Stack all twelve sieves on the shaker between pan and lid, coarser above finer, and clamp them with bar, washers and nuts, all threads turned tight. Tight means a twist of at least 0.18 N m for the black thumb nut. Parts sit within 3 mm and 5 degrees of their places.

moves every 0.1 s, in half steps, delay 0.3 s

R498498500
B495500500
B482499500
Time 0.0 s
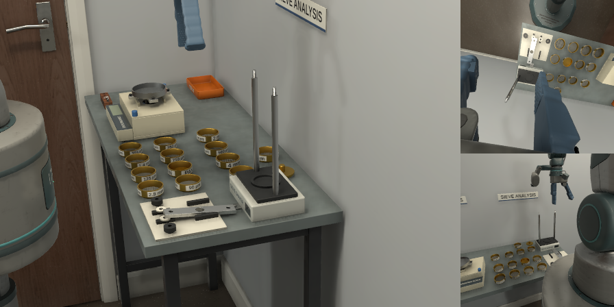C523 R472600610500600500478500598090e389490600

B469497500
B463496500
B469497500
B483499500
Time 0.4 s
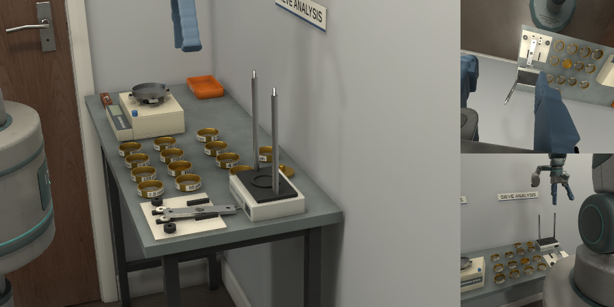C523 R468600609499600500478500598090e386490599

hold
hold
hold
hold
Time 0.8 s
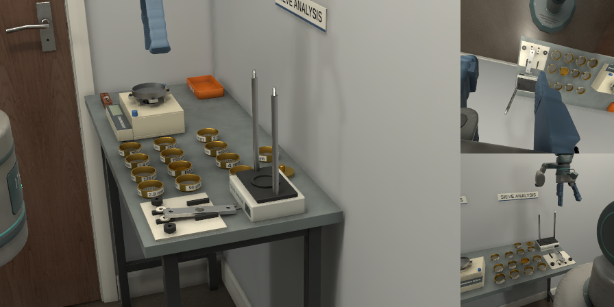C523 R456599605501600500478500598090e375490596

hold
hold
hold
hold
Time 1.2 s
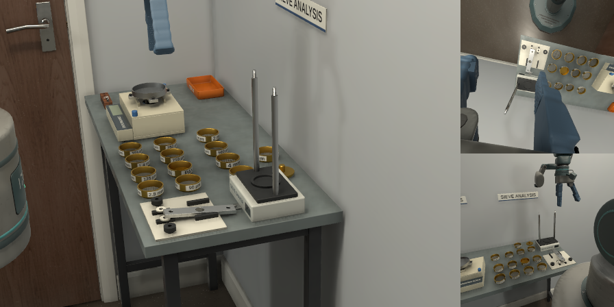C523 R458600606500600500478500598090e375490596

R496488499e502492500
R496474499e502476500
R498458500e502462500
R498446500e500456500
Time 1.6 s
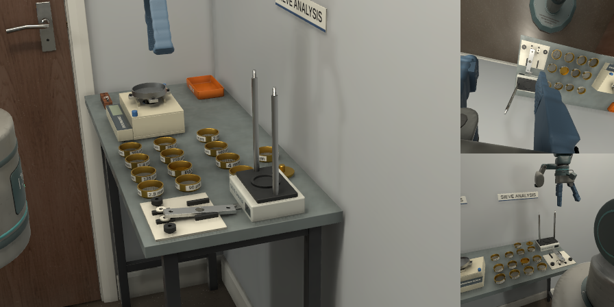C523 R458600606500600500478500598090e375490596

R498442500e500456500
R498450502e502458500
R498458502e506460501
R498462500e506460501
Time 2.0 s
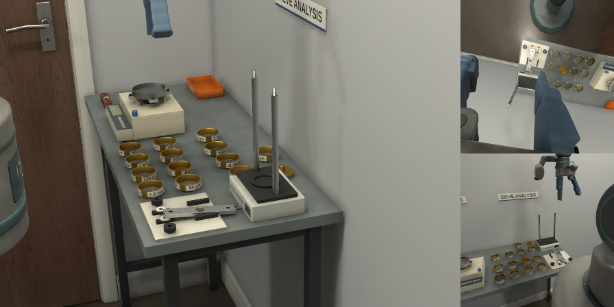C523 R458590605500600500478500598090e374484596

R498470500e510460500
hold
hold
hold
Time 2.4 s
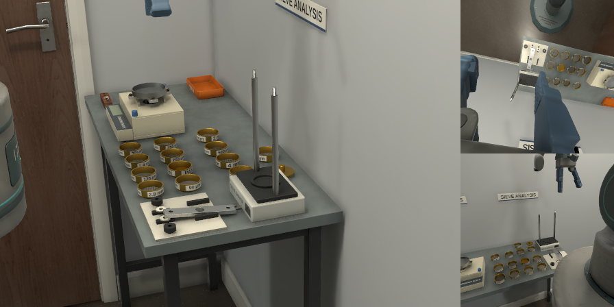C523 R458583606500600500478500598090e374475596

hold
hold
R500512510501504496476
R501534523502508490500
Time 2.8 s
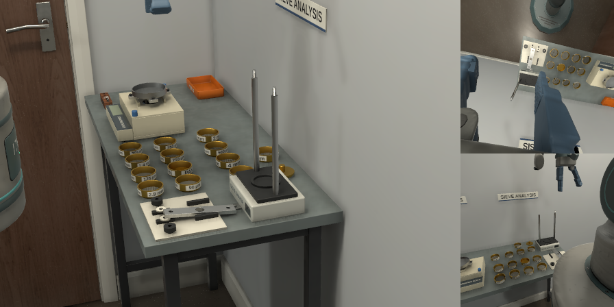C523 R458581606500600500478500598090e375472596

R504560542503512484500
R506578554506516479500
R506590560508518477500
R506592561509518477500
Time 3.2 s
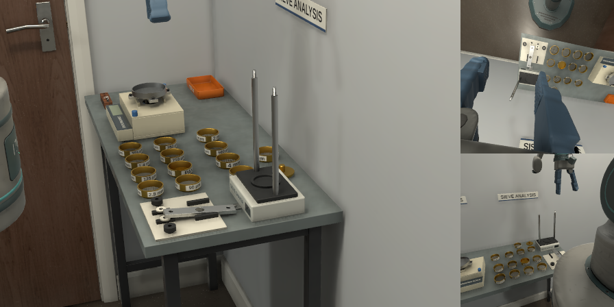C523 R458586609504600501482500598068e375472596

R506592561512520477500
R507592562515520479500
R506592562518518480500
R507594564519518481500
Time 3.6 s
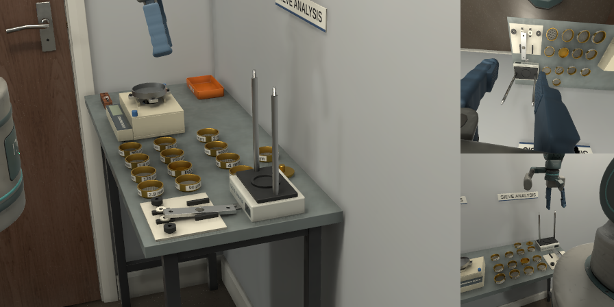C523 R460605621520598504495497600066e382474601

R506594562518518482500
R505592562516518483500
R505590564511516483500
R504592563502514485500
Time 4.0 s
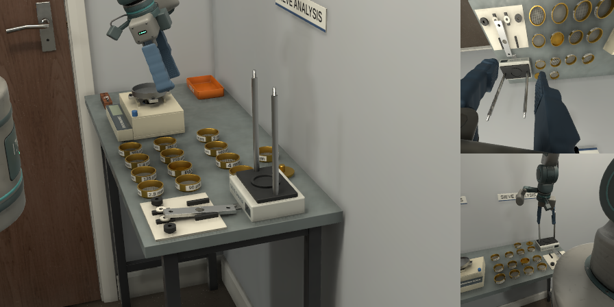C523 R462626634534593512508484598066e395481609

R506594559492512482500
R507592557486512479500
R507592555478510476500
R507592553475510473500
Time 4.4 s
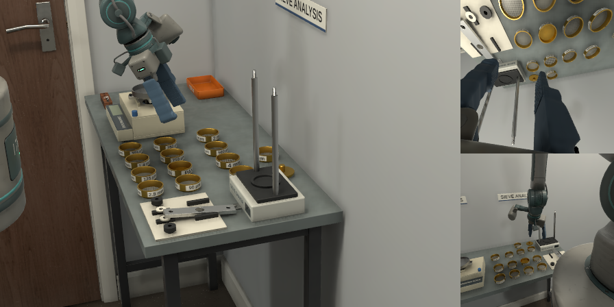C523 R464645647545589512517478596066e410495624

R506590551472510472500
R506582547473510471500
R502566531478508480500
R498546515488504489500
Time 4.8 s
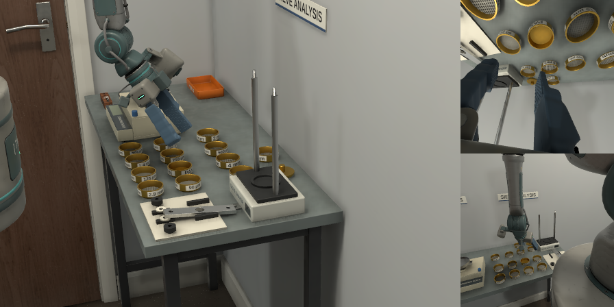C523 R466665659560580494522490597066e415517648

R501522502
hold
R500498500
R498498501500500500500
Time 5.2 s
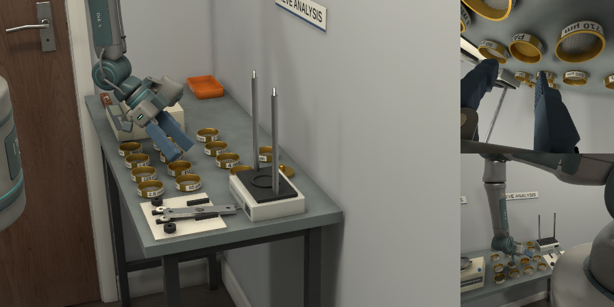C523 R466678665568571481526500597066e413538665

hold
hold
hold
hold
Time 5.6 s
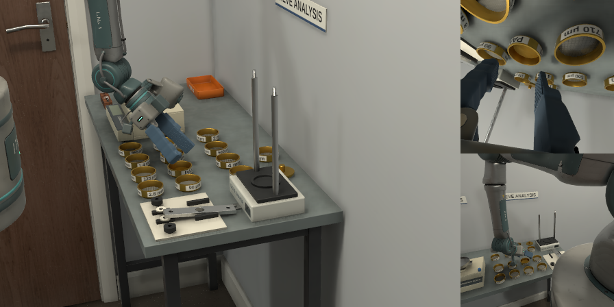C523 R466679665568571481526500597066e413539666

R499494496
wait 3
R497506497
R495518497
R497528497
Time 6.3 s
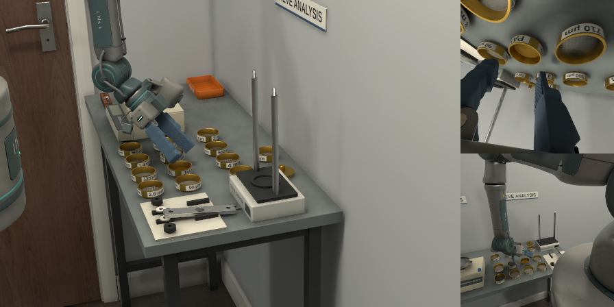C523 R466678665568571481526500597066e413539666

R497530497
R497524497
R498516499
R499506498
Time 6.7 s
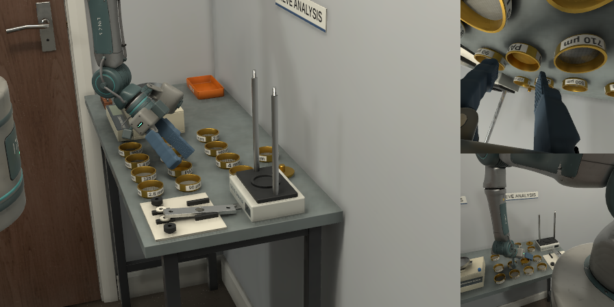C523 R466683665568571481526500597066e413543667

hold
hold
R498498499500500500489
hold
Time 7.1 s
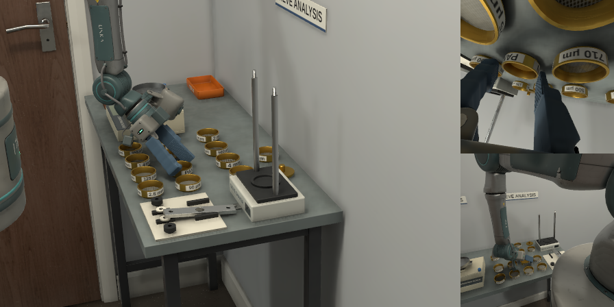C523 R466686665568571481526500597066e414547667

hold
hold
R500494498
R500480498
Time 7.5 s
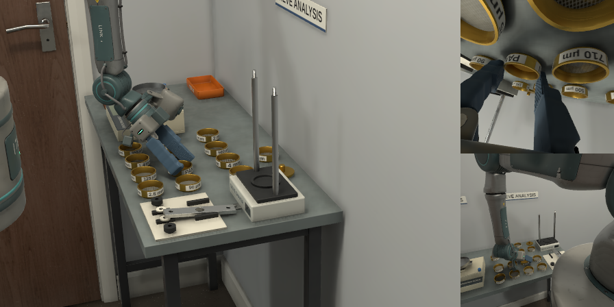C523 R466686665568571481526500597058e414547667

R499466496
R497458497
R498462499
R500476500
R499490498
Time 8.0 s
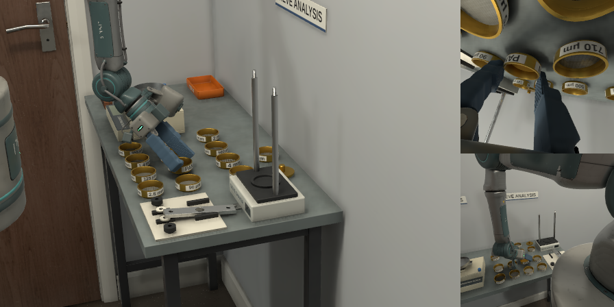C523 R466683664568571481526500597058e414544667

hold
hold
R509490485500496500500
R519482470500490500500
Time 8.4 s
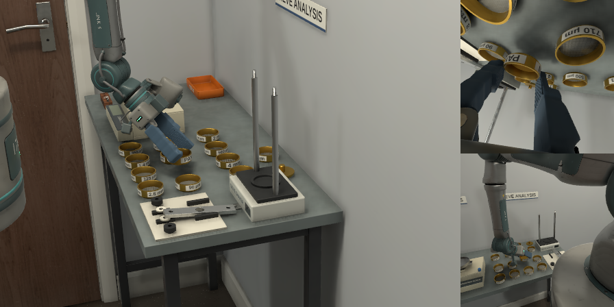C523 R466678664568571481526500597058e413539666

R535470448500482500500
R547464434502478500500
R554460425502474500500
R555458421500472500500
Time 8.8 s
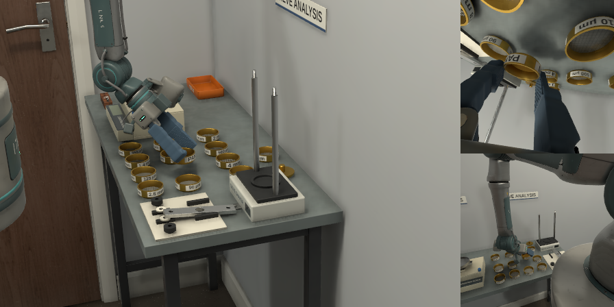C523 R469676661569571485521500598058e415537663

R555456422500472500500
R555456422500472500500
R555458422500472500500
R555458423500472500500
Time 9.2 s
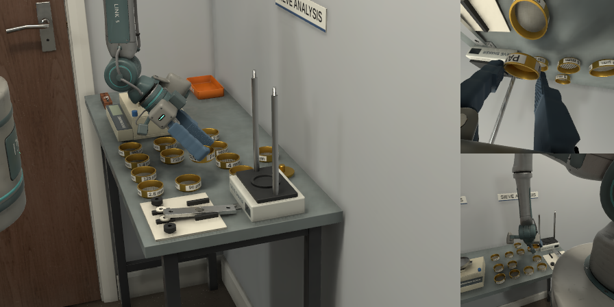C523 R481668645571571499502500600058e426529644

R551460427500474500500
R545464436500478500500
R530476455500484500500
R517486473500490498500
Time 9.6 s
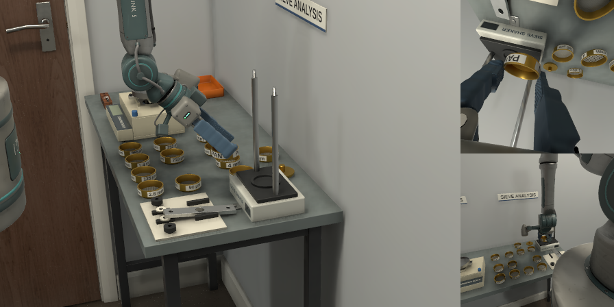C523 R493660629569571513481500598058e434521620

R505494489
R501496498498500499500
hold
hold
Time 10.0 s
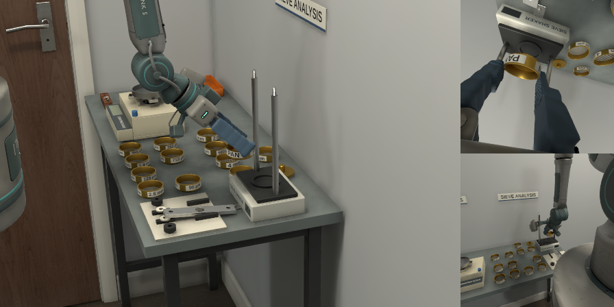C523 R499656621568570521471500596058e435518605

hold
hold
R497498501
R497498503
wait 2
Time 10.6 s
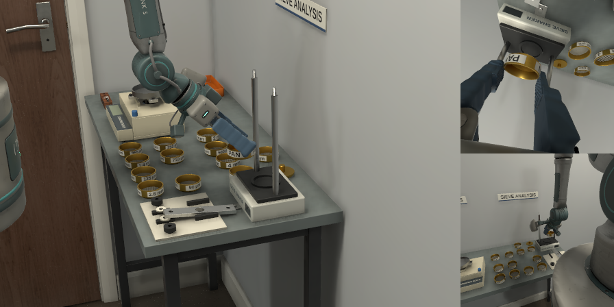C523 R499656621568571520471501596058e435517605

hold
R510510503
R524526505
R537540509
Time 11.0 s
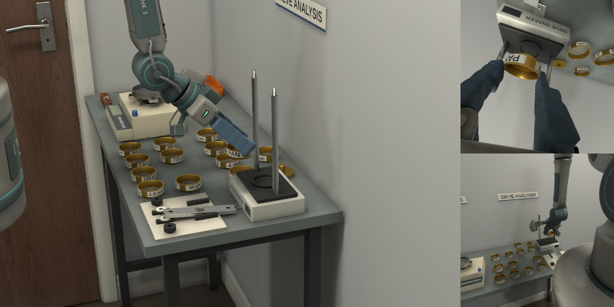C523 R499656621568571520471501596058e435518605

R543544511
R538540512
R531532509
R521522506
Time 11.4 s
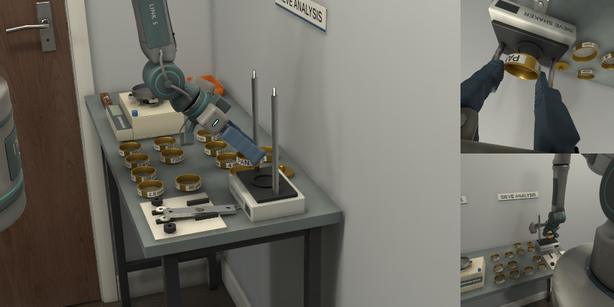C523 R505662623568571520471500596058e438523606

R513516504
R503514503
R497514501
R496512499
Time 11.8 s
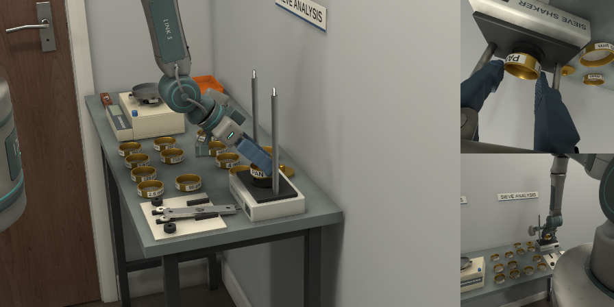C523 R511669624568571520471500596058e442532607

R498508499
R498504499
hold
R496502501
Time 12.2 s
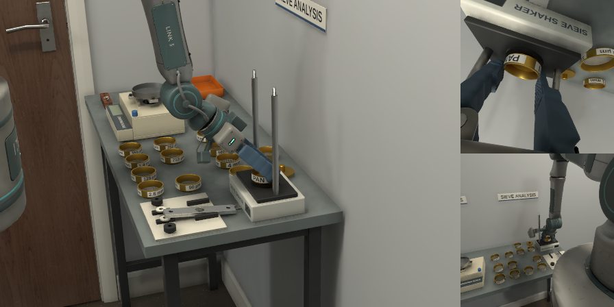C523 R511673625568571520471501596058e443535607

hold
hold
hold
R498498499502500501504
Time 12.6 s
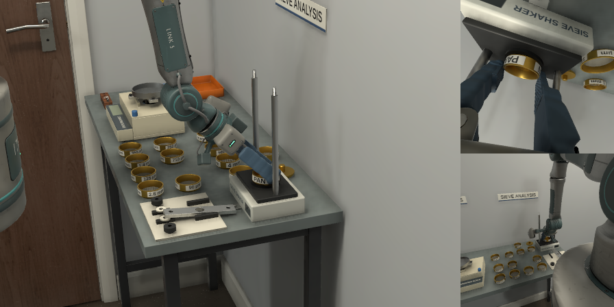C523 R511674625568571520471501596058e444536608

hold
hold
hold
hold
R498496501
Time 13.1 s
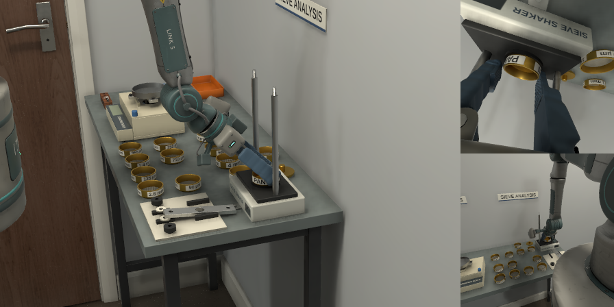C523 R511674625568571520471500596061e444536607

R489494501
R474492495
R459488490
R448482487
R445484496500508500504
R446492513500518500500
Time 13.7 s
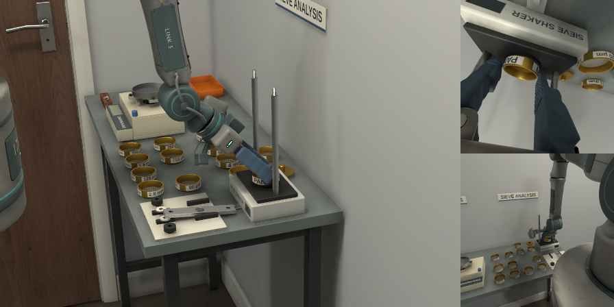C523 R510674625568571520471500596061e443535607

R448502532498526499500
R448508541498534500500
R445510545500536500500
R444510546500538500500
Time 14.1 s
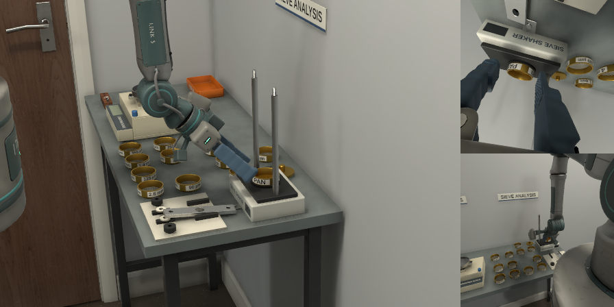C523 R500671623568571518475500597065e441531610

R444508544500538500500
R443508543500538500500
R444508542500536500500
R448510539498534500500
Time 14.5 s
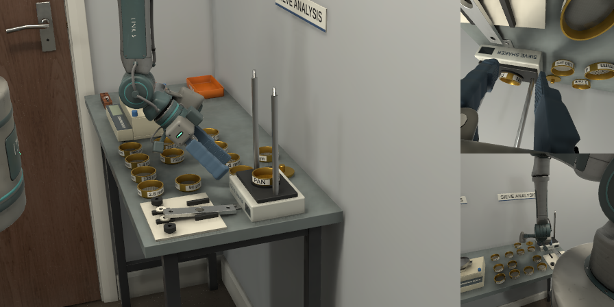C523 R487673633571571499502500600065e436533631

R460514530498528500500
R473520516500516500500
R489518504502508499500
hold
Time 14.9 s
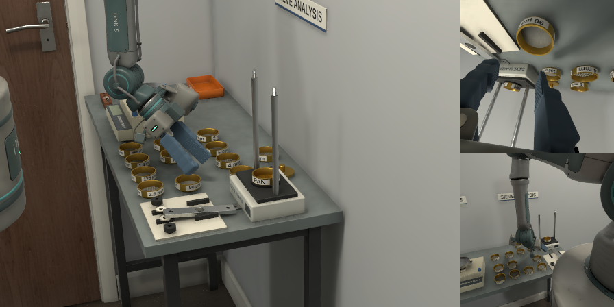C523 R476675642568571480528500596065e426535650

R499498498500500500500
hold
hold
R499514498
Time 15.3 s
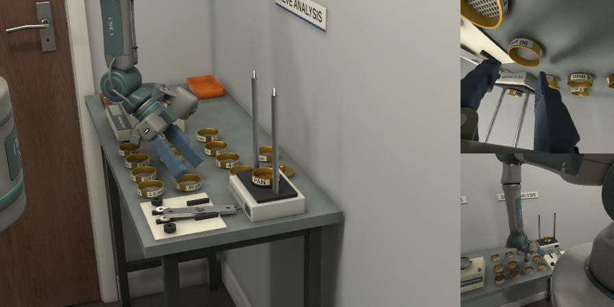C523 R473679644566571474536500593065e423539655

R499530498
R499534496
R499526496
R499514496
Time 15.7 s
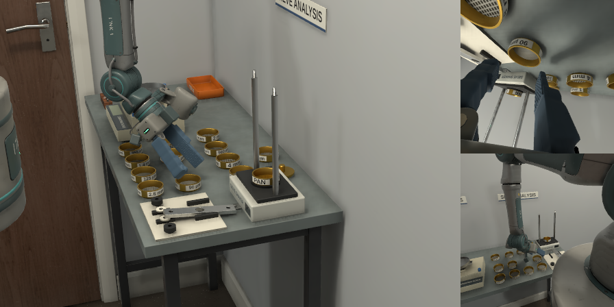C523 R473679645566571474536500593065e423540655

hold
hold
R497498499500500500490
hold
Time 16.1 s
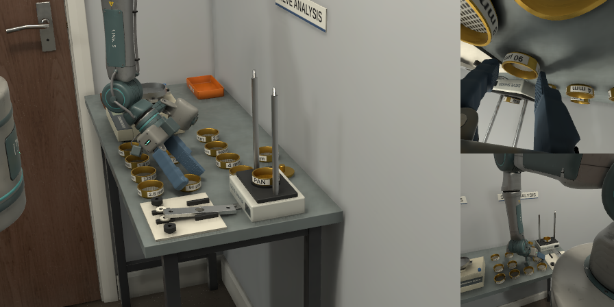C523 R473686644566571474536500593065e425546656

hold
hold
R499494498
R499480498
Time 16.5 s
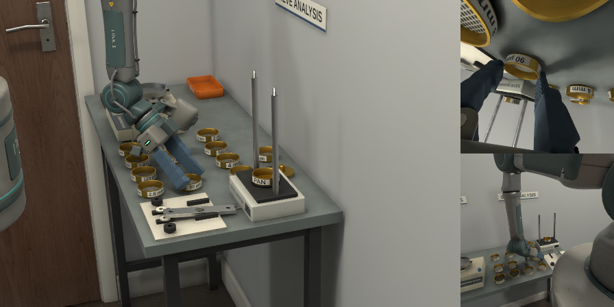C523 R473686645566571474536500593058e425546656

R499466498
R499460496
R499462496
R499476498
hold
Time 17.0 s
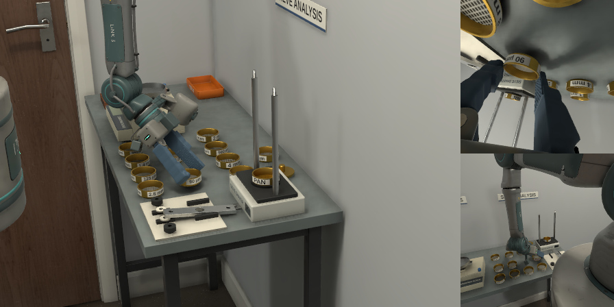C523 R473682645566571475536500593058e424543656

hold
R499496498
R500494496
R510490488500492500500
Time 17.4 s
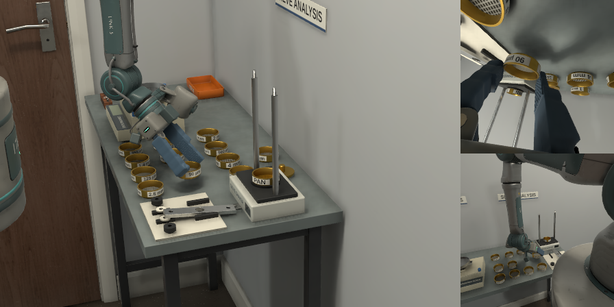C523 R473678644566571474536500593058e423539655

R523484476500482500500
R537474462502470499500
R546468453502464499500
R549466449500462500500
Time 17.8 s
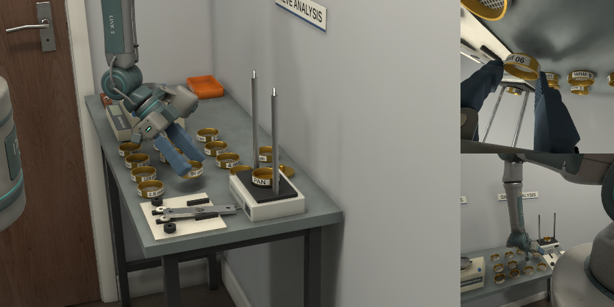C523 R474677643567571477532501595058e424538654

R550468451500462500500
R552466453500460500500
R549468453500462500500
R548468454502462500500
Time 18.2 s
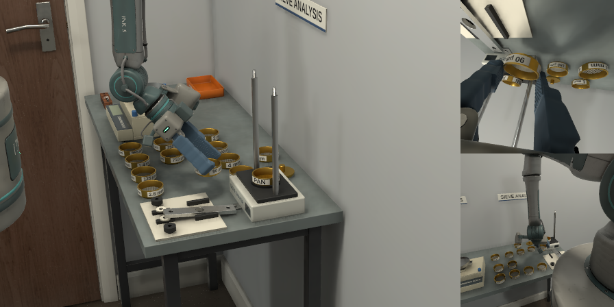C523 R484671634571571495507500600058e432532637

R547472459502466500500
R551482475500476500500
R554494496498488500500
R553502511
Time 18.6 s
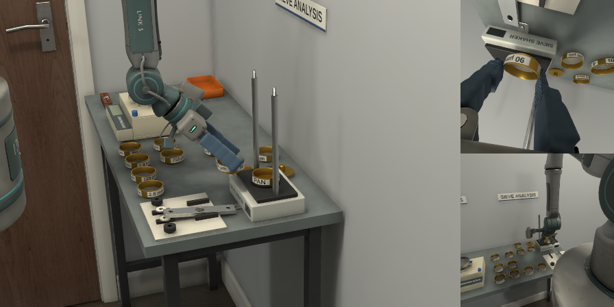C523 R495665624569571515479500598058e438526614

R547506516500498500500
R536506513
R522506509
R509508505
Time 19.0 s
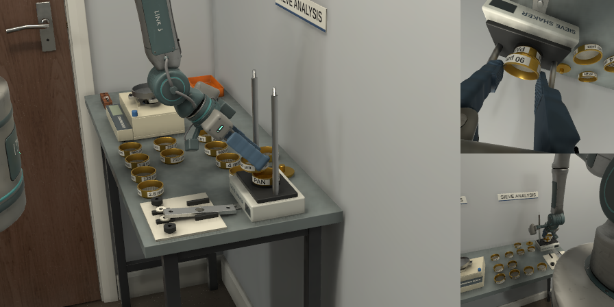C523 R507665623568571520471500596058e440527606

R502512501
R500512500
R498510499
R498506499
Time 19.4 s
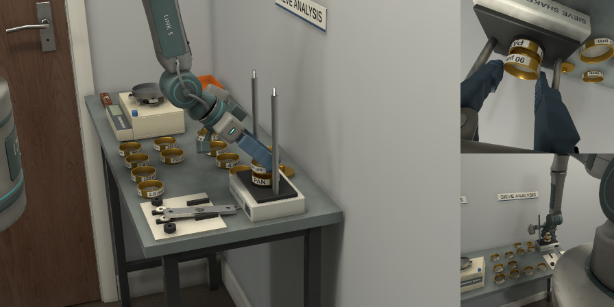C523 R511667625567571521471500596058e441530607

R498502499
hold
hold
R498498499500500500510
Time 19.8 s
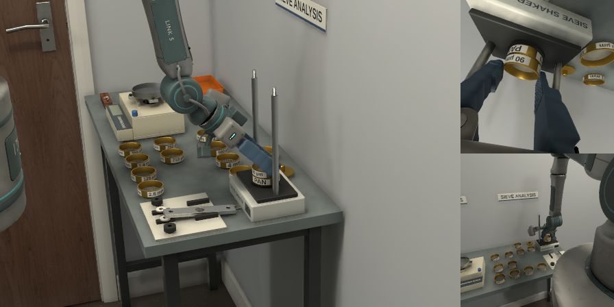C523 R512670625567571521471500596058e442532607

R498498499500500500503
hold
R497496501
R488494498
R473492494
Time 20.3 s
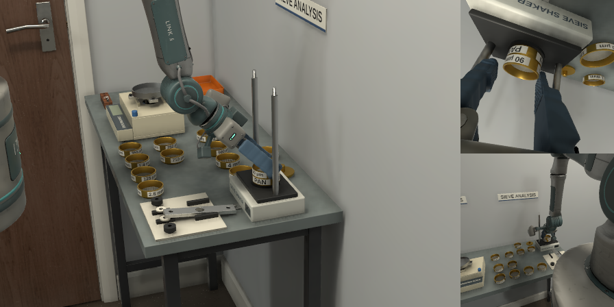C523 R512670625567571521471500596067e442533607

R452488487
R436482482
R427484494501504498504
R425492512500512500500
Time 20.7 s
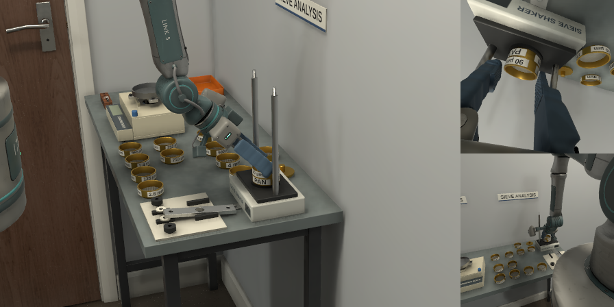C523 R508669624567571521471500596062e442532607

R420502537500518500500
R417508554500524500500
R412514562500526500500
R409516565498528500500
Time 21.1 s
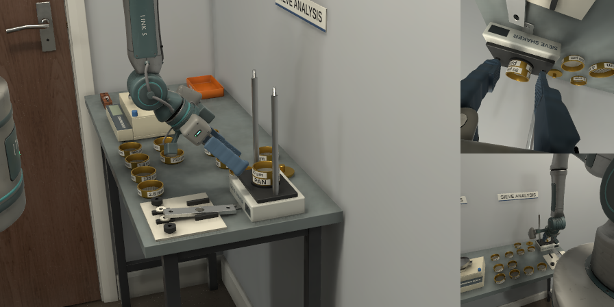C523 R495667623568571518474500597063e440527609

R409516563498528500500
R409514565500528500500
R410514563500528500500
R409514562500526500500
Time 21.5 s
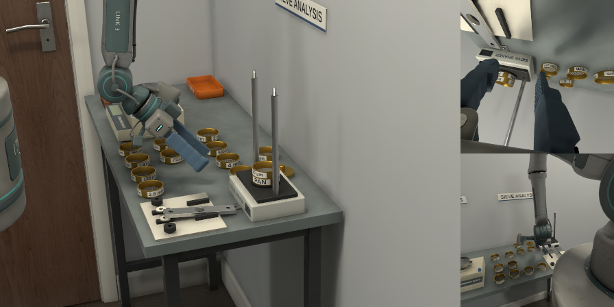C523 R475670637571571503495500600066e433529632

R414514558500526500500
R424512553500524500500
R441516538500518500500
R466522522500510500500
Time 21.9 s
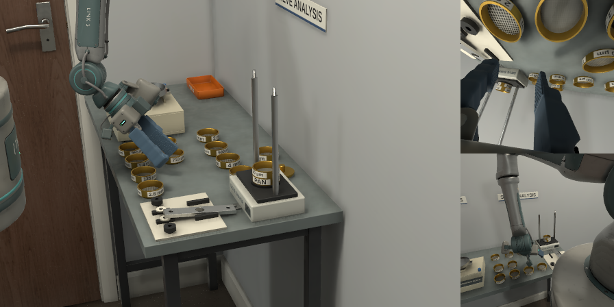C523 R458673649570571491512500599066e417533659

R485520508
hold
hold
hold
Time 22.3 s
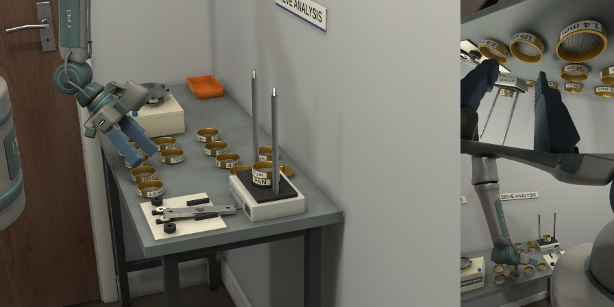C523 R445678658569570481526500597066e403537672

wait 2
R499498496
hold
R499496496
hold
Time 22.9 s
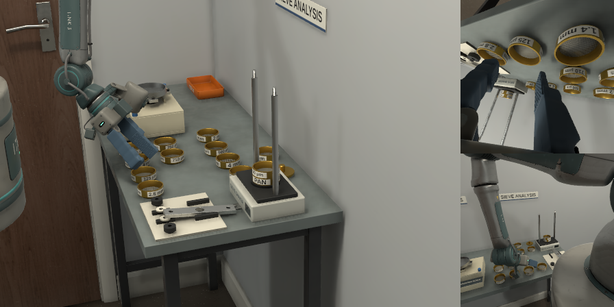C523 R445678659568571482526500597066e403538673

hold
R497516497
R497534497
R498538499
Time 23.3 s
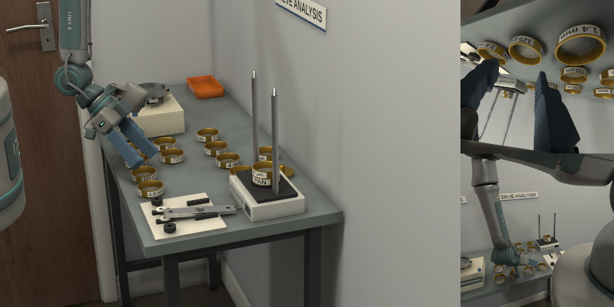C523 R445678658568571482526500597066e403538673

R500530498
hold
R500502498
R498498499
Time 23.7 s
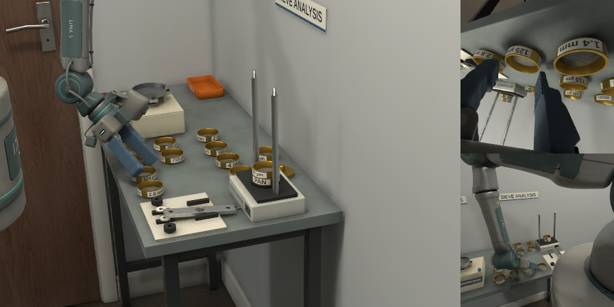C523 R445684658568571482526500597066e404544674

R498498499500500500490
hold
hold
hold
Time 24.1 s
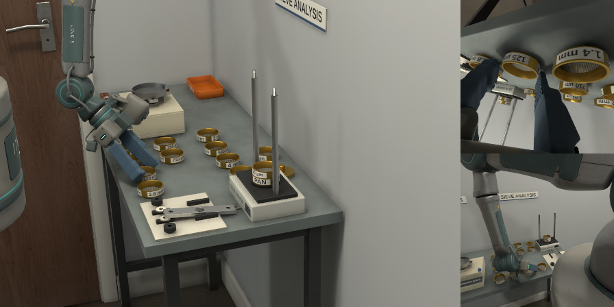C523 R445686658568571482526500597066e404546675

R499496496
R499482496500500500497
R498466499
R498458499
R500462498
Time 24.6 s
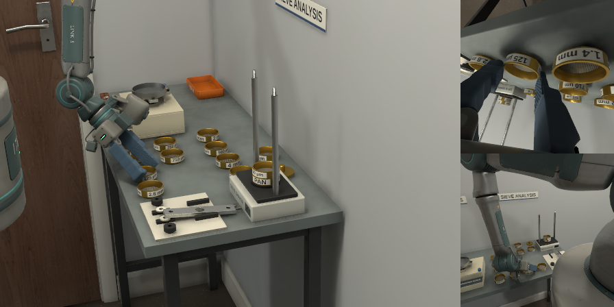C523 R445686658568571482526500597058e404546675

R500476498
R500490498
hold
hold
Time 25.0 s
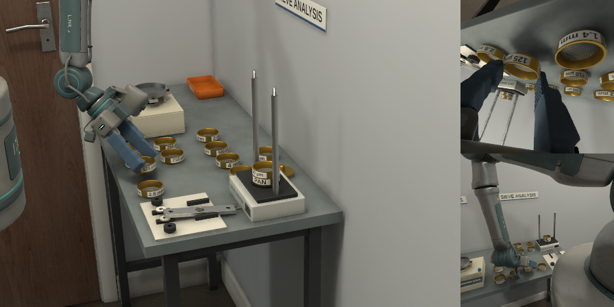C523 R445679658568571482526500597058e403539673

R512492489500496500500
R529486476500492500500
R552478461502486500500
R569474450502480500500
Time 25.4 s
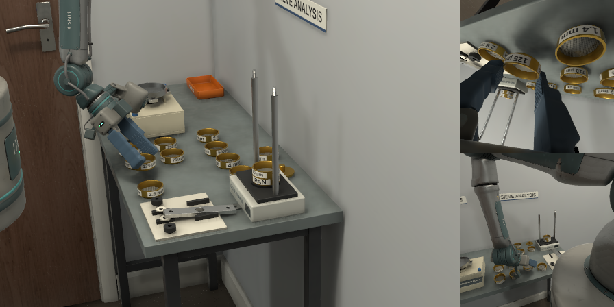C523 R445678658568571481526500597058e403538673

R576470442500476500500
R580468441500476500500
R580466441500476500500
R581466441500476500500
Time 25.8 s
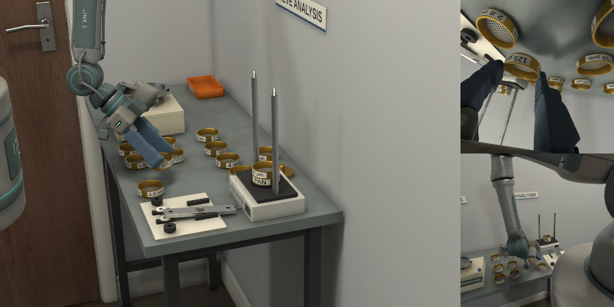C523 R455675651570571489516500599058e414535663

R579468441500476500500
R580468441502476498500
R579466442502476498500
R577468442500476500500
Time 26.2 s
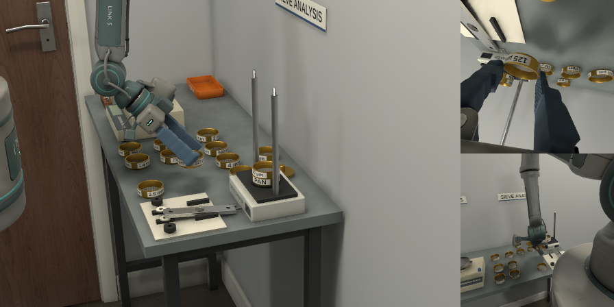C523 R475668638570571503496501600058e429528640

R573472449500478500500
R565478460500482500500
R560488482500488500500
R560496502
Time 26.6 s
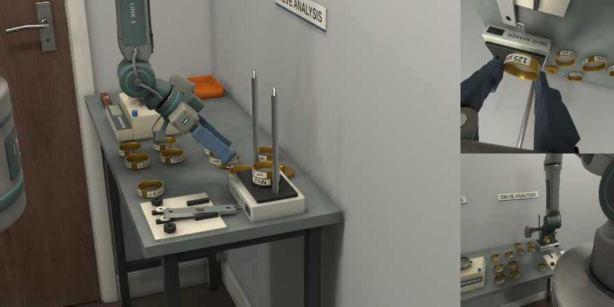C523 R492662626569571515478500598058e436523616

R552504513
R543506515
R530506511
R521504506
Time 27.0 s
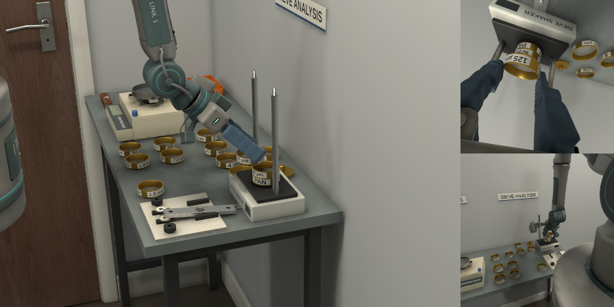C523 R504660622568571521471500596058e438522606

R510508503
R501512502
R498514501
R498510499
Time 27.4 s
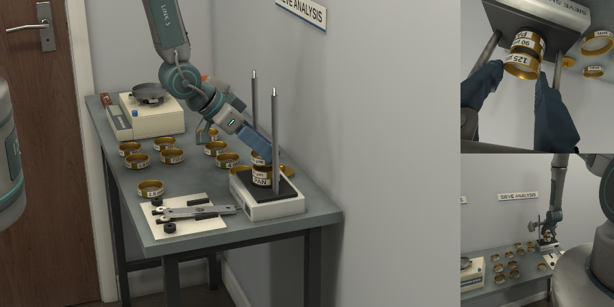C523 R511662625568571520471500596058e439526607

R499506498
hold
hold
hold
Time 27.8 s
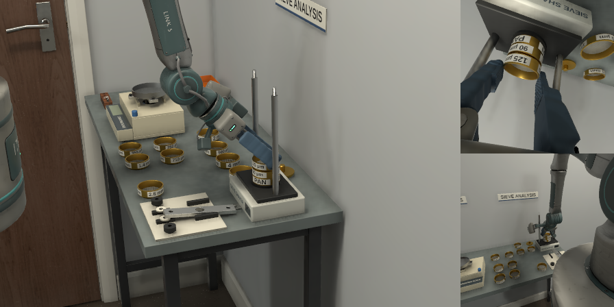C523 R512665625568571520471500596058e441529607

R498498499
hold
R496498501
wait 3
R498498499500500500503
hold
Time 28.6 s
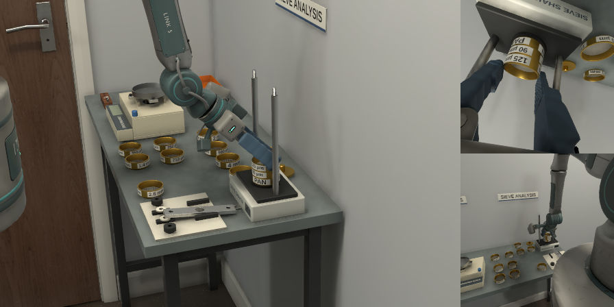C523 R512666625568571520471500596058e441529607

R498498501
hold
R490496499
R473492494
R457486489
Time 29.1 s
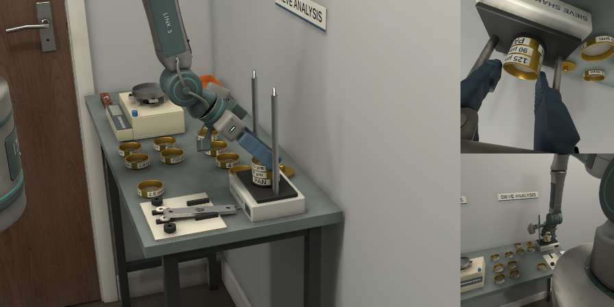C523 R512666625568571520471500596061e441529607

R448482486500502500500
R455484497500510500504
R469494512500522500500
R483502526500530500500
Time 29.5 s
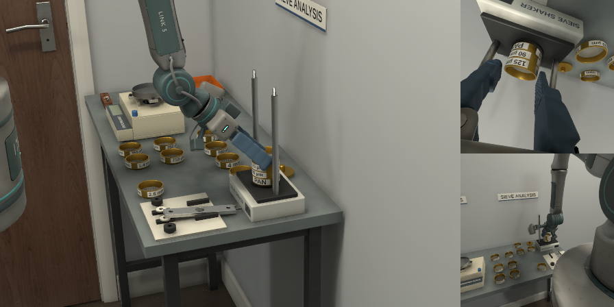C523 R507665624568571520471500596061e440527607

R489506532500536500500
R491506533500538498500
R489508533498540500500
R488508534498540500500
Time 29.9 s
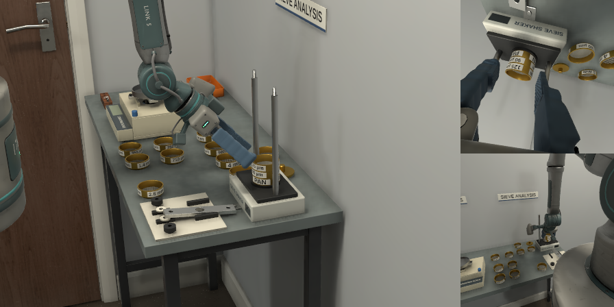C523 R500663625570571511484500599065e438525614

R488506533500538500500
R488506532500538498500
R488506531500538500500
R488506532500540500500
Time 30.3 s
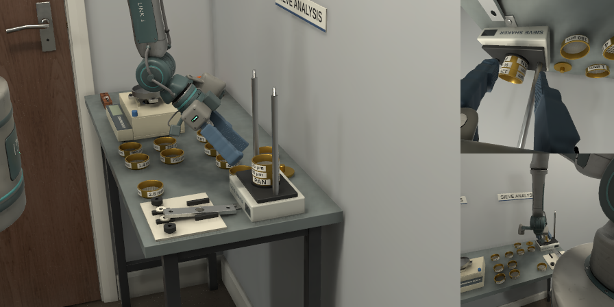C523 R499665632570571493509500600065e434527630

R490506531500540500500
R492510532500538500500
R497514533500538500500
R511524533500532500500
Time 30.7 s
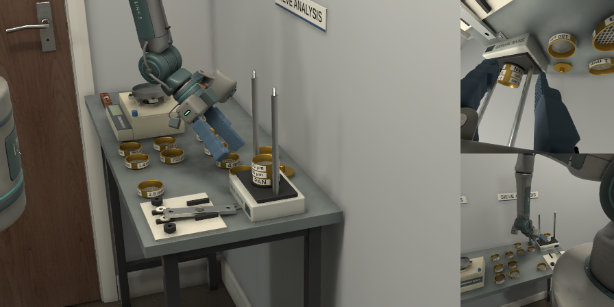C523 R496667639566571474536500593065e429531642

R533538530500522500500
R544542521502512499500
R541534512502506499500
R527518506
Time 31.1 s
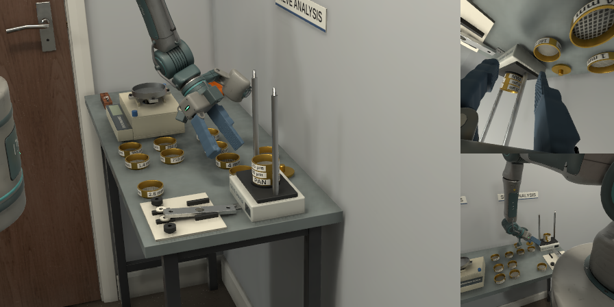C523 R496671648555571455563500578065e427540651

R511506501
hold
hold
hold
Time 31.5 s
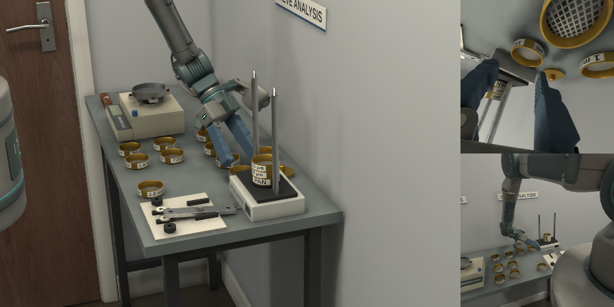C523 R505679651552571452568500574065e430553652

hold
hold
R500496497
hold
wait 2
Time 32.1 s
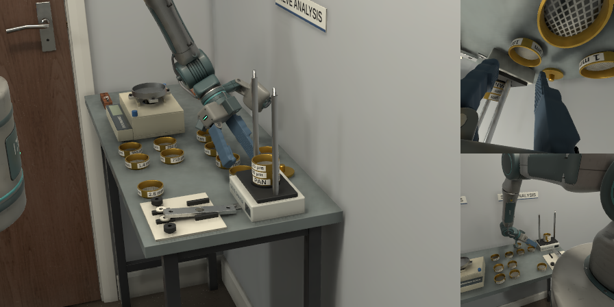C523 R505679651552571452567500574065e430553652

R497514497
R497530497
R497536497
R499526499
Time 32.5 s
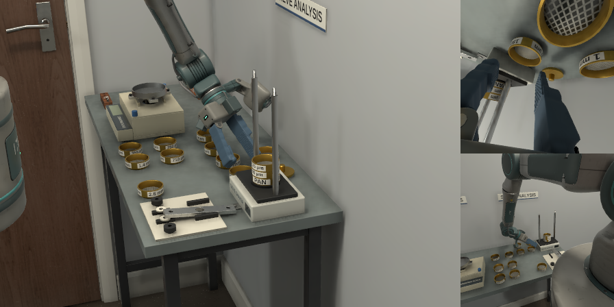C523 R505679651552571452567500574065e430553652

R499514499
hold
hold
R497496497500498500490
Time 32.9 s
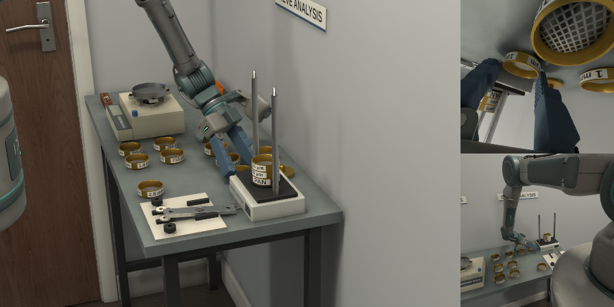C523 R505686651552571452567500574065e431559652

hold
R499498499500500500500
R499498499
R499494499
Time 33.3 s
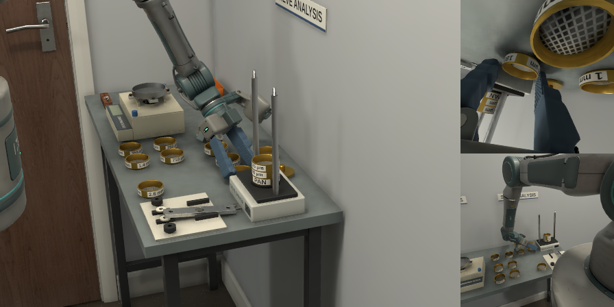C523 R505686651553571453567500574065e431560652

R497480497
R499466499
R499458499
R499462499
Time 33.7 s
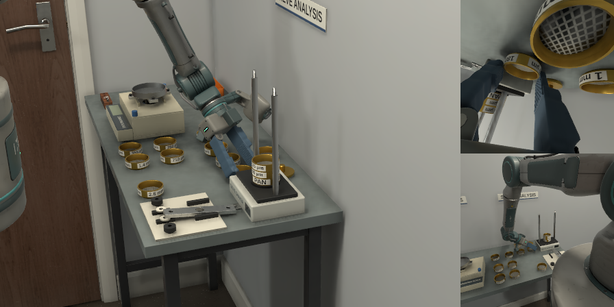C523 R505686651553571452567500574058e431560652

R499476496
hold
R497496497
R499496499
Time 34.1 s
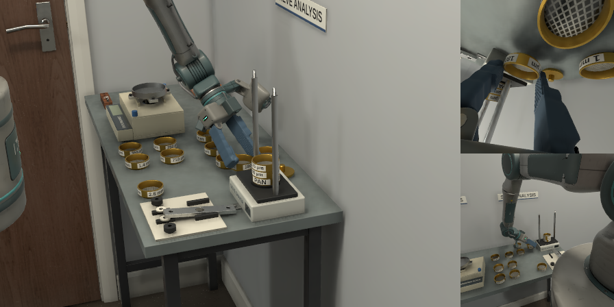C523 R505678652553571453567500574058e430553652

hold
hold
R483488493
R465476488500498500500
R452460476500492500500
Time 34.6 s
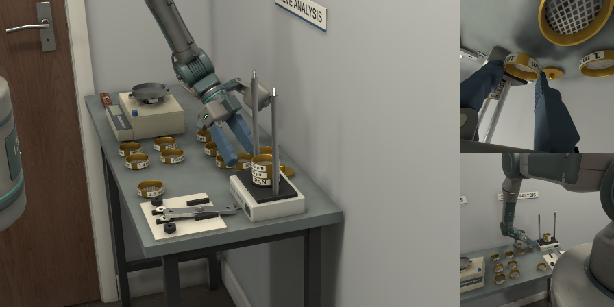C523 R505678651553571453567500574058e430552652

R448452466500484500500
R464454457500474500500
R484462457498468501500
R498470460498464501500
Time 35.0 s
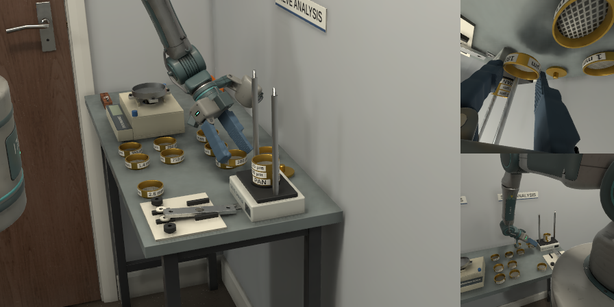C523 R499674649554570454565500576058e428545651

R504474465500464500500
R505474466500464500500
R506474465500464500500
R506474464500462500500
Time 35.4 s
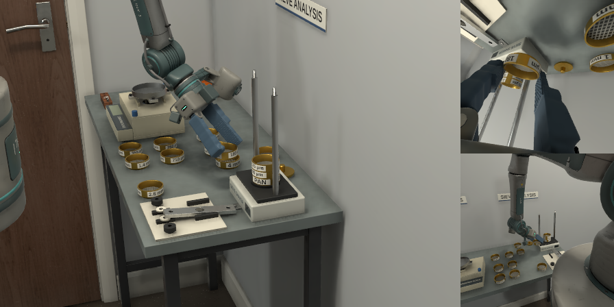C523 R495666641563570467546500589058e428531644

R504476463500462500500
R503476465500462502500
R504474465500462502500
R504474466500462500500
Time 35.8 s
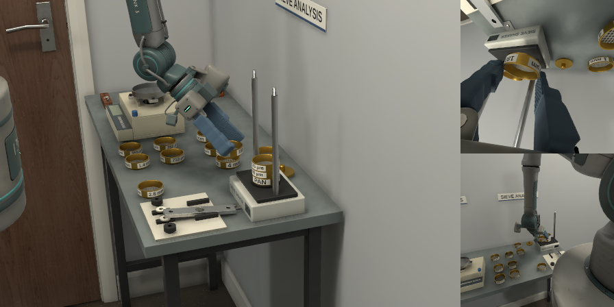C523 R497661634570570485521500598058e430524633

R504476466500464500500
R508478471502466500500
R512482475500470500500
R526494491500480500500
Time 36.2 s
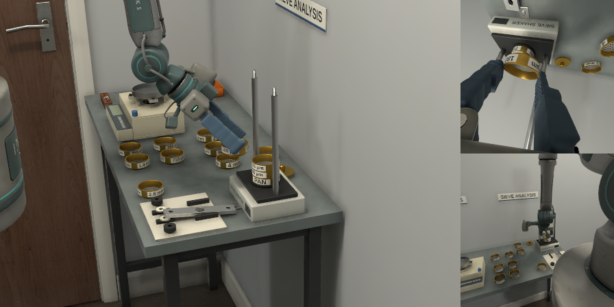C523 R498657627570571504493501600058e433518618

R542506506500490500500
R548514514
R542516514
R530512511
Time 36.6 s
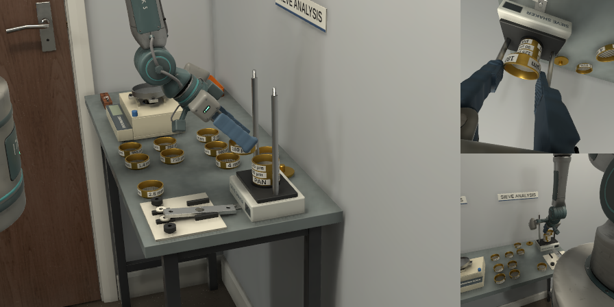C523 R501654622568571519473500596058e434516605

R519510508
R510510503
R502512501
R498512499
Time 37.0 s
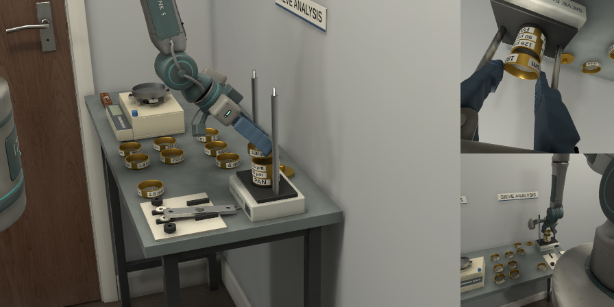C523 R510658624567571520471500596058e437521606

R498510499
R498506499
R498502499
hold
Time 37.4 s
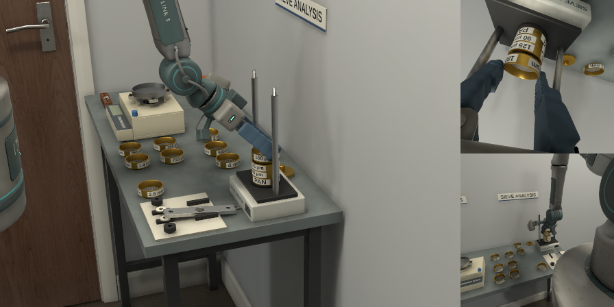C523 R512660625568571520471500596058e439524607

hold
R496498499500498500500
hold
R498498499500500500510
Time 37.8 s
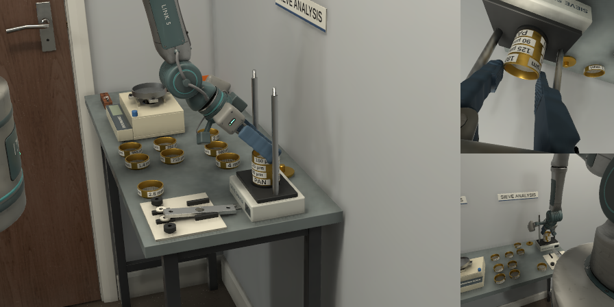C523 R512662625568571520471500596058e439526607

R498498499500500500503
R497498501
hold
R490496499
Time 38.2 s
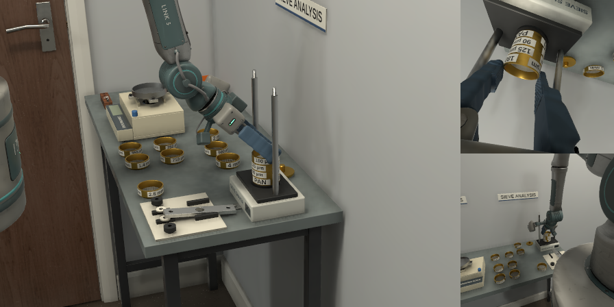C523 R512662624568571521471500596058e439526606

R475492494
R457486491
R447482488
R445484502500496500504
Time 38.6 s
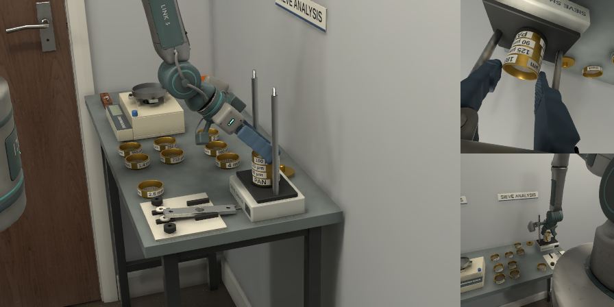C523 R510662624567571521470500596062e439525606

R450494526500488500500
R451506556500480500500
R443514575500474500500
R436516589500468500500
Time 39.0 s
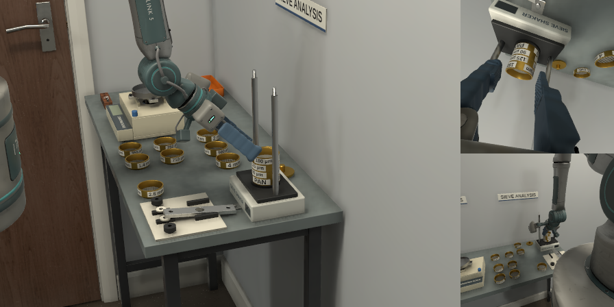C523 R500659624567571522469500595065e437521606

R431516592500466500500
R431518593502466501500
R432518592502468501500
R432518592502468501500
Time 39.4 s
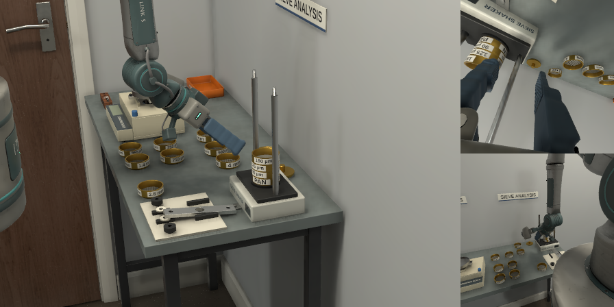C523 R488662640562571535450501587066e436522613

R432516592501466498500
R432518592500466500500
R433518591501466501500
R432516590501466502500
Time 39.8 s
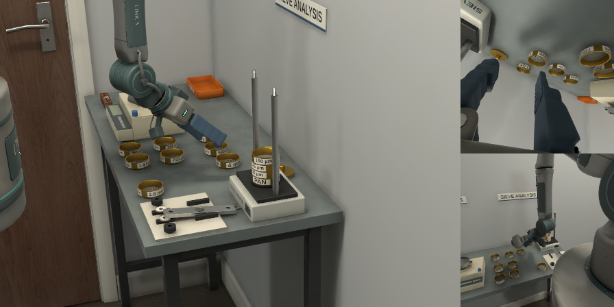C523 R474666659552571548432500573066e435526624

R431516588503466500500
R433516589502468499500
R432516589500468500500
R435516583501468502500
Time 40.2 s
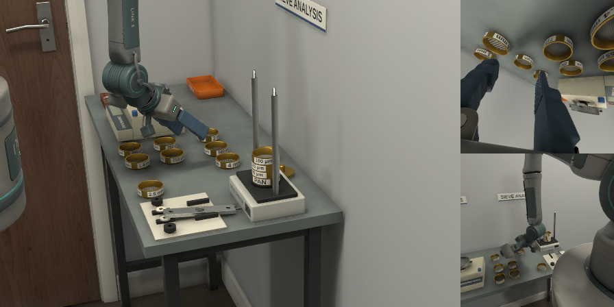C523 R460671679538571559416500554066e432530636

R442514572501472502500
R458516552500478500500
R474520530502488499500
R489518512502494499500
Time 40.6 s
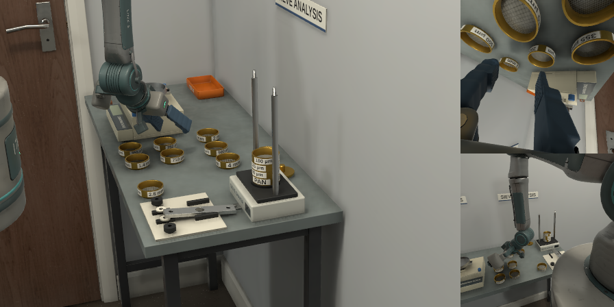C523 R446675697524571566406500534066e426534649

R496508501
hold
hold
hold
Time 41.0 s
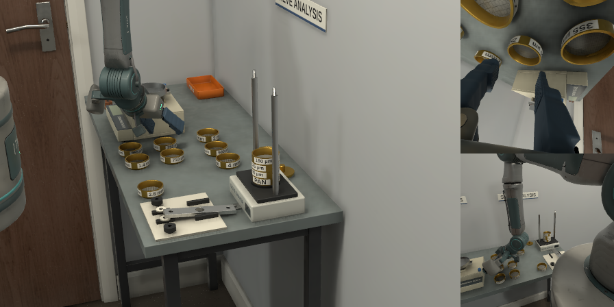C523 R442679704519571568403501526066e424539654

R499514496
R500530494
R499536496
R499528498
R497514497
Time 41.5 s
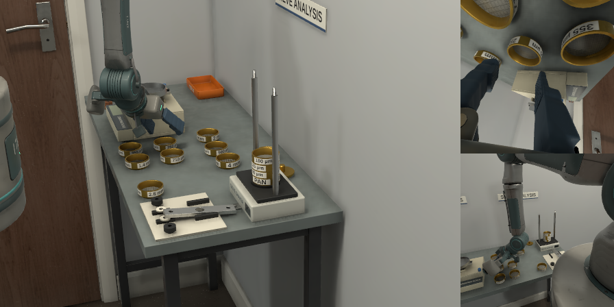C523 R442680703519571568403501526066e424540654

hold
hold
R499498498500500500490
hold
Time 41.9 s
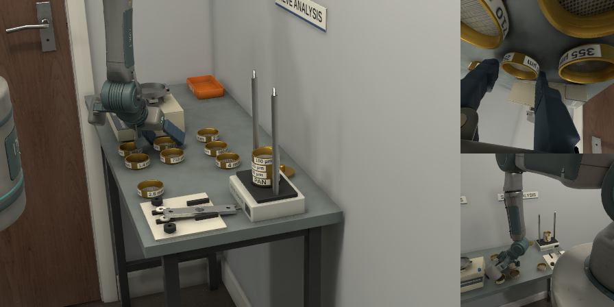C523 R442686703519571568403500526066e426546655

hold
hold
R498494499
R498480499
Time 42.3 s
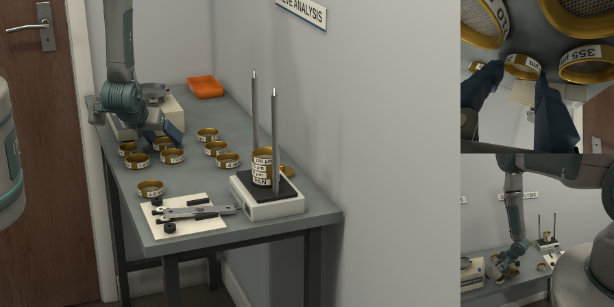C523 R442686703519571568403500526058e426546655

R499466498
R499458498
R497462497
R499474498
hold
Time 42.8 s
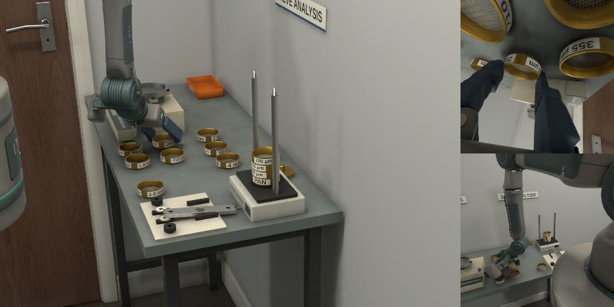C523 R442683703519571568403501526058e425543654

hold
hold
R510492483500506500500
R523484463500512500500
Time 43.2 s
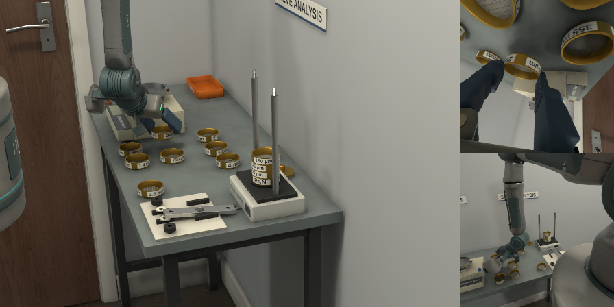C523 R442678703519571568403500526058e424538653

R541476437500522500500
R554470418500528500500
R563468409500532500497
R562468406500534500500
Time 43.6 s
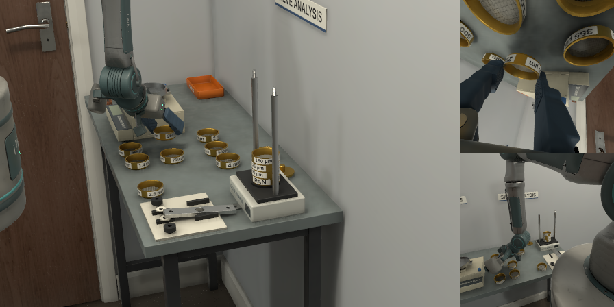C523 R444677700521571567405500530058e425537651

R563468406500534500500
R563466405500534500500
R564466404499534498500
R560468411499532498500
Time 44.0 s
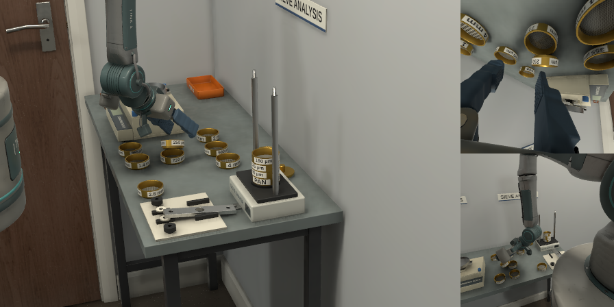C523 R457671682535571561413500550057e430531640

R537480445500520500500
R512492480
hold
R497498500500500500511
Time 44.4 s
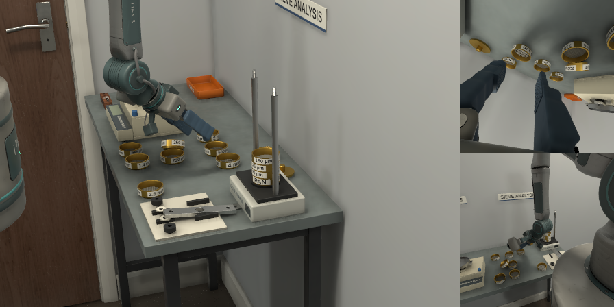C523 R470665662549571551428500569055e433525627

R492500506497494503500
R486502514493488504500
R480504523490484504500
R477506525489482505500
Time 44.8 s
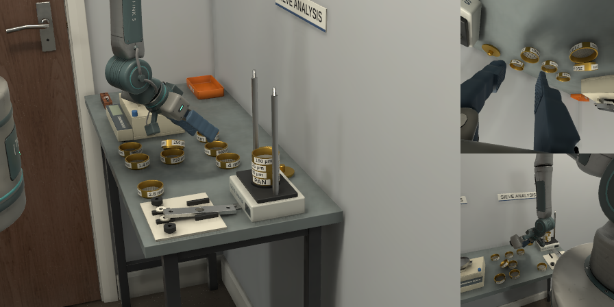C523 R472664660550571550430499571055e434524625

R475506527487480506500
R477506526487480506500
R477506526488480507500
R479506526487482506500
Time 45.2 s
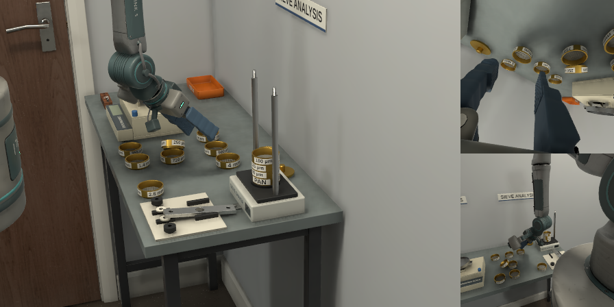C523 R469665663543575550424501565066e432522627

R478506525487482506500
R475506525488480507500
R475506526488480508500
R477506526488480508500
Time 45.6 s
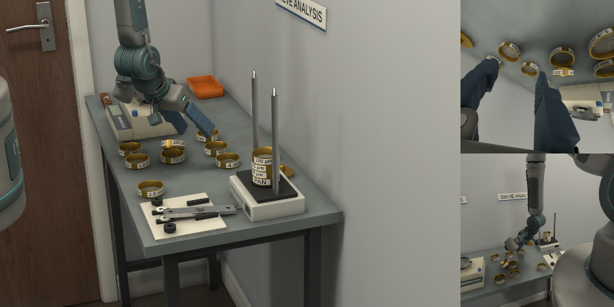C523 R464667670532582547414503552066e429521632

R476506525487480506500
R477506524487480505500
R476506523487482506500
R478506524488482508500
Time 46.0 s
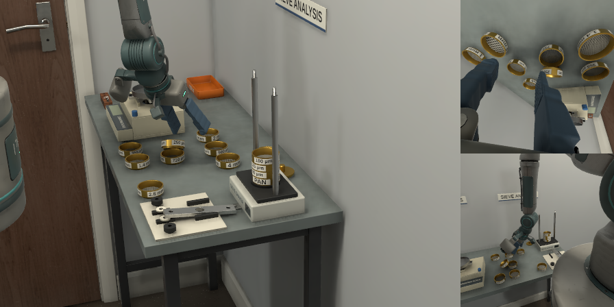C523 R459669676521588544408503539066e426520636

R478506525490480507500
R477506522489480505500
R474504522487480505500
R476504525487480506500
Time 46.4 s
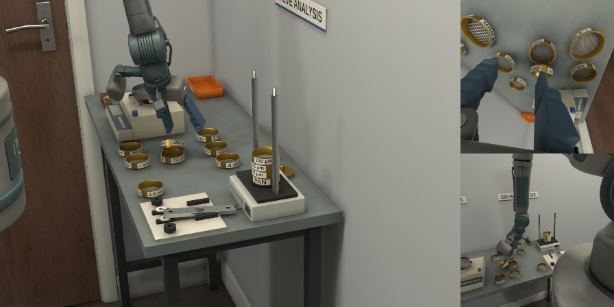C523 R455671682511592537403502525066e424521641

R475506524489482506500
R476510521489482507500
R481514516490486505500
R488520507492490502500
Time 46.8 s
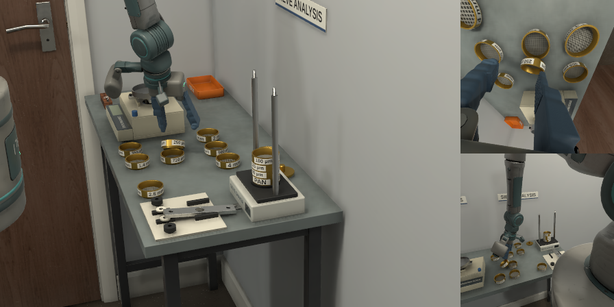C523 R450672687502595530401499511066e421522647

R492514500
R496506500
hold
hold
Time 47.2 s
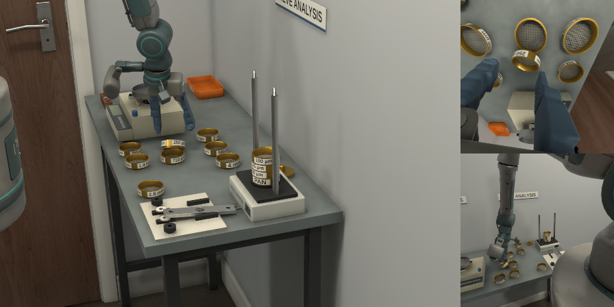C523 R447675691497597523400497501066e420526651

hold
R498508498
R496520500502498502500
R496528502
R496530504502500500500
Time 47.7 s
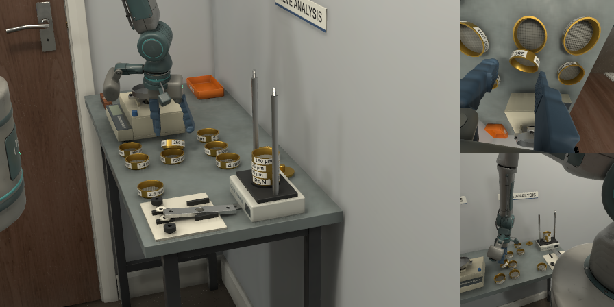C523 R447677691496597522400496500066e420527652

R496524504
R496518502
hold
hold
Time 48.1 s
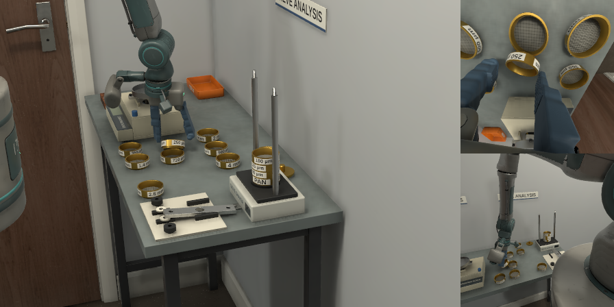C523 R447682692495597523400495499066e421532653

hold
R498498498500500500489
hold
hold
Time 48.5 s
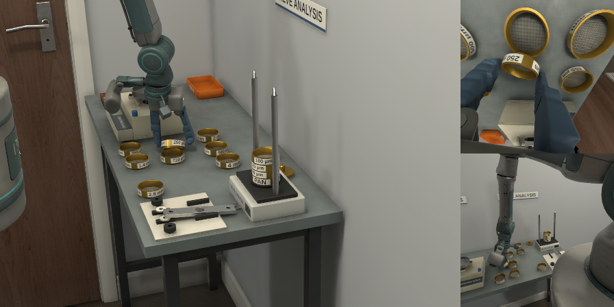C523 R446685693495597523400495499066e422535654

hold
R498496498
R498486498
R498472498
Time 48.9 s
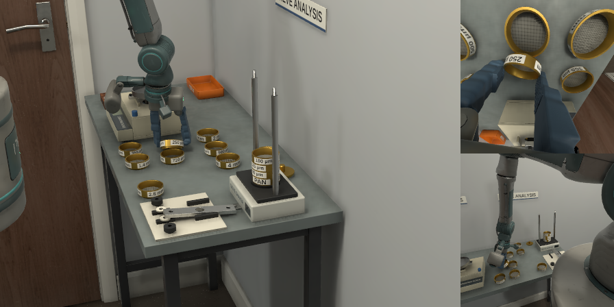C523 R446685693495597523400495499057e422535654

R498454496
R498446496
R498452496
R500466498
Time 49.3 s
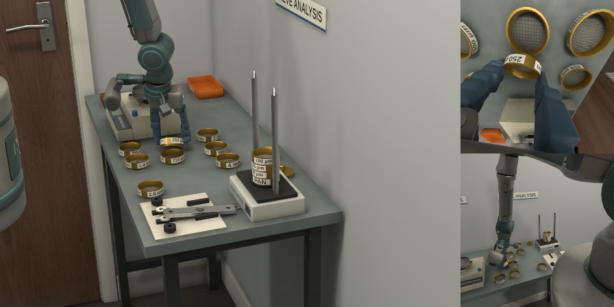C523 R446683693495597523400495499057e421533654

R500482498
hold
hold
R482486492
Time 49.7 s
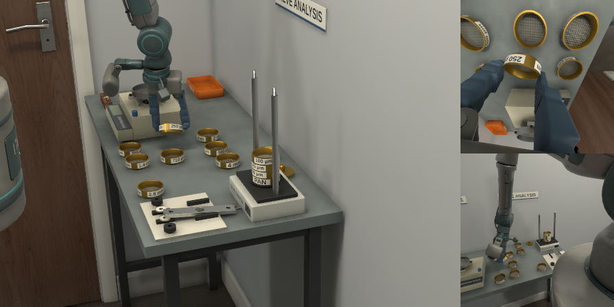C523 R446674693495597523400496499057e419525651

R466476487
R458464477502504498500
R461462467504510496500
R487466454508518496500
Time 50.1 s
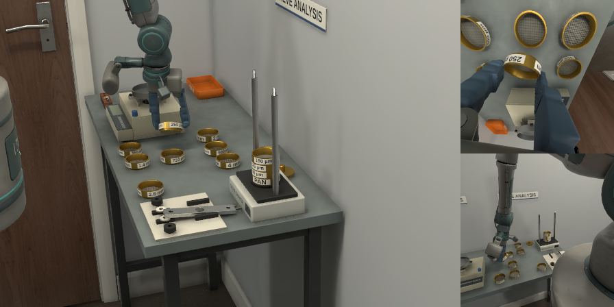C523 R445673693495597523400495499057e418524651

R516474445510524494500
R540482441510528493500
R547484440511530493500
R553486440513532492500
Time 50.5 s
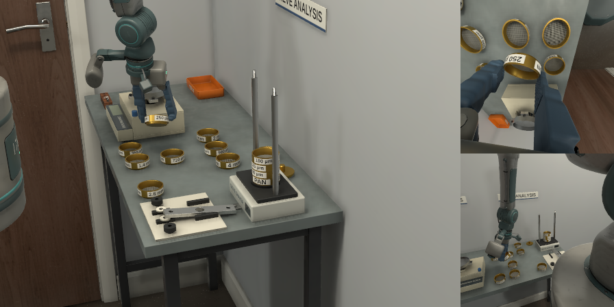C523 R439666687499596526400498506057e414515648

R555486436512534489500
R559484436511534489500
R560482433511534490500
R560482435513534488500
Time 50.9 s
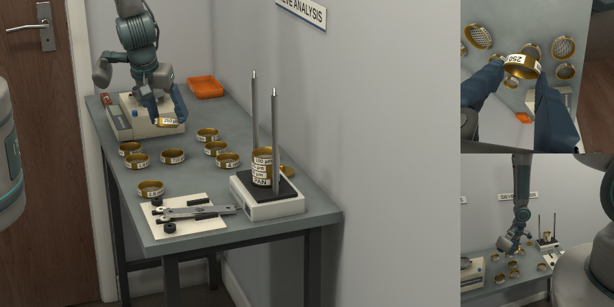C523 R449662674511594533404501528057e419511638

R560484434513534490500
R560484434512534489500
R558484434513534490500
R557484435512536489500
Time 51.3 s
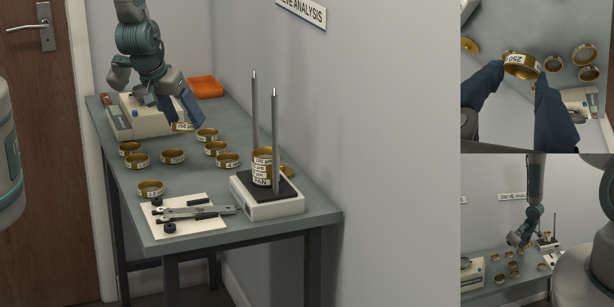C523 R460660663524590536412504548057e424510627

R558482435512536490500
R559482434512534489500
R559482434512534490500
R557484433512534489500
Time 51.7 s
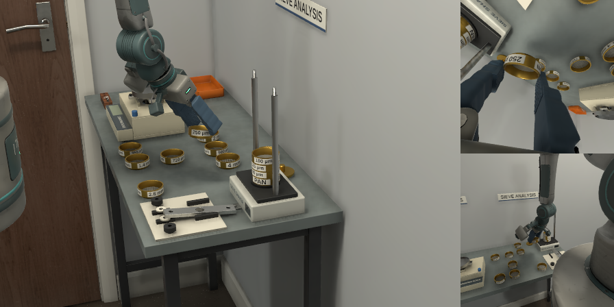C523 R473657649539584537427504568057e428510617

R557484433512534489500
R556484438512534488500
R554486444512530490500
R553492465507522494500
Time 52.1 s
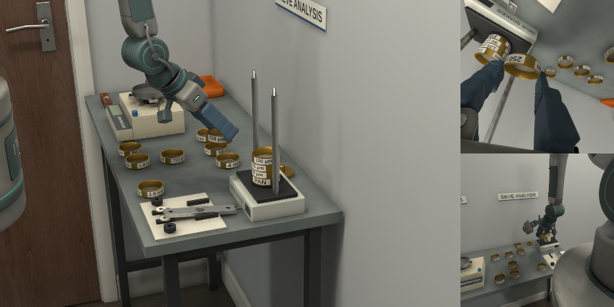C523 R487654633556577532450501586057e431512609

R556498488503512497500
R553504510
R548506515
R536504512
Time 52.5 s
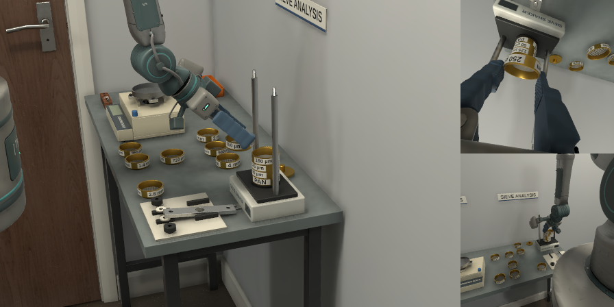C523 R498652623565571526467496594057e433514603

R525506508
R511508505
R504512501
R498512500
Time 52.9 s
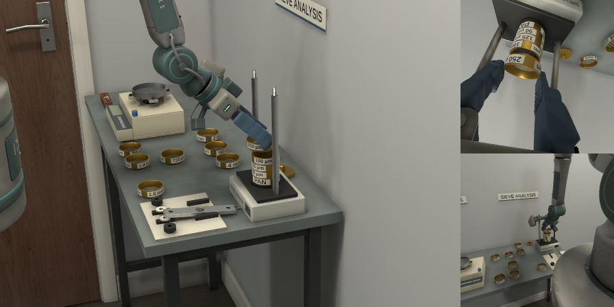C523 R510653624567571524470496595057e435518604

R498512500
R498506500
R498504500
R499500498
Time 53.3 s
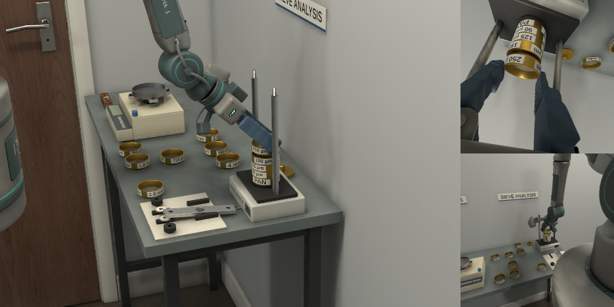C523 R512656625567571524470496595057e437521605

hold
hold
hold
hold
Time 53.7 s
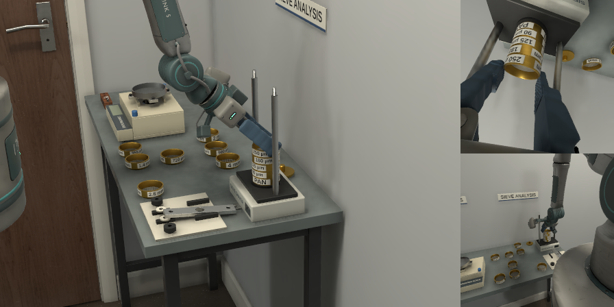C523 R512657625567570524470496595057e438522605

R496498501500502500505
hold
hold
hold
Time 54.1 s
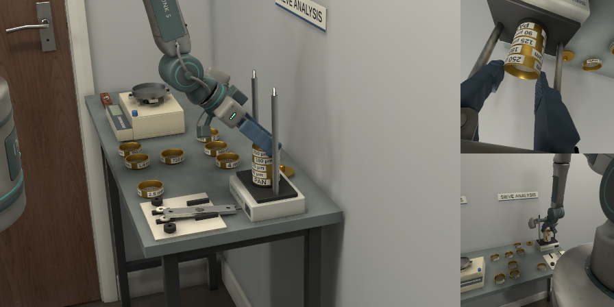C523 R512657625567570524470496595057e438522605

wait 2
R494496501
R482494498
R467490492
R452484487500498498500
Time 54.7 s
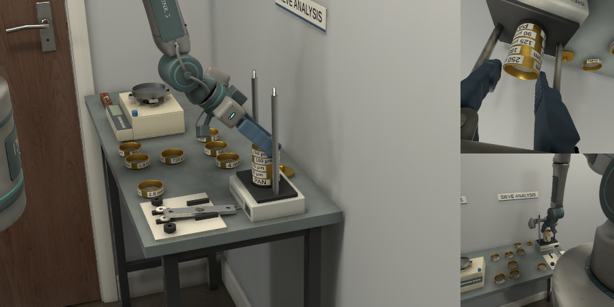C523 R511657625567571523471496596062e438522605

R443482491500498498504
R442490511500494500500
R443502533500490500500
R436512556500484500500
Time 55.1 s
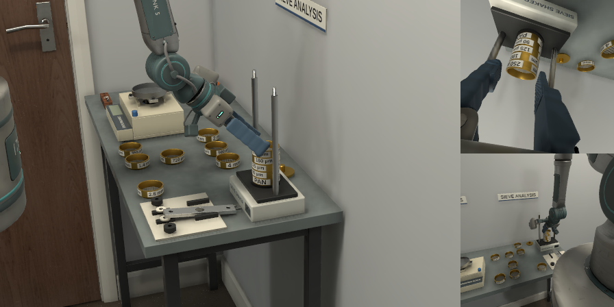C523 R504655623567570524470496595062e436519604

R426518571500480500500
R419520577500478500500
R419520577500478500500
R420518575498478499500
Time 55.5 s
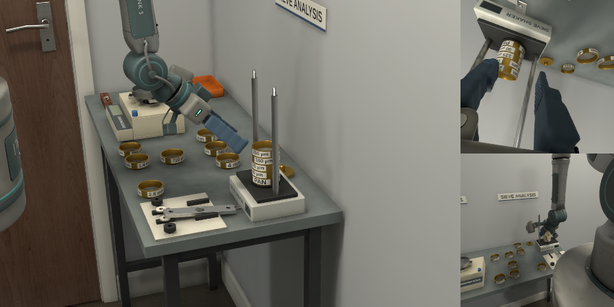C523 R493656629566570528464496593066e435518608

R421520576498478499500
R420520576500478500500
R421520576500478500500
R419518574500478500500
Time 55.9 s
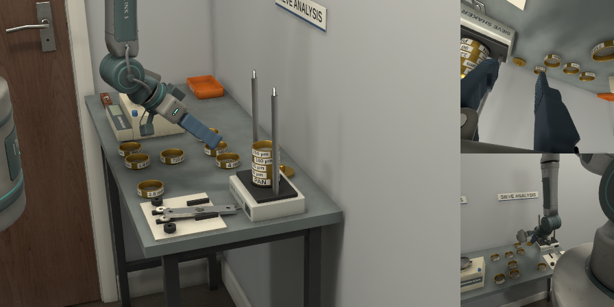C523 R474661647560570538448498586066e434521619

R418518575500476500500
R418520574500478500500
R421520575500478500500
R421518574500478500500
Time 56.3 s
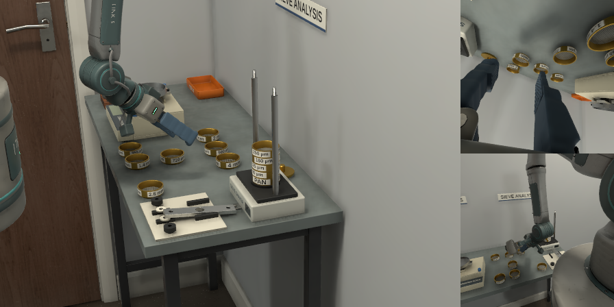C523 R458666663554570546436499577066e430525634

R421518574501478499500
R421518573501478499500
R420520570500478500500
R429516565500480500500
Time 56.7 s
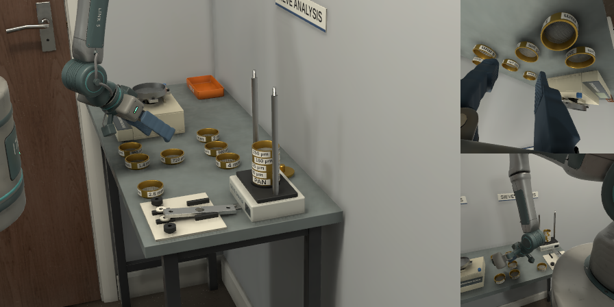C523 R441670679546571554424499565066e423531650

R439516553500482500500
R460520534500488500500
R480522517500494500500
R491514505
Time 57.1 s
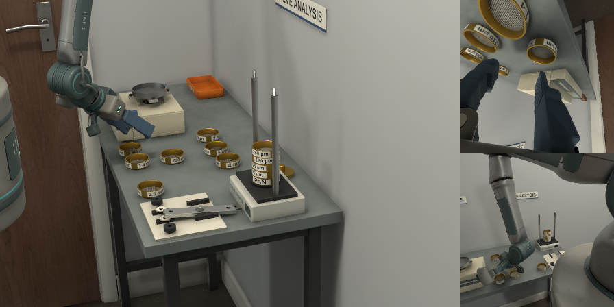C523 R426675694538570560416500554066e412536665

hold
hold
hold
R500516496
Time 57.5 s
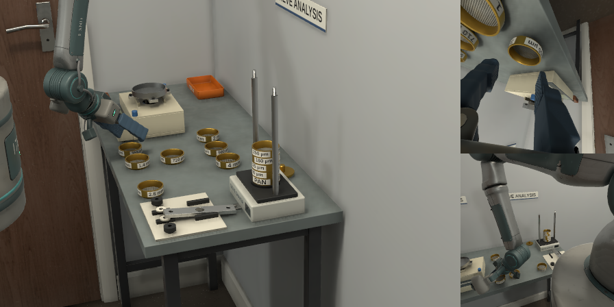C523 R422679698536571561414500550066e408540670

R500532496
R501536497
R499528498
R498514497
hold
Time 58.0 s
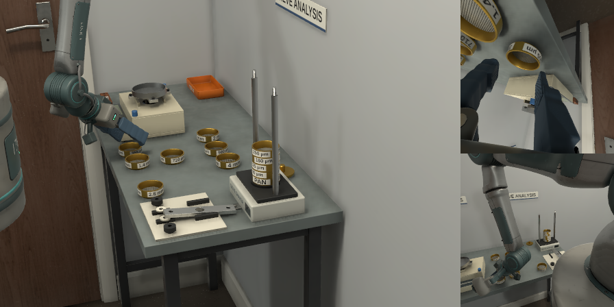C523 R422682697536571561414500550066e409544671

hold
R499498498500500500489
hold
hold
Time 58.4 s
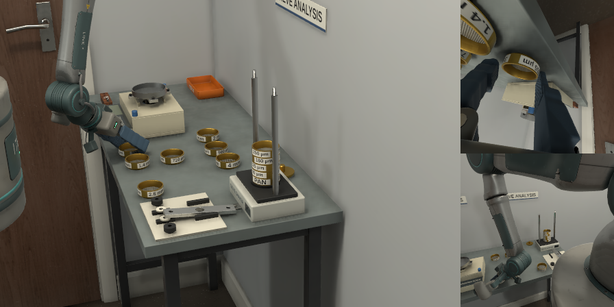C523 R422686697536571561414500550066e410548671

hold
R499494498
R499480498
R499464498
R499458498
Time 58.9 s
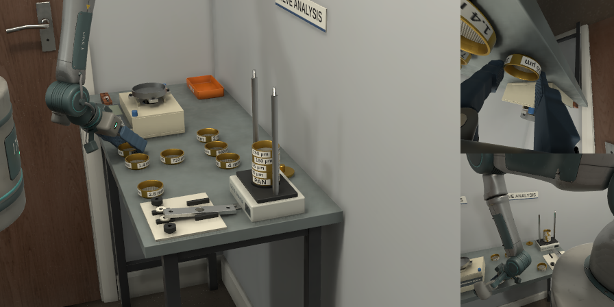C523 R422687697536571561414500550057e410548671

R499462498
R499476498
hold
hold
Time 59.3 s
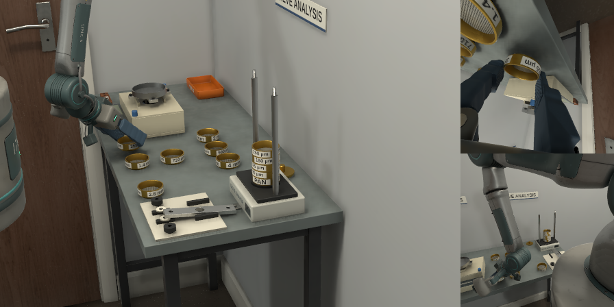C523 R422682697536571561414500550057e409542670

hold
R512492484500504500500
R528486468500508500500
R550476447500514500500
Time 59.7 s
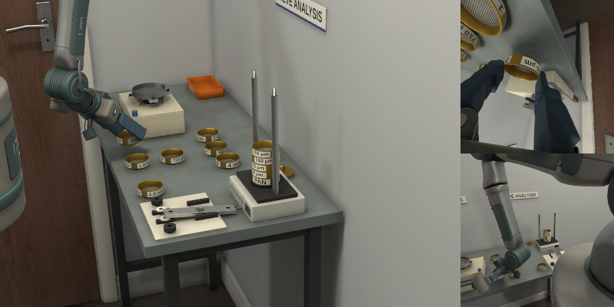C523 R422678697536571561414500550057e408540669

R566470431500518500500
R574466423500522500500
R577466421502522499500
R575466421500522500500
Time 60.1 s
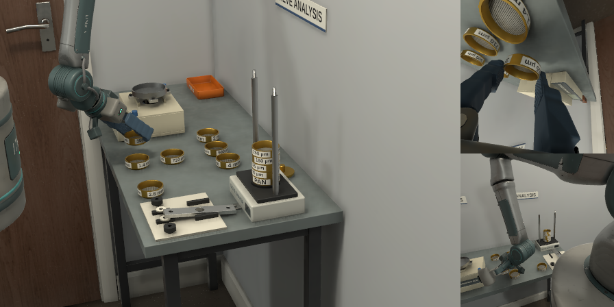C523 R430675690540571558417500556057e413537664

R576466420500522500500
R576466420499522499500
R576466421499524499500
R577466421500524500500
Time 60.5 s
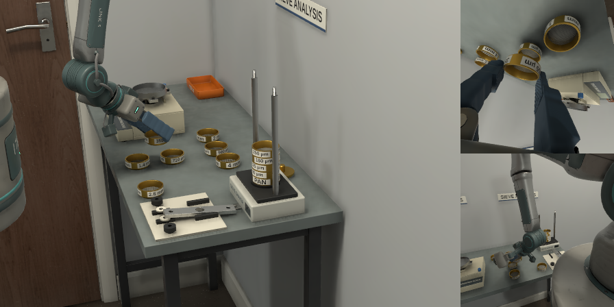C523 R444669676547571553426499567057e424530649

R576466421500522500500
R576466419498522499500
R576464422500522497500
R575466420501524498500
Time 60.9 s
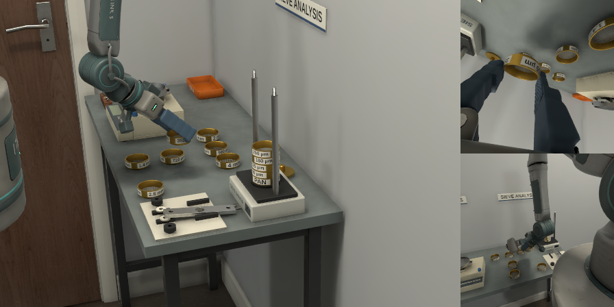C523 R463662657556571543439499579057e430523632

R575466419500524500500
R576466421498522499500
R574466422498522499500
R570470428498522499500
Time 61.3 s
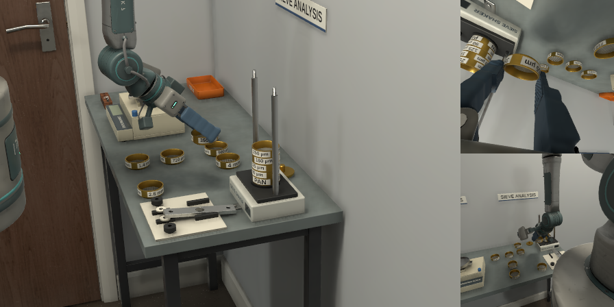C523 R479656640562571534453499588057e432516618

R565472440500518500500
R560484469500512500500
R557496493
R553506510
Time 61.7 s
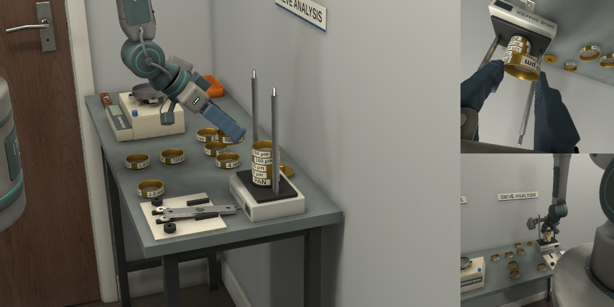C523 R493650626566571525465500594057e431512607

R546506514
R534504510
R521506506
R509510505
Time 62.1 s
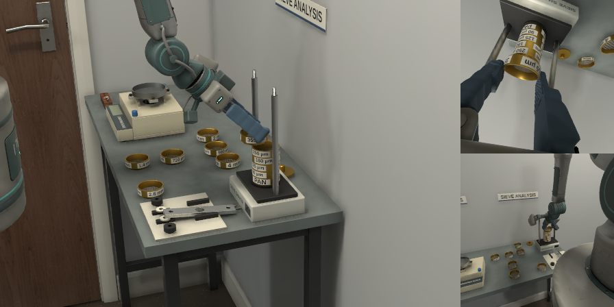C523 R506649623567571521470499595057e432513604

R501512502
R498512499
R498510499
R498506499
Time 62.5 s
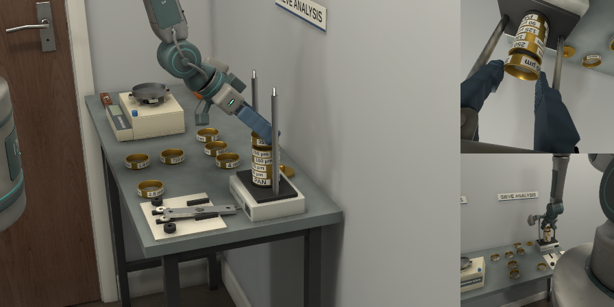C523 R511651625567571521470499595057e434517605

R498502499
hold
hold
R498498499500500500504
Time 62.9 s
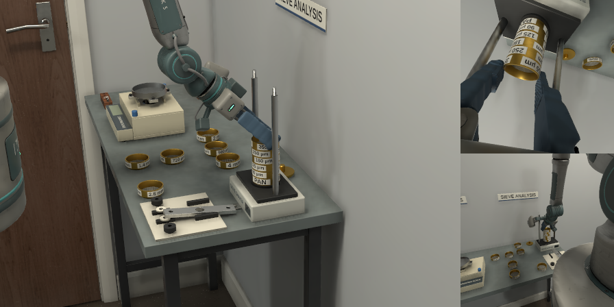C523 R511654625567571521470500596057e436519606

hold
hold
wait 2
R498498501
R490496499
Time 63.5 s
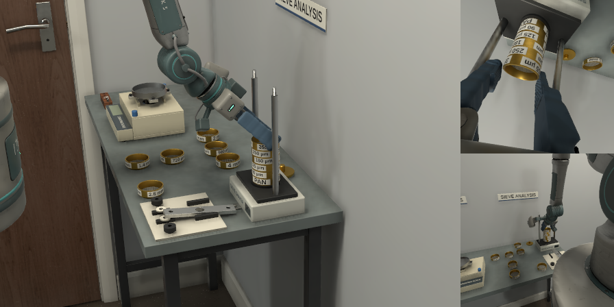C523 R511654625567571521470500595061e436519606

R475492494
R457486489
R442482484
R440486490500502500504
R452492506500504500500
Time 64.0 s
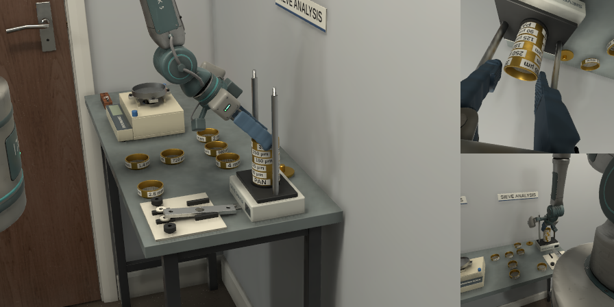C523 R508653624567571521470500595061e435518605

R465506533500508500500
R478518562500512500500
R483526585500514500500
R485530595500516500500
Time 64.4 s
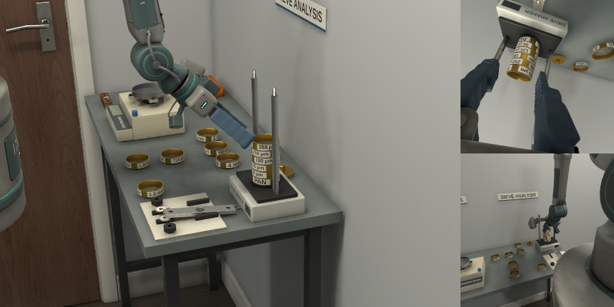C523 R498651623568571520472500596065e432514606

R485530597500518500500
R482532596500518500500
R484532597500516500500
R485532597500516500500
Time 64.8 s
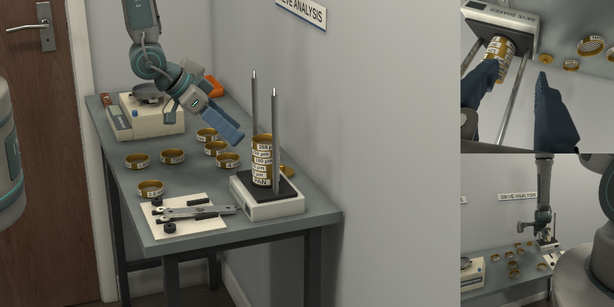C523 R494658641570571512483499599065e431518623

R485530597500518500500
R484530595500518500500
R483530596500516498500
R484532594500516498500
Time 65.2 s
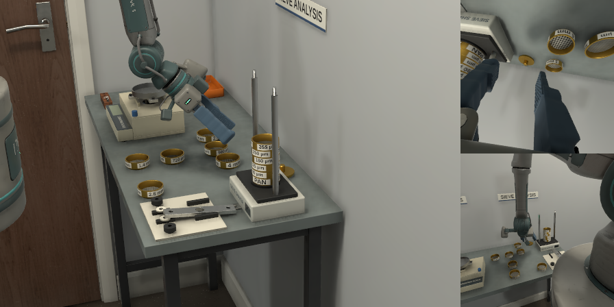C523 R491665662570571503496500600065e426526643

R485530589500516500500
R488526579502514500500
R491524559502510500500
R494526533502506500500
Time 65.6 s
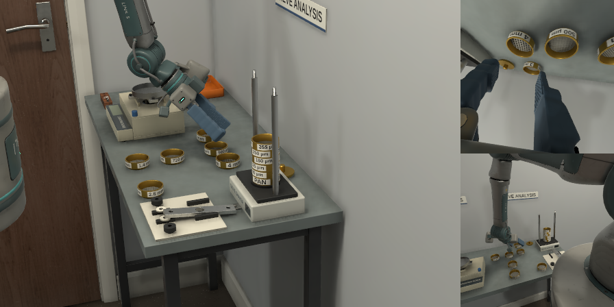C523 R488672683571570493509501600065e418537660

R496520513
R498510500
hold
R500496498500500500500
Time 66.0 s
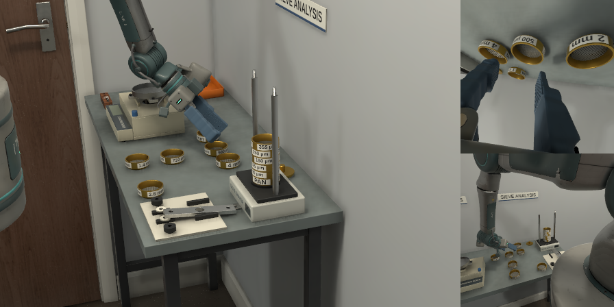C523 R487677694570571489515500599065e414547668

hold
hold
hold
R498514498
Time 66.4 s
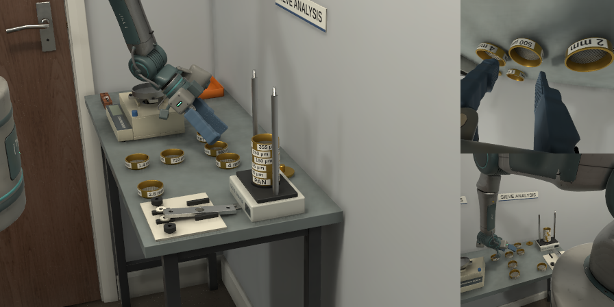C523 R487679694570571489516500599065e414549668

R498528500
R498534498
R500526498
R497514496
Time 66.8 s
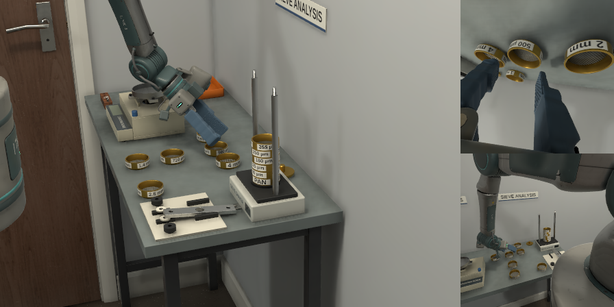C523 R487680694570571489516500599065e414550669

hold
hold
R498496498500500500490
hold
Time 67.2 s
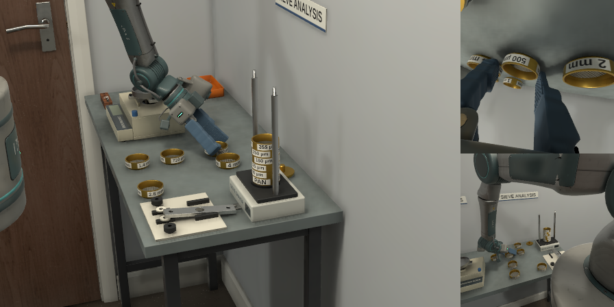C523 R487686694570571489516500599065e414555669

hold
hold
R500494498
R500482498
R500466498
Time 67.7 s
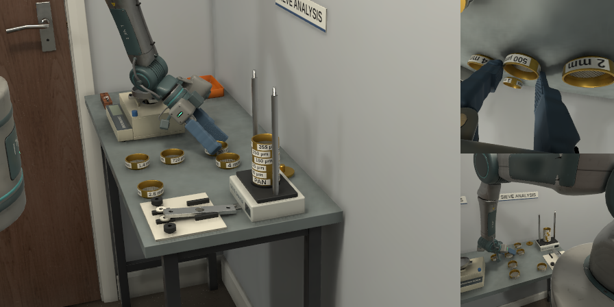C523 R486686694570571489516500599058e414555669

R497458496
R497462496
R500474498
hold
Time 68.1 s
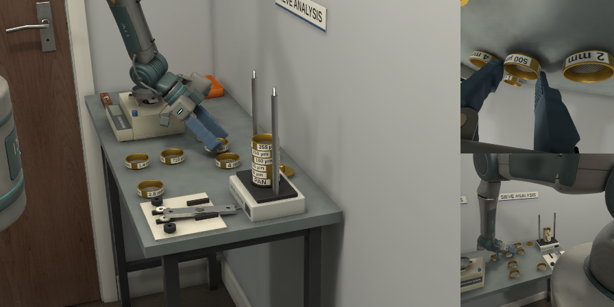C523 R487683694570571489516500599058e414552669

hold
hold
R501488480500498500500
R504476459500494500500
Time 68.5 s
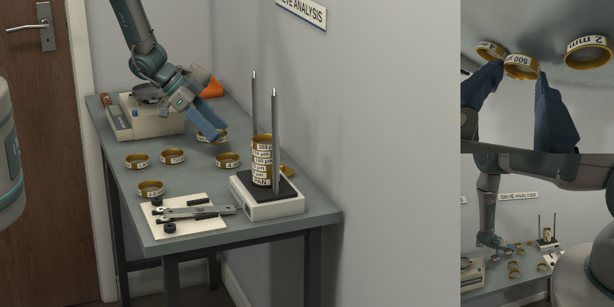C523 R487678694570571489515500599058e413548668

R509462432502488500500
R511454412502484500500
R513448400500484500500
R514448399498484500500
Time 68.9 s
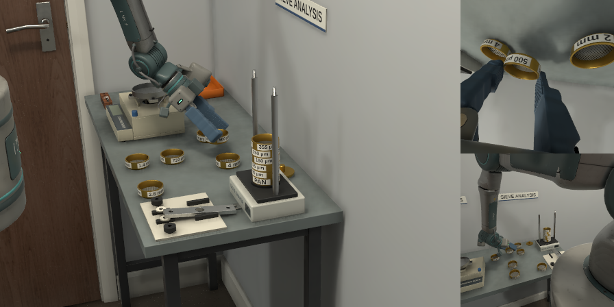C523 R487676691570571490514500599058e415545666

R515448401498484500500
R515448400500482500500
R514446400500482500500
R513446399500484500500
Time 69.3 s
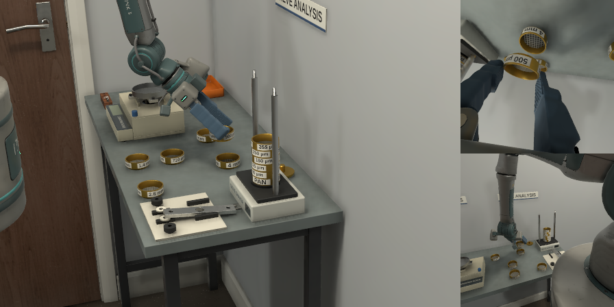C523 R490668674571571498503500600058e421531653

R514446401500484500500
R513448401500484500500
R514448401500484500500
R515450403500484500500
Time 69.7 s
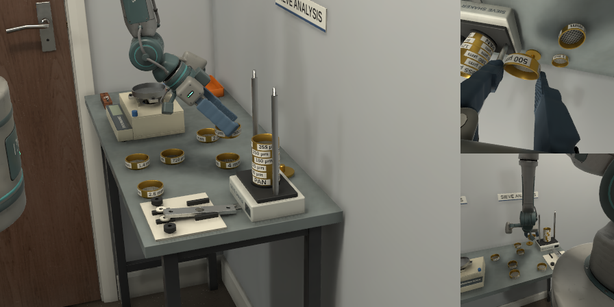C523 R493657653570571507490500599058e427519634

R515458417498486500500
R516468438498488500500
R530486471
R543504496500498500500
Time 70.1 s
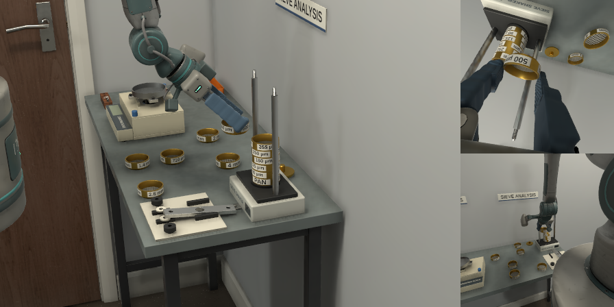C523 R496647633569571516478499598058e427509612

R548514512
R544516515
R532512512
R519510508
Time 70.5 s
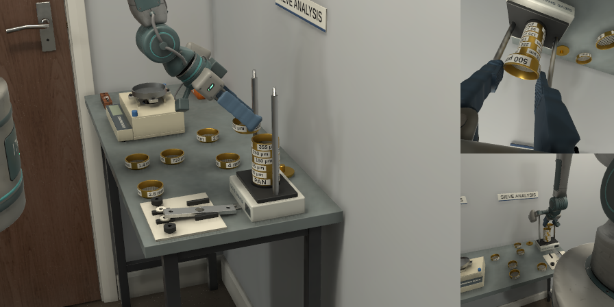C523 R502642622568571521471500596058e428507604

R507510504
R502514501
R500512500
R498510499
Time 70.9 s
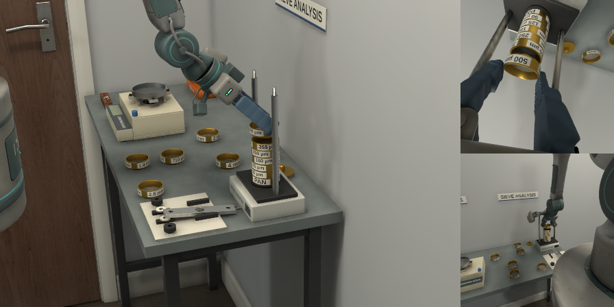C523 R511646625567571521471500596058e432512605

R496506499
hold
R499498498
hold
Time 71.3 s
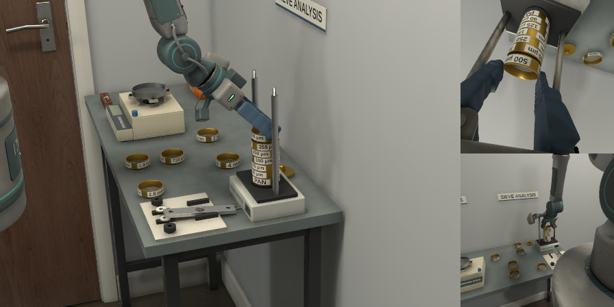C523 R512649625568571521471500596058e433515606

hold
hold
hold
hold
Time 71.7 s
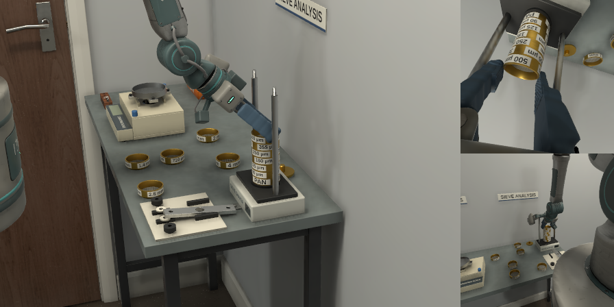C523 R512650624568571521471500596058e434516605

R497498503
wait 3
R498498499500500500503
hold
hold
R498496501
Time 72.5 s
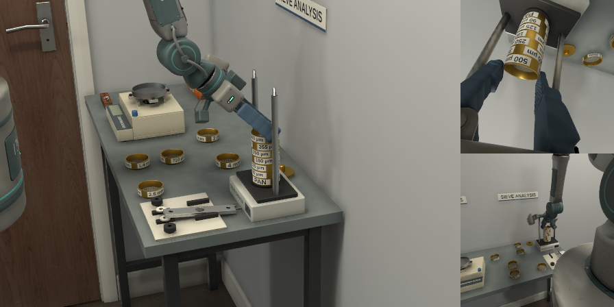C523 R511650625568571521471500596058e434516606

R489494501
R475492494
R457488489
R448484486
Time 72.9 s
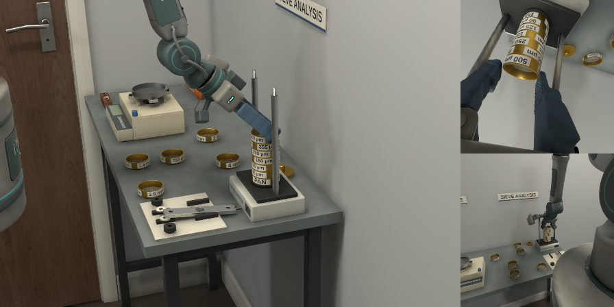C523 R511650625568571521471500596061e434516606

R448488499500498500504
R452500519500494500500
R453514544500492500500
R446526565500488500500
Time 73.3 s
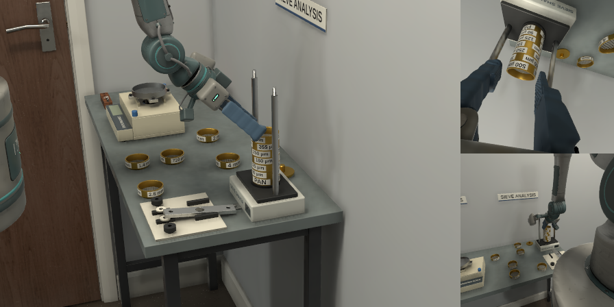C523 R503647623568571521471500596061e431512605

R440534579500486500500
R437536584500486500500
R437534583500486500500
R437534582500486500500
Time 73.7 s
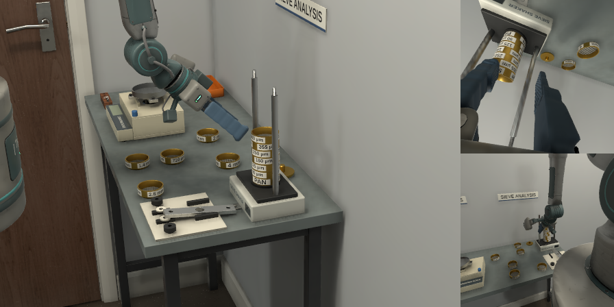C523 R492651633566571525464500593065e431512610

R436536581500486500500
R435536582502484501500
R437536582502484501500
R439534580501486498500
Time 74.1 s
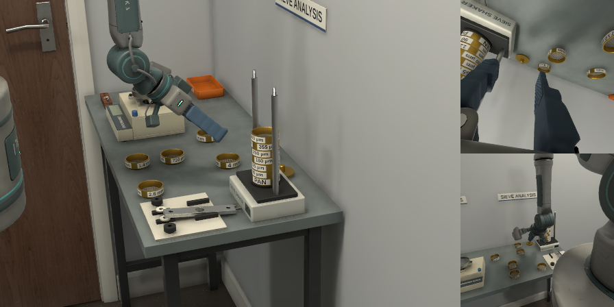C523 R479659651563571531455501590065e431518625

R437534579501486498500
R437534578502484501500
R440532575502486501500
R447530568500488500500
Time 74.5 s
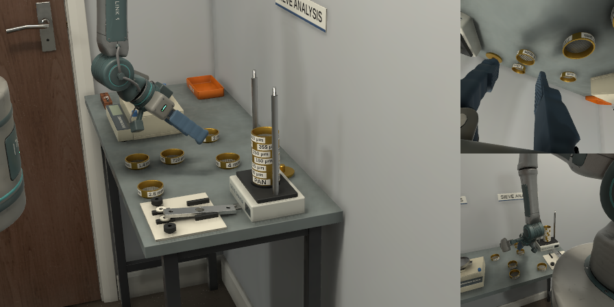C523 R466667668560571538446501584065e427526641

R458530551500490500500
R476528527
R490520510502496501500
R496508502
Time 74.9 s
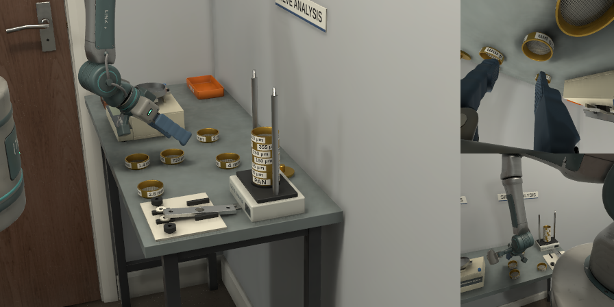C523 R454675684556571543439501579065e420534655

hold
hold
hold
hold
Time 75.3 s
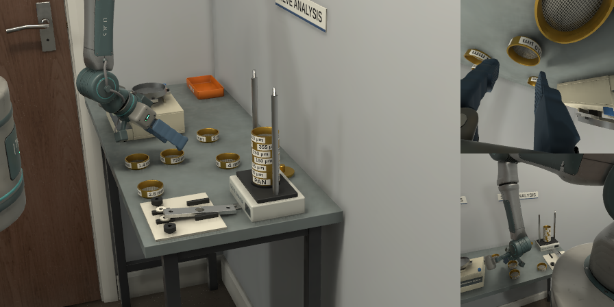C523 R452679686555571545437500578065e419539659

hold
R501496496
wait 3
R497516497
R498532496
R498536496
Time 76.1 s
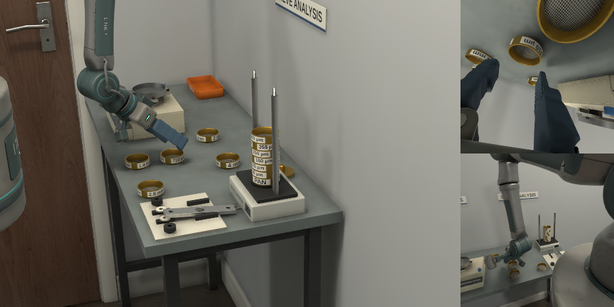C523 R453679686555571545437500578065e420538659

R498528496
R497514497
R498502499
hold
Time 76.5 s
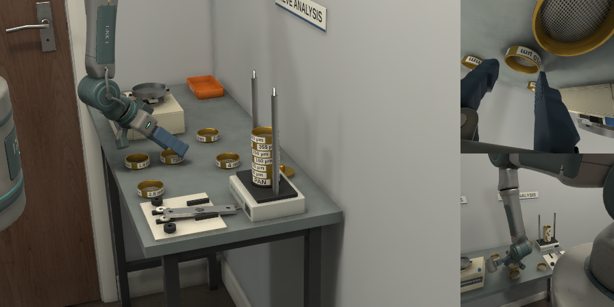C523 R453684686555571545437500578065e421544660

R498498499500500500490
hold
hold
hold
hold
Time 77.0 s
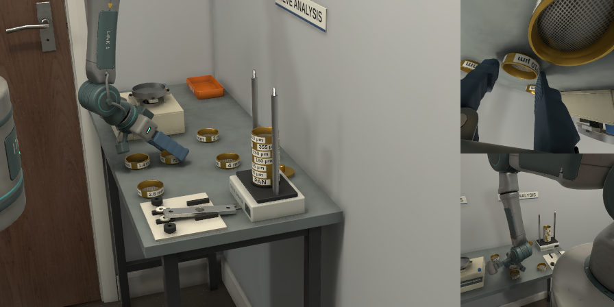C523 R453686686555571545437500578065e421546660

hold
R498488496
R500472497
R498460499
R498458499
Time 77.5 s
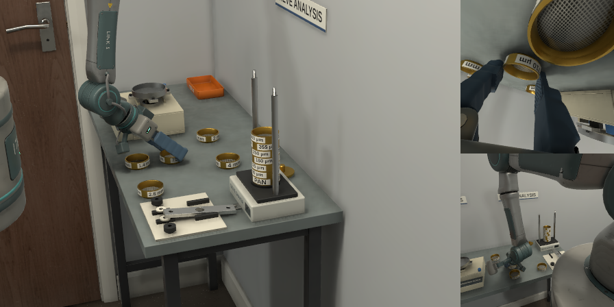C523 R453686686555571545437500578058e421546660

R498468499
hold
hold
hold
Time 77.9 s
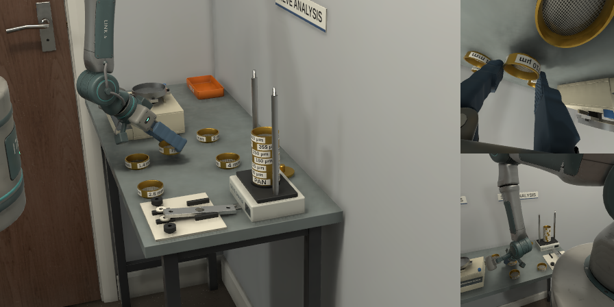C523 R452679686555571545437500578058e420540659

hold
R509488482500504500500
R522476464500506500500
R539462441501510498500
R550454425501512498500
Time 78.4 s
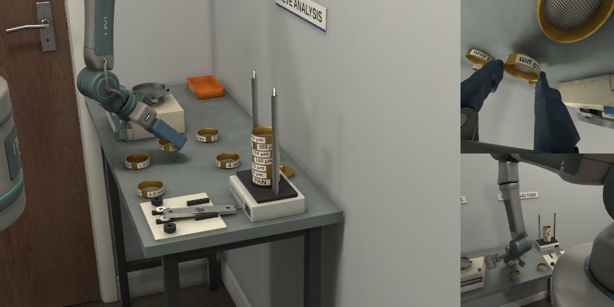C523 R453678686555571545437500578058e420538659

R556448417500514500500
R558446414500514500500
R558446413500514500500
R559448414498514499500
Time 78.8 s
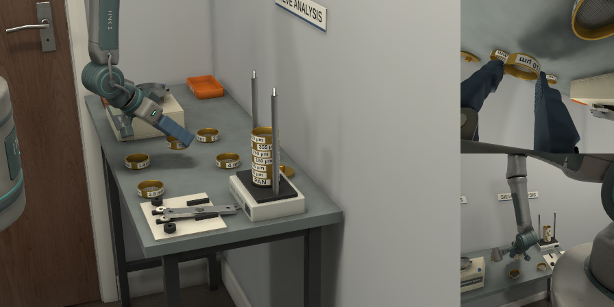C523 R459673677557570542441500581058e425532649

R557448415498516499500
R557446415500516500500
R557446415500516500500
R558446413500514500500
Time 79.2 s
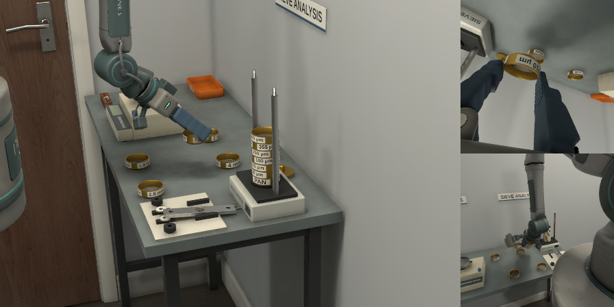C523 R471663660561571536449499586058e429521632

R559448415498514499500
R558448416498516499500
R554452425500514500500
R549458437501512498500
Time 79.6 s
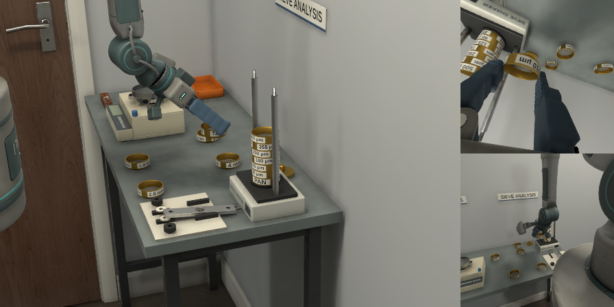C523 R484652642564571529459499591058e429511616

R550476464
R555492492498504499500
R553504510
R546504514
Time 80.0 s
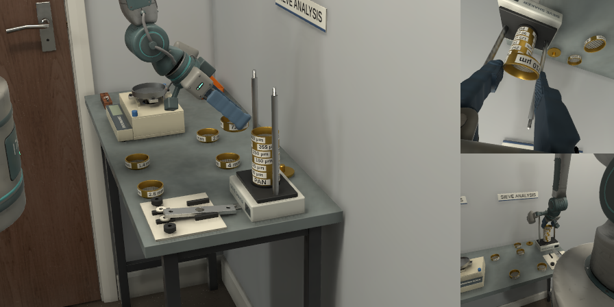C523 R497641624567571523469499595058e426505605

R532506512
R523506507
R511508504
R502512501
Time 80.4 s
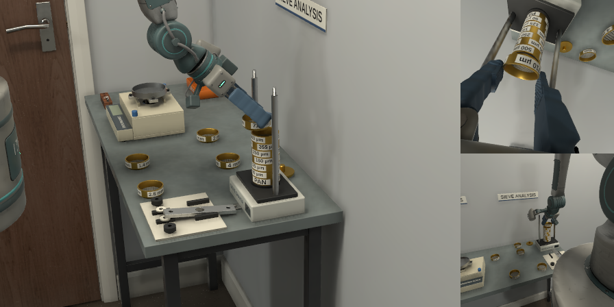C523 R508641624567571521470500596058e429508604

R497512501
R497510501
R498506499
R499502497
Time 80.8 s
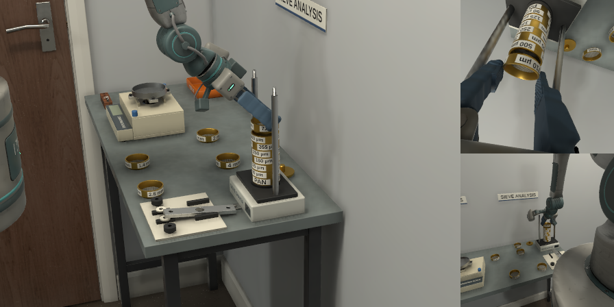C523 R512644625567571521471500596058e431511605

hold
R496498499
hold
hold
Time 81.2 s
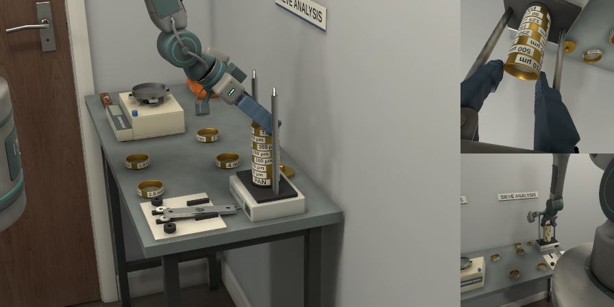C523 R512646625568571521471500596058e432513605

hold
hold
R497498501
hold
hold
R497498501
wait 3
R498498499500500500510
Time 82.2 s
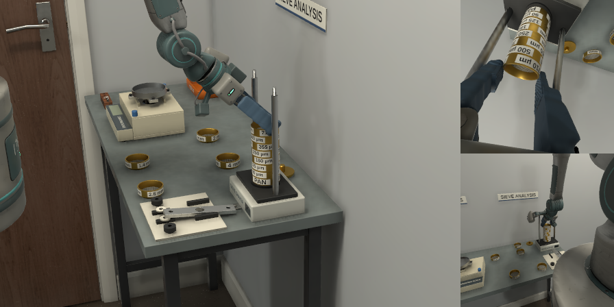C523 R512646625568571521471500596058e432513605

R498498499500500500503
R497498501
hold
R487496500
R471492493
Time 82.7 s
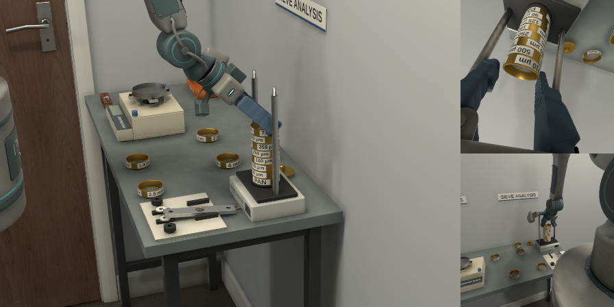C523 R512646625567571521471500596065e432513605

R454480488
R439464481
R434454484500500500504
R436456491
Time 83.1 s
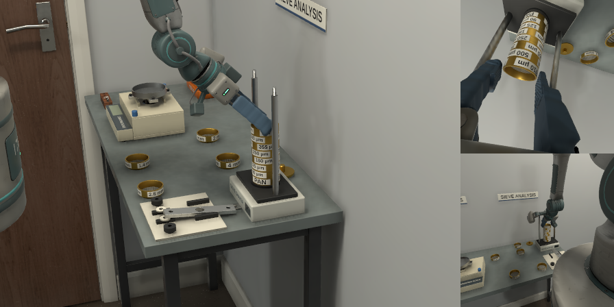C523 R508645624567571521471500596061e431511605

R450474512
R469498539
R483524568
R489540589
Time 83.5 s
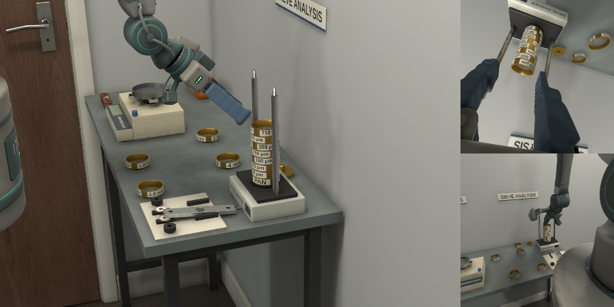C523 R495637622568571521471500596065e424502603

R493548598
R494548601501498498500
R494548601
R494548601
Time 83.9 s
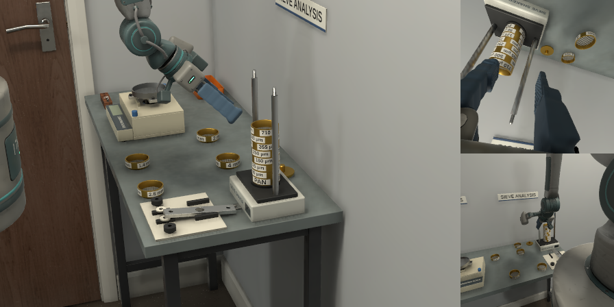C523 R492642634567571521471500596065e424504613

R495548601
R496548599
R504548592500498500500
R519548578
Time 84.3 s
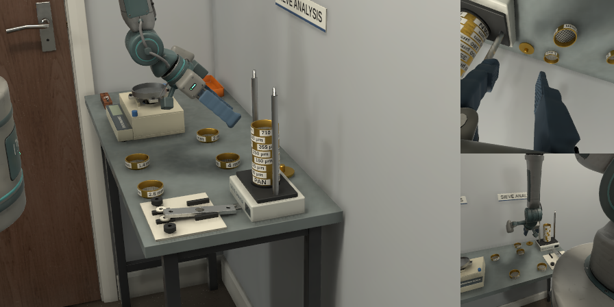C523 R491654658568571521470500595065e426515631

R540548557502498501500
R558548536
R570546523
R574544520
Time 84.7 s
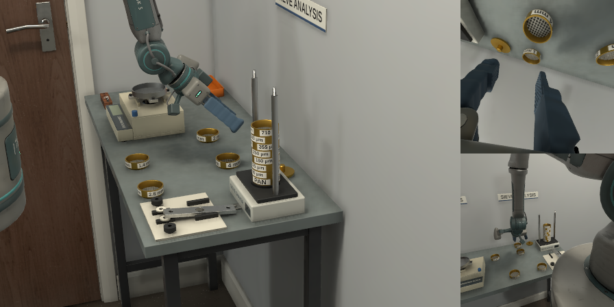C523 R494665677568571521470501595065e425527645

R566538517
R551528510
R532516504
R513504498
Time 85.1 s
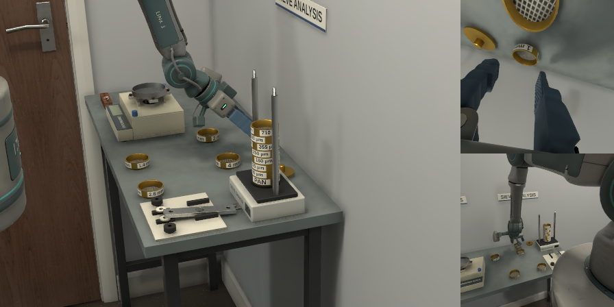C523 R508675683567571521470500595065e430542647

hold
hold
hold
hold
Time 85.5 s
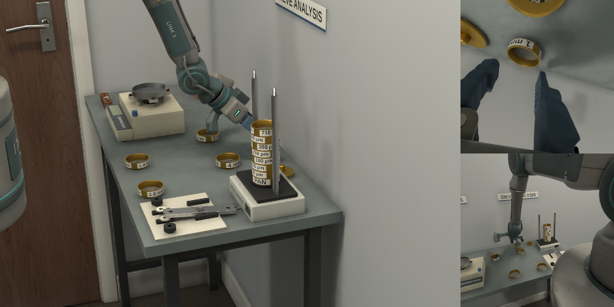C523 R514679685567571522469500595065e433549646

hold
R499496496
hold
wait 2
R501514498
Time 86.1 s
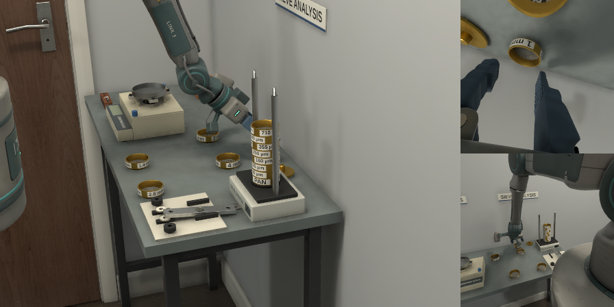C523 R514679684567571522469500595065e433549646

R500530500
R501534498
R498524499
R499512497
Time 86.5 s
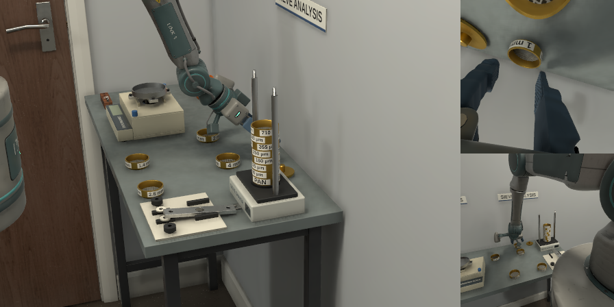C523 R514681684567571522469500595065e433550646

hold
R499498497
R497498497500500500490
hold
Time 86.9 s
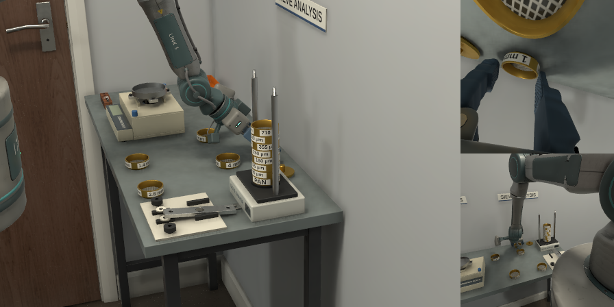C523 R515686684567571522469500595065e434556647

hold
hold
R499494497
R499480497
R499464497
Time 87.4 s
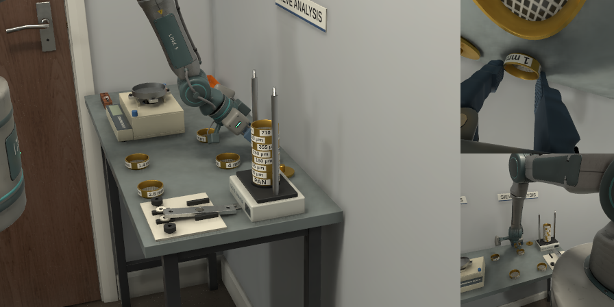C523 R514686684567571522469500595058e434556647

R498458499
R498462499
R499476497
hold
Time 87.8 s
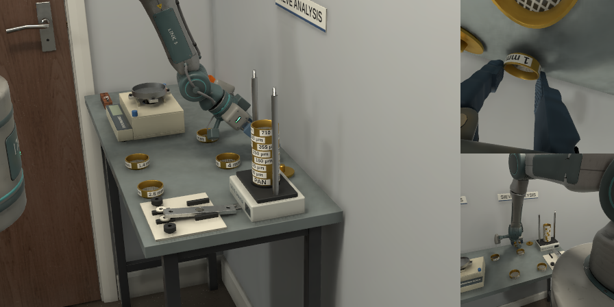C523 R514682684567571522469500595058e434553646

hold
hold
R479490493
R456486486
R426480476
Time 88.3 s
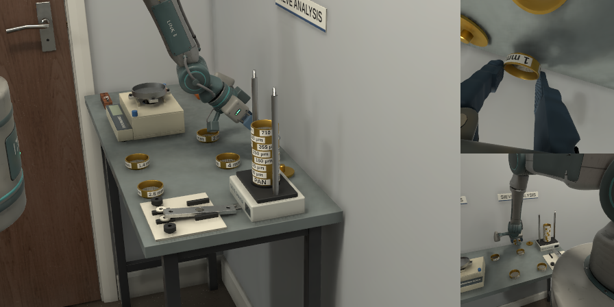C523 R514678684567571522469500595058e433549646

R410478467
R414468455
R430460444
R460448428
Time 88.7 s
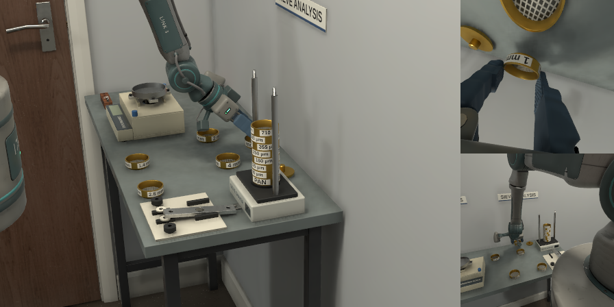C523 R509677683567571522469500595058e431543647

R486438413
R502432404
R504432403500502500500
R506432403
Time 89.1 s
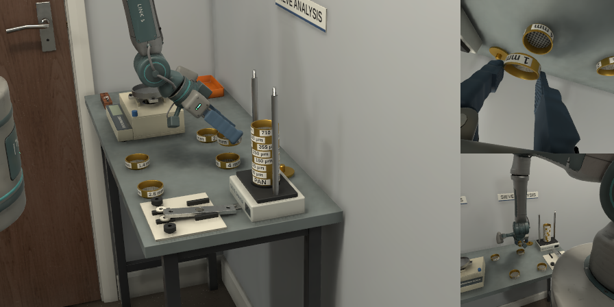C523 R492670673567571522469500595058e428531643

R507432406
R507432406
R507432406
R506432406500502500500
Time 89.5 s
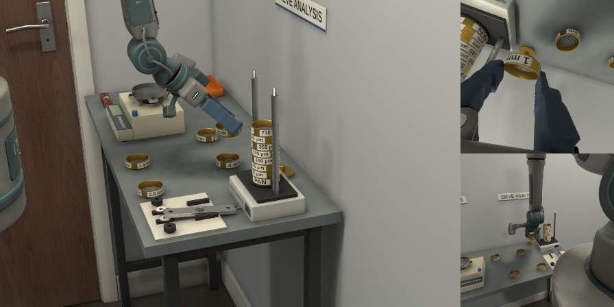C523 R492655651568570522469500595058e428517628

R507436410
R513450431498502499500
R523468457
R544488486
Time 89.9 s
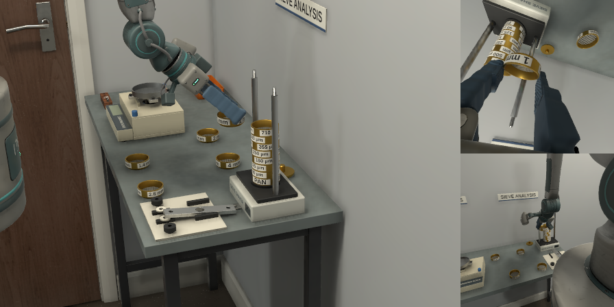C523 R494641631567570522470499595058e424504611

R556504507
R556514515
R547514517
R532512512
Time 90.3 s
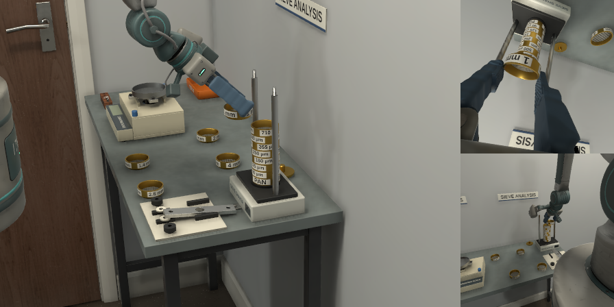C523 R498634621568571521470500596058e422500603

R521510507
R510510503
R502512501
R497514501
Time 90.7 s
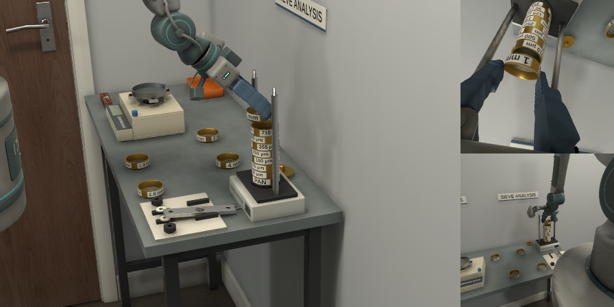C523 R510637624568571521471500596058e427506604

R498510499
R498506499
hold
hold
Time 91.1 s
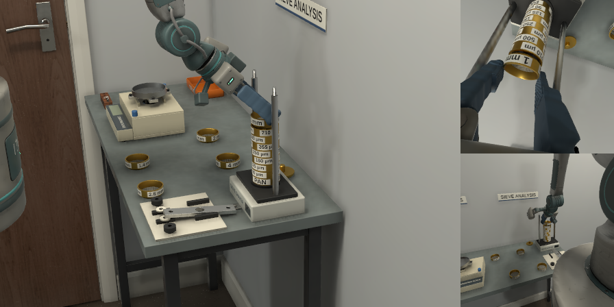C523 R512641625568571521471500596058e429508605

hold
hold
hold
R497498501
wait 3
R497498501500500500504
hold
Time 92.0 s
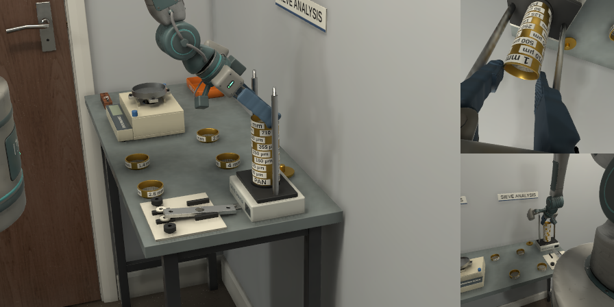C523 R512642625568571521471500596058e430509605

hold
R497496501
R488494498
R473492494
R457488489
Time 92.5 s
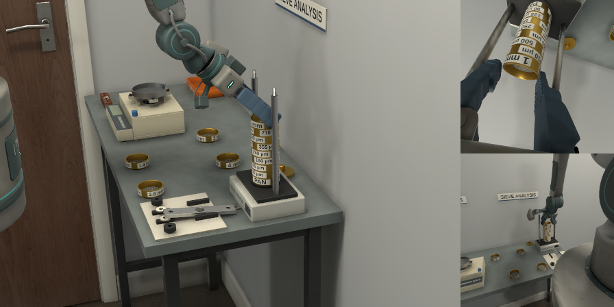C523 R512642625568571521471500596062e430509605

R447484488
R444488497500500500504
R445502514500498500500
R443518537500496500500
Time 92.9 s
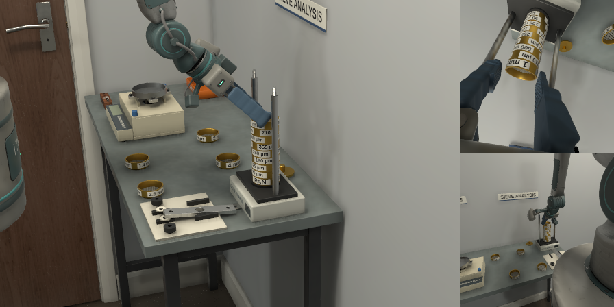C523 R507641624568571521471500596062e428507605

R434532555500496500500
R426538564500494500500
R423540567500494500500
R423540564500494500500
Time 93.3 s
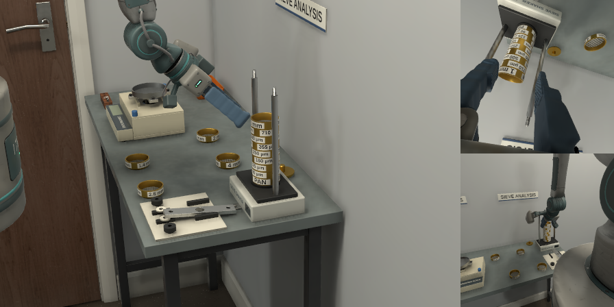C523 R494642628567571522469500595066e426505607

R424538564502494501500
R422538565502494501500
R422540565500494500500
R424540565500494500500
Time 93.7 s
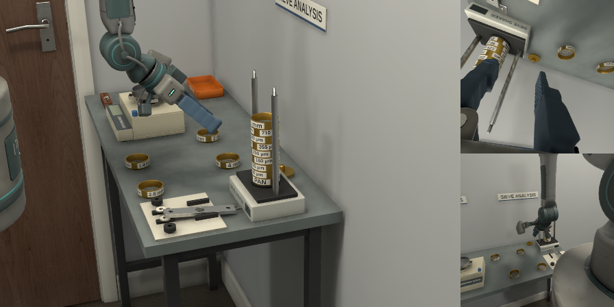C523 R478651642567571524466501594066e426510621

R425540565500494500500
R424538564500494500500
R423538563500494500500
R424540563502494501500
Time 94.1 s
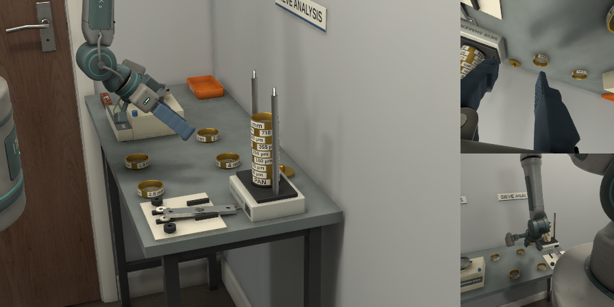C523 R462660656565571527462500592066e424519638

R425540563502492501500
R428536559
R432534554500494500500
R450532540
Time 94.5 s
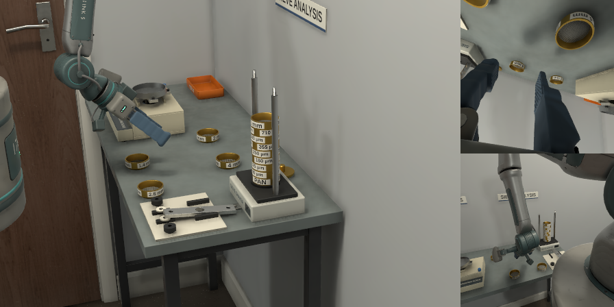C523 R446669669564571529458500591066e415528657

R471530521
R487522507
hold
hold
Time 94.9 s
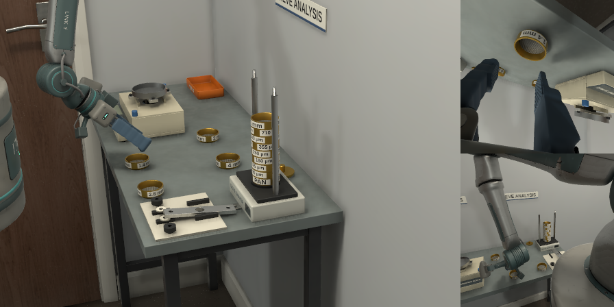C523 R434676680564571531455500589066e403537672

hold
R498498499
R498500499
R499516497
R497530496
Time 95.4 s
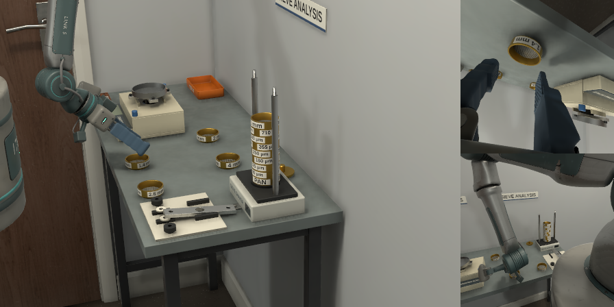C523 R433679680563571532455500589066e402540674

R499534497
R499528497
R499516497
hold
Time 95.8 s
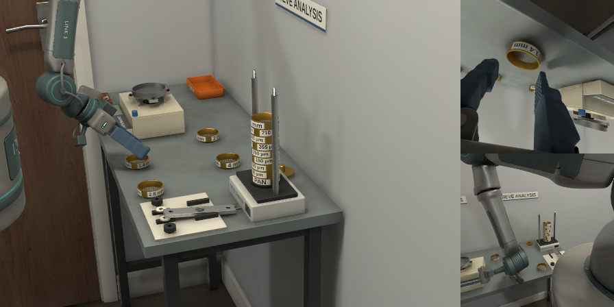C523 R433681680563571532455500589066e403544675

hold
R497496496500498500489
hold
hold
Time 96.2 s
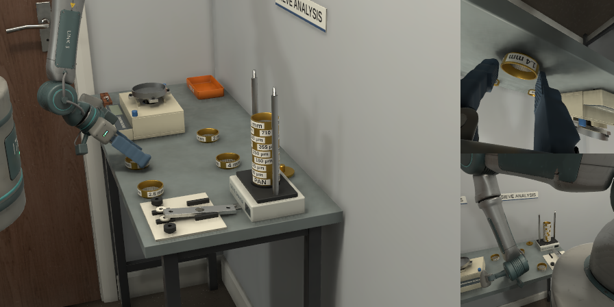C523 R433686680563571532455500589066e403549676

hold
R500494500
R500482500
R499466497
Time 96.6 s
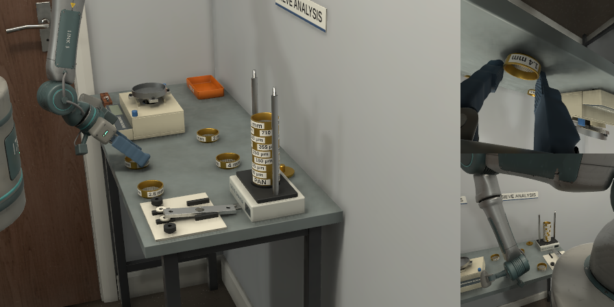C523 R433686680563571532454500589058e404549676

R497458496
R499462497
R498476499
hold
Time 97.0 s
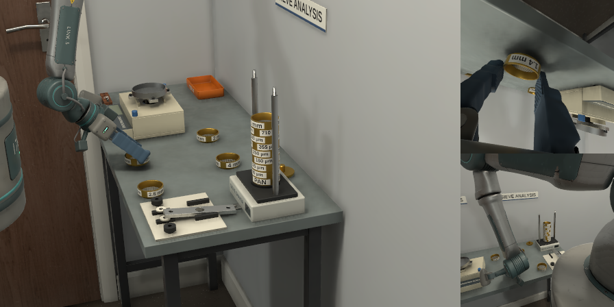C523 R433683680563571532454500589058e403545675

hold
hold
hold
hold
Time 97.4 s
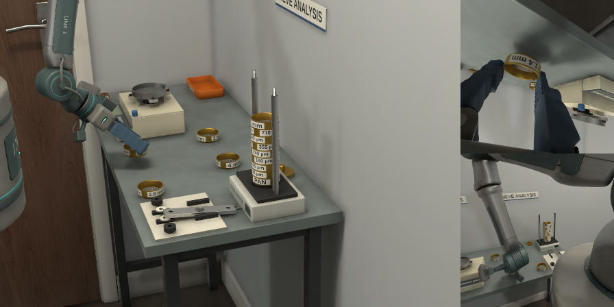C523 R433678680563571532454500589058e402540674

R500498496
hold
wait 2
R512488486500502500500
R528476472
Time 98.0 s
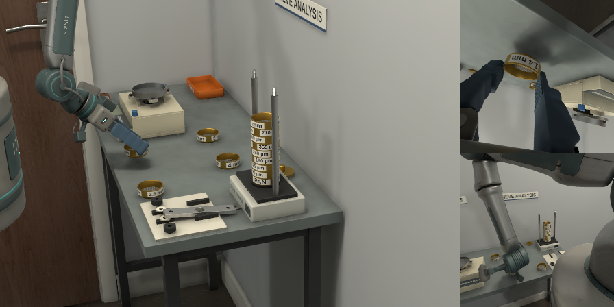C523 R433678680563571532454500589058e403540674

R547460452500504500500
R562450440501506498500
R570446432501506498500
R572444430500506500500
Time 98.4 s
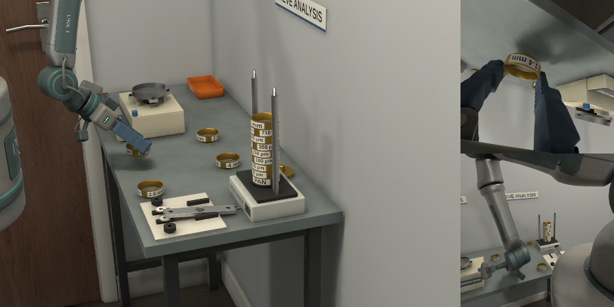C523 R436677678563571532455500589058e406538671

R573444430500506500500
R571444432500506500500
R572444431500506500500
R571442431500508500500
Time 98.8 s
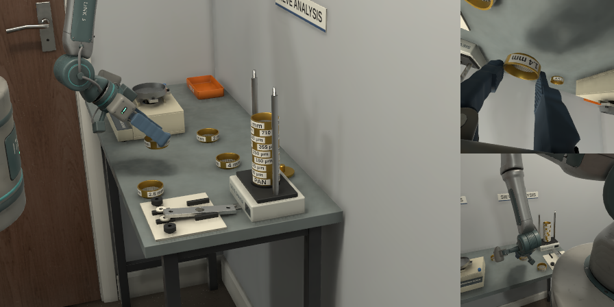C523 R450666664564571529458500591058e418527653

R572444431500508500500
R572444432500506500500
R573444432499506497500
R573442431499506497500
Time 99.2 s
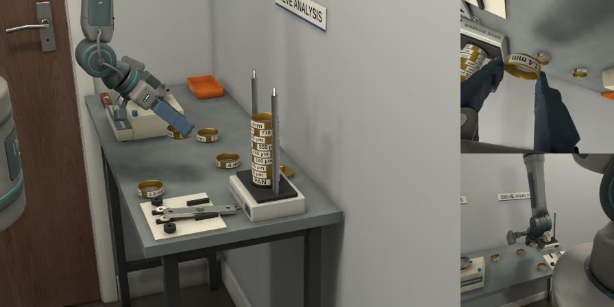C523 R466655650565571527462500593058e424514633

R570444432500506500500
R571444434500508500500
R566448438
R562456446498506499500
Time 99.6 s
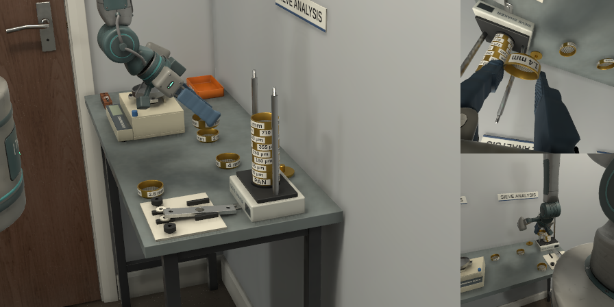C523 R482644636567571524466500594058e423505616

R560474471
R560490496
R555502511
R546506514
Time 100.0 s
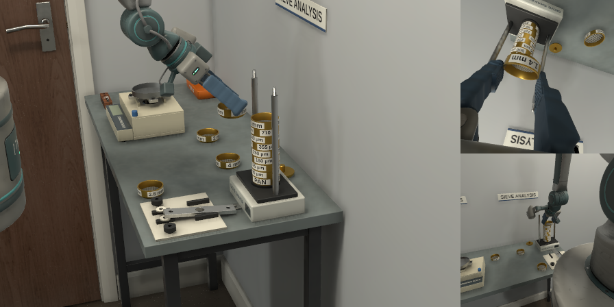C523 R496633623567571521470500595058e420499604

R534506513
R522506509
R510508503
R502510501
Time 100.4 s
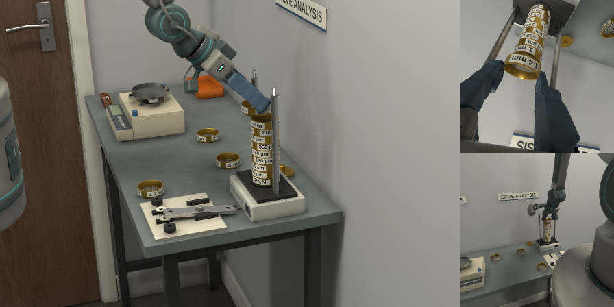C523 R508633624567571520471500596058e424502604

R498512499
R498512499
R496506499
R497502497
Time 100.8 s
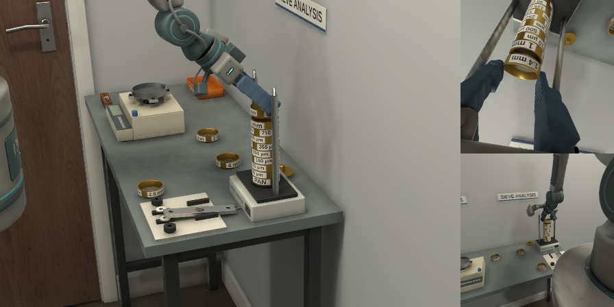C523 R512636625568571520471500596058e426505605

hold
R498498499
hold
hold
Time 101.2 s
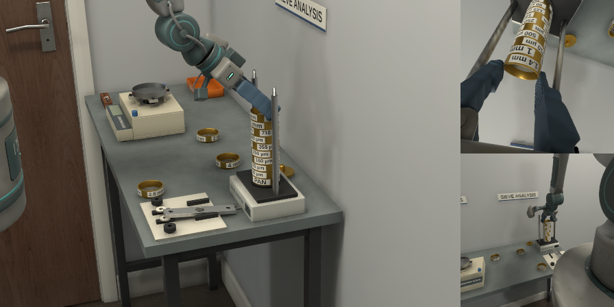C523 R511638625568571520471500596058e427506605

R498498499502500501510
R498498499502500501503
R498498501
hold
R488496499
R473492494
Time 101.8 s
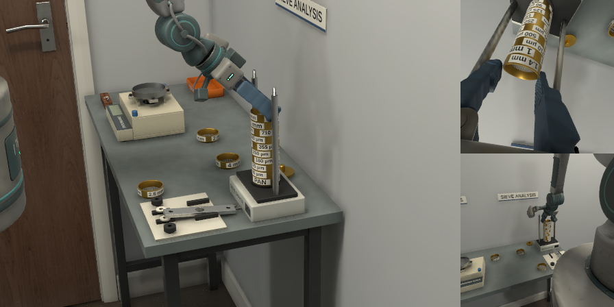C523 R511638624567571521471500596066e427506604

R451486488
R435482481
R427484485500498500505
R430488496500494500500
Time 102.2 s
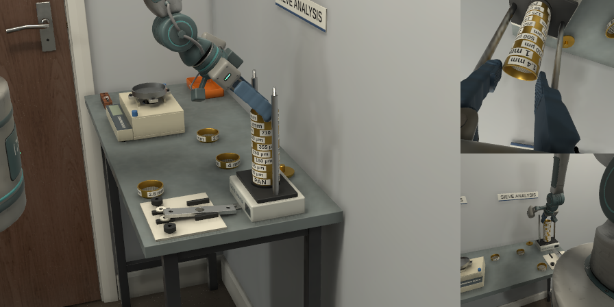C523 R509638624567571521471499596061e426505604

R442500524500486500500
R458516558500478500500
R470530585500470500500
R475536600500466500500
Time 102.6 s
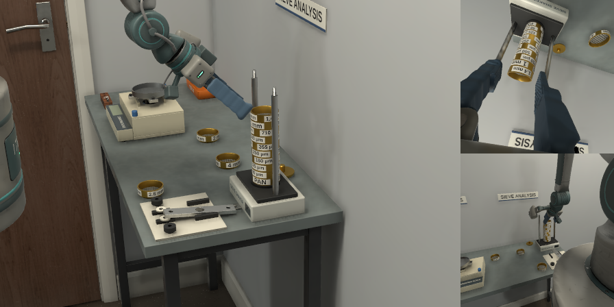C523 R495635622567571522469500595065e421499603

R472536604500464500500
R470536607500462500500
R472536606500462500500
R473536605502462501500
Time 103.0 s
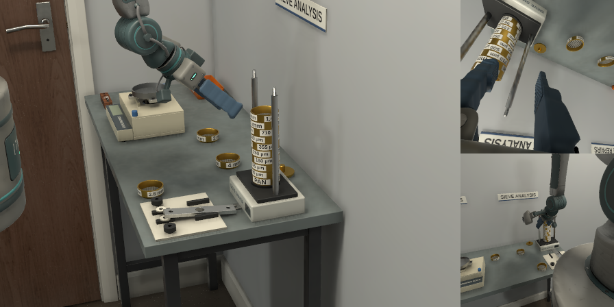C523 R488640637562571535451500587066e424503609

R473536607503462500500
R472536605501462499500
R472538604500462500500
R471536604501462502500
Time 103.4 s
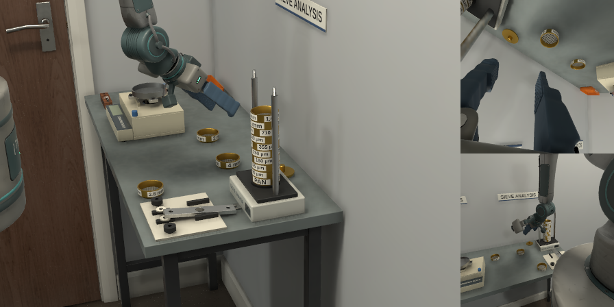C523 R483649660550571549430500571066e427511619

R470536603503462501500
R470536602502462499500
R472536603500464500500
R473536601500464500500
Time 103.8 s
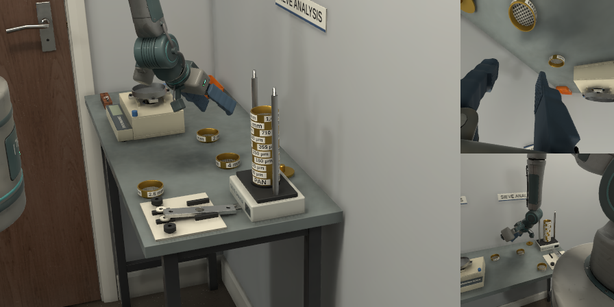C523 R477657682535571561413500549066e429520630

R475542590500466500500
R478552569502474500500
R486554543502484500500
R493548519502492500500
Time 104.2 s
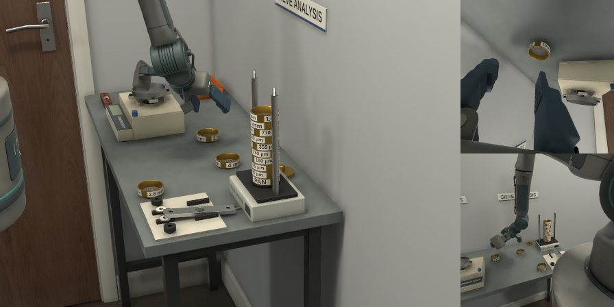C523 R471665704517571568403500525066e430531641

R499532504
R500514498
R500500498500500500500
hold
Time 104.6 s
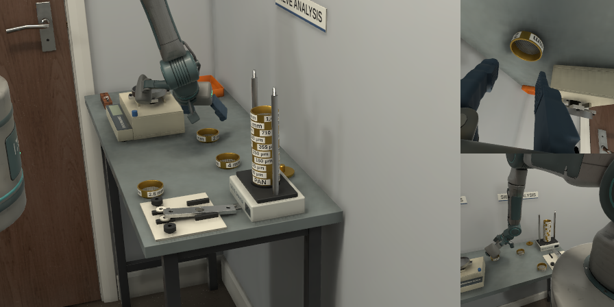C523 R468675715508571570401500511066e431544647

hold
hold
R500514498
R500530496
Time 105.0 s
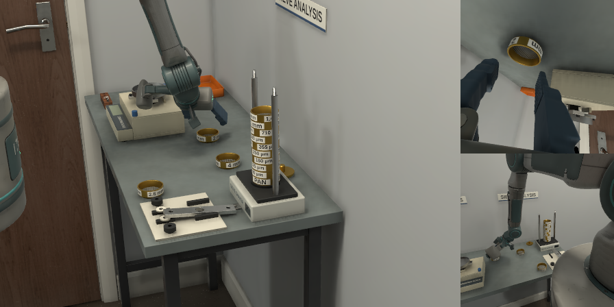C523 R468679715507571570401500510066e431546647

R500534496
R500524498
R498512498
hold
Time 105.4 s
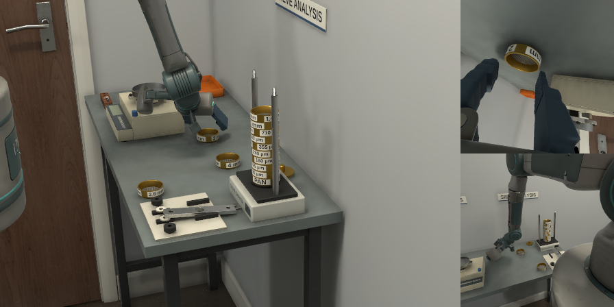C523 R468683715507571570401500510066e432550648

R498498496
R498498496500500500489
hold
hold
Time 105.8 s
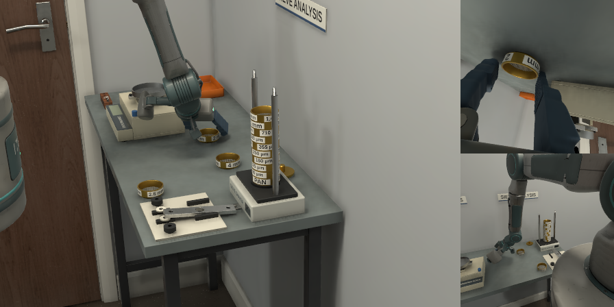C523 R468686715507571570401500510066e433553648

hold
R498494498
R498480498
R500464498
R500458498
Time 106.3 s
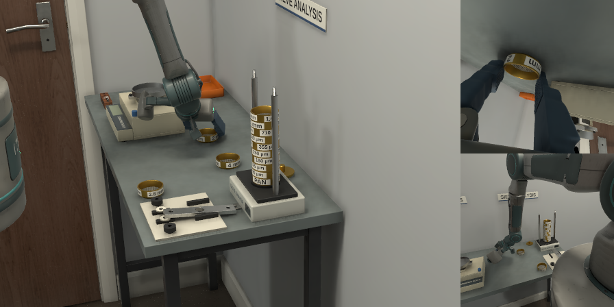C523 R468686715507571570401500510057e433553648

R500460498
R498476498
hold
hold
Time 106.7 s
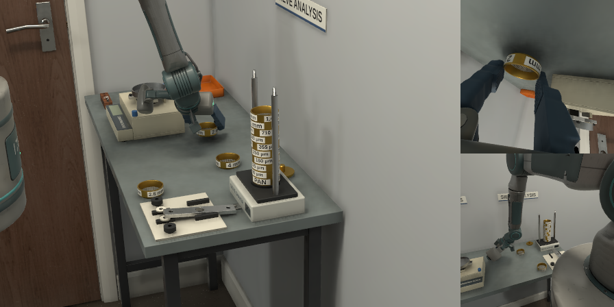C523 R469681715507571570401500510057e432548647

R498496498
R500494496
R504486481500506498500
R510476461500514498500
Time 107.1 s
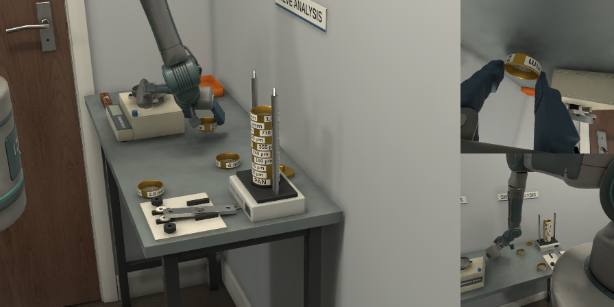C523 R468678715507571570401500510057e431546647

R516462434500524500500
R522452414500530500500
R525444403502534500500
R526444400500534500500
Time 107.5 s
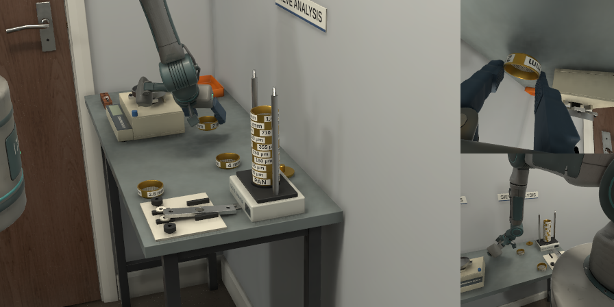C523 R470675710512571569401500517057e431543646

R527444398500536500500
R528444398500536500500
R526444398500536500500
R528444399500536500500
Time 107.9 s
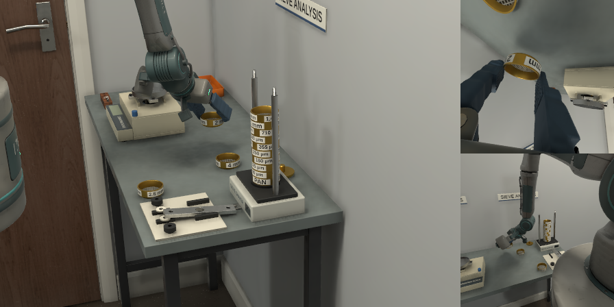C523 R475666692527570566407500538057e432530636

R527444399500536500500
R527444397500536500500
R527442397500536500500
R528442398500536500500
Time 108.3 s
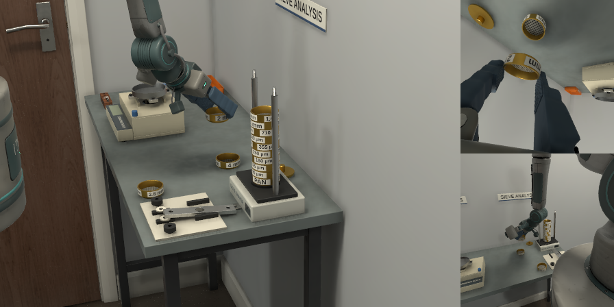C523 R481655671543570557420500560057e430518625

R527444399498536499500
R526444397498536499500
R526444397500536500500
R526446401500534500500
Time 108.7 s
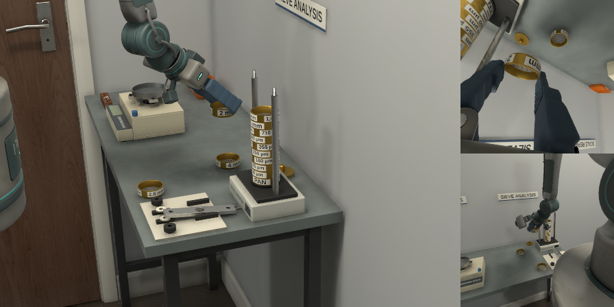C523 R488642647557570542441499581057e426507614

R528454420497530501500
R534466445498522499500
R549482478500514500500
R561496501
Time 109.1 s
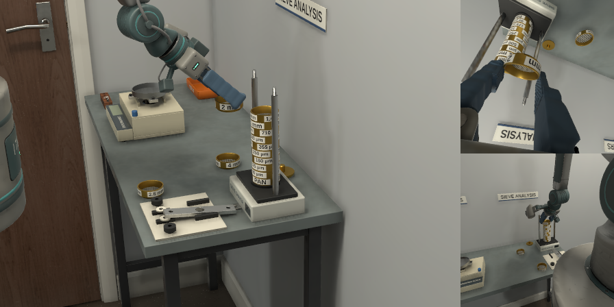C523 R492632628565570529460499592057e419497604

R560504514
R550506515
R535504510
R523504507
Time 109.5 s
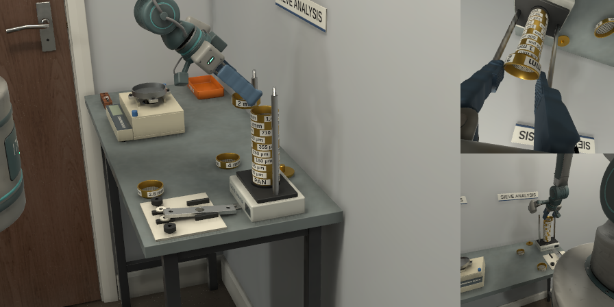C523 R504629622567571521471499596057e419497602

R511508505
R503512503
R498514499
R496512499
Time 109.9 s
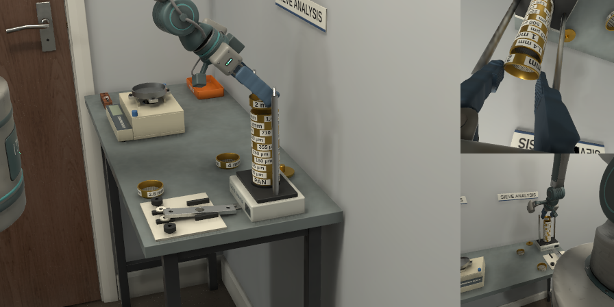C523 R511630624567571521471499596057e423501604

R498506499
R498500499
hold
hold
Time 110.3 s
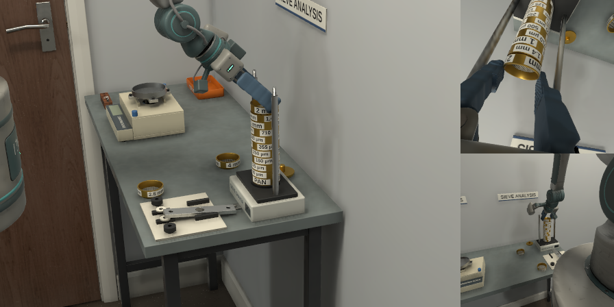C523 R512634625567571521471499596057e425503604

hold
hold
R498498501
hold
hold
hold
R498498501500500500504
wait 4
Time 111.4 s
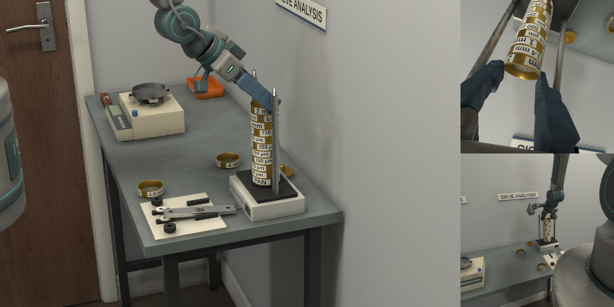C523 R512634625567571521471500596057e425504604

R498496501
R488494498
R471492493
R452488487
R436482483
R431492487500506500505
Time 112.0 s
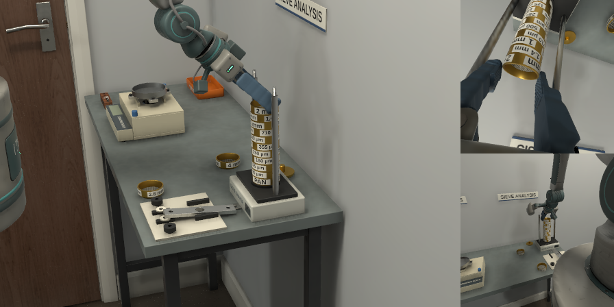C523 R511634625567571521470500596061e425503604

R432512498500512500500
R432538512500518500500
R428560523500526500500
R424572529500532500500
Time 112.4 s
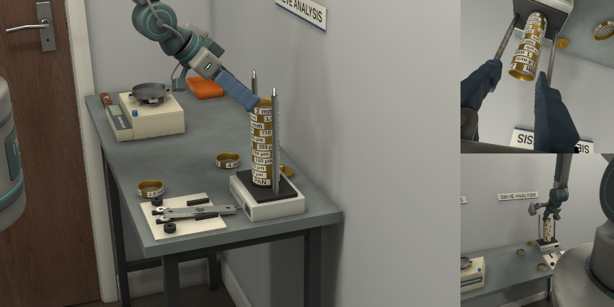C523 R499631622568571520472500596061e420498603

R420576530498532500500
R419576528498532500500
R421576529500532500500
R420576529500532500500
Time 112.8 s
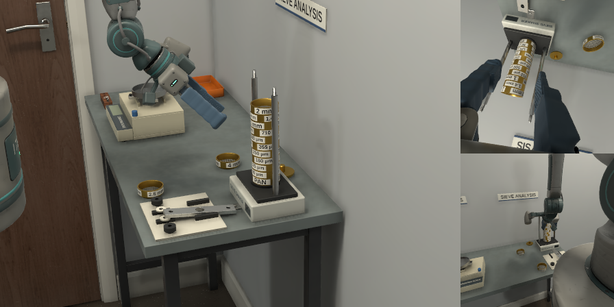C523 R485643626570571508489499599066e423504615

R420576528500532500500
R423572526500532500500
R427568524500530500500
R441560519500524500500
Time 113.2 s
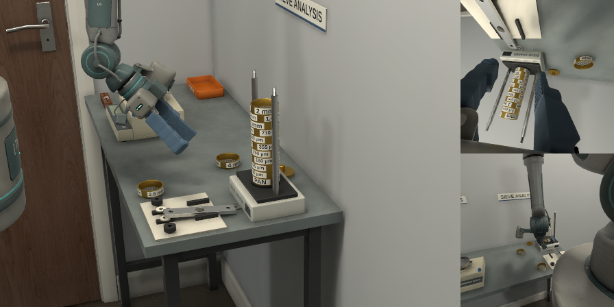C523 R470657631570571493510499600066e424519638

R464550511500514500500
R484532503
R495514498501502502500
hold
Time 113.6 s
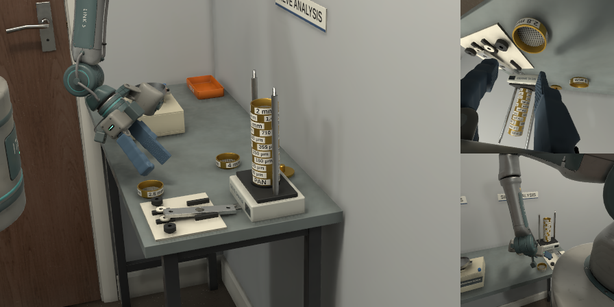C523 R453674637567570476533500594066e417535660

hold
hold
hold
hold
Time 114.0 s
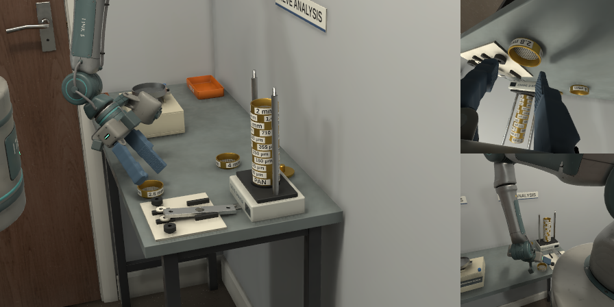C523 R451679638566571474536500593066e417540662

R500498496
hold
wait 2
R499514498
R499530498
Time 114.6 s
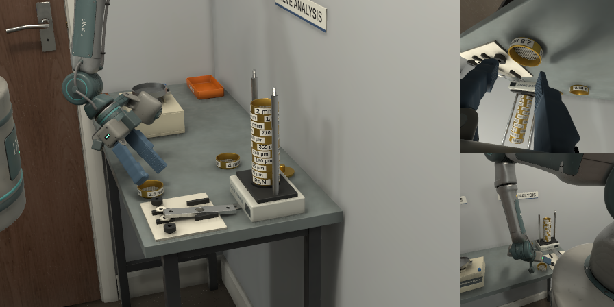C523 R452679638566571475536500593066e417540662

R499534498
R499526498
R497514499
hold
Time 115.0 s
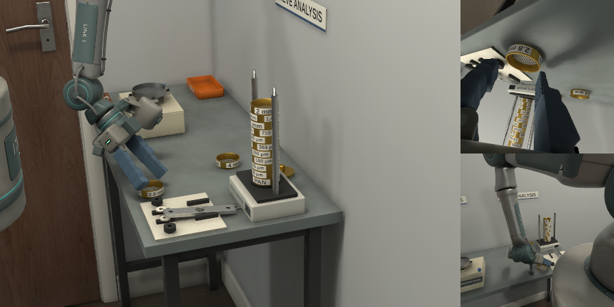C523 R452682638566571475536500593066e418543663

hold
R499498496500500500489
hold
hold
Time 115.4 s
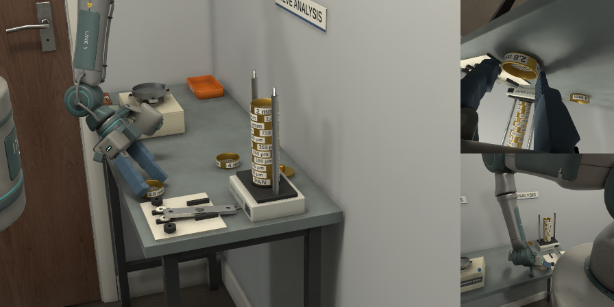C523 R452686638566571475536500593066e418547664

hold
R497494499
R497480499
R499466498
R499460498
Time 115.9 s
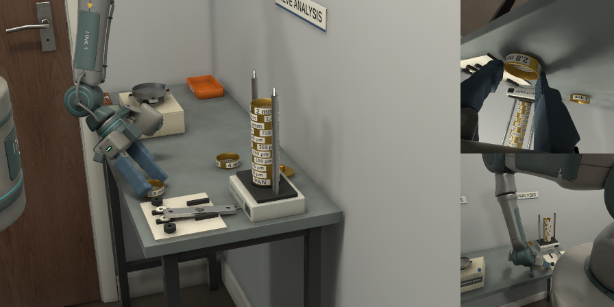C523 R452686638566571475536500593058e418547664

R499462498
R499474498
hold
hold
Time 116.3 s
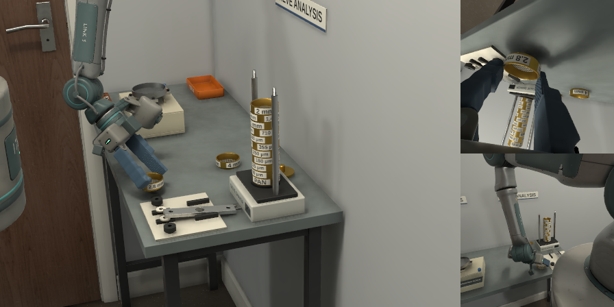C523 R452681638566571475536500593058e417542663

hold
R510484494500494500500
R525466488500488500500
R546444481500482500500
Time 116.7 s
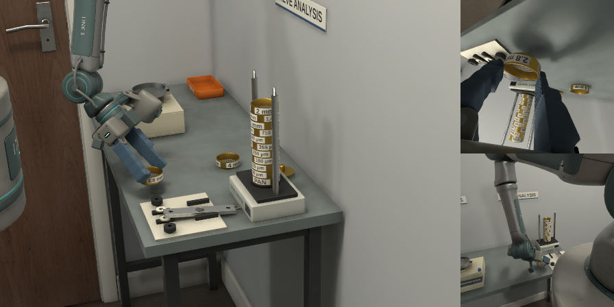C523 R452678638566571474536500593058e417539662

R559428476500476500500
R567418472502474499500
R569414471502472500500
R568414473500472500500
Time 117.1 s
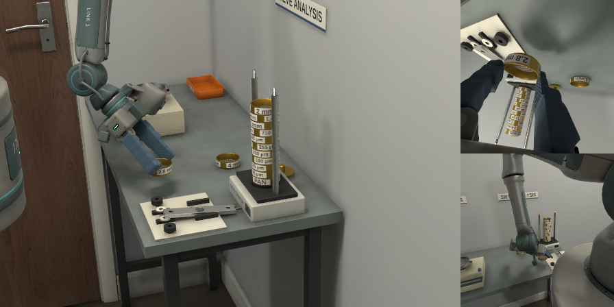C523 R459670636568571481526500596058e420532655

R569414474500472498500
R568414474500472498500
R569414474500472500500
R569414473500470500500
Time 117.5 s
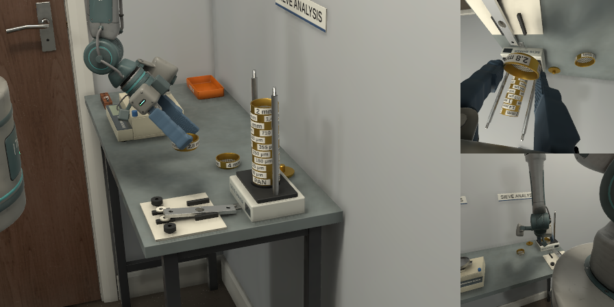C523 R474653630570571496506500600058e424515633

R568416473502472500500
R562422476502474500500
R558434482500478500500
R557460494498486498500
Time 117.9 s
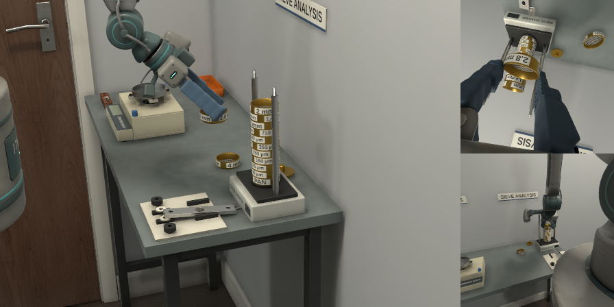C523 R488635625570571511485500599058e419500613

R557484504499492498500
R554500515
R548504515
R534506513
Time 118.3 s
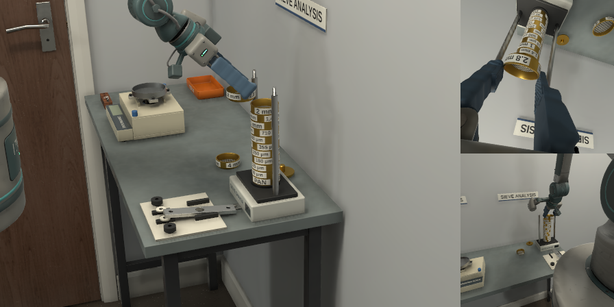C523 R501624622568571520472500596058e415493602

R520506508
R509508505
R502512501
R498512499
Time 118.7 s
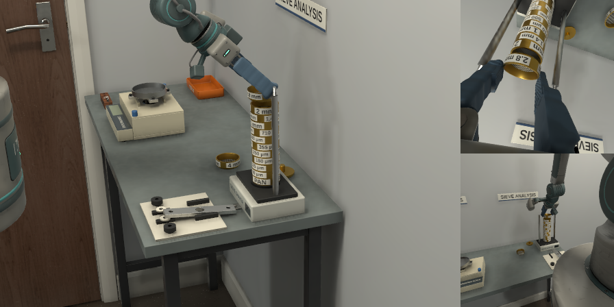C523 R510626624568571521471500596058e419498603

R498512499
R498506499
hold
hold
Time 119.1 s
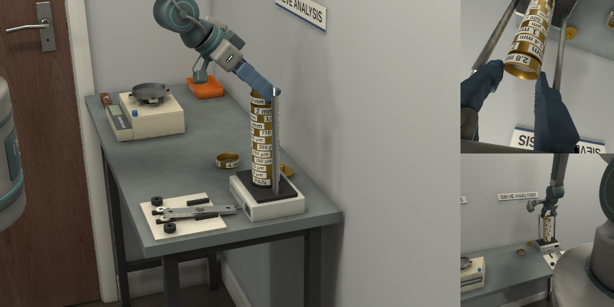C523 R512629625568570521471500596058e422500604

R496498499
hold
R498498499500500500510
R498498499500500500503
hold
R498498499
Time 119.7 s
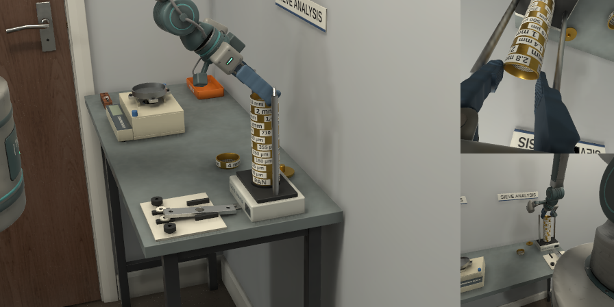C523 R512630625568570521471500596058e423501604

R488496498
R473492494
R454486488
R436482482
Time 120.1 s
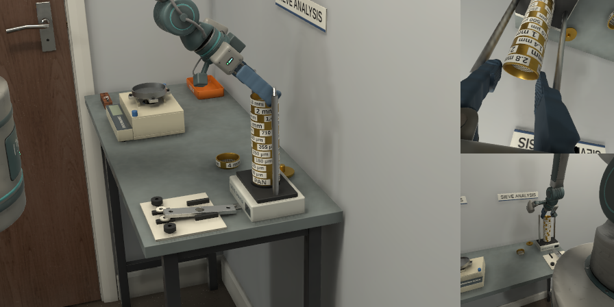C523 R512630625568570521471500596061e423501604

R428486484500500500504
R431494493
R446514513
R463536539
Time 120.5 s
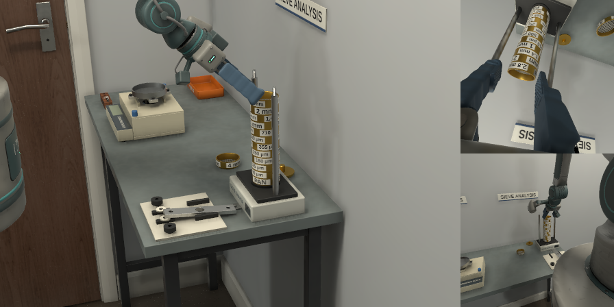C523 R501627622568570521471500596061e419497603

R475554561
R479566575
R480570580500498500500
R480570580
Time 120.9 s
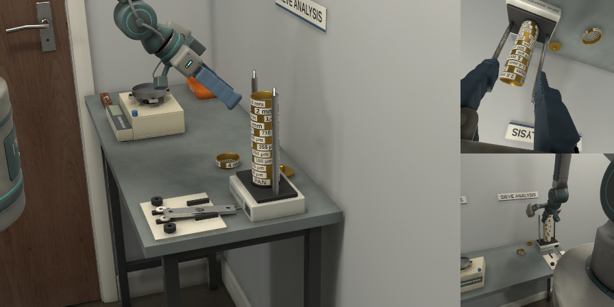C523 R491632626568570521471500596065e417496605

R481570578
R481570578
R479572577
R481570578502498501500
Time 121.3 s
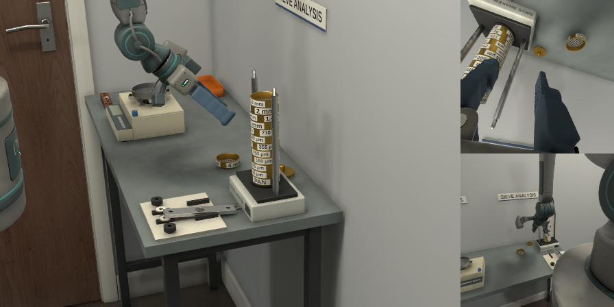C523 R487647643568571521470500596065e424508620

R481570578
R484568577
R497564570500498500500
R519554559
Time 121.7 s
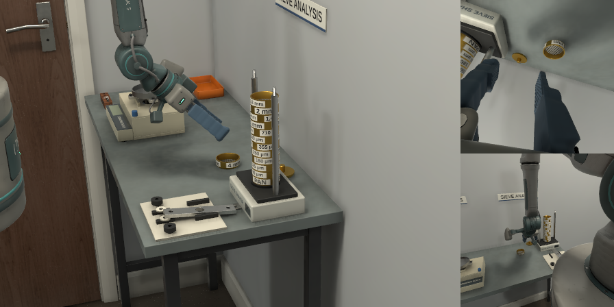C523 R484661658568571521470500595065e427522636

R534538543
R536522525
R528508511
hold
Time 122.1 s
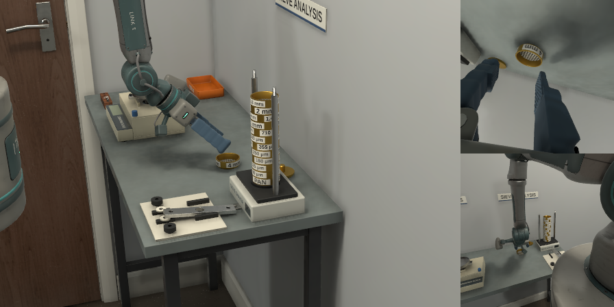C523 R486676674567571521469500595065e427536649

R501498498
hold
R499498497
R499506497
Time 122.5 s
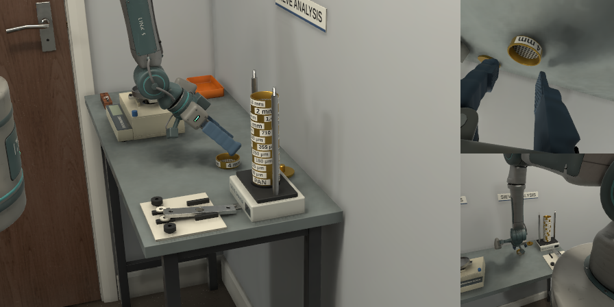C523 R491679677567571522469500595065e428541649

R499522496
R497532495
R499532497
R499520497
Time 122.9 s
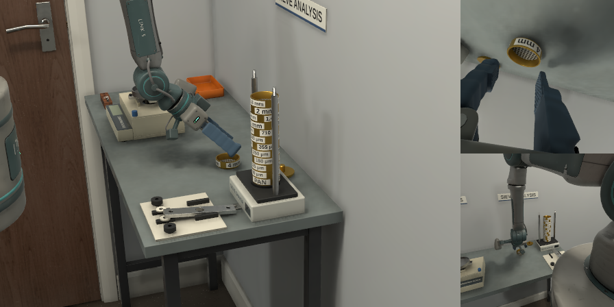C523 R490680677567571522469500595065e429542649

R499508497
hold
hold
R498496499500500500490
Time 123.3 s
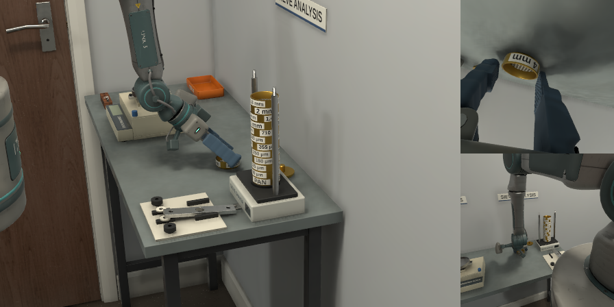C523 R490686676567571522469500595065e430548650

hold
hold
hold
hold
hold
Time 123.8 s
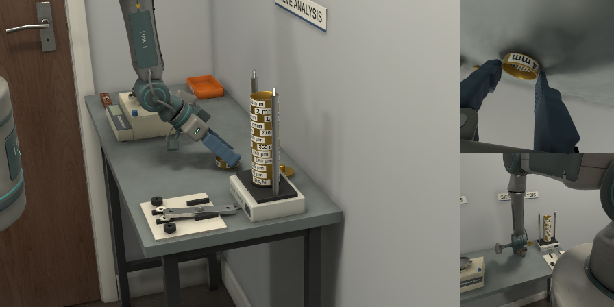C523 R490686676567571522469500595057e430548650

R499488497
R499472497
R499460497
R499460497
R499468497
hold
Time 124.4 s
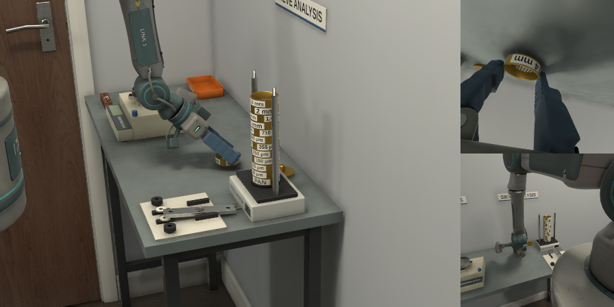C523 R490684677567571522469500595057e430546650

R499494497
hold
hold
R499484485
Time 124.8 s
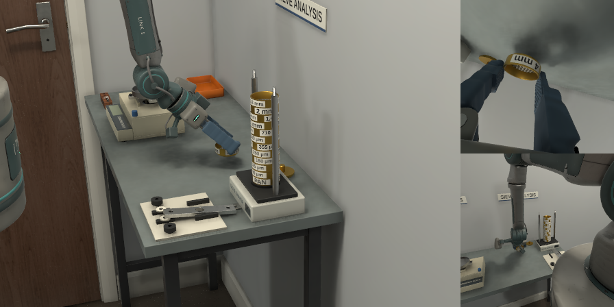C523 R490678676567571522469500595057e428540649

R497468470
R498446449
R498432434
R499424426
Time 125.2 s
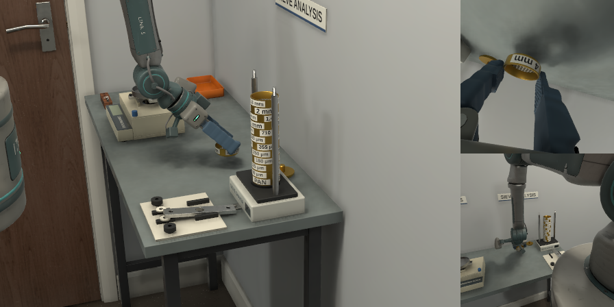C523 R490678676567571522469500595057e429540648

R498422423500502500500
R498422423
R499422424
R499422424
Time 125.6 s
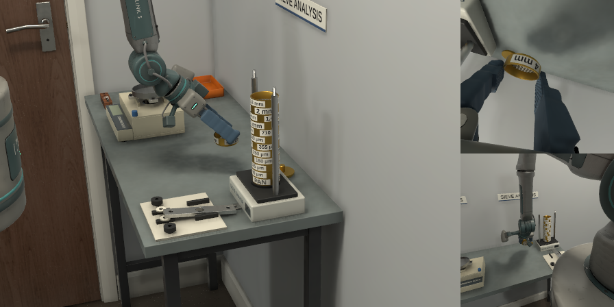C523 R490667665567571522469500595057e429527638

R499422424
R497422424
R499422424500502500500
R499422424
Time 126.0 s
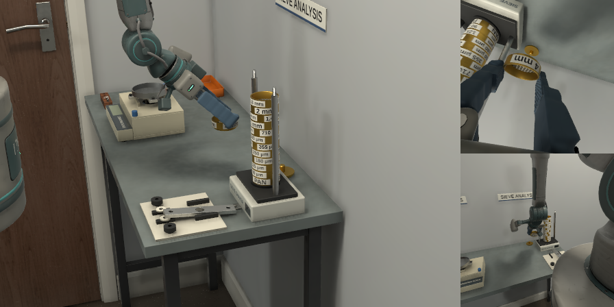C523 R490649647567571522470500595057e426511624

R500424427
R504430432
R511440445
R528460469
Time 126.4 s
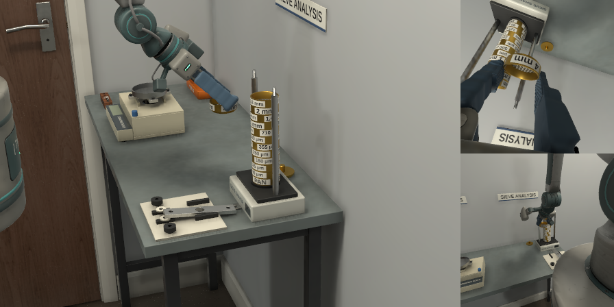C523 R490633631567571521470500595057e418497610

R549478492
R562494509
R564500518
R555504519
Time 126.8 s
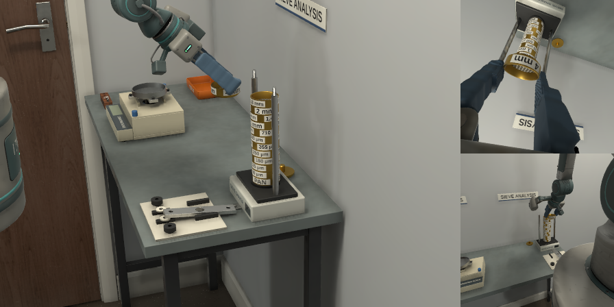C523 R493621620567571521470500595057e410489601

R544502514501502498500
R531504509
R521504506
R509510505
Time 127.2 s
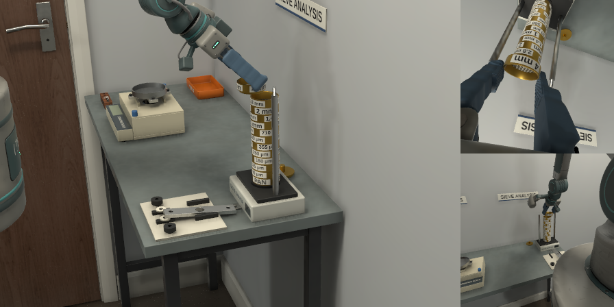C523 R506621623567571521470500595057e415493602

R501512502
R498512499
R496510499
R498506499
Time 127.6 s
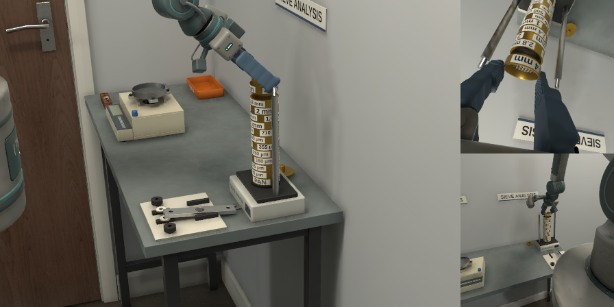C523 R511623624567571521471500596057e418496603

R498502499
hold
hold
R498498499500500500504
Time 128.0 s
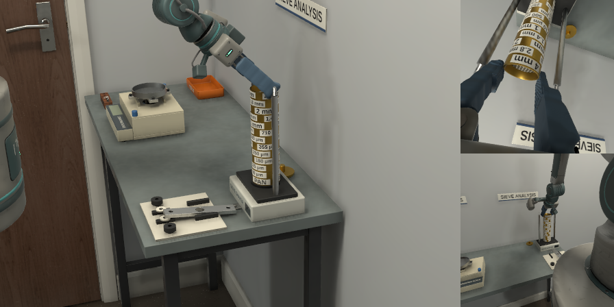C523 R511626624568571521471500596057e420498603

hold
hold
hold
hold
R498498501
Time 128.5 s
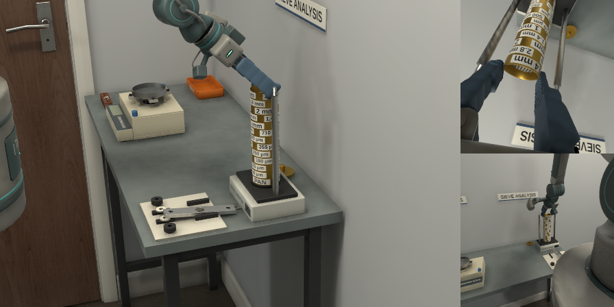C523 R512626624568571521471500596061e420498603

R487496500
R473492494
R453486488499500502500
R438482483499500504500
R436482491496500507460
R447488511490500514500
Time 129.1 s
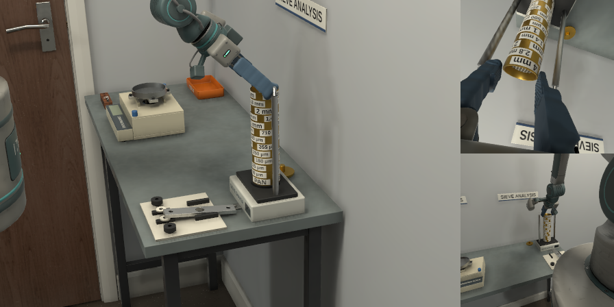C523 R509626624568571521471500596061e419497603

R455494543485494522500
R461500573482490534500
R471504585484490543500
R486506589486490551500
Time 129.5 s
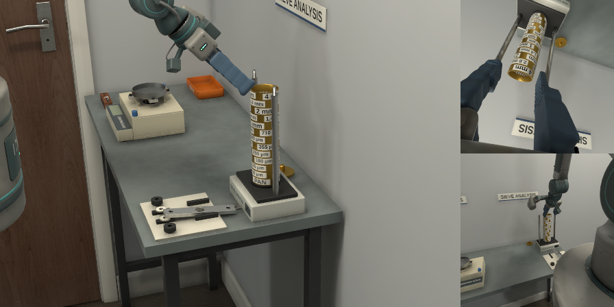C523 R497623622564575518471502596061e412491603

R510510582488492551500
R540514571488496549500
R563518552489502545500
R573518544491504542500
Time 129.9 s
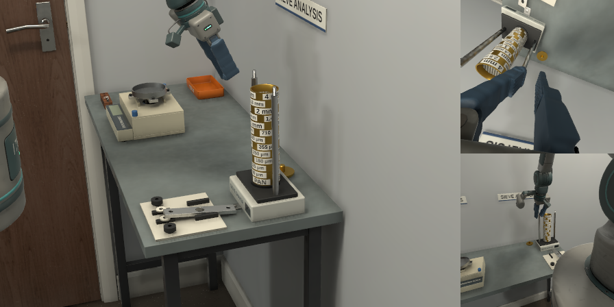C523 R492624638539591512464503593021e410491612

R572512531494504532500
R568506518495504518500
R561502504498504506500
R549500495501504498500
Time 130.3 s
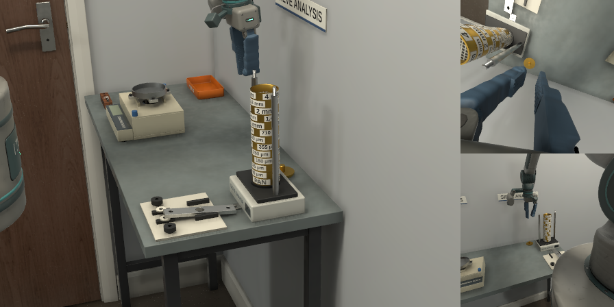C523 R504628652506600504463499593021e426510621

R535498491
R517496493501502496500
hold
R496498499501500498500
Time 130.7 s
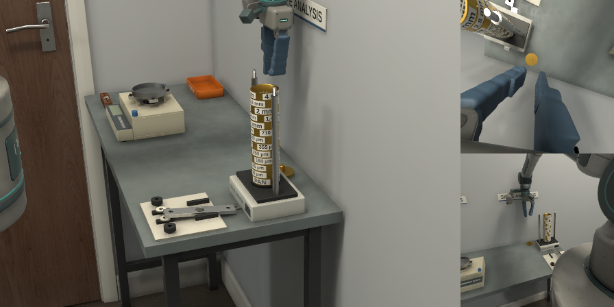C523 R517629654497600502466498594021e436526623

hold
hold
R498498499
R498506499e504518499
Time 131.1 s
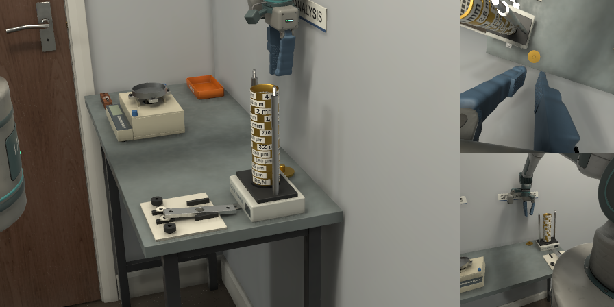C523 R519629653499600502467498594021e436528623

R499518497e504530499
R497530497e504542499
R497538497e504550499
R496546499e506556502
R498546499e506556502
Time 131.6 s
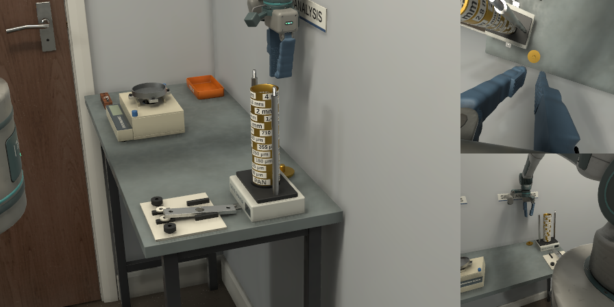C523 R519631653499600502467498594021e437530623

R498542499e506552502
R498534499e504548501
R496536499e504548499
R496536499e504548499
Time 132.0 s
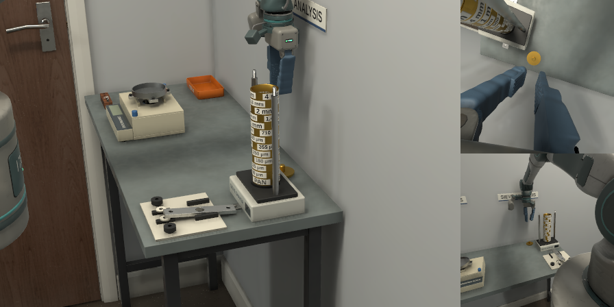C523 R519641653499600502467498594021e437539623

R498534499e504548499
R499532497e504548499
R499534497e504548499
R496536499e504548499
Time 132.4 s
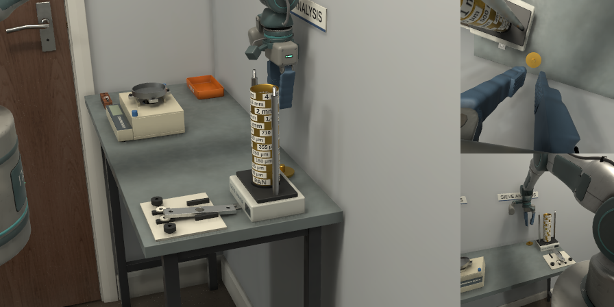C523 R519648653499600502467498594021e437547623

R498534499e504548501
R496534499e504548501
R499534497e504548499
R496534499e504548499
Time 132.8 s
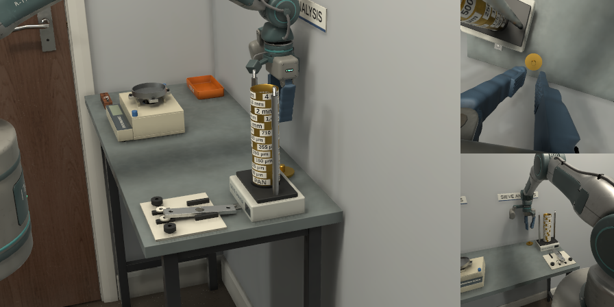C523 R519657653499600502467498594021e437555623

R498538499e504550501
R498538499e504550501
R498536499e504548499
R498534499e504546499
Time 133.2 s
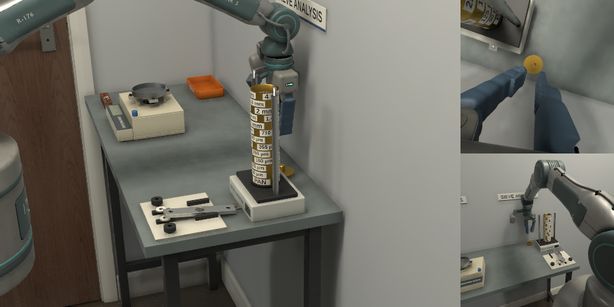C523 R519665653499600502467498594021e437563623

R496532499e504544499
R499530497e503544499
R499524497e501542498
R499514497e501532498
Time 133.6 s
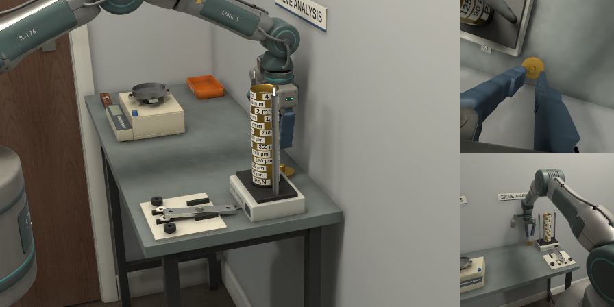C523 R519673653499600502467498594021e437571623

hold
hold
hold
hold
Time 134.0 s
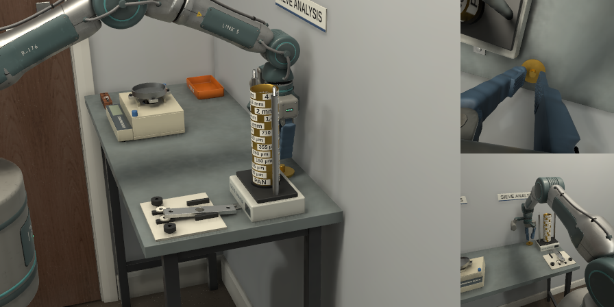C523 R519679653499600502467498594021e437578623

hold
R497510501
R497522501
R500532500
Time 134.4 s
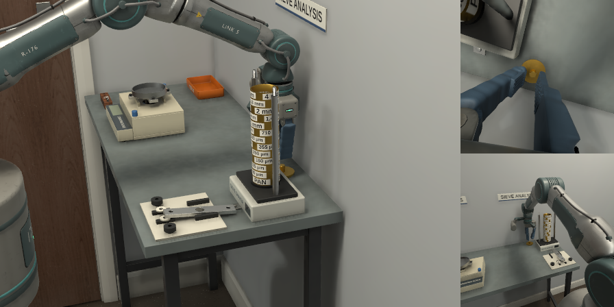C523 R519679653499600502467498594021e437578623

R500534500
R498528499
R496520499
hold
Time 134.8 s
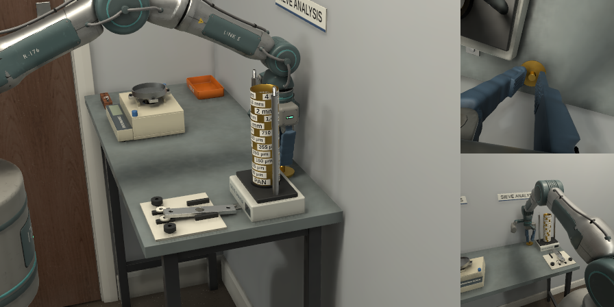C523 R519684654499600502467498594021e438580623

hold
hold
R498498499500500500488
hold
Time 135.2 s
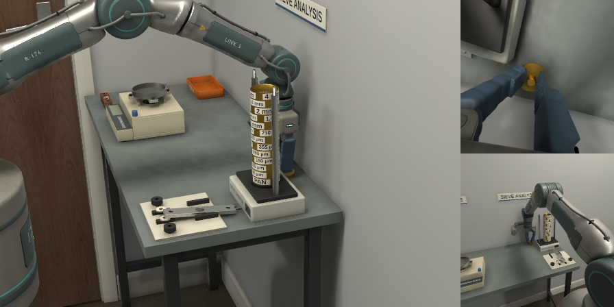C523 R519688654499600502467498594021e438583624

hold
hold
hold
hold
R498488499
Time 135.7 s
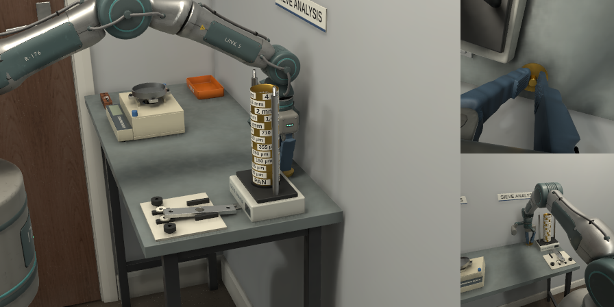C523 R519688654499600502467498594014e438583624

R498472499
R498458499
R497454497
R497464497
hold
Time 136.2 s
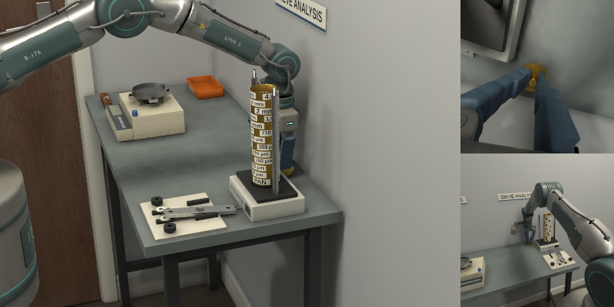C523 R519686654499600502467498594014e438582623

hold
hold
hold
R493476502501498498500
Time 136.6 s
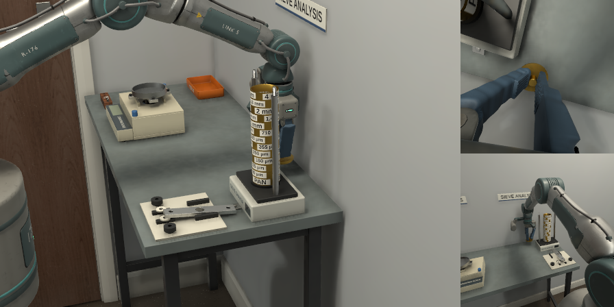C523 R519679654499600502467498594014e437578623

R485452506501496498500
R476422507500490500500
R469404504499486502500
R466390500502482501500
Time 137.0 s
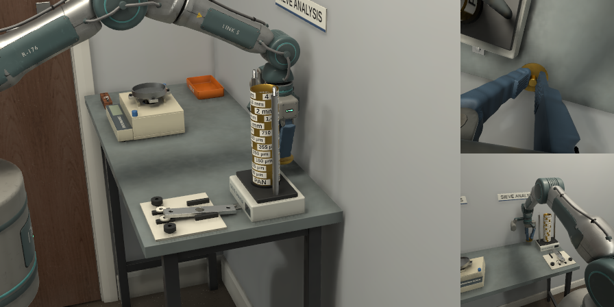C523 R519678654499600502466498594014e436577623

R466386492502478501500
R466386487499474502500
R468388484499472502500
R469390482501472503500
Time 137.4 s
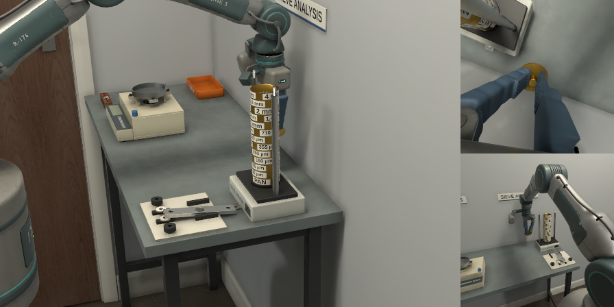C523 R514663655499600502459498591014e429564622

R470388480501472503500
R469390478499468502500
R470394470499462502500
R477414457501450501500
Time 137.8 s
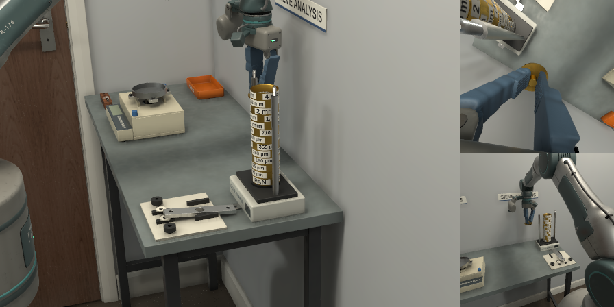C523 R507639652499600503442497582014e420552618

R485438440501438501500
R493470422500424503500
R500490409499414503500
R503502406501412502500
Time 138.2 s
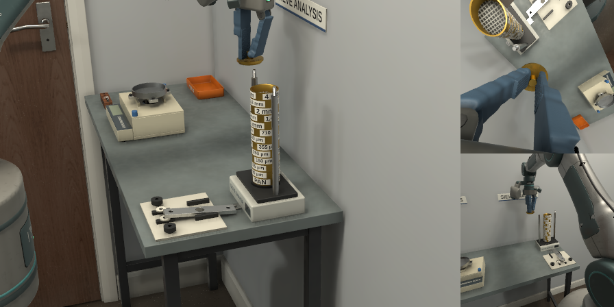C523 R501616646498600503420497560014e413544614

R503504413500418502500
R502502436500436500500
R499502460498458500500
R497500481498480500500
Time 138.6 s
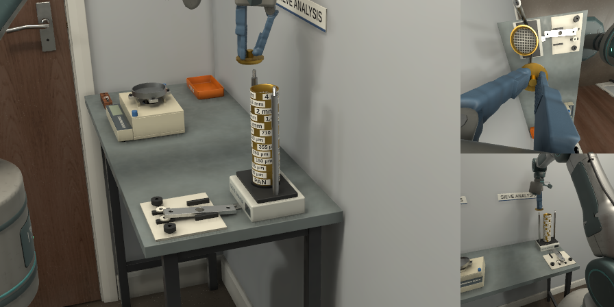C523 R501612628495600501400495505014e412541607

R498498493
hold
R498498499500500500500
hold
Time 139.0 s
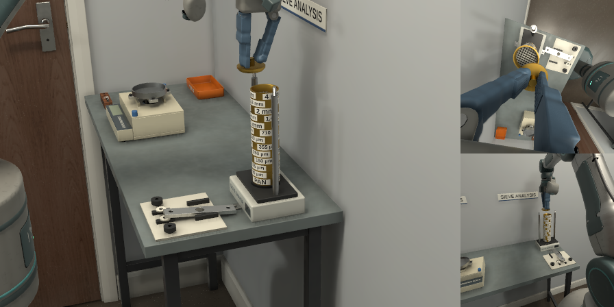C523 R502613618495600499404495471014e412541603

hold
hold
hold
R498496501
R495496503
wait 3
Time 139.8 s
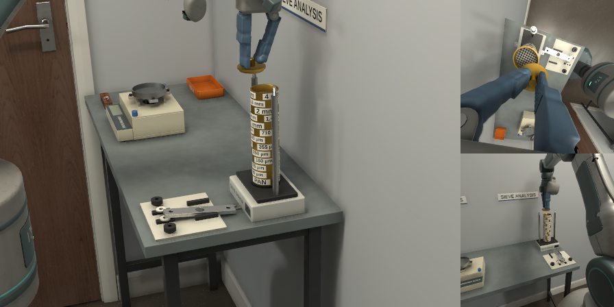C523 R502613618494600499404495471014e412541603

R512510493
R525522486
R532532482
R527532485
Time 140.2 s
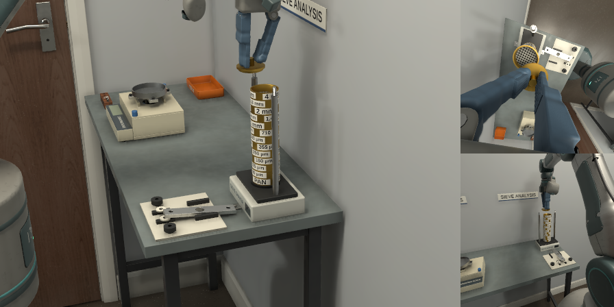C523 R502613618495600499404495471014e412541603

R513528491
R501522496
R496514501
R495508503
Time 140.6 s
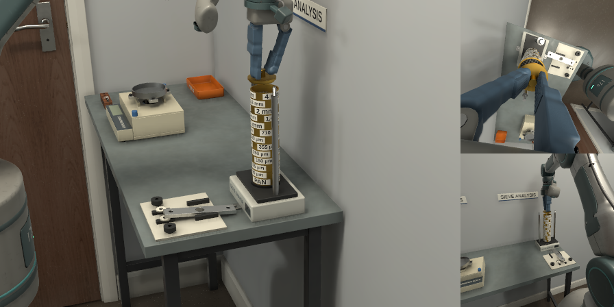C523 R507619616494600499404494471014e418546602

hold
hold
hold
R498498499500500500510
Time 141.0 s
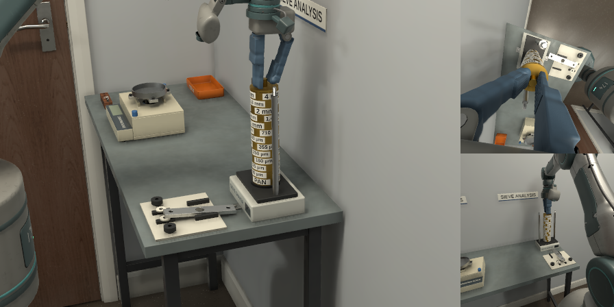C523 R508624615494600499404495471014e418546602

R498498499500500500507
hold
hold
hold
hold
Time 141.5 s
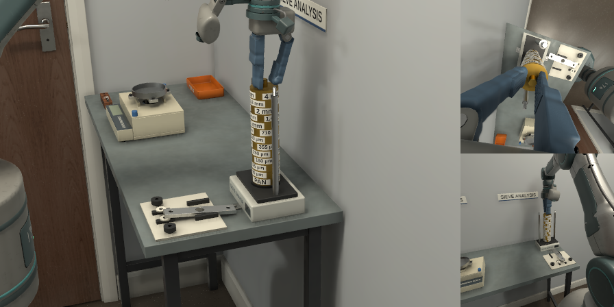C523 R508624615494600499404494471021e418546602

R496488501
R496472501
R488464499500504500512
R477470493500510500500
R456480488500524500500
R427490480500540502500
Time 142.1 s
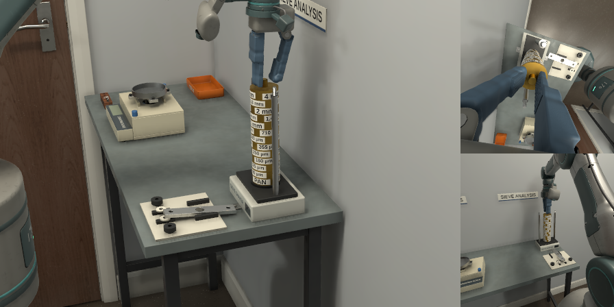C523 R508621615494600499404494471021e418546602

R411504477497554504500
R410526476497562506500
R424556482496564506500
R438580486497562506500
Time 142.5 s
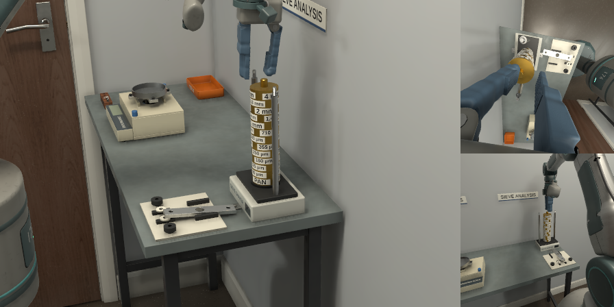C523 R502618614494600500402494483033e410539600

R448594488497562505500
R453598488498562505500
R452598489497562504500
R452598489498562504500
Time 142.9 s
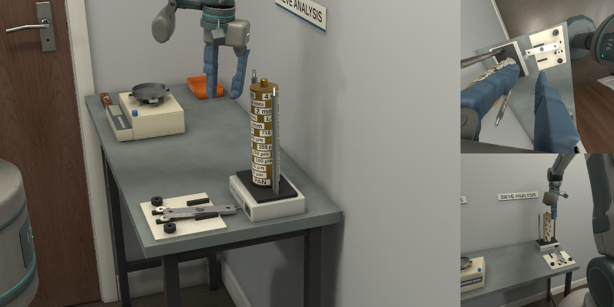C523 R483628609491600501406491533033e400532598

R451598489498562504500
R451598488497562503500
R454596488498558503500
R458592490498552503500
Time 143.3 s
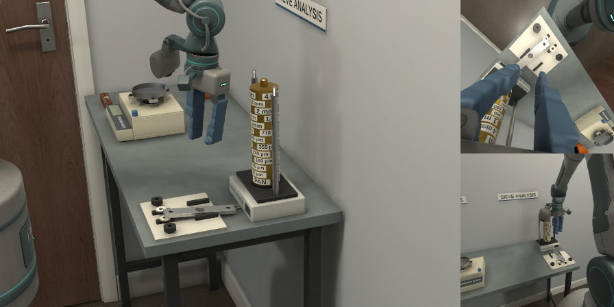C523 R473650606489599504431489571033e402533597

R470580493498540504500
R482558496497522501500
R492534498
R496514499500502498500
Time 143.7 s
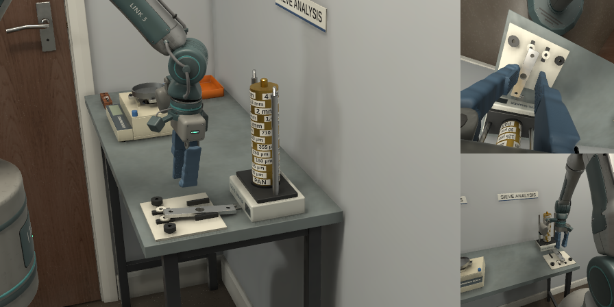C523 R464671604488599507467489594033e408537596

hold
hold
hold
hold
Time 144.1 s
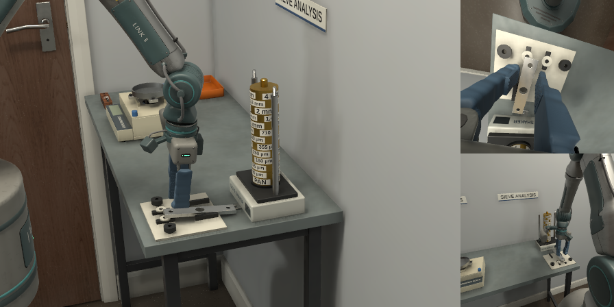C523 R462680603488599508477490597033e412540595

R498506502
R498518500
R498526500500498500500
R498528500
R498522500
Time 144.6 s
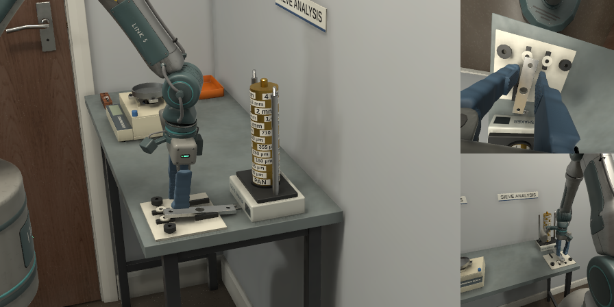C523 R462680603489599508477489597033e413541595

R498516500
hold
R498500502
hold
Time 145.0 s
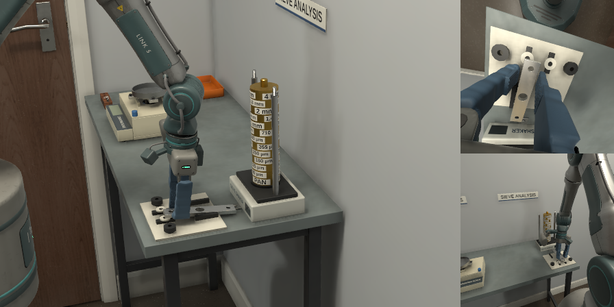C523 R462687603488599508476489597033e417544595

R498498502500500498488
R498498500
hold
hold
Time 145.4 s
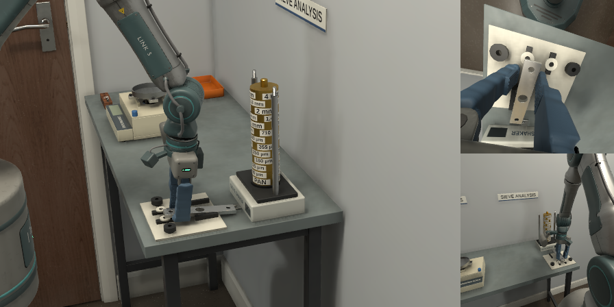C523 R462687603488599508476489597033e417544595

hold
hold
R498488502
R498470500
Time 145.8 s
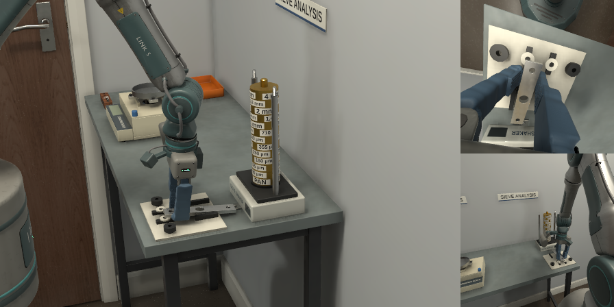C523 R462688603489599508476489597027e417544595

R498458500
R498454500
R498466502
R500482502
hold
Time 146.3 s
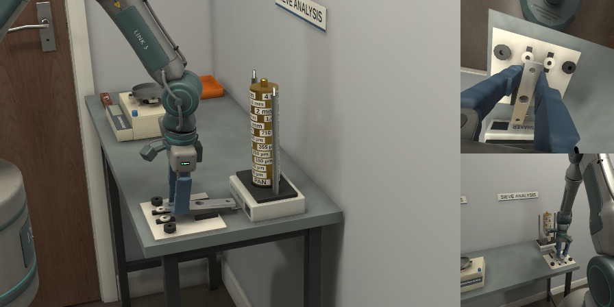C523 R462683603489599508476489597027e414542595

hold
hold
R504482499500492500500
R512462501500480500500
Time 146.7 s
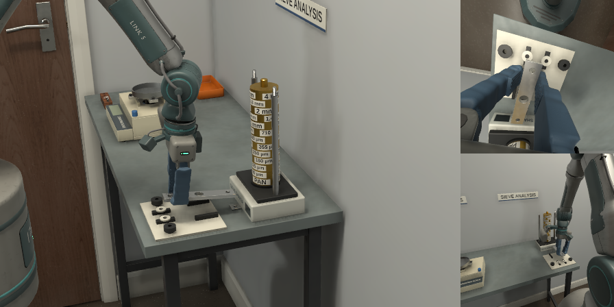C523 R462679603489599508476489597027e411540595

R522436501502466499500
R529416500502454499500
R534402500503448499500
R537398502503444499500
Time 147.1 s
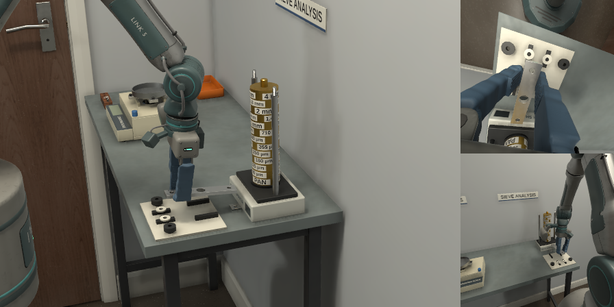C523 R463675603488599508470489595027e410539595

R538396502504442500500
R539398502503442500500
R538398501504444498500
R538398502504444499500
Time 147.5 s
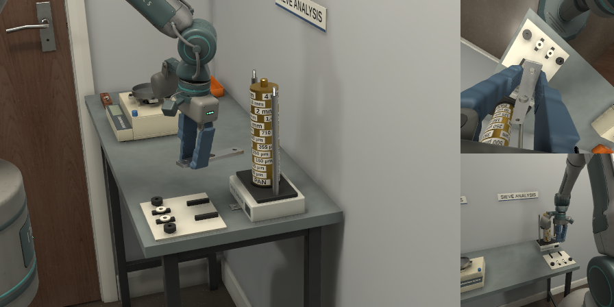C523 R471656603487599505438488577027e404534596

R539396500503444498500
R539400501504442498500
R544408501504442498500
R552424501502440499500
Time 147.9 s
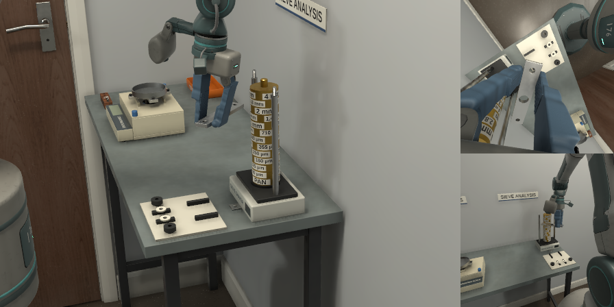C523 R479635603486599503411486544027e401533596

R563456503502442500500
R568486504504446498500
R558506503504460498500
R538510501502474498500
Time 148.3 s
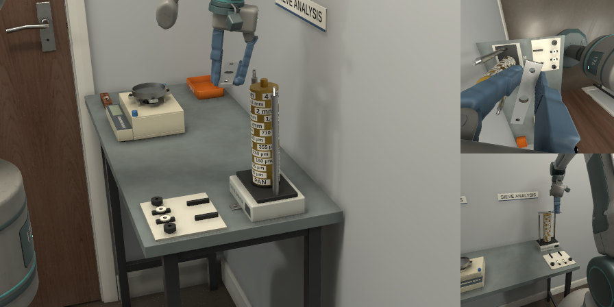C523 R489616604487599499401487503027e405535597

R516506499500488498500
hold
R498498499
hold
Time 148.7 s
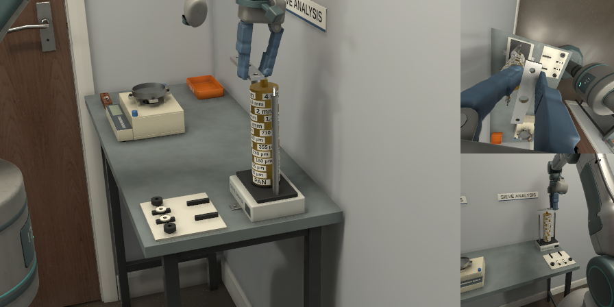C523 R501615604487599497405487472027e415542598

hold
R498498501
R499498502
R512500501
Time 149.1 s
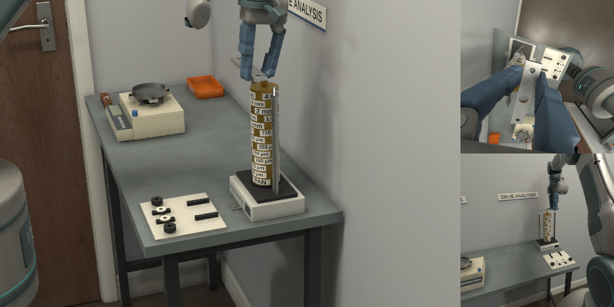C523 R502616604488599497405488471027e415543598

R526504503
R531510502
R526512503
R516512502
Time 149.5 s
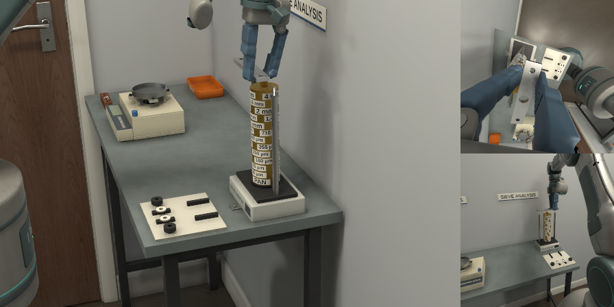C523 R504616604488599497405487471027e416544598

R508514502
R502516501
R498516499
R498516499
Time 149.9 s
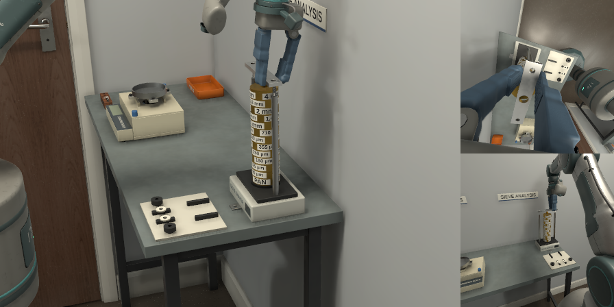C523 R509619605488599497405487471027e422549599

R498516501
R498510501
hold
hold
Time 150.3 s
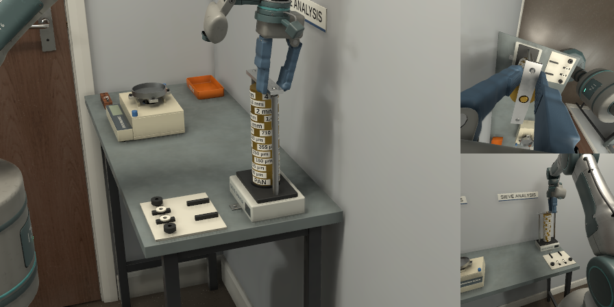C523 R510623605488599497405488471027e423550599

R498498499500498500510
R498498499500498500505
hold
hold
hold
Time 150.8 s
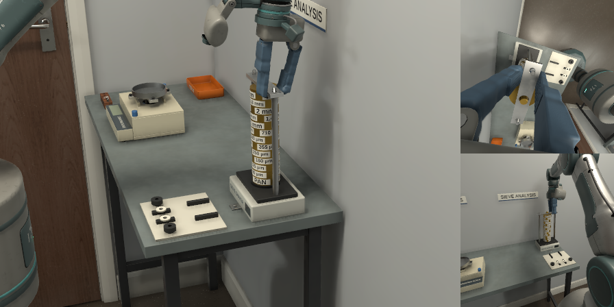C523 R510624605488599497405487471027e423551599

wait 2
R496498501
R496496501
R496480501
R496460501
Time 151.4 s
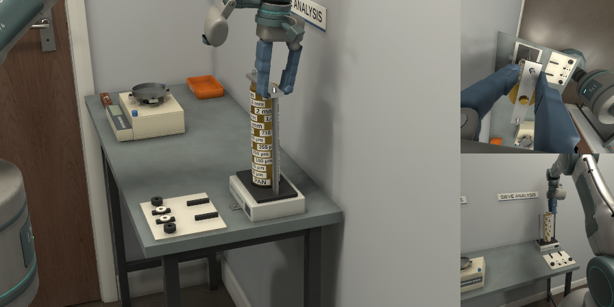C523 R510624605488599497405487470033e423551599

R496444501
R494442498500502500500
R483456495500510500500
R465476491500518500500
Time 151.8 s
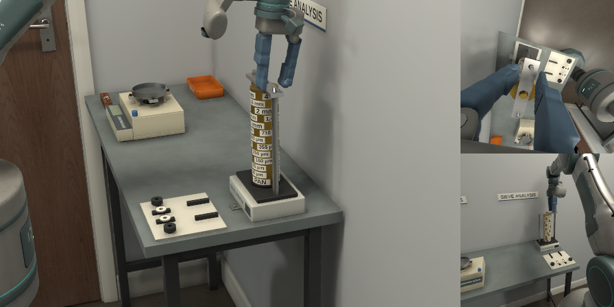C523 R509619605488599497405488470033e423550599

R444492484501528502500
R431506478502538502500
R431534478502546502500
R437560482502550502500
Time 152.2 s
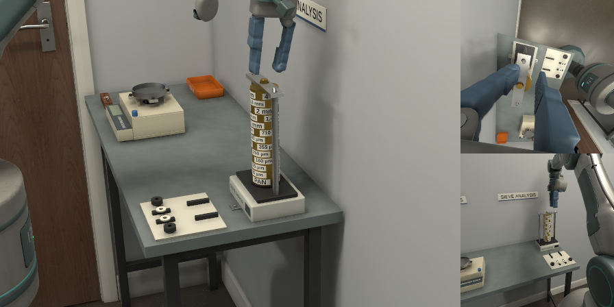C523 R505612603488599498403488479033e419546598

R442578483500552504500
R444584484500552504500
R443586484501552504500
R443586485503554503500
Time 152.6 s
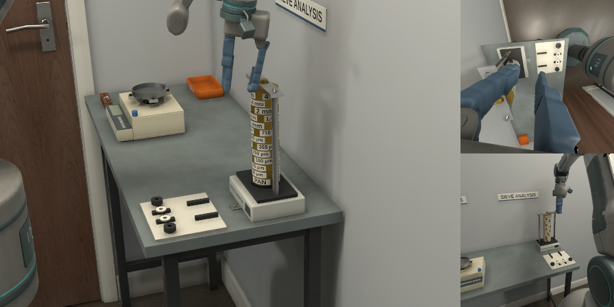C523 R491621599486599504402486512033e408537594

R443586484502554504500
R443586484501554502500
R444586484501552502500
R443586484503552503500
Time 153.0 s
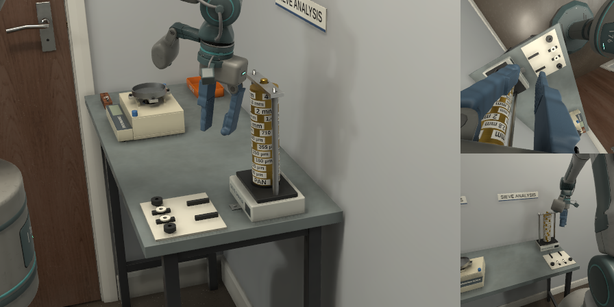C523 R480640595486598511415483549033e404534591

R444588483502554504500
R447586484500552503500
R450584486501548503500
R457578488501540503500
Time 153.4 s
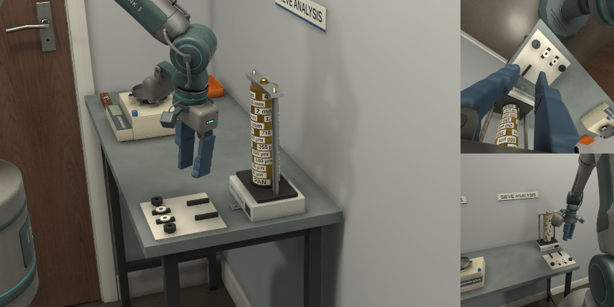C523 R468659592489598517440480578033e403534588

R473560492500526500500
R487540496
R496520501
R498508501500500500500
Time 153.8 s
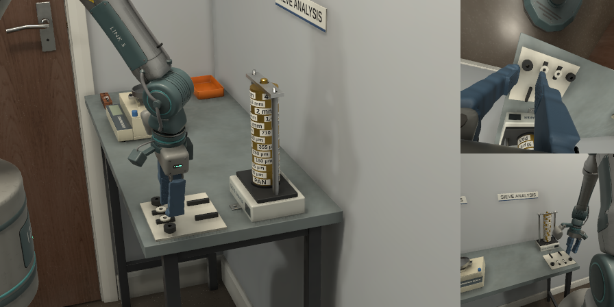C523 R459677589493598520469479593033e407537584

hold
hold
hold
hold
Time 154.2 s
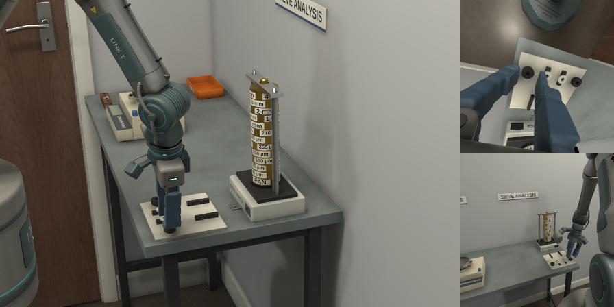C523 R458682588494598520472479593033e410539583

hold
R499496504
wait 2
R498498500
hold
R498500500
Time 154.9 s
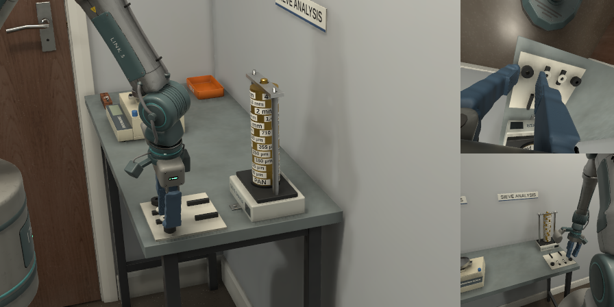C523 R458681589494598520471479593033e410539583

R498510501
R498522501
R498526500500502500500
R499520498
R500510492
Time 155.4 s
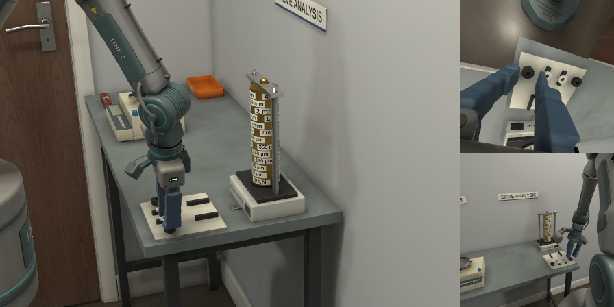C523 R458682588494598520471479593033e411540583

R503502488
R504498484
R503496486
R499494494
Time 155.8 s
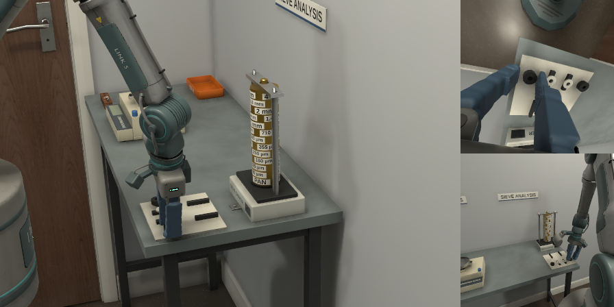C523 R458687588494598520472479594033e414542582

R498490501498500500491
R496482507
R492476515
R488482534
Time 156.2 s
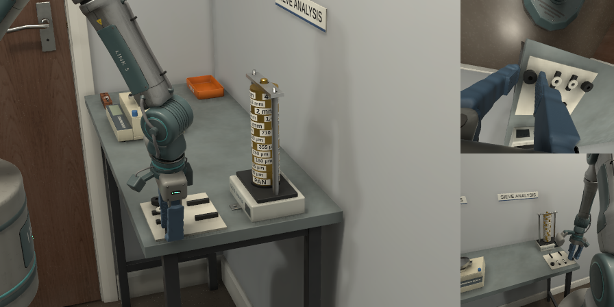C523 R459687585494598520472479594033e414543580

R482492555498500500500
R482498557
R485498544498500500500
R490498522
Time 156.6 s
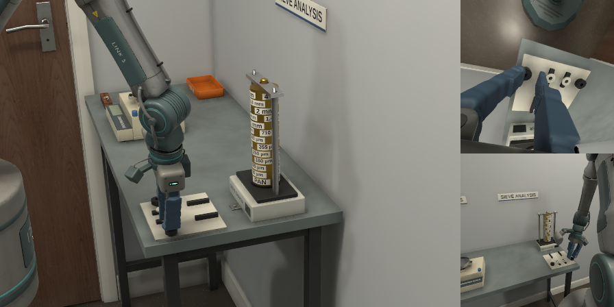C523 R458683588494598520472480594024e411540583

R494498509
hold
hold
R499504504
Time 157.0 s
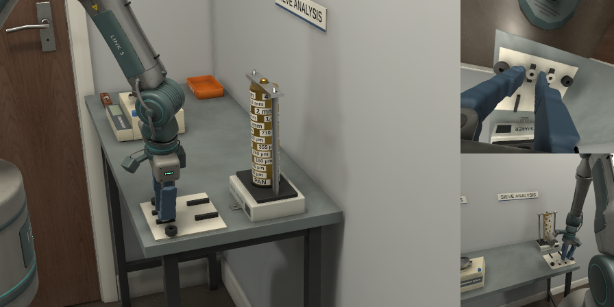C523 R455683597494598518472481594024e410539589

R499512504
R499518504500498500500
R498516501
R498512500
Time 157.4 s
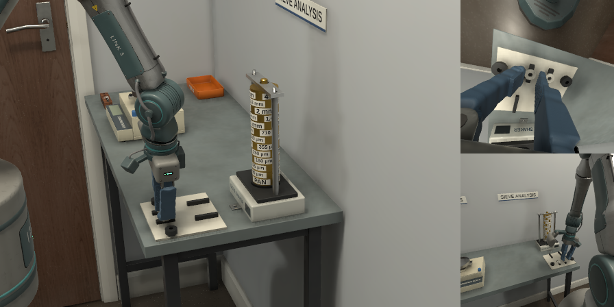C523 R455684598494598518472481594024e411539589

R498508500
hold
R498500501
R498498501500500498493
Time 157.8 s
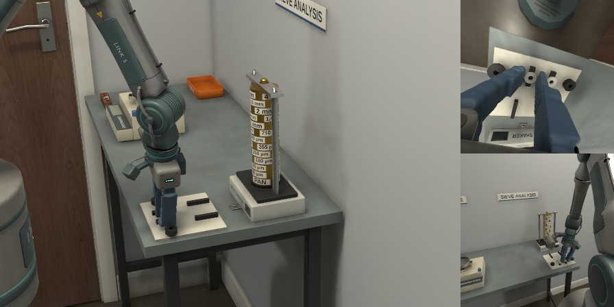C523 R455688598494598518471481594024e413541589

hold
hold
hold
hold
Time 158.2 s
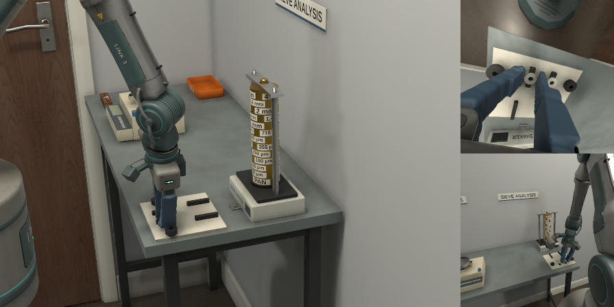C523 R455688598495598519471481594022e414542589

R498488500
R498476500
R498462501
R498460501
R500472502
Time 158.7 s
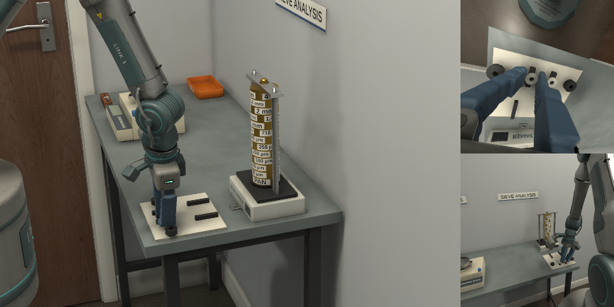C523 R455688598495598519471481594021e413541589

R498488500
hold
hold
R510480502
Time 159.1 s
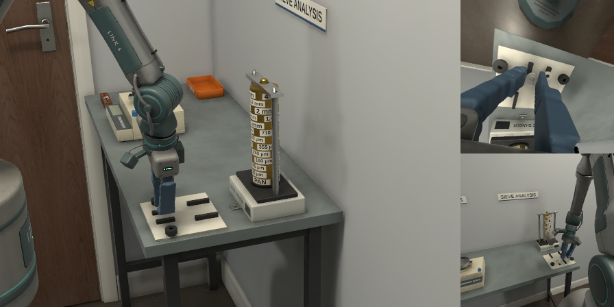C523 R455681598495598518471481594021e408537589

R524460504
R540434504
R551416502
R559402503502500500500
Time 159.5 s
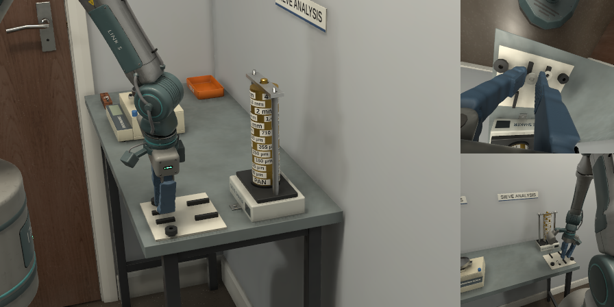C523 R455681598495598519471481594021e408537589

R559402503
R561402503
R561402503
R561402503502500500500
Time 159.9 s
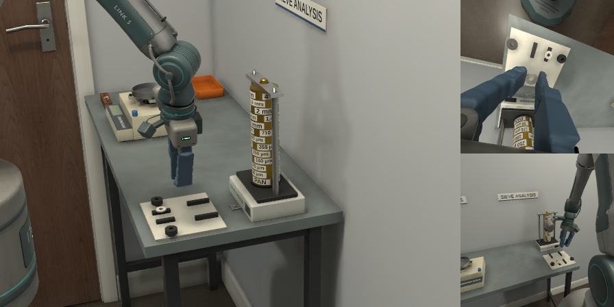C523 R467663599495598519471480594021e403533590

R561402503
R561402503
R563404505
R572416510502500500500
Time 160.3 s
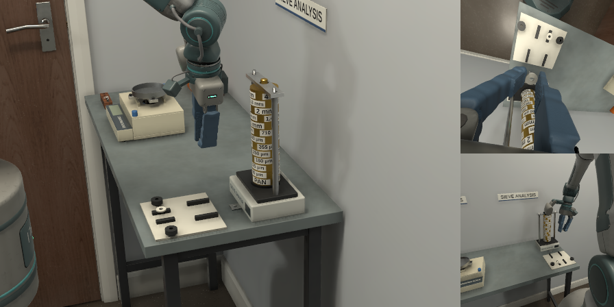C523 R480643599494598520471480594021e401533590

R585430515
R596454521
R597474526
R577492523502500499500
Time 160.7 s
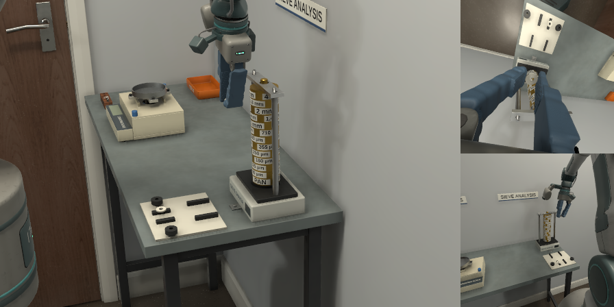C523 R494623600494598520472479594021e406536590

R551500517
R524500510
R509498506
hold
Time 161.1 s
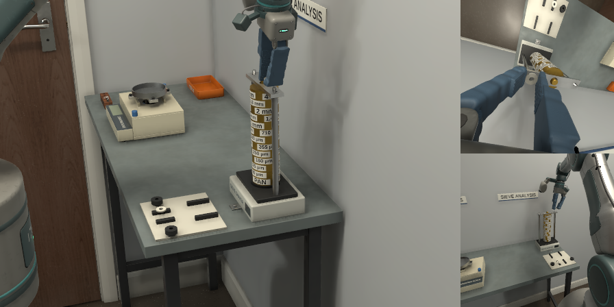C523 R513617605493598521472478593021e422549592

hold
hold
hold
R488502497
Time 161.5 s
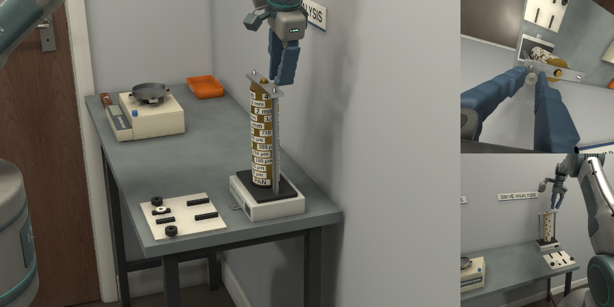C523 R516617606494597521472478593021e425553592

R481506495
R481508495
R486510499
R492510500
R496506501
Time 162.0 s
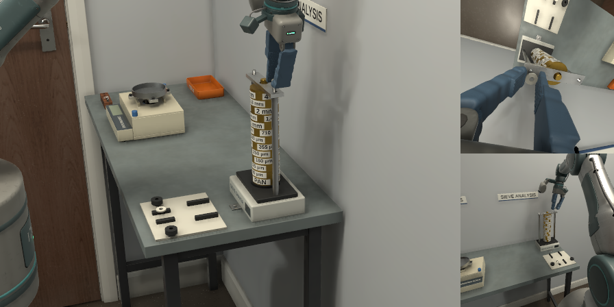C523 R514618605494597522472478593021e424551592

R498502500
R498502501
R498502501
R496502501
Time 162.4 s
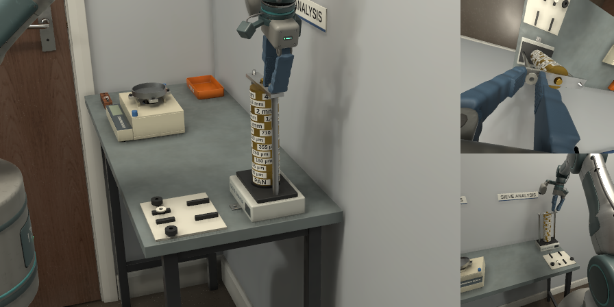C523 R513620605494597522471478593021e422549592

hold
hold
R498498501
hold
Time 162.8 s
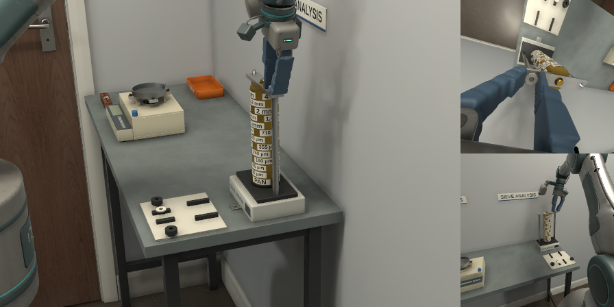C523 R513621605494597522471478593021e423550592

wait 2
R498496501500500500510
R498498501500500500503
R498498501
hold
R496488501
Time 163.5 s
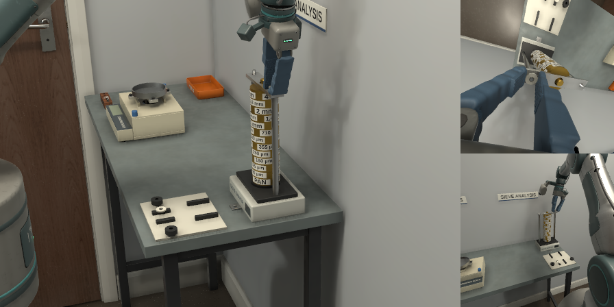C523 R513621605494597522472478593022e423550592

R496474501
R485468503
R468474503
R448488504
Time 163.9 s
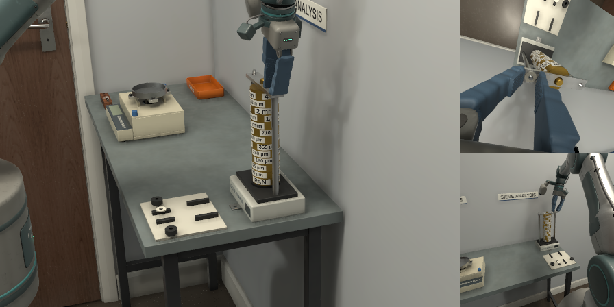C523 R513620605494597522472478593024e423550592

R429502505
R420524505498500500500
R425548504
R433570504
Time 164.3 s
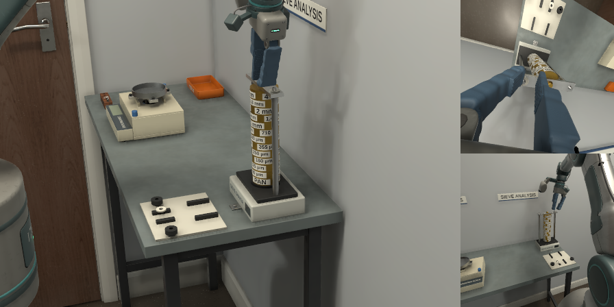C523 R508616605494597522472478593024e417544592

R435580505
R433580504498500500500
R431580504
R431580504
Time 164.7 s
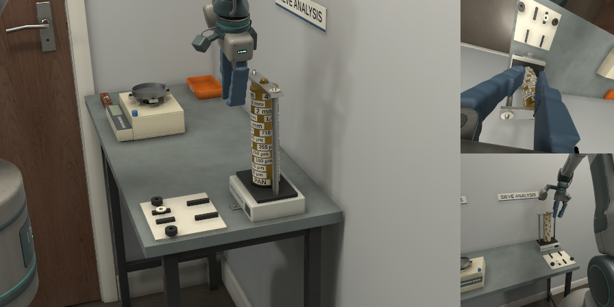C523 R491628606494598521471478593024e405535592

R433582504
R433582504498500501500
R433582504
R433580504
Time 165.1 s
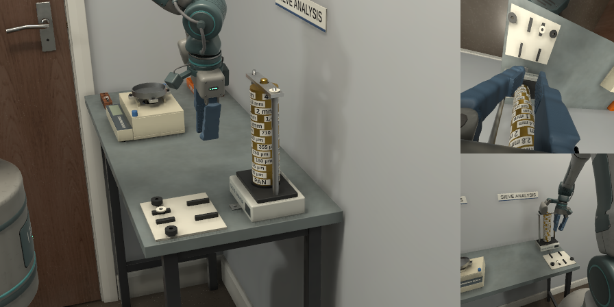C523 R477646607495598520472479594024e401532593

R433580504
R435580503498500500500
R442582502
R456570503
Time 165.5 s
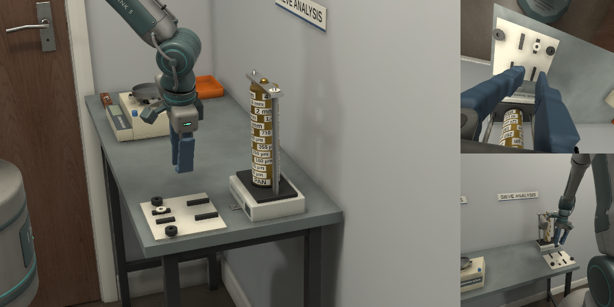C523 R465662607494598519472480594024e401532594

R475552502
R487530501
R496512501
R498502500
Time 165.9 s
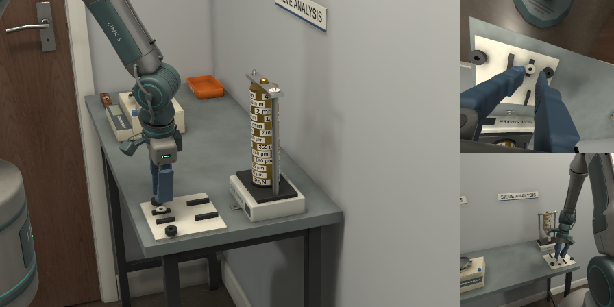C523 R453680608494598518472481594024e406536594

hold
hold
hold
R500504502
R500512502
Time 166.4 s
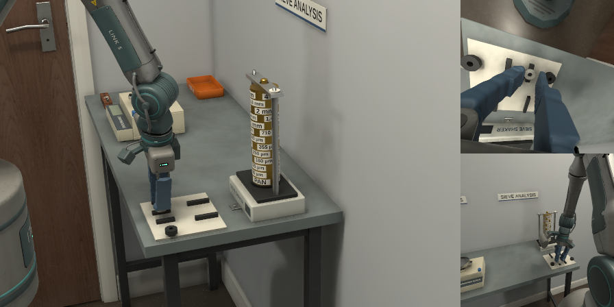C523 R452684608494598518472481594024e409538594

R500516502
R498516500
R498512500
R498508500
hold
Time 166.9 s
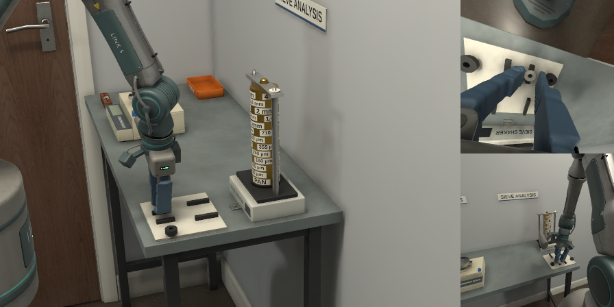C523 R452686608494598518472481594024e411539595

hold
R498498501500500500493
hold
hold
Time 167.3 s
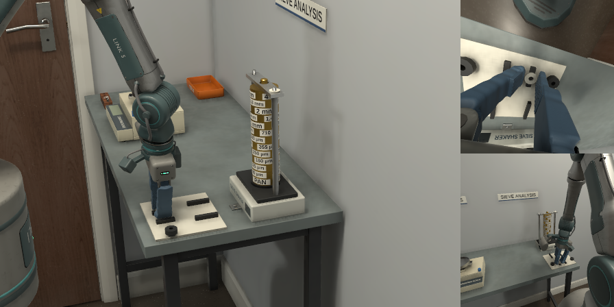C523 R452688608494598518472481594024e413541595

hold
R498496500
R498488500
R498476500
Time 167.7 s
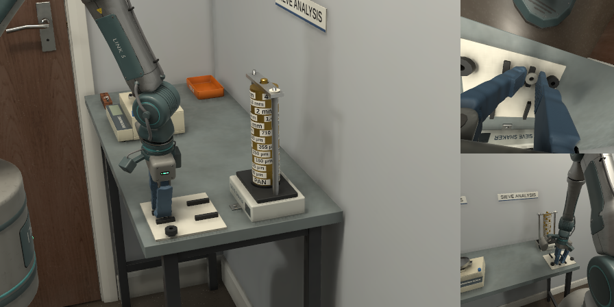C523 R452688608494598518472481594021e413541595

R498464500
R498460500
R498472500
hold
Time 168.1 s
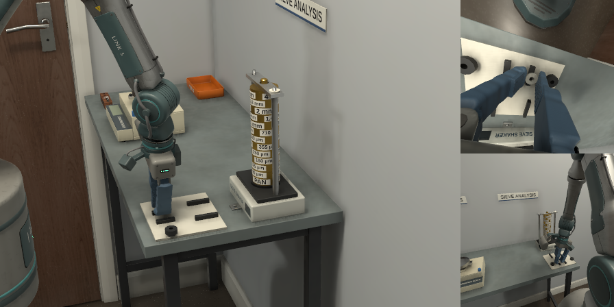C523 R452686608494598518472481594021e411539594

R500498502
hold
R500494502
R507482504
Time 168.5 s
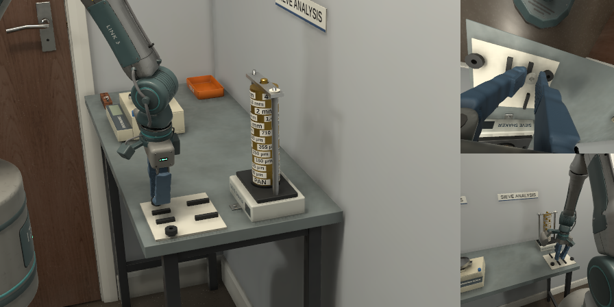C523 R452681608494598518472481594021e407536594

R518466511
R533444518
R541426525502500500500
R549414529
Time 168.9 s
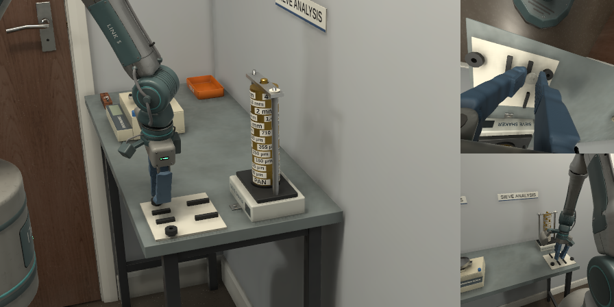C523 R453680608494598518472481594021e406536595

R550412529
R552412529502500500500
R552412530
R551412529
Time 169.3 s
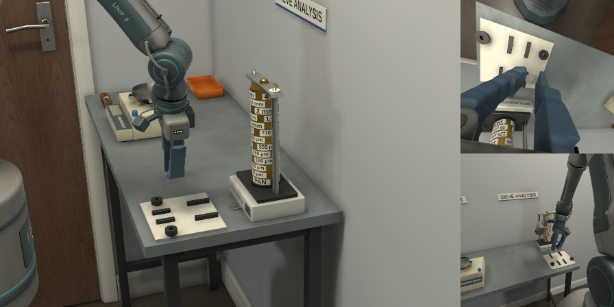C523 R462666613494598519472480594021e401533596

R551412529502500499500
R551412529
R551414529502500500500
R552414531
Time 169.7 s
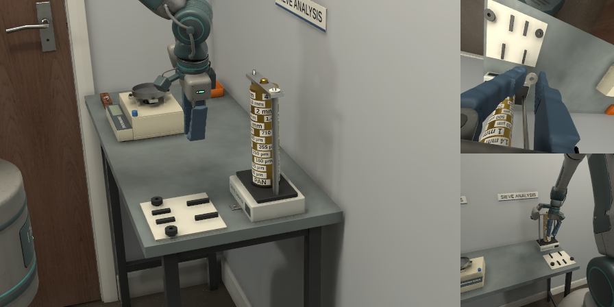C523 R471650619494598520472479594021e399531598

R553414529502498500500
R556420530
R563432530504500499500
R572460532
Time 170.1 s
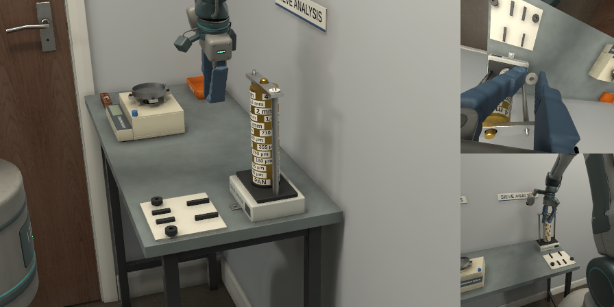C523 R484629626494598520472479594021e400532600

R575486531
R560506523502500500500
R540510514
R517506504
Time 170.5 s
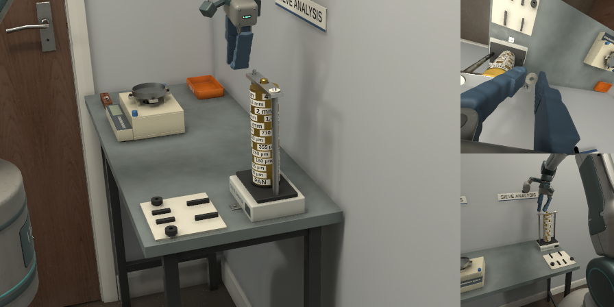C523 R495616631494597522472477593021e409538602

R506502501
hold
hold
hold
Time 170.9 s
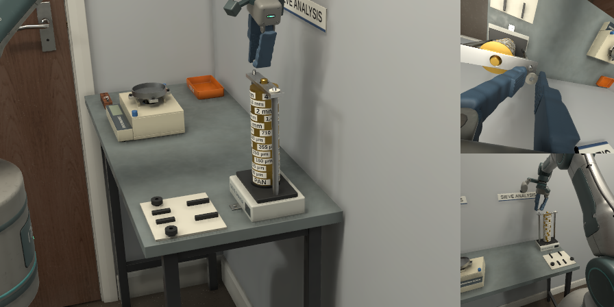C523 R507617635493597523472476593021e418546604

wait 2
R496498499
R497498497
hold
R498498500
hold
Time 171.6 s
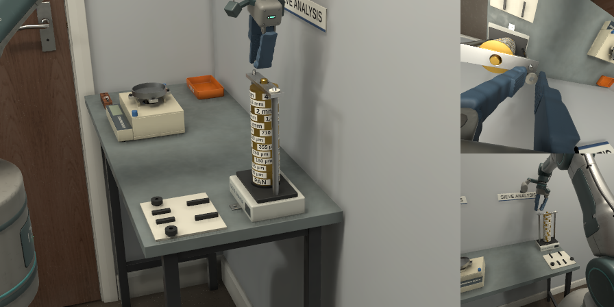C523 R507617635493597523472476593021e418546604

R496498501
R488500497
R481504495
R481508493
R488510497
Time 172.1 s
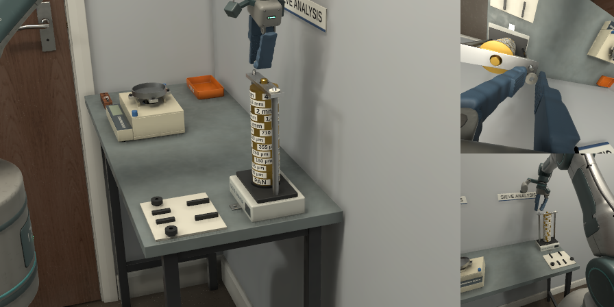C523 R507617635493597523472476593021e418546604

R494510499
R496508499
R498504500
R498502500
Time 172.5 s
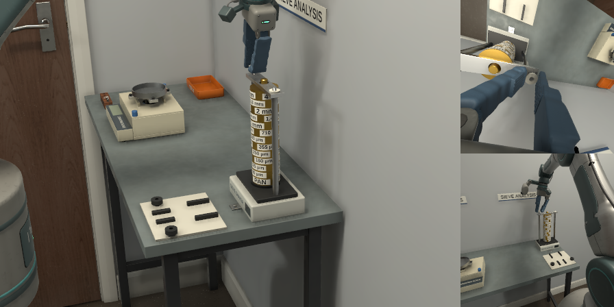C523 R504619634493597523472476593021e416544604

hold
R498500501
hold
R498500500
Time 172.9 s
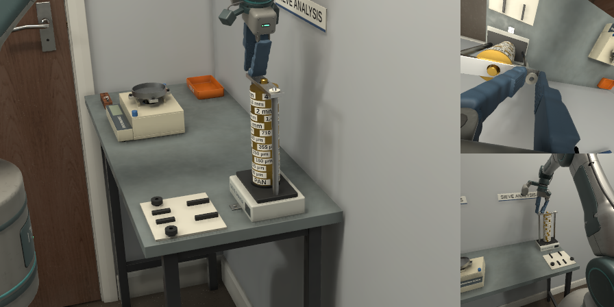C523 R504621634493597523472476593021e416544604

hold
hold
hold
R498496500500500500510
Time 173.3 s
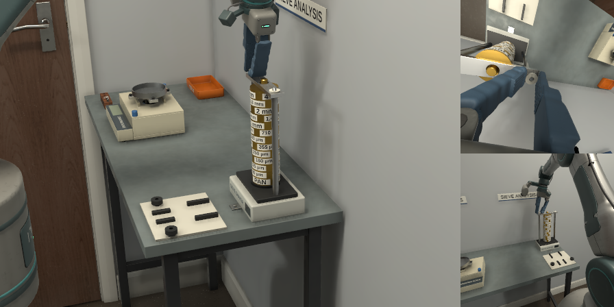C523 R504621635493597523472476593021e416544604

R498496500500500500503
hold
R496498501
R496494501
R496476501
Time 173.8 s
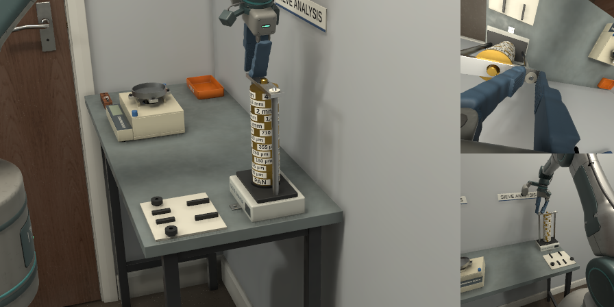C523 R504621634493597523472476593022e416544604

R488466497500492498509
R474474490500482498500
R455488482501466498500
R436500476499448498500
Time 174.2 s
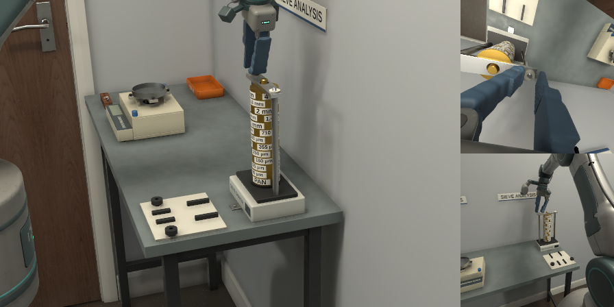C523 R504618635493597523471476593024e416544604

R426520474500434496500
R428546474498426495500
R433570473499424494500
R434580474498420496500
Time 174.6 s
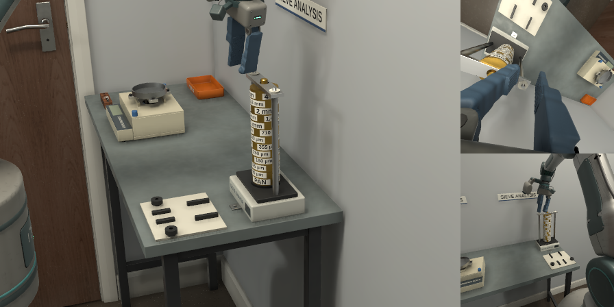C523 R496616631490597521450477583033e410539602

R433584474499418496500
R434584474499418494500
R436584474498420494500
R437582475499420494500
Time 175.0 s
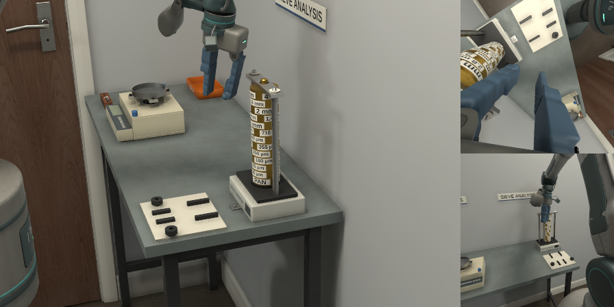C523 R480632625484598512409481537033e404534602

R438584474498418494500
R438584473498418494500
R438584475499420496500
R439584475498420495500
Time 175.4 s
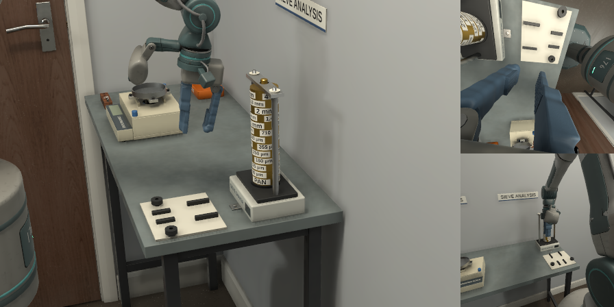C523 R469648620484599503402485487033e401533603

R443580478499426495500
R450572482499436494500
R465560486499454496500
R481546491499476498500
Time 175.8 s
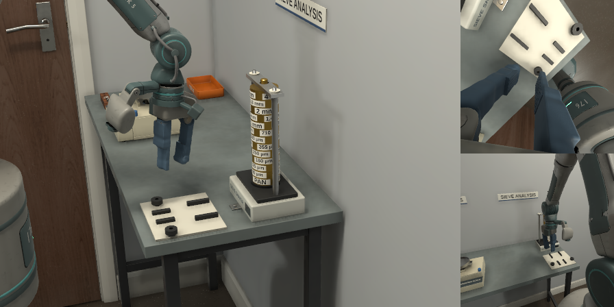C523 R456667615489599494425488434033e400533604

R492530495500492500500
R496514498
R497502499
hold
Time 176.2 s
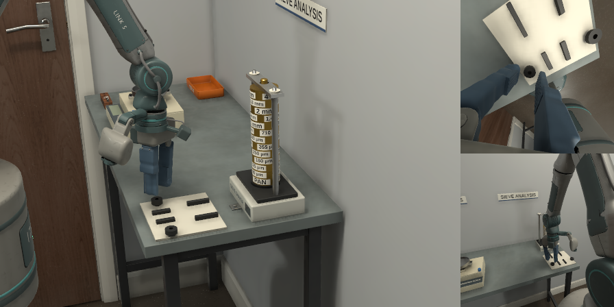C523 R448682612495599491453489412033e404535606

hold
hold
R500512500
R500526500
R500528500
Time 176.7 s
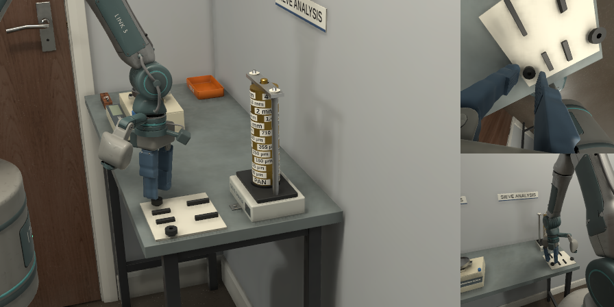C523 R448683612495599491453490412033e406536606

R497520499
R497512499
hold
hold
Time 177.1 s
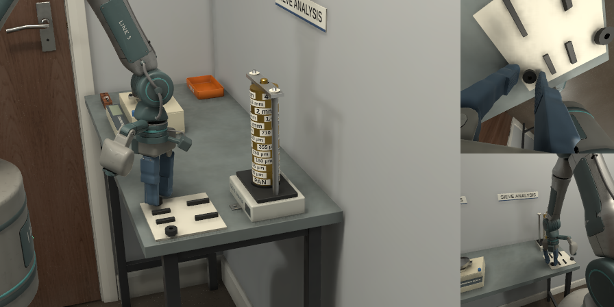C523 R449687612494599491453489413033e409539607

R497496499499500498467
hold
R497498499500500500500
hold
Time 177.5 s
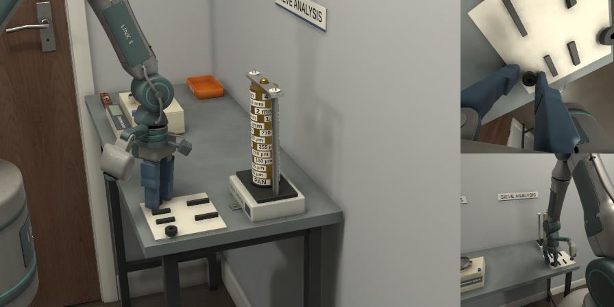C523 R449689612495599491453490413033e410540607

R500496500
R500482500
R497468499
R497462499
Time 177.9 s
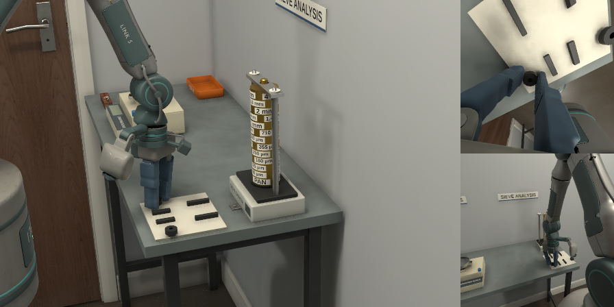C523 R448689612495599491453489413025e410540607

R497466499
R500478500
hold
hold
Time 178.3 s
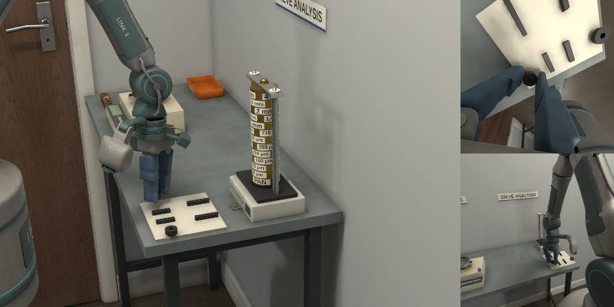C523 R448684612495599491453490413025e406537607

hold
R508482502500498500500
R520462507500496500500
R535438512500494500500
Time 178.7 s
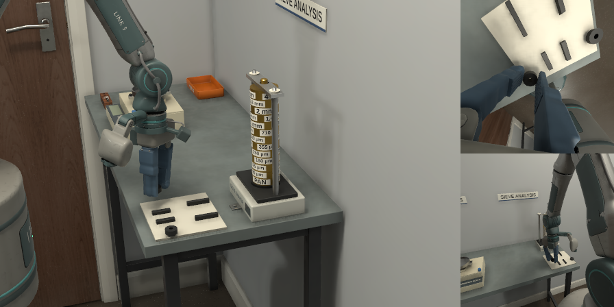C523 R448681612495599491453489413025e405536606

R546420516500492500500
R552410517500492500500
R554408517500492500500
R556408519500490500500
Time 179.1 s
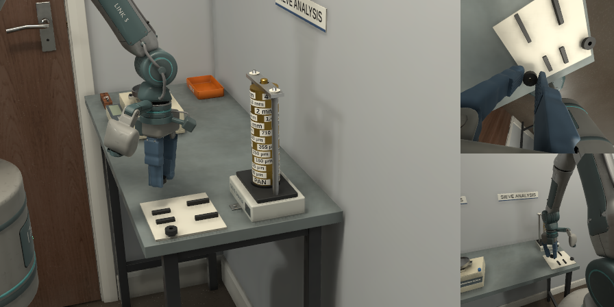C523 R453675613495599491455489411025e402534606

R555406518500490500500
R555406519497490499500
R554406518497492499500
R555408518500492500500
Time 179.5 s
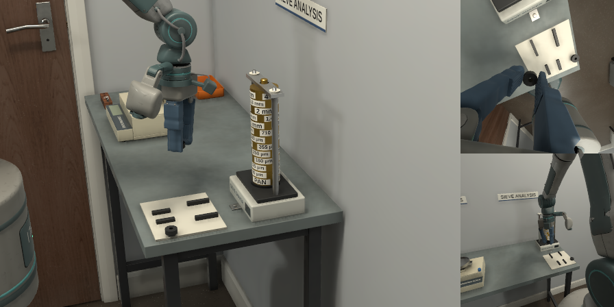C523 R464656617495599490461489409025e397531605

R556410516500492500500
R559412518500490500500
R563416519500490500500
R574434523500490500500
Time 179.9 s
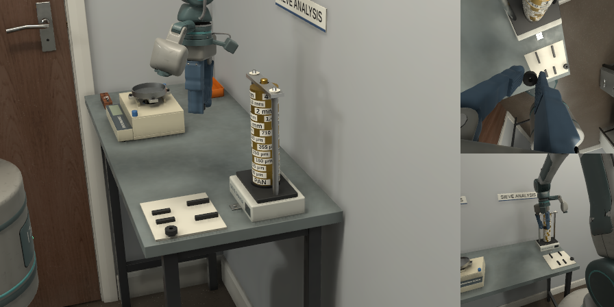C523 R476636621496599489467488406025e396531606

R580456526500490500500
R567480521
R546494514499496498500
R521498507
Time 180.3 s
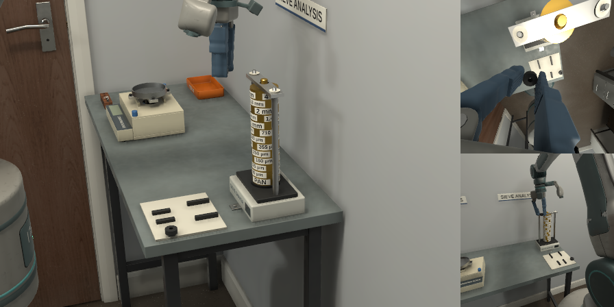C523 R489619625497599489474488404025e403535608

R507498502499498498500
hold
hold
hold
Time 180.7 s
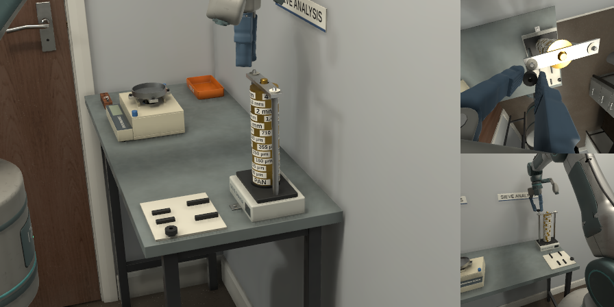C523 R500616629497599488477488403025e411541610

R506500498
R513502494
R515506494
R513506494
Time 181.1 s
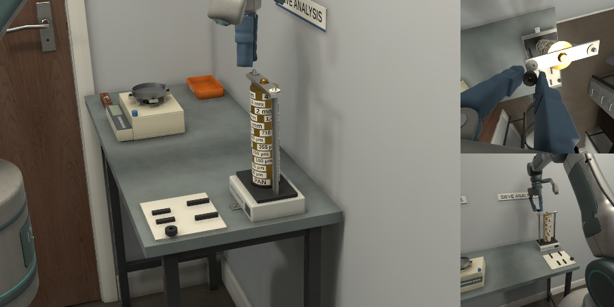C523 R501616629497599488478488403025e412542611

R507504496
R503504497
R499504498
R498502499
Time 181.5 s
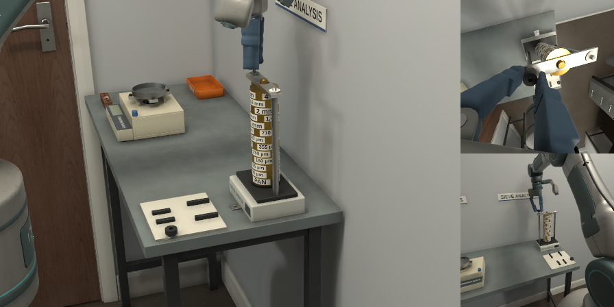C523 R504618628497599488478488403025e414544611

R498502499
hold
hold
hold
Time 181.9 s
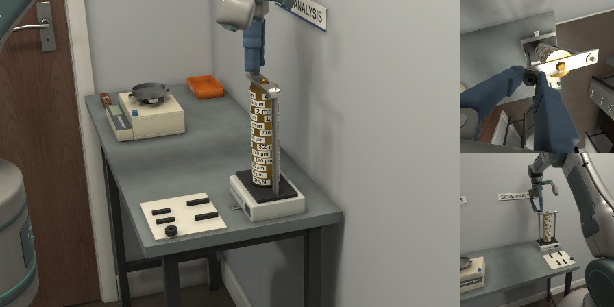C523 R504619628497599488478488403025e415545611

R498500499
R498502501500508500500
R492502502500550500500
R489502505500594500500
R488502507500606500500
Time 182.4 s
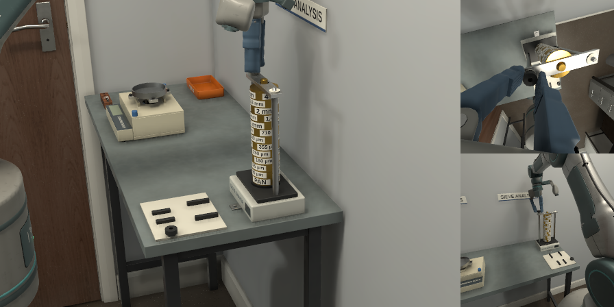C523 R504619628497599488477488403025e415545611

R490502507500594500500
R493502504500566500500
R495502504500540500500
R497502501500520500500
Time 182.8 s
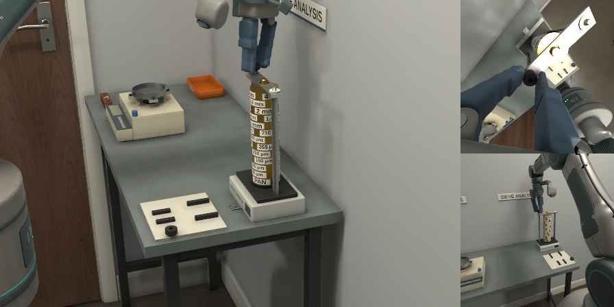C523 R503619629491599491426488434025e417546611

R497502501
hold
hold
R498502499500500500510
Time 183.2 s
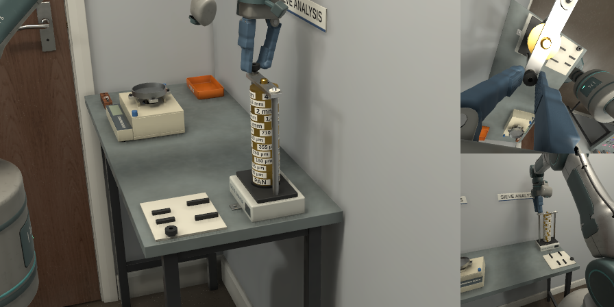C523 R502619630489599494412488455025e418547610

R498502499500500500504
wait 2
R497502505501500498500
R497506512502500496500
R495506520
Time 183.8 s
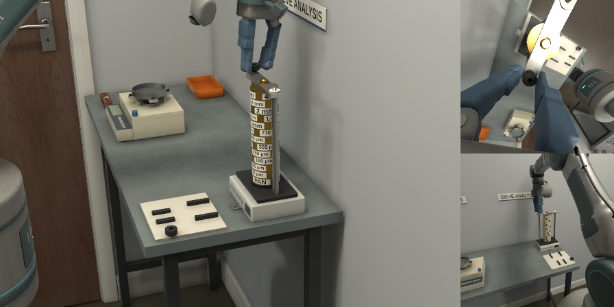C523 R502620630489599494412487455029e418547610

R489504528
R486502520
R486500502503500499500
R494500475
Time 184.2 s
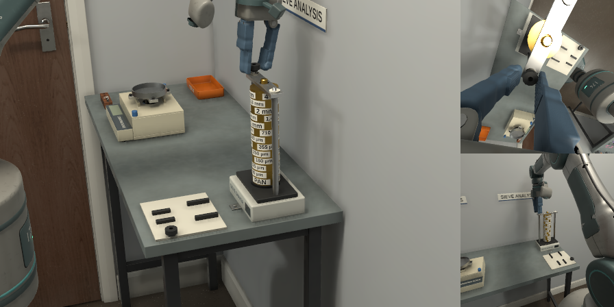C523 R501620631490599495411489455029e417546610

R511496448
R521496455
R519492489
R506492520
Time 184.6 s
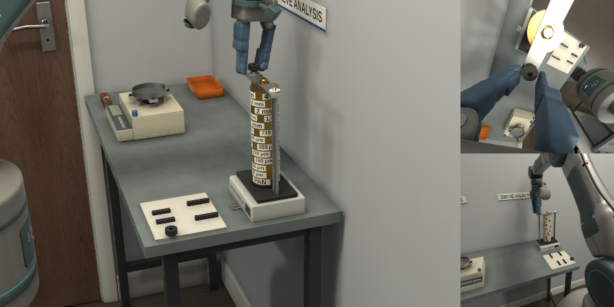C523 R500621632491599495411490455030e415544610

R491498533
R486498535
R486498535
R485498522
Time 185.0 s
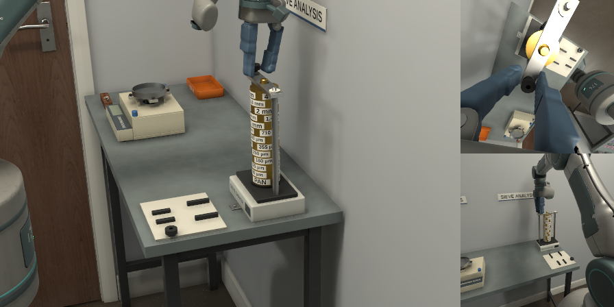C523 R503621628490599495411489455029e418547609

R487498500
R493498472
R511498448
R521496455
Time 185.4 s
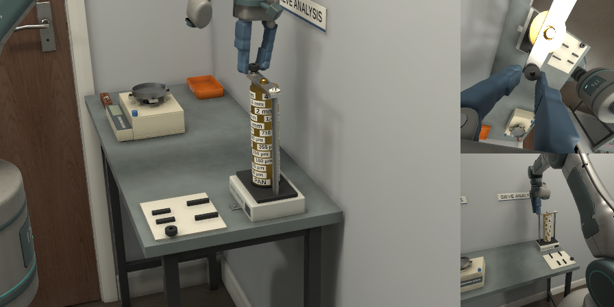C523 R500621633491599495411489455029e416545611

R519492487
R508490517
R495494533
R489496537
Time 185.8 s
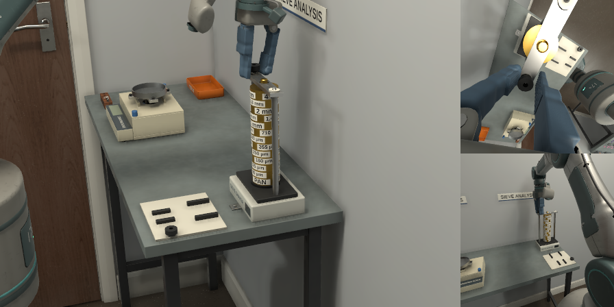C523 R502622627490599496412489455030e417545608

R486500535
R486498525
R486498502
R494498475
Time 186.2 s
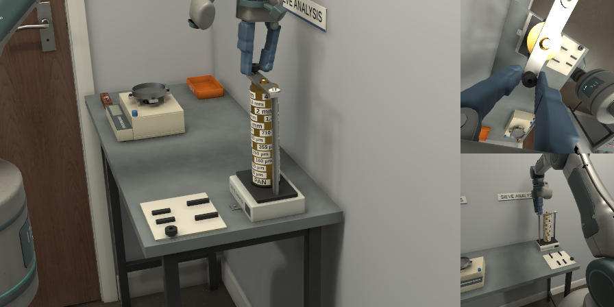C523 R501621631490599495411489455029e417546610

R511498448
R521498455
R519494487
R505492518
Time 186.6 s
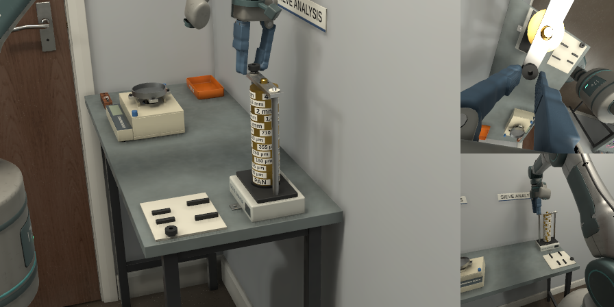C523 R500621632491599495411490455030e415544610

R491498533
R485498537
R485498537
R485498522
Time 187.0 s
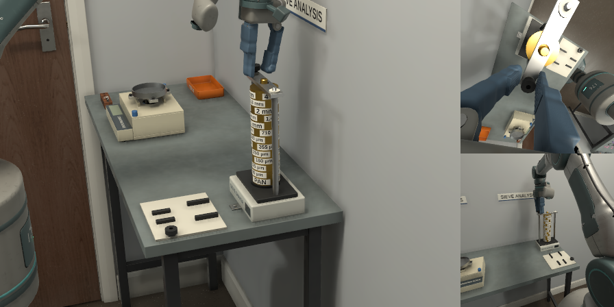C523 R503621627490599496411489455029e418547609

R487498500
R493498472
R511496448
R522496453
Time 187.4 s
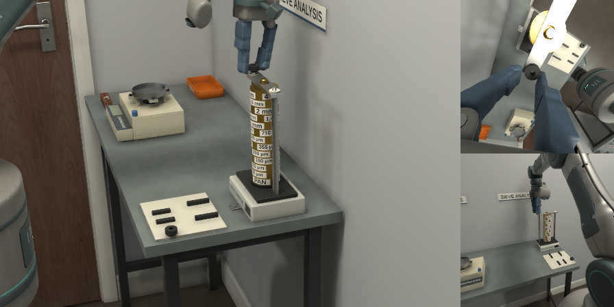C523 R500621633490599495411489455029e416545611

R519492487
R508488517
R497492534
R492494540
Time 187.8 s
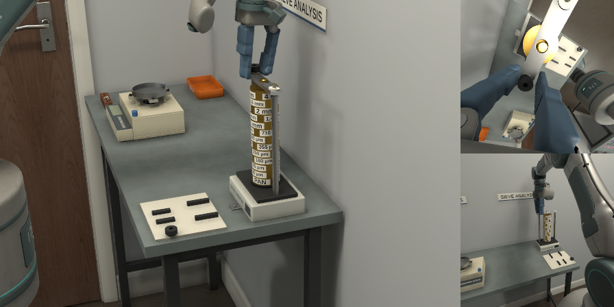C523 R502622627490599495412489455030e417546608

R485496537
R485498524
R485498500
R495498473
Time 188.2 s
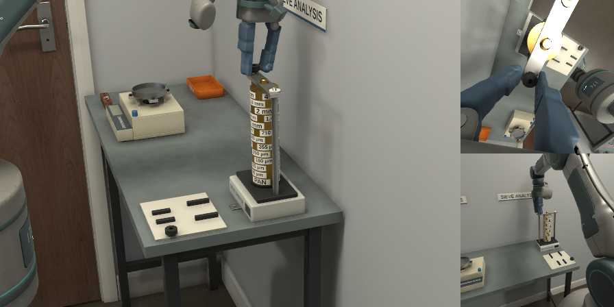C523 R502621630490599495411489456029e417546610

R513496449
R519498456
R508498493
R496498518
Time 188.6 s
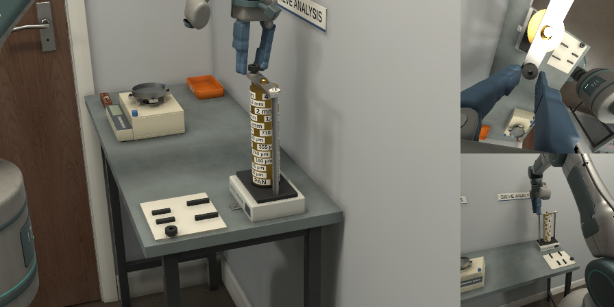C523 R500621632491599495411490455031e415544610

R494498517
R498498504
hold
hold
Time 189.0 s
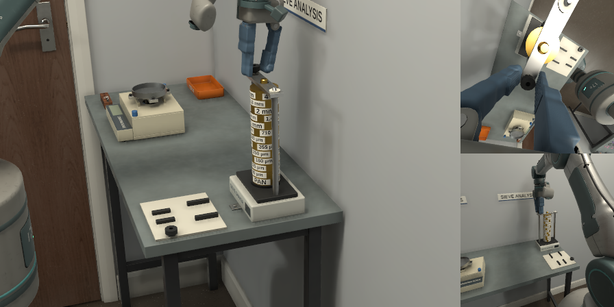C523 R502621629490599496411490455029e417546609

R496498509
R493496519
R490496526
R487498527
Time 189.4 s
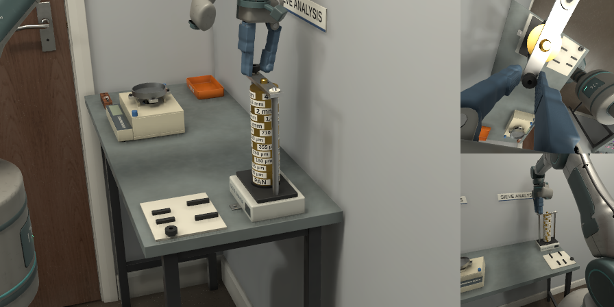C523 R502621629491599495411489455029e417546609

R487498509
R488498488
R504496458
R518496447
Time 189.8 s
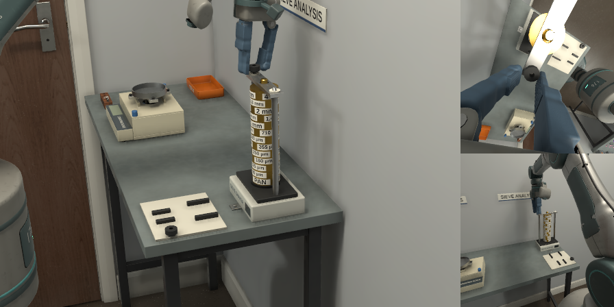C523 R500621633490599495411489455029e416545611

R520498467
R509498504
R498498528
R488498534
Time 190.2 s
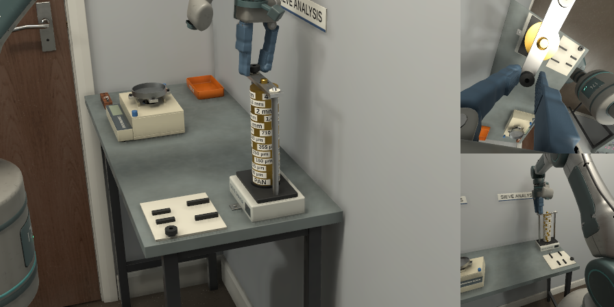C523 R501621629491599495411490455030e416545608

R486498535
R485498533
R486498511
R490498489
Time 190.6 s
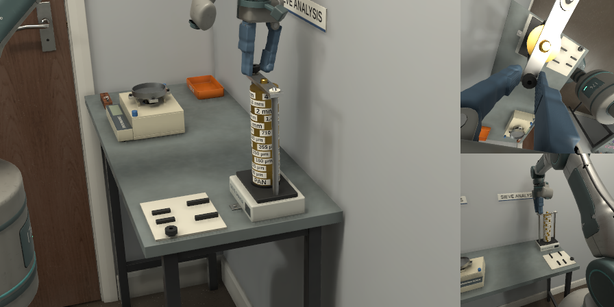C523 R502621629490599495411489455029e417546610

R503498460
R518496447
R519498469
R509498504
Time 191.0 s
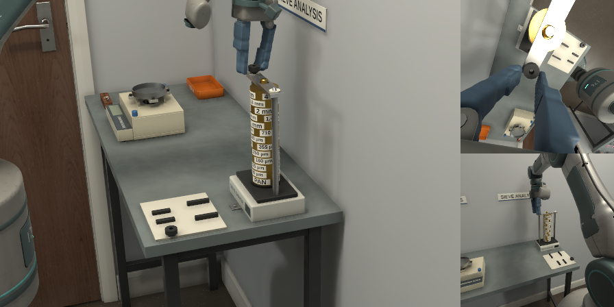C523 R500621633491599495411489455029e415544611

R497498530
R488498534
R487498536
R486498531
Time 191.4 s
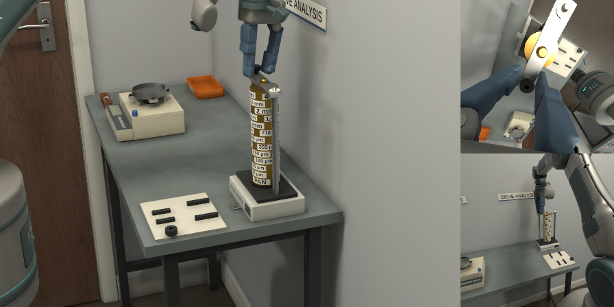C523 R503621627490599496411490455029e417546609

R486498511
R488496488
R502496459
R518496447
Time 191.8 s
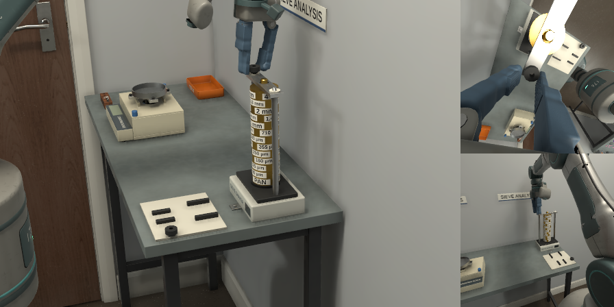C523 R500621633490599495411489455029e416546611

R520498467
R512498503
R498498528
R488498534
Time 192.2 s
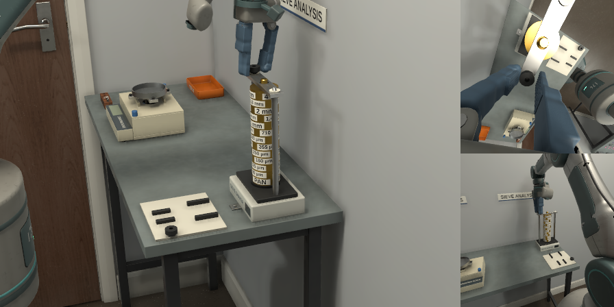C523 R502621628491599496411490455031e416545608

R485498537
R486498531
R486498511
R488498488
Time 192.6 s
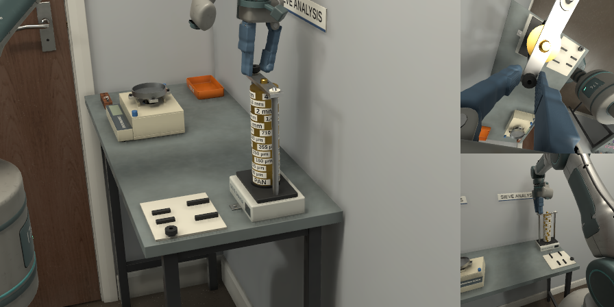C523 R502621630490599495411489455029e417546610

R502496459
R518496447
R516498472
R503498508
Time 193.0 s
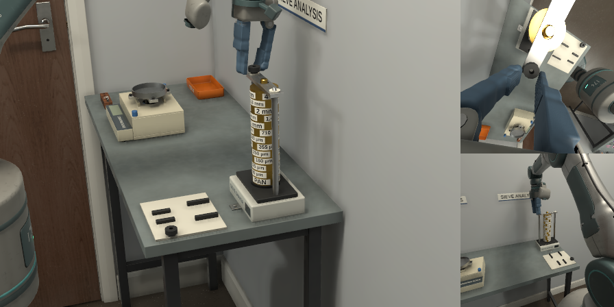C523 R500621633491599495411489455029e415544610

R494498522
hold
hold
hold
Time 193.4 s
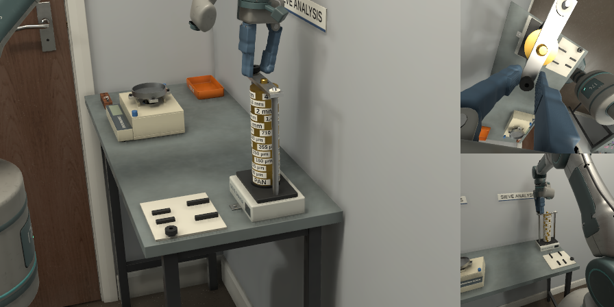C523 R502621628490599496411490455029e417546609

hold
R498496510
R496496518
R492498527
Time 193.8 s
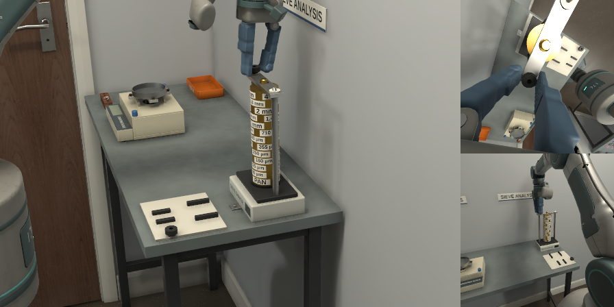C523 R502621629491599495411489455029e417546609

R487498527
R486498511
R487498490
R502496459
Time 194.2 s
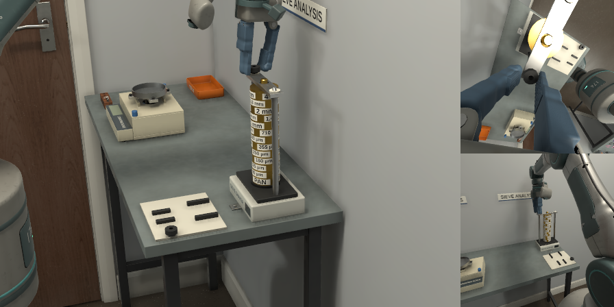C523 R501621632490599495411489455029e417546611

R519496445
R521498466
R513500502
R498498528
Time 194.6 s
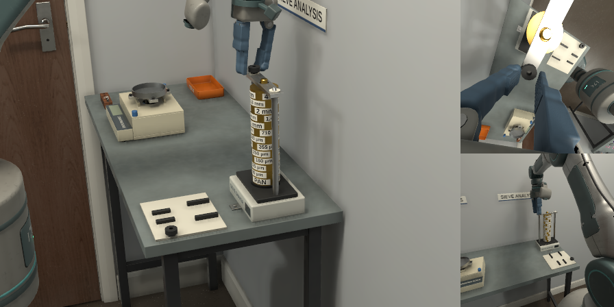C523 R500621631491599495411490455031e415544610

R488498534
R484498539
R483498536
R483498517
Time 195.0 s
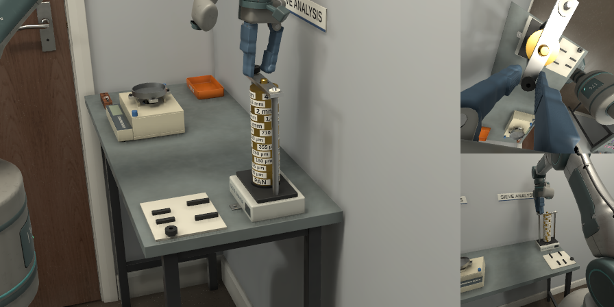C523 R503621628490599495411489455029e417546609

R488498492
R503498460
R518498447501500498500
R516500472504500491500
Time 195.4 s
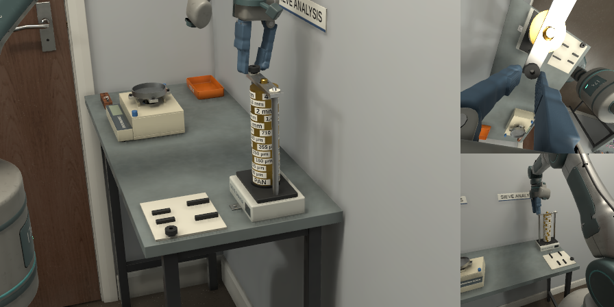C523 R500621634491599495411489455029e415545611

R502500510509500482470
R494496522507500486500
R496496512
R501500503501500498500
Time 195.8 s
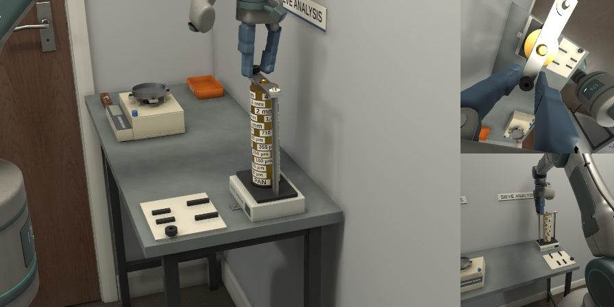C523 R502621627492600496411491455030e415544608

hold
hold
R496500500500508500500
R496500503500542500500
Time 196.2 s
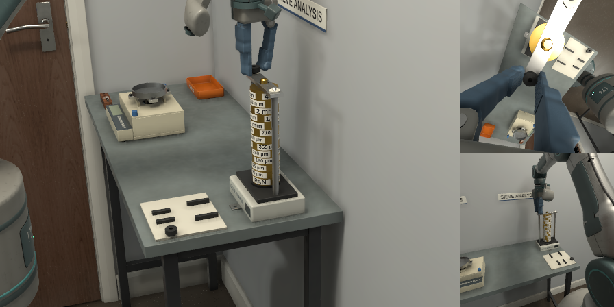C523 R502621630500600500411500455025e411541608

R497500507500578500500
R497500509500586500500
R497498508500572500500
R498498506502550500500
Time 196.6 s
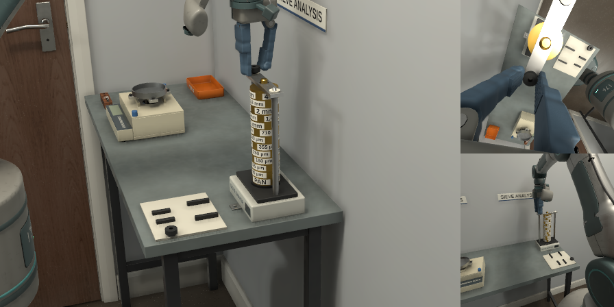C523 R502621630500600500406500466025e411541608

R498498504502532500500
hold
R498498500500506500500
hold
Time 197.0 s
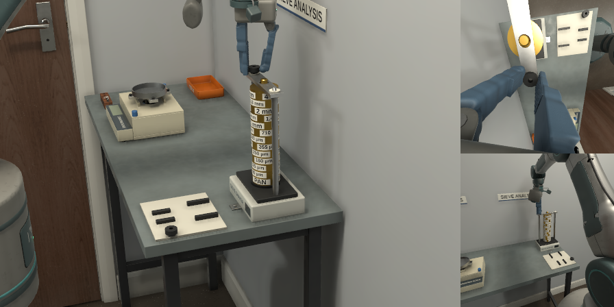C523 R502621632500600500401500516024e411541609

hold
R498498502500526500500
R499498504500546500500
R499500504499540498500
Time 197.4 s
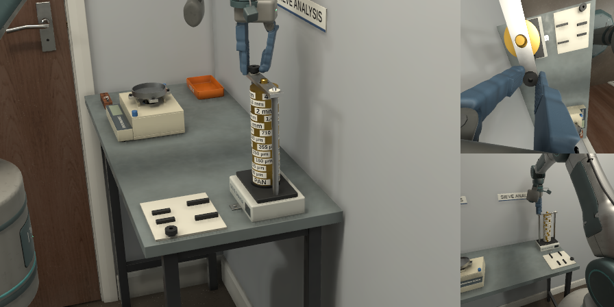C523 R502621632500600500402500522024e412541609

R499500503499524498500
R498498501500512500500
R497498499
hold
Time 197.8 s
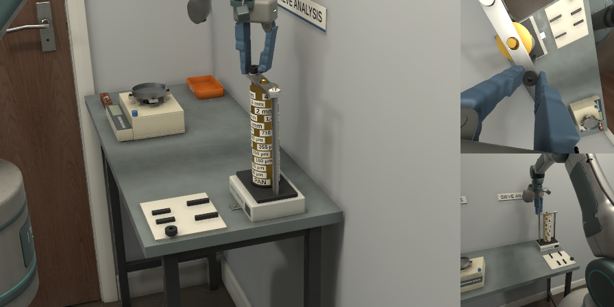C523 R502621633500600500410500544025e412542609

hold
R498498501502524499500
R501498502500546500500
R502498503500556500500
R502498503500556500500
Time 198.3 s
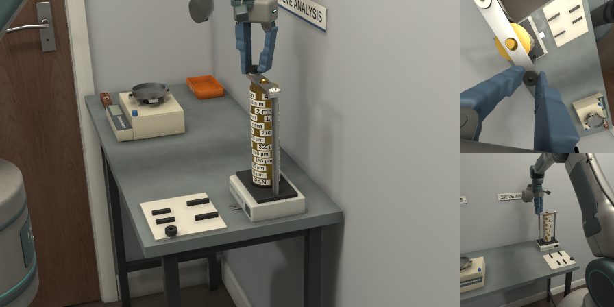C523 R503621633500600500412500547025e412542609

R501498504500546497500
R500498503500534497510
R499498502500520500509
hold
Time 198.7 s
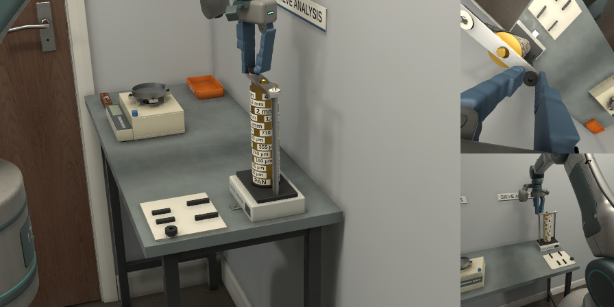C523 R503621634499600500434500575024e413543609

hold
hold
R497498501
R496494502
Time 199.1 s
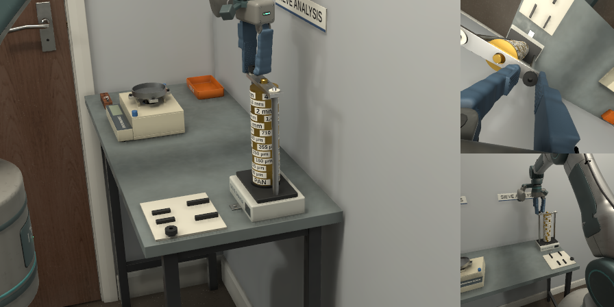C523 R504621634499600500447500585032e413543610

R496478502
R496462500
R488460497500494500500
R476468492500486500500
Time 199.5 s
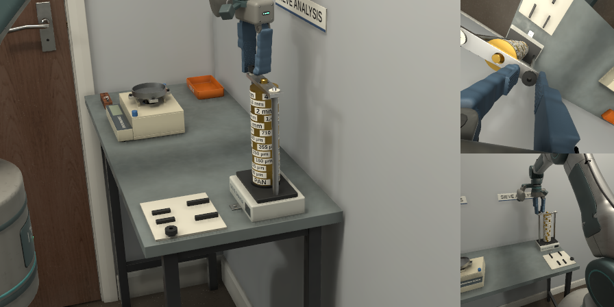C523 R503621635499600500447500585033e413543610

R455482485500472500500
R437496476501460503500
R434518461500450503500
R443542450499444504500
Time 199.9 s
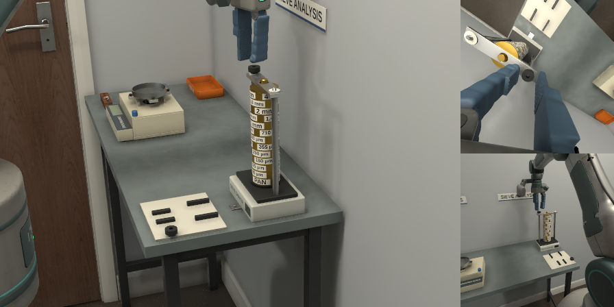C523 R500614634500600500441500581033e410540609

R451562442500438506500
R456574438499436506500
R457578435500436504500
R455578434500436504500
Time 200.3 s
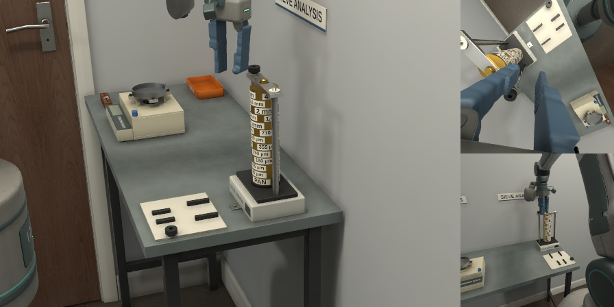C523 R489618627498600499419499558033e400533605

R456576433499434504500
R457576432499434504500
R457578434498434504500
R457578434500436504500
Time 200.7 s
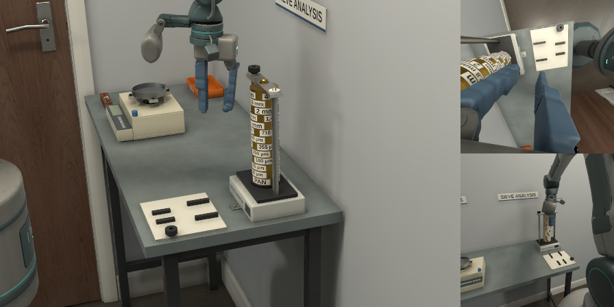C523 R480635613496600498401496515033e398531600

R458578434499436504500
R457578433499434504500
R457578436498434504500
R457576436498436503500
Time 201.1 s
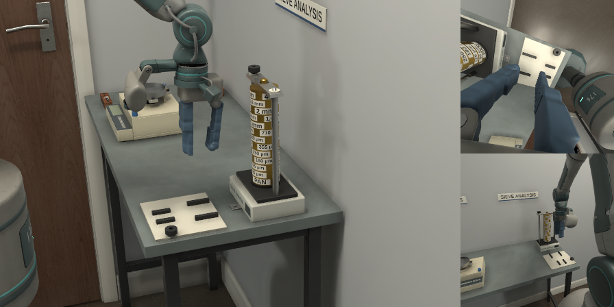C523 R471654597494600496408493462033e399531596

R461572443499442504500
R468566453500452503500
R480554472498470501500
R491540487497486499500
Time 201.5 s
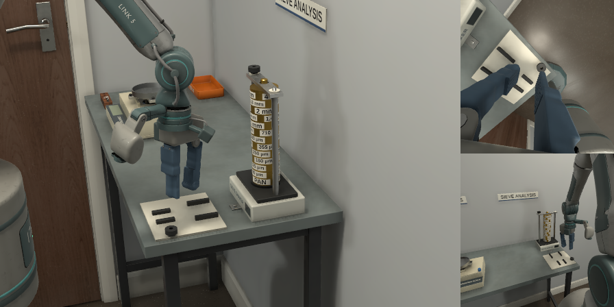C523 R462671584494600492436490424033e404534591

R496522498
R497508499
hold
hold
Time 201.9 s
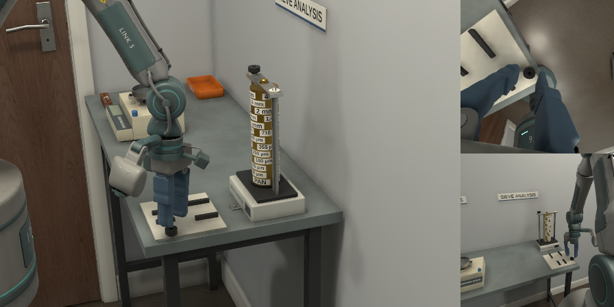C523 R459682578495599491452490413033e410538588

hold
hold
hold
R499496503
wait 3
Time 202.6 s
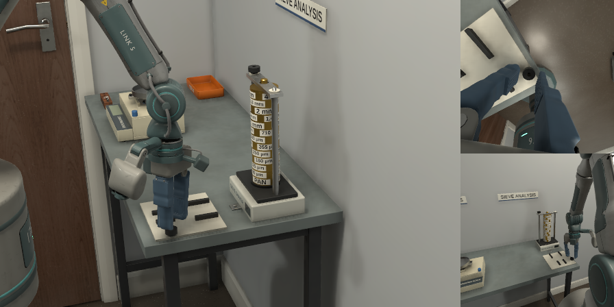C523 R459683578495599491451489413033e411539588

R496512500
R496524500
R496528500
R498522501
R497512502
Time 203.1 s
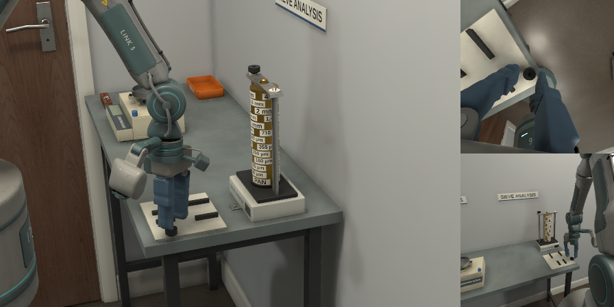C523 R459683578495599491451489413033e411539588

R498502501
hold
R498498501500500500467
R498498501
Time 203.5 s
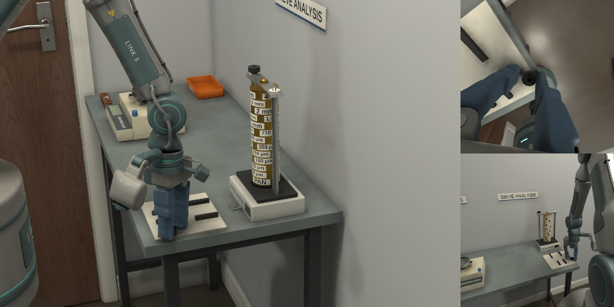C523 R459689578495599491451489413033e415542588

hold
hold
hold
hold
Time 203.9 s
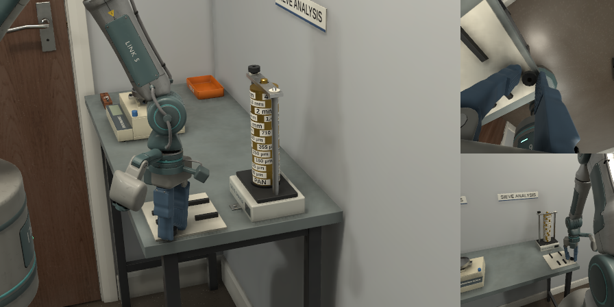C523 R458689578495599491451489413026e415542588

R498494501
R498482501
R498468501
R498462501
R498464501
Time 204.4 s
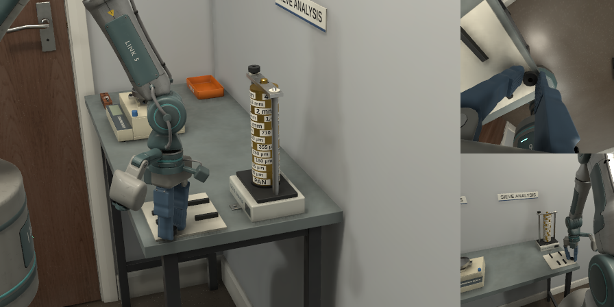C523 R458688578495599491451489413025e415542588

R498478501
hold
R498498501
hold
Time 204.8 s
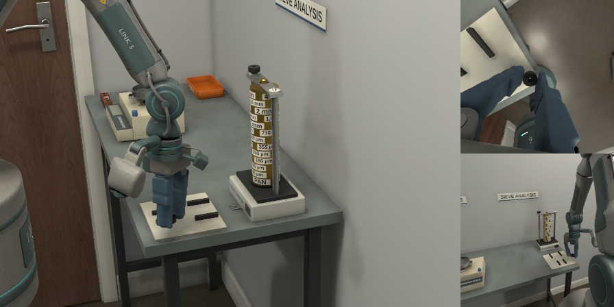C523 R459681578495599491451489413025e410539588

R500494500
R508482505
R520464509500496500500
R533440516500494500500
R546420519500492500500
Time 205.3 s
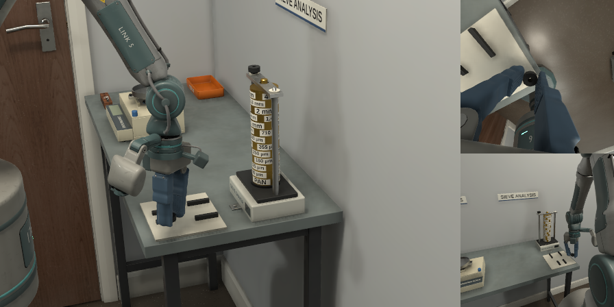C523 R459681578495599491452489413025e409538588

R551410522500490500500
R554408523500490500500
R553408524500490500500
R554406522500490500500
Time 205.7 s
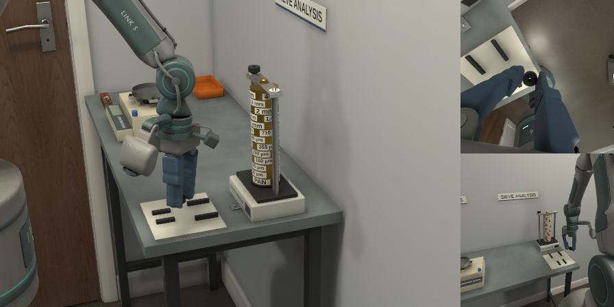C523 R465670581495599490455489411025e405535590

R552406522500490500500
R552408523500490500500
R553408523500492500500
R555408523500492500500
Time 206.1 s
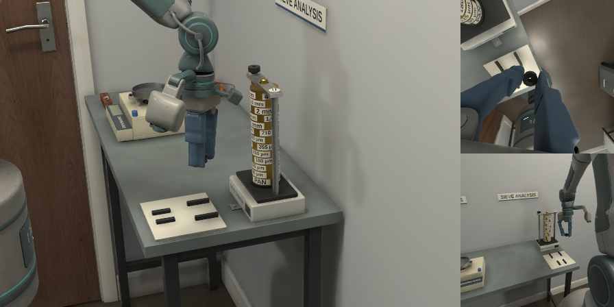C523 R477651586496599490462489408025e402533592

R557412525500490500500
R561418526498490501500
R572434530498490501500
R578456531500490500500
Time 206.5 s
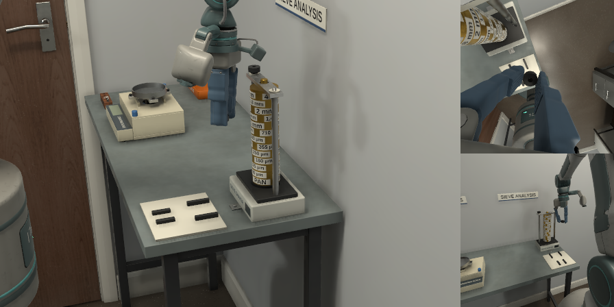C523 R488631591496599489468489406025e402533594

R565480528499492498500
R543494519499494498500
R519498509
R507498502
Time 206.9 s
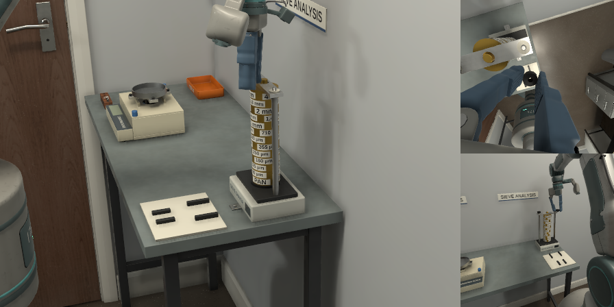C523 R503617597496599488475488404025e412540597

hold
R498500501
hold
hold
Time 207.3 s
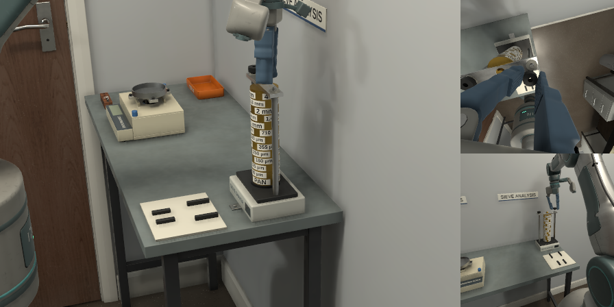C523 R510616599497599488478488403025e417545599

hold
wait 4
R503500497
R511502495
R514504496
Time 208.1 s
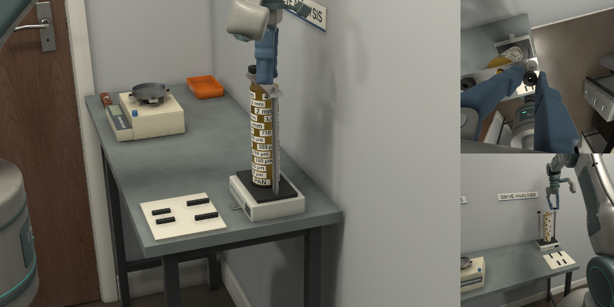C523 R510617599497599488478488403025e417545599

R512504497
R506504498
R503504497
R500502500
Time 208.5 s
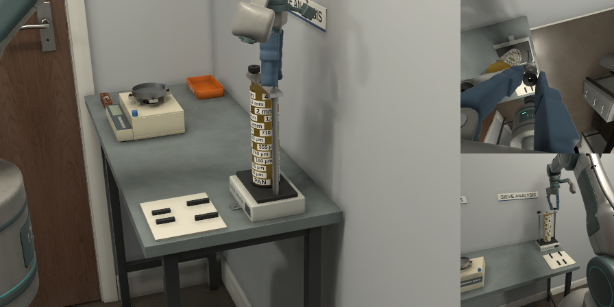C523 R512618599497599488478488403025e419547598

R498502501
hold
hold
R496498499
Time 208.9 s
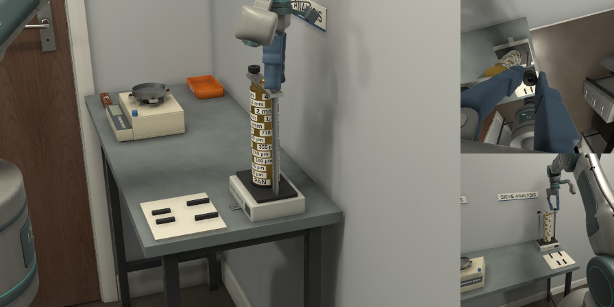C523 R513619598497599488478488403025e421548598

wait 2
R496500499
R496502499500508500500
R490502503500550500500
R487502504500594500500
R485502506500606500500
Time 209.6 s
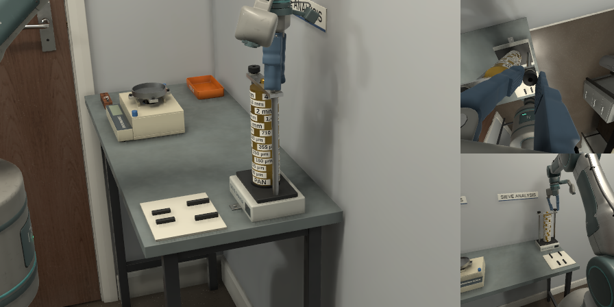C523 R513619598497599488478488403025e421548598

R488502508500594500500
R492502506500566500500
R493502503502540501500
R495502501502518501500
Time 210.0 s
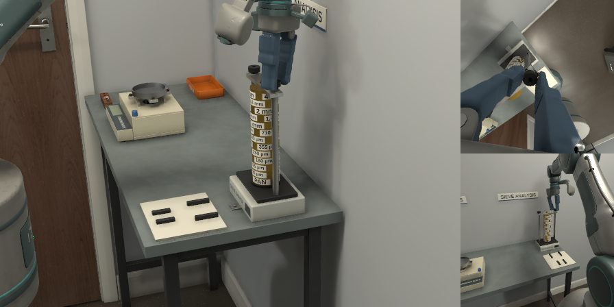C523 R512619599493599490439488422025e422550598

R496502500500506500500
hold
hold
R496502498500502500510
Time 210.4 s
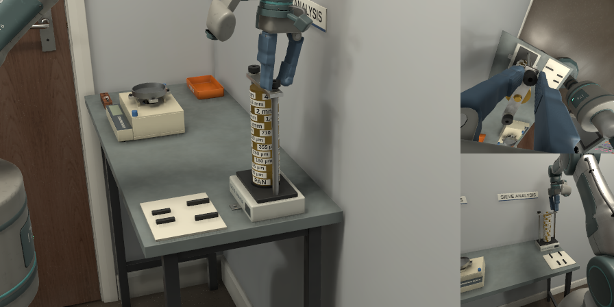C523 R511619600489599495412488454025e423551597

R496502498500502500504
hold
hold
R496500505
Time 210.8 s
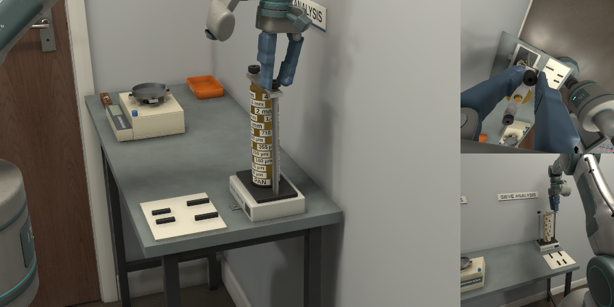C523 R511619600489599495411488455025e423551597

R494504513501500498500
R493504521502498496500
R488502525
R485500517
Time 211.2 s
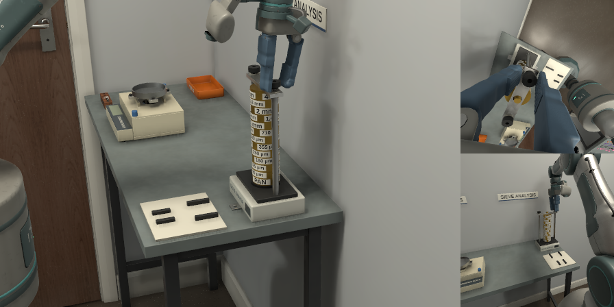C523 R511620600489599495411488455029e423550597

R485500499
R493498472
R512496448
R522494455
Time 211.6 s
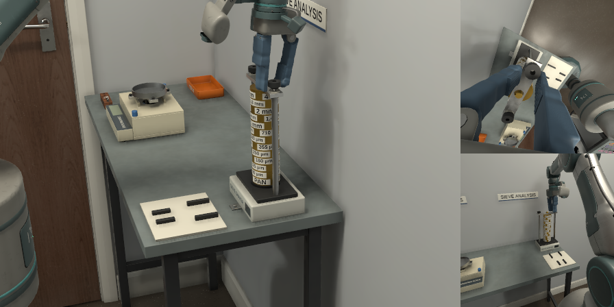C523 R509621604491599496412490454029e421548599

R520492481
R510492512
R494494530
R484498534498502499500
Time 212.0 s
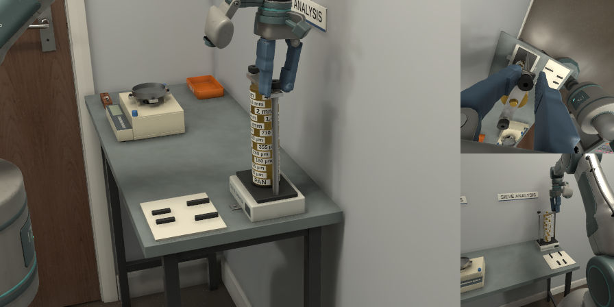C523 R510622598490599496412489453030e422550596

R483498536
R483498523
R485498499
R494496471
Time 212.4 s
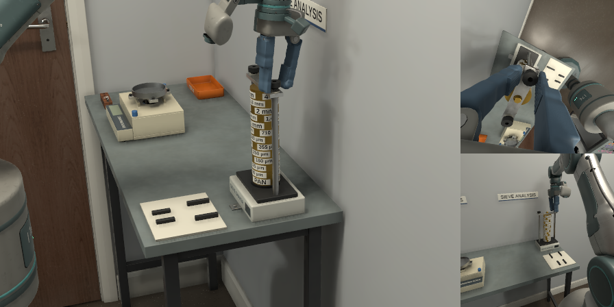C523 R510621602490599495411489455029e422550597

R513496449
R521498455
R518492486
R507492512
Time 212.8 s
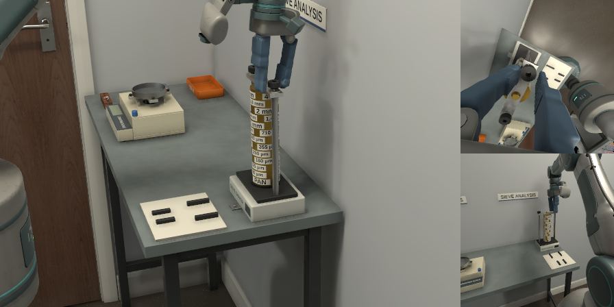C523 R508621602491599495411490455031e420547598

R492498531
R484498534
R483498536
R484498521
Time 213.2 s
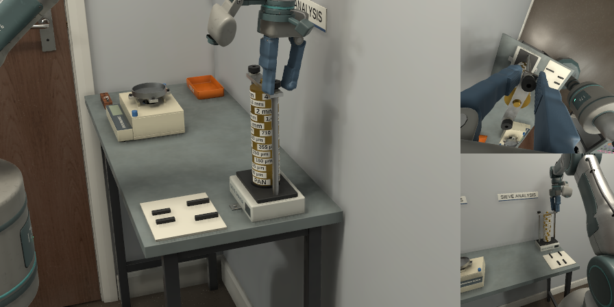C523 R512621599490599495411489455029e423551596

R485498499
R495498473
R511496448
R521498455
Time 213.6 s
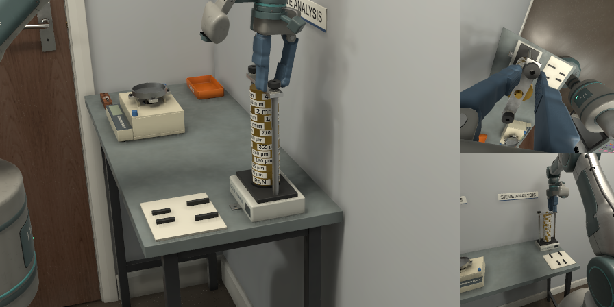C523 R509621604491599495411489455029e421548599

R518492484
R512492508
R492496530
R484498534
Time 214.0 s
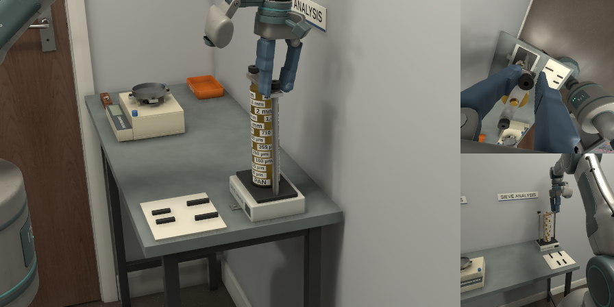C523 R511622598490599496412489454029e423550596

R483498536
R484498521
R485498499
R495498473
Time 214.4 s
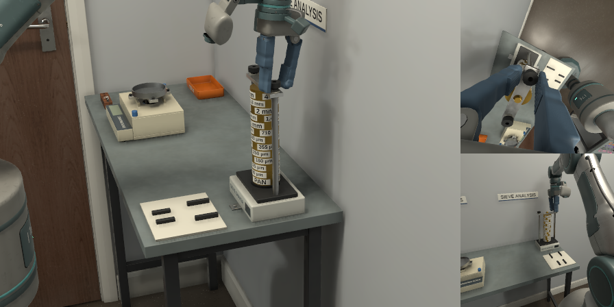C523 R510621602490599495411489455029e422550597

R510496450
R520498454
R518494486
R507490512
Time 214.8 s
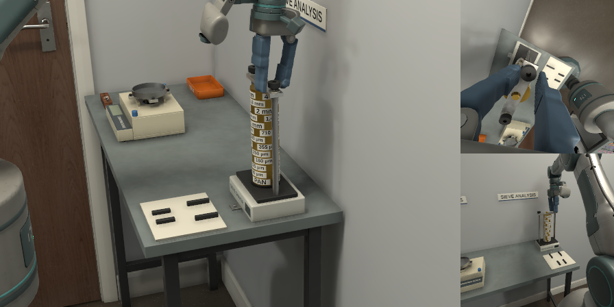C523 R509621601491599495411490455031e420547598

R494494531
R484498534
R483498536
R484498521
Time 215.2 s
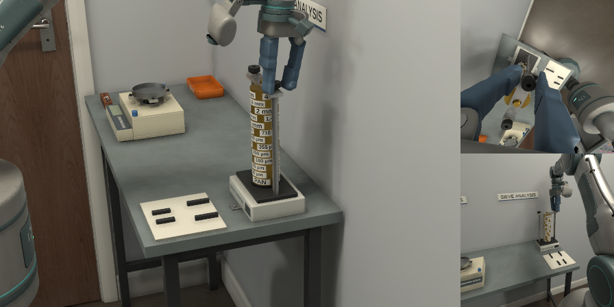C523 R512621598490599496411489455029e423551596

R485498499
R495498473
R510498450
R521498455
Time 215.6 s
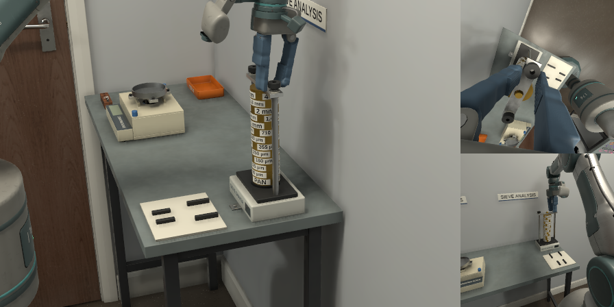C523 R509621604491599495411489455029e421548599

R516498485
R503498517
R491498533
R485498537
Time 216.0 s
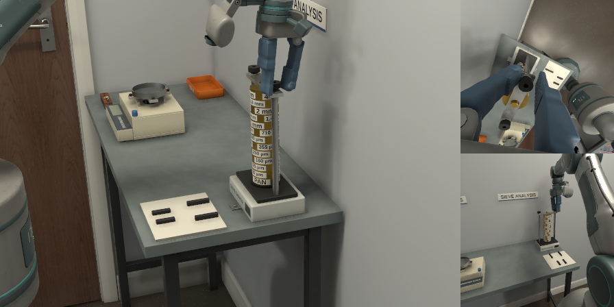C523 R512621597490599496411490455029e422550596

R483498536
R485498522
R485498499
R494496471
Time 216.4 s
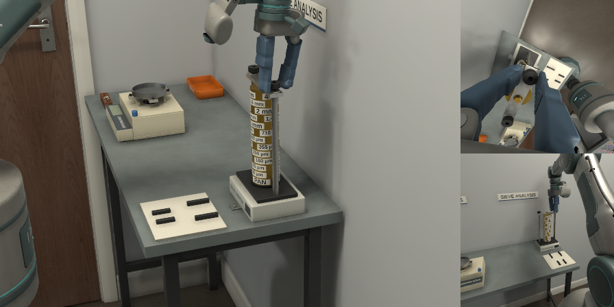C523 R510621602490599495411489455029e422550598

R511496448
R520498454
R515498487
R503498517
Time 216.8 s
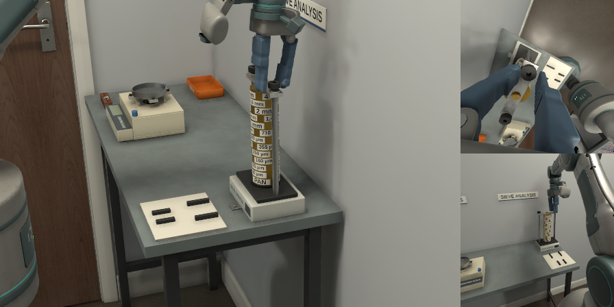C523 R509621602491599495411490455031e420547598

R491498533
R486498535
R484498534
R485498522
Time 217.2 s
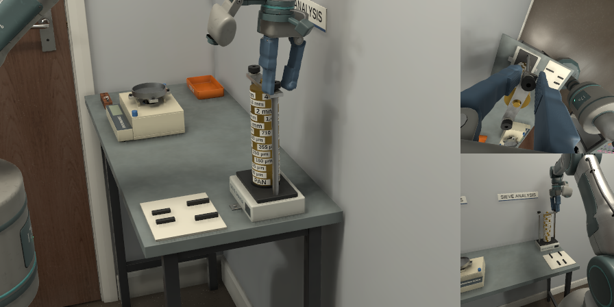C523 R512621598490599495411489455029e423551596

R483498499
R493498472
R511496448
R519498456
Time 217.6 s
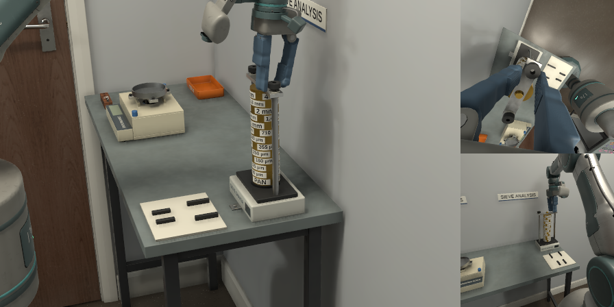C523 R509621604491599495411489455029e421548599

R508498493
R496496518
R494496517
hold
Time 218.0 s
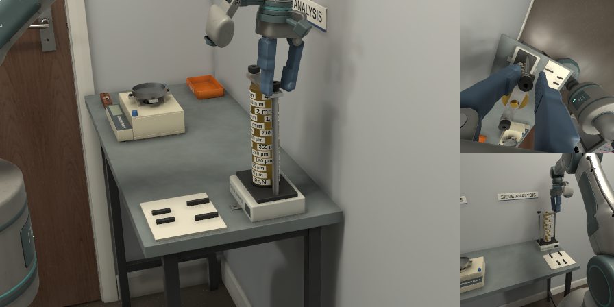C523 R511621597490599496411490455030e422549596

hold
hold
R498498510
R495498520
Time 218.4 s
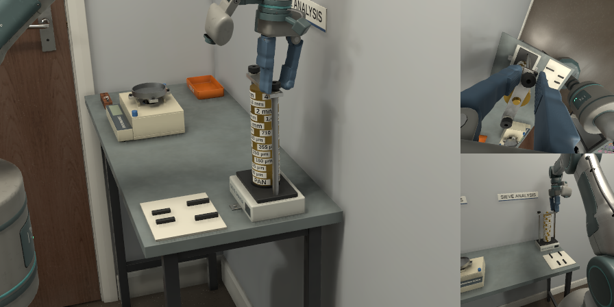C523 R511621600491599495411489455029e422550597

R490498526
R485496526
R485496513
R486498487
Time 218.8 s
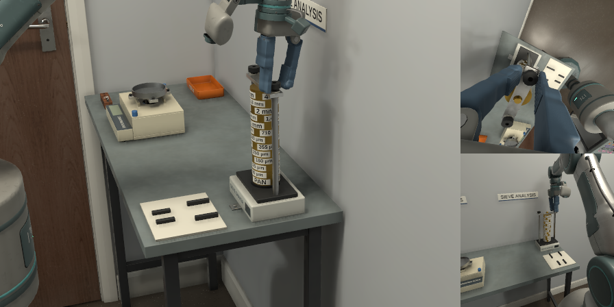C523 R510621601490599495411489455029e422550597

R502498459
R518496447
R520498467
R510498502
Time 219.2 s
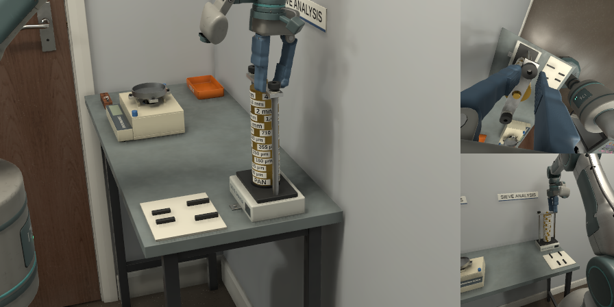C523 R508621602491599495411490455031e420547598

R497498530
R487498536
R484498534
R484498530
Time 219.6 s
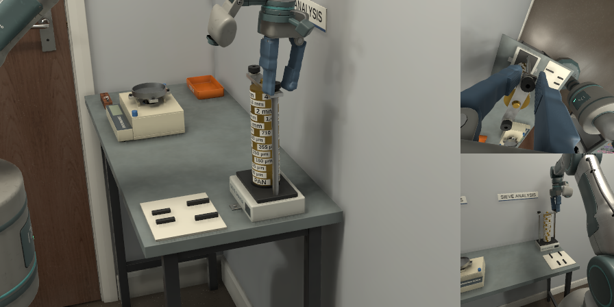C523 R512621598490599495411489455029e423551596

R484498510
R486496487
R502496459
R519496447
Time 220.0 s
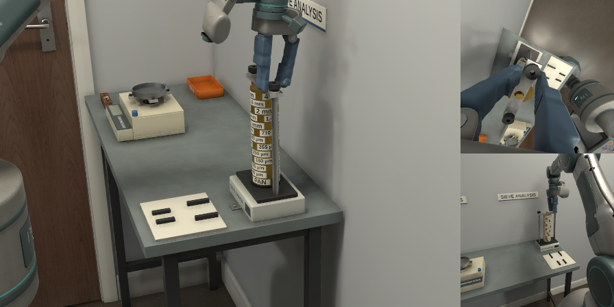C523 R509621604490599495411489455029e421549599

R520498467
R510498502
R495498529
R486498533
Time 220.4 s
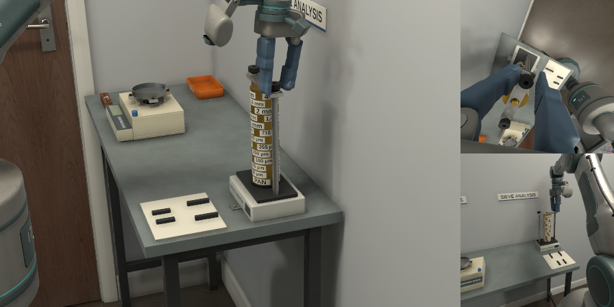C523 R511621597491599496411490455030e422549596

R484498534
R486498531
R484498510
R487498485
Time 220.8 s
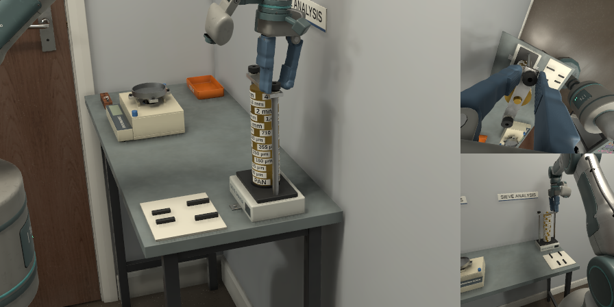C523 R510621601490599495411489455029e423550597

R503496457
R518496449501500498500
R514498476505500489500
R501500512509500482469
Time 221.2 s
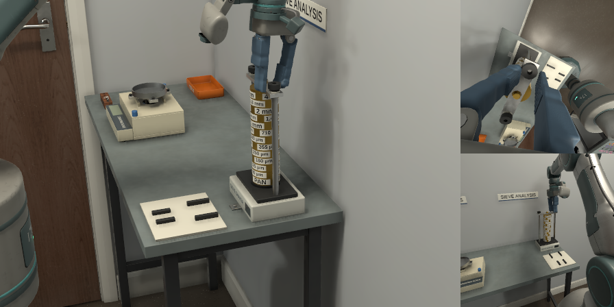C523 R508621603491599495411489455030e420547598

R493496523507500486500
hold
hold
hold
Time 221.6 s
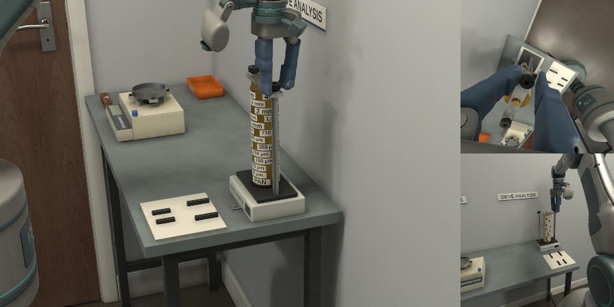C523 R511621599499600500411499454028e418546595

hold
R493498501500508500500
R493498505500550500500
R493498510500594500500
R494498513500618500500
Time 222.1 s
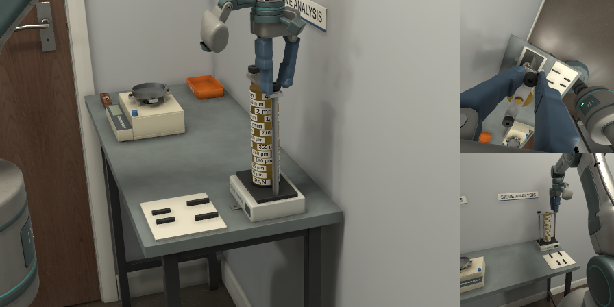C523 R512621600500600500411500454023e417544596

R496498514500620500500
R499498512500606500500
R501498510500588500500
R501498506500560500500
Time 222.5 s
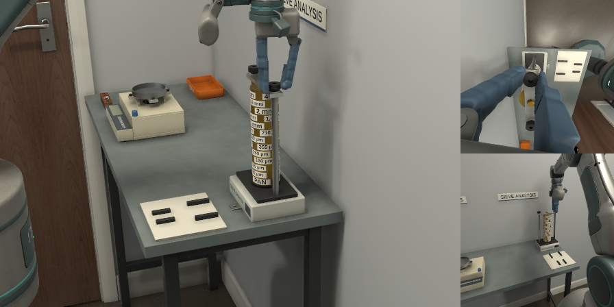C523 R511621602500600500400500497023e417544596

R500498503502536499500
hold
R496498501500504500500
hold
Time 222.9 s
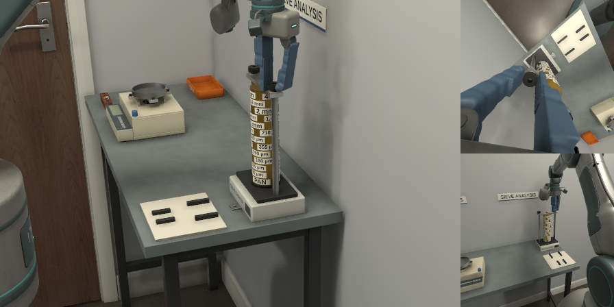C523 R512621604500600500422500563025e418545597

hold
R497498503500522500500
R500498506500542500500
R500498506500540500500
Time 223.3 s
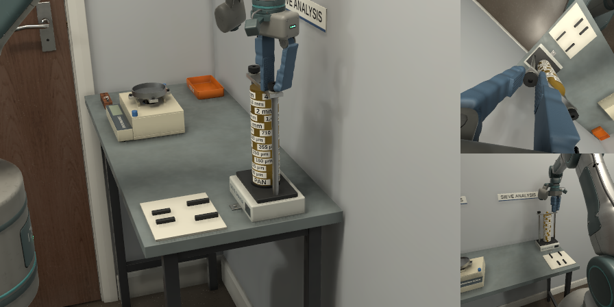C523 R512621604500600500430500571023e418545597

R500498503498524499500
R499498502501512498500
hold
hold
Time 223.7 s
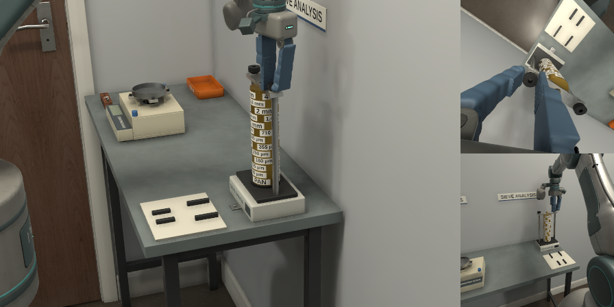C523 R512621604499600500446500584024e419546597

R499498502500524500500
R501498503500548500500
R504498502500558500500
R504498501498556499500
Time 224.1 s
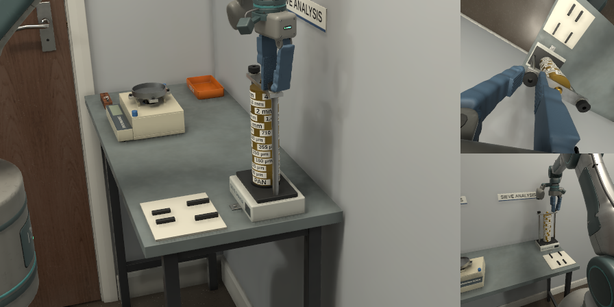C523 R513621604500600500450500586024e418546597

R504498501498548499500
R502498500500534500510
R500498500500518498509
hold
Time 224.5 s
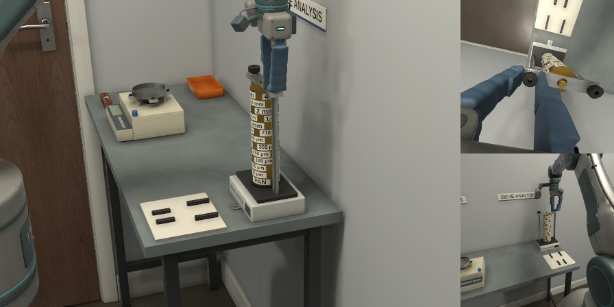C523 R514621605500600500484500599025e419547598

hold
hold
R496498502
R496496504
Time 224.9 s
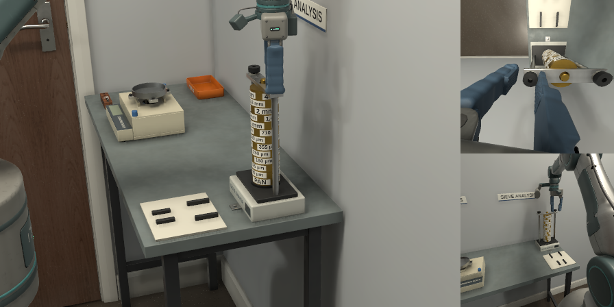C523 R514621605500600500500500600034e420547598

R498482504
R496466502
R490450500
R480444496
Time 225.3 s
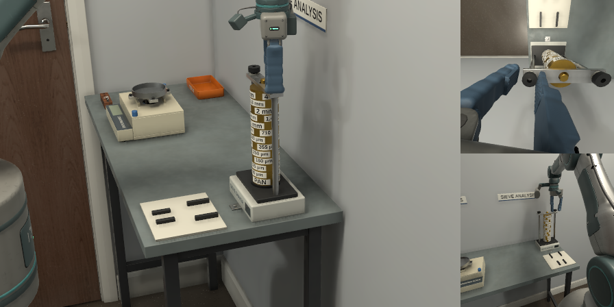C523 R514621605500600500500500600033e419547598

R460450488
R440464482
R420472478
R410476474
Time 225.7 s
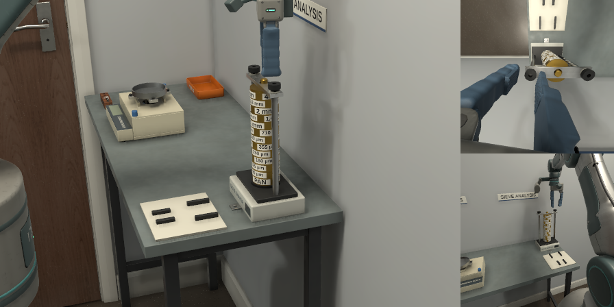C523 R512611605501600500500500600033e417545598

R408478474500500502500
R414482476
R436486482
R458490488
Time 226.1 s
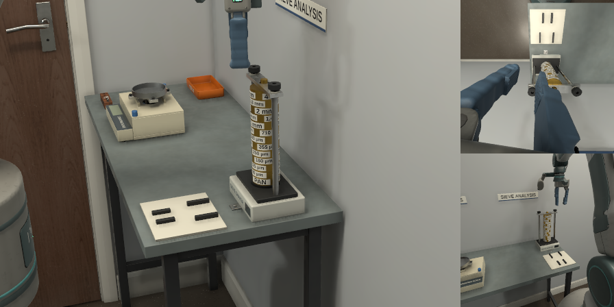C523 R498607600501600500500500600033e403533595

R480494494
hold
R496496500
hold
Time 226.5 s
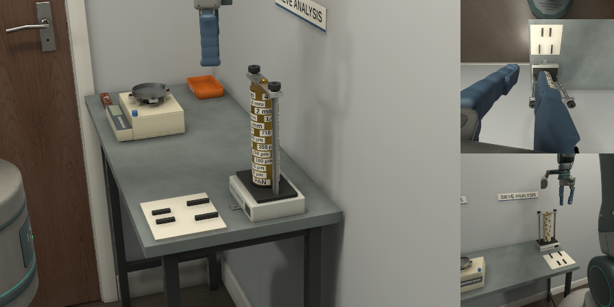C523 R484604596500600500500500600033e390527594

hold
hold
hold
hold
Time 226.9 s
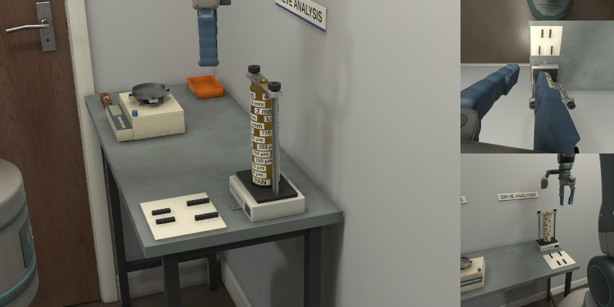C523 R483604596500600500500500600033e389526594

hold
hold
hold
hold
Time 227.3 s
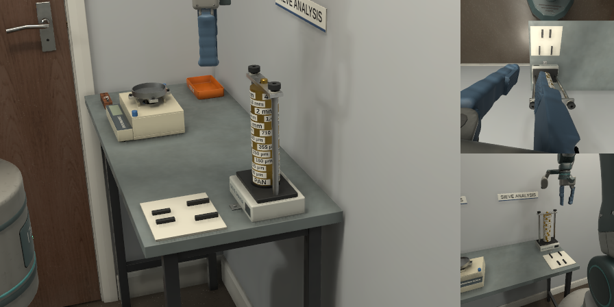C523 R483604596500600500500500600033e389526594

hold
hold
hold
hold
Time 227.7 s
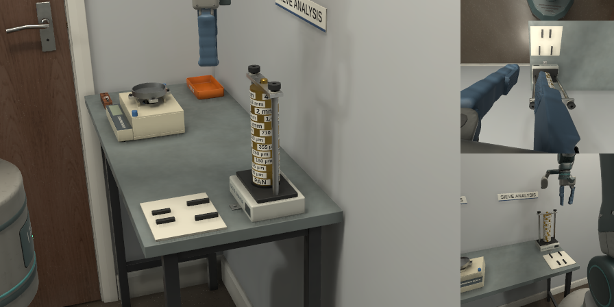C523 R483604596500600500500500600033e389526594

done
